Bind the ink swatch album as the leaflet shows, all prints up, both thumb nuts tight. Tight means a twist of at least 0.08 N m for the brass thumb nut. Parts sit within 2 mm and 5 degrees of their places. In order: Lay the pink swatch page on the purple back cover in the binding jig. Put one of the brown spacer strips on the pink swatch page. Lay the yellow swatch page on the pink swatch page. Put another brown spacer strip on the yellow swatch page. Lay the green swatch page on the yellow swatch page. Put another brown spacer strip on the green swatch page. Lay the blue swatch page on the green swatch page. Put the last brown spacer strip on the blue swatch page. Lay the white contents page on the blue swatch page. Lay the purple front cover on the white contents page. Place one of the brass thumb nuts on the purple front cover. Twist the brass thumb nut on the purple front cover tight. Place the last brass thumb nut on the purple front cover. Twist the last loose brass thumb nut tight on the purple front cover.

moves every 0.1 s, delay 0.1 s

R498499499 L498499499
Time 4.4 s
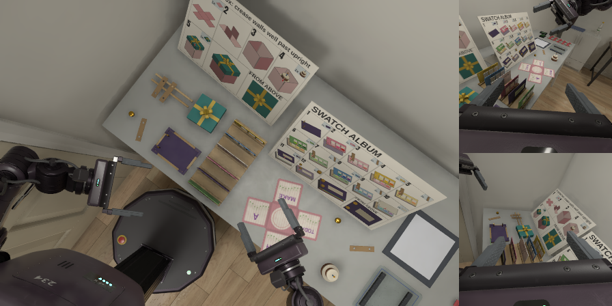C587 R517705226459533585576461551110e527617128 L446716237592536484487491401110e336725203

B500498500
L499500500 B499492501
B498483502
R502500498 B498474503
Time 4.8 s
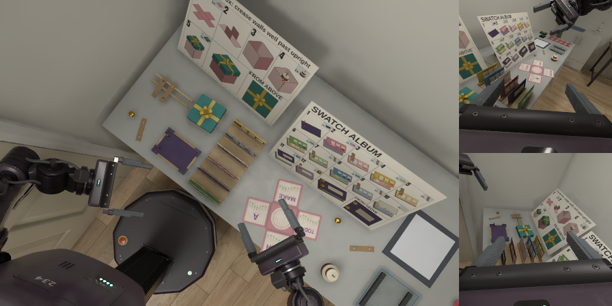C587 R518705225459533585576461552110e530617126 L448716236592536484487490401110e339725201

L503499496 B497467504
B496460505
B496455505
B496450506
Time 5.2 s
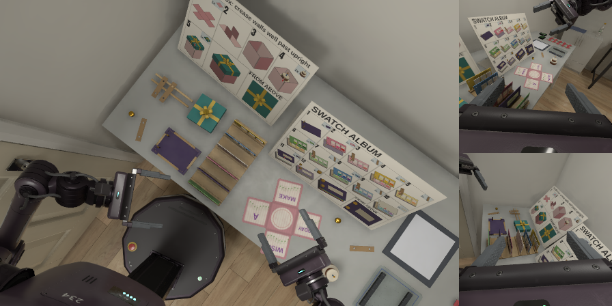C587 R534705217458533585575461553110e546617120 L463715228592536486488491401110e353725192

B495446506
B495443507
B495442507
B495443507
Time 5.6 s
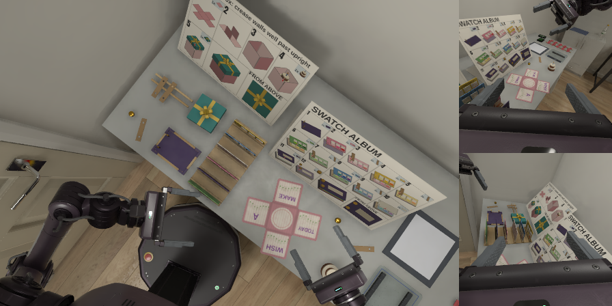C587 R554705208456533584574461554110e568617110 L483715216592536488490491401110e374725178

B495444506
B495446506
B495449506
B496454506
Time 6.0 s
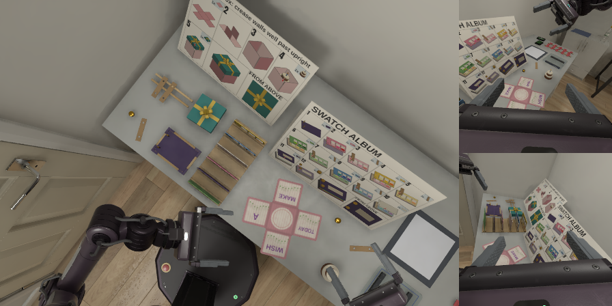C587 R575705198454533583573461556110e590617101 L504715206593536489492491401110e395725166

B496459505
B497466504
B497474503
B498482502
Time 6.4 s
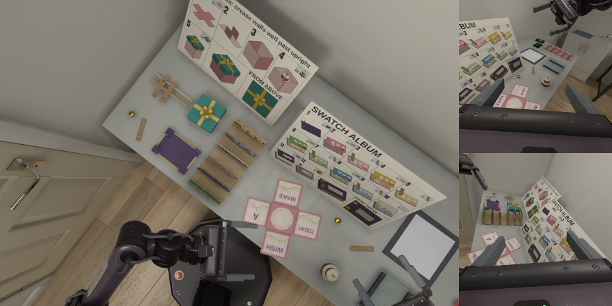C587 R588705193453533582573461557110e604617096 L517715199593536491494491401110e408724158

B499490501
hold
hold
hold
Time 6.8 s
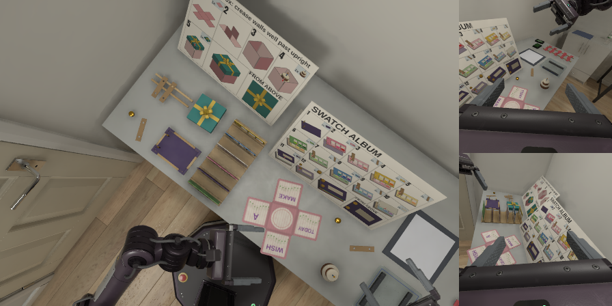C587 R589705192453533582572461557110e607617095 L518716198593536491494491401110e410724157

hold
hold
hold
hold
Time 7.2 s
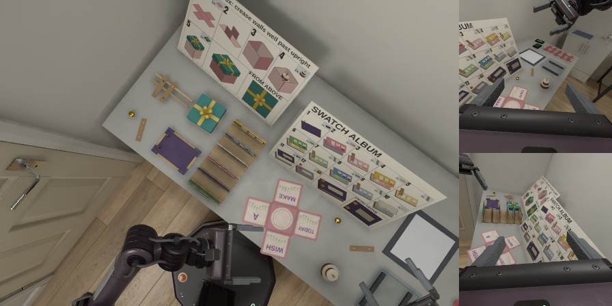C587 R590705192453533582572461557110e607617095 L519715198593536491494491401110e411725157

hold
hold
hold
L500499499
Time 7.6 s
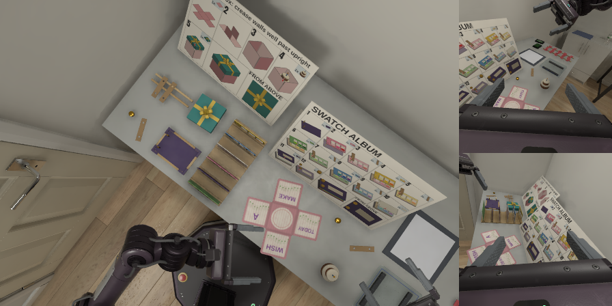C587 R589705192453533582572461557110e607617095 L518715198593536491494491401110e411725157

L502499498499501500500
L504498498498501501500e499500513
L505498498497501501500e497498517
L506498497496502502500e498498521
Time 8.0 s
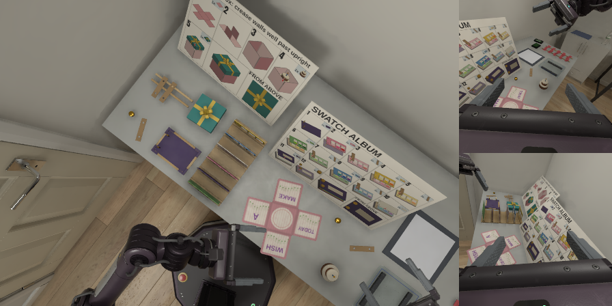C587 R590705192453533582572461557110e607617095 L521715198592537488493488401110e410724161

L507498496495502503500e499498526
L508499496495502504500e499496530
L508501497495502505500e498494533
R499499499 L507504498494501506500e498490534
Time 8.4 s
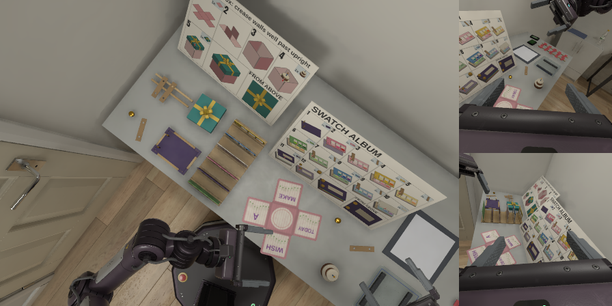C587 R590705192453533582572461557110e607617095 L525715196589541482490479403110e409723174

L505506499493500508500e497487537
L503508501493499510500e497484539
L500512504493497512500e496481539
L498515508493495513500e495477538
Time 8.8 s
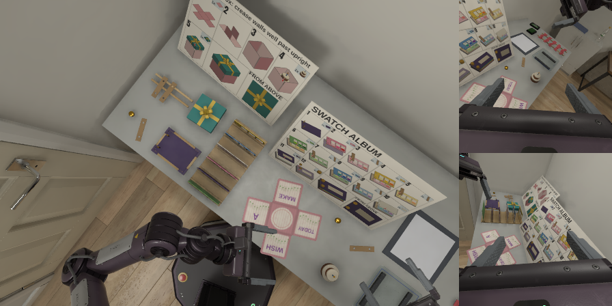C587 R590705192453533582572461557110e607617095 L527719197583552479496467406110e407716190

L494517513493493514500e494473536
L490518518494490515500e493469534
L486519524494487515500e491467531
L482520530494485515500e490465527
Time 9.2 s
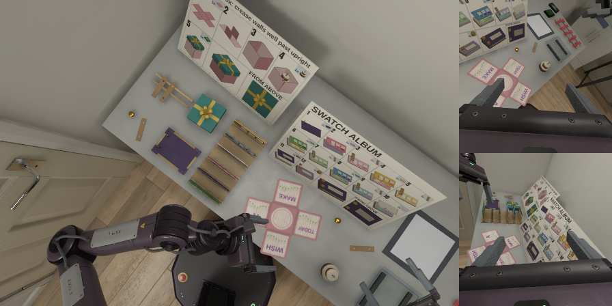C587 R590705192453533582572461557110e607617095 L523727205572567484518459411110e404703205

L478519536495482514500e490463523
L474516540496479514500e489463519
L471513544496477512500e488464514
L468510546497475511500e487464510
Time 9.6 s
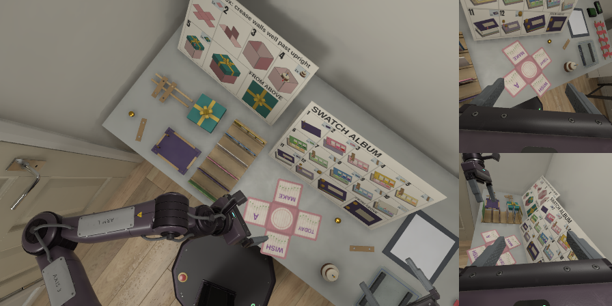C587 R590705192453533582572461557110e607617095 L513735223560580499553460425110e398686213

L464507547497474509500e487466505
L463504547498474507500e486468501
L461501546498474505500e488471498
L461498543499474504500e488475496
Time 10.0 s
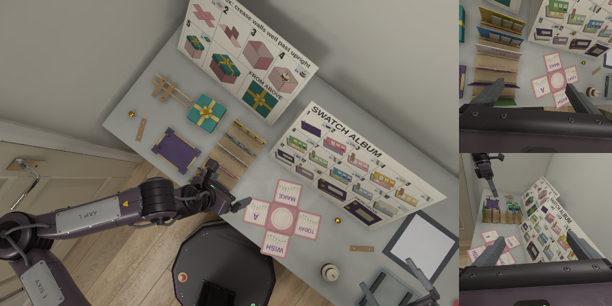C587 R589705192453533582572461557110e607617095 L496737244547587516582464455110e392672213

L462496539499474502500e488478494
L464494535499476501500e488481493
L466493531500478500500e489485492
L468494526500480499500e492487492
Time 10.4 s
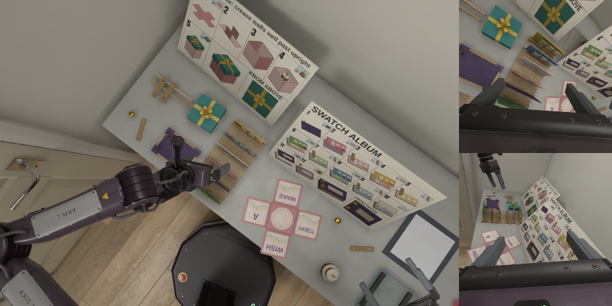C587 R589705192453533582572461557110e607617095 L480735259537588531593465488110e386663209

L472495522500482498500e491489492
L476494518500485498500e494494493
L481495513500488499500e495495496
L486496509500492499500
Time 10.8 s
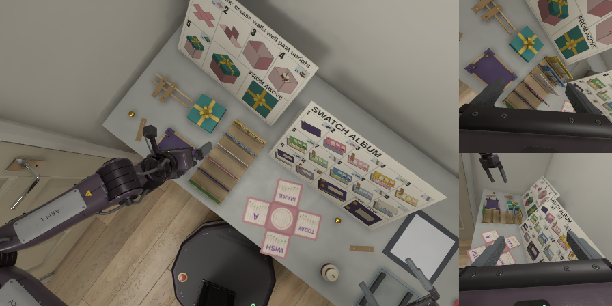C587 R589705192453533582572461557110e607617095 L469733267531587538592463510110e383660206

L490497506500495499500
L495499502500497499500
hold
hold
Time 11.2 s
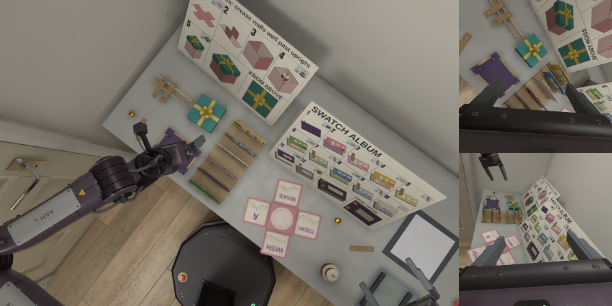C587 R589705192453533582572461557110e607617095 L467733269530587540591461515110e382659205

hold
hold
L499499498
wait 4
R500501500
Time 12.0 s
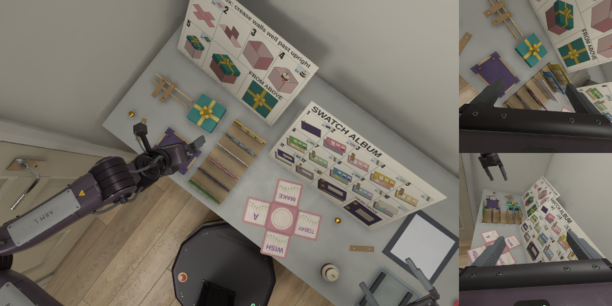C587 R589705192453533582572461557110e607617095 L467732269530587540591461515110e382659204

R501503501500501501500
R503505502499503502500e505510496
R504508503498504503500e506514494
R504510505498504504500e507518495
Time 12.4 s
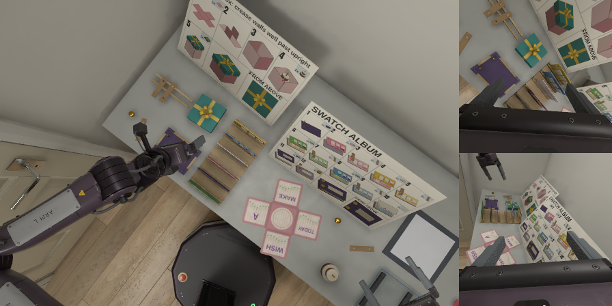C587 R591707193455533583575463555110e608621093 L467732269530587540591461515110e382659204

R504514507498504505500e509522495
R504517509497505506500e510526495 L500499499
R503519511497505507500e511529496
R501522513496505507500e511532497
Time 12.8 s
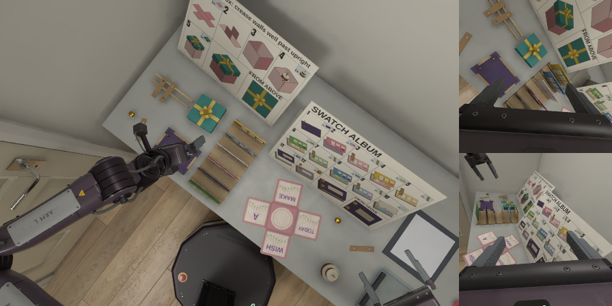C587 R592714197458532585581472551110e613632091 L467733269530587540591461515110e382659205

R498524515495505508500e511535500
R494526518494505508500e511538504
R489528521493504508500e510540506
R484529523493503509500
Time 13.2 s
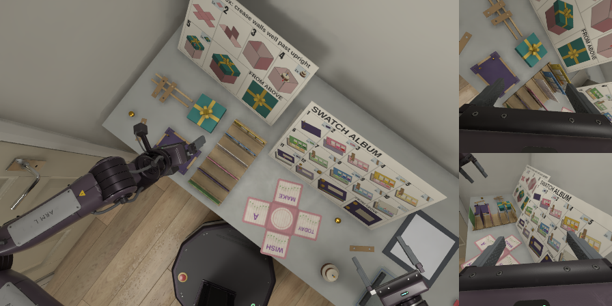C587 R591725205460534585587486547110e617648093 L467732269530587540591461515110e382659205

R479529526492501509500
R474529528491500508500
R468527530491499507500e505542527
R462525531491497506500e503540534
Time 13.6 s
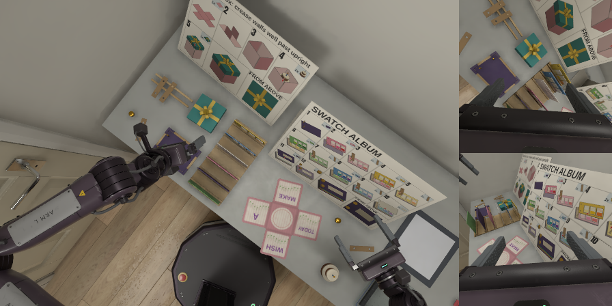C587 R581739217456539581588504546110e620667102 L467732269530587540591461515110e382659204

R456522531491496505500e501536539
R452520529490495504500
R449516528490493502500
R447513526490492500500e492525549
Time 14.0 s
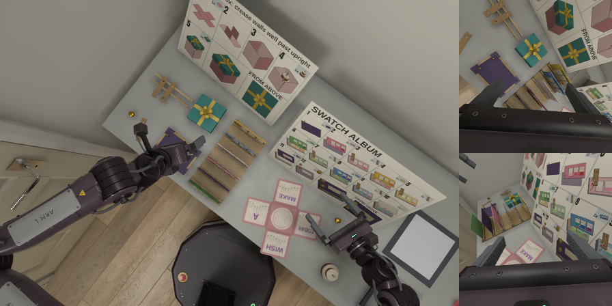C587 R561749231447547571584517551110e619682120 L467733269530587540591461515110e382659204

R447509524491491498500e490518552
R448506520491490496500e487513552
R449504516492490494500e484509551
R452502514493491493500e482505550
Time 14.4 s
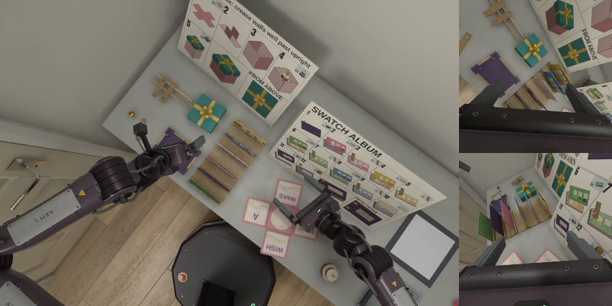C587 R537753241440558556577522560110e613688142 L467733269530587540591461515110e382659204

R456501511494491492500e480501548
R460498508495491491500
R464497506496491490500
R468497504497492489500
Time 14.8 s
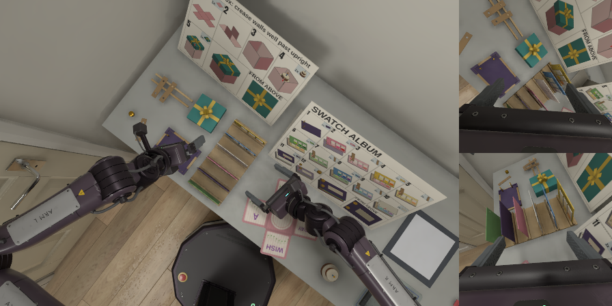C587 R518753245441569542570518569110e603688161 L467733269530587540591461515110e382659204

R473496503498493489500
R478495502499493490500
R481495501499494490500
R485495500499495491500
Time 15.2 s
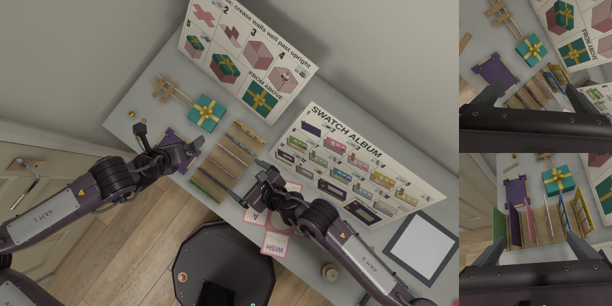C587 R506752247449579534564508576110e594684173 L467733269530587540591461515110e382659204

R488495500500496493500
R491496500500497494500
R493497499500498495500
R496497499501498496500
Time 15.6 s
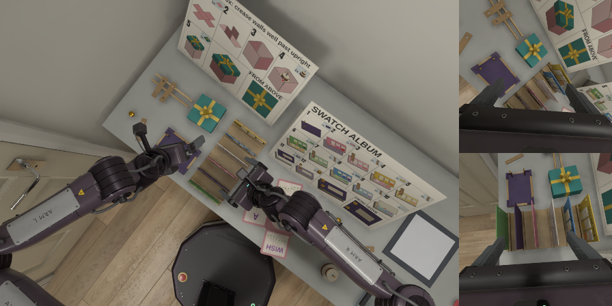C587 R501750248456584531561502580110e588681179 L467733269530587540591461515110e382659204

hold
R500499499
hold
hold
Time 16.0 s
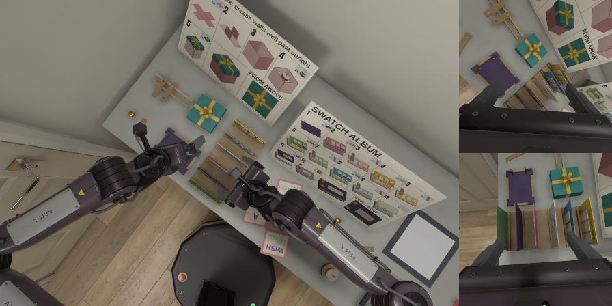C587 R500750248458585531559500580110e587680180 L467733269530587540591461515110e382659204

hold
hold
hold
R501498497
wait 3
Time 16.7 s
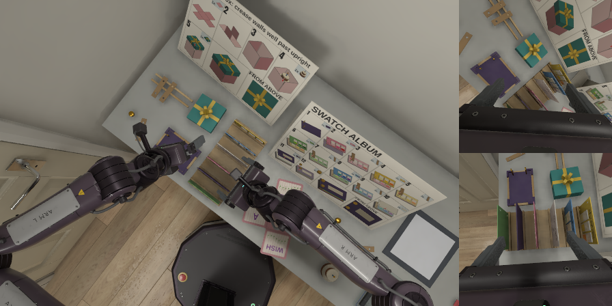C587 R500750247458585531559500580110e588680180 L467733269530587540591461515110e382659204

R501501498500500500460
R500502498500500501460
R501505498501500502460
R501507498
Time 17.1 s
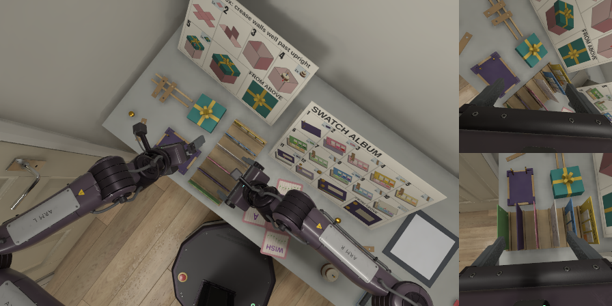C587 R500751247457585531559500580109e588681179 L467733269530587540591461515110e382659204

R501508498502500502500
R501508499502501502460
R501508498502501502460
R500508498502500502460
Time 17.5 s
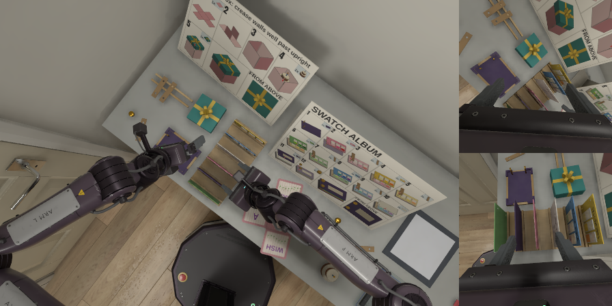C587 R500755247455583534560500580070e589684177 L467733269530587540591461515110e382659204

R501508498502500502460
R501509499501500503460
R501510498501500502467
R501511498502500502500
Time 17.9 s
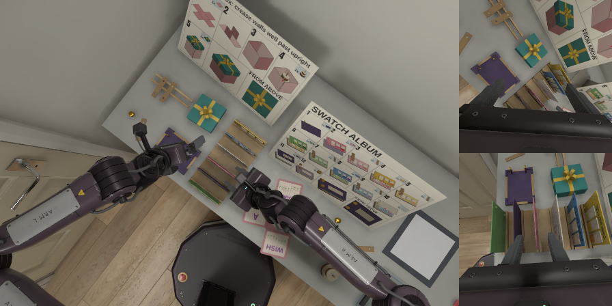C587 R500759247452581535560501580030e590687175 L467733269530587540591461515110e382659204

R500513498
R500514499
R500510499
R501507498
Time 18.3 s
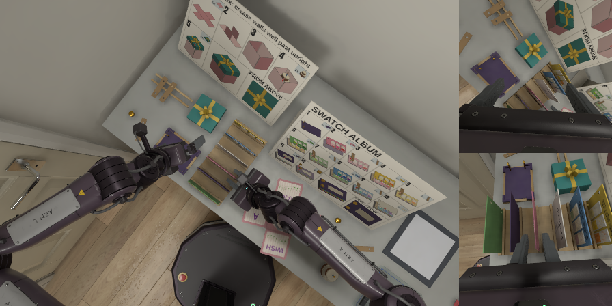C587 R500765247451580536560500580024e589690174 L467733269530587540591461515110e382659204

R501503499
hold
hold
R501499499500500500476
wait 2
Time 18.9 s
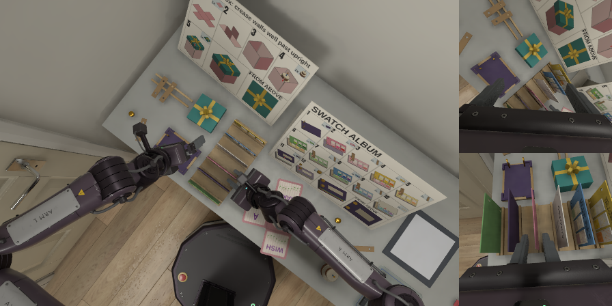C587 R500766247451580536560501580024e589690174 L467733269530587540591461515110e382659204

R500499498
hold
hold
hold
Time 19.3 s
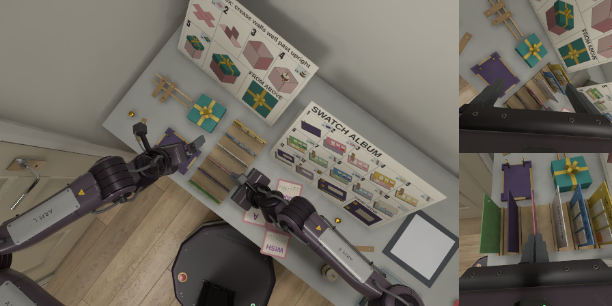C587 R500766247452580536560500580001e589690174 L467733269530587540591461515110e382659204

hold
R499494497 L500499498500500501490
R499487497
R497475499 L500498498
R495466501
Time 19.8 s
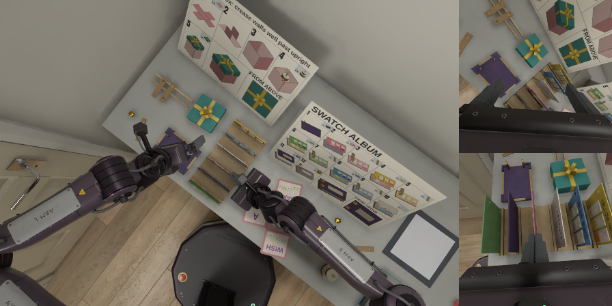C587 R500763247452580536560500580001e590688175 L467733269529587540591462515108e382659205

R494461504499501502500
R491462505498502505500
R490473505496503511500
R489484505494505516500
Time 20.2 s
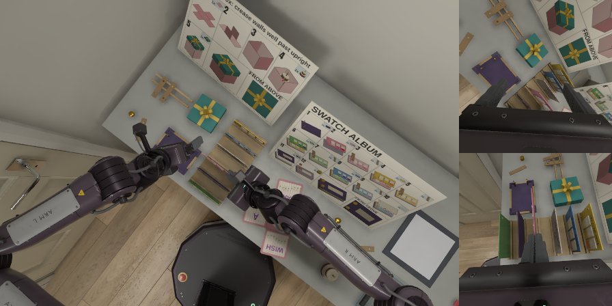C587 R496747249448578535561505579001e590684176 L466732269529587540591462515100e382659205

R489493505493507520500
R488496505493507523500
R489498505492507523500 L500499498
R489498506492508523500
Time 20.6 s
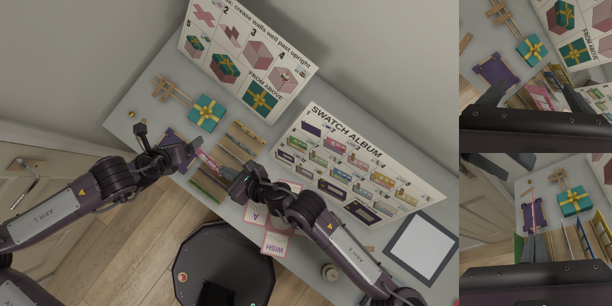C587 R491744252429563533563534570001e589692172 L467733269529587540591462515100e382659204

R488497506492508524500
R488497506492508524500
R489497506492508523500
R490498506492508523500
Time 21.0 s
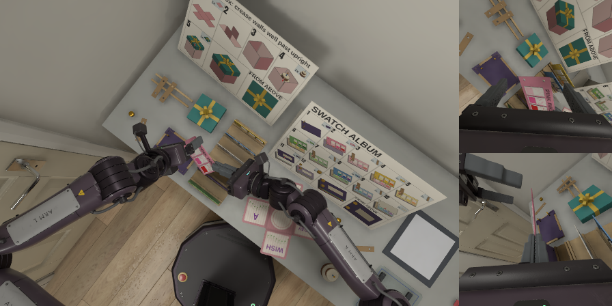C587 R486743255415539535553564556001e585702167 L466733269529587540591462515100e382659204

R491497506493508523500
R492497506494507521500
R494498504495505516500
R497499502496503510500
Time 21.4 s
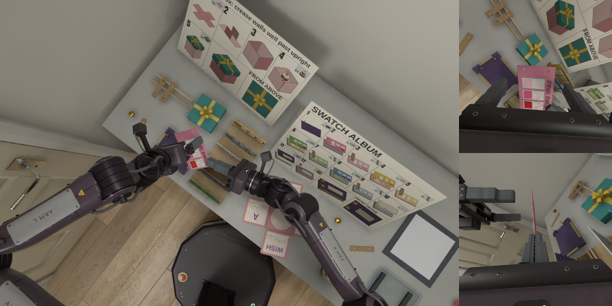C587 R482743258410516542534584542001e578711163 L466733269529587540591462515100e382659204

R499498500499502505500
hold
hold
hold
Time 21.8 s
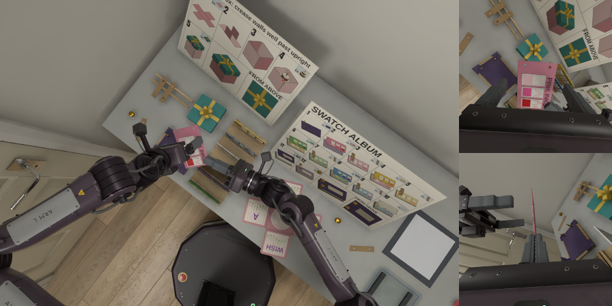C587 R481742259411511543530587540001e577712162 L466733269529587540591462515100e382659204

L502502500501500500494
L503505502
L505510504
L506512505
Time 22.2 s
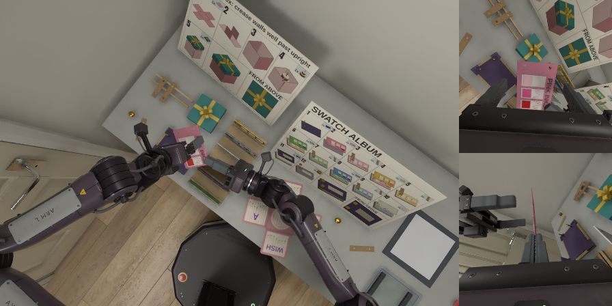C587 R481742259411511543530587540001e577712162 L467734270529587540591462515094e383660206

L506512504
L505510503501501500500
L503506502
L502503501
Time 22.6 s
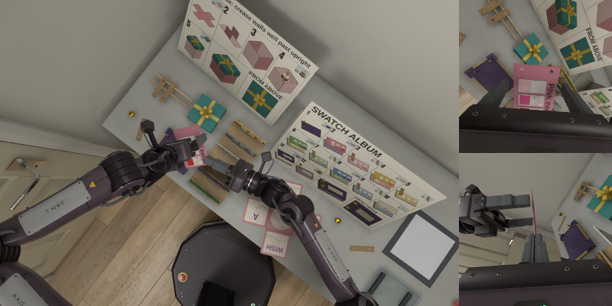C587 R481742259411511543530587540001e577712162 L469740273530586541591462514094e385661208

hold
hold
L501499498500500500460
L500499498500500500460
L500499498500500500460
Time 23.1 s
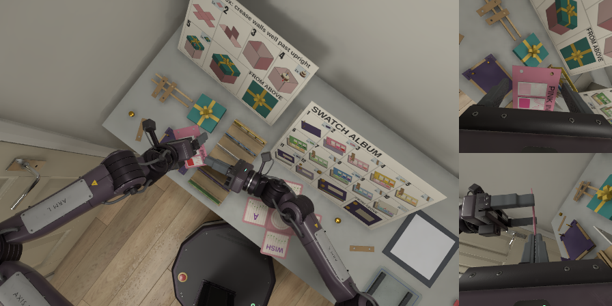C587 R481742259411511543530587540001e577712162 L469741273530586541591462514090e385662208

hold
L501499499500500500460
L501499499500500500490
L501499499500500500490
R500499499500500500500 L500499499500500500490
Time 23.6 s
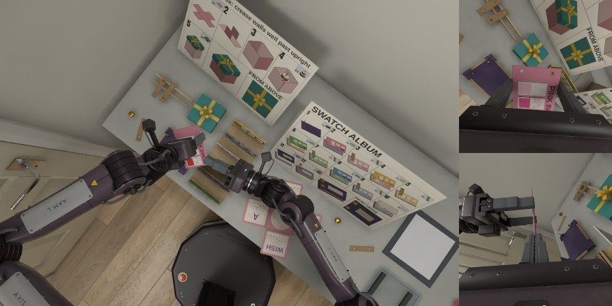C587 R481742259411511543530587540001e577712162 L470741273530586540591462514079e385662209

hold
hold
R501499498 L501499498
hold
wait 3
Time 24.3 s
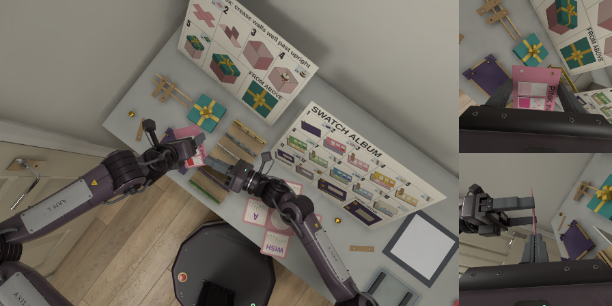C587 R481742259411511543530587540001e577712162 L469741273530586540591462514079e385662208

R500499499500500500523
hold
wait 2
R501499498
hold
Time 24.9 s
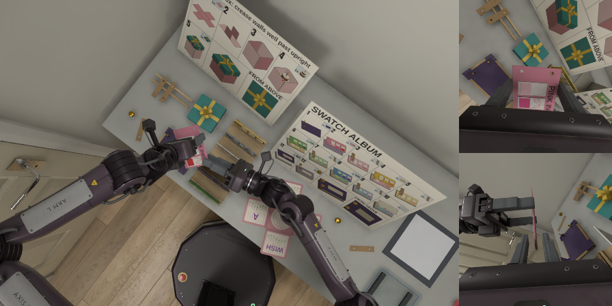C587 R481742259411511543530587540024e577712162 L470741273530586540591462514079e385662209

R502499498
R507498495
R514497492 L499500499499499500500
R523498489501499498500 L496505498496496501500
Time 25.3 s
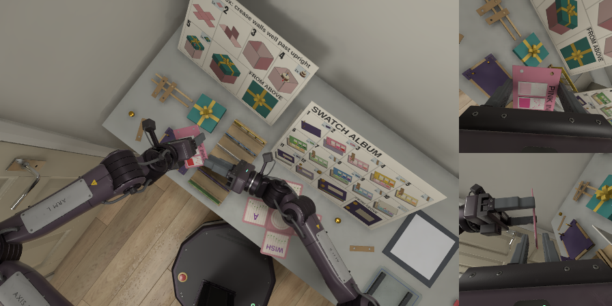C587 R484742258411511544530587540024e579712161 L469741273530587540591462515079e385662209

R529499489502498495500 L492512498493492501500
R529502497505496489500 L486519499489488502500
R525506504507494483500 L481525499485484503500
R522509510508494480500 L479528499483482502500
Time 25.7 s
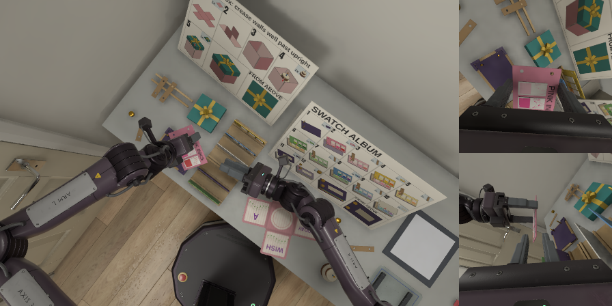C587 R496743257411523540541578547024e588706161 L463749273521593529588468537079e389663212

R520511513508493479500 L479529498482482502500e517505515
R520510513508493478500 L479528497482482503500e519504516
R521509513509493477500 L480527497483482503500
R522510513509493477500 L481527496484483503500
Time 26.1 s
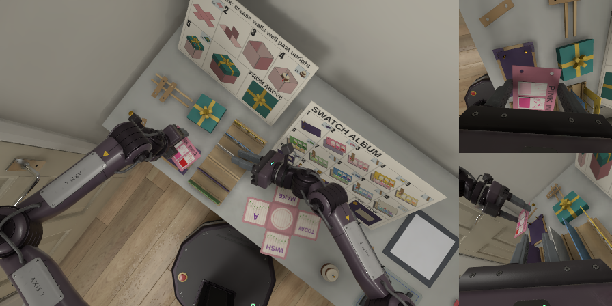C587 R505748263419546536557554562024e590695170 L454762272514599508574485566079e395666218

R522509513509493477500 L483525496485484503500
R522509514509493477500 L488521498489488502500
R523509514509493478500 L492517498494493501500
R522508513508493479500 L496511498
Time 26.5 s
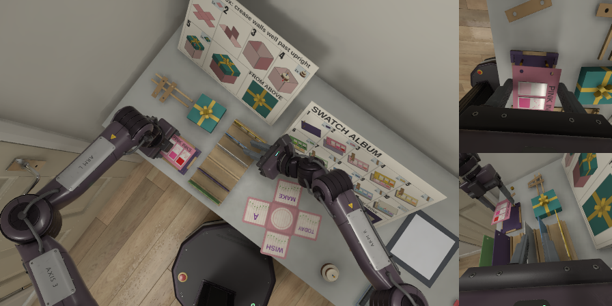C587 R514753271434566536563523574024e588684178 L448772272511599492560499580079e402670222

R520507512507494480500 L499505498500499500500
R515505509506495485500 L501501498500500500500
R510503505504497490500
R505501501502499495500
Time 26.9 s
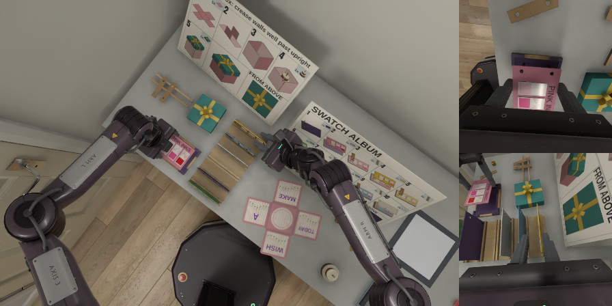C587 R521756275448576538560502580024e585679182 L448774271511599492560500580079e402671222

hold
hold
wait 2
L500501498
L500503497
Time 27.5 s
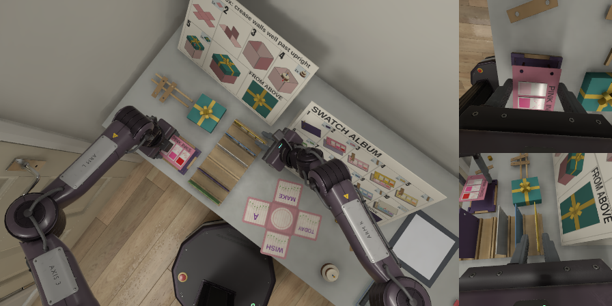C587 R521756276449577538560500580024e585678182 L448774271511599492560500580079e403671222

L501504497
L501503498
L500502499
L500502499
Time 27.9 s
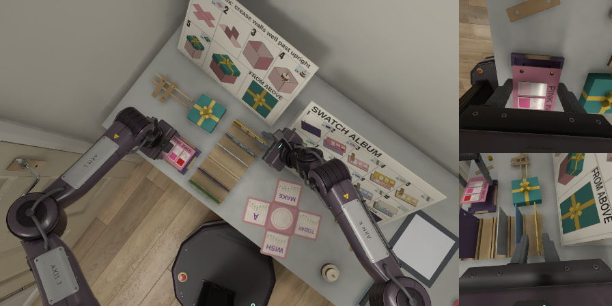C587 R521756276449577538560500580024e585678182 L448776271511599492560500580079e403672222

L500501500
L500500501
L500502500
R501499499 L500504499
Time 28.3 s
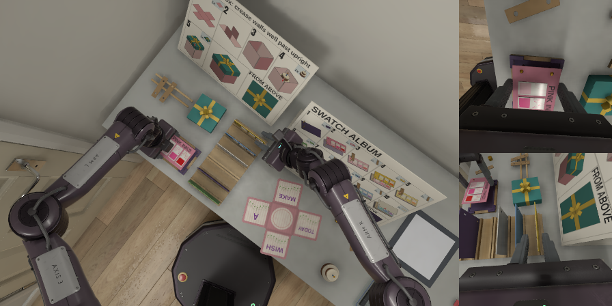C587 R521756276449577538560500580024e585678182 L448777272511599492560500580079e404673222

L501503498
L502502497
L501502496499500500500
L500502495499500500500
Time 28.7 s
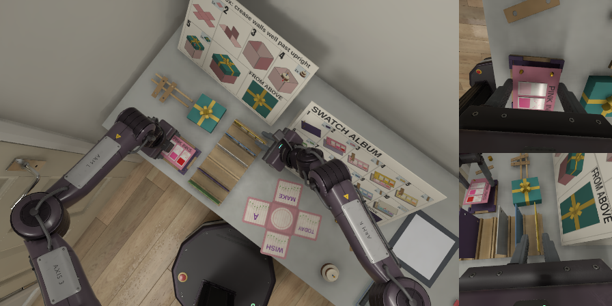C587 R521756276449577538560500580024e585678182 L448778272511599493560499580079e404673222

L499504496501500502500
L500505498504500505500
L501507498505500506500
L501507499505500505500
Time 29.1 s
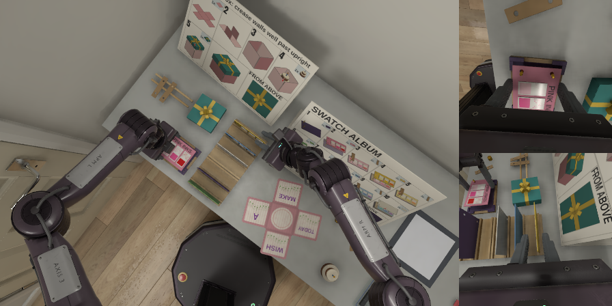C587 R521756276449577538560500580024e585678182 L448781271506600495560500580079e405674223

L500506500504500504500
L500504500502500504500
L501501499501500502500
hold
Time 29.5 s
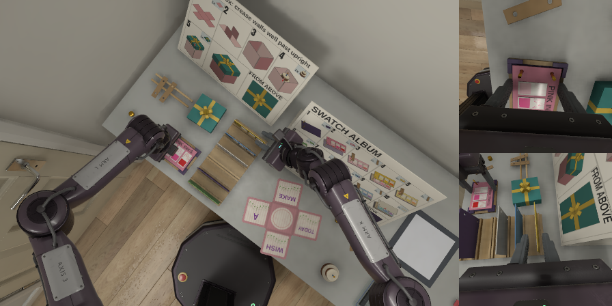C587 R521756276449577538560500580024e585678182 L448783271500600500560500580079e406675223

hold
L500499498500500500514
L500499498500500500511
hold
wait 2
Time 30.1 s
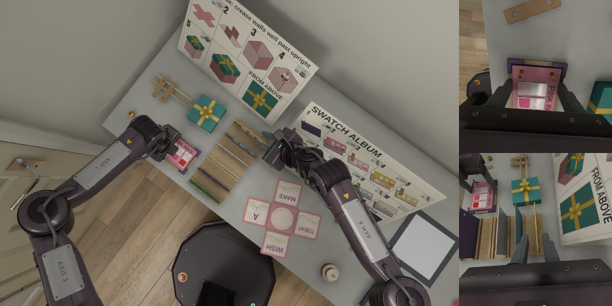C587 R521756276449577538560500580024e585678182 L448783271500600500560500580087e406675223

hold
L501496499
L501490499
L499482499501501501500
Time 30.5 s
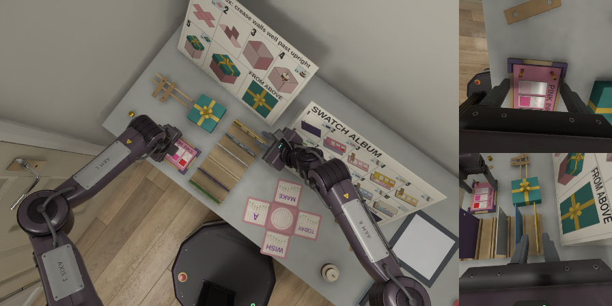C587 R521756276449577538560501580024e585678182 L448782271500600500560500580090e405674223

L497475500502503501500
L494473503504508501500
L489476507508515502500
L485480508510519504460
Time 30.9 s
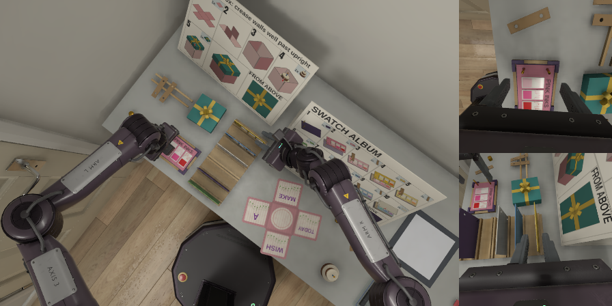C587 R521756276449577538560501580024e585678182 L445771273498600507570496572090e399669220

L483482510512522504460
L483484511513523504460
L482487511513523504460
L482493512513524504461
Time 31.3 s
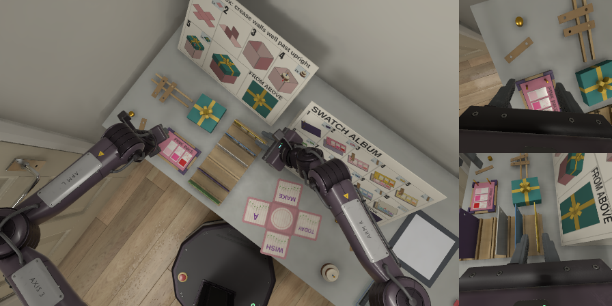C587 R521756276449577538560500580024e585678182 L437765278497596526590491543057e390665213

L482501512513524505500
L483509511513524505500
L484515511513524504500e490498489
L485517510513523503500e493500491
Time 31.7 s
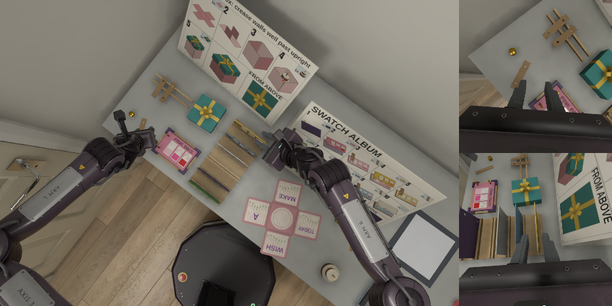C587 R521756276449577538560500580024e585678182 L428769284505589546600494501032e383664206

L485516510513522503500
L487514506510519503500
L492509504507513502500
L496505502505508501500
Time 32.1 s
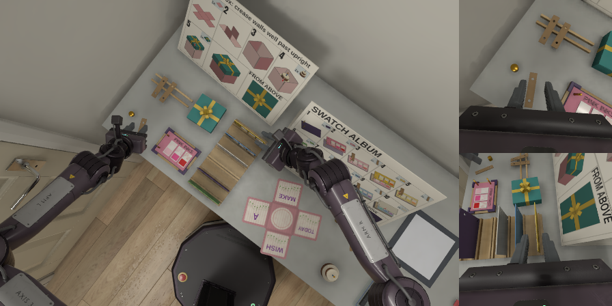C587 R521756276449577538560500580024e585678182 L424774287513583554598499478032e381665203

hold
hold
hold
hold
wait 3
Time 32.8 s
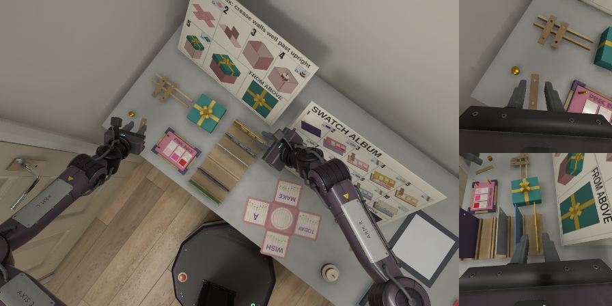C587 R521756276449577538560500580024e585678182 L423775288515582556597500475032e381665203

L501498499
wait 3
L500505498
L500510498
L500513498500501501500
L500513499
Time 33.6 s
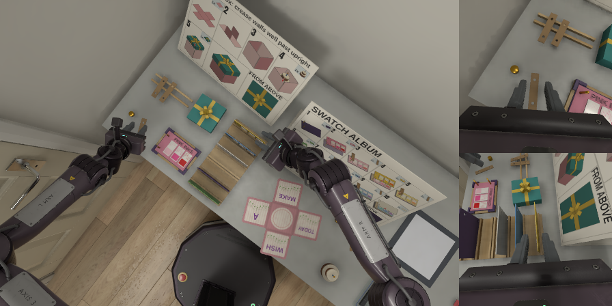C587 R521756276449577538560500580024e585678182 L423778288515582556597500475032e383667204

L500510499
L500507498
L500504498
L500502499
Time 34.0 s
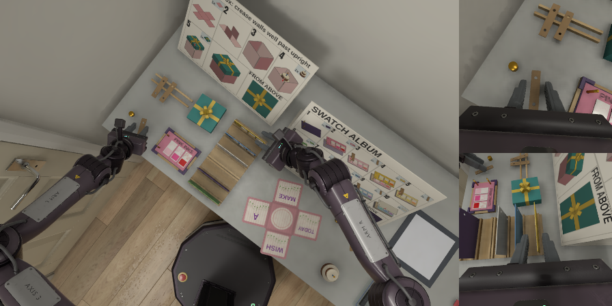C587 R521756276449577538560500580024e585678182 L423783288514582555597500474032e384669206

L500501499
L501501499
L501501499
L500501498
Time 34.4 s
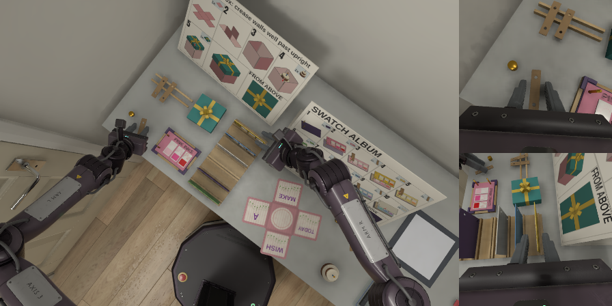C587 R521756276449577538560500580024e585678182 L423784288514582556597501474032e385669206

L500501498
hold
L500501498499500500468
hold
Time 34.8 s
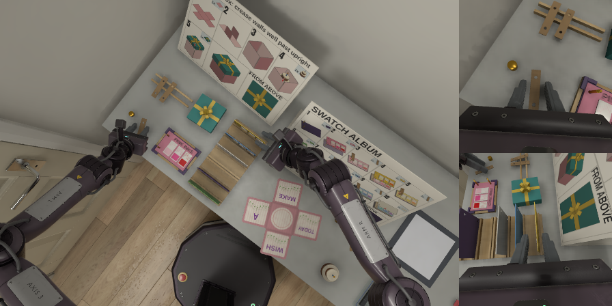C587 R521756276449577538560500580024e585678182 L423784288515582556597500474032e385669206

hold
hold
hold
hold
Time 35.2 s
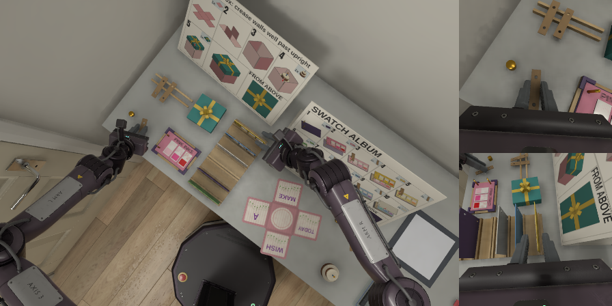C587 R521756276449577538560500580024e585678182 L423784287515582555597500474017e385669207

hold
L499501499
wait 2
L499496499
L500490499
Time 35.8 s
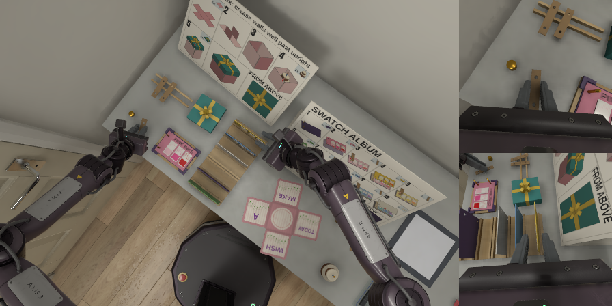C587 R521756276449577538560500580024e585678182 L423784287515582555597500474017e385669206

L504479498500502500500
L508471495500504499500
L518473489499509497500
L530479483498515495500
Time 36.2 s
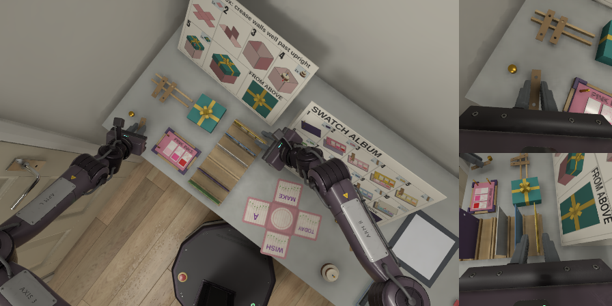C587 R521756276449577538560500580024e585678182 L425775286518582554595499470017e381665202

L536488479497519494500
L538495479496519493500
L529502484497515494500
L518505489498510496500
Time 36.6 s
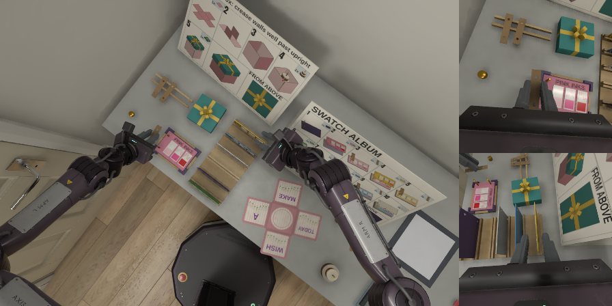C587 R521756276449577538560500580024e585678182 L441771278539582543583489446017e380665202

L508505494
L503504497500501500500
hold
hold
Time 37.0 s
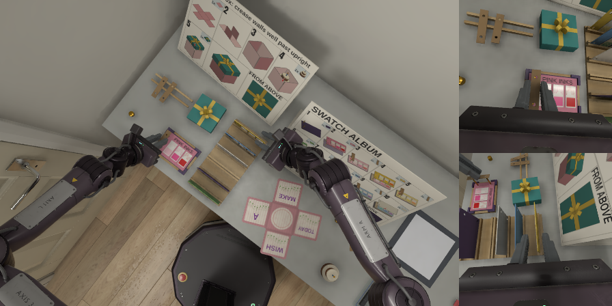C587 R521756276449577538560500580024e585678182 L444773277543581539580486441017e381665203

L500499499
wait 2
L500500499
L500501499
L500502499500499500500
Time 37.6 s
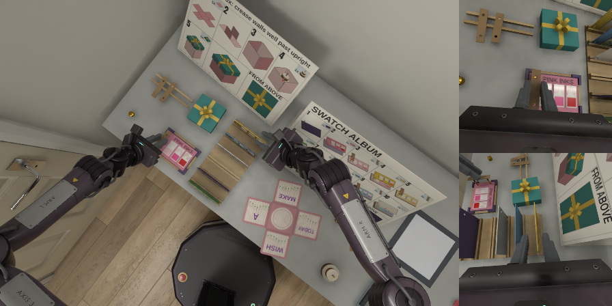C587 R521756276449577538560500580024e585678182 L444774277543581539580486441017e382666203

L500502499
L500502499
L500502499
L500502500
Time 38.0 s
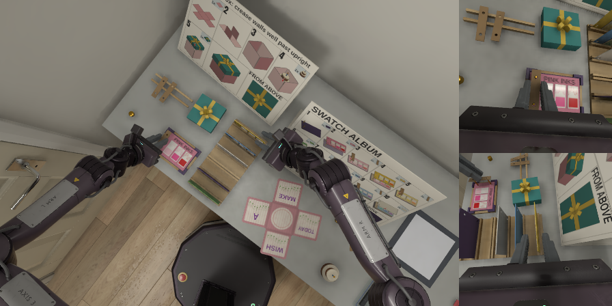C587 R521756276449577538560500580024e585678182 L444775277543581539580486442017e382666203

hold
L500502500
L500504500e506500508
R498501500499500498500 L501504498e505501506
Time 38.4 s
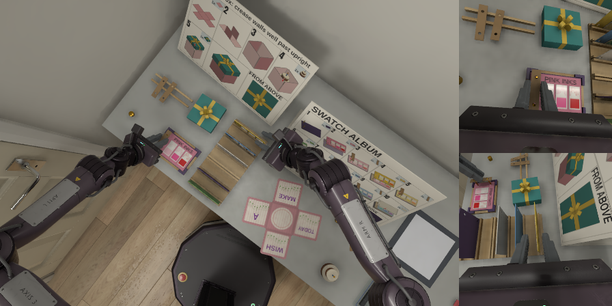C587 R521756276449577538560500580024e585678182 L444777277543581539580486442017e383666205

R495503503497500496500 L502500498
R490507507495500493500 L501500496
R488510508493500491500 L499499496
R489511507493500491500 L499501497502500502500
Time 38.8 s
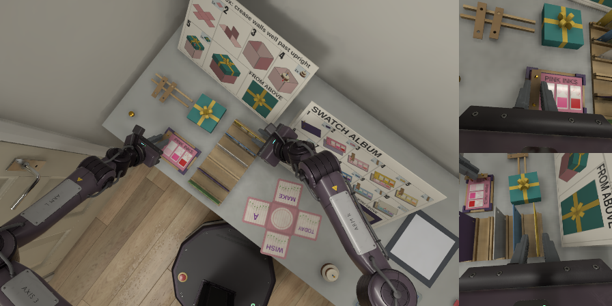C587 R517759279456584532560501580024e572676189 L444777277543581540580486442017e383667205

R493511505495500493500 L500503498504500504500
R497512501498500496500 L501505498504500506500
R500512498 L501505498504500506500
R501509497 L501504499504500505500
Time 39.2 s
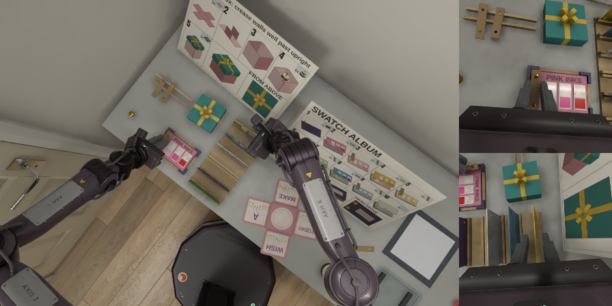C587 R515765281462588528560500580024e559676192 L444780277537582544581496441017e384667205

R501505498500500500500 L501503499503500504500
R500502497
hold
hold
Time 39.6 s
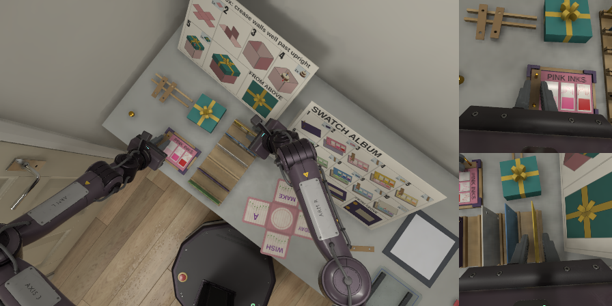C587 R515767281462588528560500580024e557677192 L444781277534582546581500441017e384668206

hold
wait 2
R501498496
hold
hold
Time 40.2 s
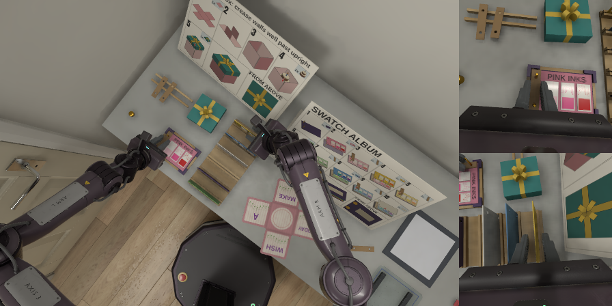C587 R515766281462588528560500580024e558677192 L444781277534582546581500441017e384668206

hold
R501499496500500500476 L500499499500500500515
L500499499500500500509
hold
hold
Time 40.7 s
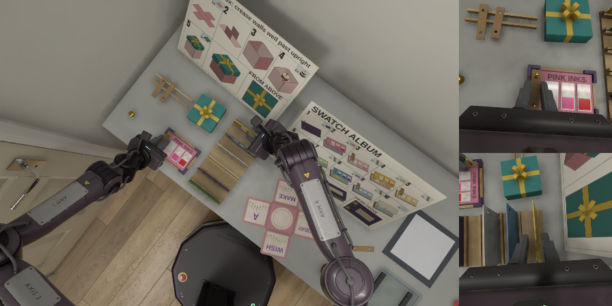C587 R515767281462588528560500580024e558677192 L444781277534582546581500441026e384668206

hold
hold
hold
hold
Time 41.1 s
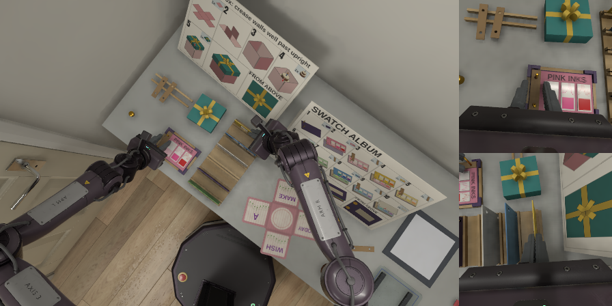C587 R515766281462588528560500580001e559677192 L444781277534582546581500441026e384668206

R499496496 L501495498
R499491496 L501490498
R498480496 L502482498500499500500
R496468498 L504472498499497499500
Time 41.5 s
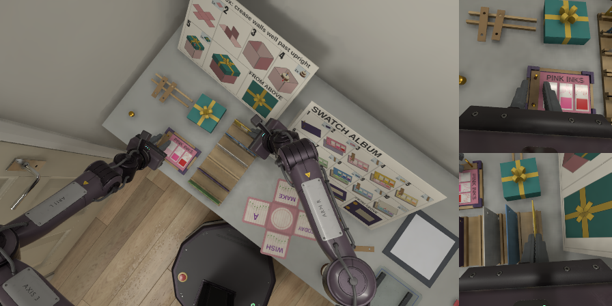C587 R515763281462588528560500580001e561675192 L444777277534582546581500442026e383666204

R494461499499500501500 L509465495497493497500
R492460499499501503500 L515461492494488494500
R487467497498503508500 L520460491492484493540
R483479492495505515500 L523459490491481492540
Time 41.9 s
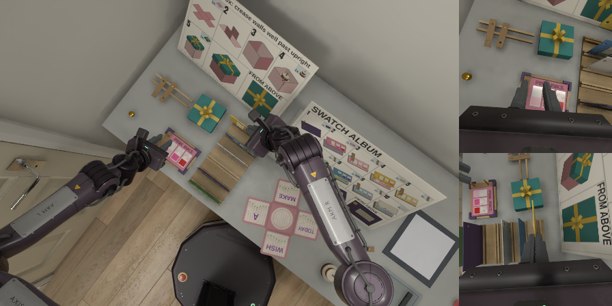C587 R511747281458587527561505579001e565668193 L450761274532583545589489457026e379662200

R478489487493506520500 L526459489490480491540
R476494485493508522500 L526459488489479491540
R474495484493508524500 L525459488489480491540
R475496484493508525500 L523461489490481492540
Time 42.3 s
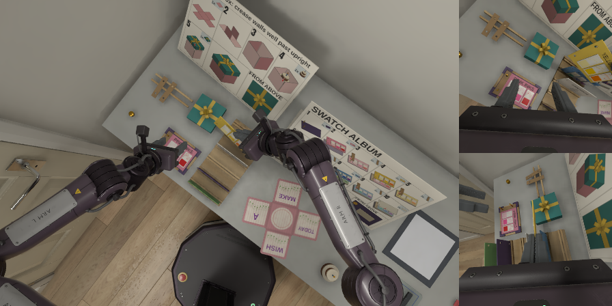C587 R500744276435572524563534570001e571677189 L461743270531585542595471489073e379660200

R476496485493508524500 L520468490492484494527e509494514
R476496485493508524500 L515477492494488495500e508494512
R476495485493508524500 L509487496497493497500
R476495485493509524500 L503495497
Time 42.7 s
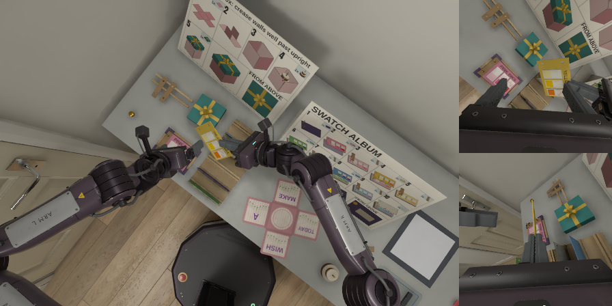C587 R489742270416548526553563556001e575691182 L467733267530587540593464509100e382658204

R478494486493508524500
R479495486493507523500 L500499499
R483496489494507519500 L501499499
R489497492496505513500
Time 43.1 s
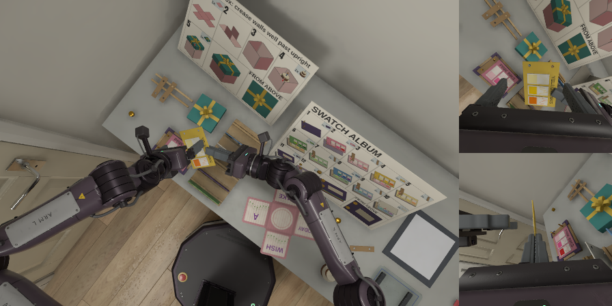C587 R480740265408522533535583542001e573705173 L467732267530587540593464509100e382658204

R494498495498503508500
R498498497
hold
hold
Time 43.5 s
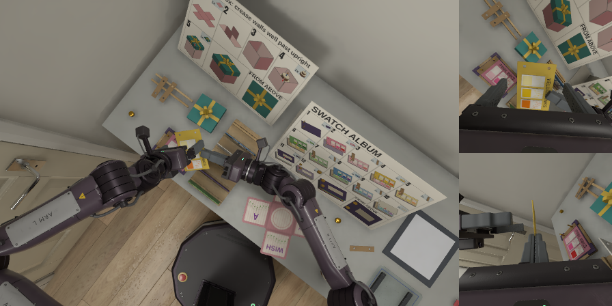C587 R479740264408516535530587540001e572707170 L467732267530587540593464509100e382658204

hold
hold
R500499498
R500499499
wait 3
L502502500500500500494
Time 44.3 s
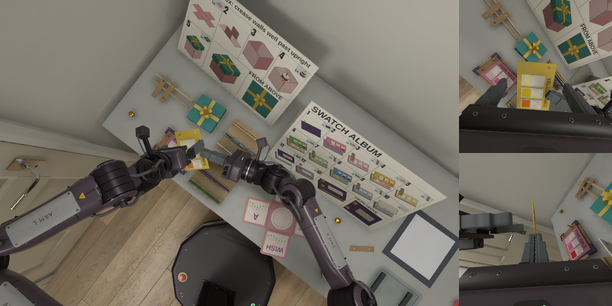C587 R478740264408516535530587540001e572707171 L467732267530587540593464509100e382658204

L503506501
L505511503499500499500
L506513504
L506512504
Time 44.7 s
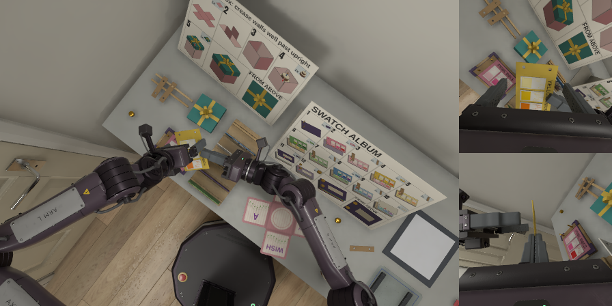C587 R479740264408516535530587540001e572707171 L469737269531587539592463510094e384659207

L505510503
L503506501
L502504499
L501501499
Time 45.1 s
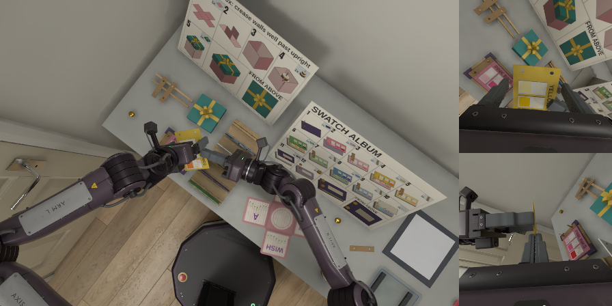C587 R479740264408516535530587540001e572707171 L470741271531587539592463510094e385660208

hold
L501499499500500500460
L501499499500500500460
L501499499500500500460
hold
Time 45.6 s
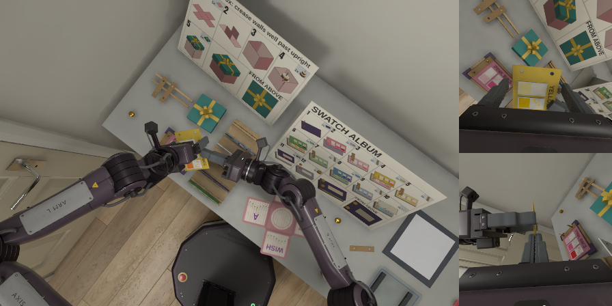C587 R479740264408516535530587540001e572707170 L470741271531587539592463510094e385660209

L500499498500500500460
L500499498501500500490
L500499498501500500490
L501499498500501500490
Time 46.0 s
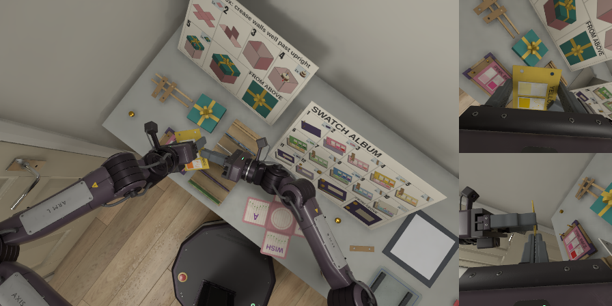C587 R478740264408516535530586540001e572707170 L470741271531586540592463510079e385660208

hold
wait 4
R500499499500500500523
hold
hold
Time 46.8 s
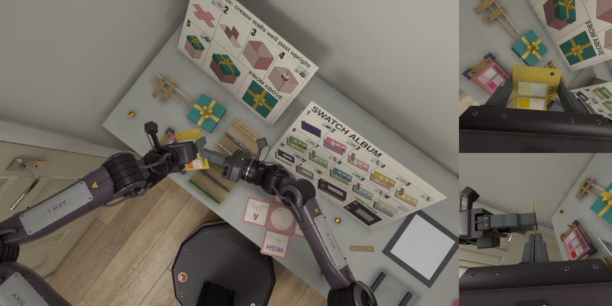C587 R478740264408516535531587540001e572707170 L470741271531587539592463509079e385660208

hold
hold
hold
R504498496 L500499499
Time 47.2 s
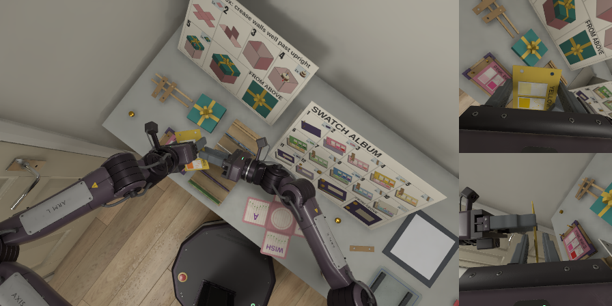C587 R478740264408516535531587540024e571707171 L470741271531587539592463509079e385660208

R511497494 L500499499500499500500
R518497490501499499500 L497502499498497501500
R524498485502498497500 L494508499495494501500
R522500481503497493500 L489516500490489501500
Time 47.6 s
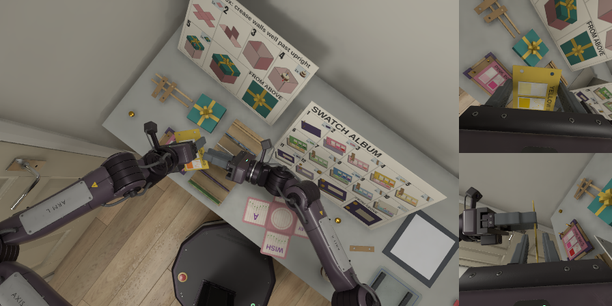C587 R484739261408517534531586541024e578707167 L469742271529588538592464513079e386660209

R513505478505496487500 L483523500486484502500
R503509476508495482500 L479527499483482503500
R498511476509494480500 L477528499482481503500e517502516
R496512476509493479500 L478528500483480503500e517504515
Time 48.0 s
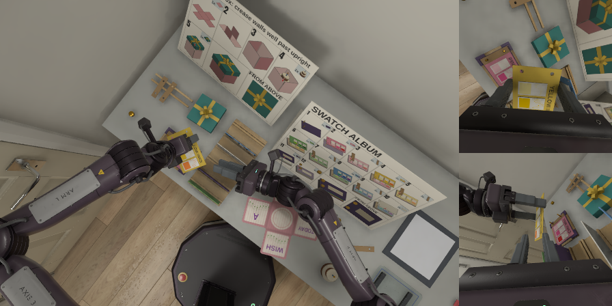C587 R489742252411534531546573551024e587704164 L461753271520595523586472542079e391662215

R496512476509493478500 L479527500483480503500
R497512476510493478500 L480527498483481503500
R498512476510493478500 L482526499484482502500
R498512476509493478500e500492506 L485524498486485502500
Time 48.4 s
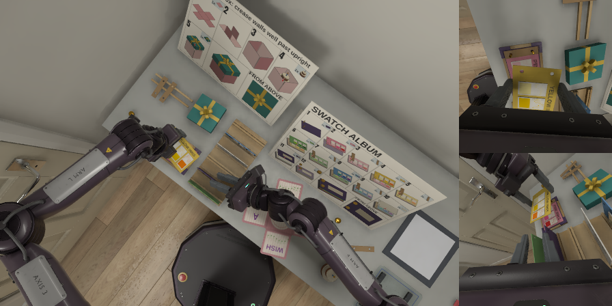C587 R487748242423557529559546566024e590700165 L452765271512599502570490571079e399666220

R498511477509493478500 L489519498491490502500
R497511477509493479500 L494513499496495501500
R498510478509494480500 L498509499
R498508481507495483500 L500504499500500500500
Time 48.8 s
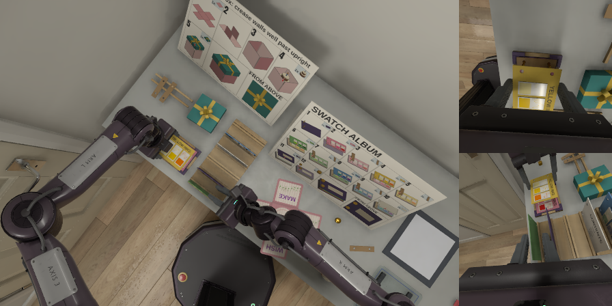C587 R486753233442574532562516577024e589697169 L448774271512599491560500580079e403669223

R499505487505496488500
R500503492503498493500
hold
hold
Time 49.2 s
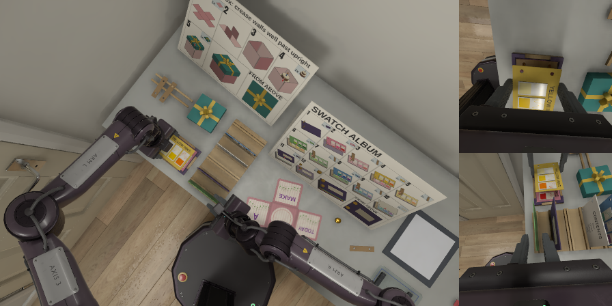C587 R486756228452581535560500580024e588696171 L448774271512599491560500580079e403669223

hold
R500499499
hold
hold
L501499498
R500499499
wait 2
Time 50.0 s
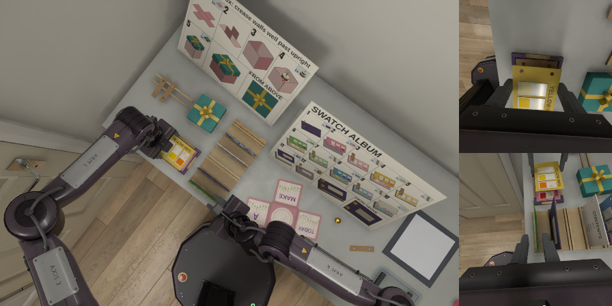C587 R486756228452581535560500580024e587696171 L448774271511599491560500580079e403669223

hold
L500500498500499500500
L500502498
L500503498500499501500
L501502499
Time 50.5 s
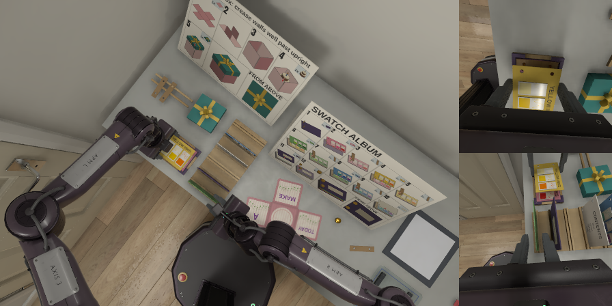C587 R486756228452581535560500580024e587696171 L448776271511599491559501581079e404670223

L501502499
L501502499
L500502499
L500501500
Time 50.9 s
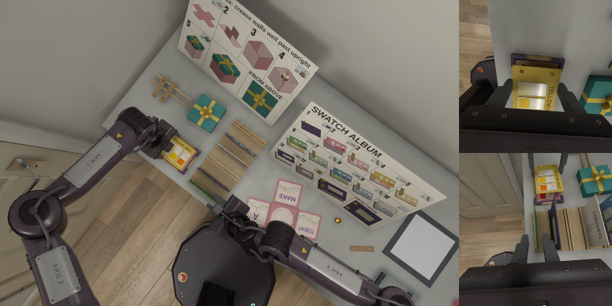C587 R486756228452581535560500580024e587696171 L448777271511599491559501581079e405670223

L500502500
L500504500
L501504498
L502501497
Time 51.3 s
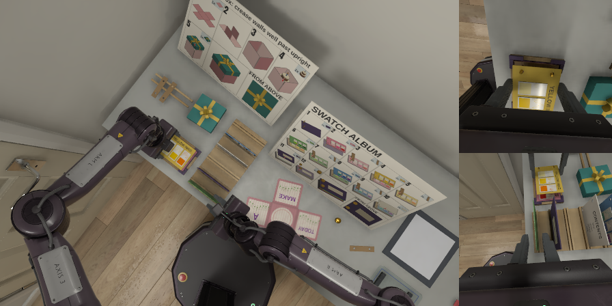C587 R486756228452581535560500580024e587696171 L448778271511599491559501581079e405671224

L501500496
R501499499 L499499496
L498501497502500502500
L499504498504500505500
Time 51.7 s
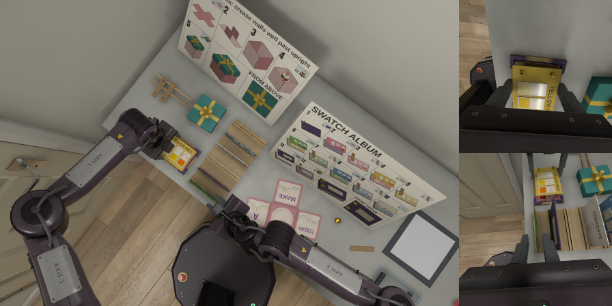C587 R486756228452581535560500580024e587696171 L448779271510599493559500581079e405671223

L500507498504500506500
L501507499504500506500
L500506499504500505500
L501504499503500503500
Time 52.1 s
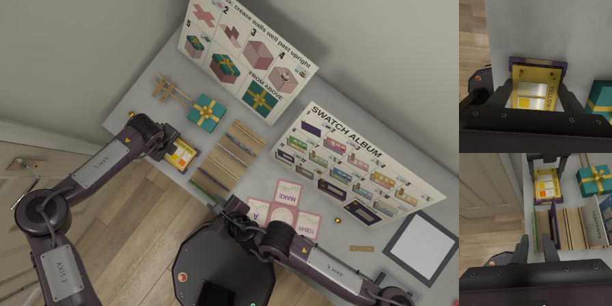C587 R486756228452581535560500580024e587696171 L448782271501600499559500581079e406672224

L501501499
hold
hold
L500500499500500501514
L500500499500500501511
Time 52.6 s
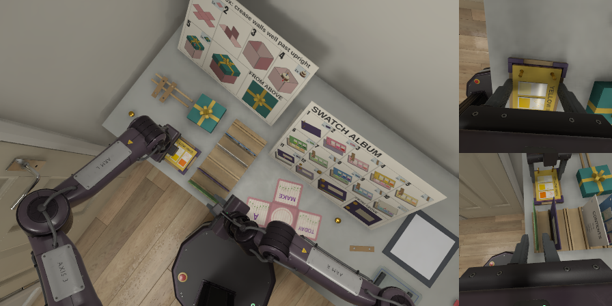C587 R486756228452581535560500580024e587696171 L448783271500600500559500581079e407673224

L500500499500500500500
hold
hold
hold
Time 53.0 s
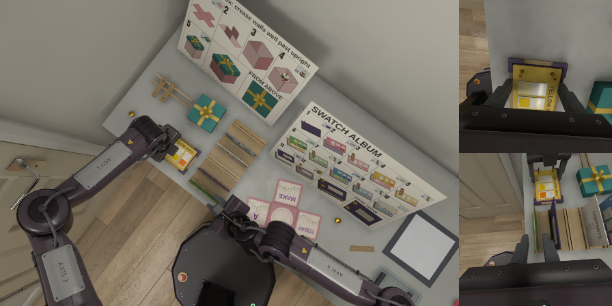C587 R486756228452581535560500580024e587696171 L448783271500600500559500581090e407673224

L501498498
L501492498
L500486499
L500480502502503500500
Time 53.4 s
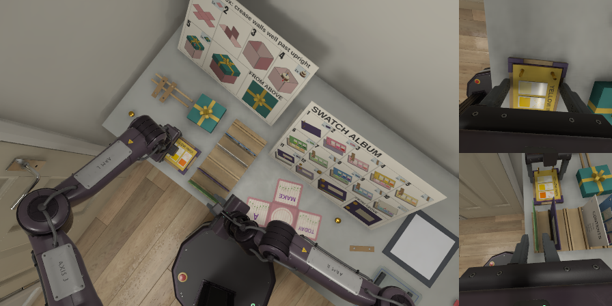C587 R486756228452581535560500580024e587696171 L448781271500600500559500581090e406672224

L500475506503506501500
L499477512506512501500
L499481518509517501460
L498484522510520502460
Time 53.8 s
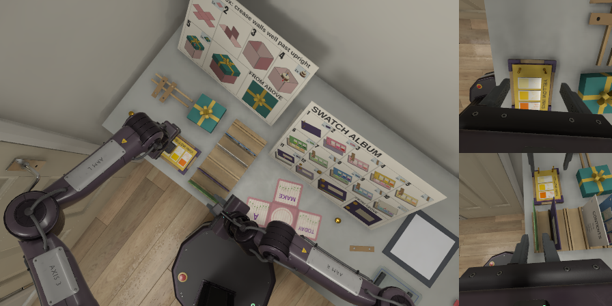C587 R486756228452581535560500580024e587696171 L447772275499600507570496572090e402667223

L498486524511522502460
L499487524512523501500e495492498
L499487524512523501460e495491498
L499488526512523502460
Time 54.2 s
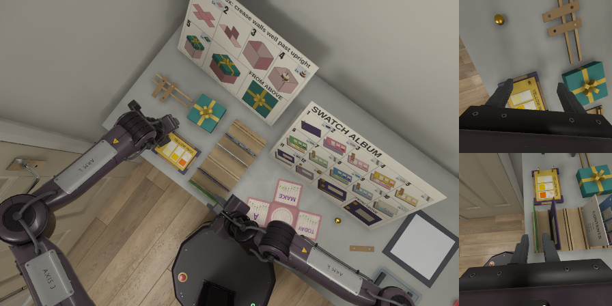C587 R486756228452581535560500580024e587696171 L446766286502597523589488543064e400663221

L499491526512523502469
L499496526512523501500
L499502526512523501500
L499507524512524502500
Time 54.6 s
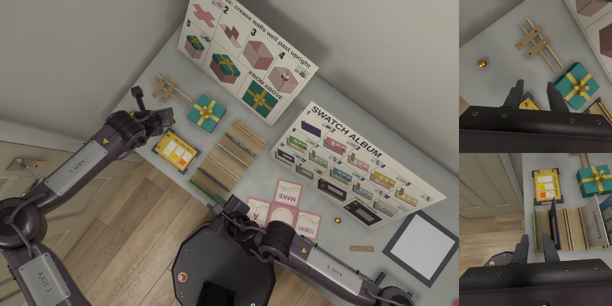C587 R486756228452581535560500580024e588696171 L445764299510592538599486507027e398663220

L500510523512524502500
L500511522512523501500
L501511522512523501500
L501511521512522501500
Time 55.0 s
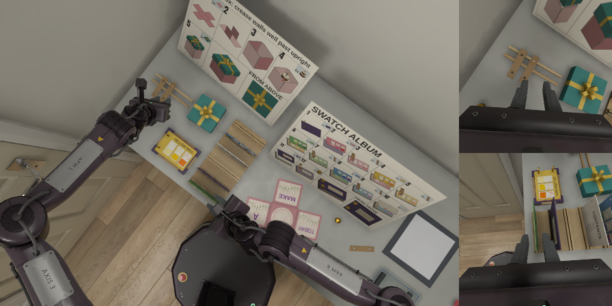C587 R486756228452581535560500580024e588696171 L445769310523585548595491470026e400667221

L501510518511520501500
L501507513508516501500
L501504508505510500500
L500502503503505500500
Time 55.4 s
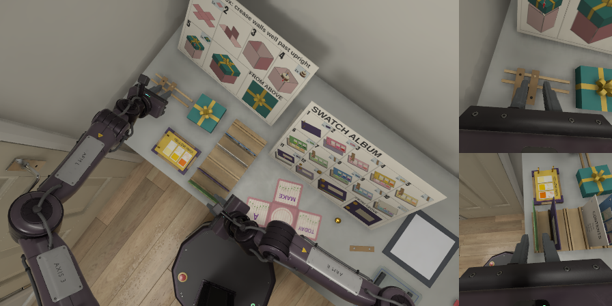C587 R486756228452581535560500580024e588696171 L445773318535579551583499445026e404671223

hold
hold
hold
L502504498500501500497
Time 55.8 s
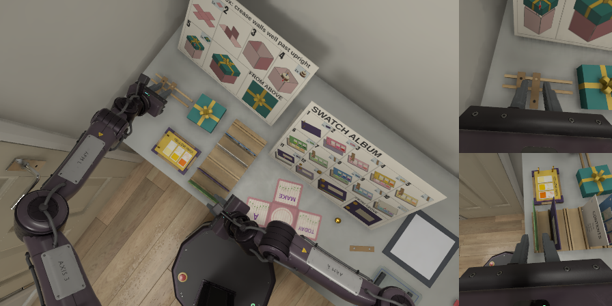C587 R486756228452581535560500580024e588696171 L445773318536578552582500442026e404672223

L502510498
L502512499500501500500
L503511499500501499500
L501509498500501500500
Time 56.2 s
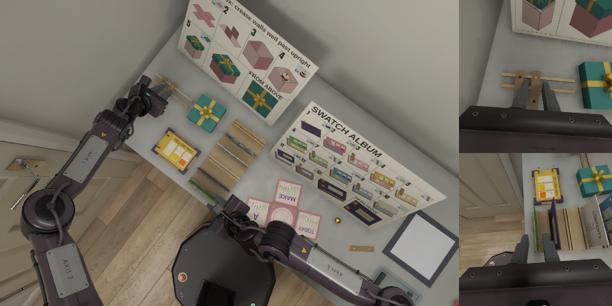C587 R486756228452581535560500580024e588696171 L445779318538578550580499441023e408676224

L500507498
L500504498
L501502498
L501501499
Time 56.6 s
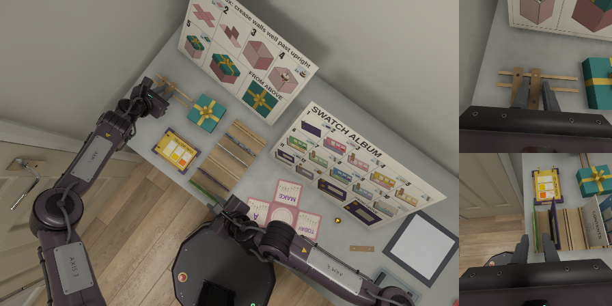C587 R486756228452581535560500580024e588696171 L445781318538578550580500440023e409678224

L501501498
L500500498
L500500498
hold
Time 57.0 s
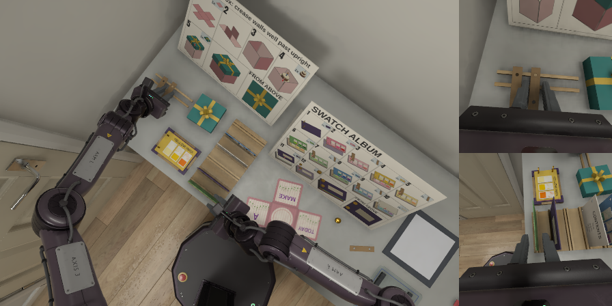C587 R486756228452581535560500580024e588696171 L445782318538578550580500440023e410679224

hold
L501498499500500500477
hold
hold
hold
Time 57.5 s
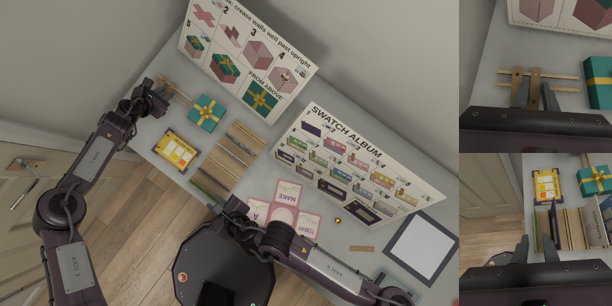C587 R486756228452581535560500580024e588696171 L445782318538578550580500440017e410679224

hold
hold
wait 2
L500494498
L500488498
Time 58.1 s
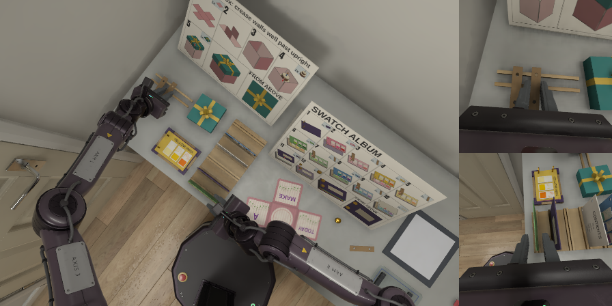C587 R486756228452581535560500580024e588696171 L446782318538578550580500440017e409678224

L500479496
L500473491500500499500
L499475481499500498500e479479492
L498481469498500498500e475482488
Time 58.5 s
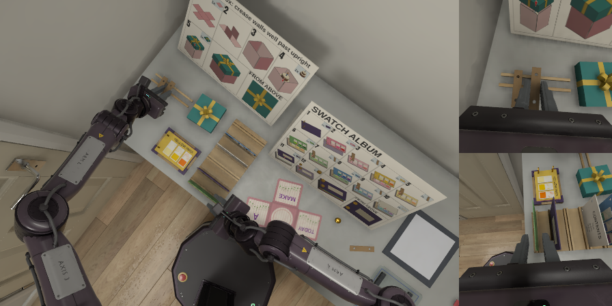C587 R486756228452581535560500580024e588696171 L445772314539577550580498441017e401670221

L498489459498500497500e472486482
L497496453497500496500
L497500450497500496500
L497500451497501496500
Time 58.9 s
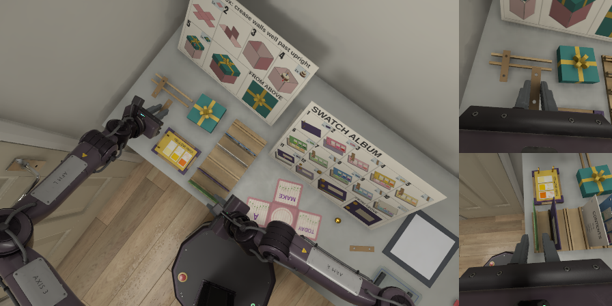C587 R486756228452581535560500580024e588696171 L444770295542577547580492441017e388665211

L498500453497501497500
L498501458497500497500
L499504470
L499507481499500499500
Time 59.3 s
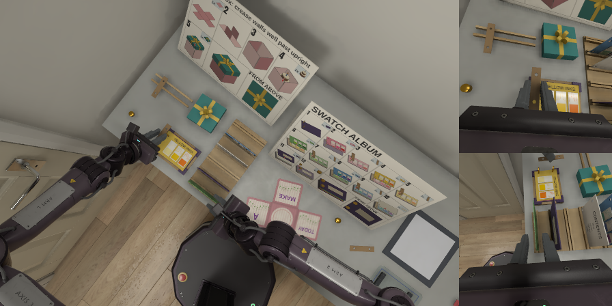C587 R486756228452581535560500580024e588696171 L443771278546577545580487441017e381663202

L500506491
L500505497
hold
hold
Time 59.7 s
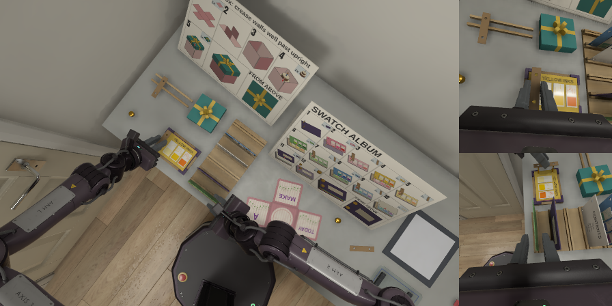C587 R486756228452581535560500580024e588696171 L443773276546577544580486441017e381664202

hold
hold
hold
L500501499
L500503499500500499500
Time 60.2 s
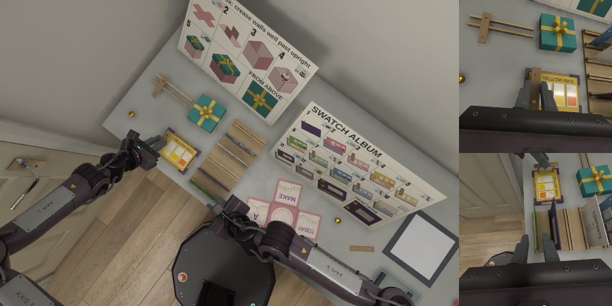C587 R486756228452581535560500580024e588696171 L443773276546577544580486441017e381664202

L500503499
L500502499
L501502498
L501503498
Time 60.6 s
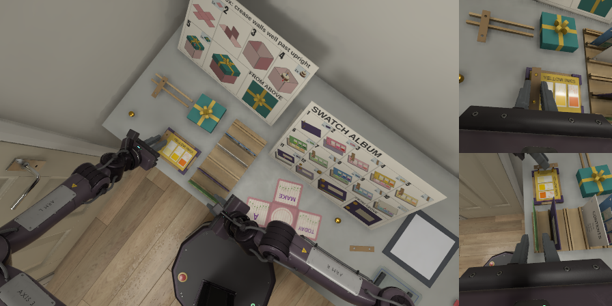C587 R486756228452581535560500580024e588696171 L443775276547577544580485441017e382665203

L500502500
L500501501
L500502501
R500500499 L500504499
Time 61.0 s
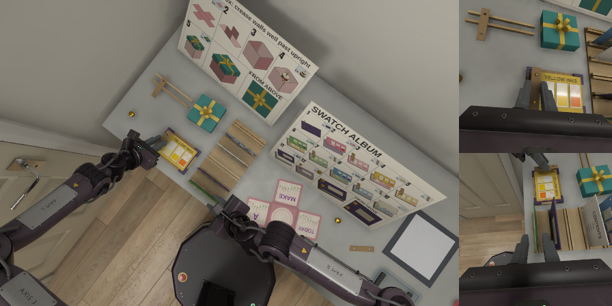C587 R486756228452581535560500580024e588696171 L443776276547577544580485441017e382665204

R501503498 L501503498
R501508497500500499500 L502502497
R502513497 L501500496
R501516497 L499499496501500501500
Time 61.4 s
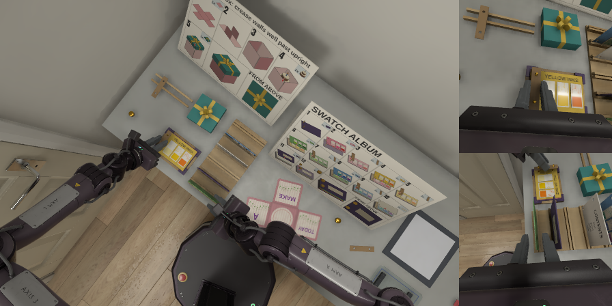C587 R486758228453581535560500580024e587697170 L443778276547577544580485441017e383666204

R501515497500500500500 L499501497503500504500
R501514497 L500502498505500506500
R501510498 L501503499505500507500
R500506499 L501503499505500507500
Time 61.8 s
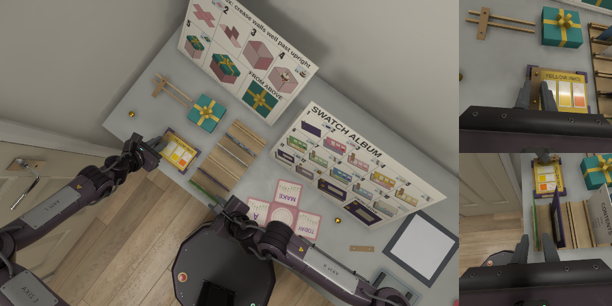C587 R486765227453581535560500580024e587699169 L443778276542577548580493441017e383666205

L501501499
hold
hold
R501499498500500500476 L500499499500500500515
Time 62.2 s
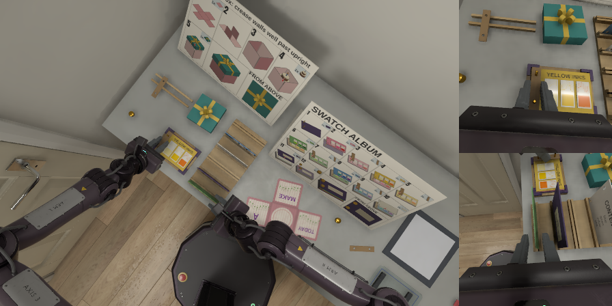C587 R486766227453581535560500580024e586699169 L443780276538577551580499441017e383667205

L500499499500500500509
hold
hold
hold
hold
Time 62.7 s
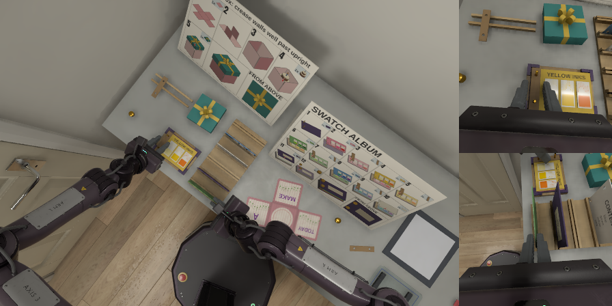C587 R486766228453581535560500580001e587699169 L443780276538578550580499441026e383667205

R499497498 L501495499
R499492498 L501490499
R498481498 L502482498500499500500
R496470499 L505472497498496499500
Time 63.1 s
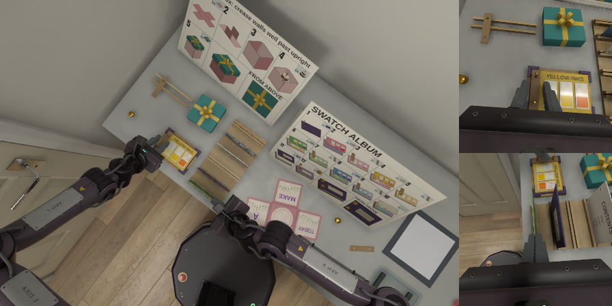C587 R486763228454581535560500580001e587698170 L444776276538578550581499441026e382665203

R495462503499500501500 L510465496495491496500
R494460506499501503500 L516462494492486494500
R494467510498502508500 L521461493489482493540
R496479514495504513500 L524460493488480492540
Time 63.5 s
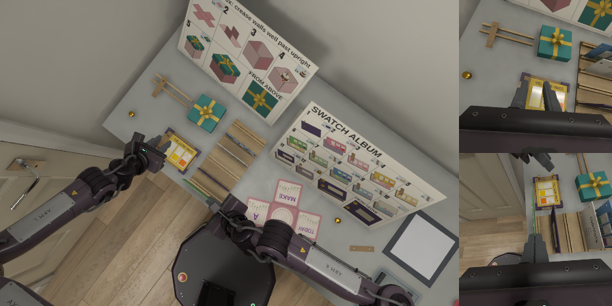C587 R483747230449579534561505579001e586694174 L449760274535580549590486459026e378661198

R498489517493506518500 L525460492488479491540
R498495518492507522500 L525460491487479491540
R498498519492508524500 L524461491487480492540
R499498520492508524500 L523463492488481492540
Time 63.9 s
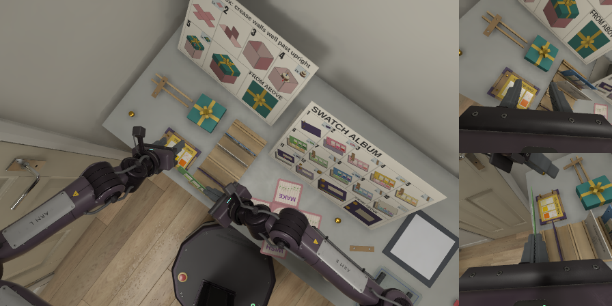C587 R481744239430565531563534570001e587699169 L460742271531584544595469493063e379659200

R499498520492508523500 L520469493490483493537
R499497520492508523500 L515478494493488495500
R499497520492508524500 L508487496496493498500
R500497520493508524500 L503494497498498499500
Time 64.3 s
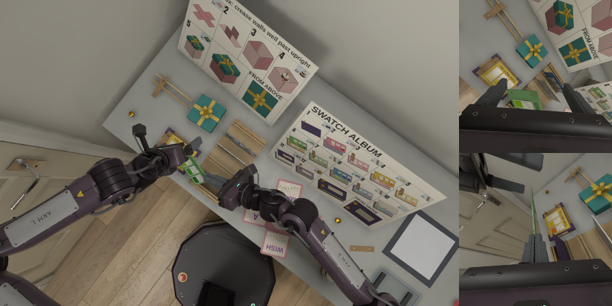C587 R481743249415541533553564556001e584706164 L466733269530586541591462514100e382657204

R500497519493507522500
R501498518493507521500 L500499499500500500500
R501497516494506519500
R501498511495505513500
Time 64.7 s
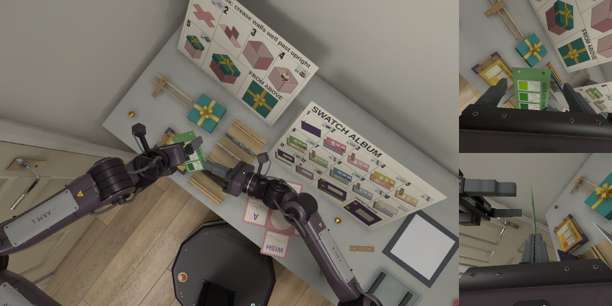C587 R481743257409517539534583543001e576712163 L466732269530586540591461515100e382657204

R501498505497503507500
hold
R501499499 L501499498
hold
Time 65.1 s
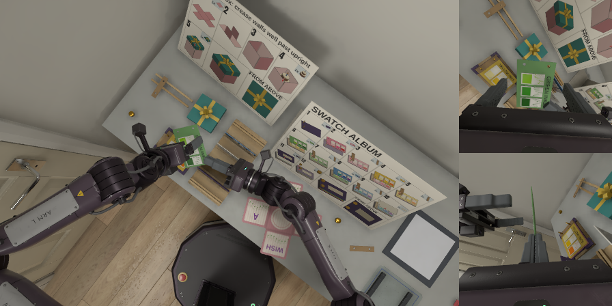C587 R481743259410513541530587540001e575713163 L466732269530586540591461515100e382657204

hold
L501503500500500500494
L503506502
L505510505
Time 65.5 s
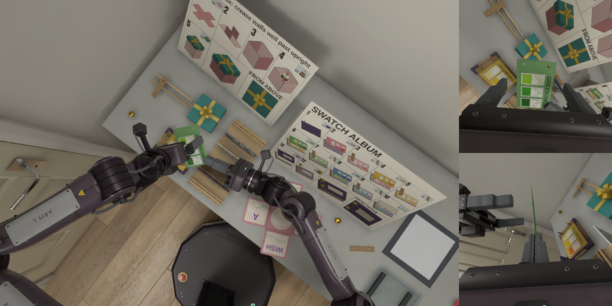C587 R481743259410513541530587540001e575713163 L467734270530587540591461515100e382658205

L506513506
L505513505e510499510
L504511504e509499508
L503506503
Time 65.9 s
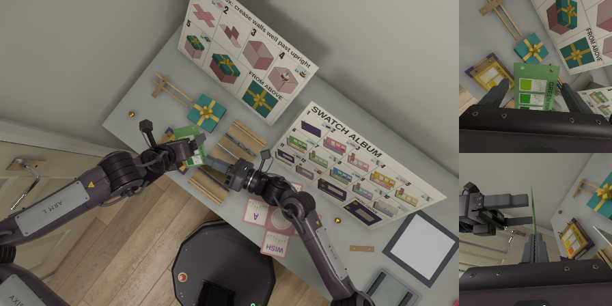C587 R481743259410513541530587540001e575713163 L469740273530587540591461515094e385658209

L502504500
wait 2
L501499498500500500460
L501499498500500500460
L501499499500500500460
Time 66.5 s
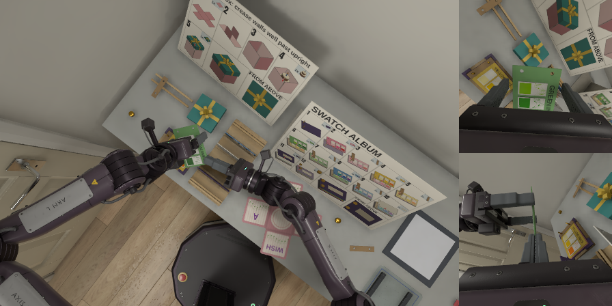C587 R481743259410513541530587540001e575713163 L469741273530587540591461515094e386658209

L500499499
L500499499500500500460
L500499498500500500490
L500499498500500500490
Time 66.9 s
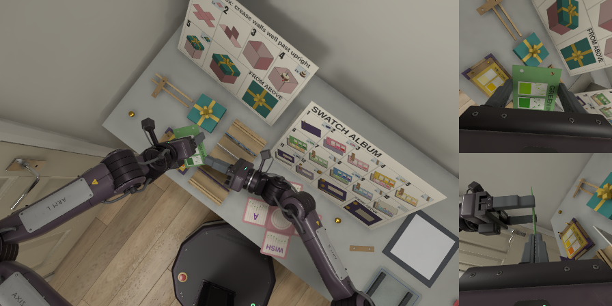C587 R481743259410513541530587540001e575713163 L469741273530587540591461515079e386658209

L501499498500500500490
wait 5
R500499499500500501523
hold
hold
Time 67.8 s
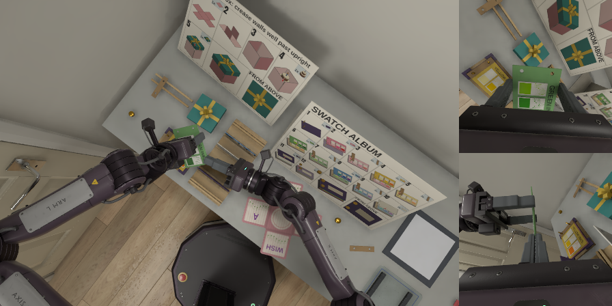C587 R481743259409513541530587540001e574713163 L469741273530587540591461515079e386658209

hold
hold
hold
R504498496 L500499499
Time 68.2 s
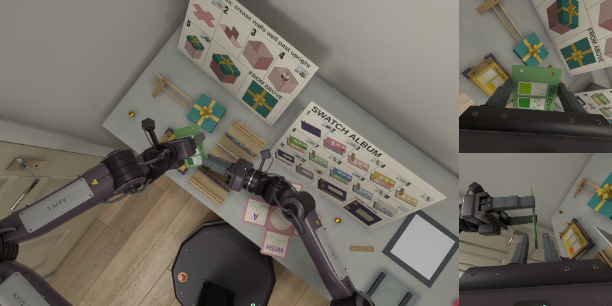C587 R481743259409512541530587540024e574713163 L469741273531587540591461515079e386658209

R510497493
R519497491501500498500 L498502499498498501500
R527498489502499496500 L494508498495494501500
R528500490503497492500 L489515498491490502500
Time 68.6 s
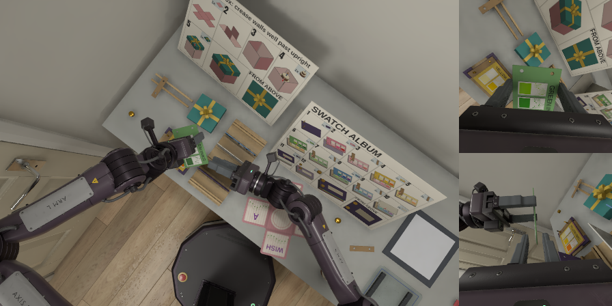C587 R488742256410515541532585541024e581712159 L468743273528588538590462520079e387658210

R524504496506496487500 L483523498486486503500
R519508502508494482500 L480527498483483503500
R516510505508493480500 L479529497483482503500
R515510507509493478500 L478529497483482503500
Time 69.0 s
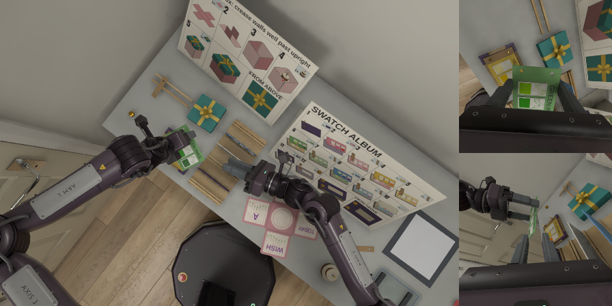C587 R497745257412532536548570553024e587704163 L460755273518596521583474549079e392660215

R516510506509493478500 L479528496483482503500
R517509506509493478500 L480527496483482503500
R517510506509493478500 L482526496484483503500
R517509507509493478500 L486523497487487502500
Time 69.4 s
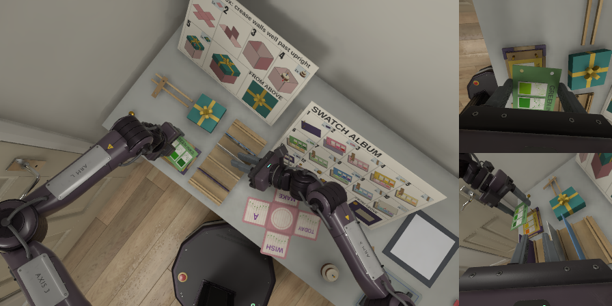C587 R504750261424555533560543567024e589695170 L451767272512599499566493574079e399665221

R517509507509494478500 L490519497492492501500
R516509507509494478500 L495513498496495501500
R515508506509493479500 L498508498
R514506505507494483500 L500503498
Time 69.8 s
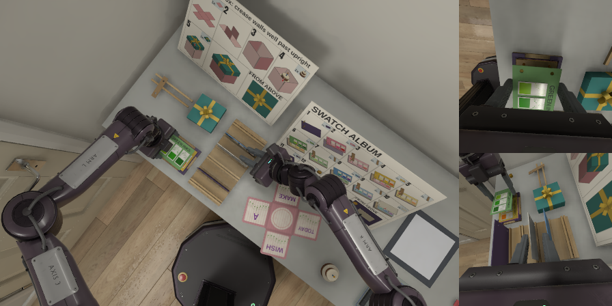C587 R511754265441572536562512578024e589687176 L448774271511599491560500580079e403668223

R511504504505497488500
R506502502503498493500 L501499499500500500500
R502500499501499497500
hold
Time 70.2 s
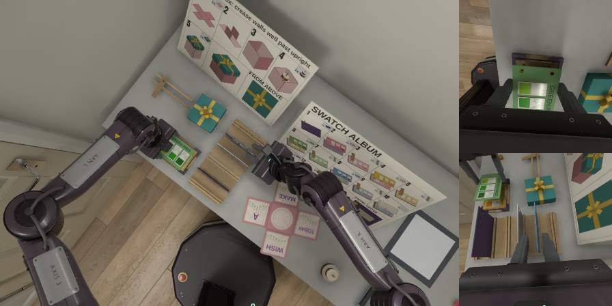C587 R514756266449577538560500580024e588684178 L448775271511599491560500580079e404669223

hold
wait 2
R500499499 L501500498
L501501498
L501502498
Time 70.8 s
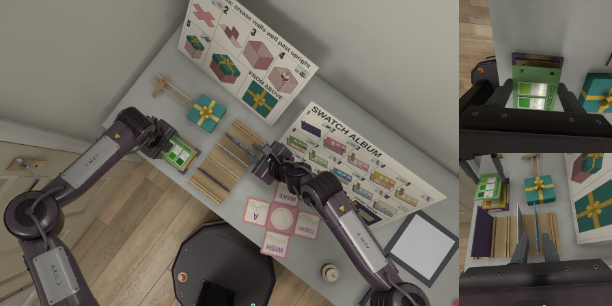C587 R514756266449577538560500580024e588684178 L448775271511599492560500580079e404669223

L501502498
L500502498
L500502499
L500501500
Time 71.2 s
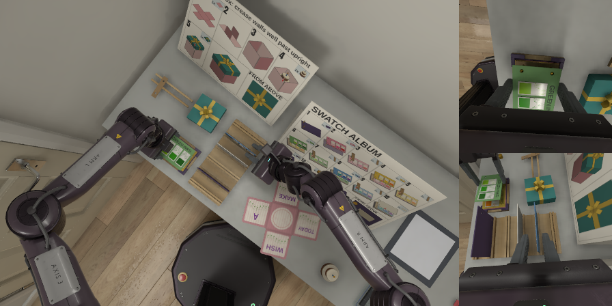C587 R514756266449577538560500580024e588684178 L448776271511599491560500580079e404669223

L500501500
L500504500
L500506500
L501506499e506501502
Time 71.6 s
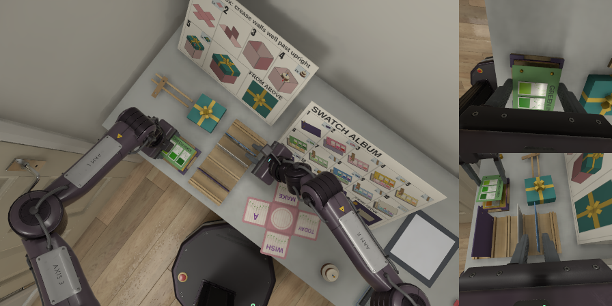C587 R514756266449577538560500580024e588684178 L448778271511599491560500580079e405670224

Re497504500 L502501498e504498502
L500498496
L499498495
L499502497503500503500
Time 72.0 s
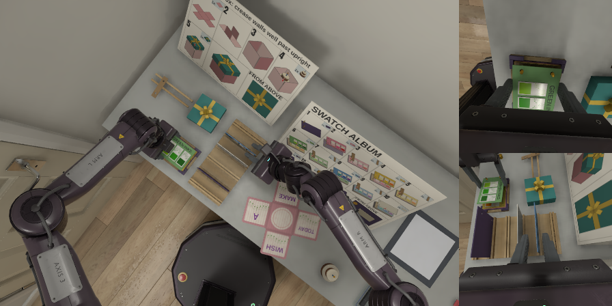C587 R514756266449577538560500580024e588685177 L448778271511599492560500580079e405669224

L500506499505500507500
L500507499505500508500
L501506499505500506500
hold
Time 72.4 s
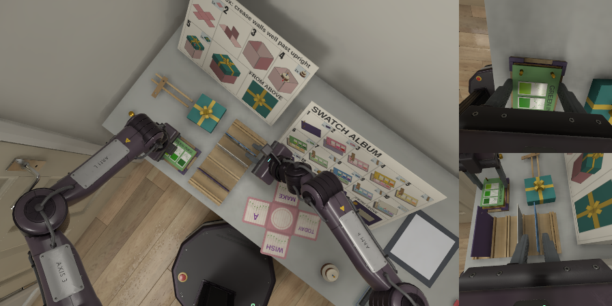C587 R514756266449577538560500580024e588685177 L448781271501600499560500580079e406670224

L501500499501500501500
hold
hold
L500499499500500500514
L500499499500500500511
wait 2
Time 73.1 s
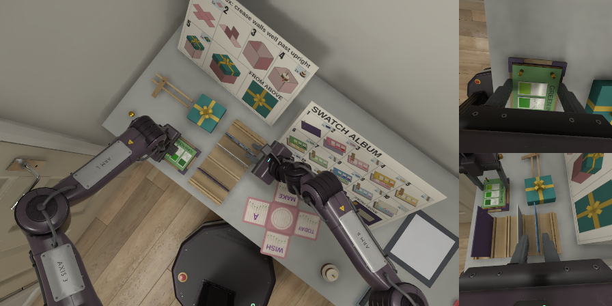C587 R514756266449577538560500580024e588685177 L448782271500600500560500580079e407670225

hold
hold
L501498498
L501493498
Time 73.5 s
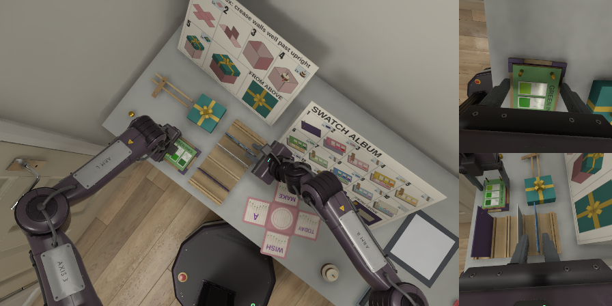C587 R514756266449577538560500580024e588685177 L448781271500600499560500580090e407670225

L500486500501501500500
L499480504503504501500
L498476509505508501460
L496478517508514501460
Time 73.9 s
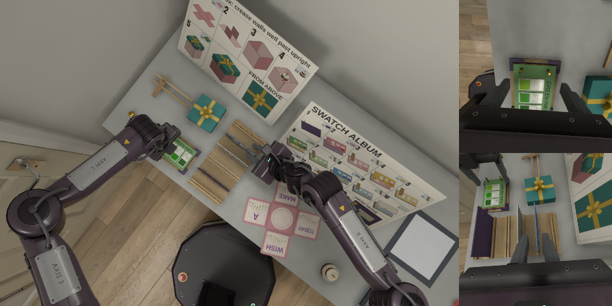C587 R514756266449577538560500580024e588685177 L447774273500600504565497576090e404667223

L495481525510520502460
L494484529512523502500
L495485530513523502500
L494486530514523502460
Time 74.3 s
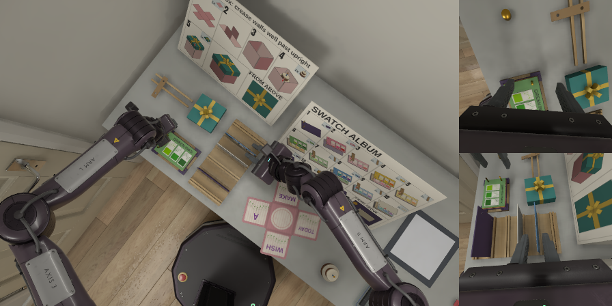C587 R514756266449577538560500580024e588685177 L445767286501598521586489550060e400663222

L495487531514524502472e496493498
L495491532514524502500
L495497532514524502500
L495504531513524502500
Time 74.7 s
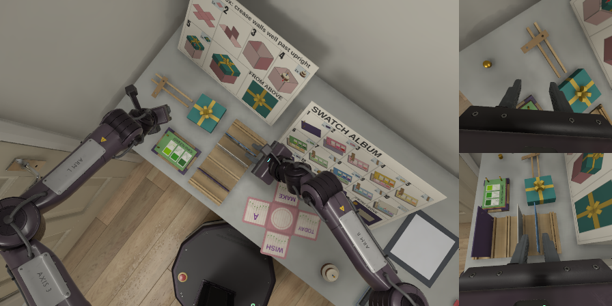C587 R514756266449577538560500580024e588685177 L442764301508592539598486513036e398661220

L495509530513524502500
L496512529514524502500
L496513528514524501500
L497512526513523501500
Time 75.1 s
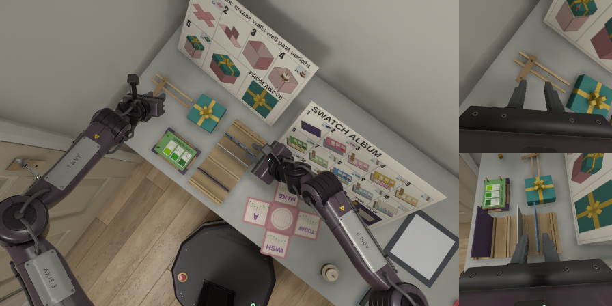C587 R514756266449577538560500580024e588685177 L439769314522583551596490474032e400666222

L497511523512521502500
L499508517509516501500
L500505510506511500500
L500502503504506500500
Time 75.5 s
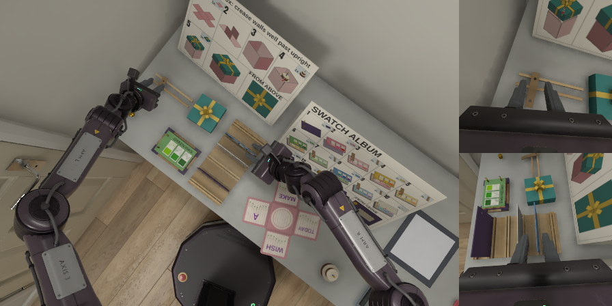C587 R514756266449577538560500580024e588685177 L438773323534577555587497450032e406672224

hold
hold
hold
L501505499500502501500
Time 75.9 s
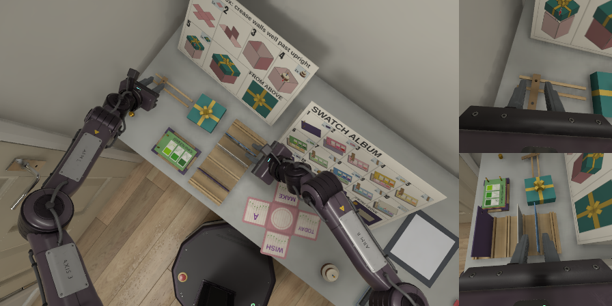C587 R514756266449577538560500580024e588685177 L438773323535576555586498449032e406673224

L501510499500504501500
L501512498500505501500
L501512498500504501500
L501510497500503500500
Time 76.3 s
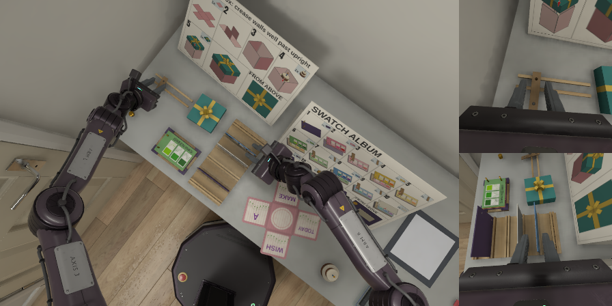C587 R514756266449577538560500580024e588685177 L438779323537577553582499443032e411678225

L501506497
L501503498
L500502498
hold
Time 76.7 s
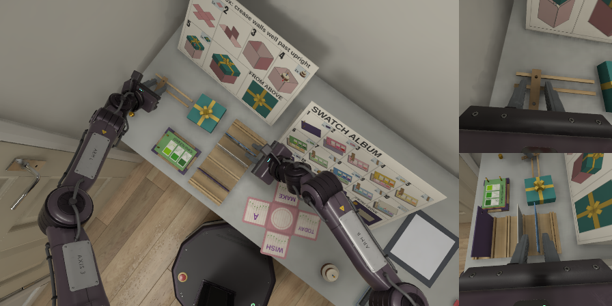C587 R514756266449577538560500580024e588685177 L438782323538576552581499442032e413681225

L501500498
L501500499
hold
hold
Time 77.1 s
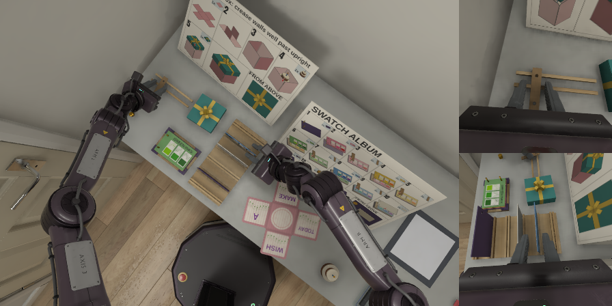C587 R514756266449577538560500580024e588685177 L438783323538576552582499442032e413682225

hold
L501498498501500500468
hold
hold
hold
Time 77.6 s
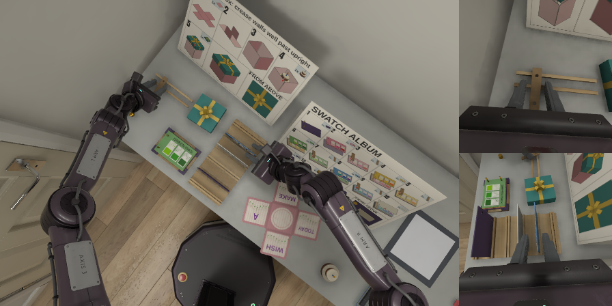C587 R514756266449577538560500580024e588685177 L438782323538576553582499442032e413682224

hold
hold
L501500498
hold
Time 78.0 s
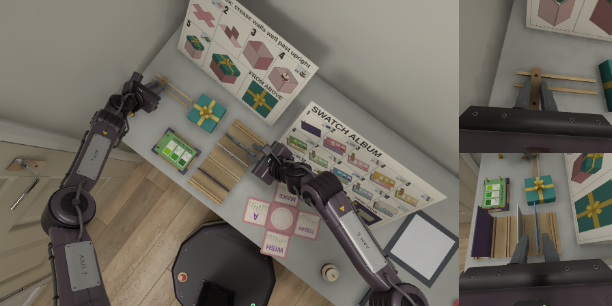C587 R514756266449577538560500580024e588685177 L438782323538576553582499442017e413682224

hold
hold
L501494498
L501488497
L500478495
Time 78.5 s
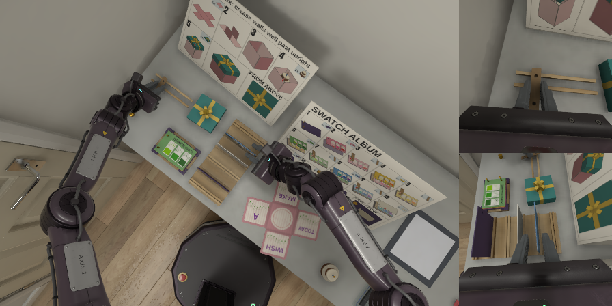C587 R514756266449577538560500580024e588685177 L439781323538576553582499442017e411679224

L500472489498500500500
L501474477496500500500
L504482465495501500500
L505491455494501500500
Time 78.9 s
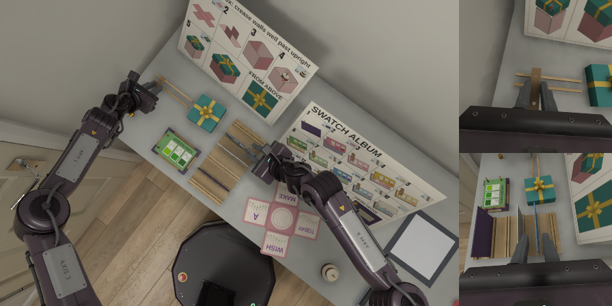C587 R514756266449577538560500580024e588685177 L439771317538578550582497442017e400668221

L506497449494501500500
L506499447493502500500
L505500446492502500500
L505500449493501499500
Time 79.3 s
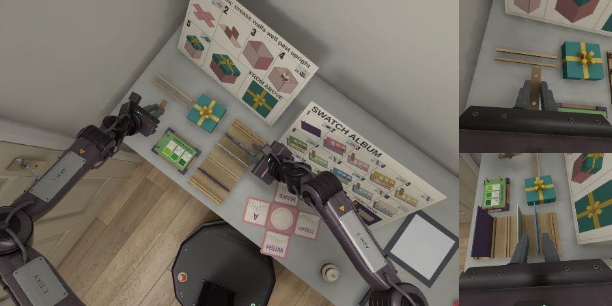C587 R514756266449577538560500580024e588685177 L442770295539582542580492441017e388662212

L505502454494501499500e484501482
L504504466495501500500
L502507478
L501506489499500500500
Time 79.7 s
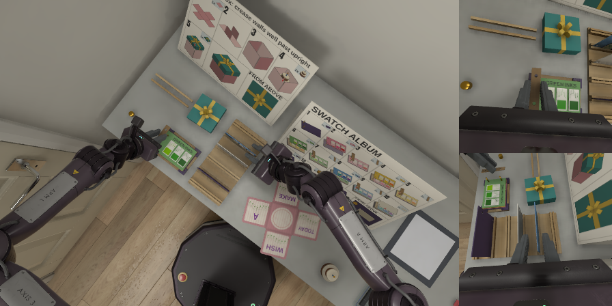C587 R514756266449577538560500580024e588685177 L444771278540585535580486441017e383663206

L500505496
hold
L501500499
L501499498500500500500
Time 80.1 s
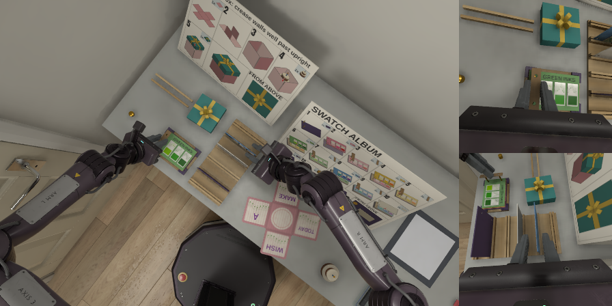C587 R514756266449577538560500580024e588685177 L444774276540585534580486441017e383663206

hold
L500499499
L500500499
L500502499500501500500
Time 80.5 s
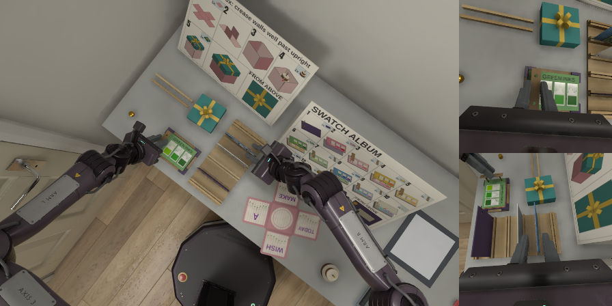C587 R514756266449577538560500580024e588685177 L444774276540585534580486441017e383663206

L500503499
L500502499
L500502499
L500502499
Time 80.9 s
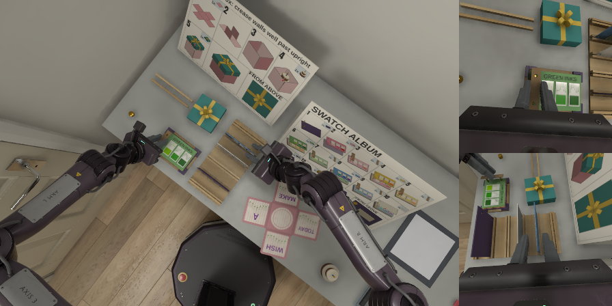C587 R514756266449577538560500580024e588685177 L444775277540585534579486441017e384664207

L500501499
L500501500
L501503500
L501504500
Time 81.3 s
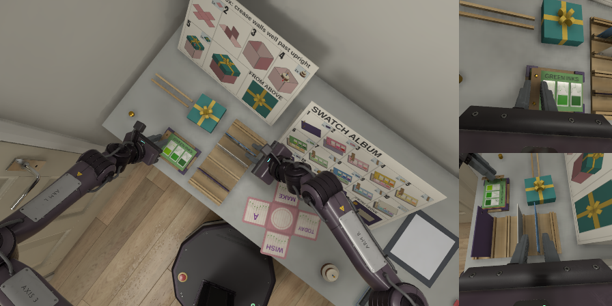C587 R514756266449577538560500580024e588685177 L443776277541585533579486441017e385664207

R501503498 L501503498
R501508498 L502500497
R501512498 L501499496
R502514499 L499498496501500501500
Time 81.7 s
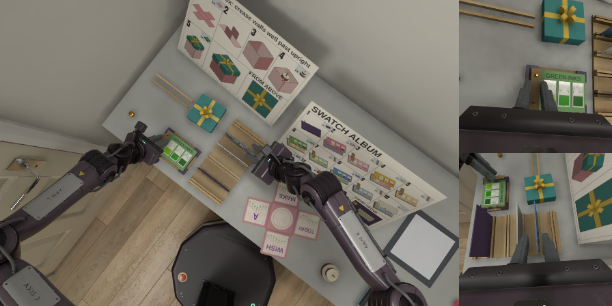C587 R514758266449577537560501580024e587687177 L444778277540585534579486441017e385665208

R502515498 L499499497503500503500
R501514498 L500501498505500506500
R500510498 L501502499505500507500
R500506499 L501502499505500507500
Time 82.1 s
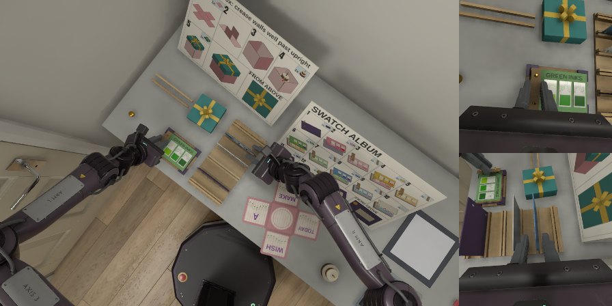C587 R514765266449577537560500580024e586689177 L444778276535585538580494440017e385665208

hold
hold
R501499498
hold
hold
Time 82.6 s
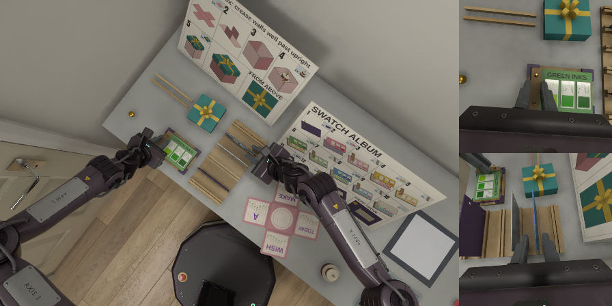C587 R514766266449577538560500580024e585689177 L444779276531586541580500440017e385665208

hold
hold
R501499498
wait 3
R501499499500500500476 L500499499500500500515
L500499499500500500509
hold
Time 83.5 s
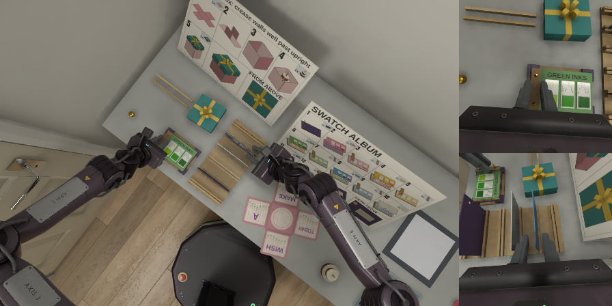C587 R515766266449577537560500580024e585689177 L444779276531586541580499440018e385665208

R500499498
hold
hold
hold
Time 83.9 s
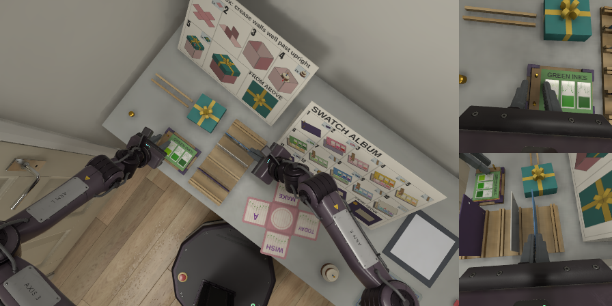C587 R515766266449577538560500580001e585689177 L444779277531586541580499440026e385665208

R499499497500500500500
R499496496 L501495498
R499491497 L501490498
R498481498 L502482498500498500500
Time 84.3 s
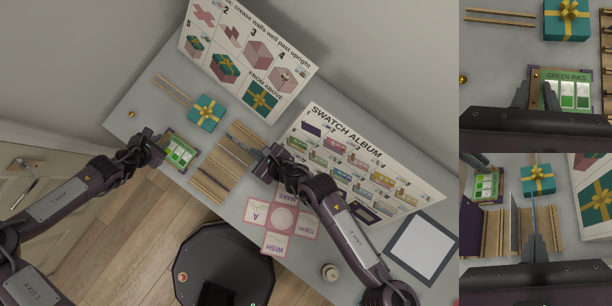C587 R515765266450578539560499580001e586689177 L444777276531586541580499440026e385664207

R496470499 L505473497498495498500
R494462501499500501500 L511466495496490496540
R492461502498501503500 L517462493494485493540
R488467501497502508500 L521461492493481492540
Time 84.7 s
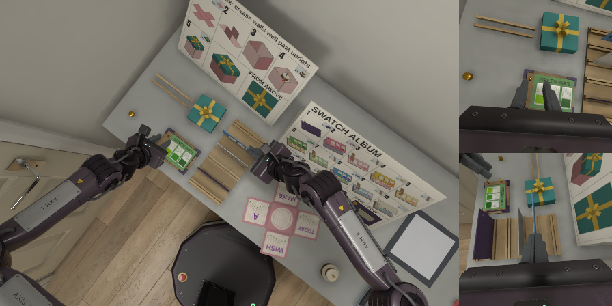C587 R512750267448577538561502579001e588683178 L448763275531586541588491453026e381661203

R483478497495504513500 L523461492492479491540
R480489494494506518500 L524461491492478490540
R478495493493507522500 L523461491492478490540
R478497492492508523500 L523462491492479491537
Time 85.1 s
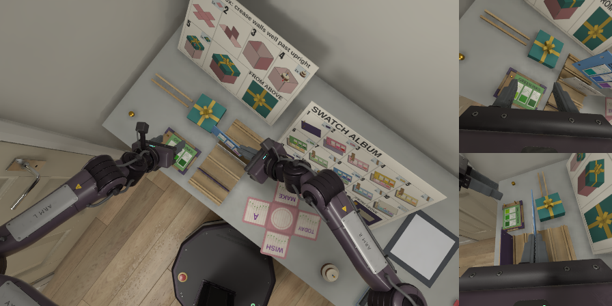C587 R503744266433565535564525573001e587688176 L458746272530586541595473485077e380659202

R478497492492508524500 L522463491492480491500
R478498492492507524500e496515493 L518470492493483493500e507492510
R478498492492507524500e488528486 L513479494495488495500e507492510
R479497493492508523500 L508487497497493497500
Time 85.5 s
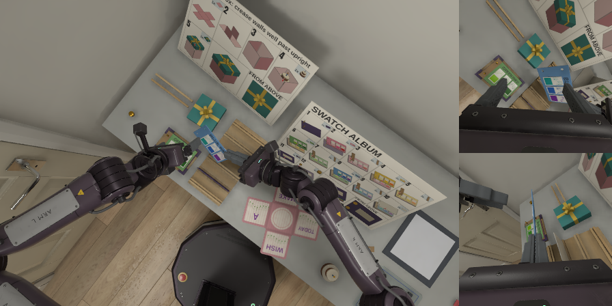C587 R493743263418543537556556560001e585699170 L466733269530587540592463512100e382656204

R479499491492508523500 L503495498
R479496493493508523500
R481498493493507522500
R485497494494506519500
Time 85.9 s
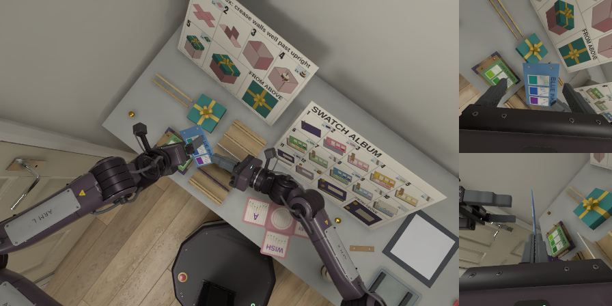C587 R484743260412519543539580545001e578712162 L466732269530587540591462515100e382656205

R490498495496504513500
R494499497498502507500
R498498499499501503500
hold
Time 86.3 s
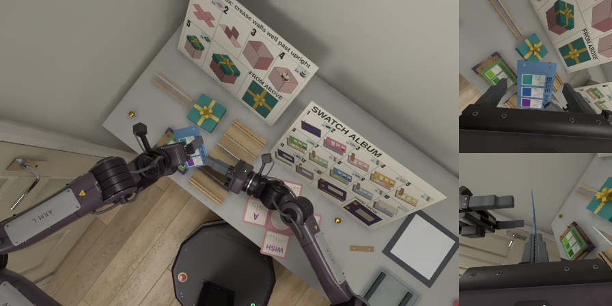C587 R481742259412509546530587540001e574715159 L467732269530587540591462515100e382656205

hold
L502502500500500500494
L503505502
L504509504
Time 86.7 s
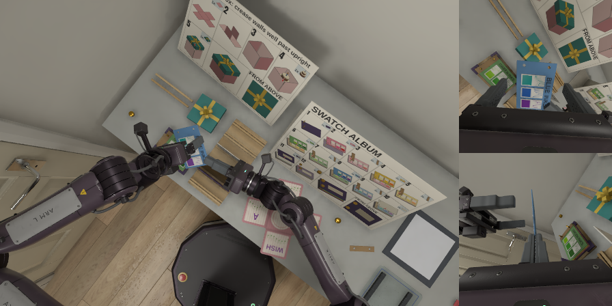C587 R481742259412510546530587540001e574715159 L467734270530587539591462515100e383656206

L505512505501500499500
L505512504
L505510503
L504506502
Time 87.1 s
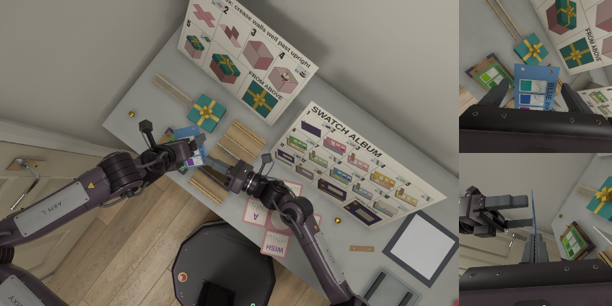C587 R481742259412510546530587540001e574715159 L469739272530586540591461515094e385657209

L502503501
L501501499
hold
hold
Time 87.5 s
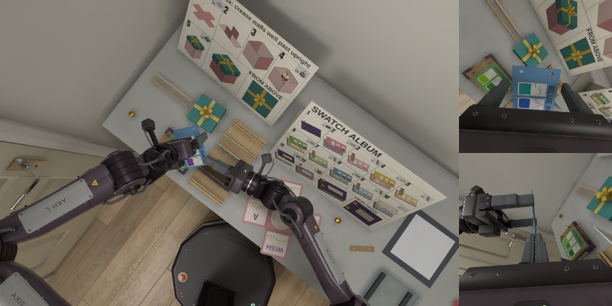C587 R481742259412510546530587540001e574715159 L469740273530586540591461515094e386657209

L500499499500500500460
L501499499500500500460
L501499499500500500460
hold
L501499498500500500460
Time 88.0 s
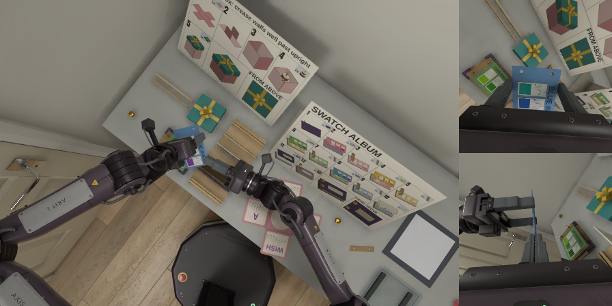C587 R481742259412510546530587540001e574715159 L469740273530587540591461515079e386657210

L501499498500500500490
L501499498500500500490
L500499498500500500490
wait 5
R501499498500500500523
hold
hold
hold
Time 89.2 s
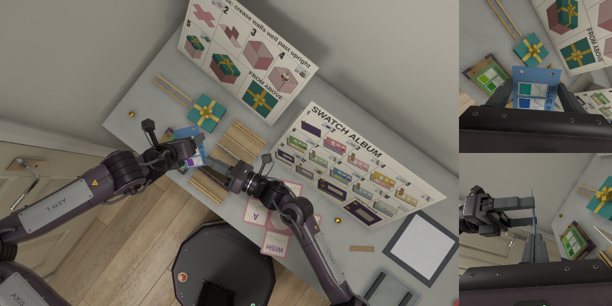C587 R481742259412510546530587540002e574715159 L469740273530587540591461515079e386657209

hold
L501498499
R504499497
R510498494 L501499499
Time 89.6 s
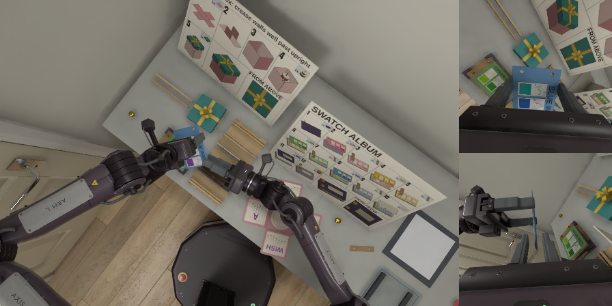C587 R481742259412510546530587540024e575715159 L469740273530587540591461515079e386657209

R518497488500500499500 L498503499498498500500
R525497481501500497500 L494508498495494501500
R527498476501501491500 L489515498491490502500
R523500473501501485500 L484523498486486502500
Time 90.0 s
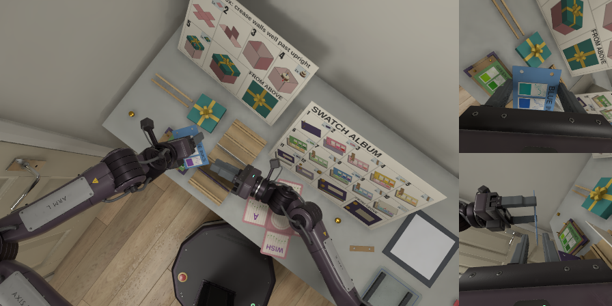C587 R490742253412513546534585540024e584715151 L467743273527589537590463523079e388658211

R519501473501501480500 L480527498484483503500
R516503472501501477500 L478529498483482503500
R515503472501501476500 L479529497482482503500
R515503471500500475500 L479529497482482503500
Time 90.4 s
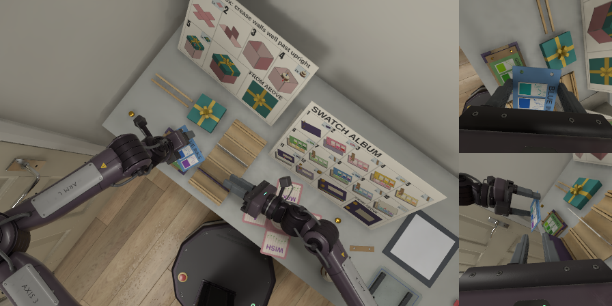C587 R498743242422539548559569541024e596709144 L458756272517597519581475553079e394660217

R516502471500500475500 L480528497483482503500e522506516
R516502471501501475500 L482526497484484502500e522508515
R516502471501501475500 L486522498487487502500
R516502470500501476500 L490519497492491502500
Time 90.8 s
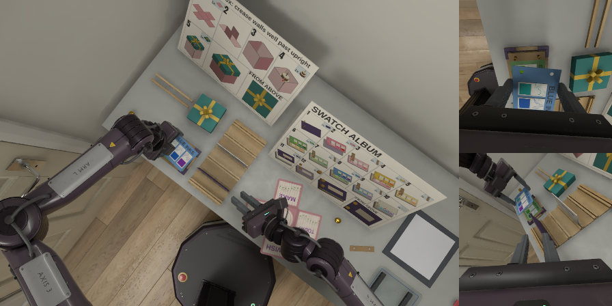C587 R506744229442564550581541541024e602703143 L450768272512599497565494576079e402664223

R516501472500501476500 L495514498496495501500
R516501473500501477500 L498508498
R514500477501501480500 L500504499
R510500483501501486500
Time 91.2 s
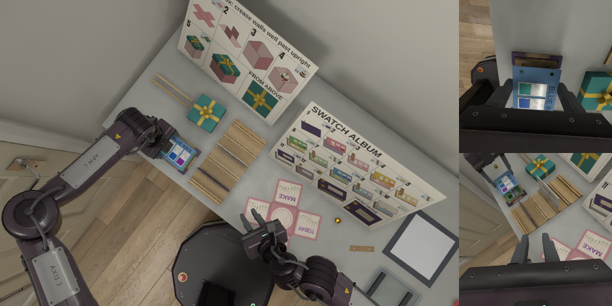C587 R513744218468579552591510540024e603700148 L448774271512599492560500580079e404666224

R506500490500500492500
hold
hold
hold
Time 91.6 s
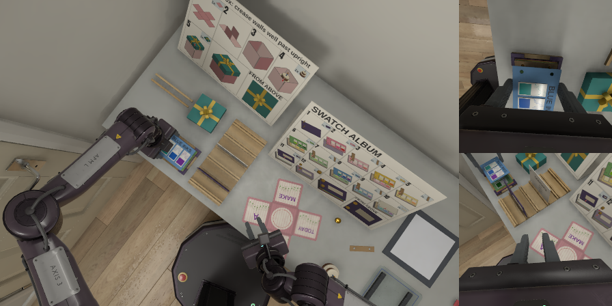C587 R515744215477582553592500540024e601700150 L448774271511599492560500580079e404667224

hold
hold
L500500497
L500502497
L500503498
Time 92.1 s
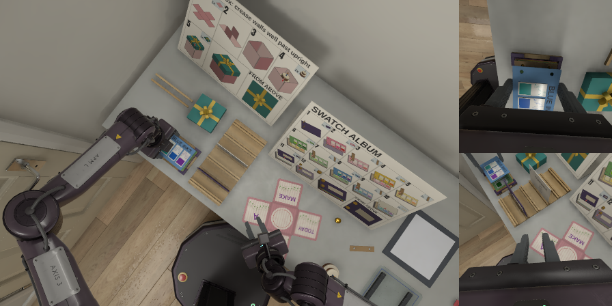C587 R515744215477582553592500540024e601700150 L448775271511599492560500580079e404667224

L500502498
L500502498
L500502499
L501502500
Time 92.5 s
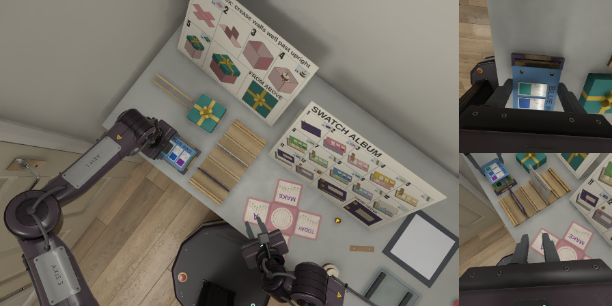C587 R515744215477582553592500540024e601700150 L448776271511599492560500580079e404667224

L501501500
L500502500
L500504500
L501503498500500501500
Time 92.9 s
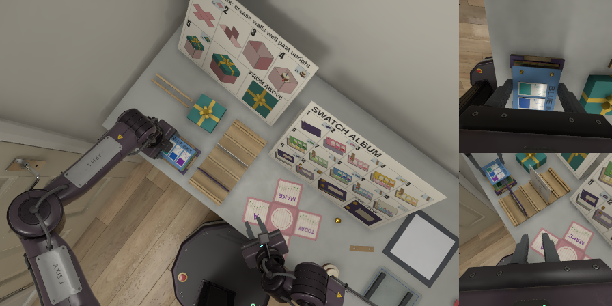C587 R515744215477582553592500540024e601700150 L448778271512599492560500580079e405668224

L502501497
L501501495499500500500
L499500496500500500500
L499501497503500503500
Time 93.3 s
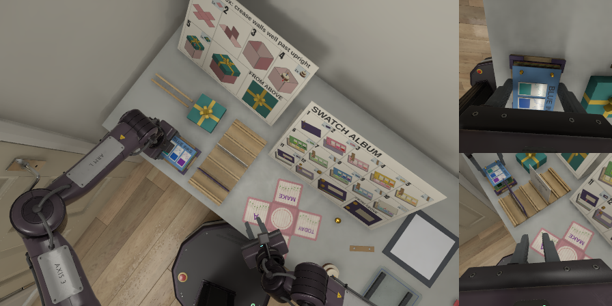C587 R515744215477582553592500540024e601701150 L448779271511599492560500580079e405668224

L500503498505500506500
L500504499505500507500
L500503499504499507500
L501502499503500504500
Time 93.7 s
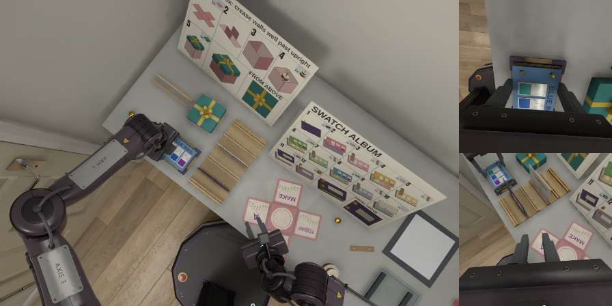C587 R515744215477582553592500540024e601700150 L448780271502600498560500580079e407669225

hold
L500499499500500500500
hold
hold
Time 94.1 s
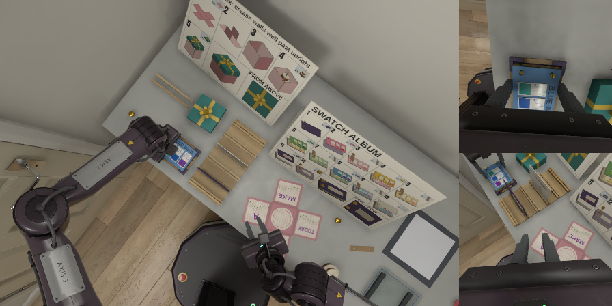C587 R515744215477582553592500540024e601701150 L448781271500600500560500580079e407669225

L501499499500500500514
L501499499500500500511
hold
hold
hold
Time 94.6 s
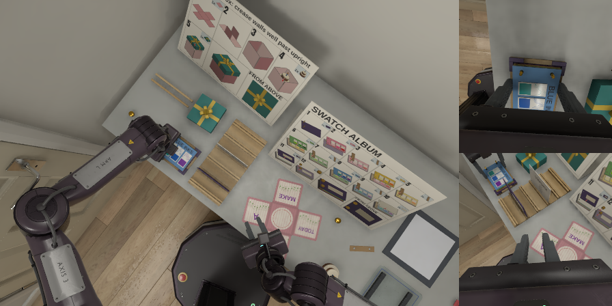C587 R515744215477582553592500540024e601701150 L448781271500600499560500580092e407669225

hold
L500497498
L500492498
L500487499501501500500
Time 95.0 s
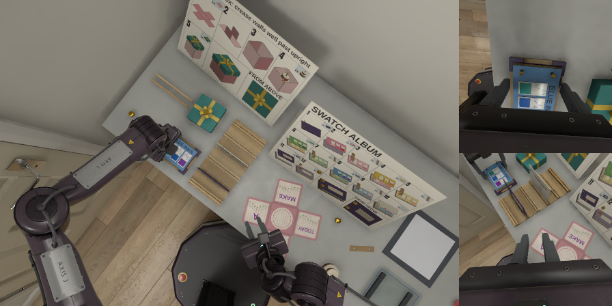C587 R515744215477582553592500540024e601701150 L448780271500600499560500580090e406668225

L500481500503505500500
L499477501506510500460
L498479502509516500460
L497482503511521499460
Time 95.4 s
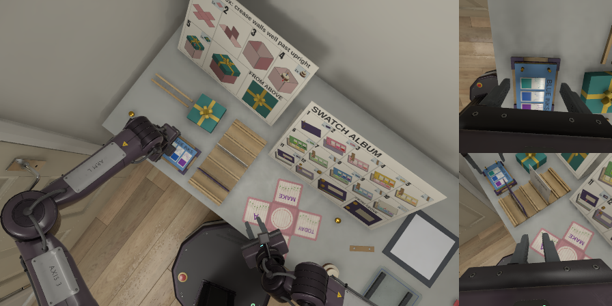C587 R515744215477582553592500540024e601701150 L447772272500600506568495573090e400664222

L497484503513524499500
L497485503513524499500e478490484
L497485503513524499460
L498484503513525499468
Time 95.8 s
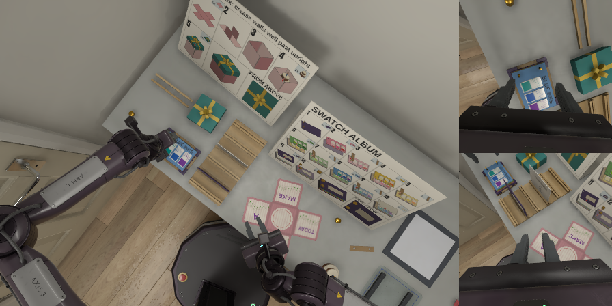C587 R515744215477582553592500540024e601700150 L446765274507597523589484542057e390660214

L498484502513525499500
L499484502514524499500
L499484502514524499500
L499484502513525499500
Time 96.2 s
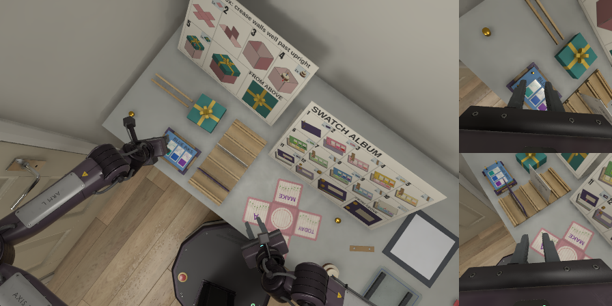C587 R515744215477582553592500540024e601700150 L445759275519590538598478503032e381659203

L499484501513525499500
L499484501513525499500
L499485500513524499500
L499486500512522499500
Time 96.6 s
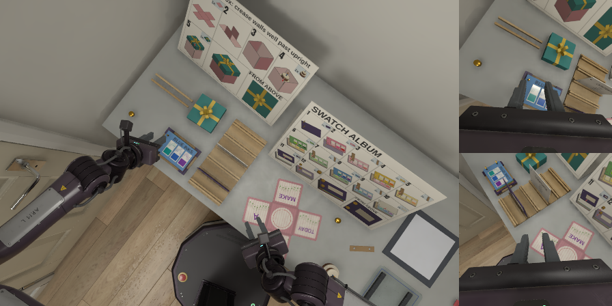C587 R515744215477582553592500540024e601700150 L444752276536582545591481462032e375659193

L499489500509516499500
L500492500506511499500
hold
hold
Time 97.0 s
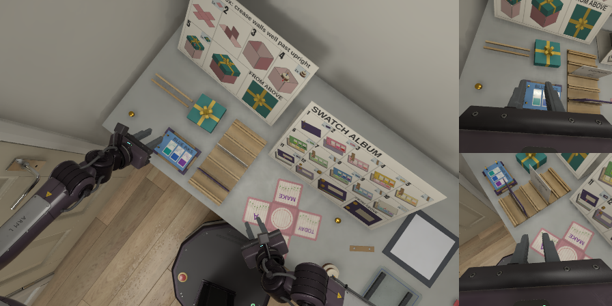C587 R515744215477582553592500540024e602700150 L444748277547576545580486441032e374659190

L501499498500500500500
hold
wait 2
B498497497
B492488487
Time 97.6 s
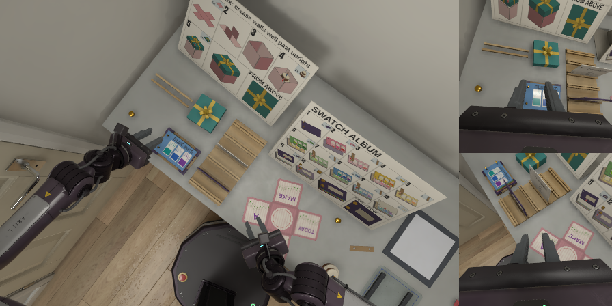C587 R515744215477582553592500540024e602700149 L444748276547576545580486441032e374659190

B483476473
B474466460
B468458451
B466454447
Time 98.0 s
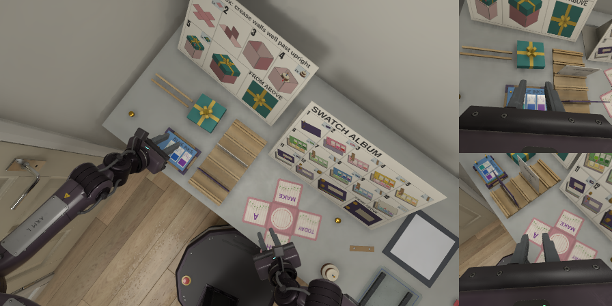C587 R531744200482582554595500531024e614700121 L466748268551576540574486434032e391659187

B466455448
B469459452
B475466460
B483477472
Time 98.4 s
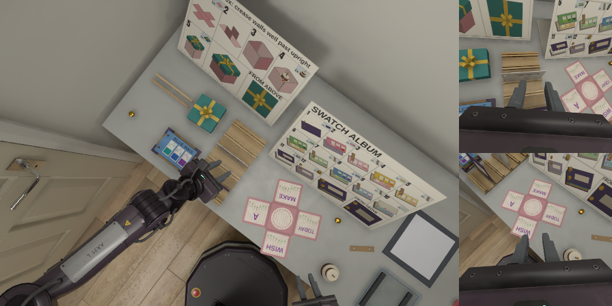C587 R555744171490582557599501516024e623700085 L501748249556576532563486423032e413659182

L498501502 B491489487
hold
hold
hold
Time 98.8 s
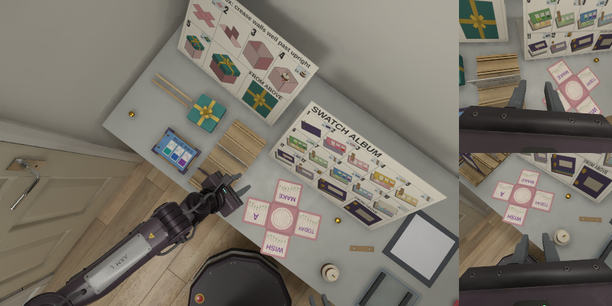C587 R559744165492582557599500512024e624700079 L508748244557576530560486421032e417659181

hold
hold
hold
hold
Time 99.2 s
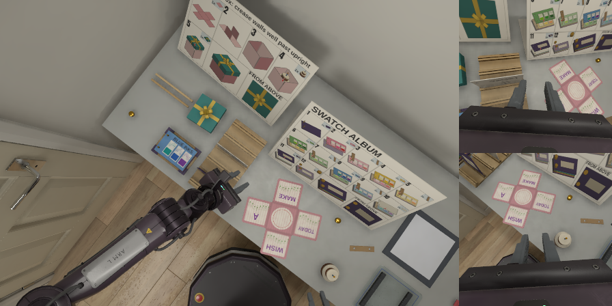C587 R559744165493582557599500512024e624700078 L508748244557576530560486421032e416659180

hold
hold
L507501495500501500500
L515502489501503500500
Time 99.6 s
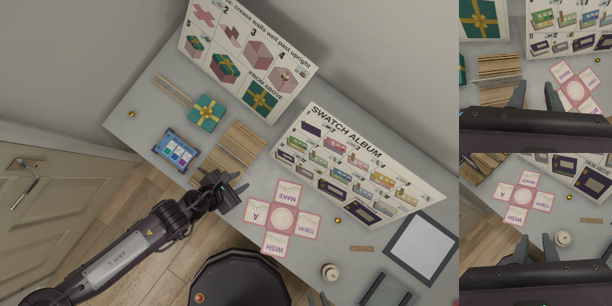C587 R559744165493582557599500512024e624700079 L508748244557576530560486421032e417659181

L526505483502505500500
L535508479502507501500
L541510476501508501500
L542510474501508500500
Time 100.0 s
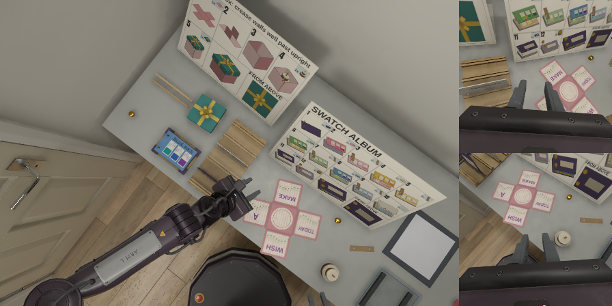C587 R559744165493582557599500512024e624700079 L521751237559576526553488416032e424660188

L542510474502508500500
L542510474502508501500e532505522
L543510474502509500500e537505522
L542510474502509500500
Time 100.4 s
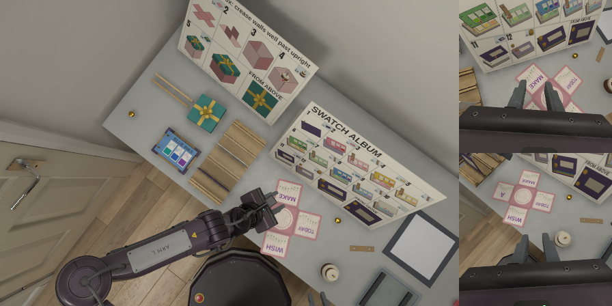C587 R559744165493582557599500512024e624700079 L540757227562576520542490410032e437663198

L542510474502508501500
L542510474502508501500
L542511473502508500500
L542510474502508500500
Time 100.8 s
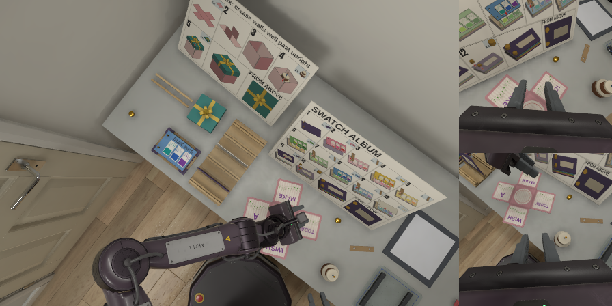C587 R559744165493582557599500512024e624700079 L561762215564576514528493404032e453667204

L542510474502509500500
L542510474502509500500e545509504
L542510474502508501500
L542509475502508501500
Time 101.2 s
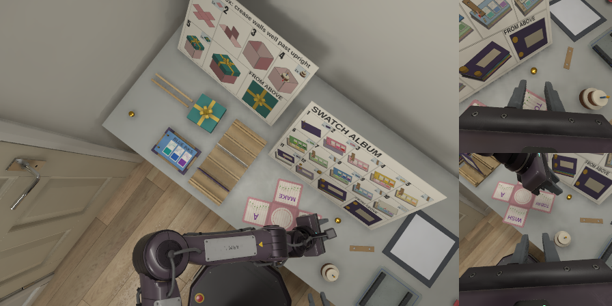C587 R559744165493582557599500512024e624700079 L578767206565576508517496402032e473672206

L541510474502508500500
L541511474502508500500
L539510475501508500500
L536508478501508500500
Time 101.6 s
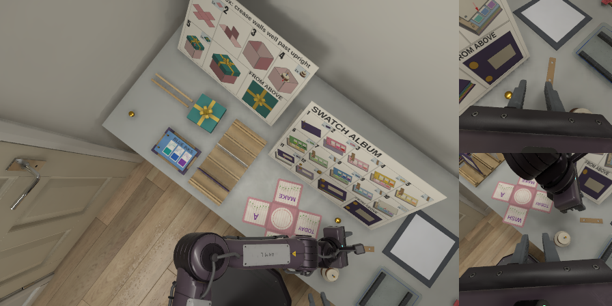C587 R559744165493582557599500512024e624700079 L597772195564576502505498400032e491678203

L527506483502506500500
L517504488501503500500
L507501495
hold
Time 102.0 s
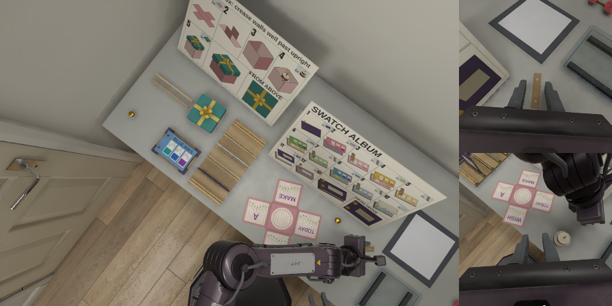C587 R559744165492582557599500512024e624700079 L608775189564577498497500400032e500680199

hold
hold
hold
hold
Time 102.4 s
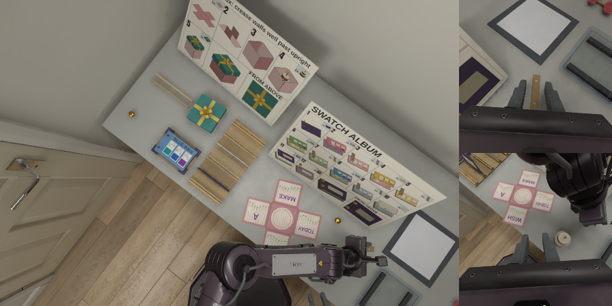C587 R559744165492582557599500512024e624700079 L608775189564577498497500400032e500680199

L499500499
L498500499
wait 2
L499499500
hold
L499502499501501500500
L500508498
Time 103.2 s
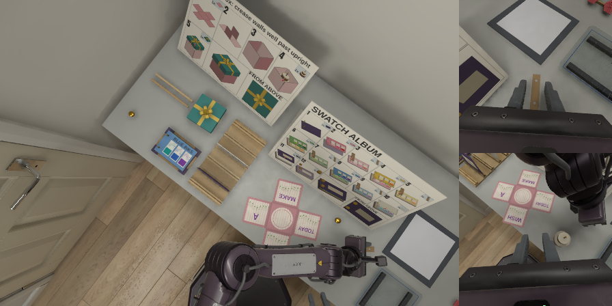C587 R559744165492582557599500512024e624700079 L608775189564577498497500400032e500680199

L501512498
L501512498
L500510499
L499509499500501500500
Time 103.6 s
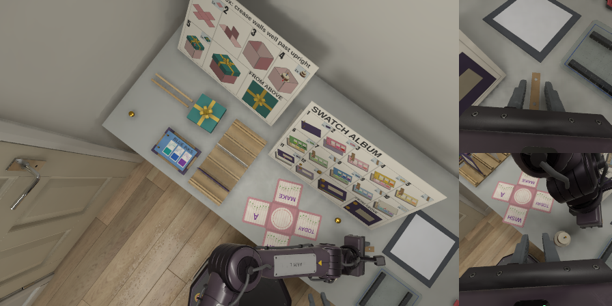C587 R559744165492582557599500512024e624700079 L609780188564577498497500400032e502684197

L499506500
L499504500
L499503499
L499502499
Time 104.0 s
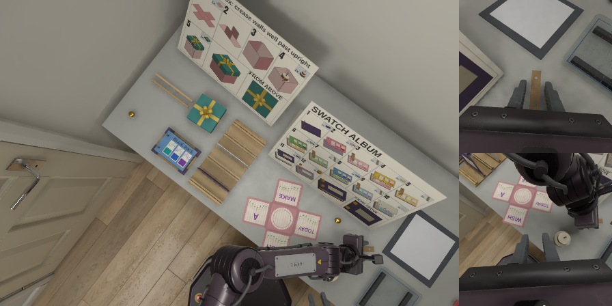C587 R559744165492582557599500512024e624700079 L609783189564577497496500400032e503685196

hold
L499501499
L499501499500500500468
hold
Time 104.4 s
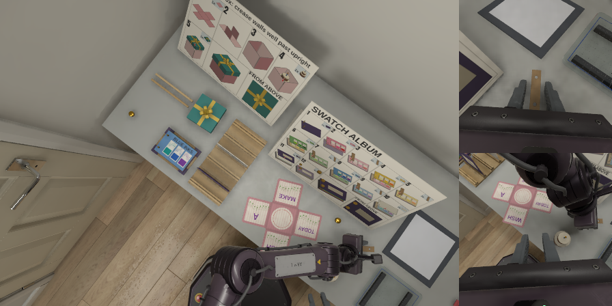C587 R559744165492582557599500512024e624700079 L609784189564577497496500400032e503685196

hold
hold
hold
hold
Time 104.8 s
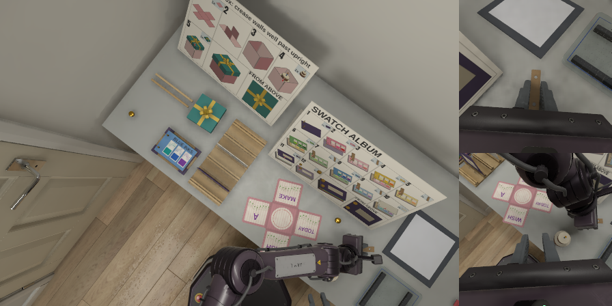C587 R559744165492582557599500512024e624700079 L609784188564577497496500400017e503685196

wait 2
L499496500
L499489501
L497477502500499500500
L491470505
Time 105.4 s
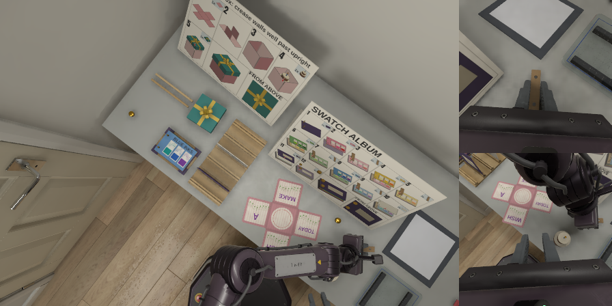C587 R559744165492582557599501512024e624700079 L608781189564577498496500400017e501682198

L481470511499498500500
L471475518498496500500e472482515
L463481524498495499500e465483514
L458487527498495499500
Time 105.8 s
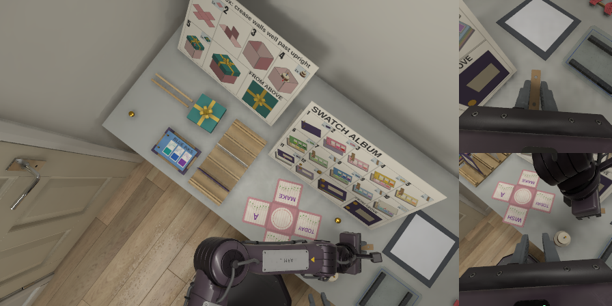C587 R559744165492582557599501513024e624700079 L599769195564577500501499400017e488674204

L457489529498495500500
L458488529498494500500
L458488528498494500500
L457488528498494500500
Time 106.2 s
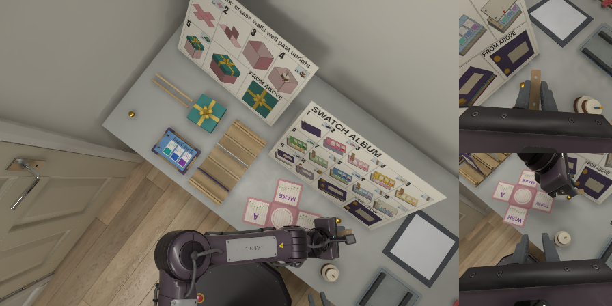C587 R559744165492582557599500513024e624700079 L577763209565576503511495401017e468669207

L457488528498495500500
L457488528498495499500
L458488528498494499500e466489493
L458488528498494500500
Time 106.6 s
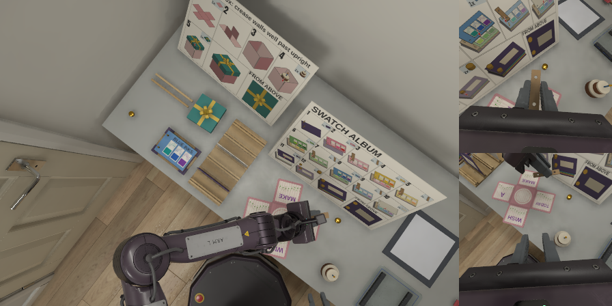C587 R559744165492582557599500512024e624700079 L560759220565576506518493402017e450664204

L458487528498494500500
L458488528498495500500
L458488528498495500500
L458488528498494500500
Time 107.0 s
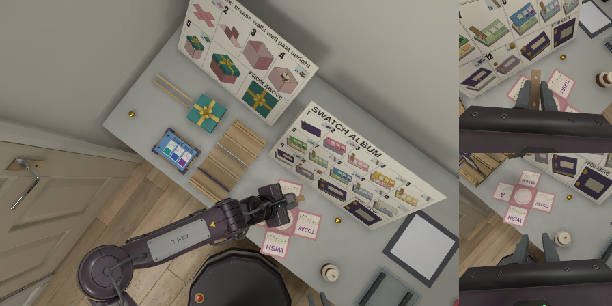C587 R559744165492582557599500512024e624700079 L539753234564576510527489404017e436661197

L460488527499494500500
L463489524499495500500
L472492517499496500500
L482494511499498500500
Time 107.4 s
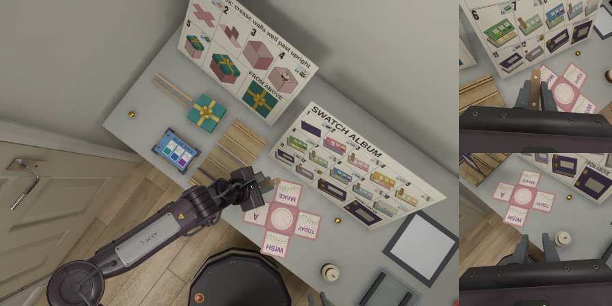C587 R559744165493582557599500512024e624700079 L524749244564576513534487407017e427659191

L492496505
hold
L501499499500499500500
hold
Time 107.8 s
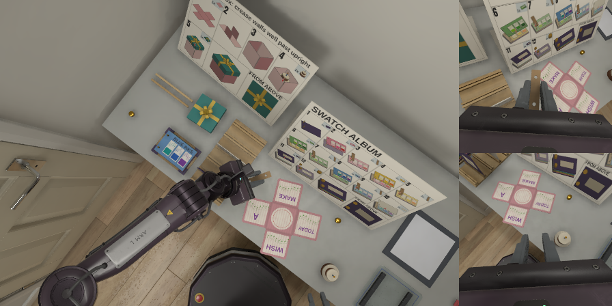C587 R559744165493582557599500512024e624700079 L521748246564576513535486407017e426659191

hold
hold
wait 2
L501499498
hold
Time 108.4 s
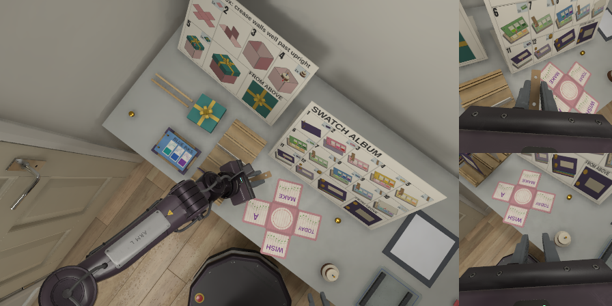C587 R559744165493582557599500512024e624700079 L521748246564576513536486408017e426659191

hold
hold
B502500503
B508501513
B517503527
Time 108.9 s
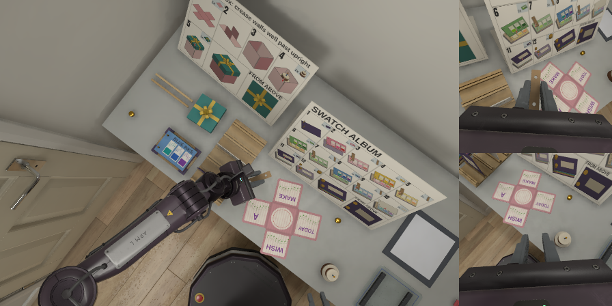C587 R558744166492582557599500514024e625700082 L519748247564576514537486408017e426659191

B526506541
B534508552
B540509561
B543510568
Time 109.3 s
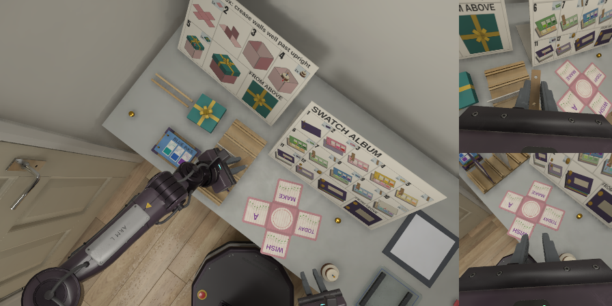C587 R550745191482582554595501531024e629700113 L497748263560576525553486416017e416659191

B545510572
B546511573
B544511571
B541510565
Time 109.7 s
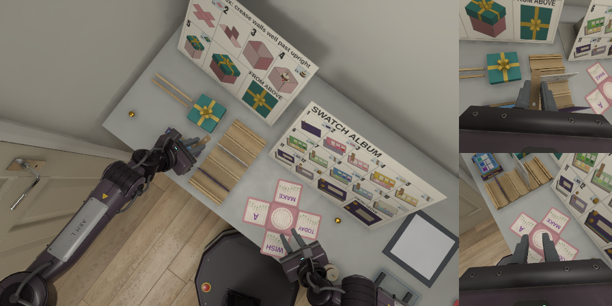C587 R535744213471582550587500549024e628700158 L469748273554576536568486428017e402659186

B536508558
B530506547
B522504535
B514503522
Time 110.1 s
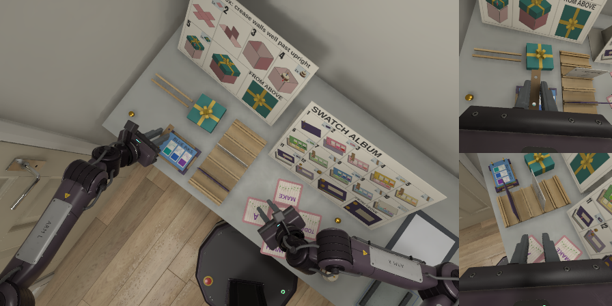C587 R521745228464582545579500562024e621700187 L447748278548576544578486439017e394659181

hold
hold
hold
hold
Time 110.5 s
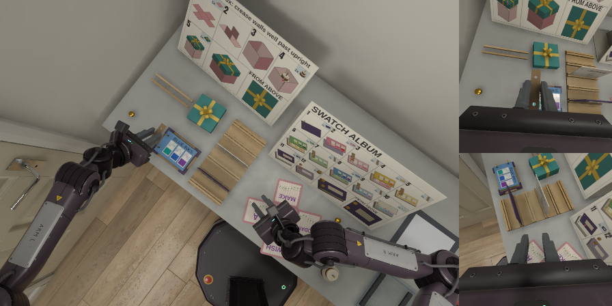C587 R519744229464582545578500563024e620700190 L445748278547576545579486440017e393659181

hold
hold
hold
hold
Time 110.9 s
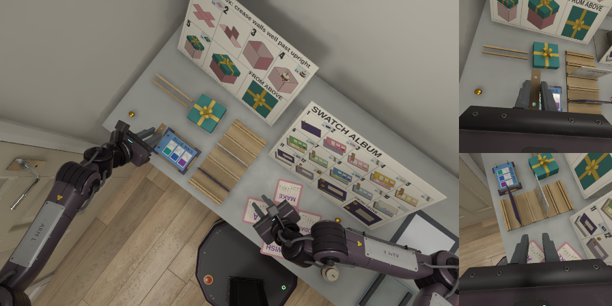C587 R519744229464582545578500563024e620700190 L444748278547576545579486440017e393659182

hold
hold
R499502505500499500500 L501506498
R495504512501497501500 L500514498
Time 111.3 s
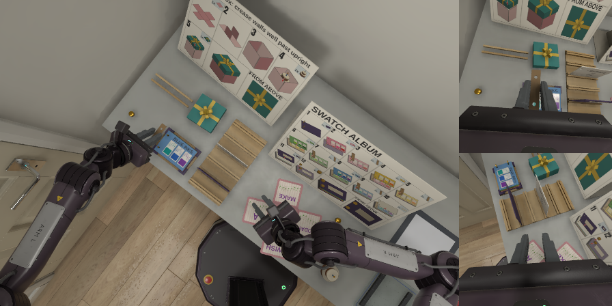C587 R519745230463582544577500563024e620700190 L445749278547576545579486440017e393659182

R491508520501494501500 L500525498
R489511528501492501500 L500533497
R487512532502491502500 L499537496
R486513533502491502500 L499535496
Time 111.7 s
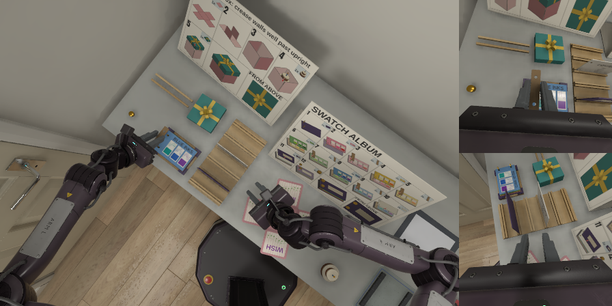C587 R514750242457580541570500571024e618700193 L444763277547576544579486440017e396663187

R487513532502491502500 L500528496
R487511530502492502500 L500519497
R491508522501494501500 L501511498500499500500
R495505513501496501500 L501505498
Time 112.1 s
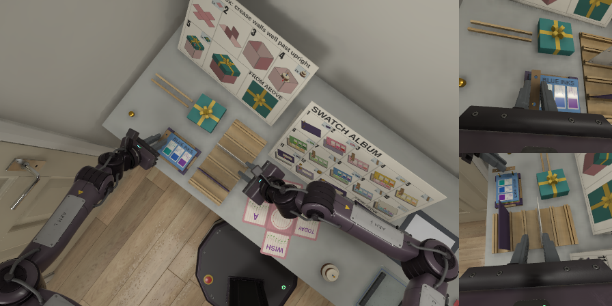C587 R508755255451579537561500579024e612700198 L444773277547576545579486441017e398667190

R498502506
hold
hold
hold
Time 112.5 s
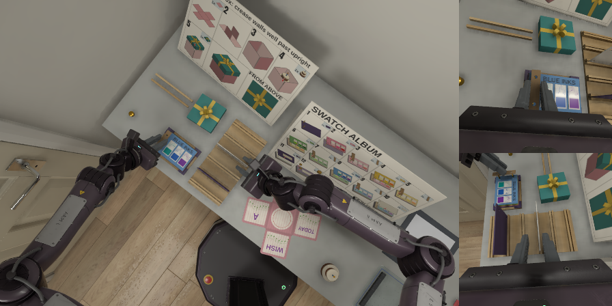C587 R507756257450578537560500580024e611700198 L444773276547576545579486441017e398667190

L500500500
L500502500500500501500
L501502500
L501502499
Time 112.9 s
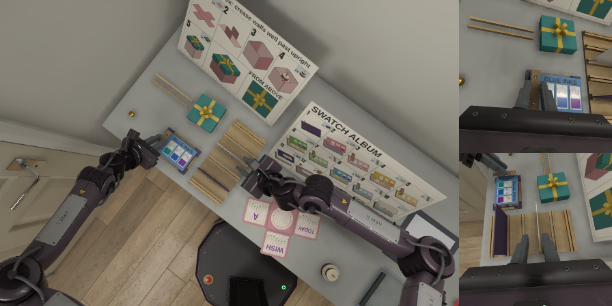C587 R507756257450578537560500580024e611700198 L444774277547576545579486441017e398668191

L501502499
L501502499
L500502500
hold
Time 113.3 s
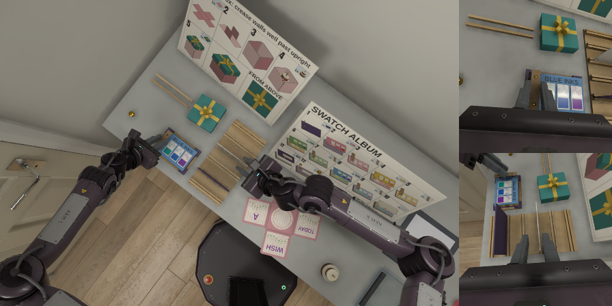C587 R507756256450578537560500580024e611700198 L444775277547576545580486441017e399668192

L500502500501500500500
L501504500
R502503500499499499500 L502503499
R502508501 L502502497
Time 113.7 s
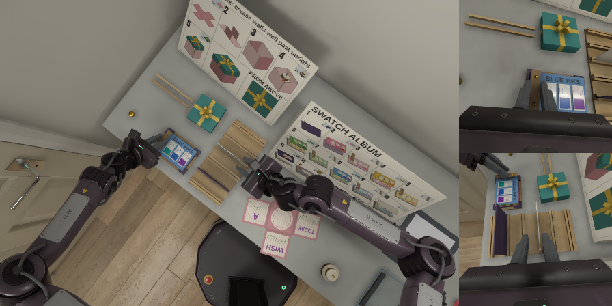C587 R507756256451579537560500580024e611700198 L444776277547576546579487441017e399669192

R502512502499500499500 L502502496
R503516502499500499500 L500502495
R503516501 L500501496502500503500
R502514499500500499500 L501499499505500507500
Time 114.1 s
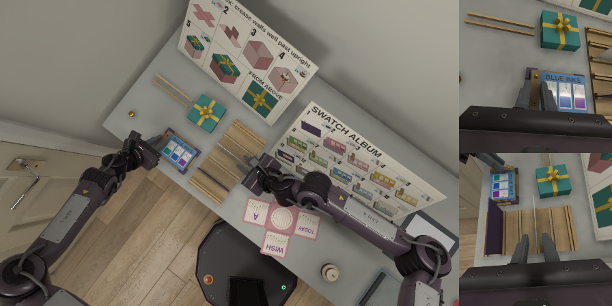C587 R508764258452580535559500580024e610701198 L444777277544576547580491441017e399669192

R501509498 L502499499506500508500
R501505498 L501499499505500506500
R501503499 L500499499503500504500
L501499499
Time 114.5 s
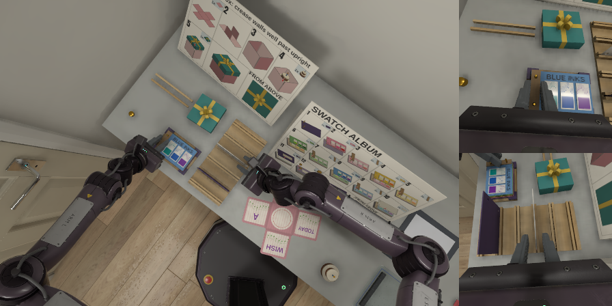C587 R508766258452580535559500580024e609702198 L444777277538577552580500440017e398669191

L501499500500500500500
L501499499
R501499498500500500476 L501499499500500500515
L501499499500500500509
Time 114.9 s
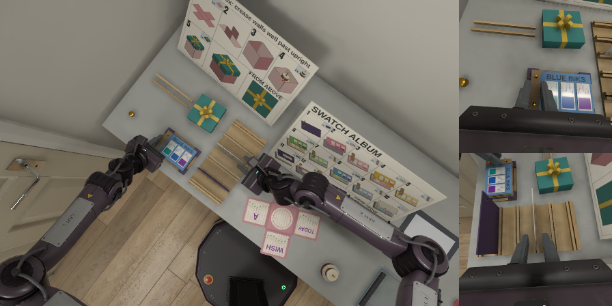C587 R508766258452580535559500580024e609702198 L444777277538577551580500440017e398669191

R501499499
hold
hold
hold
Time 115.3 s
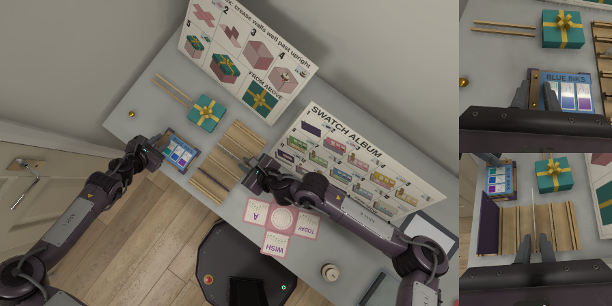C587 R508766258452581535559500580002e609702198 L444777277538577551580500440026e398669191

hold
hold
L501498499
R501494500 L501493499
R501487500 L501487498500499500500
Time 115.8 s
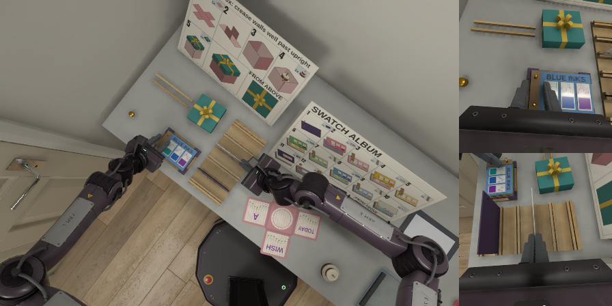C587 R508766258452581535559501580001e609702198 L444777277538577551580500440026e398668191

R499475501 L505478497498496499500e496489496
R497465502 L510469496495492497540
R494461503500500502500 L515464494492487495540
R491463503498502505500 L520463492490483493540
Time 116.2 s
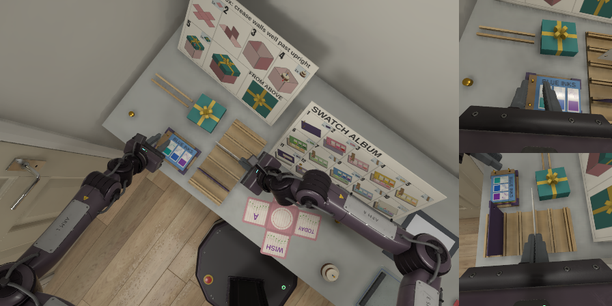C587 R507754259452580535560500580001e609698201 L446766276536578551585494448026e395663186

R487473501496504511500 L522462492489481492540
R484484500494505516500 L523462492488480492540
R484493499493506520500 L524462491487480492540
R483496498492507523500 L524463491487481492533
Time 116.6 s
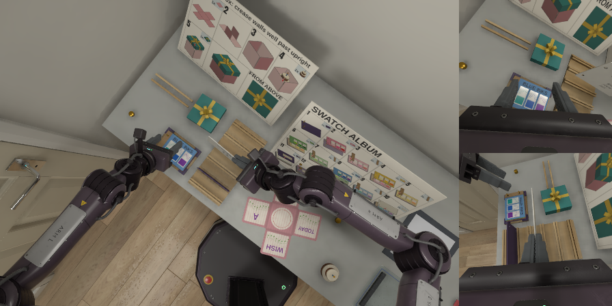C587 R500744260440573533563518576001e609700199 L456750273532582547595477477074e394660184

R483498498492508523500 L523464491488481492500
R483498498492508523500 L521467492489482492500
R483497498492508524500 L516475494492487494500
R483497498492508524500 L511483496495492497500
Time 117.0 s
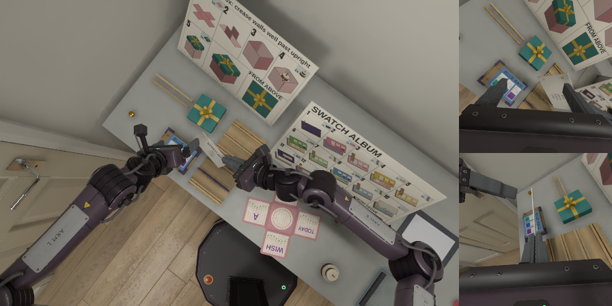C587 R492744259422553532560549564001e608709191 L465735270530586542593464508100e395657187

R483497499492508524500 L506492497497496499500
R484498499492508523500
R486497499493507522500 L501499499
R488497499494507521500
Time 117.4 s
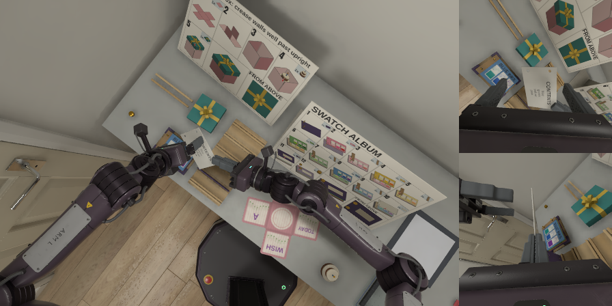C587 R485743259411528537544575549001e602718182 L467733269529587540591462515100e396657188

R491498499495506516500
R494499498496503510500
R498498499498502505500
R500499499500501502500
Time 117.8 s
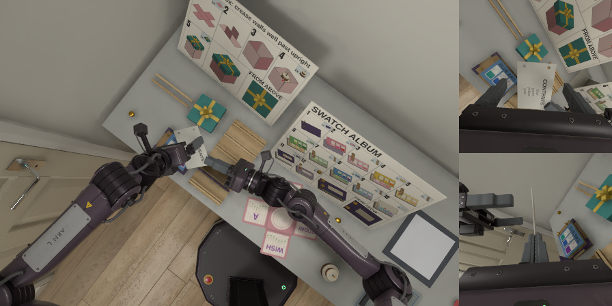C587 R481742259410512542530587540001e598722177 L467732269529587540592462515100e396657188

R501499499
hold
L501500498500500500494
L502502500
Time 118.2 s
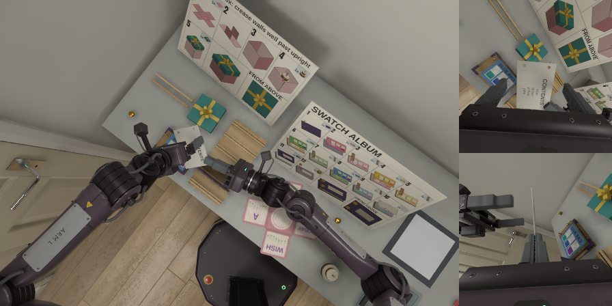C587 R481742259410512542530587540001e598722177 L467733269529587540592462515100e396657188

L503505502
L505510503500500499500e504499509
L506513505
L505512505
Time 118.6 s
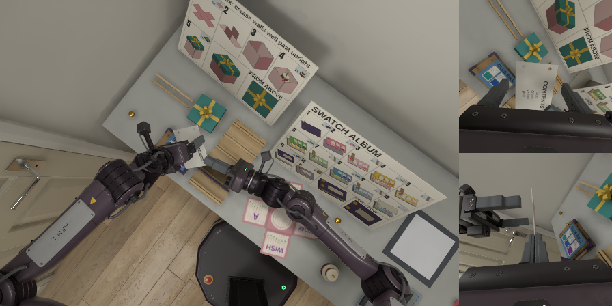C587 R481742259410512542530587540001e598722177 L468737271530587540591461515094e397657191

L505511503
L504506502
L503503500
hold
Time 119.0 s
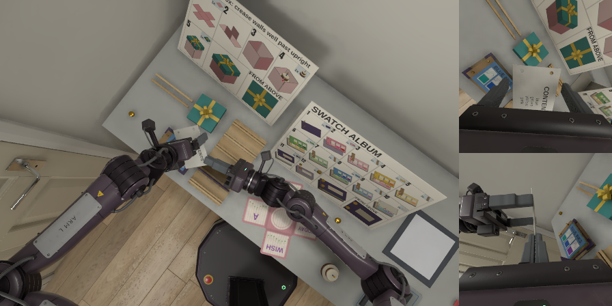C587 R481742259410512542530587540001e598722177 L470741273530587540591462515094e398658193

hold
L500499499500500500460
L500499500500500500460
L501499499500500500460
hold
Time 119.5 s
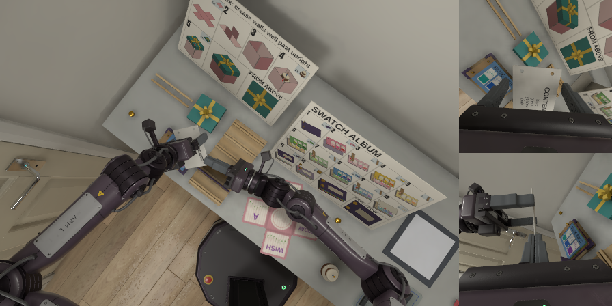C587 R481742259410512542530587540001e598722177 L469741273530587540591461515094e399658194

L501499499500500500460
L501499499500500500490
L501499499501500500490
L501499499501500500490
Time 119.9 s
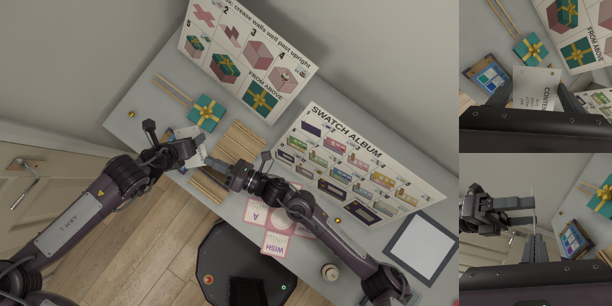C587 R481742259410512542530587540001e598722177 L470741273530587540591461515079e398658193

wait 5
R501499498500500500523
hold
hold
hold
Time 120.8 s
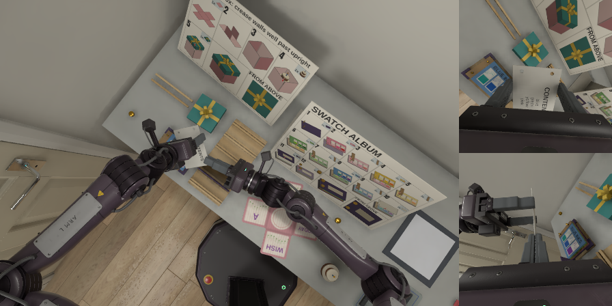C587 R481742259410512542530587540010e598722177 L470741273531586540591461514079e398658193

hold
hold
R504499498
R511498494
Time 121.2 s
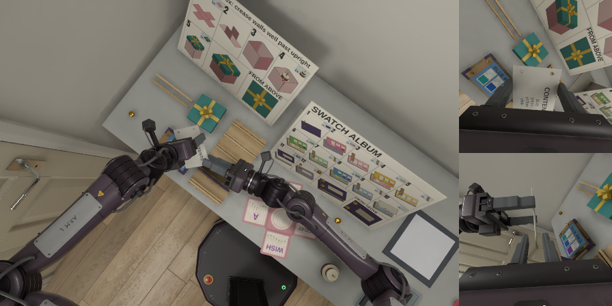C587 R482742258410512542530587540024e598722177 L470741273530586540591461514079e398658193

R518497489500499499500e513499491 L498502498498498501500
R524497485501498496500 L494508498494494501500
R522500483503497492500 L489515499490490501500
R515504485506495486500 L484523499486486502500
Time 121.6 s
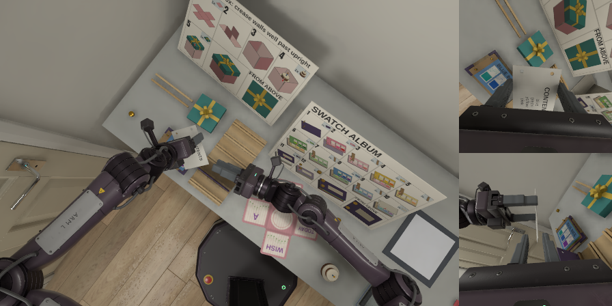C587 R490742253410517540535584542024e607720173 L467745273527590535590464525079e400659196

R506508486507493481500 L480528498484483503500
R502509487508493478500 L479529498483482503500
R501510487508493477500 L479528498482481503500
R501510486508492477500 L480528497482481503500
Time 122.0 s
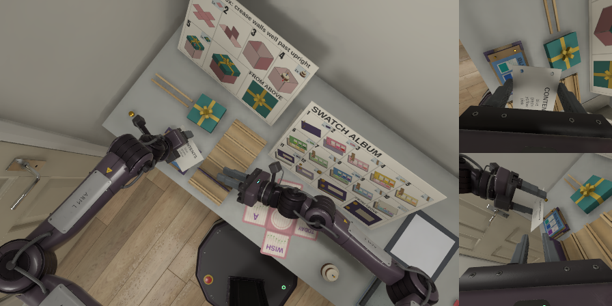C587 R492746248415540535553563556024e612715178 L457758272516597516579477557079e406661205

R501509486508492477500 L481527496483483503500
R501509487508492477500 L482526497484484503500
R501509487508492477500 L486523498487486502500
R502509487508492477500 L491519498492491501500
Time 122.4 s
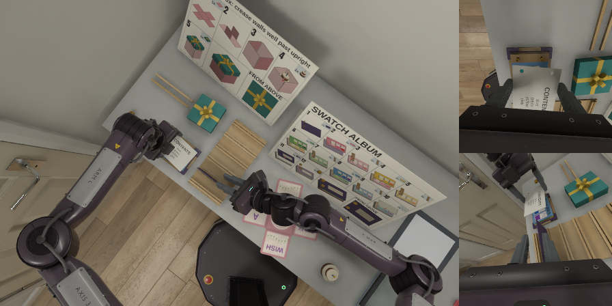C587 R492750242429563532563535570024e610711187 L450770271512599495563496578079e415667213

R503508488508493478500 L495514498496495501500
R502507488507493479500 L498508498
R502506490506494482500 L500503498
R502504493504496487500
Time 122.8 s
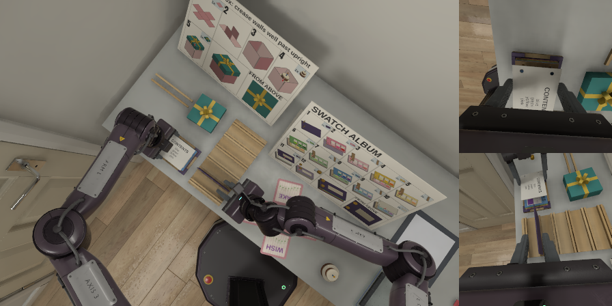C587 R493754238448578534561506579024e604708195 L448774271512599492559499580079e418669215

R502502496502498492500
R502500498501499497500
hold
hold
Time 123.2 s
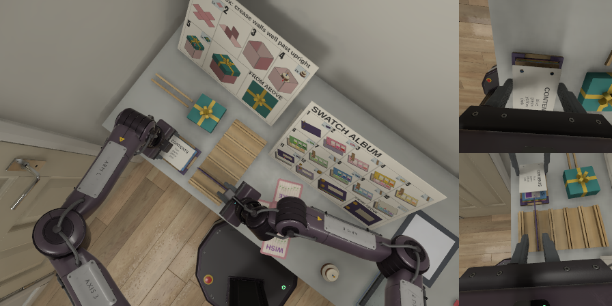C587 R493755237453581535560500580024e602707197 L448774271512599492559499580079e418669215

hold
L501501499499500501500
L502502499
L502502498
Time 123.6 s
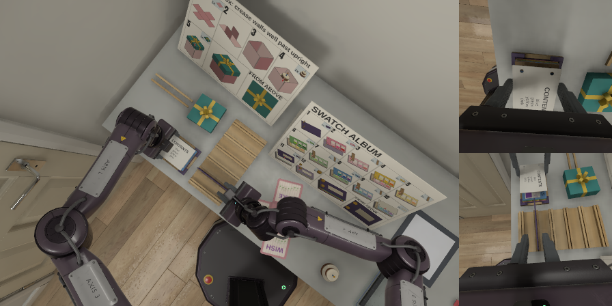C587 R493755237453581535560500580024e602707197 L448775271511599491560501580079e419670216

L501502498e505499504
L500502498
L501502499
L501502500
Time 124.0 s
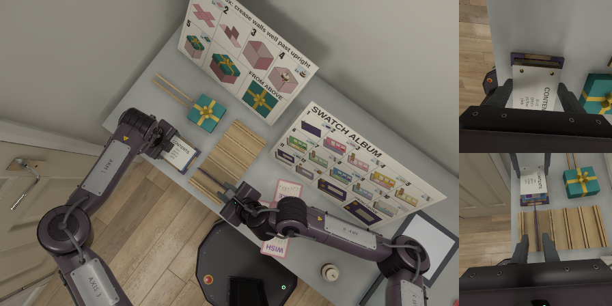C587 R493755237453581535560500580024e602707197 L448776271511599491559501580079e420669216

L501501501
L500502500
R501500499 L501504500
R501504500 L502503498
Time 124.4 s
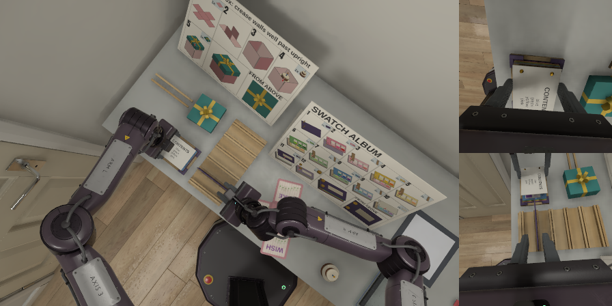C587 R493755237453581535560500580024e602707197 L448778272511599491559501580079e421670217

R502508500 L503501497
R502512501 L502500497
R502515500 L500499496
R502516499 L500500497503500503500
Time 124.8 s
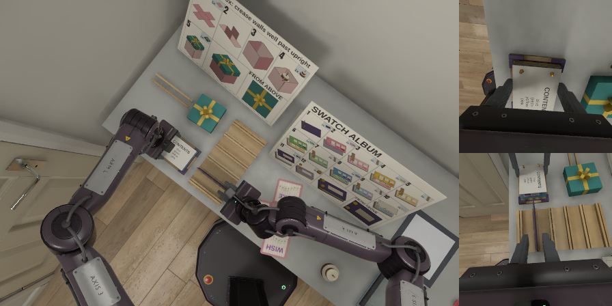C587 R494760238453581535560500580024e602708196 L448778271511599491559500580079e420670216

R502514499 L500501498505500507500
R501510498 L501501499505500508500
R501506499 L501501500505500506500
L501501500503500503500
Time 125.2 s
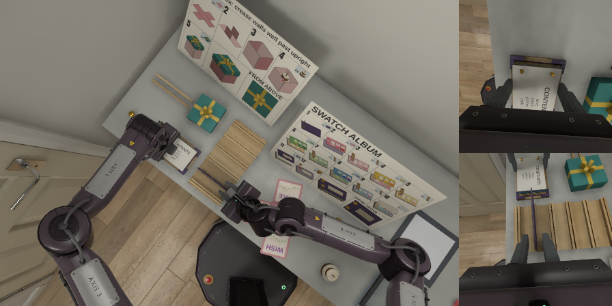C587 R494765238453581535560500580024e603708195 L448779271501600499559500580079e419670216

L501500499501500501500
hold
hold
R501499499500500500476 L500498499500500500514
L500499499500500500511
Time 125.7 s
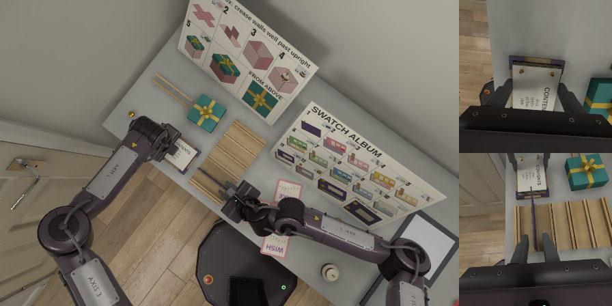C587 R494765238453581535560500580024e603708195 L448780271500600500559500580079e419670216

hold
L501499498
hold
hold
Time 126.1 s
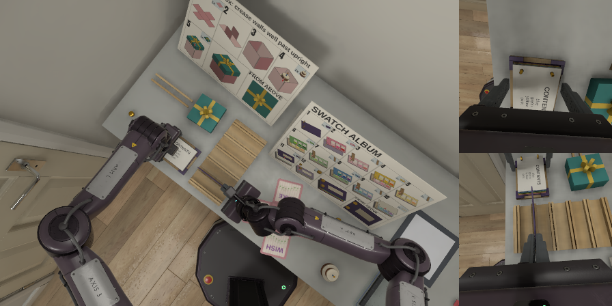C587 R494765238453581535560500580001e603708195 L448780271500600499559500580092e419670215

R501499499 L501498499
R501495499 L501493499
R500488500e498501501 L502487499501501500500
R499476501 L505478499503504499500
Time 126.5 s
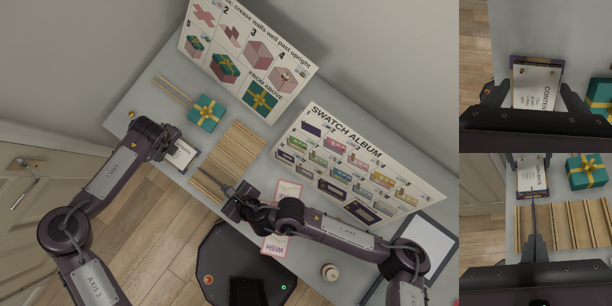C587 R494764238453581535560501580001e602708195 L448778271500600500560500580090e418669215

R497466502 L508469498506508498514
R494460504500501502500 L512463497509513497500
R493462506498502505500 L515462496512516496500
R493473508496503510500 L517461497514518496500
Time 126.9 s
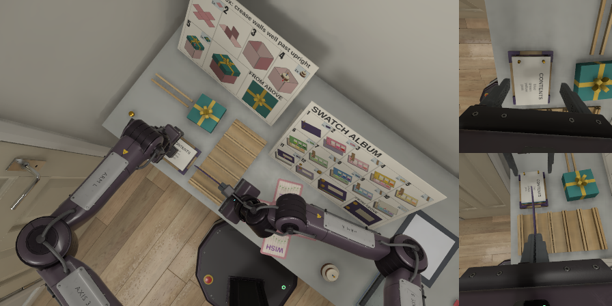C587 R492749240451580535561502580001e599706199 L452764271504599510571490570090e409662207

R492485509494505516500 L519460498514519496500
R493493510493507520500 L520460497513519495500e483488479
R494497512492507523500 L520460497514519495500e484489477
R494499512492507524500 L518461496514518495500
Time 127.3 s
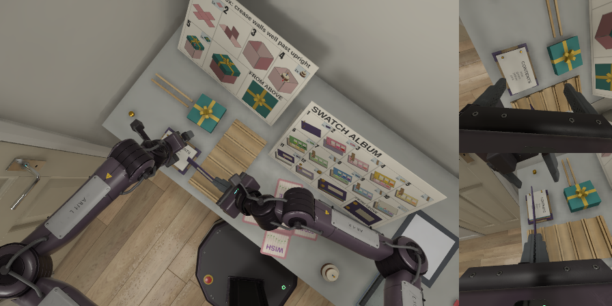C587 R488743244436570532563526573001e603710193 L460747270516594529586472543104e400657197

R494499512492508524500 L516464496512517496500
R494498512492508524500 L513473497509513497500
R495499513492508524500 L509483498506508498500
R495498513492508523500 L505491499503504498500
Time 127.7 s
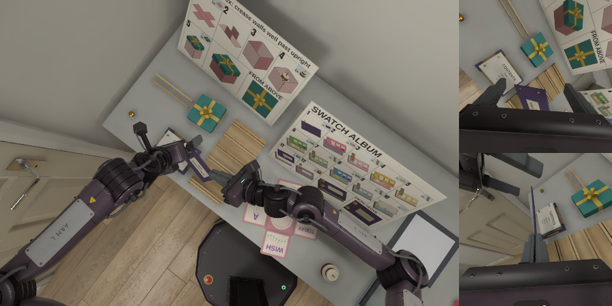C587 R484743250418547532556557560001e604716184 L466734269528588539591463517104e396656189

R496498513492508523500
R496498512493508523500 L501499498500500500500
R497498511493507521500
R498498507495505516500
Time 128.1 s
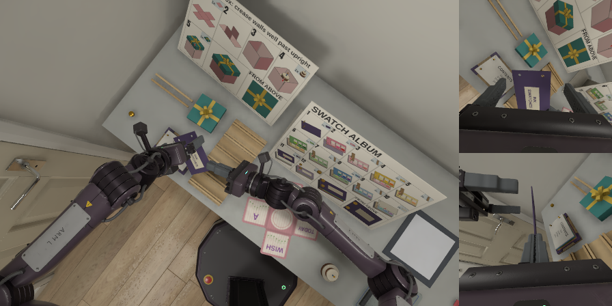C587 R482743256410522538539580545001e599722177 L467732269530587540591462515104e396656188

R499498504497504510500
R500498502499502505500
hold
hold
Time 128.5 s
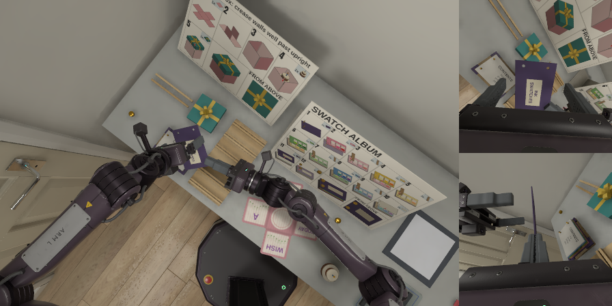C587 R481742258410512541530587540001e596723175 L467732269530587540591462515104e396656188

hold
L502502500500500500494
L503506502
L504511503
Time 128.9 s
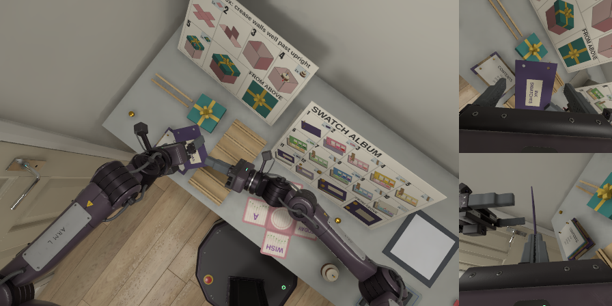C587 R481742258410512541530587540001e596723175 L467734270530587540591462515104e396656189

L505513505
L505512504
L505510503
L503507501
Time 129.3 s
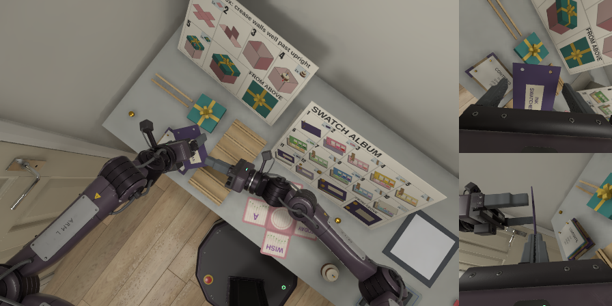C587 R481742259410512541530587540001e596723175 L469740272530587540591462515098e398658193

L502504500
hold
L501499499
L501499499500500501460
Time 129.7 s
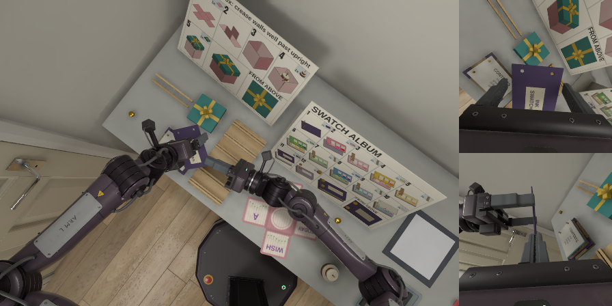C587 R481742258410512541530587540001e596723175 L469741272530587540591462515098e398658193

L501499499500500501460
L501499500501500500460
hold
L501499498500500500460
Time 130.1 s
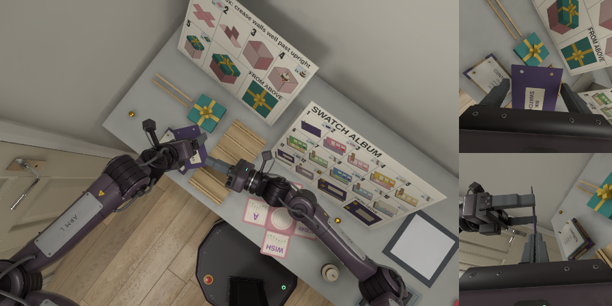C587 R481742258410512541530587540001e596723175 L469741273530587540591462515084e399658194

L501499498500500500490
L501499498500500500490
L501499498500500500490
hold
hold
L501499499
hold
hold
R501499499500500500523
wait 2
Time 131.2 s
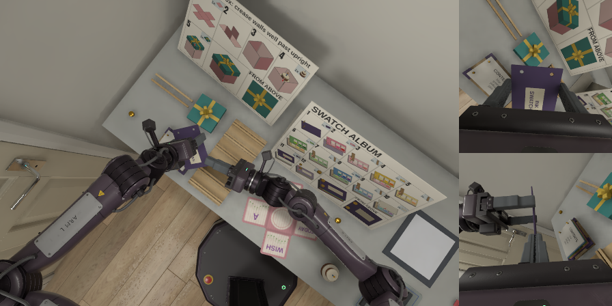C587 R481742258409512541530587540001e597723175 L469741273530587540591462515083e399658194

hold
hold
hold
R501499498
R507498495e501501495
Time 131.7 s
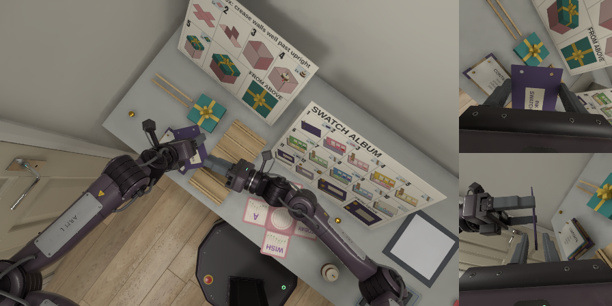C587 R481742259410512541530587540024e597723175 L469741273530587540591462515083e399658194

R515497492e509500491 L500500499499499500500
R526495488501500498500 L496505498496496501500
R536491486502499495500 L492512498493493501500
R542486488505497490500 L487519499489488502500
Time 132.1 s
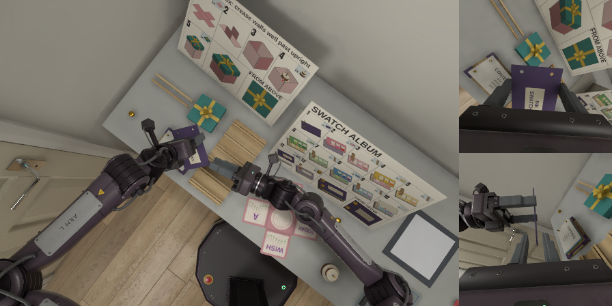C587 R490741255410514541532586541024e606722170 L468743273528589537591463520083e400658195

R544482491507495485500 L483525498485484503500
R545478493509494481500 L480528498483482503500e516502522
R545477494509493479500 L479529498482482503500
R546476495510493478500 L479528498482482503500
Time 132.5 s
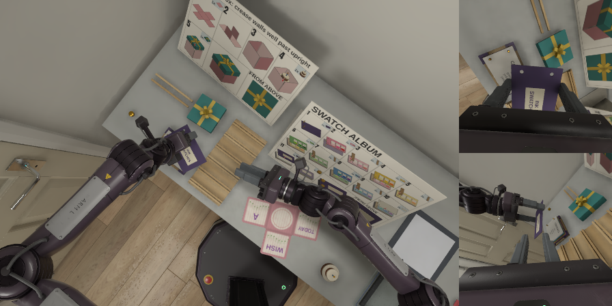C587 R512731252413534537549568555024e624709171 L459756272517597518582476552083e406660204

R547477494510493478500 L480528497482482503500
R547476494510493478500 L481526497484483502500
R547476495509493478500 L483525497486484502500
R548476496509493478500 L488522497489488502500
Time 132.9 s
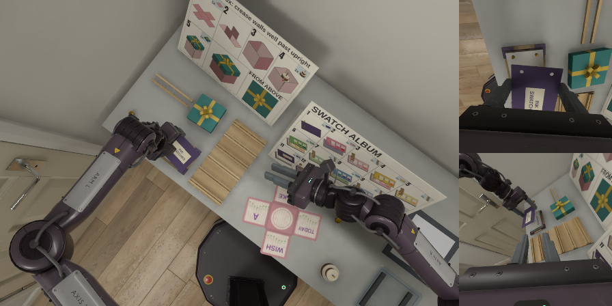C587 R529723250423553535560543567024e637693173 L451767271512599499567492574083e414665213

R548476496510493478500 L493517498493493502500
R546476496510494479500 L497510499
R543477495508494480500 L499506498
R533482496506495485500
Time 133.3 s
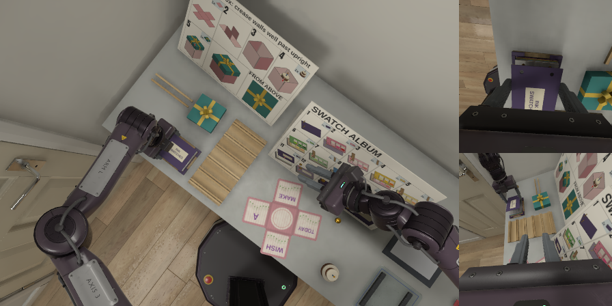C587 R550713249439569538562512577024e644679171 L448774271511599491560501580083e419668216

R521489498504497490500
R510494499
hold
R500499500500500499500
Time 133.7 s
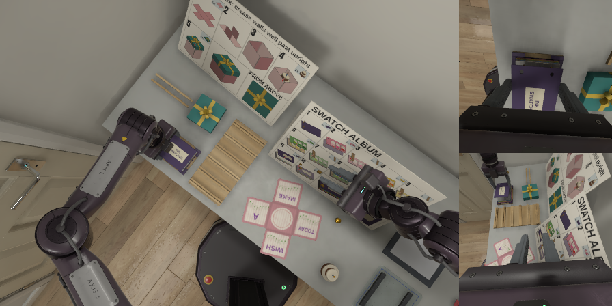C587 R558709249446574540560501580024e645676170 L448774271511599491560500580083e419669216

hold
hold
hold
hold
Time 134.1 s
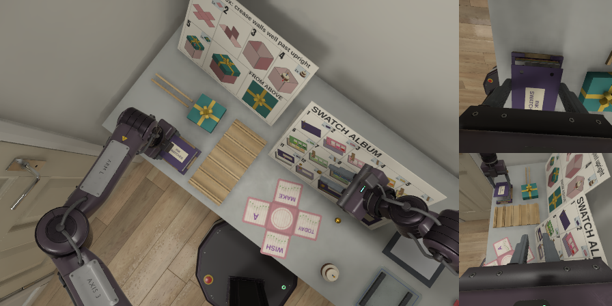C587 R558709249447575540560500580024e645676171 L448774271511599491560500580083e419669216

hold
R500500499 L499499499
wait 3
L500501499500499499500
L499502499
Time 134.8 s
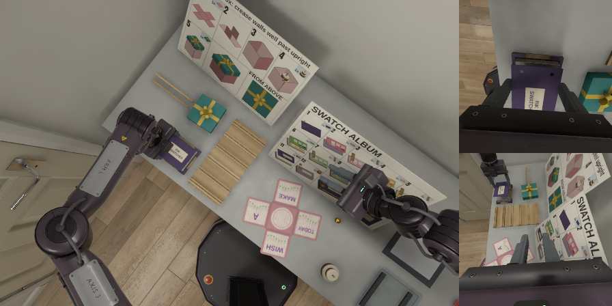C587 R558709249447575540560500580024e645676171 L448774271511599491560500580083e419669216

L499503498
L500503498
L500503499
L500502499
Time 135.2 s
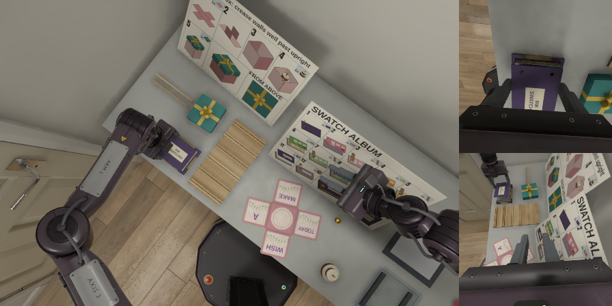C587 R557709249447575540560500580024e645676171 L448776271512599491559500580083e419670216

L500501499
L500502500
L500504500
R499500499 L500506500
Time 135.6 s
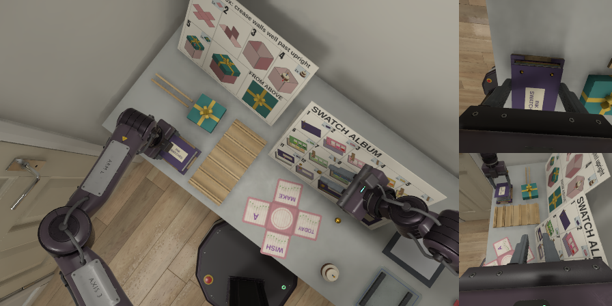C587 R558709249447575540560500580024e645676171 L448776271512599492559500580083e420670216

L501506499
L502501498
L500499496
L499499495501500501500
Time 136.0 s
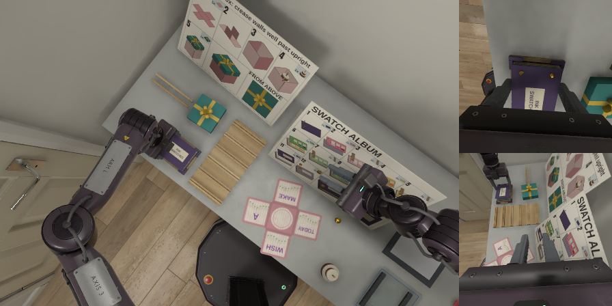C587 R557709249447575540560500580024e645676171 L448778271512599491560500580083e420671216

L499500497503500503500
L499501498504500506500
L499502499505500507500
L500502500505500507500
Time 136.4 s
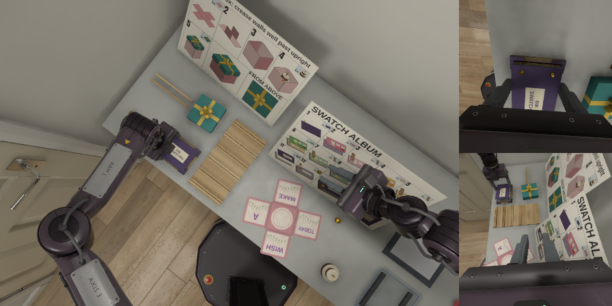C587 R557709249447575540560500580024e645676171 L448779271505600496560500580083e418670215

hold
L500499499
hold
hold
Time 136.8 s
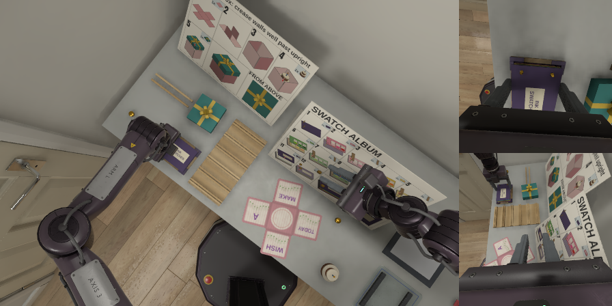C587 R557709249447575540560500580024e645676171 L448780271500600500560500580083e418670215

L500499499500500500514
L500499499500500500511
hold
hold
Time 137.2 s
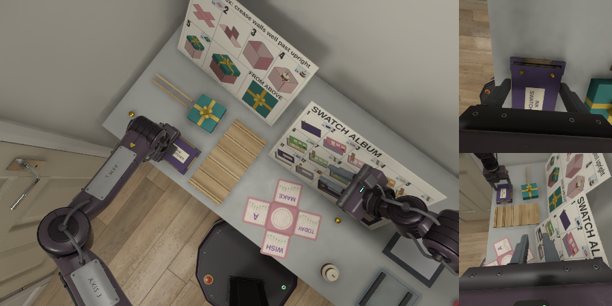C587 R557709249447575540560500580024e645676171 L448780271500600499560500580097e419670215

L500498499
L500494499501500500500
L498489500502501501500
L494483504503504502500
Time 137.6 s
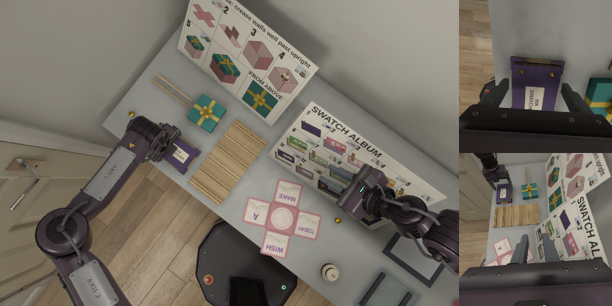C587 R557709249447575540560500580024e645676171 L447777271500600501560500580094e417669214

L488479508506508503460e493485498
L481478513510513505460e488484493
L477479518512517506460
L474482519513518507467
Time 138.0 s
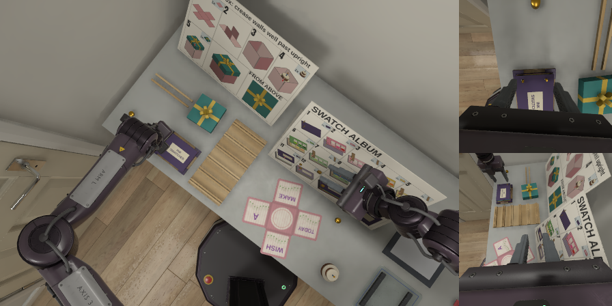C587 R557709249447575540560500580024e645676171 L440768277494599514574495567054e412663210

L473485520514519507500
L473492521514519507500
L473500521514519507500
L475509521514519507500
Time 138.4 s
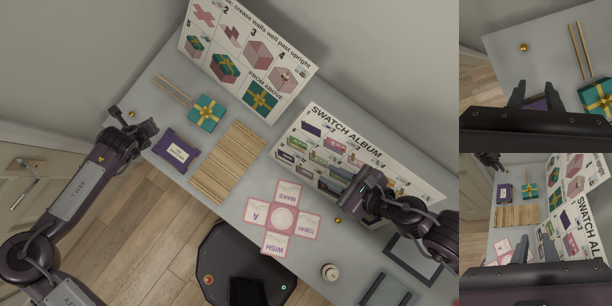C587 R557709249447575540560500580024e645676171 L428765287491593536591493541032e405661203

L476515520515519507500
L477517518514518507500
L479517516513516506500
L484513513510513504500
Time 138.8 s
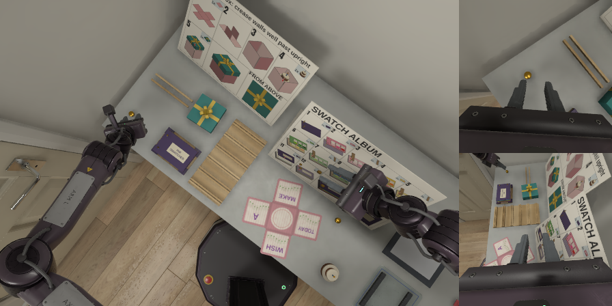C587 R557709249447575540560500580024e645676171 L416773296494582558599498512032e404665201

L490508507507509503500
L496503503
hold
hold
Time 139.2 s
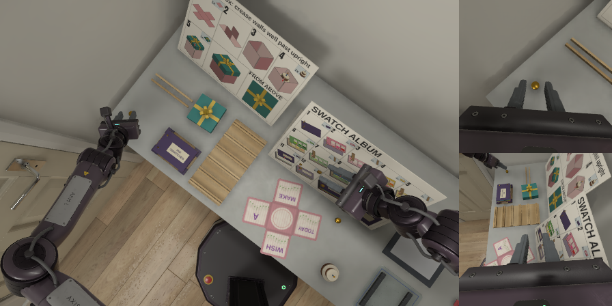C587 R557709249447575540560500580024e645676171 L414775298496579561600500506032e404667201

hold
hold
hold
L501502499
L501506500
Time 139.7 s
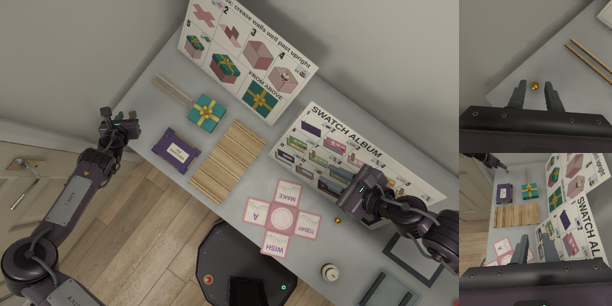C587 R557709249447575540560500580024e645676171 L414775298496579561600500507032e404667201

L500511502
L500513504501501501500
L500512504
L500510504
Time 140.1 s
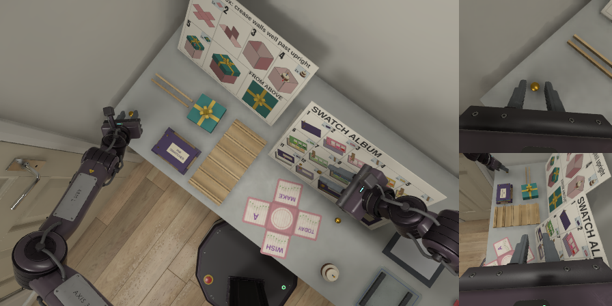C587 R557709249447575540560500580024e645676171 L414781299496578562600500506032e407671204

L501507503
L500503502
hold
hold
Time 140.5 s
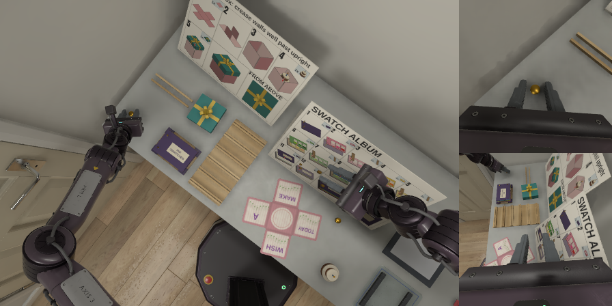C587 R557709249447575540560500580024e645676171 L414783301496578562600500506032e409673205

L500499499500500500468
hold
hold
hold
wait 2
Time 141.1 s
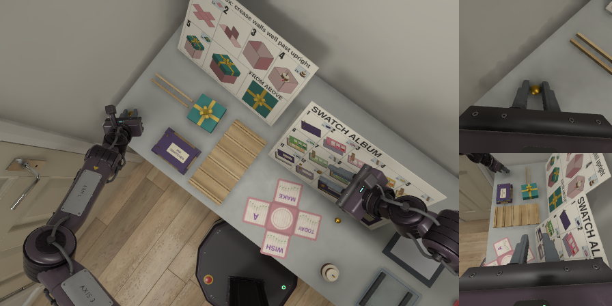C587 R557709249447575540560500580024e645676171 L414783301496578562600500506017e409673205

hold
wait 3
L501494498
L501488496
L502478492
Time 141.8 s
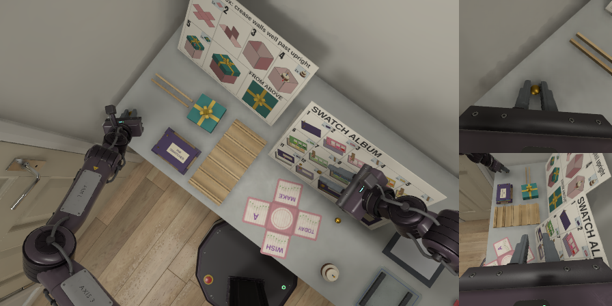C587 R557709249447575540560500580024e645676171 L414782301496578562600500506017e408672204

R501499498 L504470488
L512471482
L522478477
L532488475
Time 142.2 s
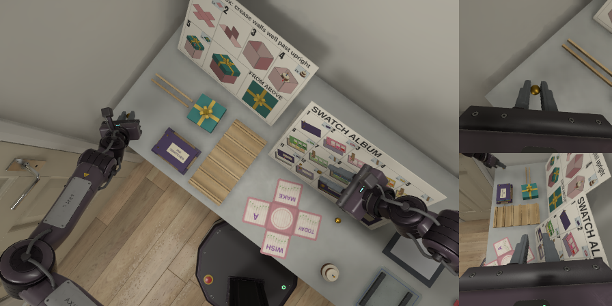C587 R557709249447575540560500580024e645676171 L418771295496578562600500506017e401665196

L540496474
L543500473e501499502
L542501472e503500505
L537502475e504503506
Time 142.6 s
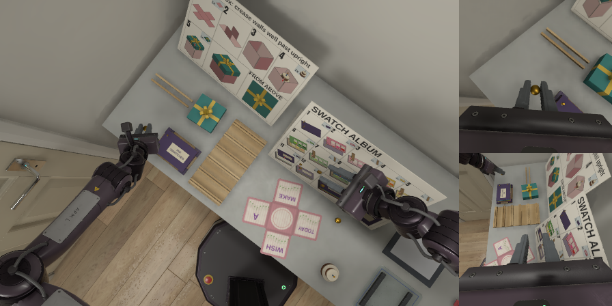C587 R557709249447575540560500580024e645676171 L435769283496578562600500506017e400664195

L530503479e505504507
L519503487
L509503494
L503502498
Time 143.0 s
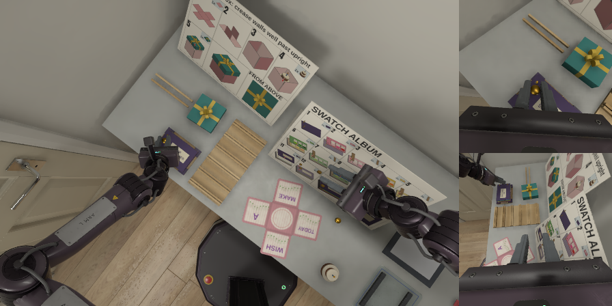C587 R557709249447575540560500580024e645676171 L446771276496578562600500506017e401665197

hold
hold
hold
L500500502
L500501506
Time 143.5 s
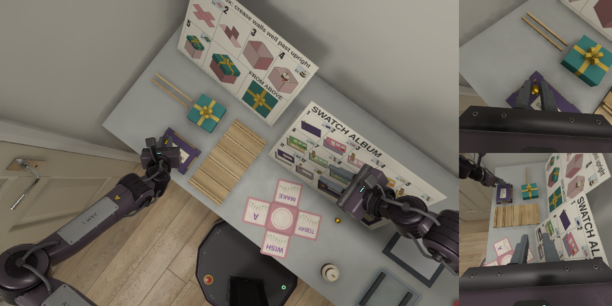C587 R557709249447575540560500580024e645676171 L447771276496578562600500506017e402666198

L499502510
L499504512
L500505508
L500504503
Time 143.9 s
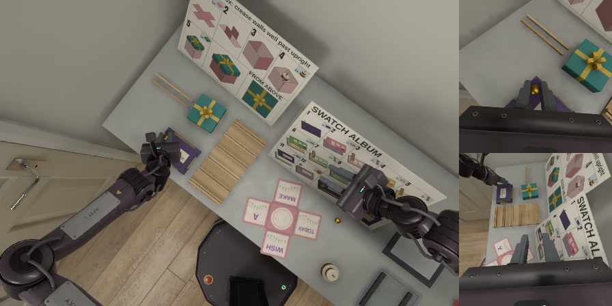C587 R557709249447575540560500580024e645676171 L446773281496579562600500505017e404667201

L500504501
L500504499
L500503499
hold
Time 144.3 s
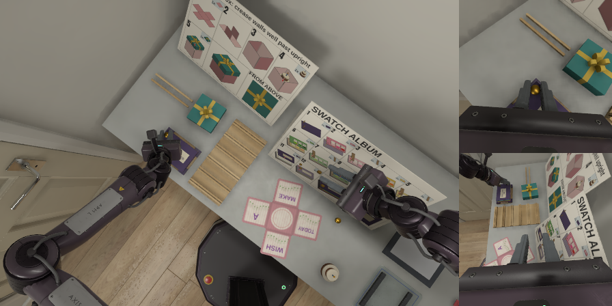C587 R557709249447575540560500580024e645676171 L446775282496578562600500506017e405668202

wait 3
L500501498500500500515
L500501498500500500511
hold
hold
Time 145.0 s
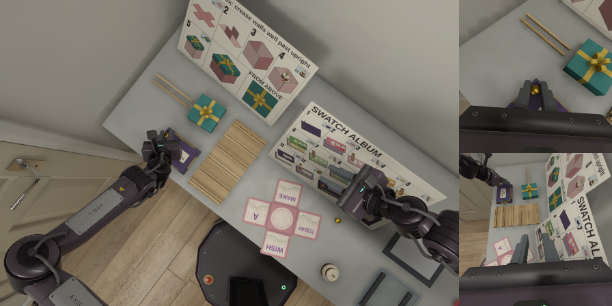C587 R557709249447575540560500580024e645676171 L446775282496578562600500506017e405668202

hold
hold
L500498499497498499500
L500498499493495499500
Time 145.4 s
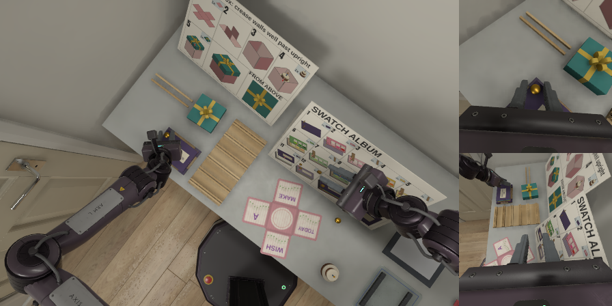C587 R557709249447575540560500580024e645676171 L446776282496580560600500507028e405668202

L500498499488490499500
L500499498484482498500
L501499498482472495500
L500499497481463493500e533507529
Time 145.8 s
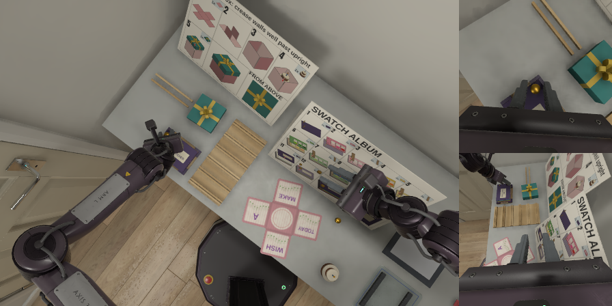C587 R557709249447575540560500580024e645676171 L446776282487591539594499533028e411669209

L500499496482456491500
L501499497485449488500
L500501495487446486500
L500501495490446484500
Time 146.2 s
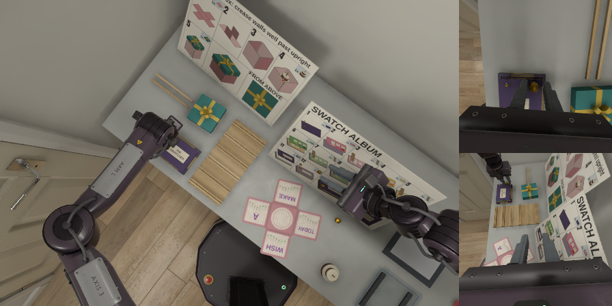C587 R558709249447575540560500580024e645676171 L446776281489599507547499588028e422673217

L500501497495446486500
L499500498499446493500
L500499498500446498500e503507501
L500499499500446500500
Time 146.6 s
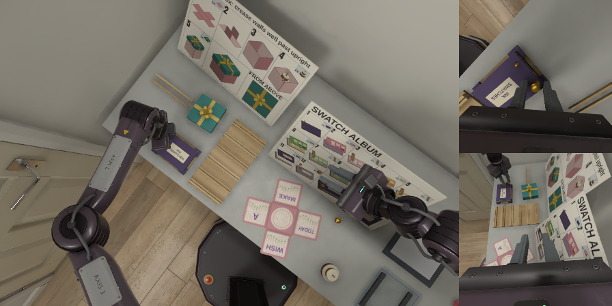C587 R557709249447575540560500580024e645676171 L446776280501600499467501594028e423678216

L500499500500446501500
L500500499500445501500
L500500499500445500500
L500499498500446500500
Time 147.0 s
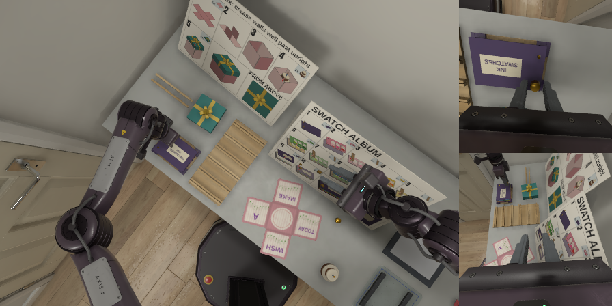C587 R558709249447575540560500580024e645676171 L446776280500600500408501539028e423682215

L500499498500446500500
L500499498500446500500
L500499499500446500500e506505503
L501499499500445500500
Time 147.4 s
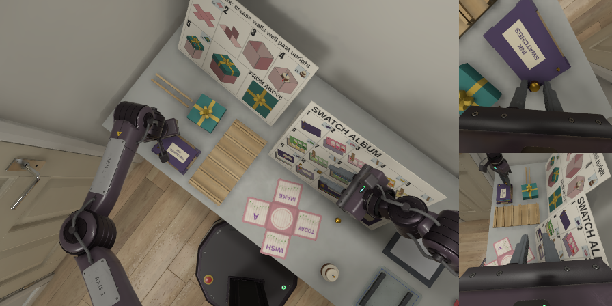C587 R557709249447575540560500580024e645676171 L446776280501600500409500459028e423685213

L500499499500451500500
L500500498499463500500
L500499499500477500472
L500499499500490500500
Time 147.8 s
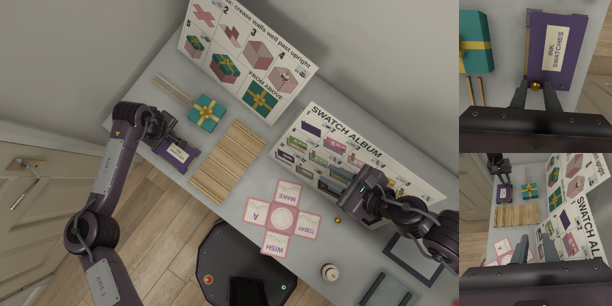C587 R557709249447575540560500580024e645676171 L446776280501600499446500416028e424687213

hold
hold
hold
hold
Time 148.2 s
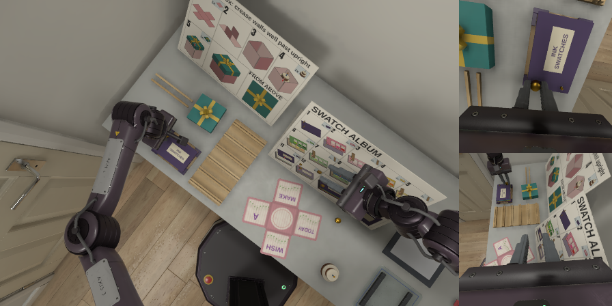C587 R557709249447575540560500580024e645676171 L446776280501600499448500415017e424687213

L500499498501506500500
L500499498501515500500
L500499498500530500500
L500499498500546500500
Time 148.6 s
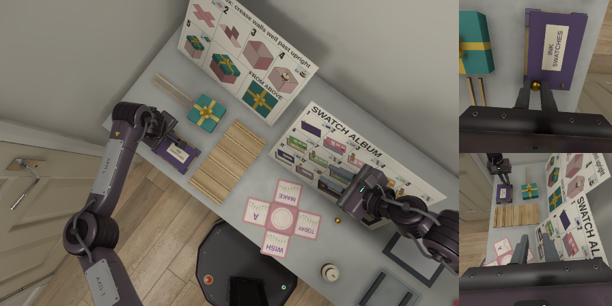C587 R557709249447575540560500580024e645676171 L446776280501600499428500430017e424687213

L500499498500555500500
L500499498500558500500
L500499498500558500500e502489507
L500499498500559499500
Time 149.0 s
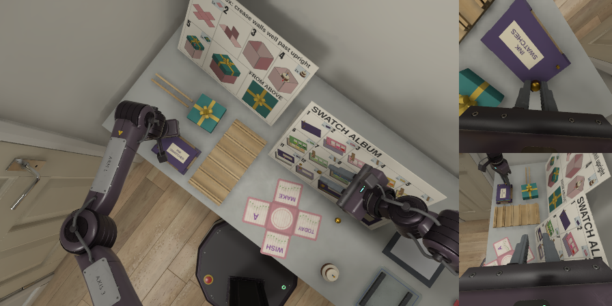C587 R558709249447575540560500580024e645676171 L446776280500600500400500509017e423683214

L500499498500559499500
L500499498500558500500
L499499498500558500500
L499499498500559500500
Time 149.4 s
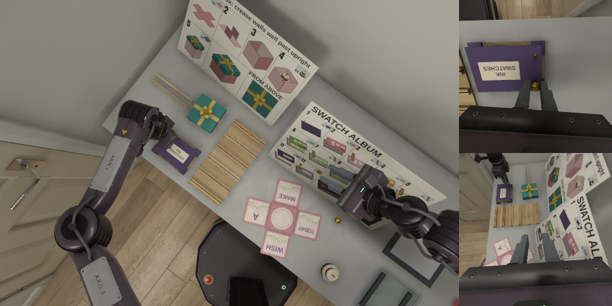C587 R558709249447575540560500580024e645676171 L446776280500600500454501589017e423679216

L499499498500559500500
L499499498500559500500e505489507
L499499499500558500500
L499499499500558500500
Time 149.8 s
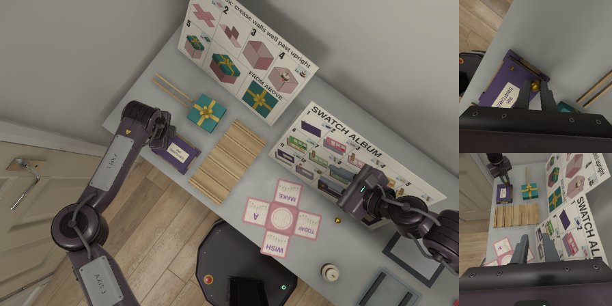C587 R558709249447575540560500580024e645676171 L446776280500600500530500595017e423675217

L500499499500559500500
L500499499500559500500
L500499499500558500500
L500499499500558500500e507488506
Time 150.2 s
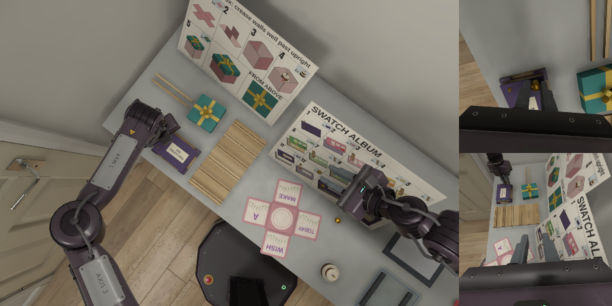C587 R557709249447575540560500580024e645676171 L446776280500600499593500537017e424671219

L500499499500559499500
L500499499500559499500
L500499499500558500500
L500499499500558500500
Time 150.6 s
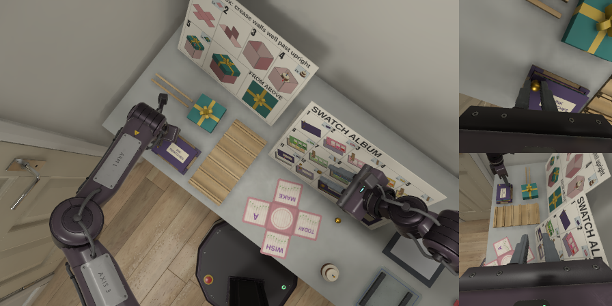C587 R557709249447575540560500580024e645676171 L446777280500600499587500450017e426665221

L500499499500559499500
L500499498500559499500e505497503
L500499498500558500500
L500499499500558500500
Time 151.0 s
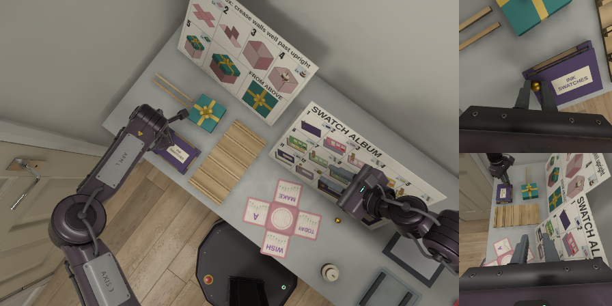C587 R557709249447575540560500580024e645676171 L446777280500600499516499401017e427662222

L500499498500550500500
L500499498500534500500
L500499498500519500514
L501499499500508500509
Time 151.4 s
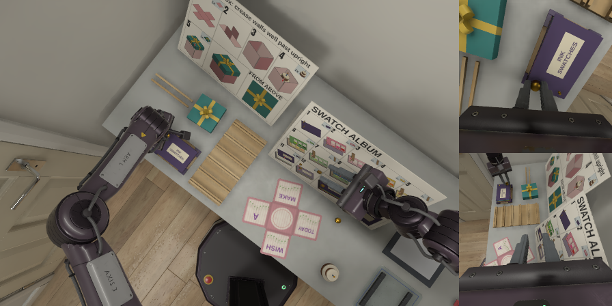C587 R557709249447575540560500580024e645676171 L446777280500600499461500408017e429659223

hold
hold
hold
hold
hold
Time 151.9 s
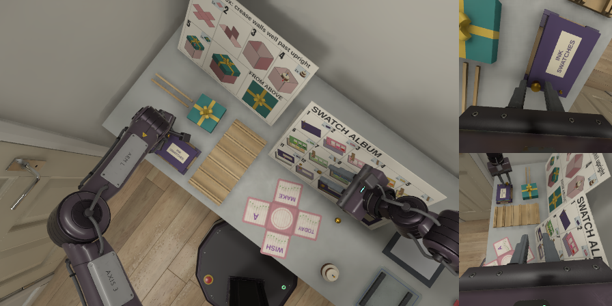C587 R558709249447575540560500580024e645676171 L446777280500600499460499408031e429659224

hold
hold
hold
hold
L499499498500494500500
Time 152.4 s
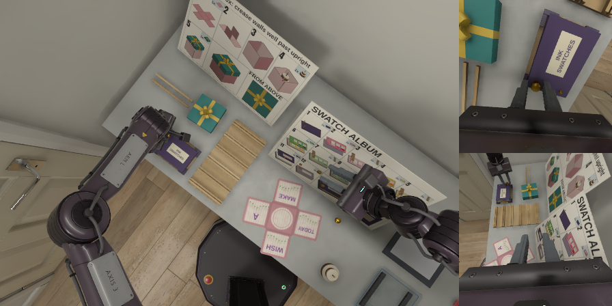C587 R558709249447575540560500580024e645676171 L446777280500600499460499408026e429659224

L499499498500485500500
L500500499500467500500
L500500499501450500500
L500499498500443500500
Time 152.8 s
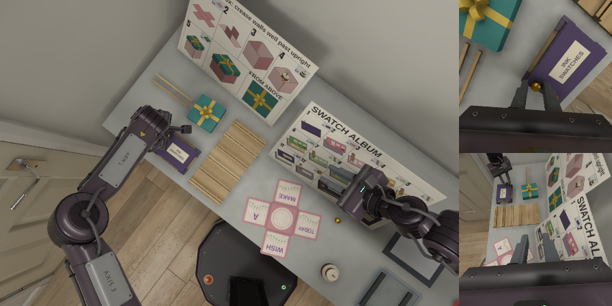C587 R558709249447575540560500580024e645676171 L446777280500600500507500400026e427662222

L500499498500442500500
L500499499500442500500
L499499499500441500500
L500499499501441500500
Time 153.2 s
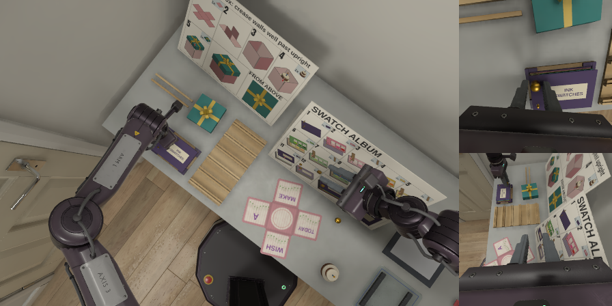C587 R557709249447575540560500580024e645676171 L446776280501600500582499442026e424667220

L500499499501441500500
L500499499500442500500
L500499499500442500500
L500500499500442500500
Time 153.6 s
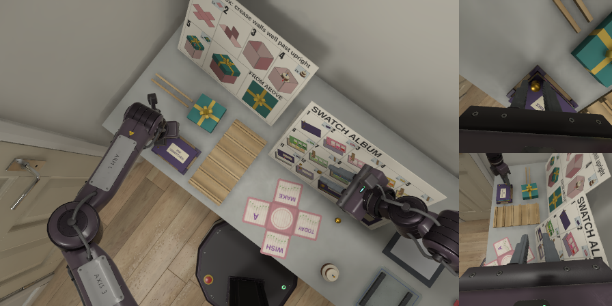C587 R557709249447575540560500580024e645676171 L446776280500600501596499528026e423673218

L500500499500442500500
L500499498500442500500
L500499498500441500500
L499499499500441500500
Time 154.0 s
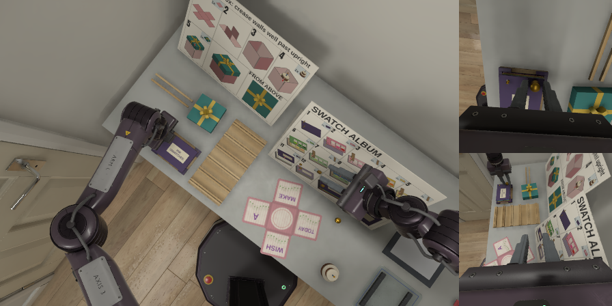C587 R557709249447575540560500580024e645676171 L446776280500600501539499592026e422677216

L500499499500442500500
L500499498500442500500e505507501
L500499498500441500500
L501499499500441500500
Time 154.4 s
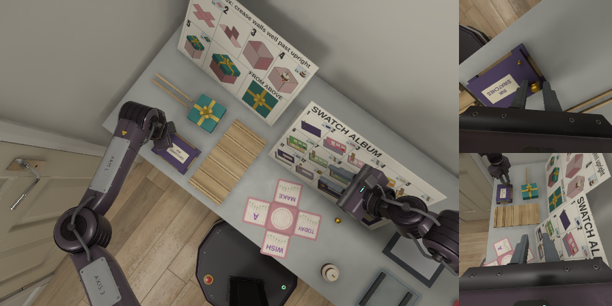C587 R557709249447575540560500580024e645676171 L446776280499600500452499588026e423681215

L501500498500442500500
L500499499500442500500
L500499498500445500500
L500499498500462500500
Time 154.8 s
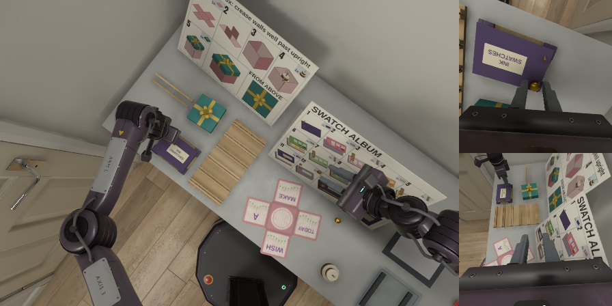C587 R557709249447575540560500580024e645676171 L446776280499600499402499520026e424685214

L500499499500480500474
L500499499500492500500
hold
hold
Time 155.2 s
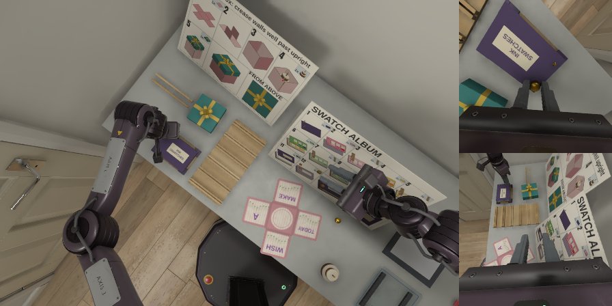C587 R558709249447575540560500580024e645676171 L446776280499600499400499501017e424686214

L500499499501503500500
L500499499501517500500
L500499499500533500500
L500499499500546500500e502491506
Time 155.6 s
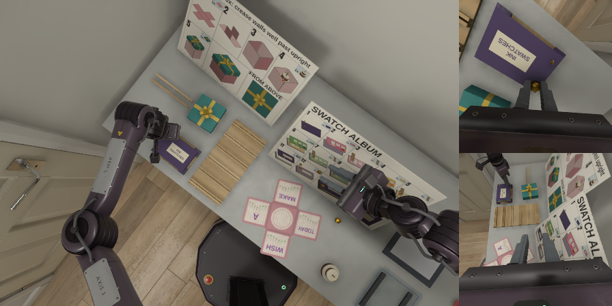C587 R557709249447575540560500580024e645676171 L446776280499600500407499536016e424685214

L500499498500554500500
L500499498500557500500
L500499499500559500500
L500499499500559500500
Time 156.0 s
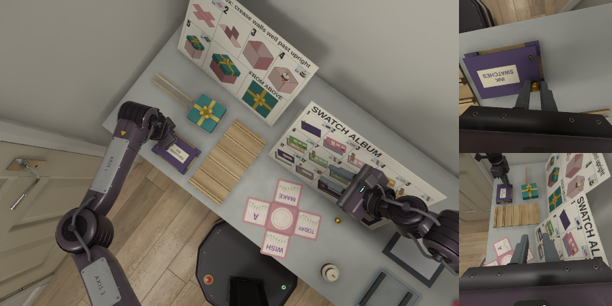C587 R558709249447575540560500580024e645676171 L446776280499600500457499590016e423681215

L500499499500558500500
L500499499500558500500
L500499499500559500500e503489505
L500499499500559500500
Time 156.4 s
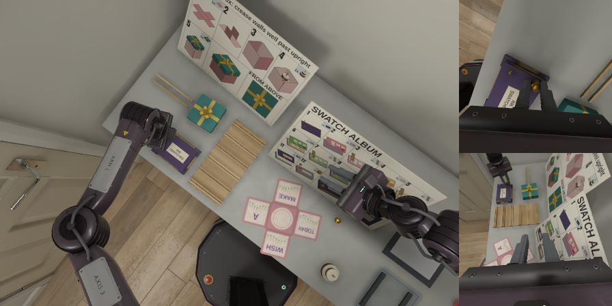C587 R557709249447575540560500580024e645676171 L446777280500600501544499590016e422677216

L500499499500559500500
L500499498500558500500
L500499498500558500500
L500499498500559500500
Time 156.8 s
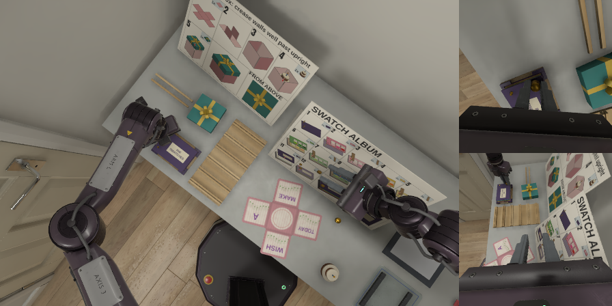C587 R557709249447575540560500580024e645676171 L446777280501600500597499523016e423673218

L500499499501559500500
L500499499501558500500e507488508
L500499499500558500500
L500499499500559501500
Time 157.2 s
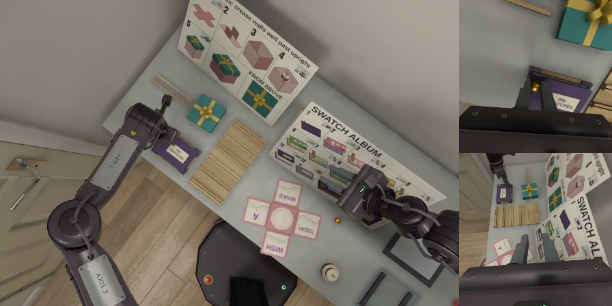C587 R557709249447575540560500580024e645676171 L446777280501600500571499430016e424668220

L500499499501559500500
L500499498500559500500
L500499498500557500500
L500499499500547500500
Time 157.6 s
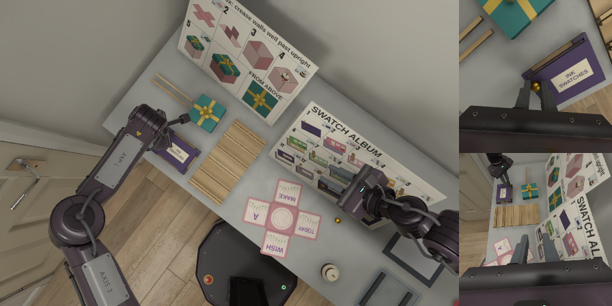C587 R557709249447575540560500580024e645676171 L446777280501600499502499400016e427663222

L500499499500535500515
L500499499500519500510
hold
hold
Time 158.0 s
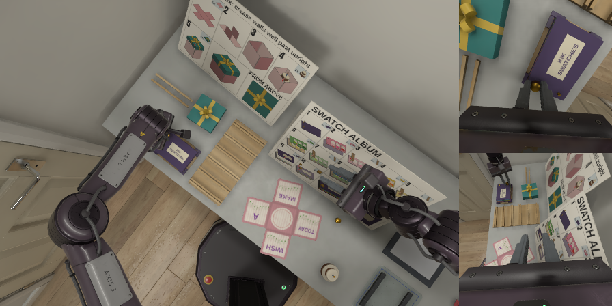C587 R558709249447575540560500580024e645676171 L446777280501600499469499405022e428661223

hold
hold
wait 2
L500499498501496500500
L500499498501488500500
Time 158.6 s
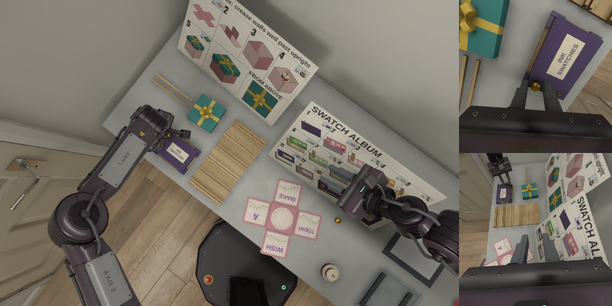C587 R558709249447575540560500580024e645676171 L446777280501600499470499405026e428661223

L500500498500470500500
L500500499500451500500
L500499499500443500500
L499499499500442500500
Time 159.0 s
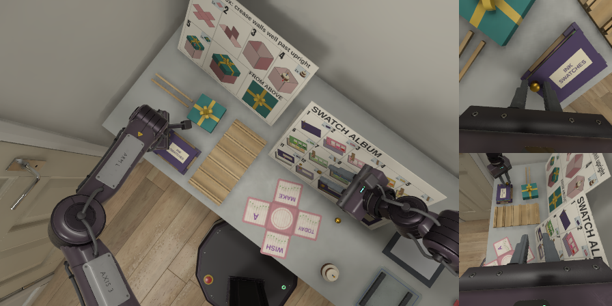C587 R558709249447575540560500580024e645676171 L447777280501600500524500403026e425665221

L499499499501442500500
L500499499501441500500
L500499499500441499500
L500500499500442499500e501509498
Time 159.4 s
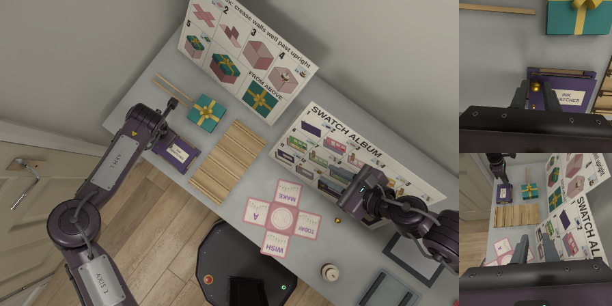C587 R557709249447575540560500580024e645676171 L446777280501600501591500458026e423670218

L500499499500442500500
L500499499500441500500
L500499498500441500500
L500499498500441500500
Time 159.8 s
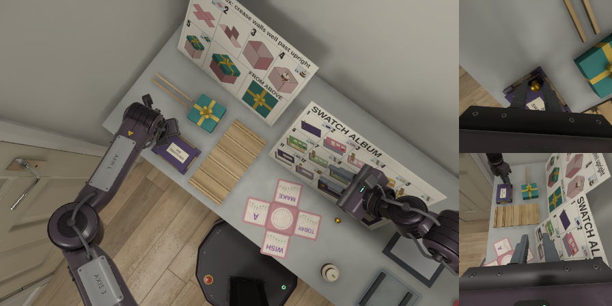C587 R558709249447575540560500580024e645676171 L446777280500600501590499545026e422674217

L500499499501442500500
L500500498500442500500
L500500498500441500500
L500499499500442500500
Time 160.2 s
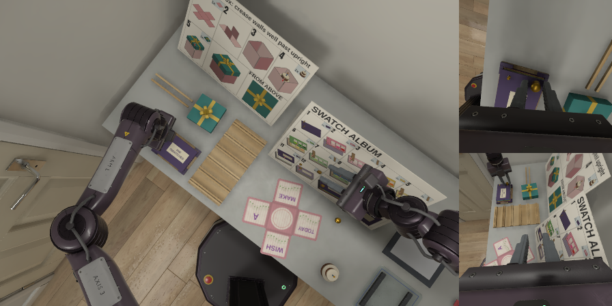C587 R557709249447575540560500580024e645676171 L446777280499600501522499598026e422679215

L500499499500442500500e506507501
L500499498500441500500
L501499498500441500500
L501499498500442500500
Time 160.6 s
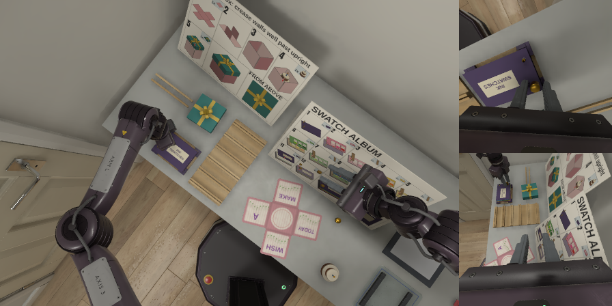C587 R558709249447575540560500580024e645676171 L446777280499600500437499578026e423683215

L500499498501442500500
L500499499501445500500
L500499499500462500500
L500500498500482500474
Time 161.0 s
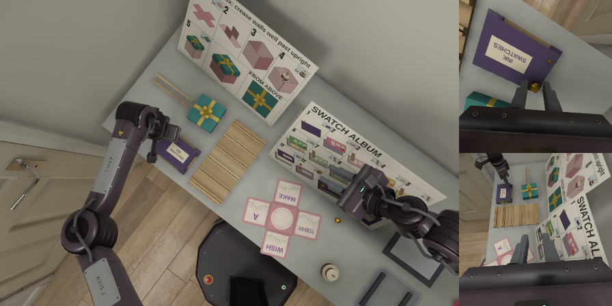C587 R557709249447575540560500580024e645676171 L446777280499600499400499507026e424686214

L500499499500494500500
hold
hold
hold
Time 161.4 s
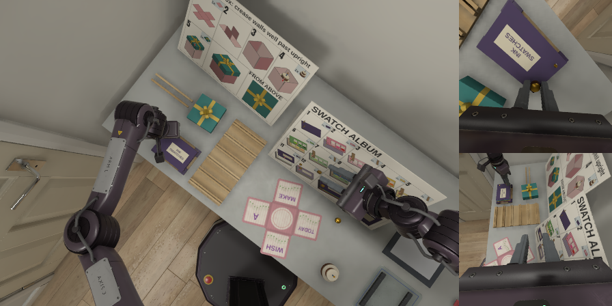C587 R558709249447575540560500580024e645676171 L446777280499600499400499497017e425686214

hold
L500499499500503499500
L500499499500516500500
L500499499500532500500
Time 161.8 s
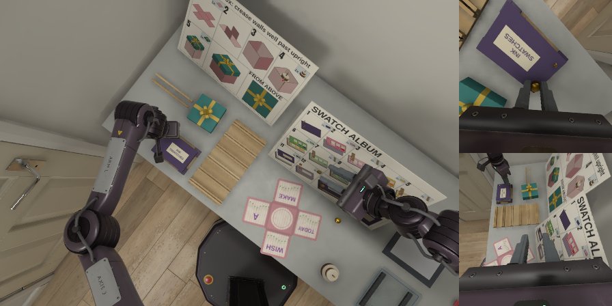C587 R557709249447575540560500580024e645676171 L446777280499600499400499508017e425686214

L500499499500546500500e500491503
L500499498500555500500
L499499499500558500500
L500499499500558500500
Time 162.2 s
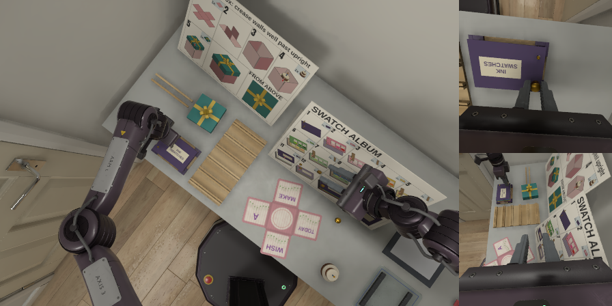C587 R557709249447575540560500580024e645676171 L446777280499600500435499576017e423682215

L500499499500559500500
L500499498500559500500
L500499498500558501500e502490506
L500499498499558501500
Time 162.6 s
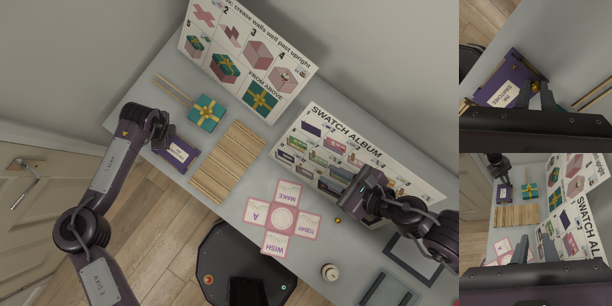C587 R557709249447575540560500580024e645676171 L446777280499600501518499598017e422678215

L500500499499558500500
L500500499500559500500
L500500499500559500500
L500500498500558500500
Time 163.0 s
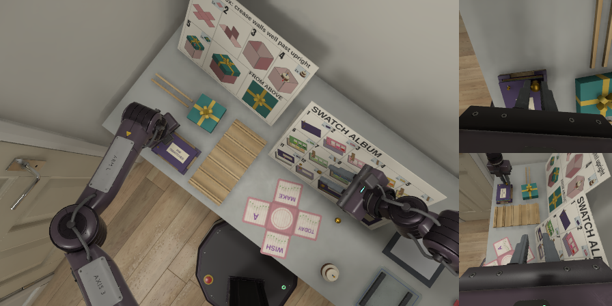C587 R557709249447575540560500580024e645676171 L446777280501600501593499537017e422674217

L500500499500559501500e506488506
L500500499500559501500
L500500499500558501500
L500500498500559501500
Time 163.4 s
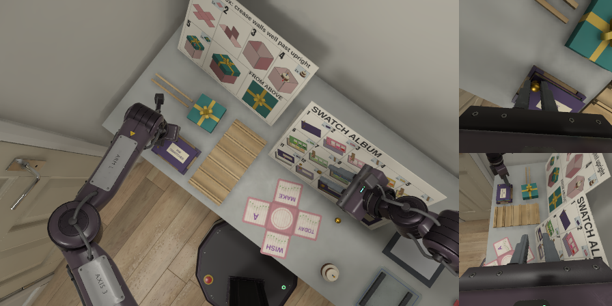C587 R558709249447575540560500580024e645676171 L446777280501600501592499461017e424669219

L500500498500559501500
L499500498500558500500
L499500498500558500500
L500500499500557501500
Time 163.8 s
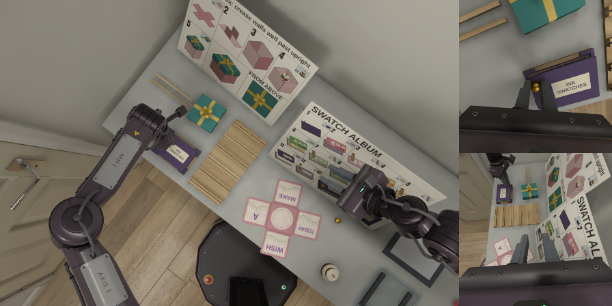C587 R558709249447575540560500580024e645676171 L446777280501600500528499404017e426665221

L500500499500548500500
L500500499500535500514
L500500499500519500509
hold
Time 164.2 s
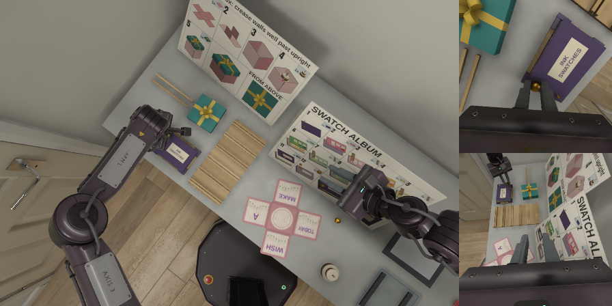C587 R558709249447575540560500580024e645676171 L446777280501600499474499404017e428662223

hold
hold
hold
hold
hold
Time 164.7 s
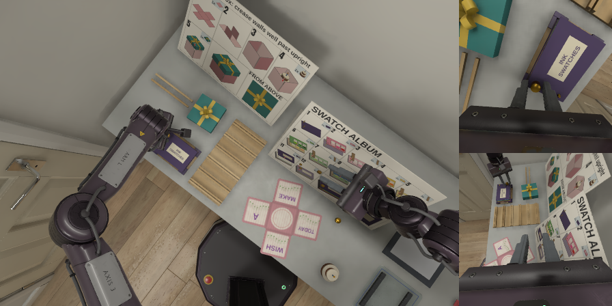C587 R557709249447575540560500580024e645676171 L446777280501600499473499404026e428662223

L500498499501497500500
L500499499501490500500
L500499499500470500500
L500499498500451500500e499509499
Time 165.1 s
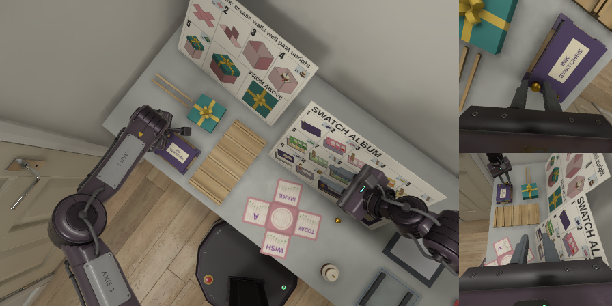C587 R558709249447575540560500580024e645676171 L447777280501600500495500400026e427663222

L499499498500443500500
L500499499500442500500
L500500499501441500500
L500499499501441500500
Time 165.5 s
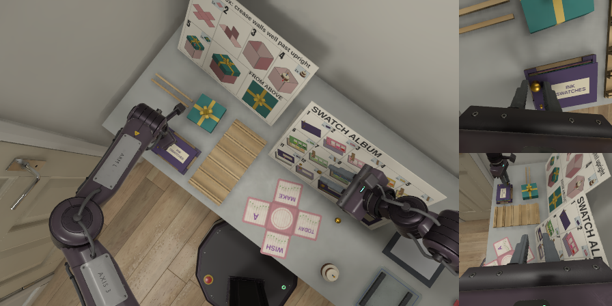C587 R558709249447575540560500580024e645676171 L446777280501600501574500433026e424668220

L499499498500442499500
L500499499500442499500
L500499499500442500500
L500499499501441500500
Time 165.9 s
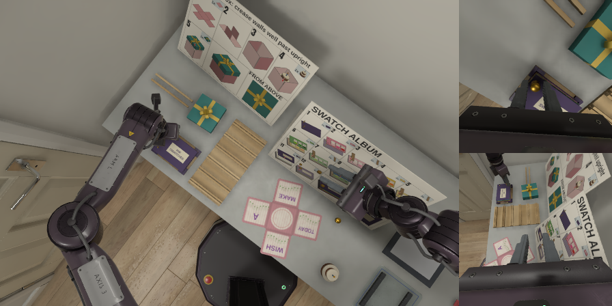C587 R557709249447575540560500580024e645676171 L446777280500600501597499526026e423673218

L500499498501441500500
L500499498500442500500e504508500
L500500499500442500500
L500499499500442500500
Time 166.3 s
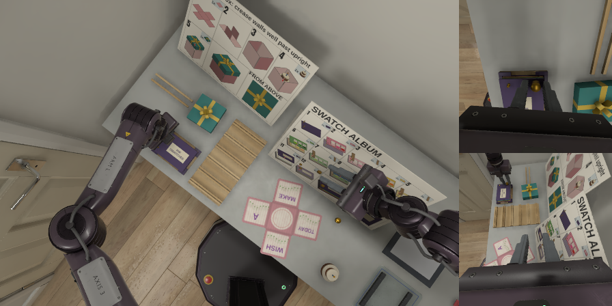C587 R557709249447575540560500580024e645676171 L446777280499600502550499587026e422677216

L500499498500441500500
L500499498500441500500
L500499498501442499500
L500499499501442500500
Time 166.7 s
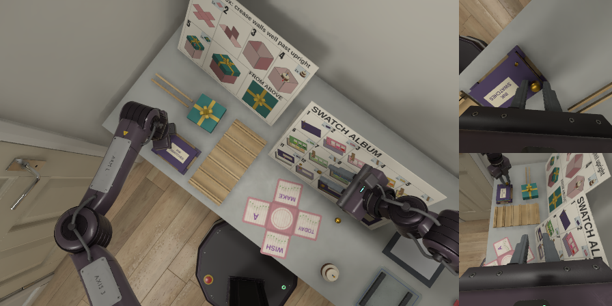C587 R558709249447575540560500580024e645676171 L446777280499600501464499593026e423681215

L500499498500441500500
L501500498500441499500e507506503
L500499499500442499500
L500499499500446500500
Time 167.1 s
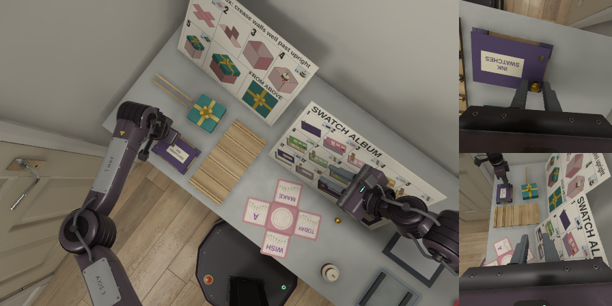C587 R558709249447575540560500580024e645676171 L446777280499600500405499530026e424684214

L500499498500463500500
L500499498500483500474
hold
L500499499500499500500
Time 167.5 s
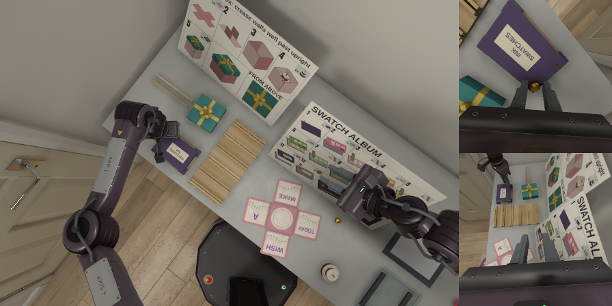C587 R557709249447575540560500580024e645676171 L446777280499600499400499495026e424686214

hold
hold
hold
L500499499501503500500
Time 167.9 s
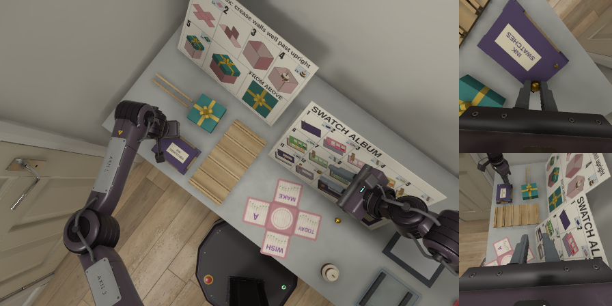C587 R558709249447575540560500580024e645676171 L446777280499600499400499495016e425686214

L500499499501517500500
L500499499500533500500
L500499499500546500500
L500499499500554500500
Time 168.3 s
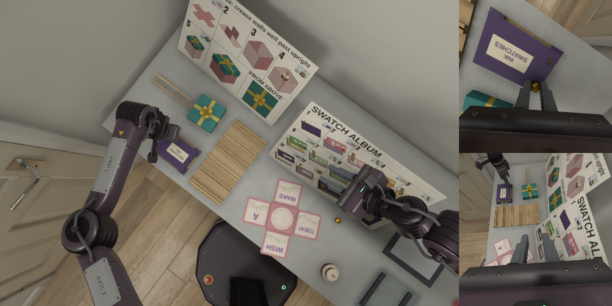C587 R557709249447575540560500580024e645676171 L446777280499600500408499539016e424684214

L500499499500558500500
L500499499500558500500
L500499499500558501500
L500499499500559501500e502489506
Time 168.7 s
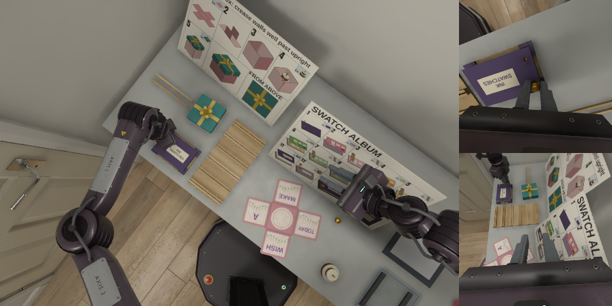C587 R557709249447575540560500580024e645676171 L446777280499600501472499596016e423681215

L500499498500559501500
L500499498500558501500
L500499499500558500500
L500499499499559500500
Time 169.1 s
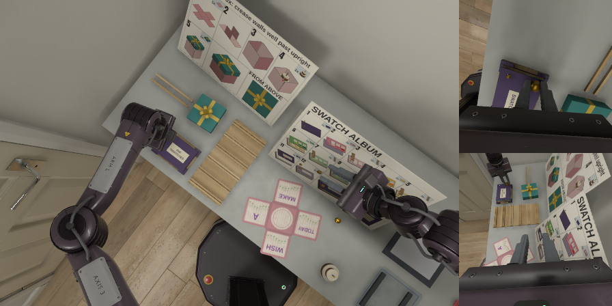C587 R557709249447575540560500580024e645676171 L446777280500600502557499582016e422677216

L500499499500559501500
L500499498500558501500
L500500498500558500500e505488506
L500500499500559500500
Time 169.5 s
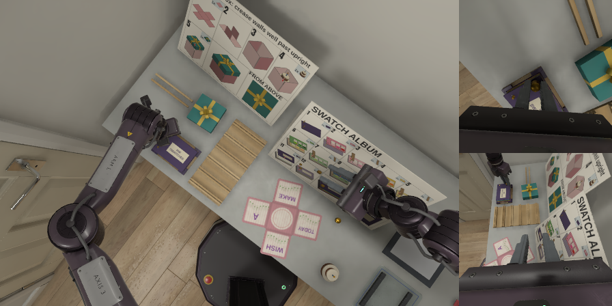C587 R557709249447575540560500580024e645676171 L446777280501600501600499507016e422672218

L500499499500559501500
L500499499500558501500
L500500499500558501500
L500500498500559501500
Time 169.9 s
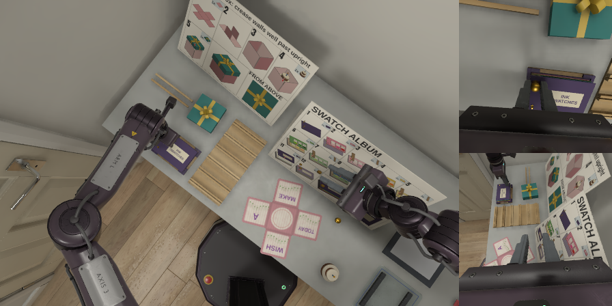C587 R558709249447575540560500580024e645676171 L446777280501600500568499427016e424667220

L500500498501559501500
L500500499501557500500
L500500499500547500500
L499499499500535501515
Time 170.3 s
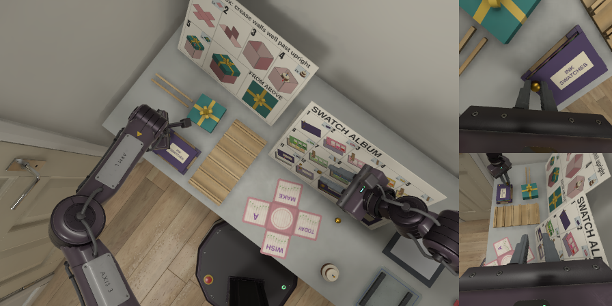C587 R558709249447575540560500580024e645676171 L446777280501600499492500400016e427663222

L499499499500519500510
L500500499500506500500
hold
hold
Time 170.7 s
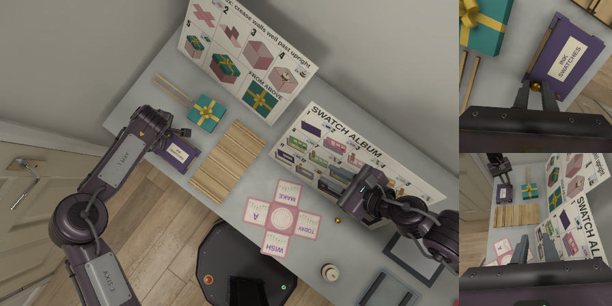C587 R557709249447575540560500580024e645676171 L446777280500600499475499403026e428662223

hold
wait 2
L499498498500484500500
L500498499500466500500
L500499499500453500500
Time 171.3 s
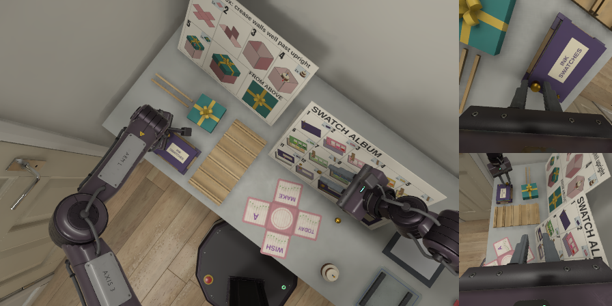C587 R558709249447575540560500580024e645676171 L446777280500600499492499400026e427663222

L500500498500445500500
L500500498501442500500
L500499499501442500500
L500499499500442500500
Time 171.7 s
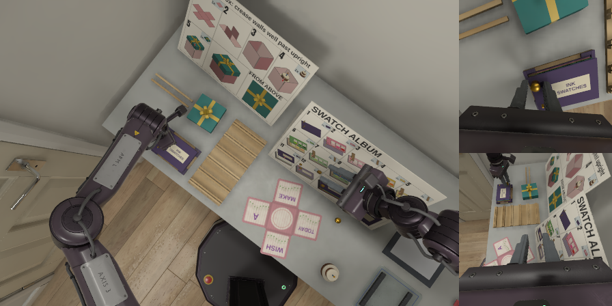C587 R557709249447575540560500580024e645676171 L446777280501600500568500427026e424669219

L499499499500441500500e502509500
L500499499500441500500
L501499498500442500500
L500499498500442500500
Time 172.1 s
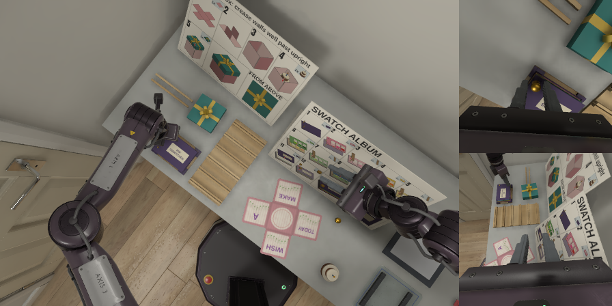C587 R558709249447575540560500580024e645676171 L446777280500600501600500508026e423673218

L499499499500442500500
L499499499500441500500
L500500498500441500500
L500499498500442500500
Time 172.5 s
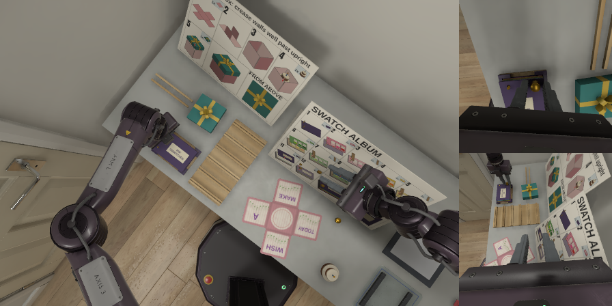C587 R557709249447575540560500580024e645676171 L446777280500600501557499582026e422677216

L500499499500442500500
L500499499500441500500
L501499498500441500500e505507501
L501499498500442500500
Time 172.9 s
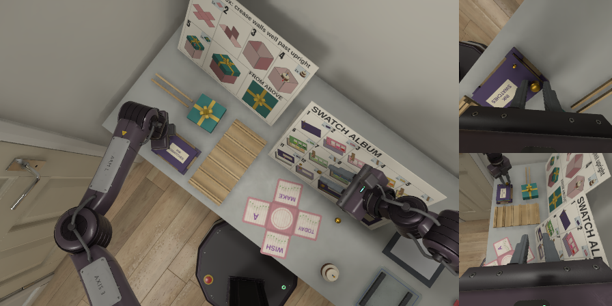C587 R557709249447575540560500580024e645676171 L446777280500600500471500596026e423681215

L500499499500442500500
L500499499500441500500
L500499498500443500500
L500500498500453500500
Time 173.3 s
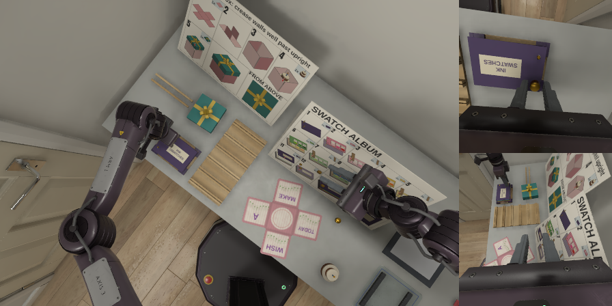C587 R557709249447575540560500580024e645676171 L446777280500600500407500538026e424685214

L500499499500466500474
L500499499500481500500
hold
hold
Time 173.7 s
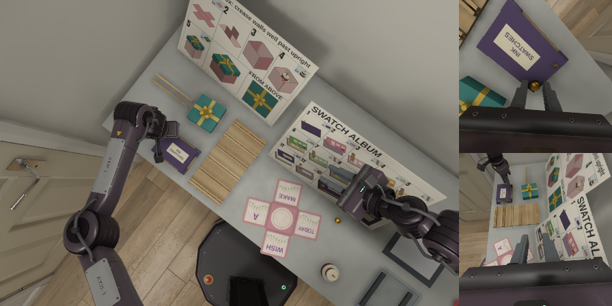C587 R557709249447575540560500580024e645676171 L446777280500600499400500495026e424687213

hold
L500499498
L500499498500502500500
L500499498500514500500
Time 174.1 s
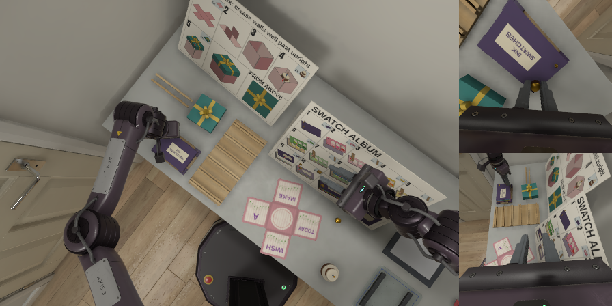C587 R557709249447575540560500580024e645676171 L446777280500600499400500496017e424687213

L500499498500528500500
L500499499500542500500
L500499499500553500500e502490506
L500499499500557500500
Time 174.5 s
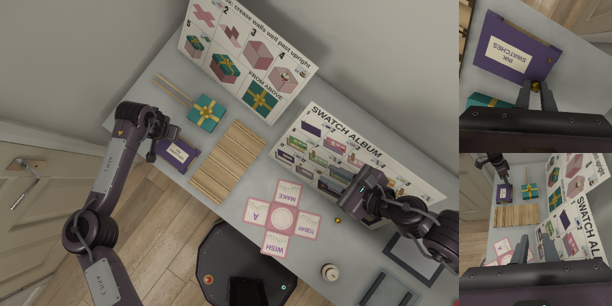C587 R557709249447575540560500580024e645676171 L446777280499600500410500544017e424684214

L499499499500558500500
L500499499500559500500
L500499499500559500500
L500499499500559500500
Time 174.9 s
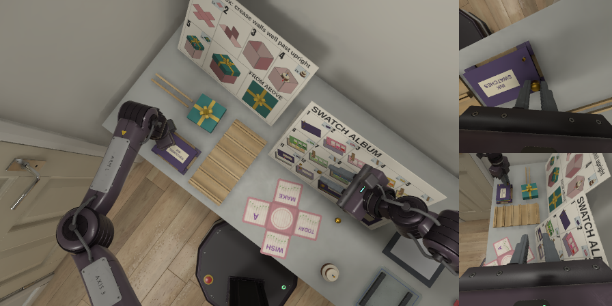C587 R558709249447575540560500580024e645676171 L446777280499600500478500598017e423680215

L500499499500559500500
L500499499501558500500e501488505
L500499499501558500500
L500499499500559500500
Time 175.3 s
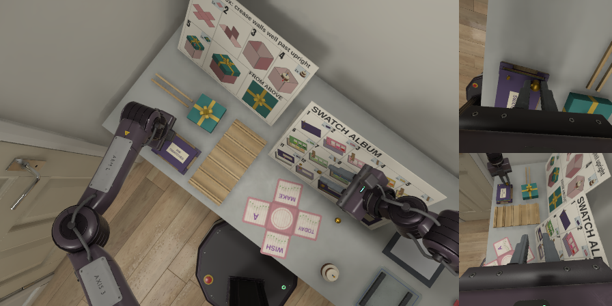C587 R557709249447575540560500580024e645676171 L446777280500600501562499578017e422675217

L500499499500559500500
L500499499500558500500
L500499498500558500500
L500499498500558500500
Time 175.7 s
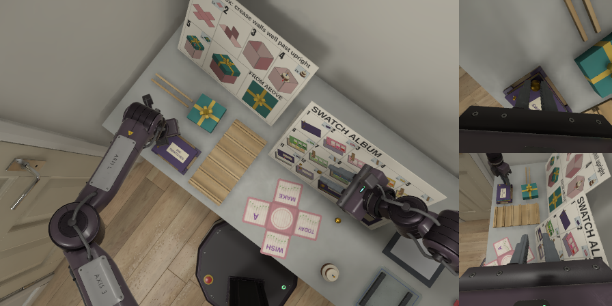C587 R557709249447575540560500580024e645676171 L446777280501600500600499500017e423671218

L500499498500559500500
L500499499500559500500
L500499499500559500500
L500499498500559500500e510487508
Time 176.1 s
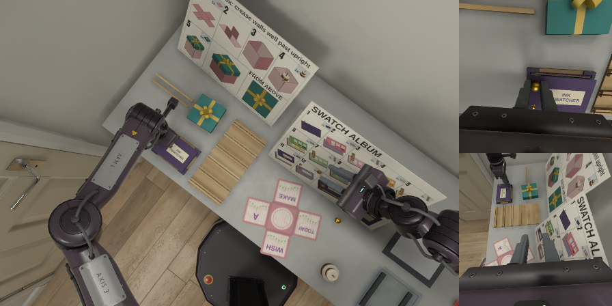C587 R557709249447575540560500580024e645676171 L446777280501600500563499423017e425667220

L500499499501557500500
L500499499500546500500
L500499498500532500500
L500499498500520500500
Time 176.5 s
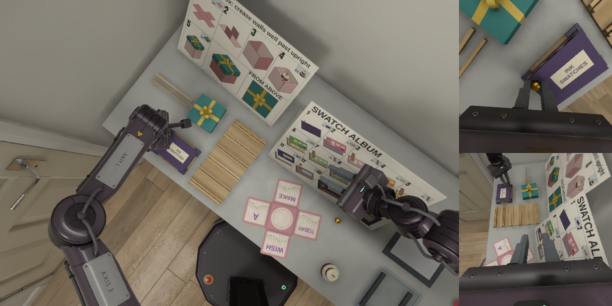C587 R558709249447575540560500580024e645676171 L446777280501600499494499400017e427662222

L500499498500513500500
L500499498500508500500
L500499498500504500500
L500499498500502500500
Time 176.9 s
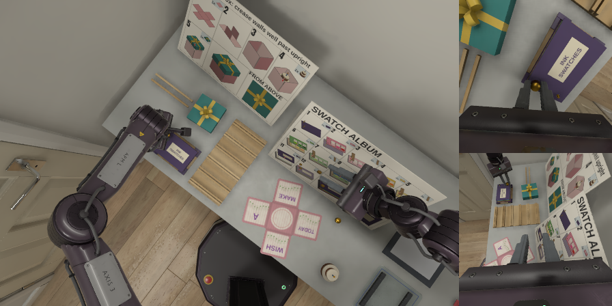C587 R557709249447575540560500580024e645676171 L446777280501600500476500403016e428661223

hold
hold
L500499498500501500515
L500499498500501500510
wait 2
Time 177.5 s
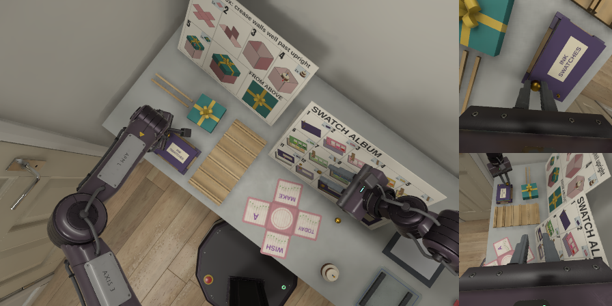C587 R557709249447575540560500580024e645676171 L446777280501600500475500403016e427661223

hold
hold
hold
hold
L501493498
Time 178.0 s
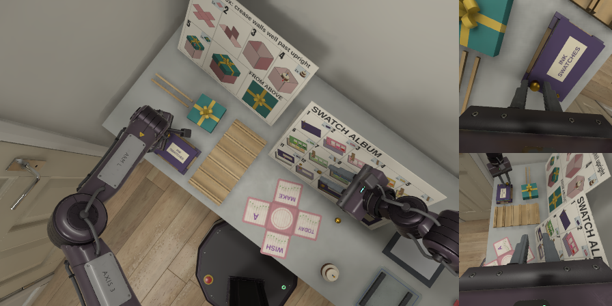C587 R558709249447575540560500580024e645676171 L446777280501600499475500403026e428661223

L505486496
L515481490500498498500
L527481482500497496506
L539485474500497494500
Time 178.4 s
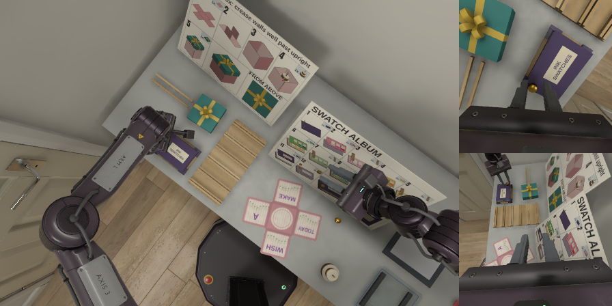C587 R557709249447575540560500580024e645676171 L453770276503600500477500403026e424657220

L548489469499496493500
L552492467499496492500
L553493467499496492500
L554496468499495492500
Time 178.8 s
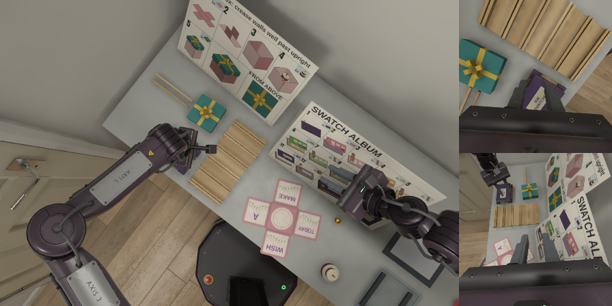C587 R558709249447575540560500580024e645676171 L476766263515599499483502401032e420657218

L554498468499495492500
L554500469500496492500e511508507
L555501470500496492500
L555501471499496492500
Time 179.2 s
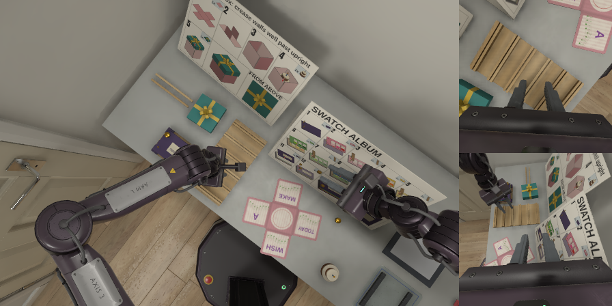C587 R558709249447575540560500580024e645676171 L500766250526597501490503401032e424661221

L555501470499496492500
L554501470500495492500
L554501470500495492500
L555501471500496492500
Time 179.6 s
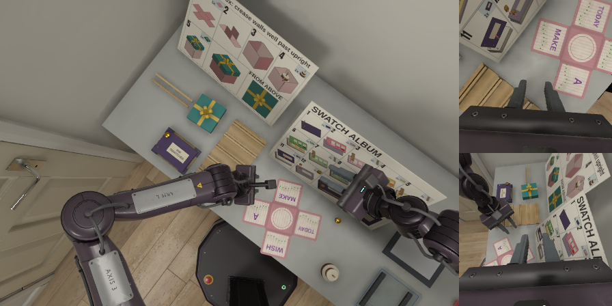C587 R558709249447575540560500580024e645676171 L525767238537593502498503400032e433668225

L554501471499496492500
L554501471499496492500
L554501471500496492500e535519504
L552503473500496493500e536519502
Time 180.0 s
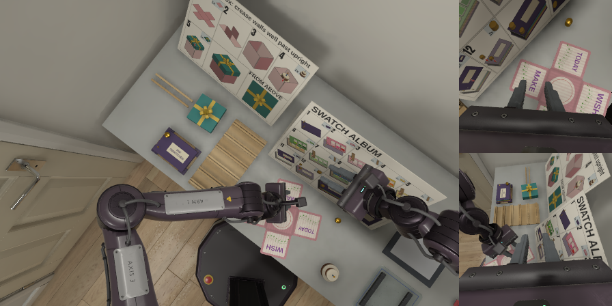C587 R558709249447575540560500580024e645676171 L550768226547588504504502400032e447677227

L549505475500496493500e535520499
L547507477500496493500
L546509480500496493500
L544509481500497493500
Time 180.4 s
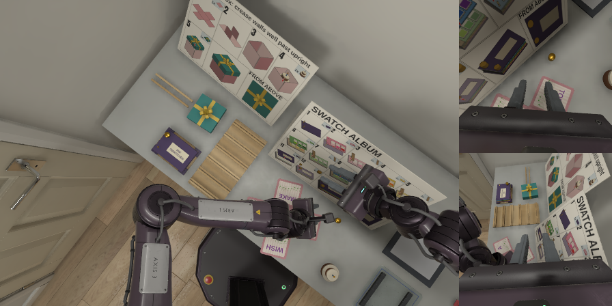C587 R558709249447575540560500580024e645676171 L572771217555583507511501401032e463686226

L539509483500497494500
L529507487500497496500
L518504492500498497500
L508501496
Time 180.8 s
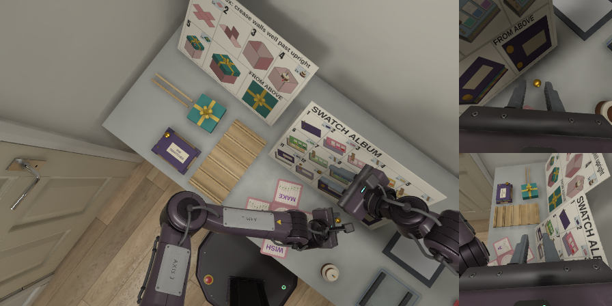C587 R558709249447575540560500580024e645676172 L586774211560579509515500401032e474693222

hold
hold
hold
hold
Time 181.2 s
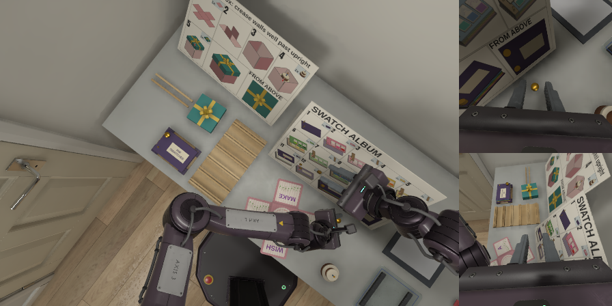C587 R558709249447575540560500580024e645676172 L586775211561579509515500401032e474693222

hold
L498500499
hold
hold
L499499500
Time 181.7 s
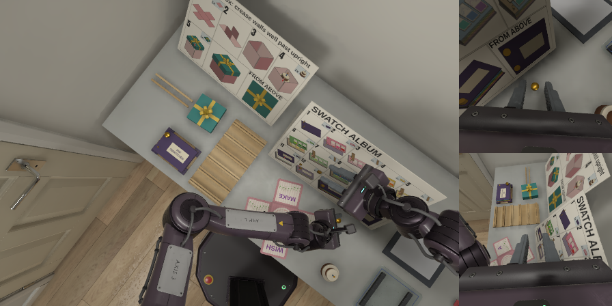C587 R558709249447575540560500580024e645676172 L586775211561579509515500401032e474693222

hold
hold
L499502499
L500506499
L501511499
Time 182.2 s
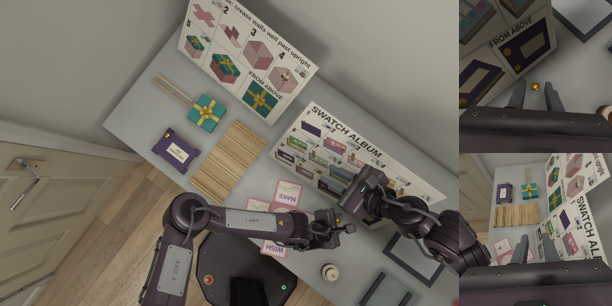C587 R558709249447575540560500580024e645676172 L586776212561579509515500401032e474693222

L503514499
L504513499501501500500
L504510500
L503507499
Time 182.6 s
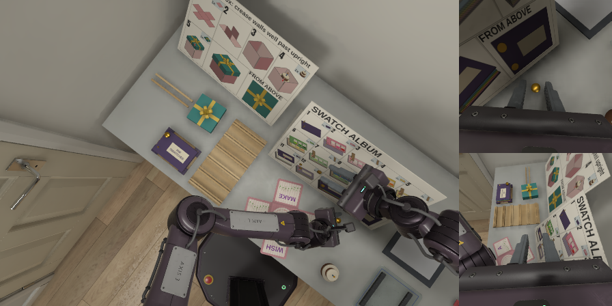C587 R558709249447575540560500580024e645676172 L588782212561579509514500401032e477696220

L502504499
hold
hold
L499499499500500500468
hold
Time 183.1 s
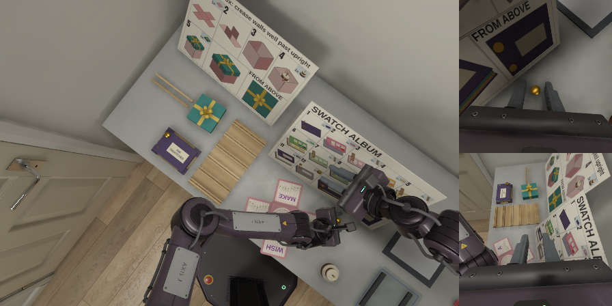C587 R558709249447575540560500580024e645676172 L589783212561579509514500401032e478696219

hold
hold
hold
hold
hold
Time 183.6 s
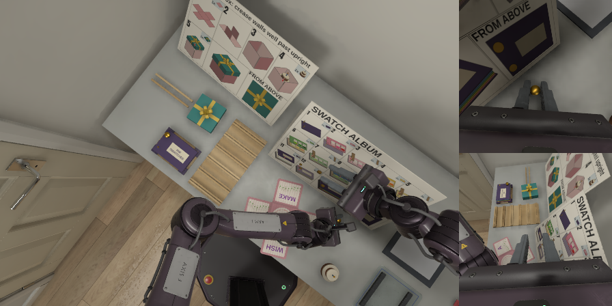C587 R558709249447575540560500580024e645676172 L589783212561579509514500401017e478696219

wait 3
L498494499
L496487499
L490477500500499500500
L484470501500498500500
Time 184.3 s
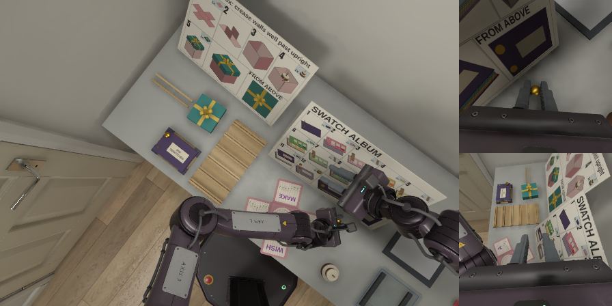C587 R558709249447575540560500580024e645676172 L588779212561579509514500401017e475694221

L474472505500495500500
L464478510500492500500
L455488516500488500500
L450496520500486499500
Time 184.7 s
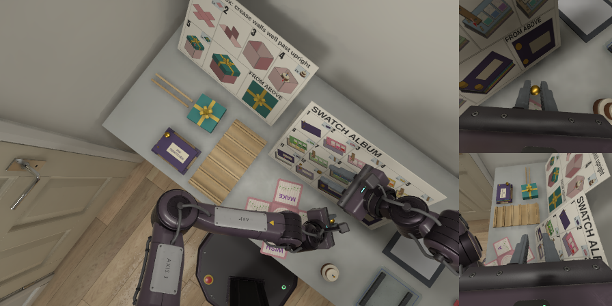C587 R558709249447575540560500580024e645676172 L575769215559579515524500403017e460690225

L448500521500485499500
L448501521500484500500
L449501521500484501500
L449500521500485500500
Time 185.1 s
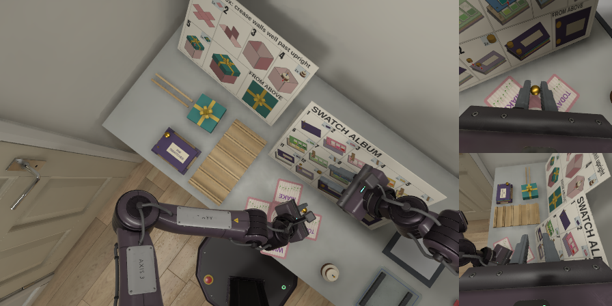C587 R558709249447575540560500580024e645676171 L550768225554579530548500412017e440687221

L448500521500485500500
L447500521501485500500
L447500521501485500500
L447501521500484500500
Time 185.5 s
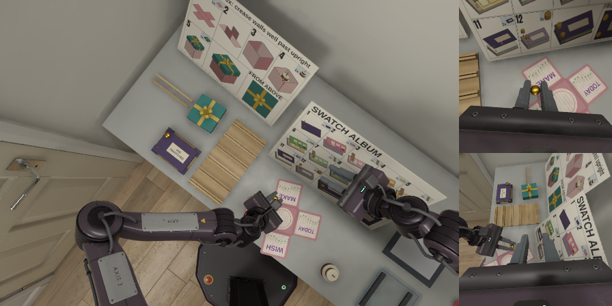C587 R558709249447575540560500580024e645676171 L530769233547579540565500424017e422683214

L448500521500484500500
L448500521500485500500e472486480
L448500520500485500500e475486480
L448500520501484500500e477488479
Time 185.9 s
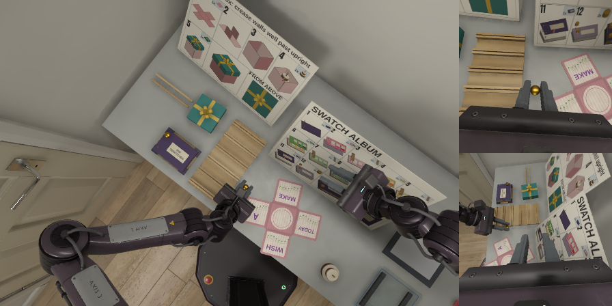C587 R558709249447575540560500580024e645676171 L506769242536579550581500441017e409677204

L447500520501484500500
L447500520500485500500
L447500520500485500500
L448500520500485501500
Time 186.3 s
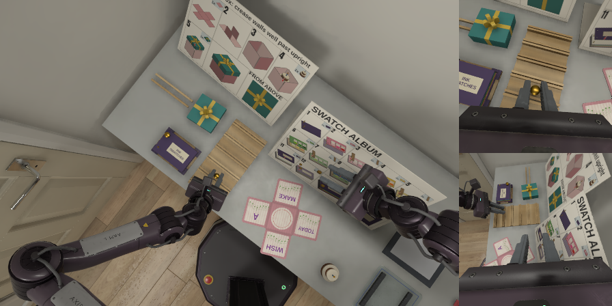C587 R557709249447575540560500580024e645676171 L483769251524579557592500462017e400672193

L448500519500485501500
L447500520500484500500
L447499519500484500500
L449499518500485500500
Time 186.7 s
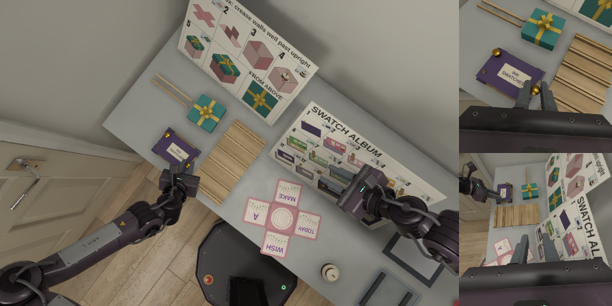C587 R557709249447575540560500580024e645676171 L459769260509579561599500485017e396668186

L454501517501487501500
L463502513501489501500e499496500
L477502508500493500500
L489502504500496500500
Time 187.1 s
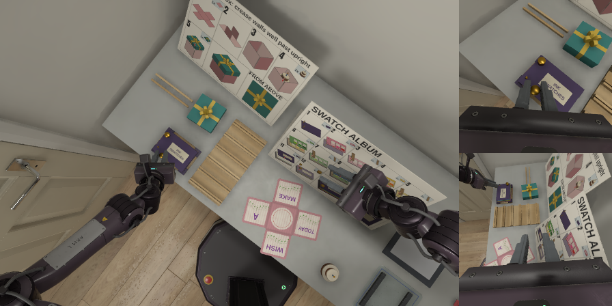C587 R557709249447575540560500580024e645677171 L441770266498578562600500503017e395666184

L496502500
hold
hold
hold
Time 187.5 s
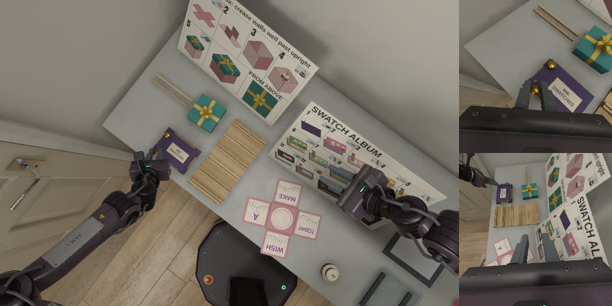C587 R557709249447575540560500580024e645676171 L439771267496579562600500505017e395667184

hold
hold
L501499499
hold
L501499499
L501499499
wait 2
L500500502
L500501506
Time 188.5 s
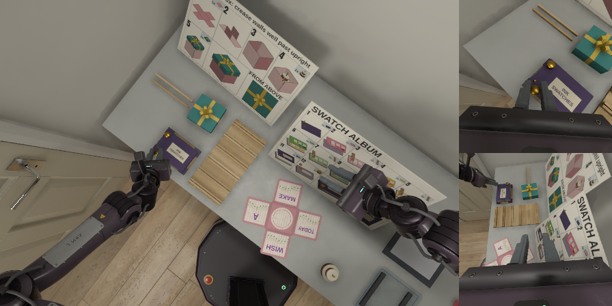C587 R557709249447575540560500580024e645677171 L439771267497579562600500505017e395667185

L500503510
L500504511
L500505508
L500505504
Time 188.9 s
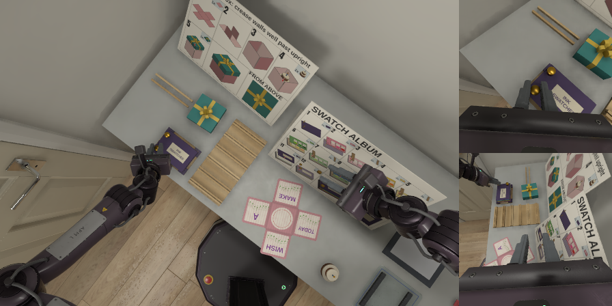C587 R557709249447575540560500580024e645677171 L439773272497579562600500505017e397668188

L500504501
L500504499
L500503499
L500502499
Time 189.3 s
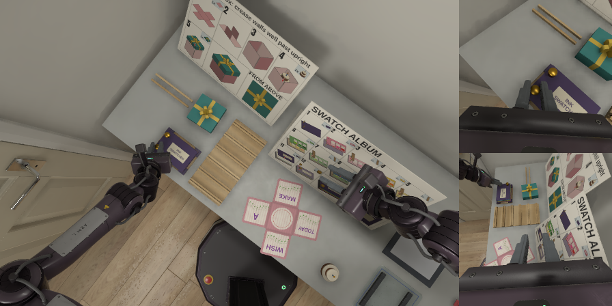C587 R557709249447575540560500580024e645676171 L439775272496579562600500505017e397669189

hold
hold
L501500499500500500515
L501500499500500500511
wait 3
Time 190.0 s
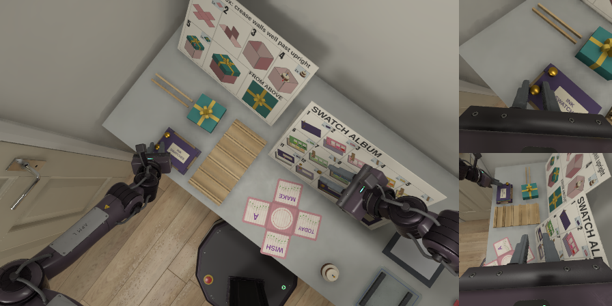C587 R557709249447575540560500580024e645677171 L439775272497579562600500505028e398670189

L500499499
L500499499497498500500
L500499498492495499500
L501499499488490498500
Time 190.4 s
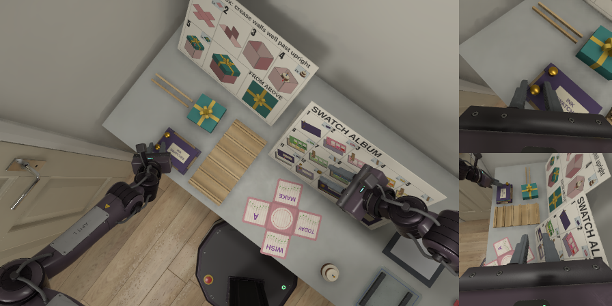C587 R557709249447575540560500580024e645676171 L439775272495582557600500509028e398669191

L500499498484482498500
L500499497482473496500
L500499497482464494500
L500500496483456491500e529508533
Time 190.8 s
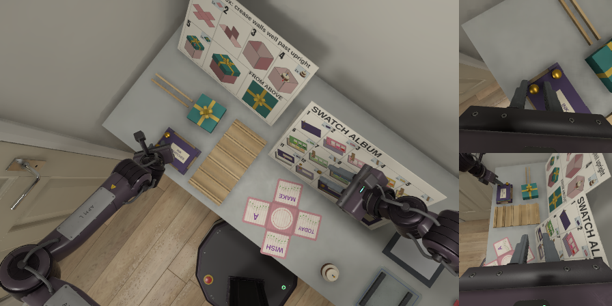C587 R557709249447575540560500580024e645677171 L439776272486593535592499539028e405672201

L500500496484450488500
L500500496487447486500
L500501495490446484500
L500500497495446486500
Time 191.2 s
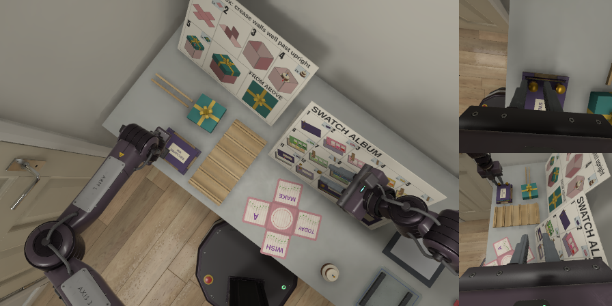C587 R558709249447575540560500580024e645676171 L439776271492600504540499592028e413676208

L500500498498446493500
L500500498499447499500
L501499499500447501500
L500499500500446501500
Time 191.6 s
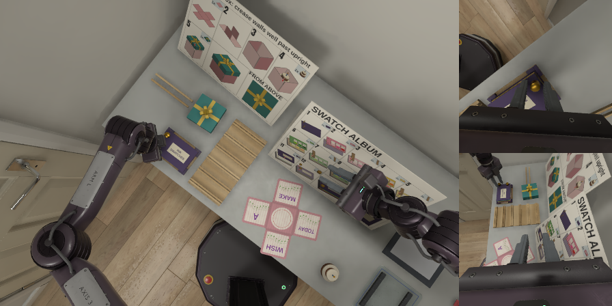C587 R557709249447575540560500580024e645676171 L439776270500600499460501592028e413680207

L500499499500446500500e503505501
L500500498500447500500
L500499499500447500500
L500499499500446500500
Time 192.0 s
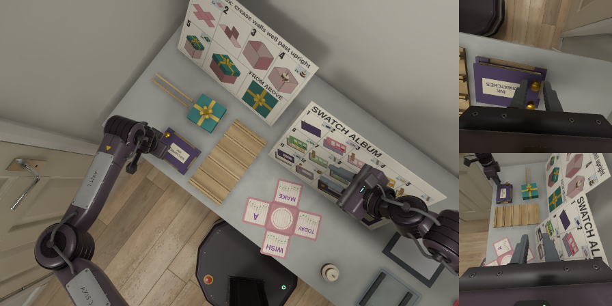C587 R557709249447575540560500580024e645676171 L439776270501600499403501523028e413682206

L500499499500446501500
L501500498500446501500
L501499499500447500500
L500499499500453500500
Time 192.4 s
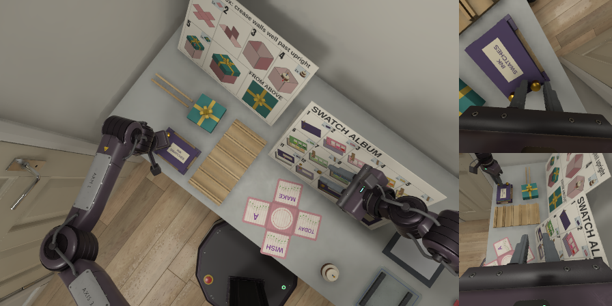C587 R557709249447575540560500580024e645676171 L439776270500600499411500454028e414686205

L500499499500463500500e503502501
L500499499500477500472
L500499499500490500500
hold
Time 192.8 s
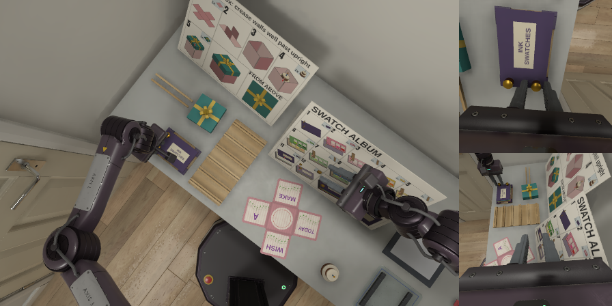C587 R557709249447575540560500580024e645676171 L439776270500600499443500418028e414686205

hold
hold
hold
L501499499500510500500
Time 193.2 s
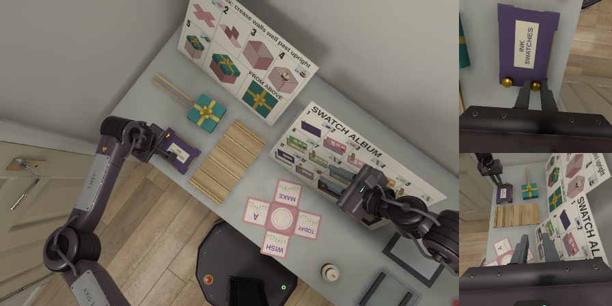C587 R557709249447575540560500580024e645676171 L439776270501600499443500418017e414687204

L501499499501526500500
L501499499501540500500
L500499499500551500500
L500499499500557499500
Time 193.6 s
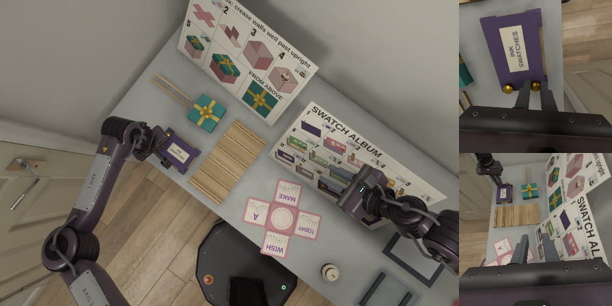C587 R557709249447575540560500580024e645676171 L439776270500600499413500451017e414685205

L500499499500558499500
L501499499500558500500e501491505
L501499499501559500500
L501499499500559499500
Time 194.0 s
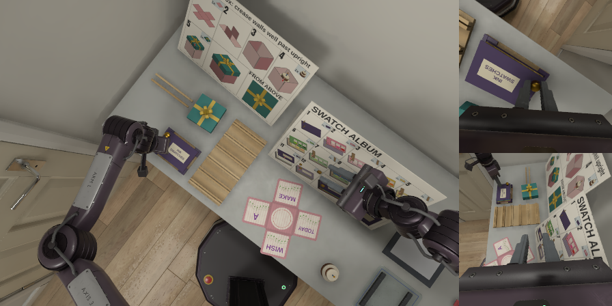C587 R557709249447575540560500580024e645676171 L439776270500600500412500547017e413681206

L500499499500559499500
L500499499500559499500
L500499499500558500500e503491507
L501499499500558500500
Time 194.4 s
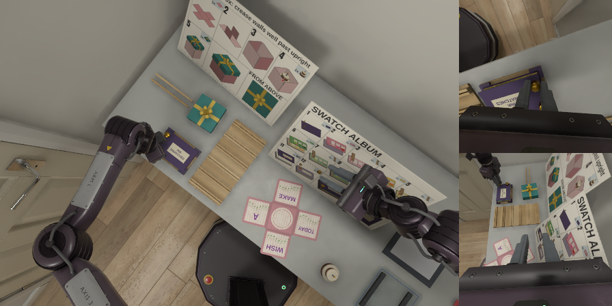C587 R557709249447575540560500580024e645676171 L439776270500600499471501596017e413678208

L501500499500558500500
L500500499500559499500
L500500499500559499500
L500499499500558500500
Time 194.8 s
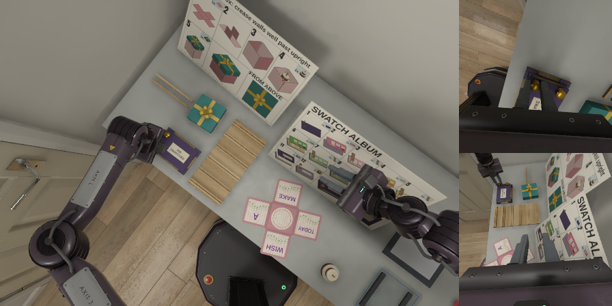C587 R557709249447575540560500580024e645676171 L439776270501600500556500583017e413675209

L501499499500559500500e505490508
L501500499500559500500
L501500499500558500500
L501499500500558499500
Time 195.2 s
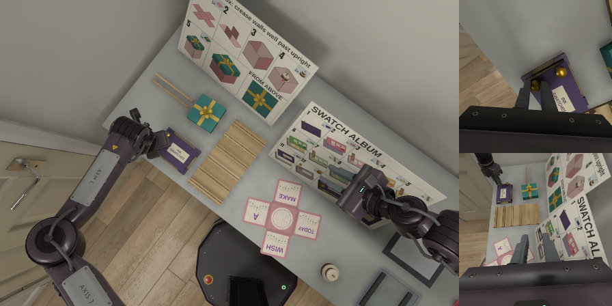C587 R557709249447575540560500580024e645676171 L439776270500600499600500508017e414670211

L501499500500559499500
L501500500500559500500
L501500499501559500500
L501500499500559499500e506488506
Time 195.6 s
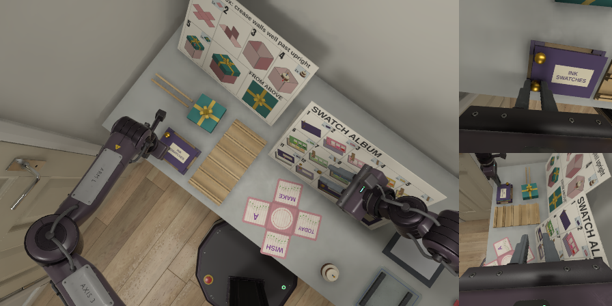C587 R557709249447575540560500580024e645676171 L439776270500600499569500427017e414667213

L501500499500559499500
L501500499500553499500
L501500499500542500500
L501500499500527500514
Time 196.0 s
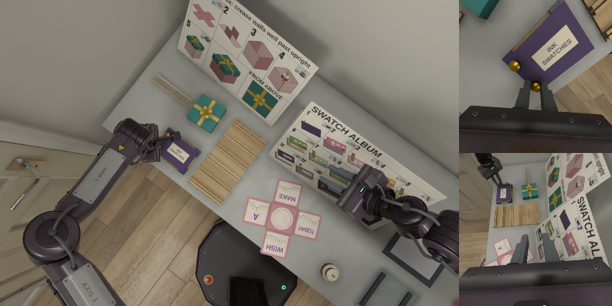C587 R557709249447575540560500580024e645676171 L439776270500600500493500400017e416662215

L501500499500512499509
hold
hold
L500499499
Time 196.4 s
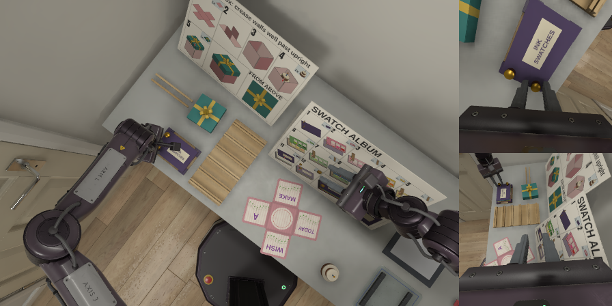C587 R557709249447575540560500580024e645676171 L439777270501600500476500403030e416662215

hold
hold
hold
hold
L500499499500494501500
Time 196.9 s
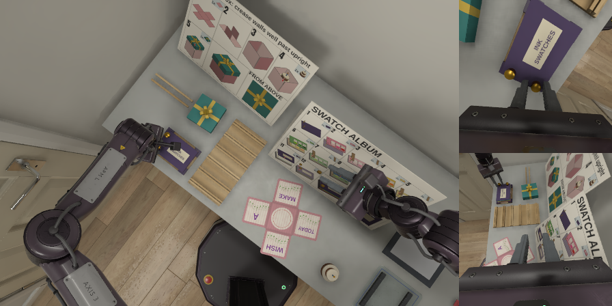C587 R557709249447575540560500580024e645676171 L439777270501600500476500403026e416662215

L500499499500484501500
L500499499500467500500
L499499498500450500500
L500499499501443500500
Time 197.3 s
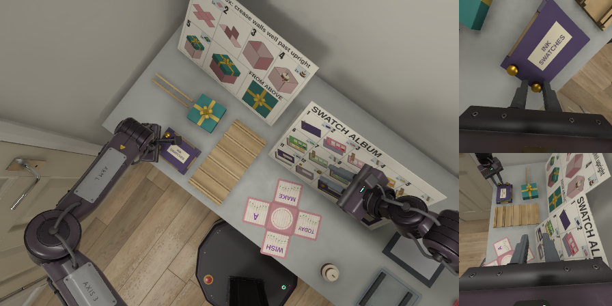C587 R558709249447575540560500580024e645676171 L439776271500600500513500401026e415664214

L500500499501442500500
L500499499500441500500
L500499499500441500500
L500499499501442500500
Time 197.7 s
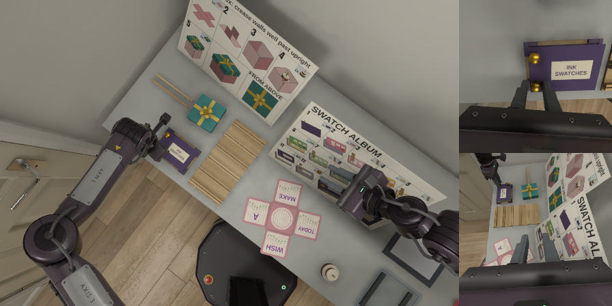C587 R557709249447575540560500580024e645676171 L439776271500600500585500448026e414669211

L500499498501442501500e500507498
L500499498500442500500
L500499499500441500500
L500500499500441501500
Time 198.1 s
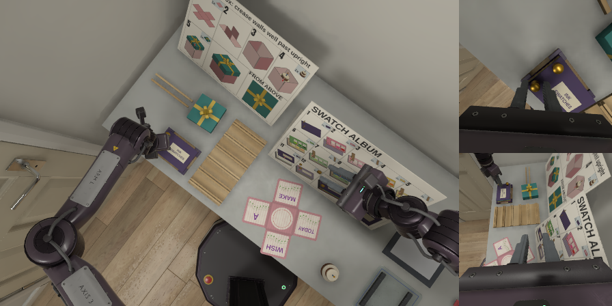C587 R557709249447575540560500580024e645676171 L439776270500600500594500534026e413673210

L501499499500442500500
L500499499501441500500
L499499499501441501500e503505501
L500499498500442500500
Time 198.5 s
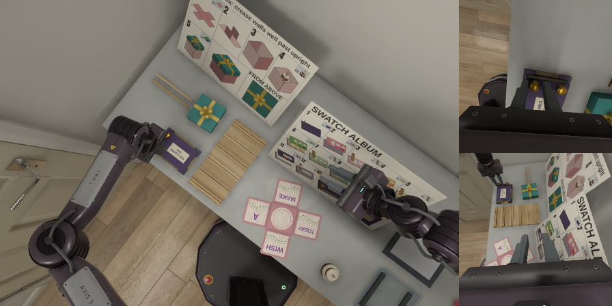C587 R557709249447575540560500580024e645676171 L439776270499600500532500595026e413676208

L501499499500442500500
L500500498500441500500
L500499499501441500500
L500499499500441501500
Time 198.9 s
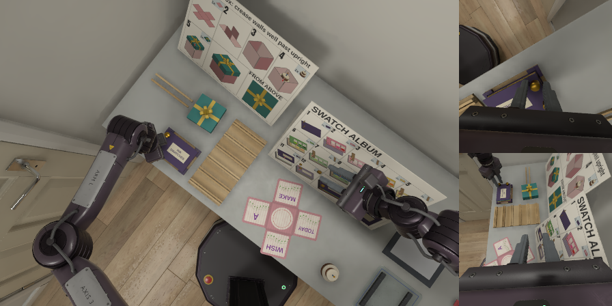C587 R557709249447575540560500580024e645676171 L439776270499600499447500585026e413680207

L501499499500442500500
L501499498501442500500
L500499498500445500500
L500499499500461500500e504503502
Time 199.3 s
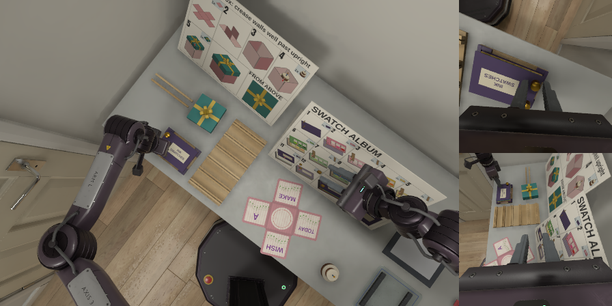C587 R557709249447575540560500580024e645676171 L439776270499600499401499512026e414684206

L501499499500479500474
L500499499500492500500
hold
hold
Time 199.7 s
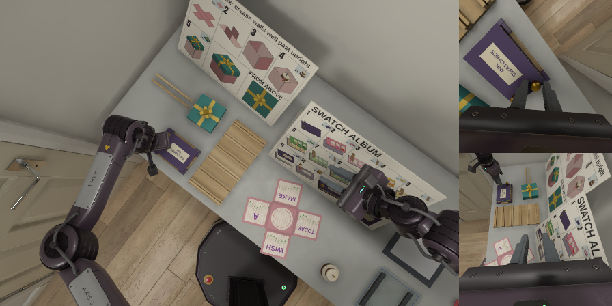C587 R557709249447575540560500580024e645676171 L439776270500600499401499483026e414684206

hold
hold
hold
L501499499500504500500
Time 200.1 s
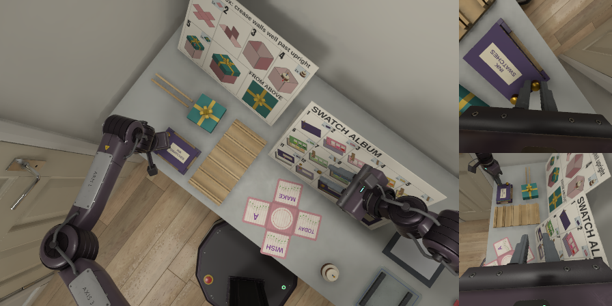C587 R557709249447575540560500580024e645676171 L439776270500600499401500485016e414684206

L501499499500512500500
L500499499500531500500
L500499499500549500500
L500499499500557500500
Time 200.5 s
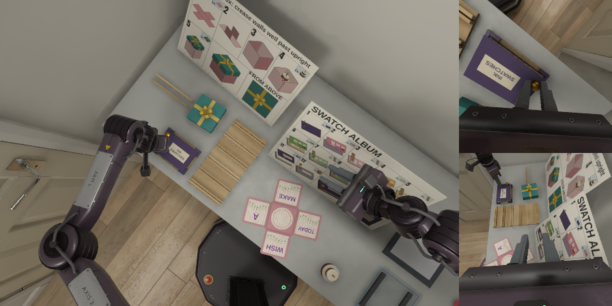C587 R557709249447575540560500580024e645676171 L439776270499600499404500528016e414682207

L500499499500559500500
L500499499500559500500
L500499499500558500500e501490506
L500499499499558500500
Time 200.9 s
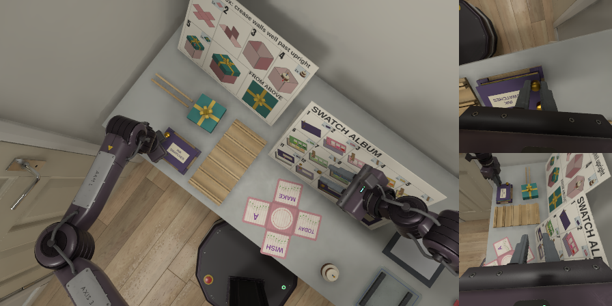C587 R557709249447575540560500580024e645676171 L439776270499600500461500592016e413679208

L500499499499559500500
L500500499500559500500
L500500499500559500500
L500499499499559500500
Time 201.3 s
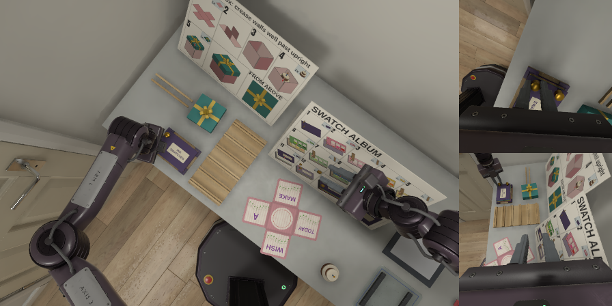C587 R557709249447575540560500580024e645676171 L439776270499600501548500588016e413675209

L500499500499558500500
L500500500500558500500e503490506
L500500500500559500500
L500500500500559500500
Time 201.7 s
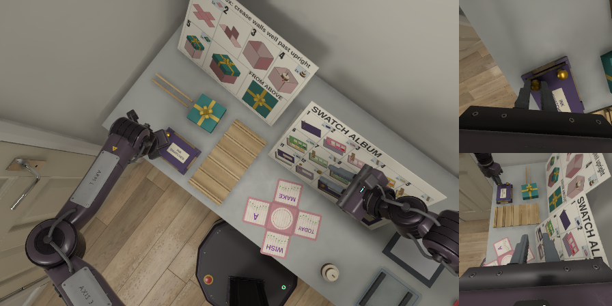C587 R557709249447575540560500580024e645676171 L439776270500600500598500518016e413671210

L501500500500559500500
L501500500500559500500
L501500500500559500500
L501500500500558500500
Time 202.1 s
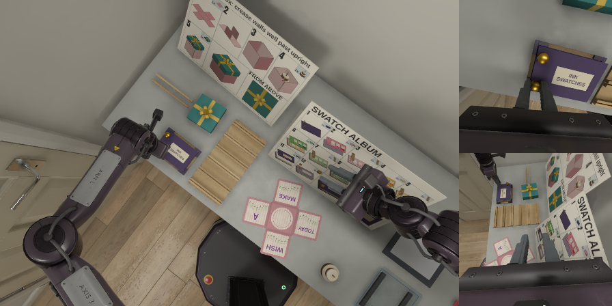C587 R557709249447575540560500580024e645676171 L439776270500600500575500434016e414668212

L502500500500559500500e508488508
L502500500500559500500
L502500499500555500500
L502499499500538500500
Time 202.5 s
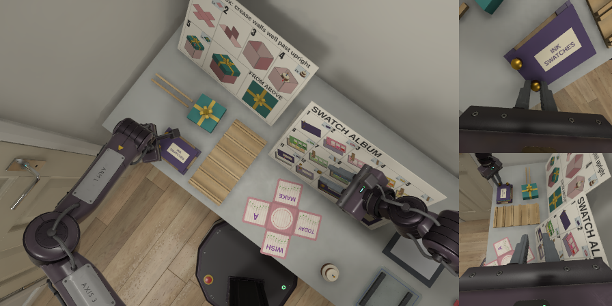C587 R557709249447575540560500580024e645676171 L439777270500600500498500400016e416663214

L502499499500518500515
L501500499500507500510
hold
hold
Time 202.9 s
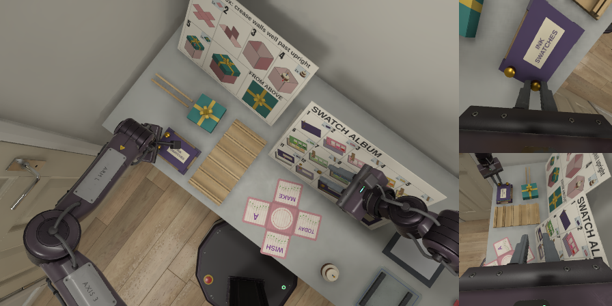C587 R557709249447575540560500580024e645676171 L439777270500600500481500402029e416662215

hold
hold
hold
hold
hold
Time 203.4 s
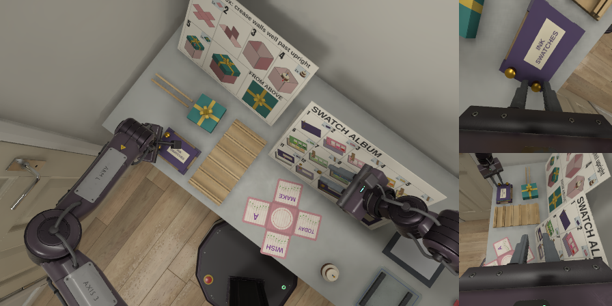C587 R557709249447575540560500580024e645676171 L439777270500600500481500402026e416662215

hold
L500499499500495500500
L500499499500487500500
L500499499500469500500
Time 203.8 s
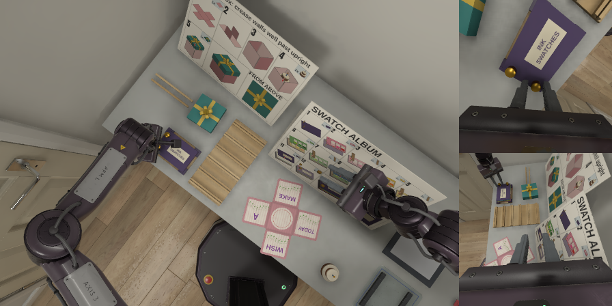C587 R558709249447575540560500580024e645676171 L439777270500600499496499400026e416663215

L500499499500451500500
L500499499500443500500
L500499499500441500500
L500499499500441500500
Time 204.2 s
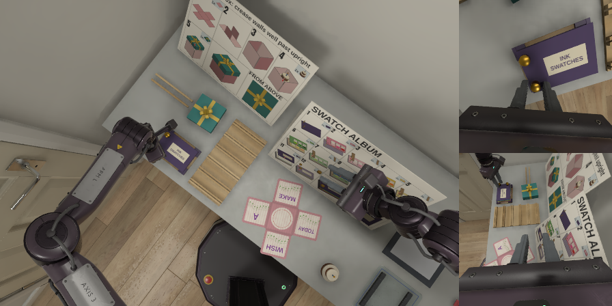C587 R557709249447575540560500580024e645676171 L439777270501600499566499425026e414667212

L500499499500442500500
L501499499500442500500
L500499499500442501500e502507500
L500499499500441501500
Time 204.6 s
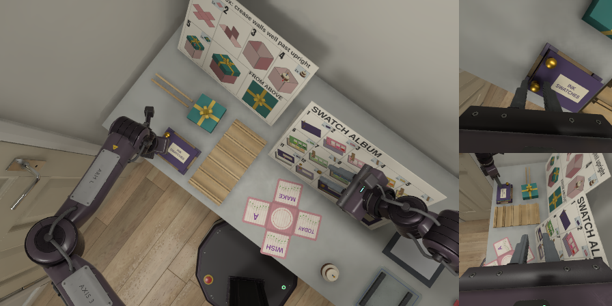C587 R557709249447575540560500580024e645676171 L439777270501600500600499503026e413671211

L501499499500441500500
L500500498500442500500
L499499498500442500500
L500499499500441501500
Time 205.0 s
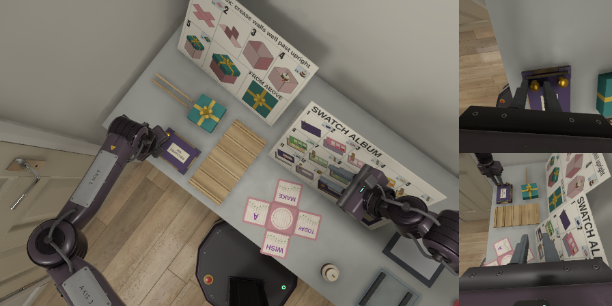C587 R557709249447575540560500580024e645676171 L439776270501600500560499580026e413675208

L500499499500441501500
L501499499500442500500e503506501
L500499499500442500500
L500499499500441500500
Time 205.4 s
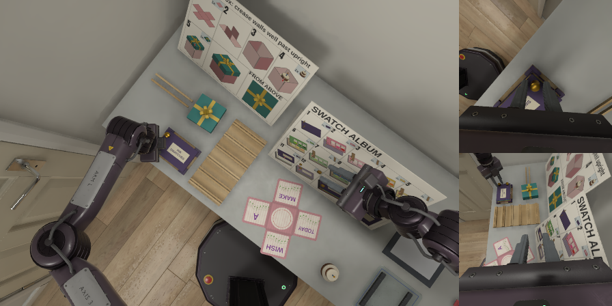C587 R557709249447575540560500580024e645676171 L439776271500600500475500597026e413678208

L500499498500441500500
L500499498500441500500
L501499499500441500500
L501499499500442500500
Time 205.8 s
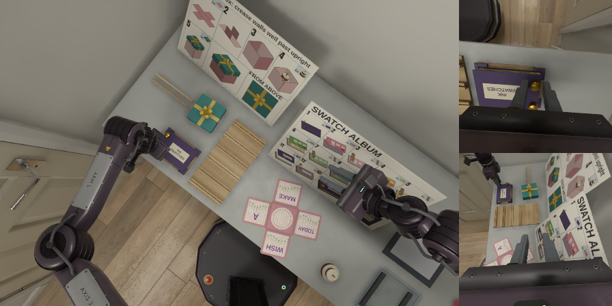C587 R557709249447575540560500580024e645676171 L439776270500600500409500541026e413682206

L501499499500446500500e504505501
L500500498500462500500
L500499499500481500474
hold
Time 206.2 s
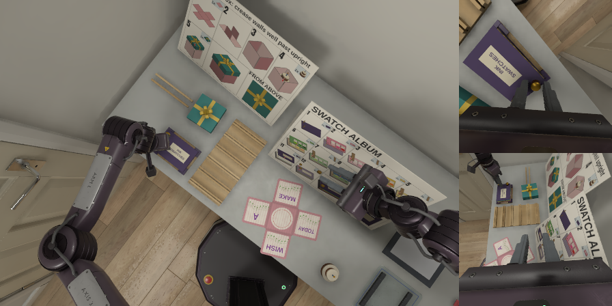C587 R557709249447575540560500580024e645676171 L439776270500600500401500484026e413684205

L500499499500499500500
hold
hold
hold
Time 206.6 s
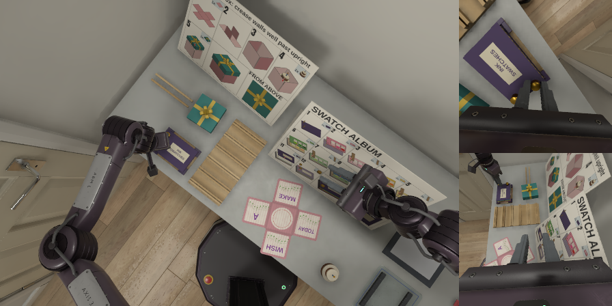C587 R557709249447575540560500580024e645676171 L439776270500600499401500483017e414684205

hold
L501499499500505500500
L501499499500512500500
L501499499500531500500
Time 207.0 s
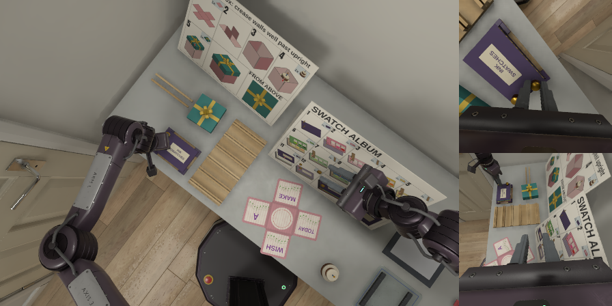C587 R557709249447575540560500580024e645676171 L439776270500600499400500492017e414683206

L500499499500549500500
L500499499500557500500
L500499499500559500500
L501499499500559500500
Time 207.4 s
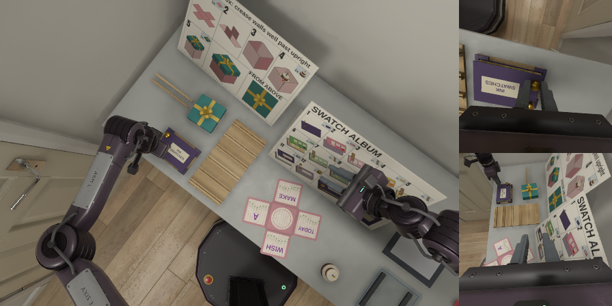C587 R557709249447575540560500580024e645676171 L439776270500600500426500567017e413681207

L500499499500558499500e501491505
L500499499500558499500
L500499499501559500500
L500499499501559500500
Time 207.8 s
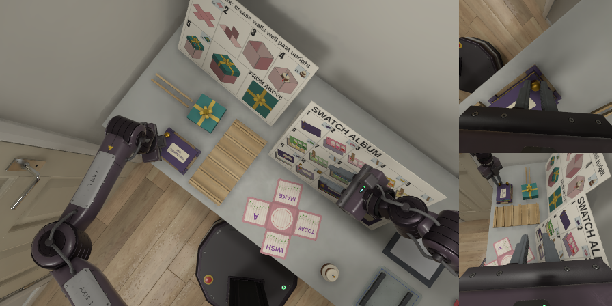C587 R557709249447575540560500580024e645676171 L439776270500600500505500600017e413677208

L500499499500558500500
L500499499500558500500e504490508
L501500500500559500500
L501500500500559500500
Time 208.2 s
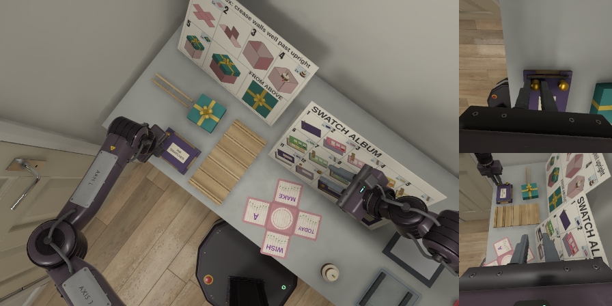C587 R557709249447575540560500580024e645676171 L439776270500600500581500559017e413673210

L501500500501559499500
L501500500500559499500
L501500500500559500500
L501500500501558500500
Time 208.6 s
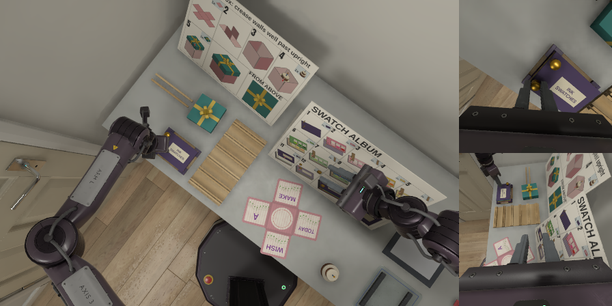C587 R557709249447575540560500580024e645676171 L439776270500600499596500473017e414670211

L501500500501558499500
L502500500500559499500e506489506
L502500500500559500500
L502500500500559500500
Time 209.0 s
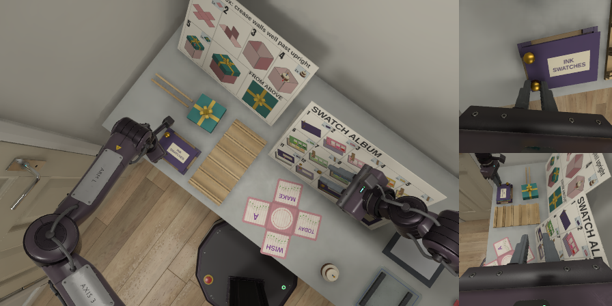C587 R557709249447575540560500580024e645676171 L439776270500600499540500408017e415665213

L502500499500555499500
L502500499500538499500
L502500499500518500515
L502500499500507500509
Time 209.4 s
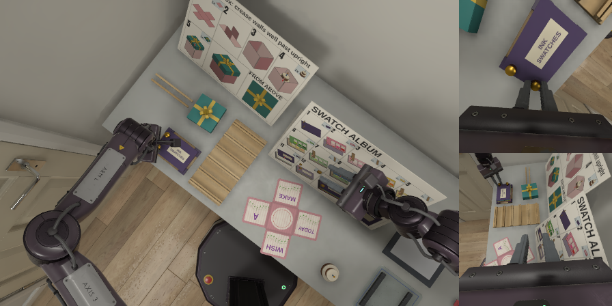C587 R557709249447575540560500580024e645676171 L439776270500600499483499401017e416663214

hold
hold
hold
hold
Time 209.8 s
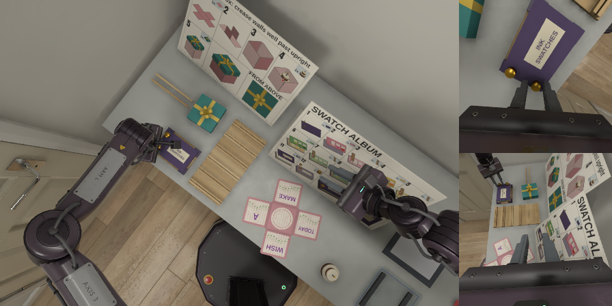C587 R557709249447575540560500580024e645676171 L439777271500600499481500402026e416663215

hold
L499499498
hold
hold
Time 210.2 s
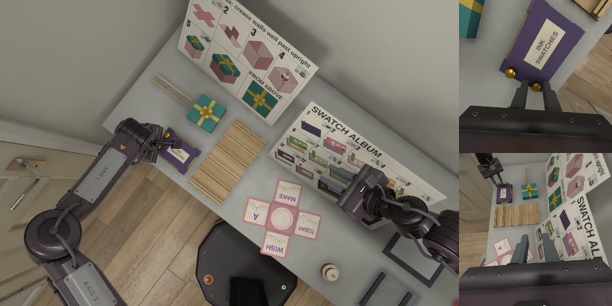C587 R557709249447575540560500580024e645676171 L439777270500600499481499402026e416663215

hold
L500499499500495500500
L500499499500487500500
L500499499500469500500
L501499499500451500500
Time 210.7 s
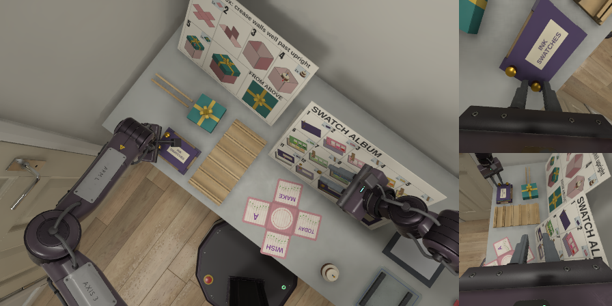C587 R557709249447575540560500580024e645676171 L439777270500600499497499400026e416664214

L500499498500443500500
L500499499501442500500
L500499499501441500500
L500499499500441500500e501508499
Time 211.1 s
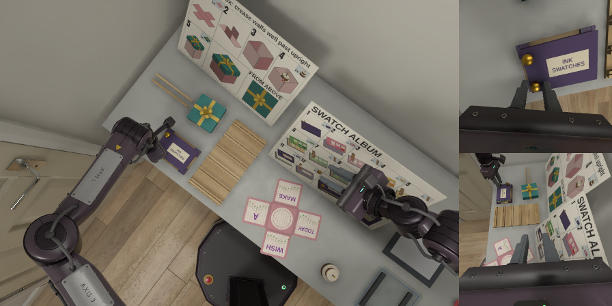C587 R557709249447575540560500580024e645676171 L439777270501600500574500432026e413669211

L500499499500442500500
L500500499500442500500
L500500499500441500500
L500499499500441500500
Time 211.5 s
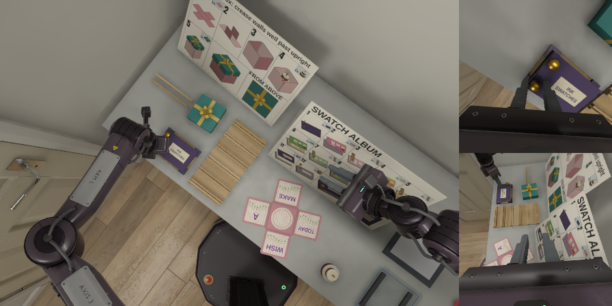C587 R557709249447575540560500580024e645676171 L439777270501600500599499515026e413672210

L500499499500441500500
L500499499500442500500
L500499499500442500500e503506501
L500499498500442500500
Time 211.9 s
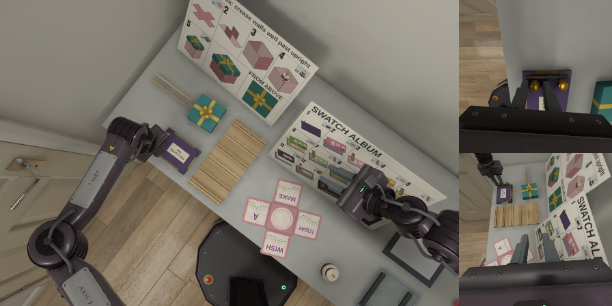C587 R557709249447575540560500580024e645676171 L439777271500600500550499586026e413676208

L501499499500441500500
L501500499500441500500
L501500498500442500500
L500499498500441500500
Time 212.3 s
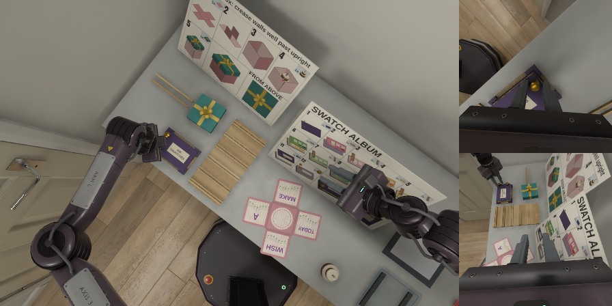C587 R557709249447575540560500580024e645676171 L439777271500600501464499593026e413680207

L499499499500441500500
L500499499500442500500e504506502
L500499499500442500500
L501499499500445500500
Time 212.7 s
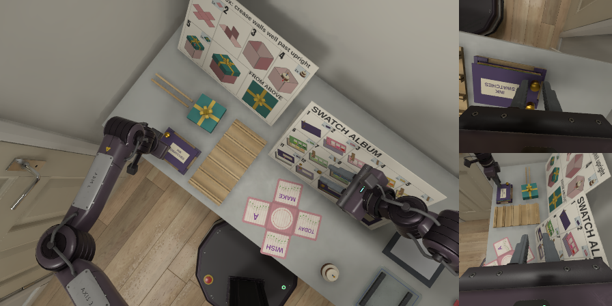C587 R557709249447575540560500580024e645676171 L439777270499600500405500531026e413683206

L501499498500462500500
L501499499500482500474
L500499499500493500500
hold
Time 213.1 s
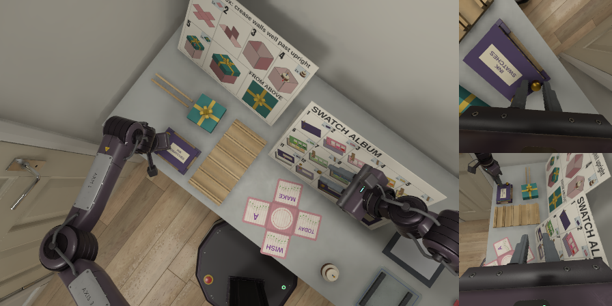C587 R557709249447575540560500580024e645676171 L439777270500600500401499483026e414684205

hold
hold
hold
L500499499500501500500
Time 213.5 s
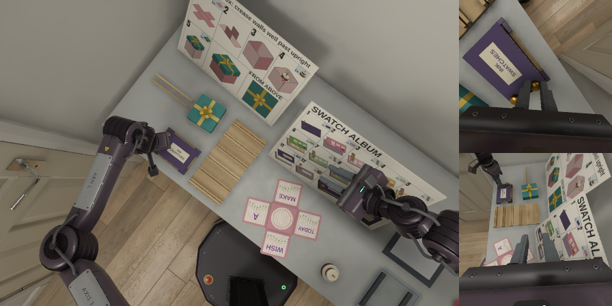C587 R557709249447575540560500580024e645676171 L439777270500600500402499482016e414684205

L500499499500505500500
L500499499500512500500
L500499499500531500500
L501499499500549500500
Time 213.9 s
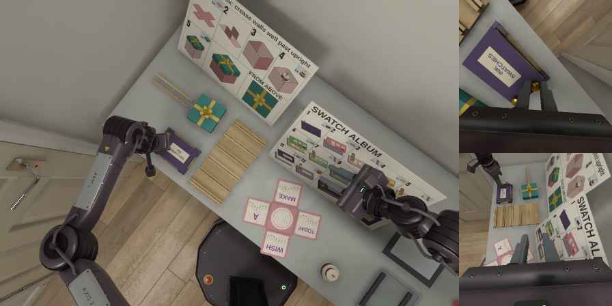C587 R557709249447575540560500580024e645676171 L439777270499600500400499507016e414684206

L501499499500557500500
L501499499500558500500e501490505
L500499499500559499500
L500499499500559500500
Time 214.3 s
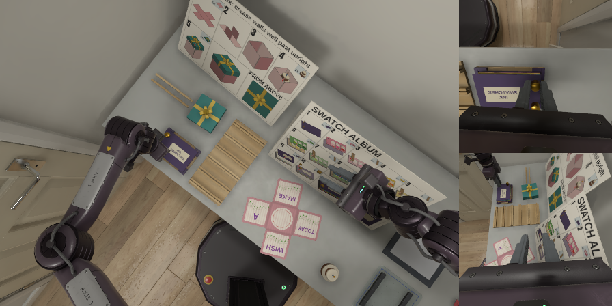C587 R557709249447575540560500580024e645676171 L439777270500600500442500581016e413680207

L500500499500558500500
L501500499500558500500
L501500499500559500500
L500499499500559500500
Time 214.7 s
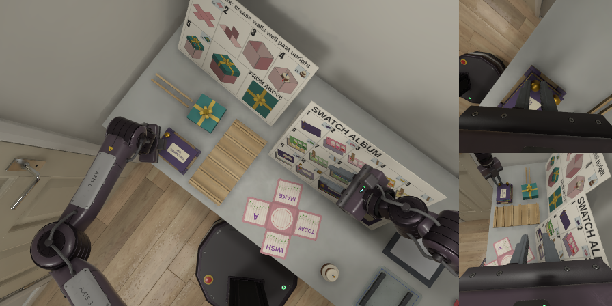C587 R557709249447575540560500580024e645676171 L439777270500600500537500593016e413677208

L501500499500559500500e503490507
L501500500500559500500
L501500500500559500500
L501500500500558500500
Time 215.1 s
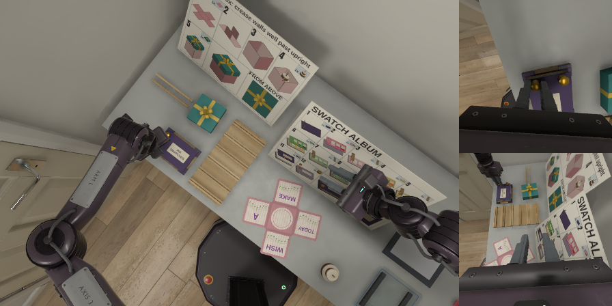C587 R557709249447575540560500580024e645676171 L439777270500600500592500539016e413673210

L501500500500558500500
L501500500500558500500
L501500500500558500500
L501500500500559500500e507490508
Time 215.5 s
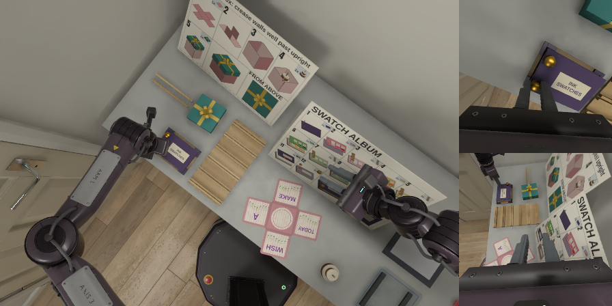C587 R557709249447575540560500580024e645676171 L439777270501600499589499454016e414669211

L501500500501559500500
L501500500501559500500
L501500499500559500500
L501500499500555500500
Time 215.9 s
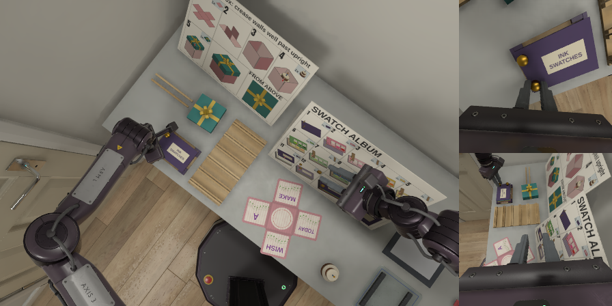C587 R557709249447575540560500580024e645676171 L439777270500600499519499402016e415665214

L501500499500538500500
L501500499500518500514
L501500499500507499510
hold
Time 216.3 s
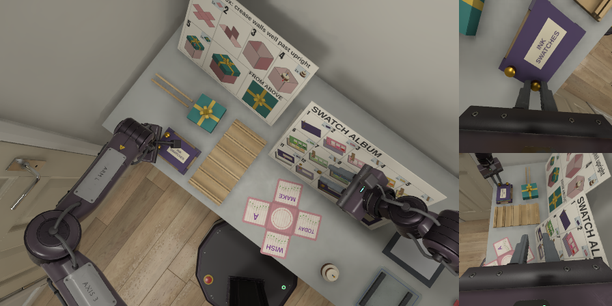C587 R557709249447575540560500580024e645676171 L439777270500600499482499402019e416663214

hold
hold
hold
hold
hold
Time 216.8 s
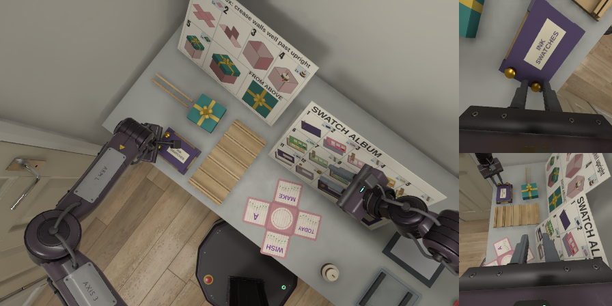C587 R557709249447575540560500580024e645676171 L439777270501600499482499402026e416663214

hold
L500499499500494500500
L501499499500486501500
L500499499501469501500
L500499499501451500500
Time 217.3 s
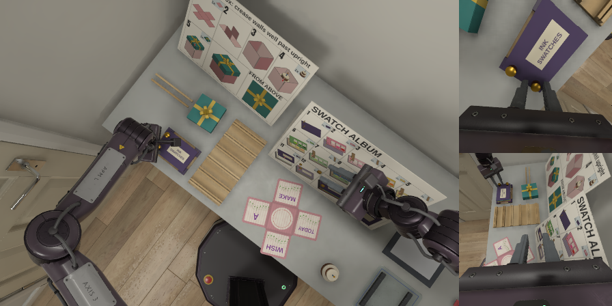C587 R557709249447575540560500580024e645676171 L439777271500600499498499400026e415664214

L500499499500443499500
L500499499500442500500e500508498
L500499499501441500500
L500499499501441500500
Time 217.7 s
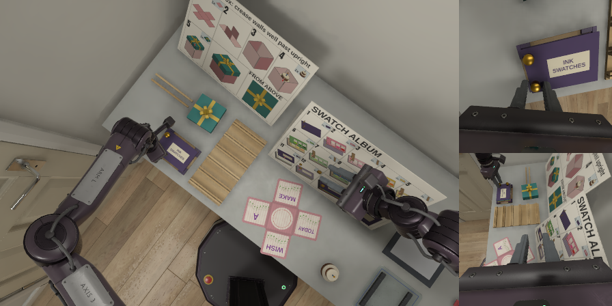C587 R557709249447575540560500580024e645676171 L439777271500600500574500433026e414668211

L499500498500441500500
L500499499500442500500
L500499499500442500500
L500499499501441500500
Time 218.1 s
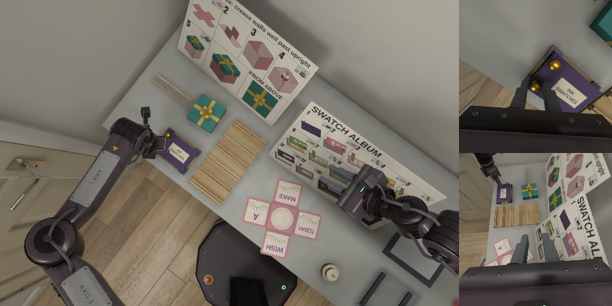C587 R557709249447575540560500580024e645676171 L439777271500600501599500516026e413673210

L500499499501441500500e502507500
L500499498500442500500
L501499499500442500500
L501500498500441500500
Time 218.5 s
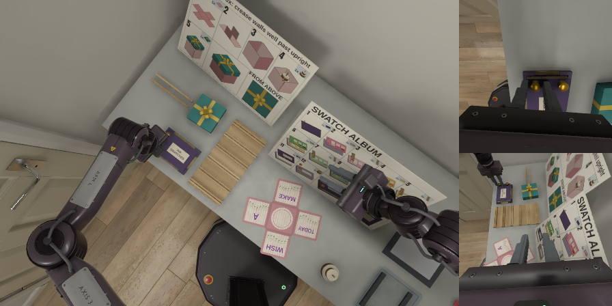C587 R557709249447575540560500580024e645676171 L439777271499600501549500587026e413676208

L500499499501441500500
L500499499501442500500
L500499499500442500500
L500499498500442500500e505506502
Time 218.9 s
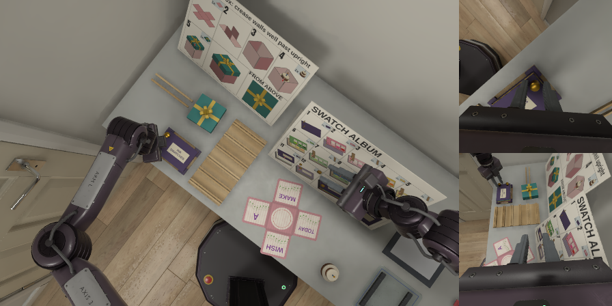C587 R557709249447575540560500580024e645676171 L439777271499600500453499588026e413680207

L500499498500441500500
L501499499500441500500
L501500499500442500500
L500499499501445500500
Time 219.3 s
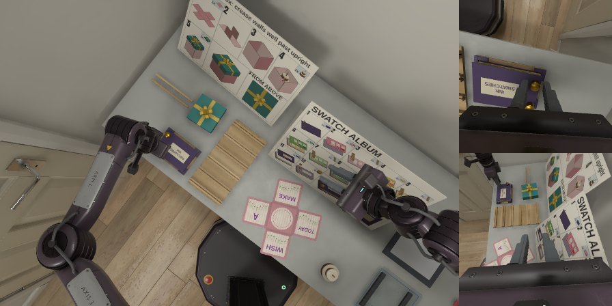C587 R557709249447575540560500580024e645676171 L439777271499600499404499529026e414683206

L500499498501462500500
L500499498500481500474
L500499499500493500500
hold
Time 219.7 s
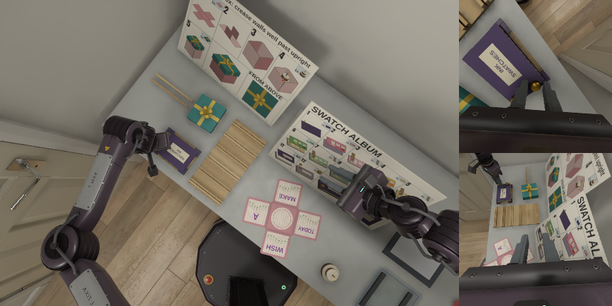C587 R557709249447575540560500580024e645676171 L439777270499600499402499481026e414685206

hold
hold
hold
L500499499500503500500
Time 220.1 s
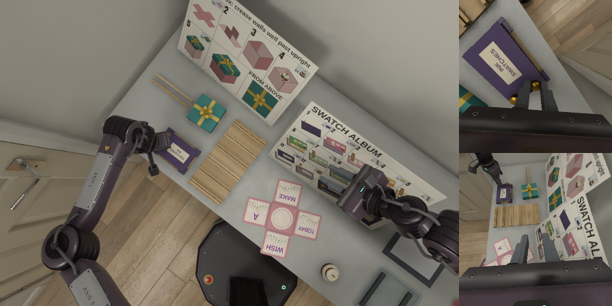C587 R557709249447575540560500580024e645676171 L439777270499600499402499481017e414685205

L500499499500515500500
L501499499500530500500
L500499499500545500500e501492506
L500499499500554500500
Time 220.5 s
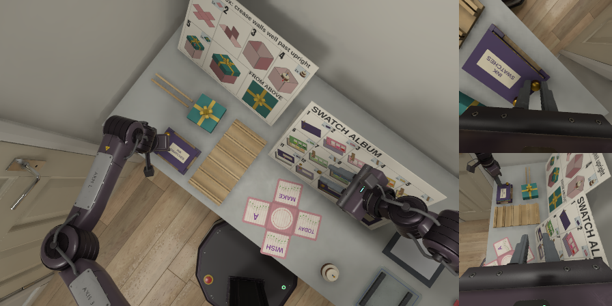C587 R557709249447575540560500580024e645676171 L439777270499600499401499514017e414683206

L500499499500557500500
L501499499500559500500
L500499499499559501500
L500499499499558500500
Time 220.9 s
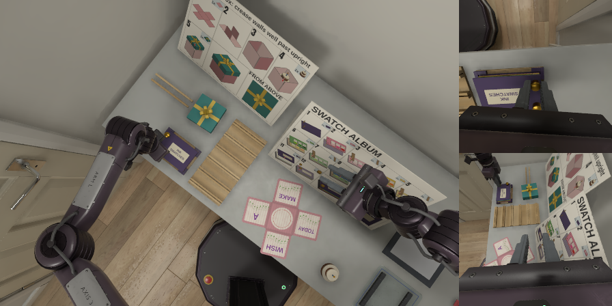C587 R557709249447575540560500580024e645676171 L439777270499600500447499585017e413680207

L500499499500558500500e501490505
L500499499500559500500
L500499499500559500500
L500499500500559500500
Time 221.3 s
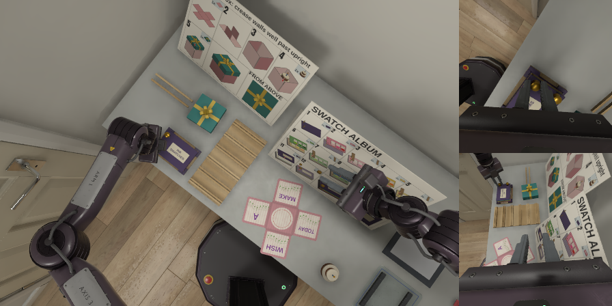C587 R557709249447575540560500580024e645676171 L439777270499600501533500594017e413676208

L500499500500559501500
L500499500500558501500
L501500500500558500500
L501500500500558500500e505490508
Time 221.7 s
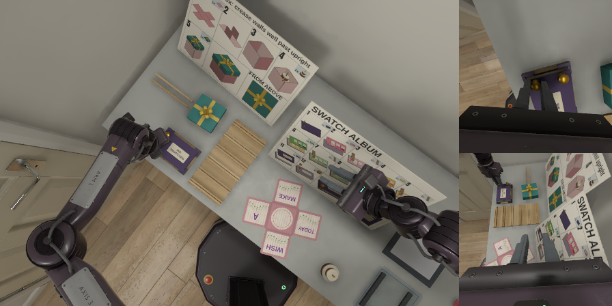C587 R557709249447575540560500580024e645676171 L439777270500600501594500534017e413673209

L501500500500559500500
L501499500500559501500
L501500500500559501500
L501500500500559500500
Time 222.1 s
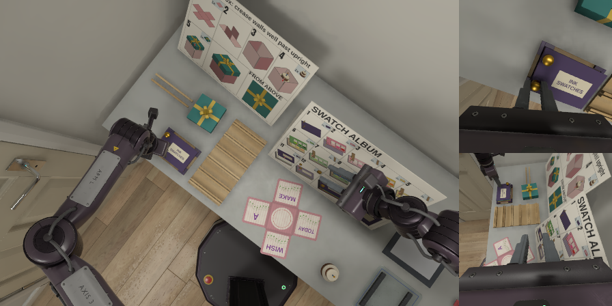C587 R557709249447575540560500580024e645676171 L439777270500600500585500448017e414668212

L501499500500559500500
L500499498500557500500
L500499498500547500500
L499499499500535500500
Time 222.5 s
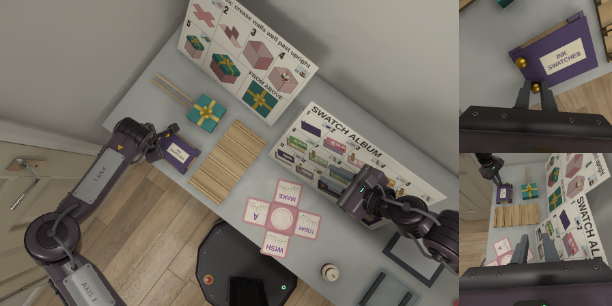C587 R558709249447575540560500580024e645676171 L439777270500600500517500401018e415665214

L500499499500523500500
L500499499500513500500
L500499499500508500500
L500499499500505500500
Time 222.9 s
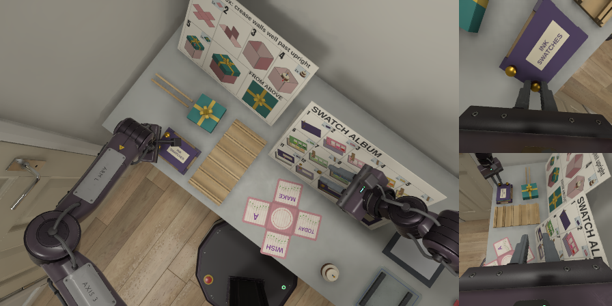C587 R557709249447575540560500580024e645676171 L439777270500600499487499401017e416663214

hold
hold
L500499499500500500515
L500499499500500500510
hold
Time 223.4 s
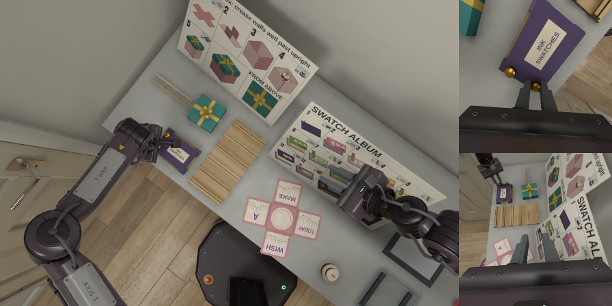C587 R557709249447575540560500580024e645676171 L439777270500600499484499401016e416663214

hold
L500500499
hold
hold
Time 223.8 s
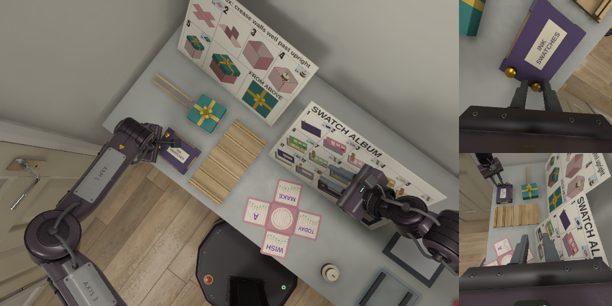C587 R557709249447575540560500580024e645676171 L439777270500600499484499401026e416663214

hold
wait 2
L500492499501500500500
L501485498502499499500
L502478497504496495500e486488490
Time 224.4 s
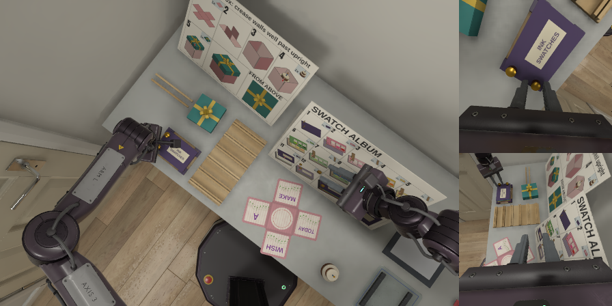C587 R557709249447575540560500580024e645676171 L439774270501600501484501401026e414662213

L502476495506492492500
L503477495509488488500
L505480494512486485500
L504481494513485484500
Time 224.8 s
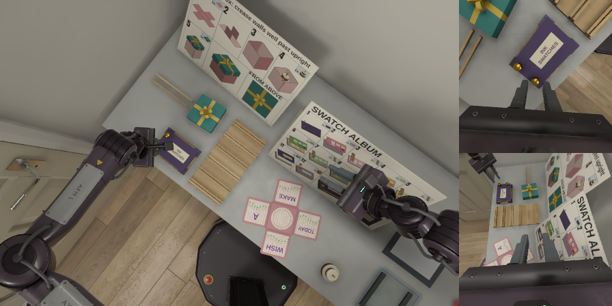C587 R557709249447575540560500580024e645676171 L441764269516597516502516401026e402659199

L504481494513484484500
L505481496513485484500
L505483496512486485500
L503486496509490489500
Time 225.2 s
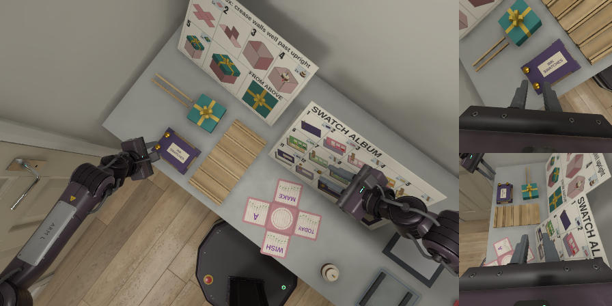C587 R557709249447575540560500580024e645676171 L443757267531586539530530410026e393659180

L502490497506494493500
L501495498503497496500
L500499499
hold
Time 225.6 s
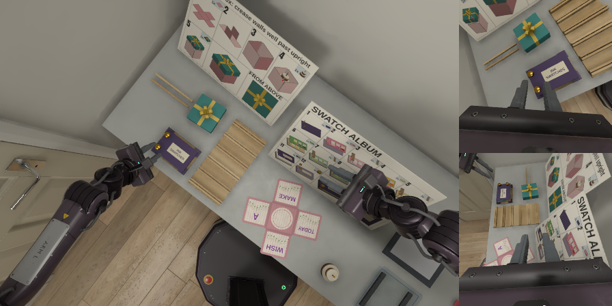C587 R557709249447575540560500580024e645676171 L443754266534582546537533413026e391659175

L501500499500500500500
hold
hold
hold
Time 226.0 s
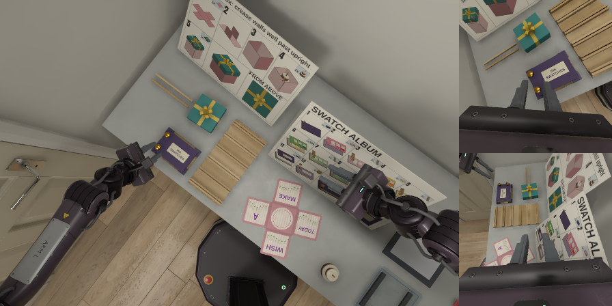C587 R557709249447575540560500580024e645676171 L443754267534582546537533413026e391659175

hold
hold
hold
hold
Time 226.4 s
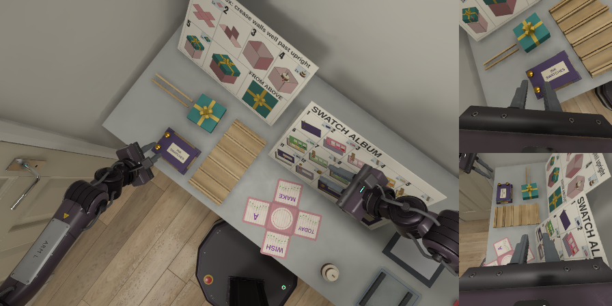C587 R557709249447575540560500580024e645676171 L443754267534582546537533413026e391659175

done
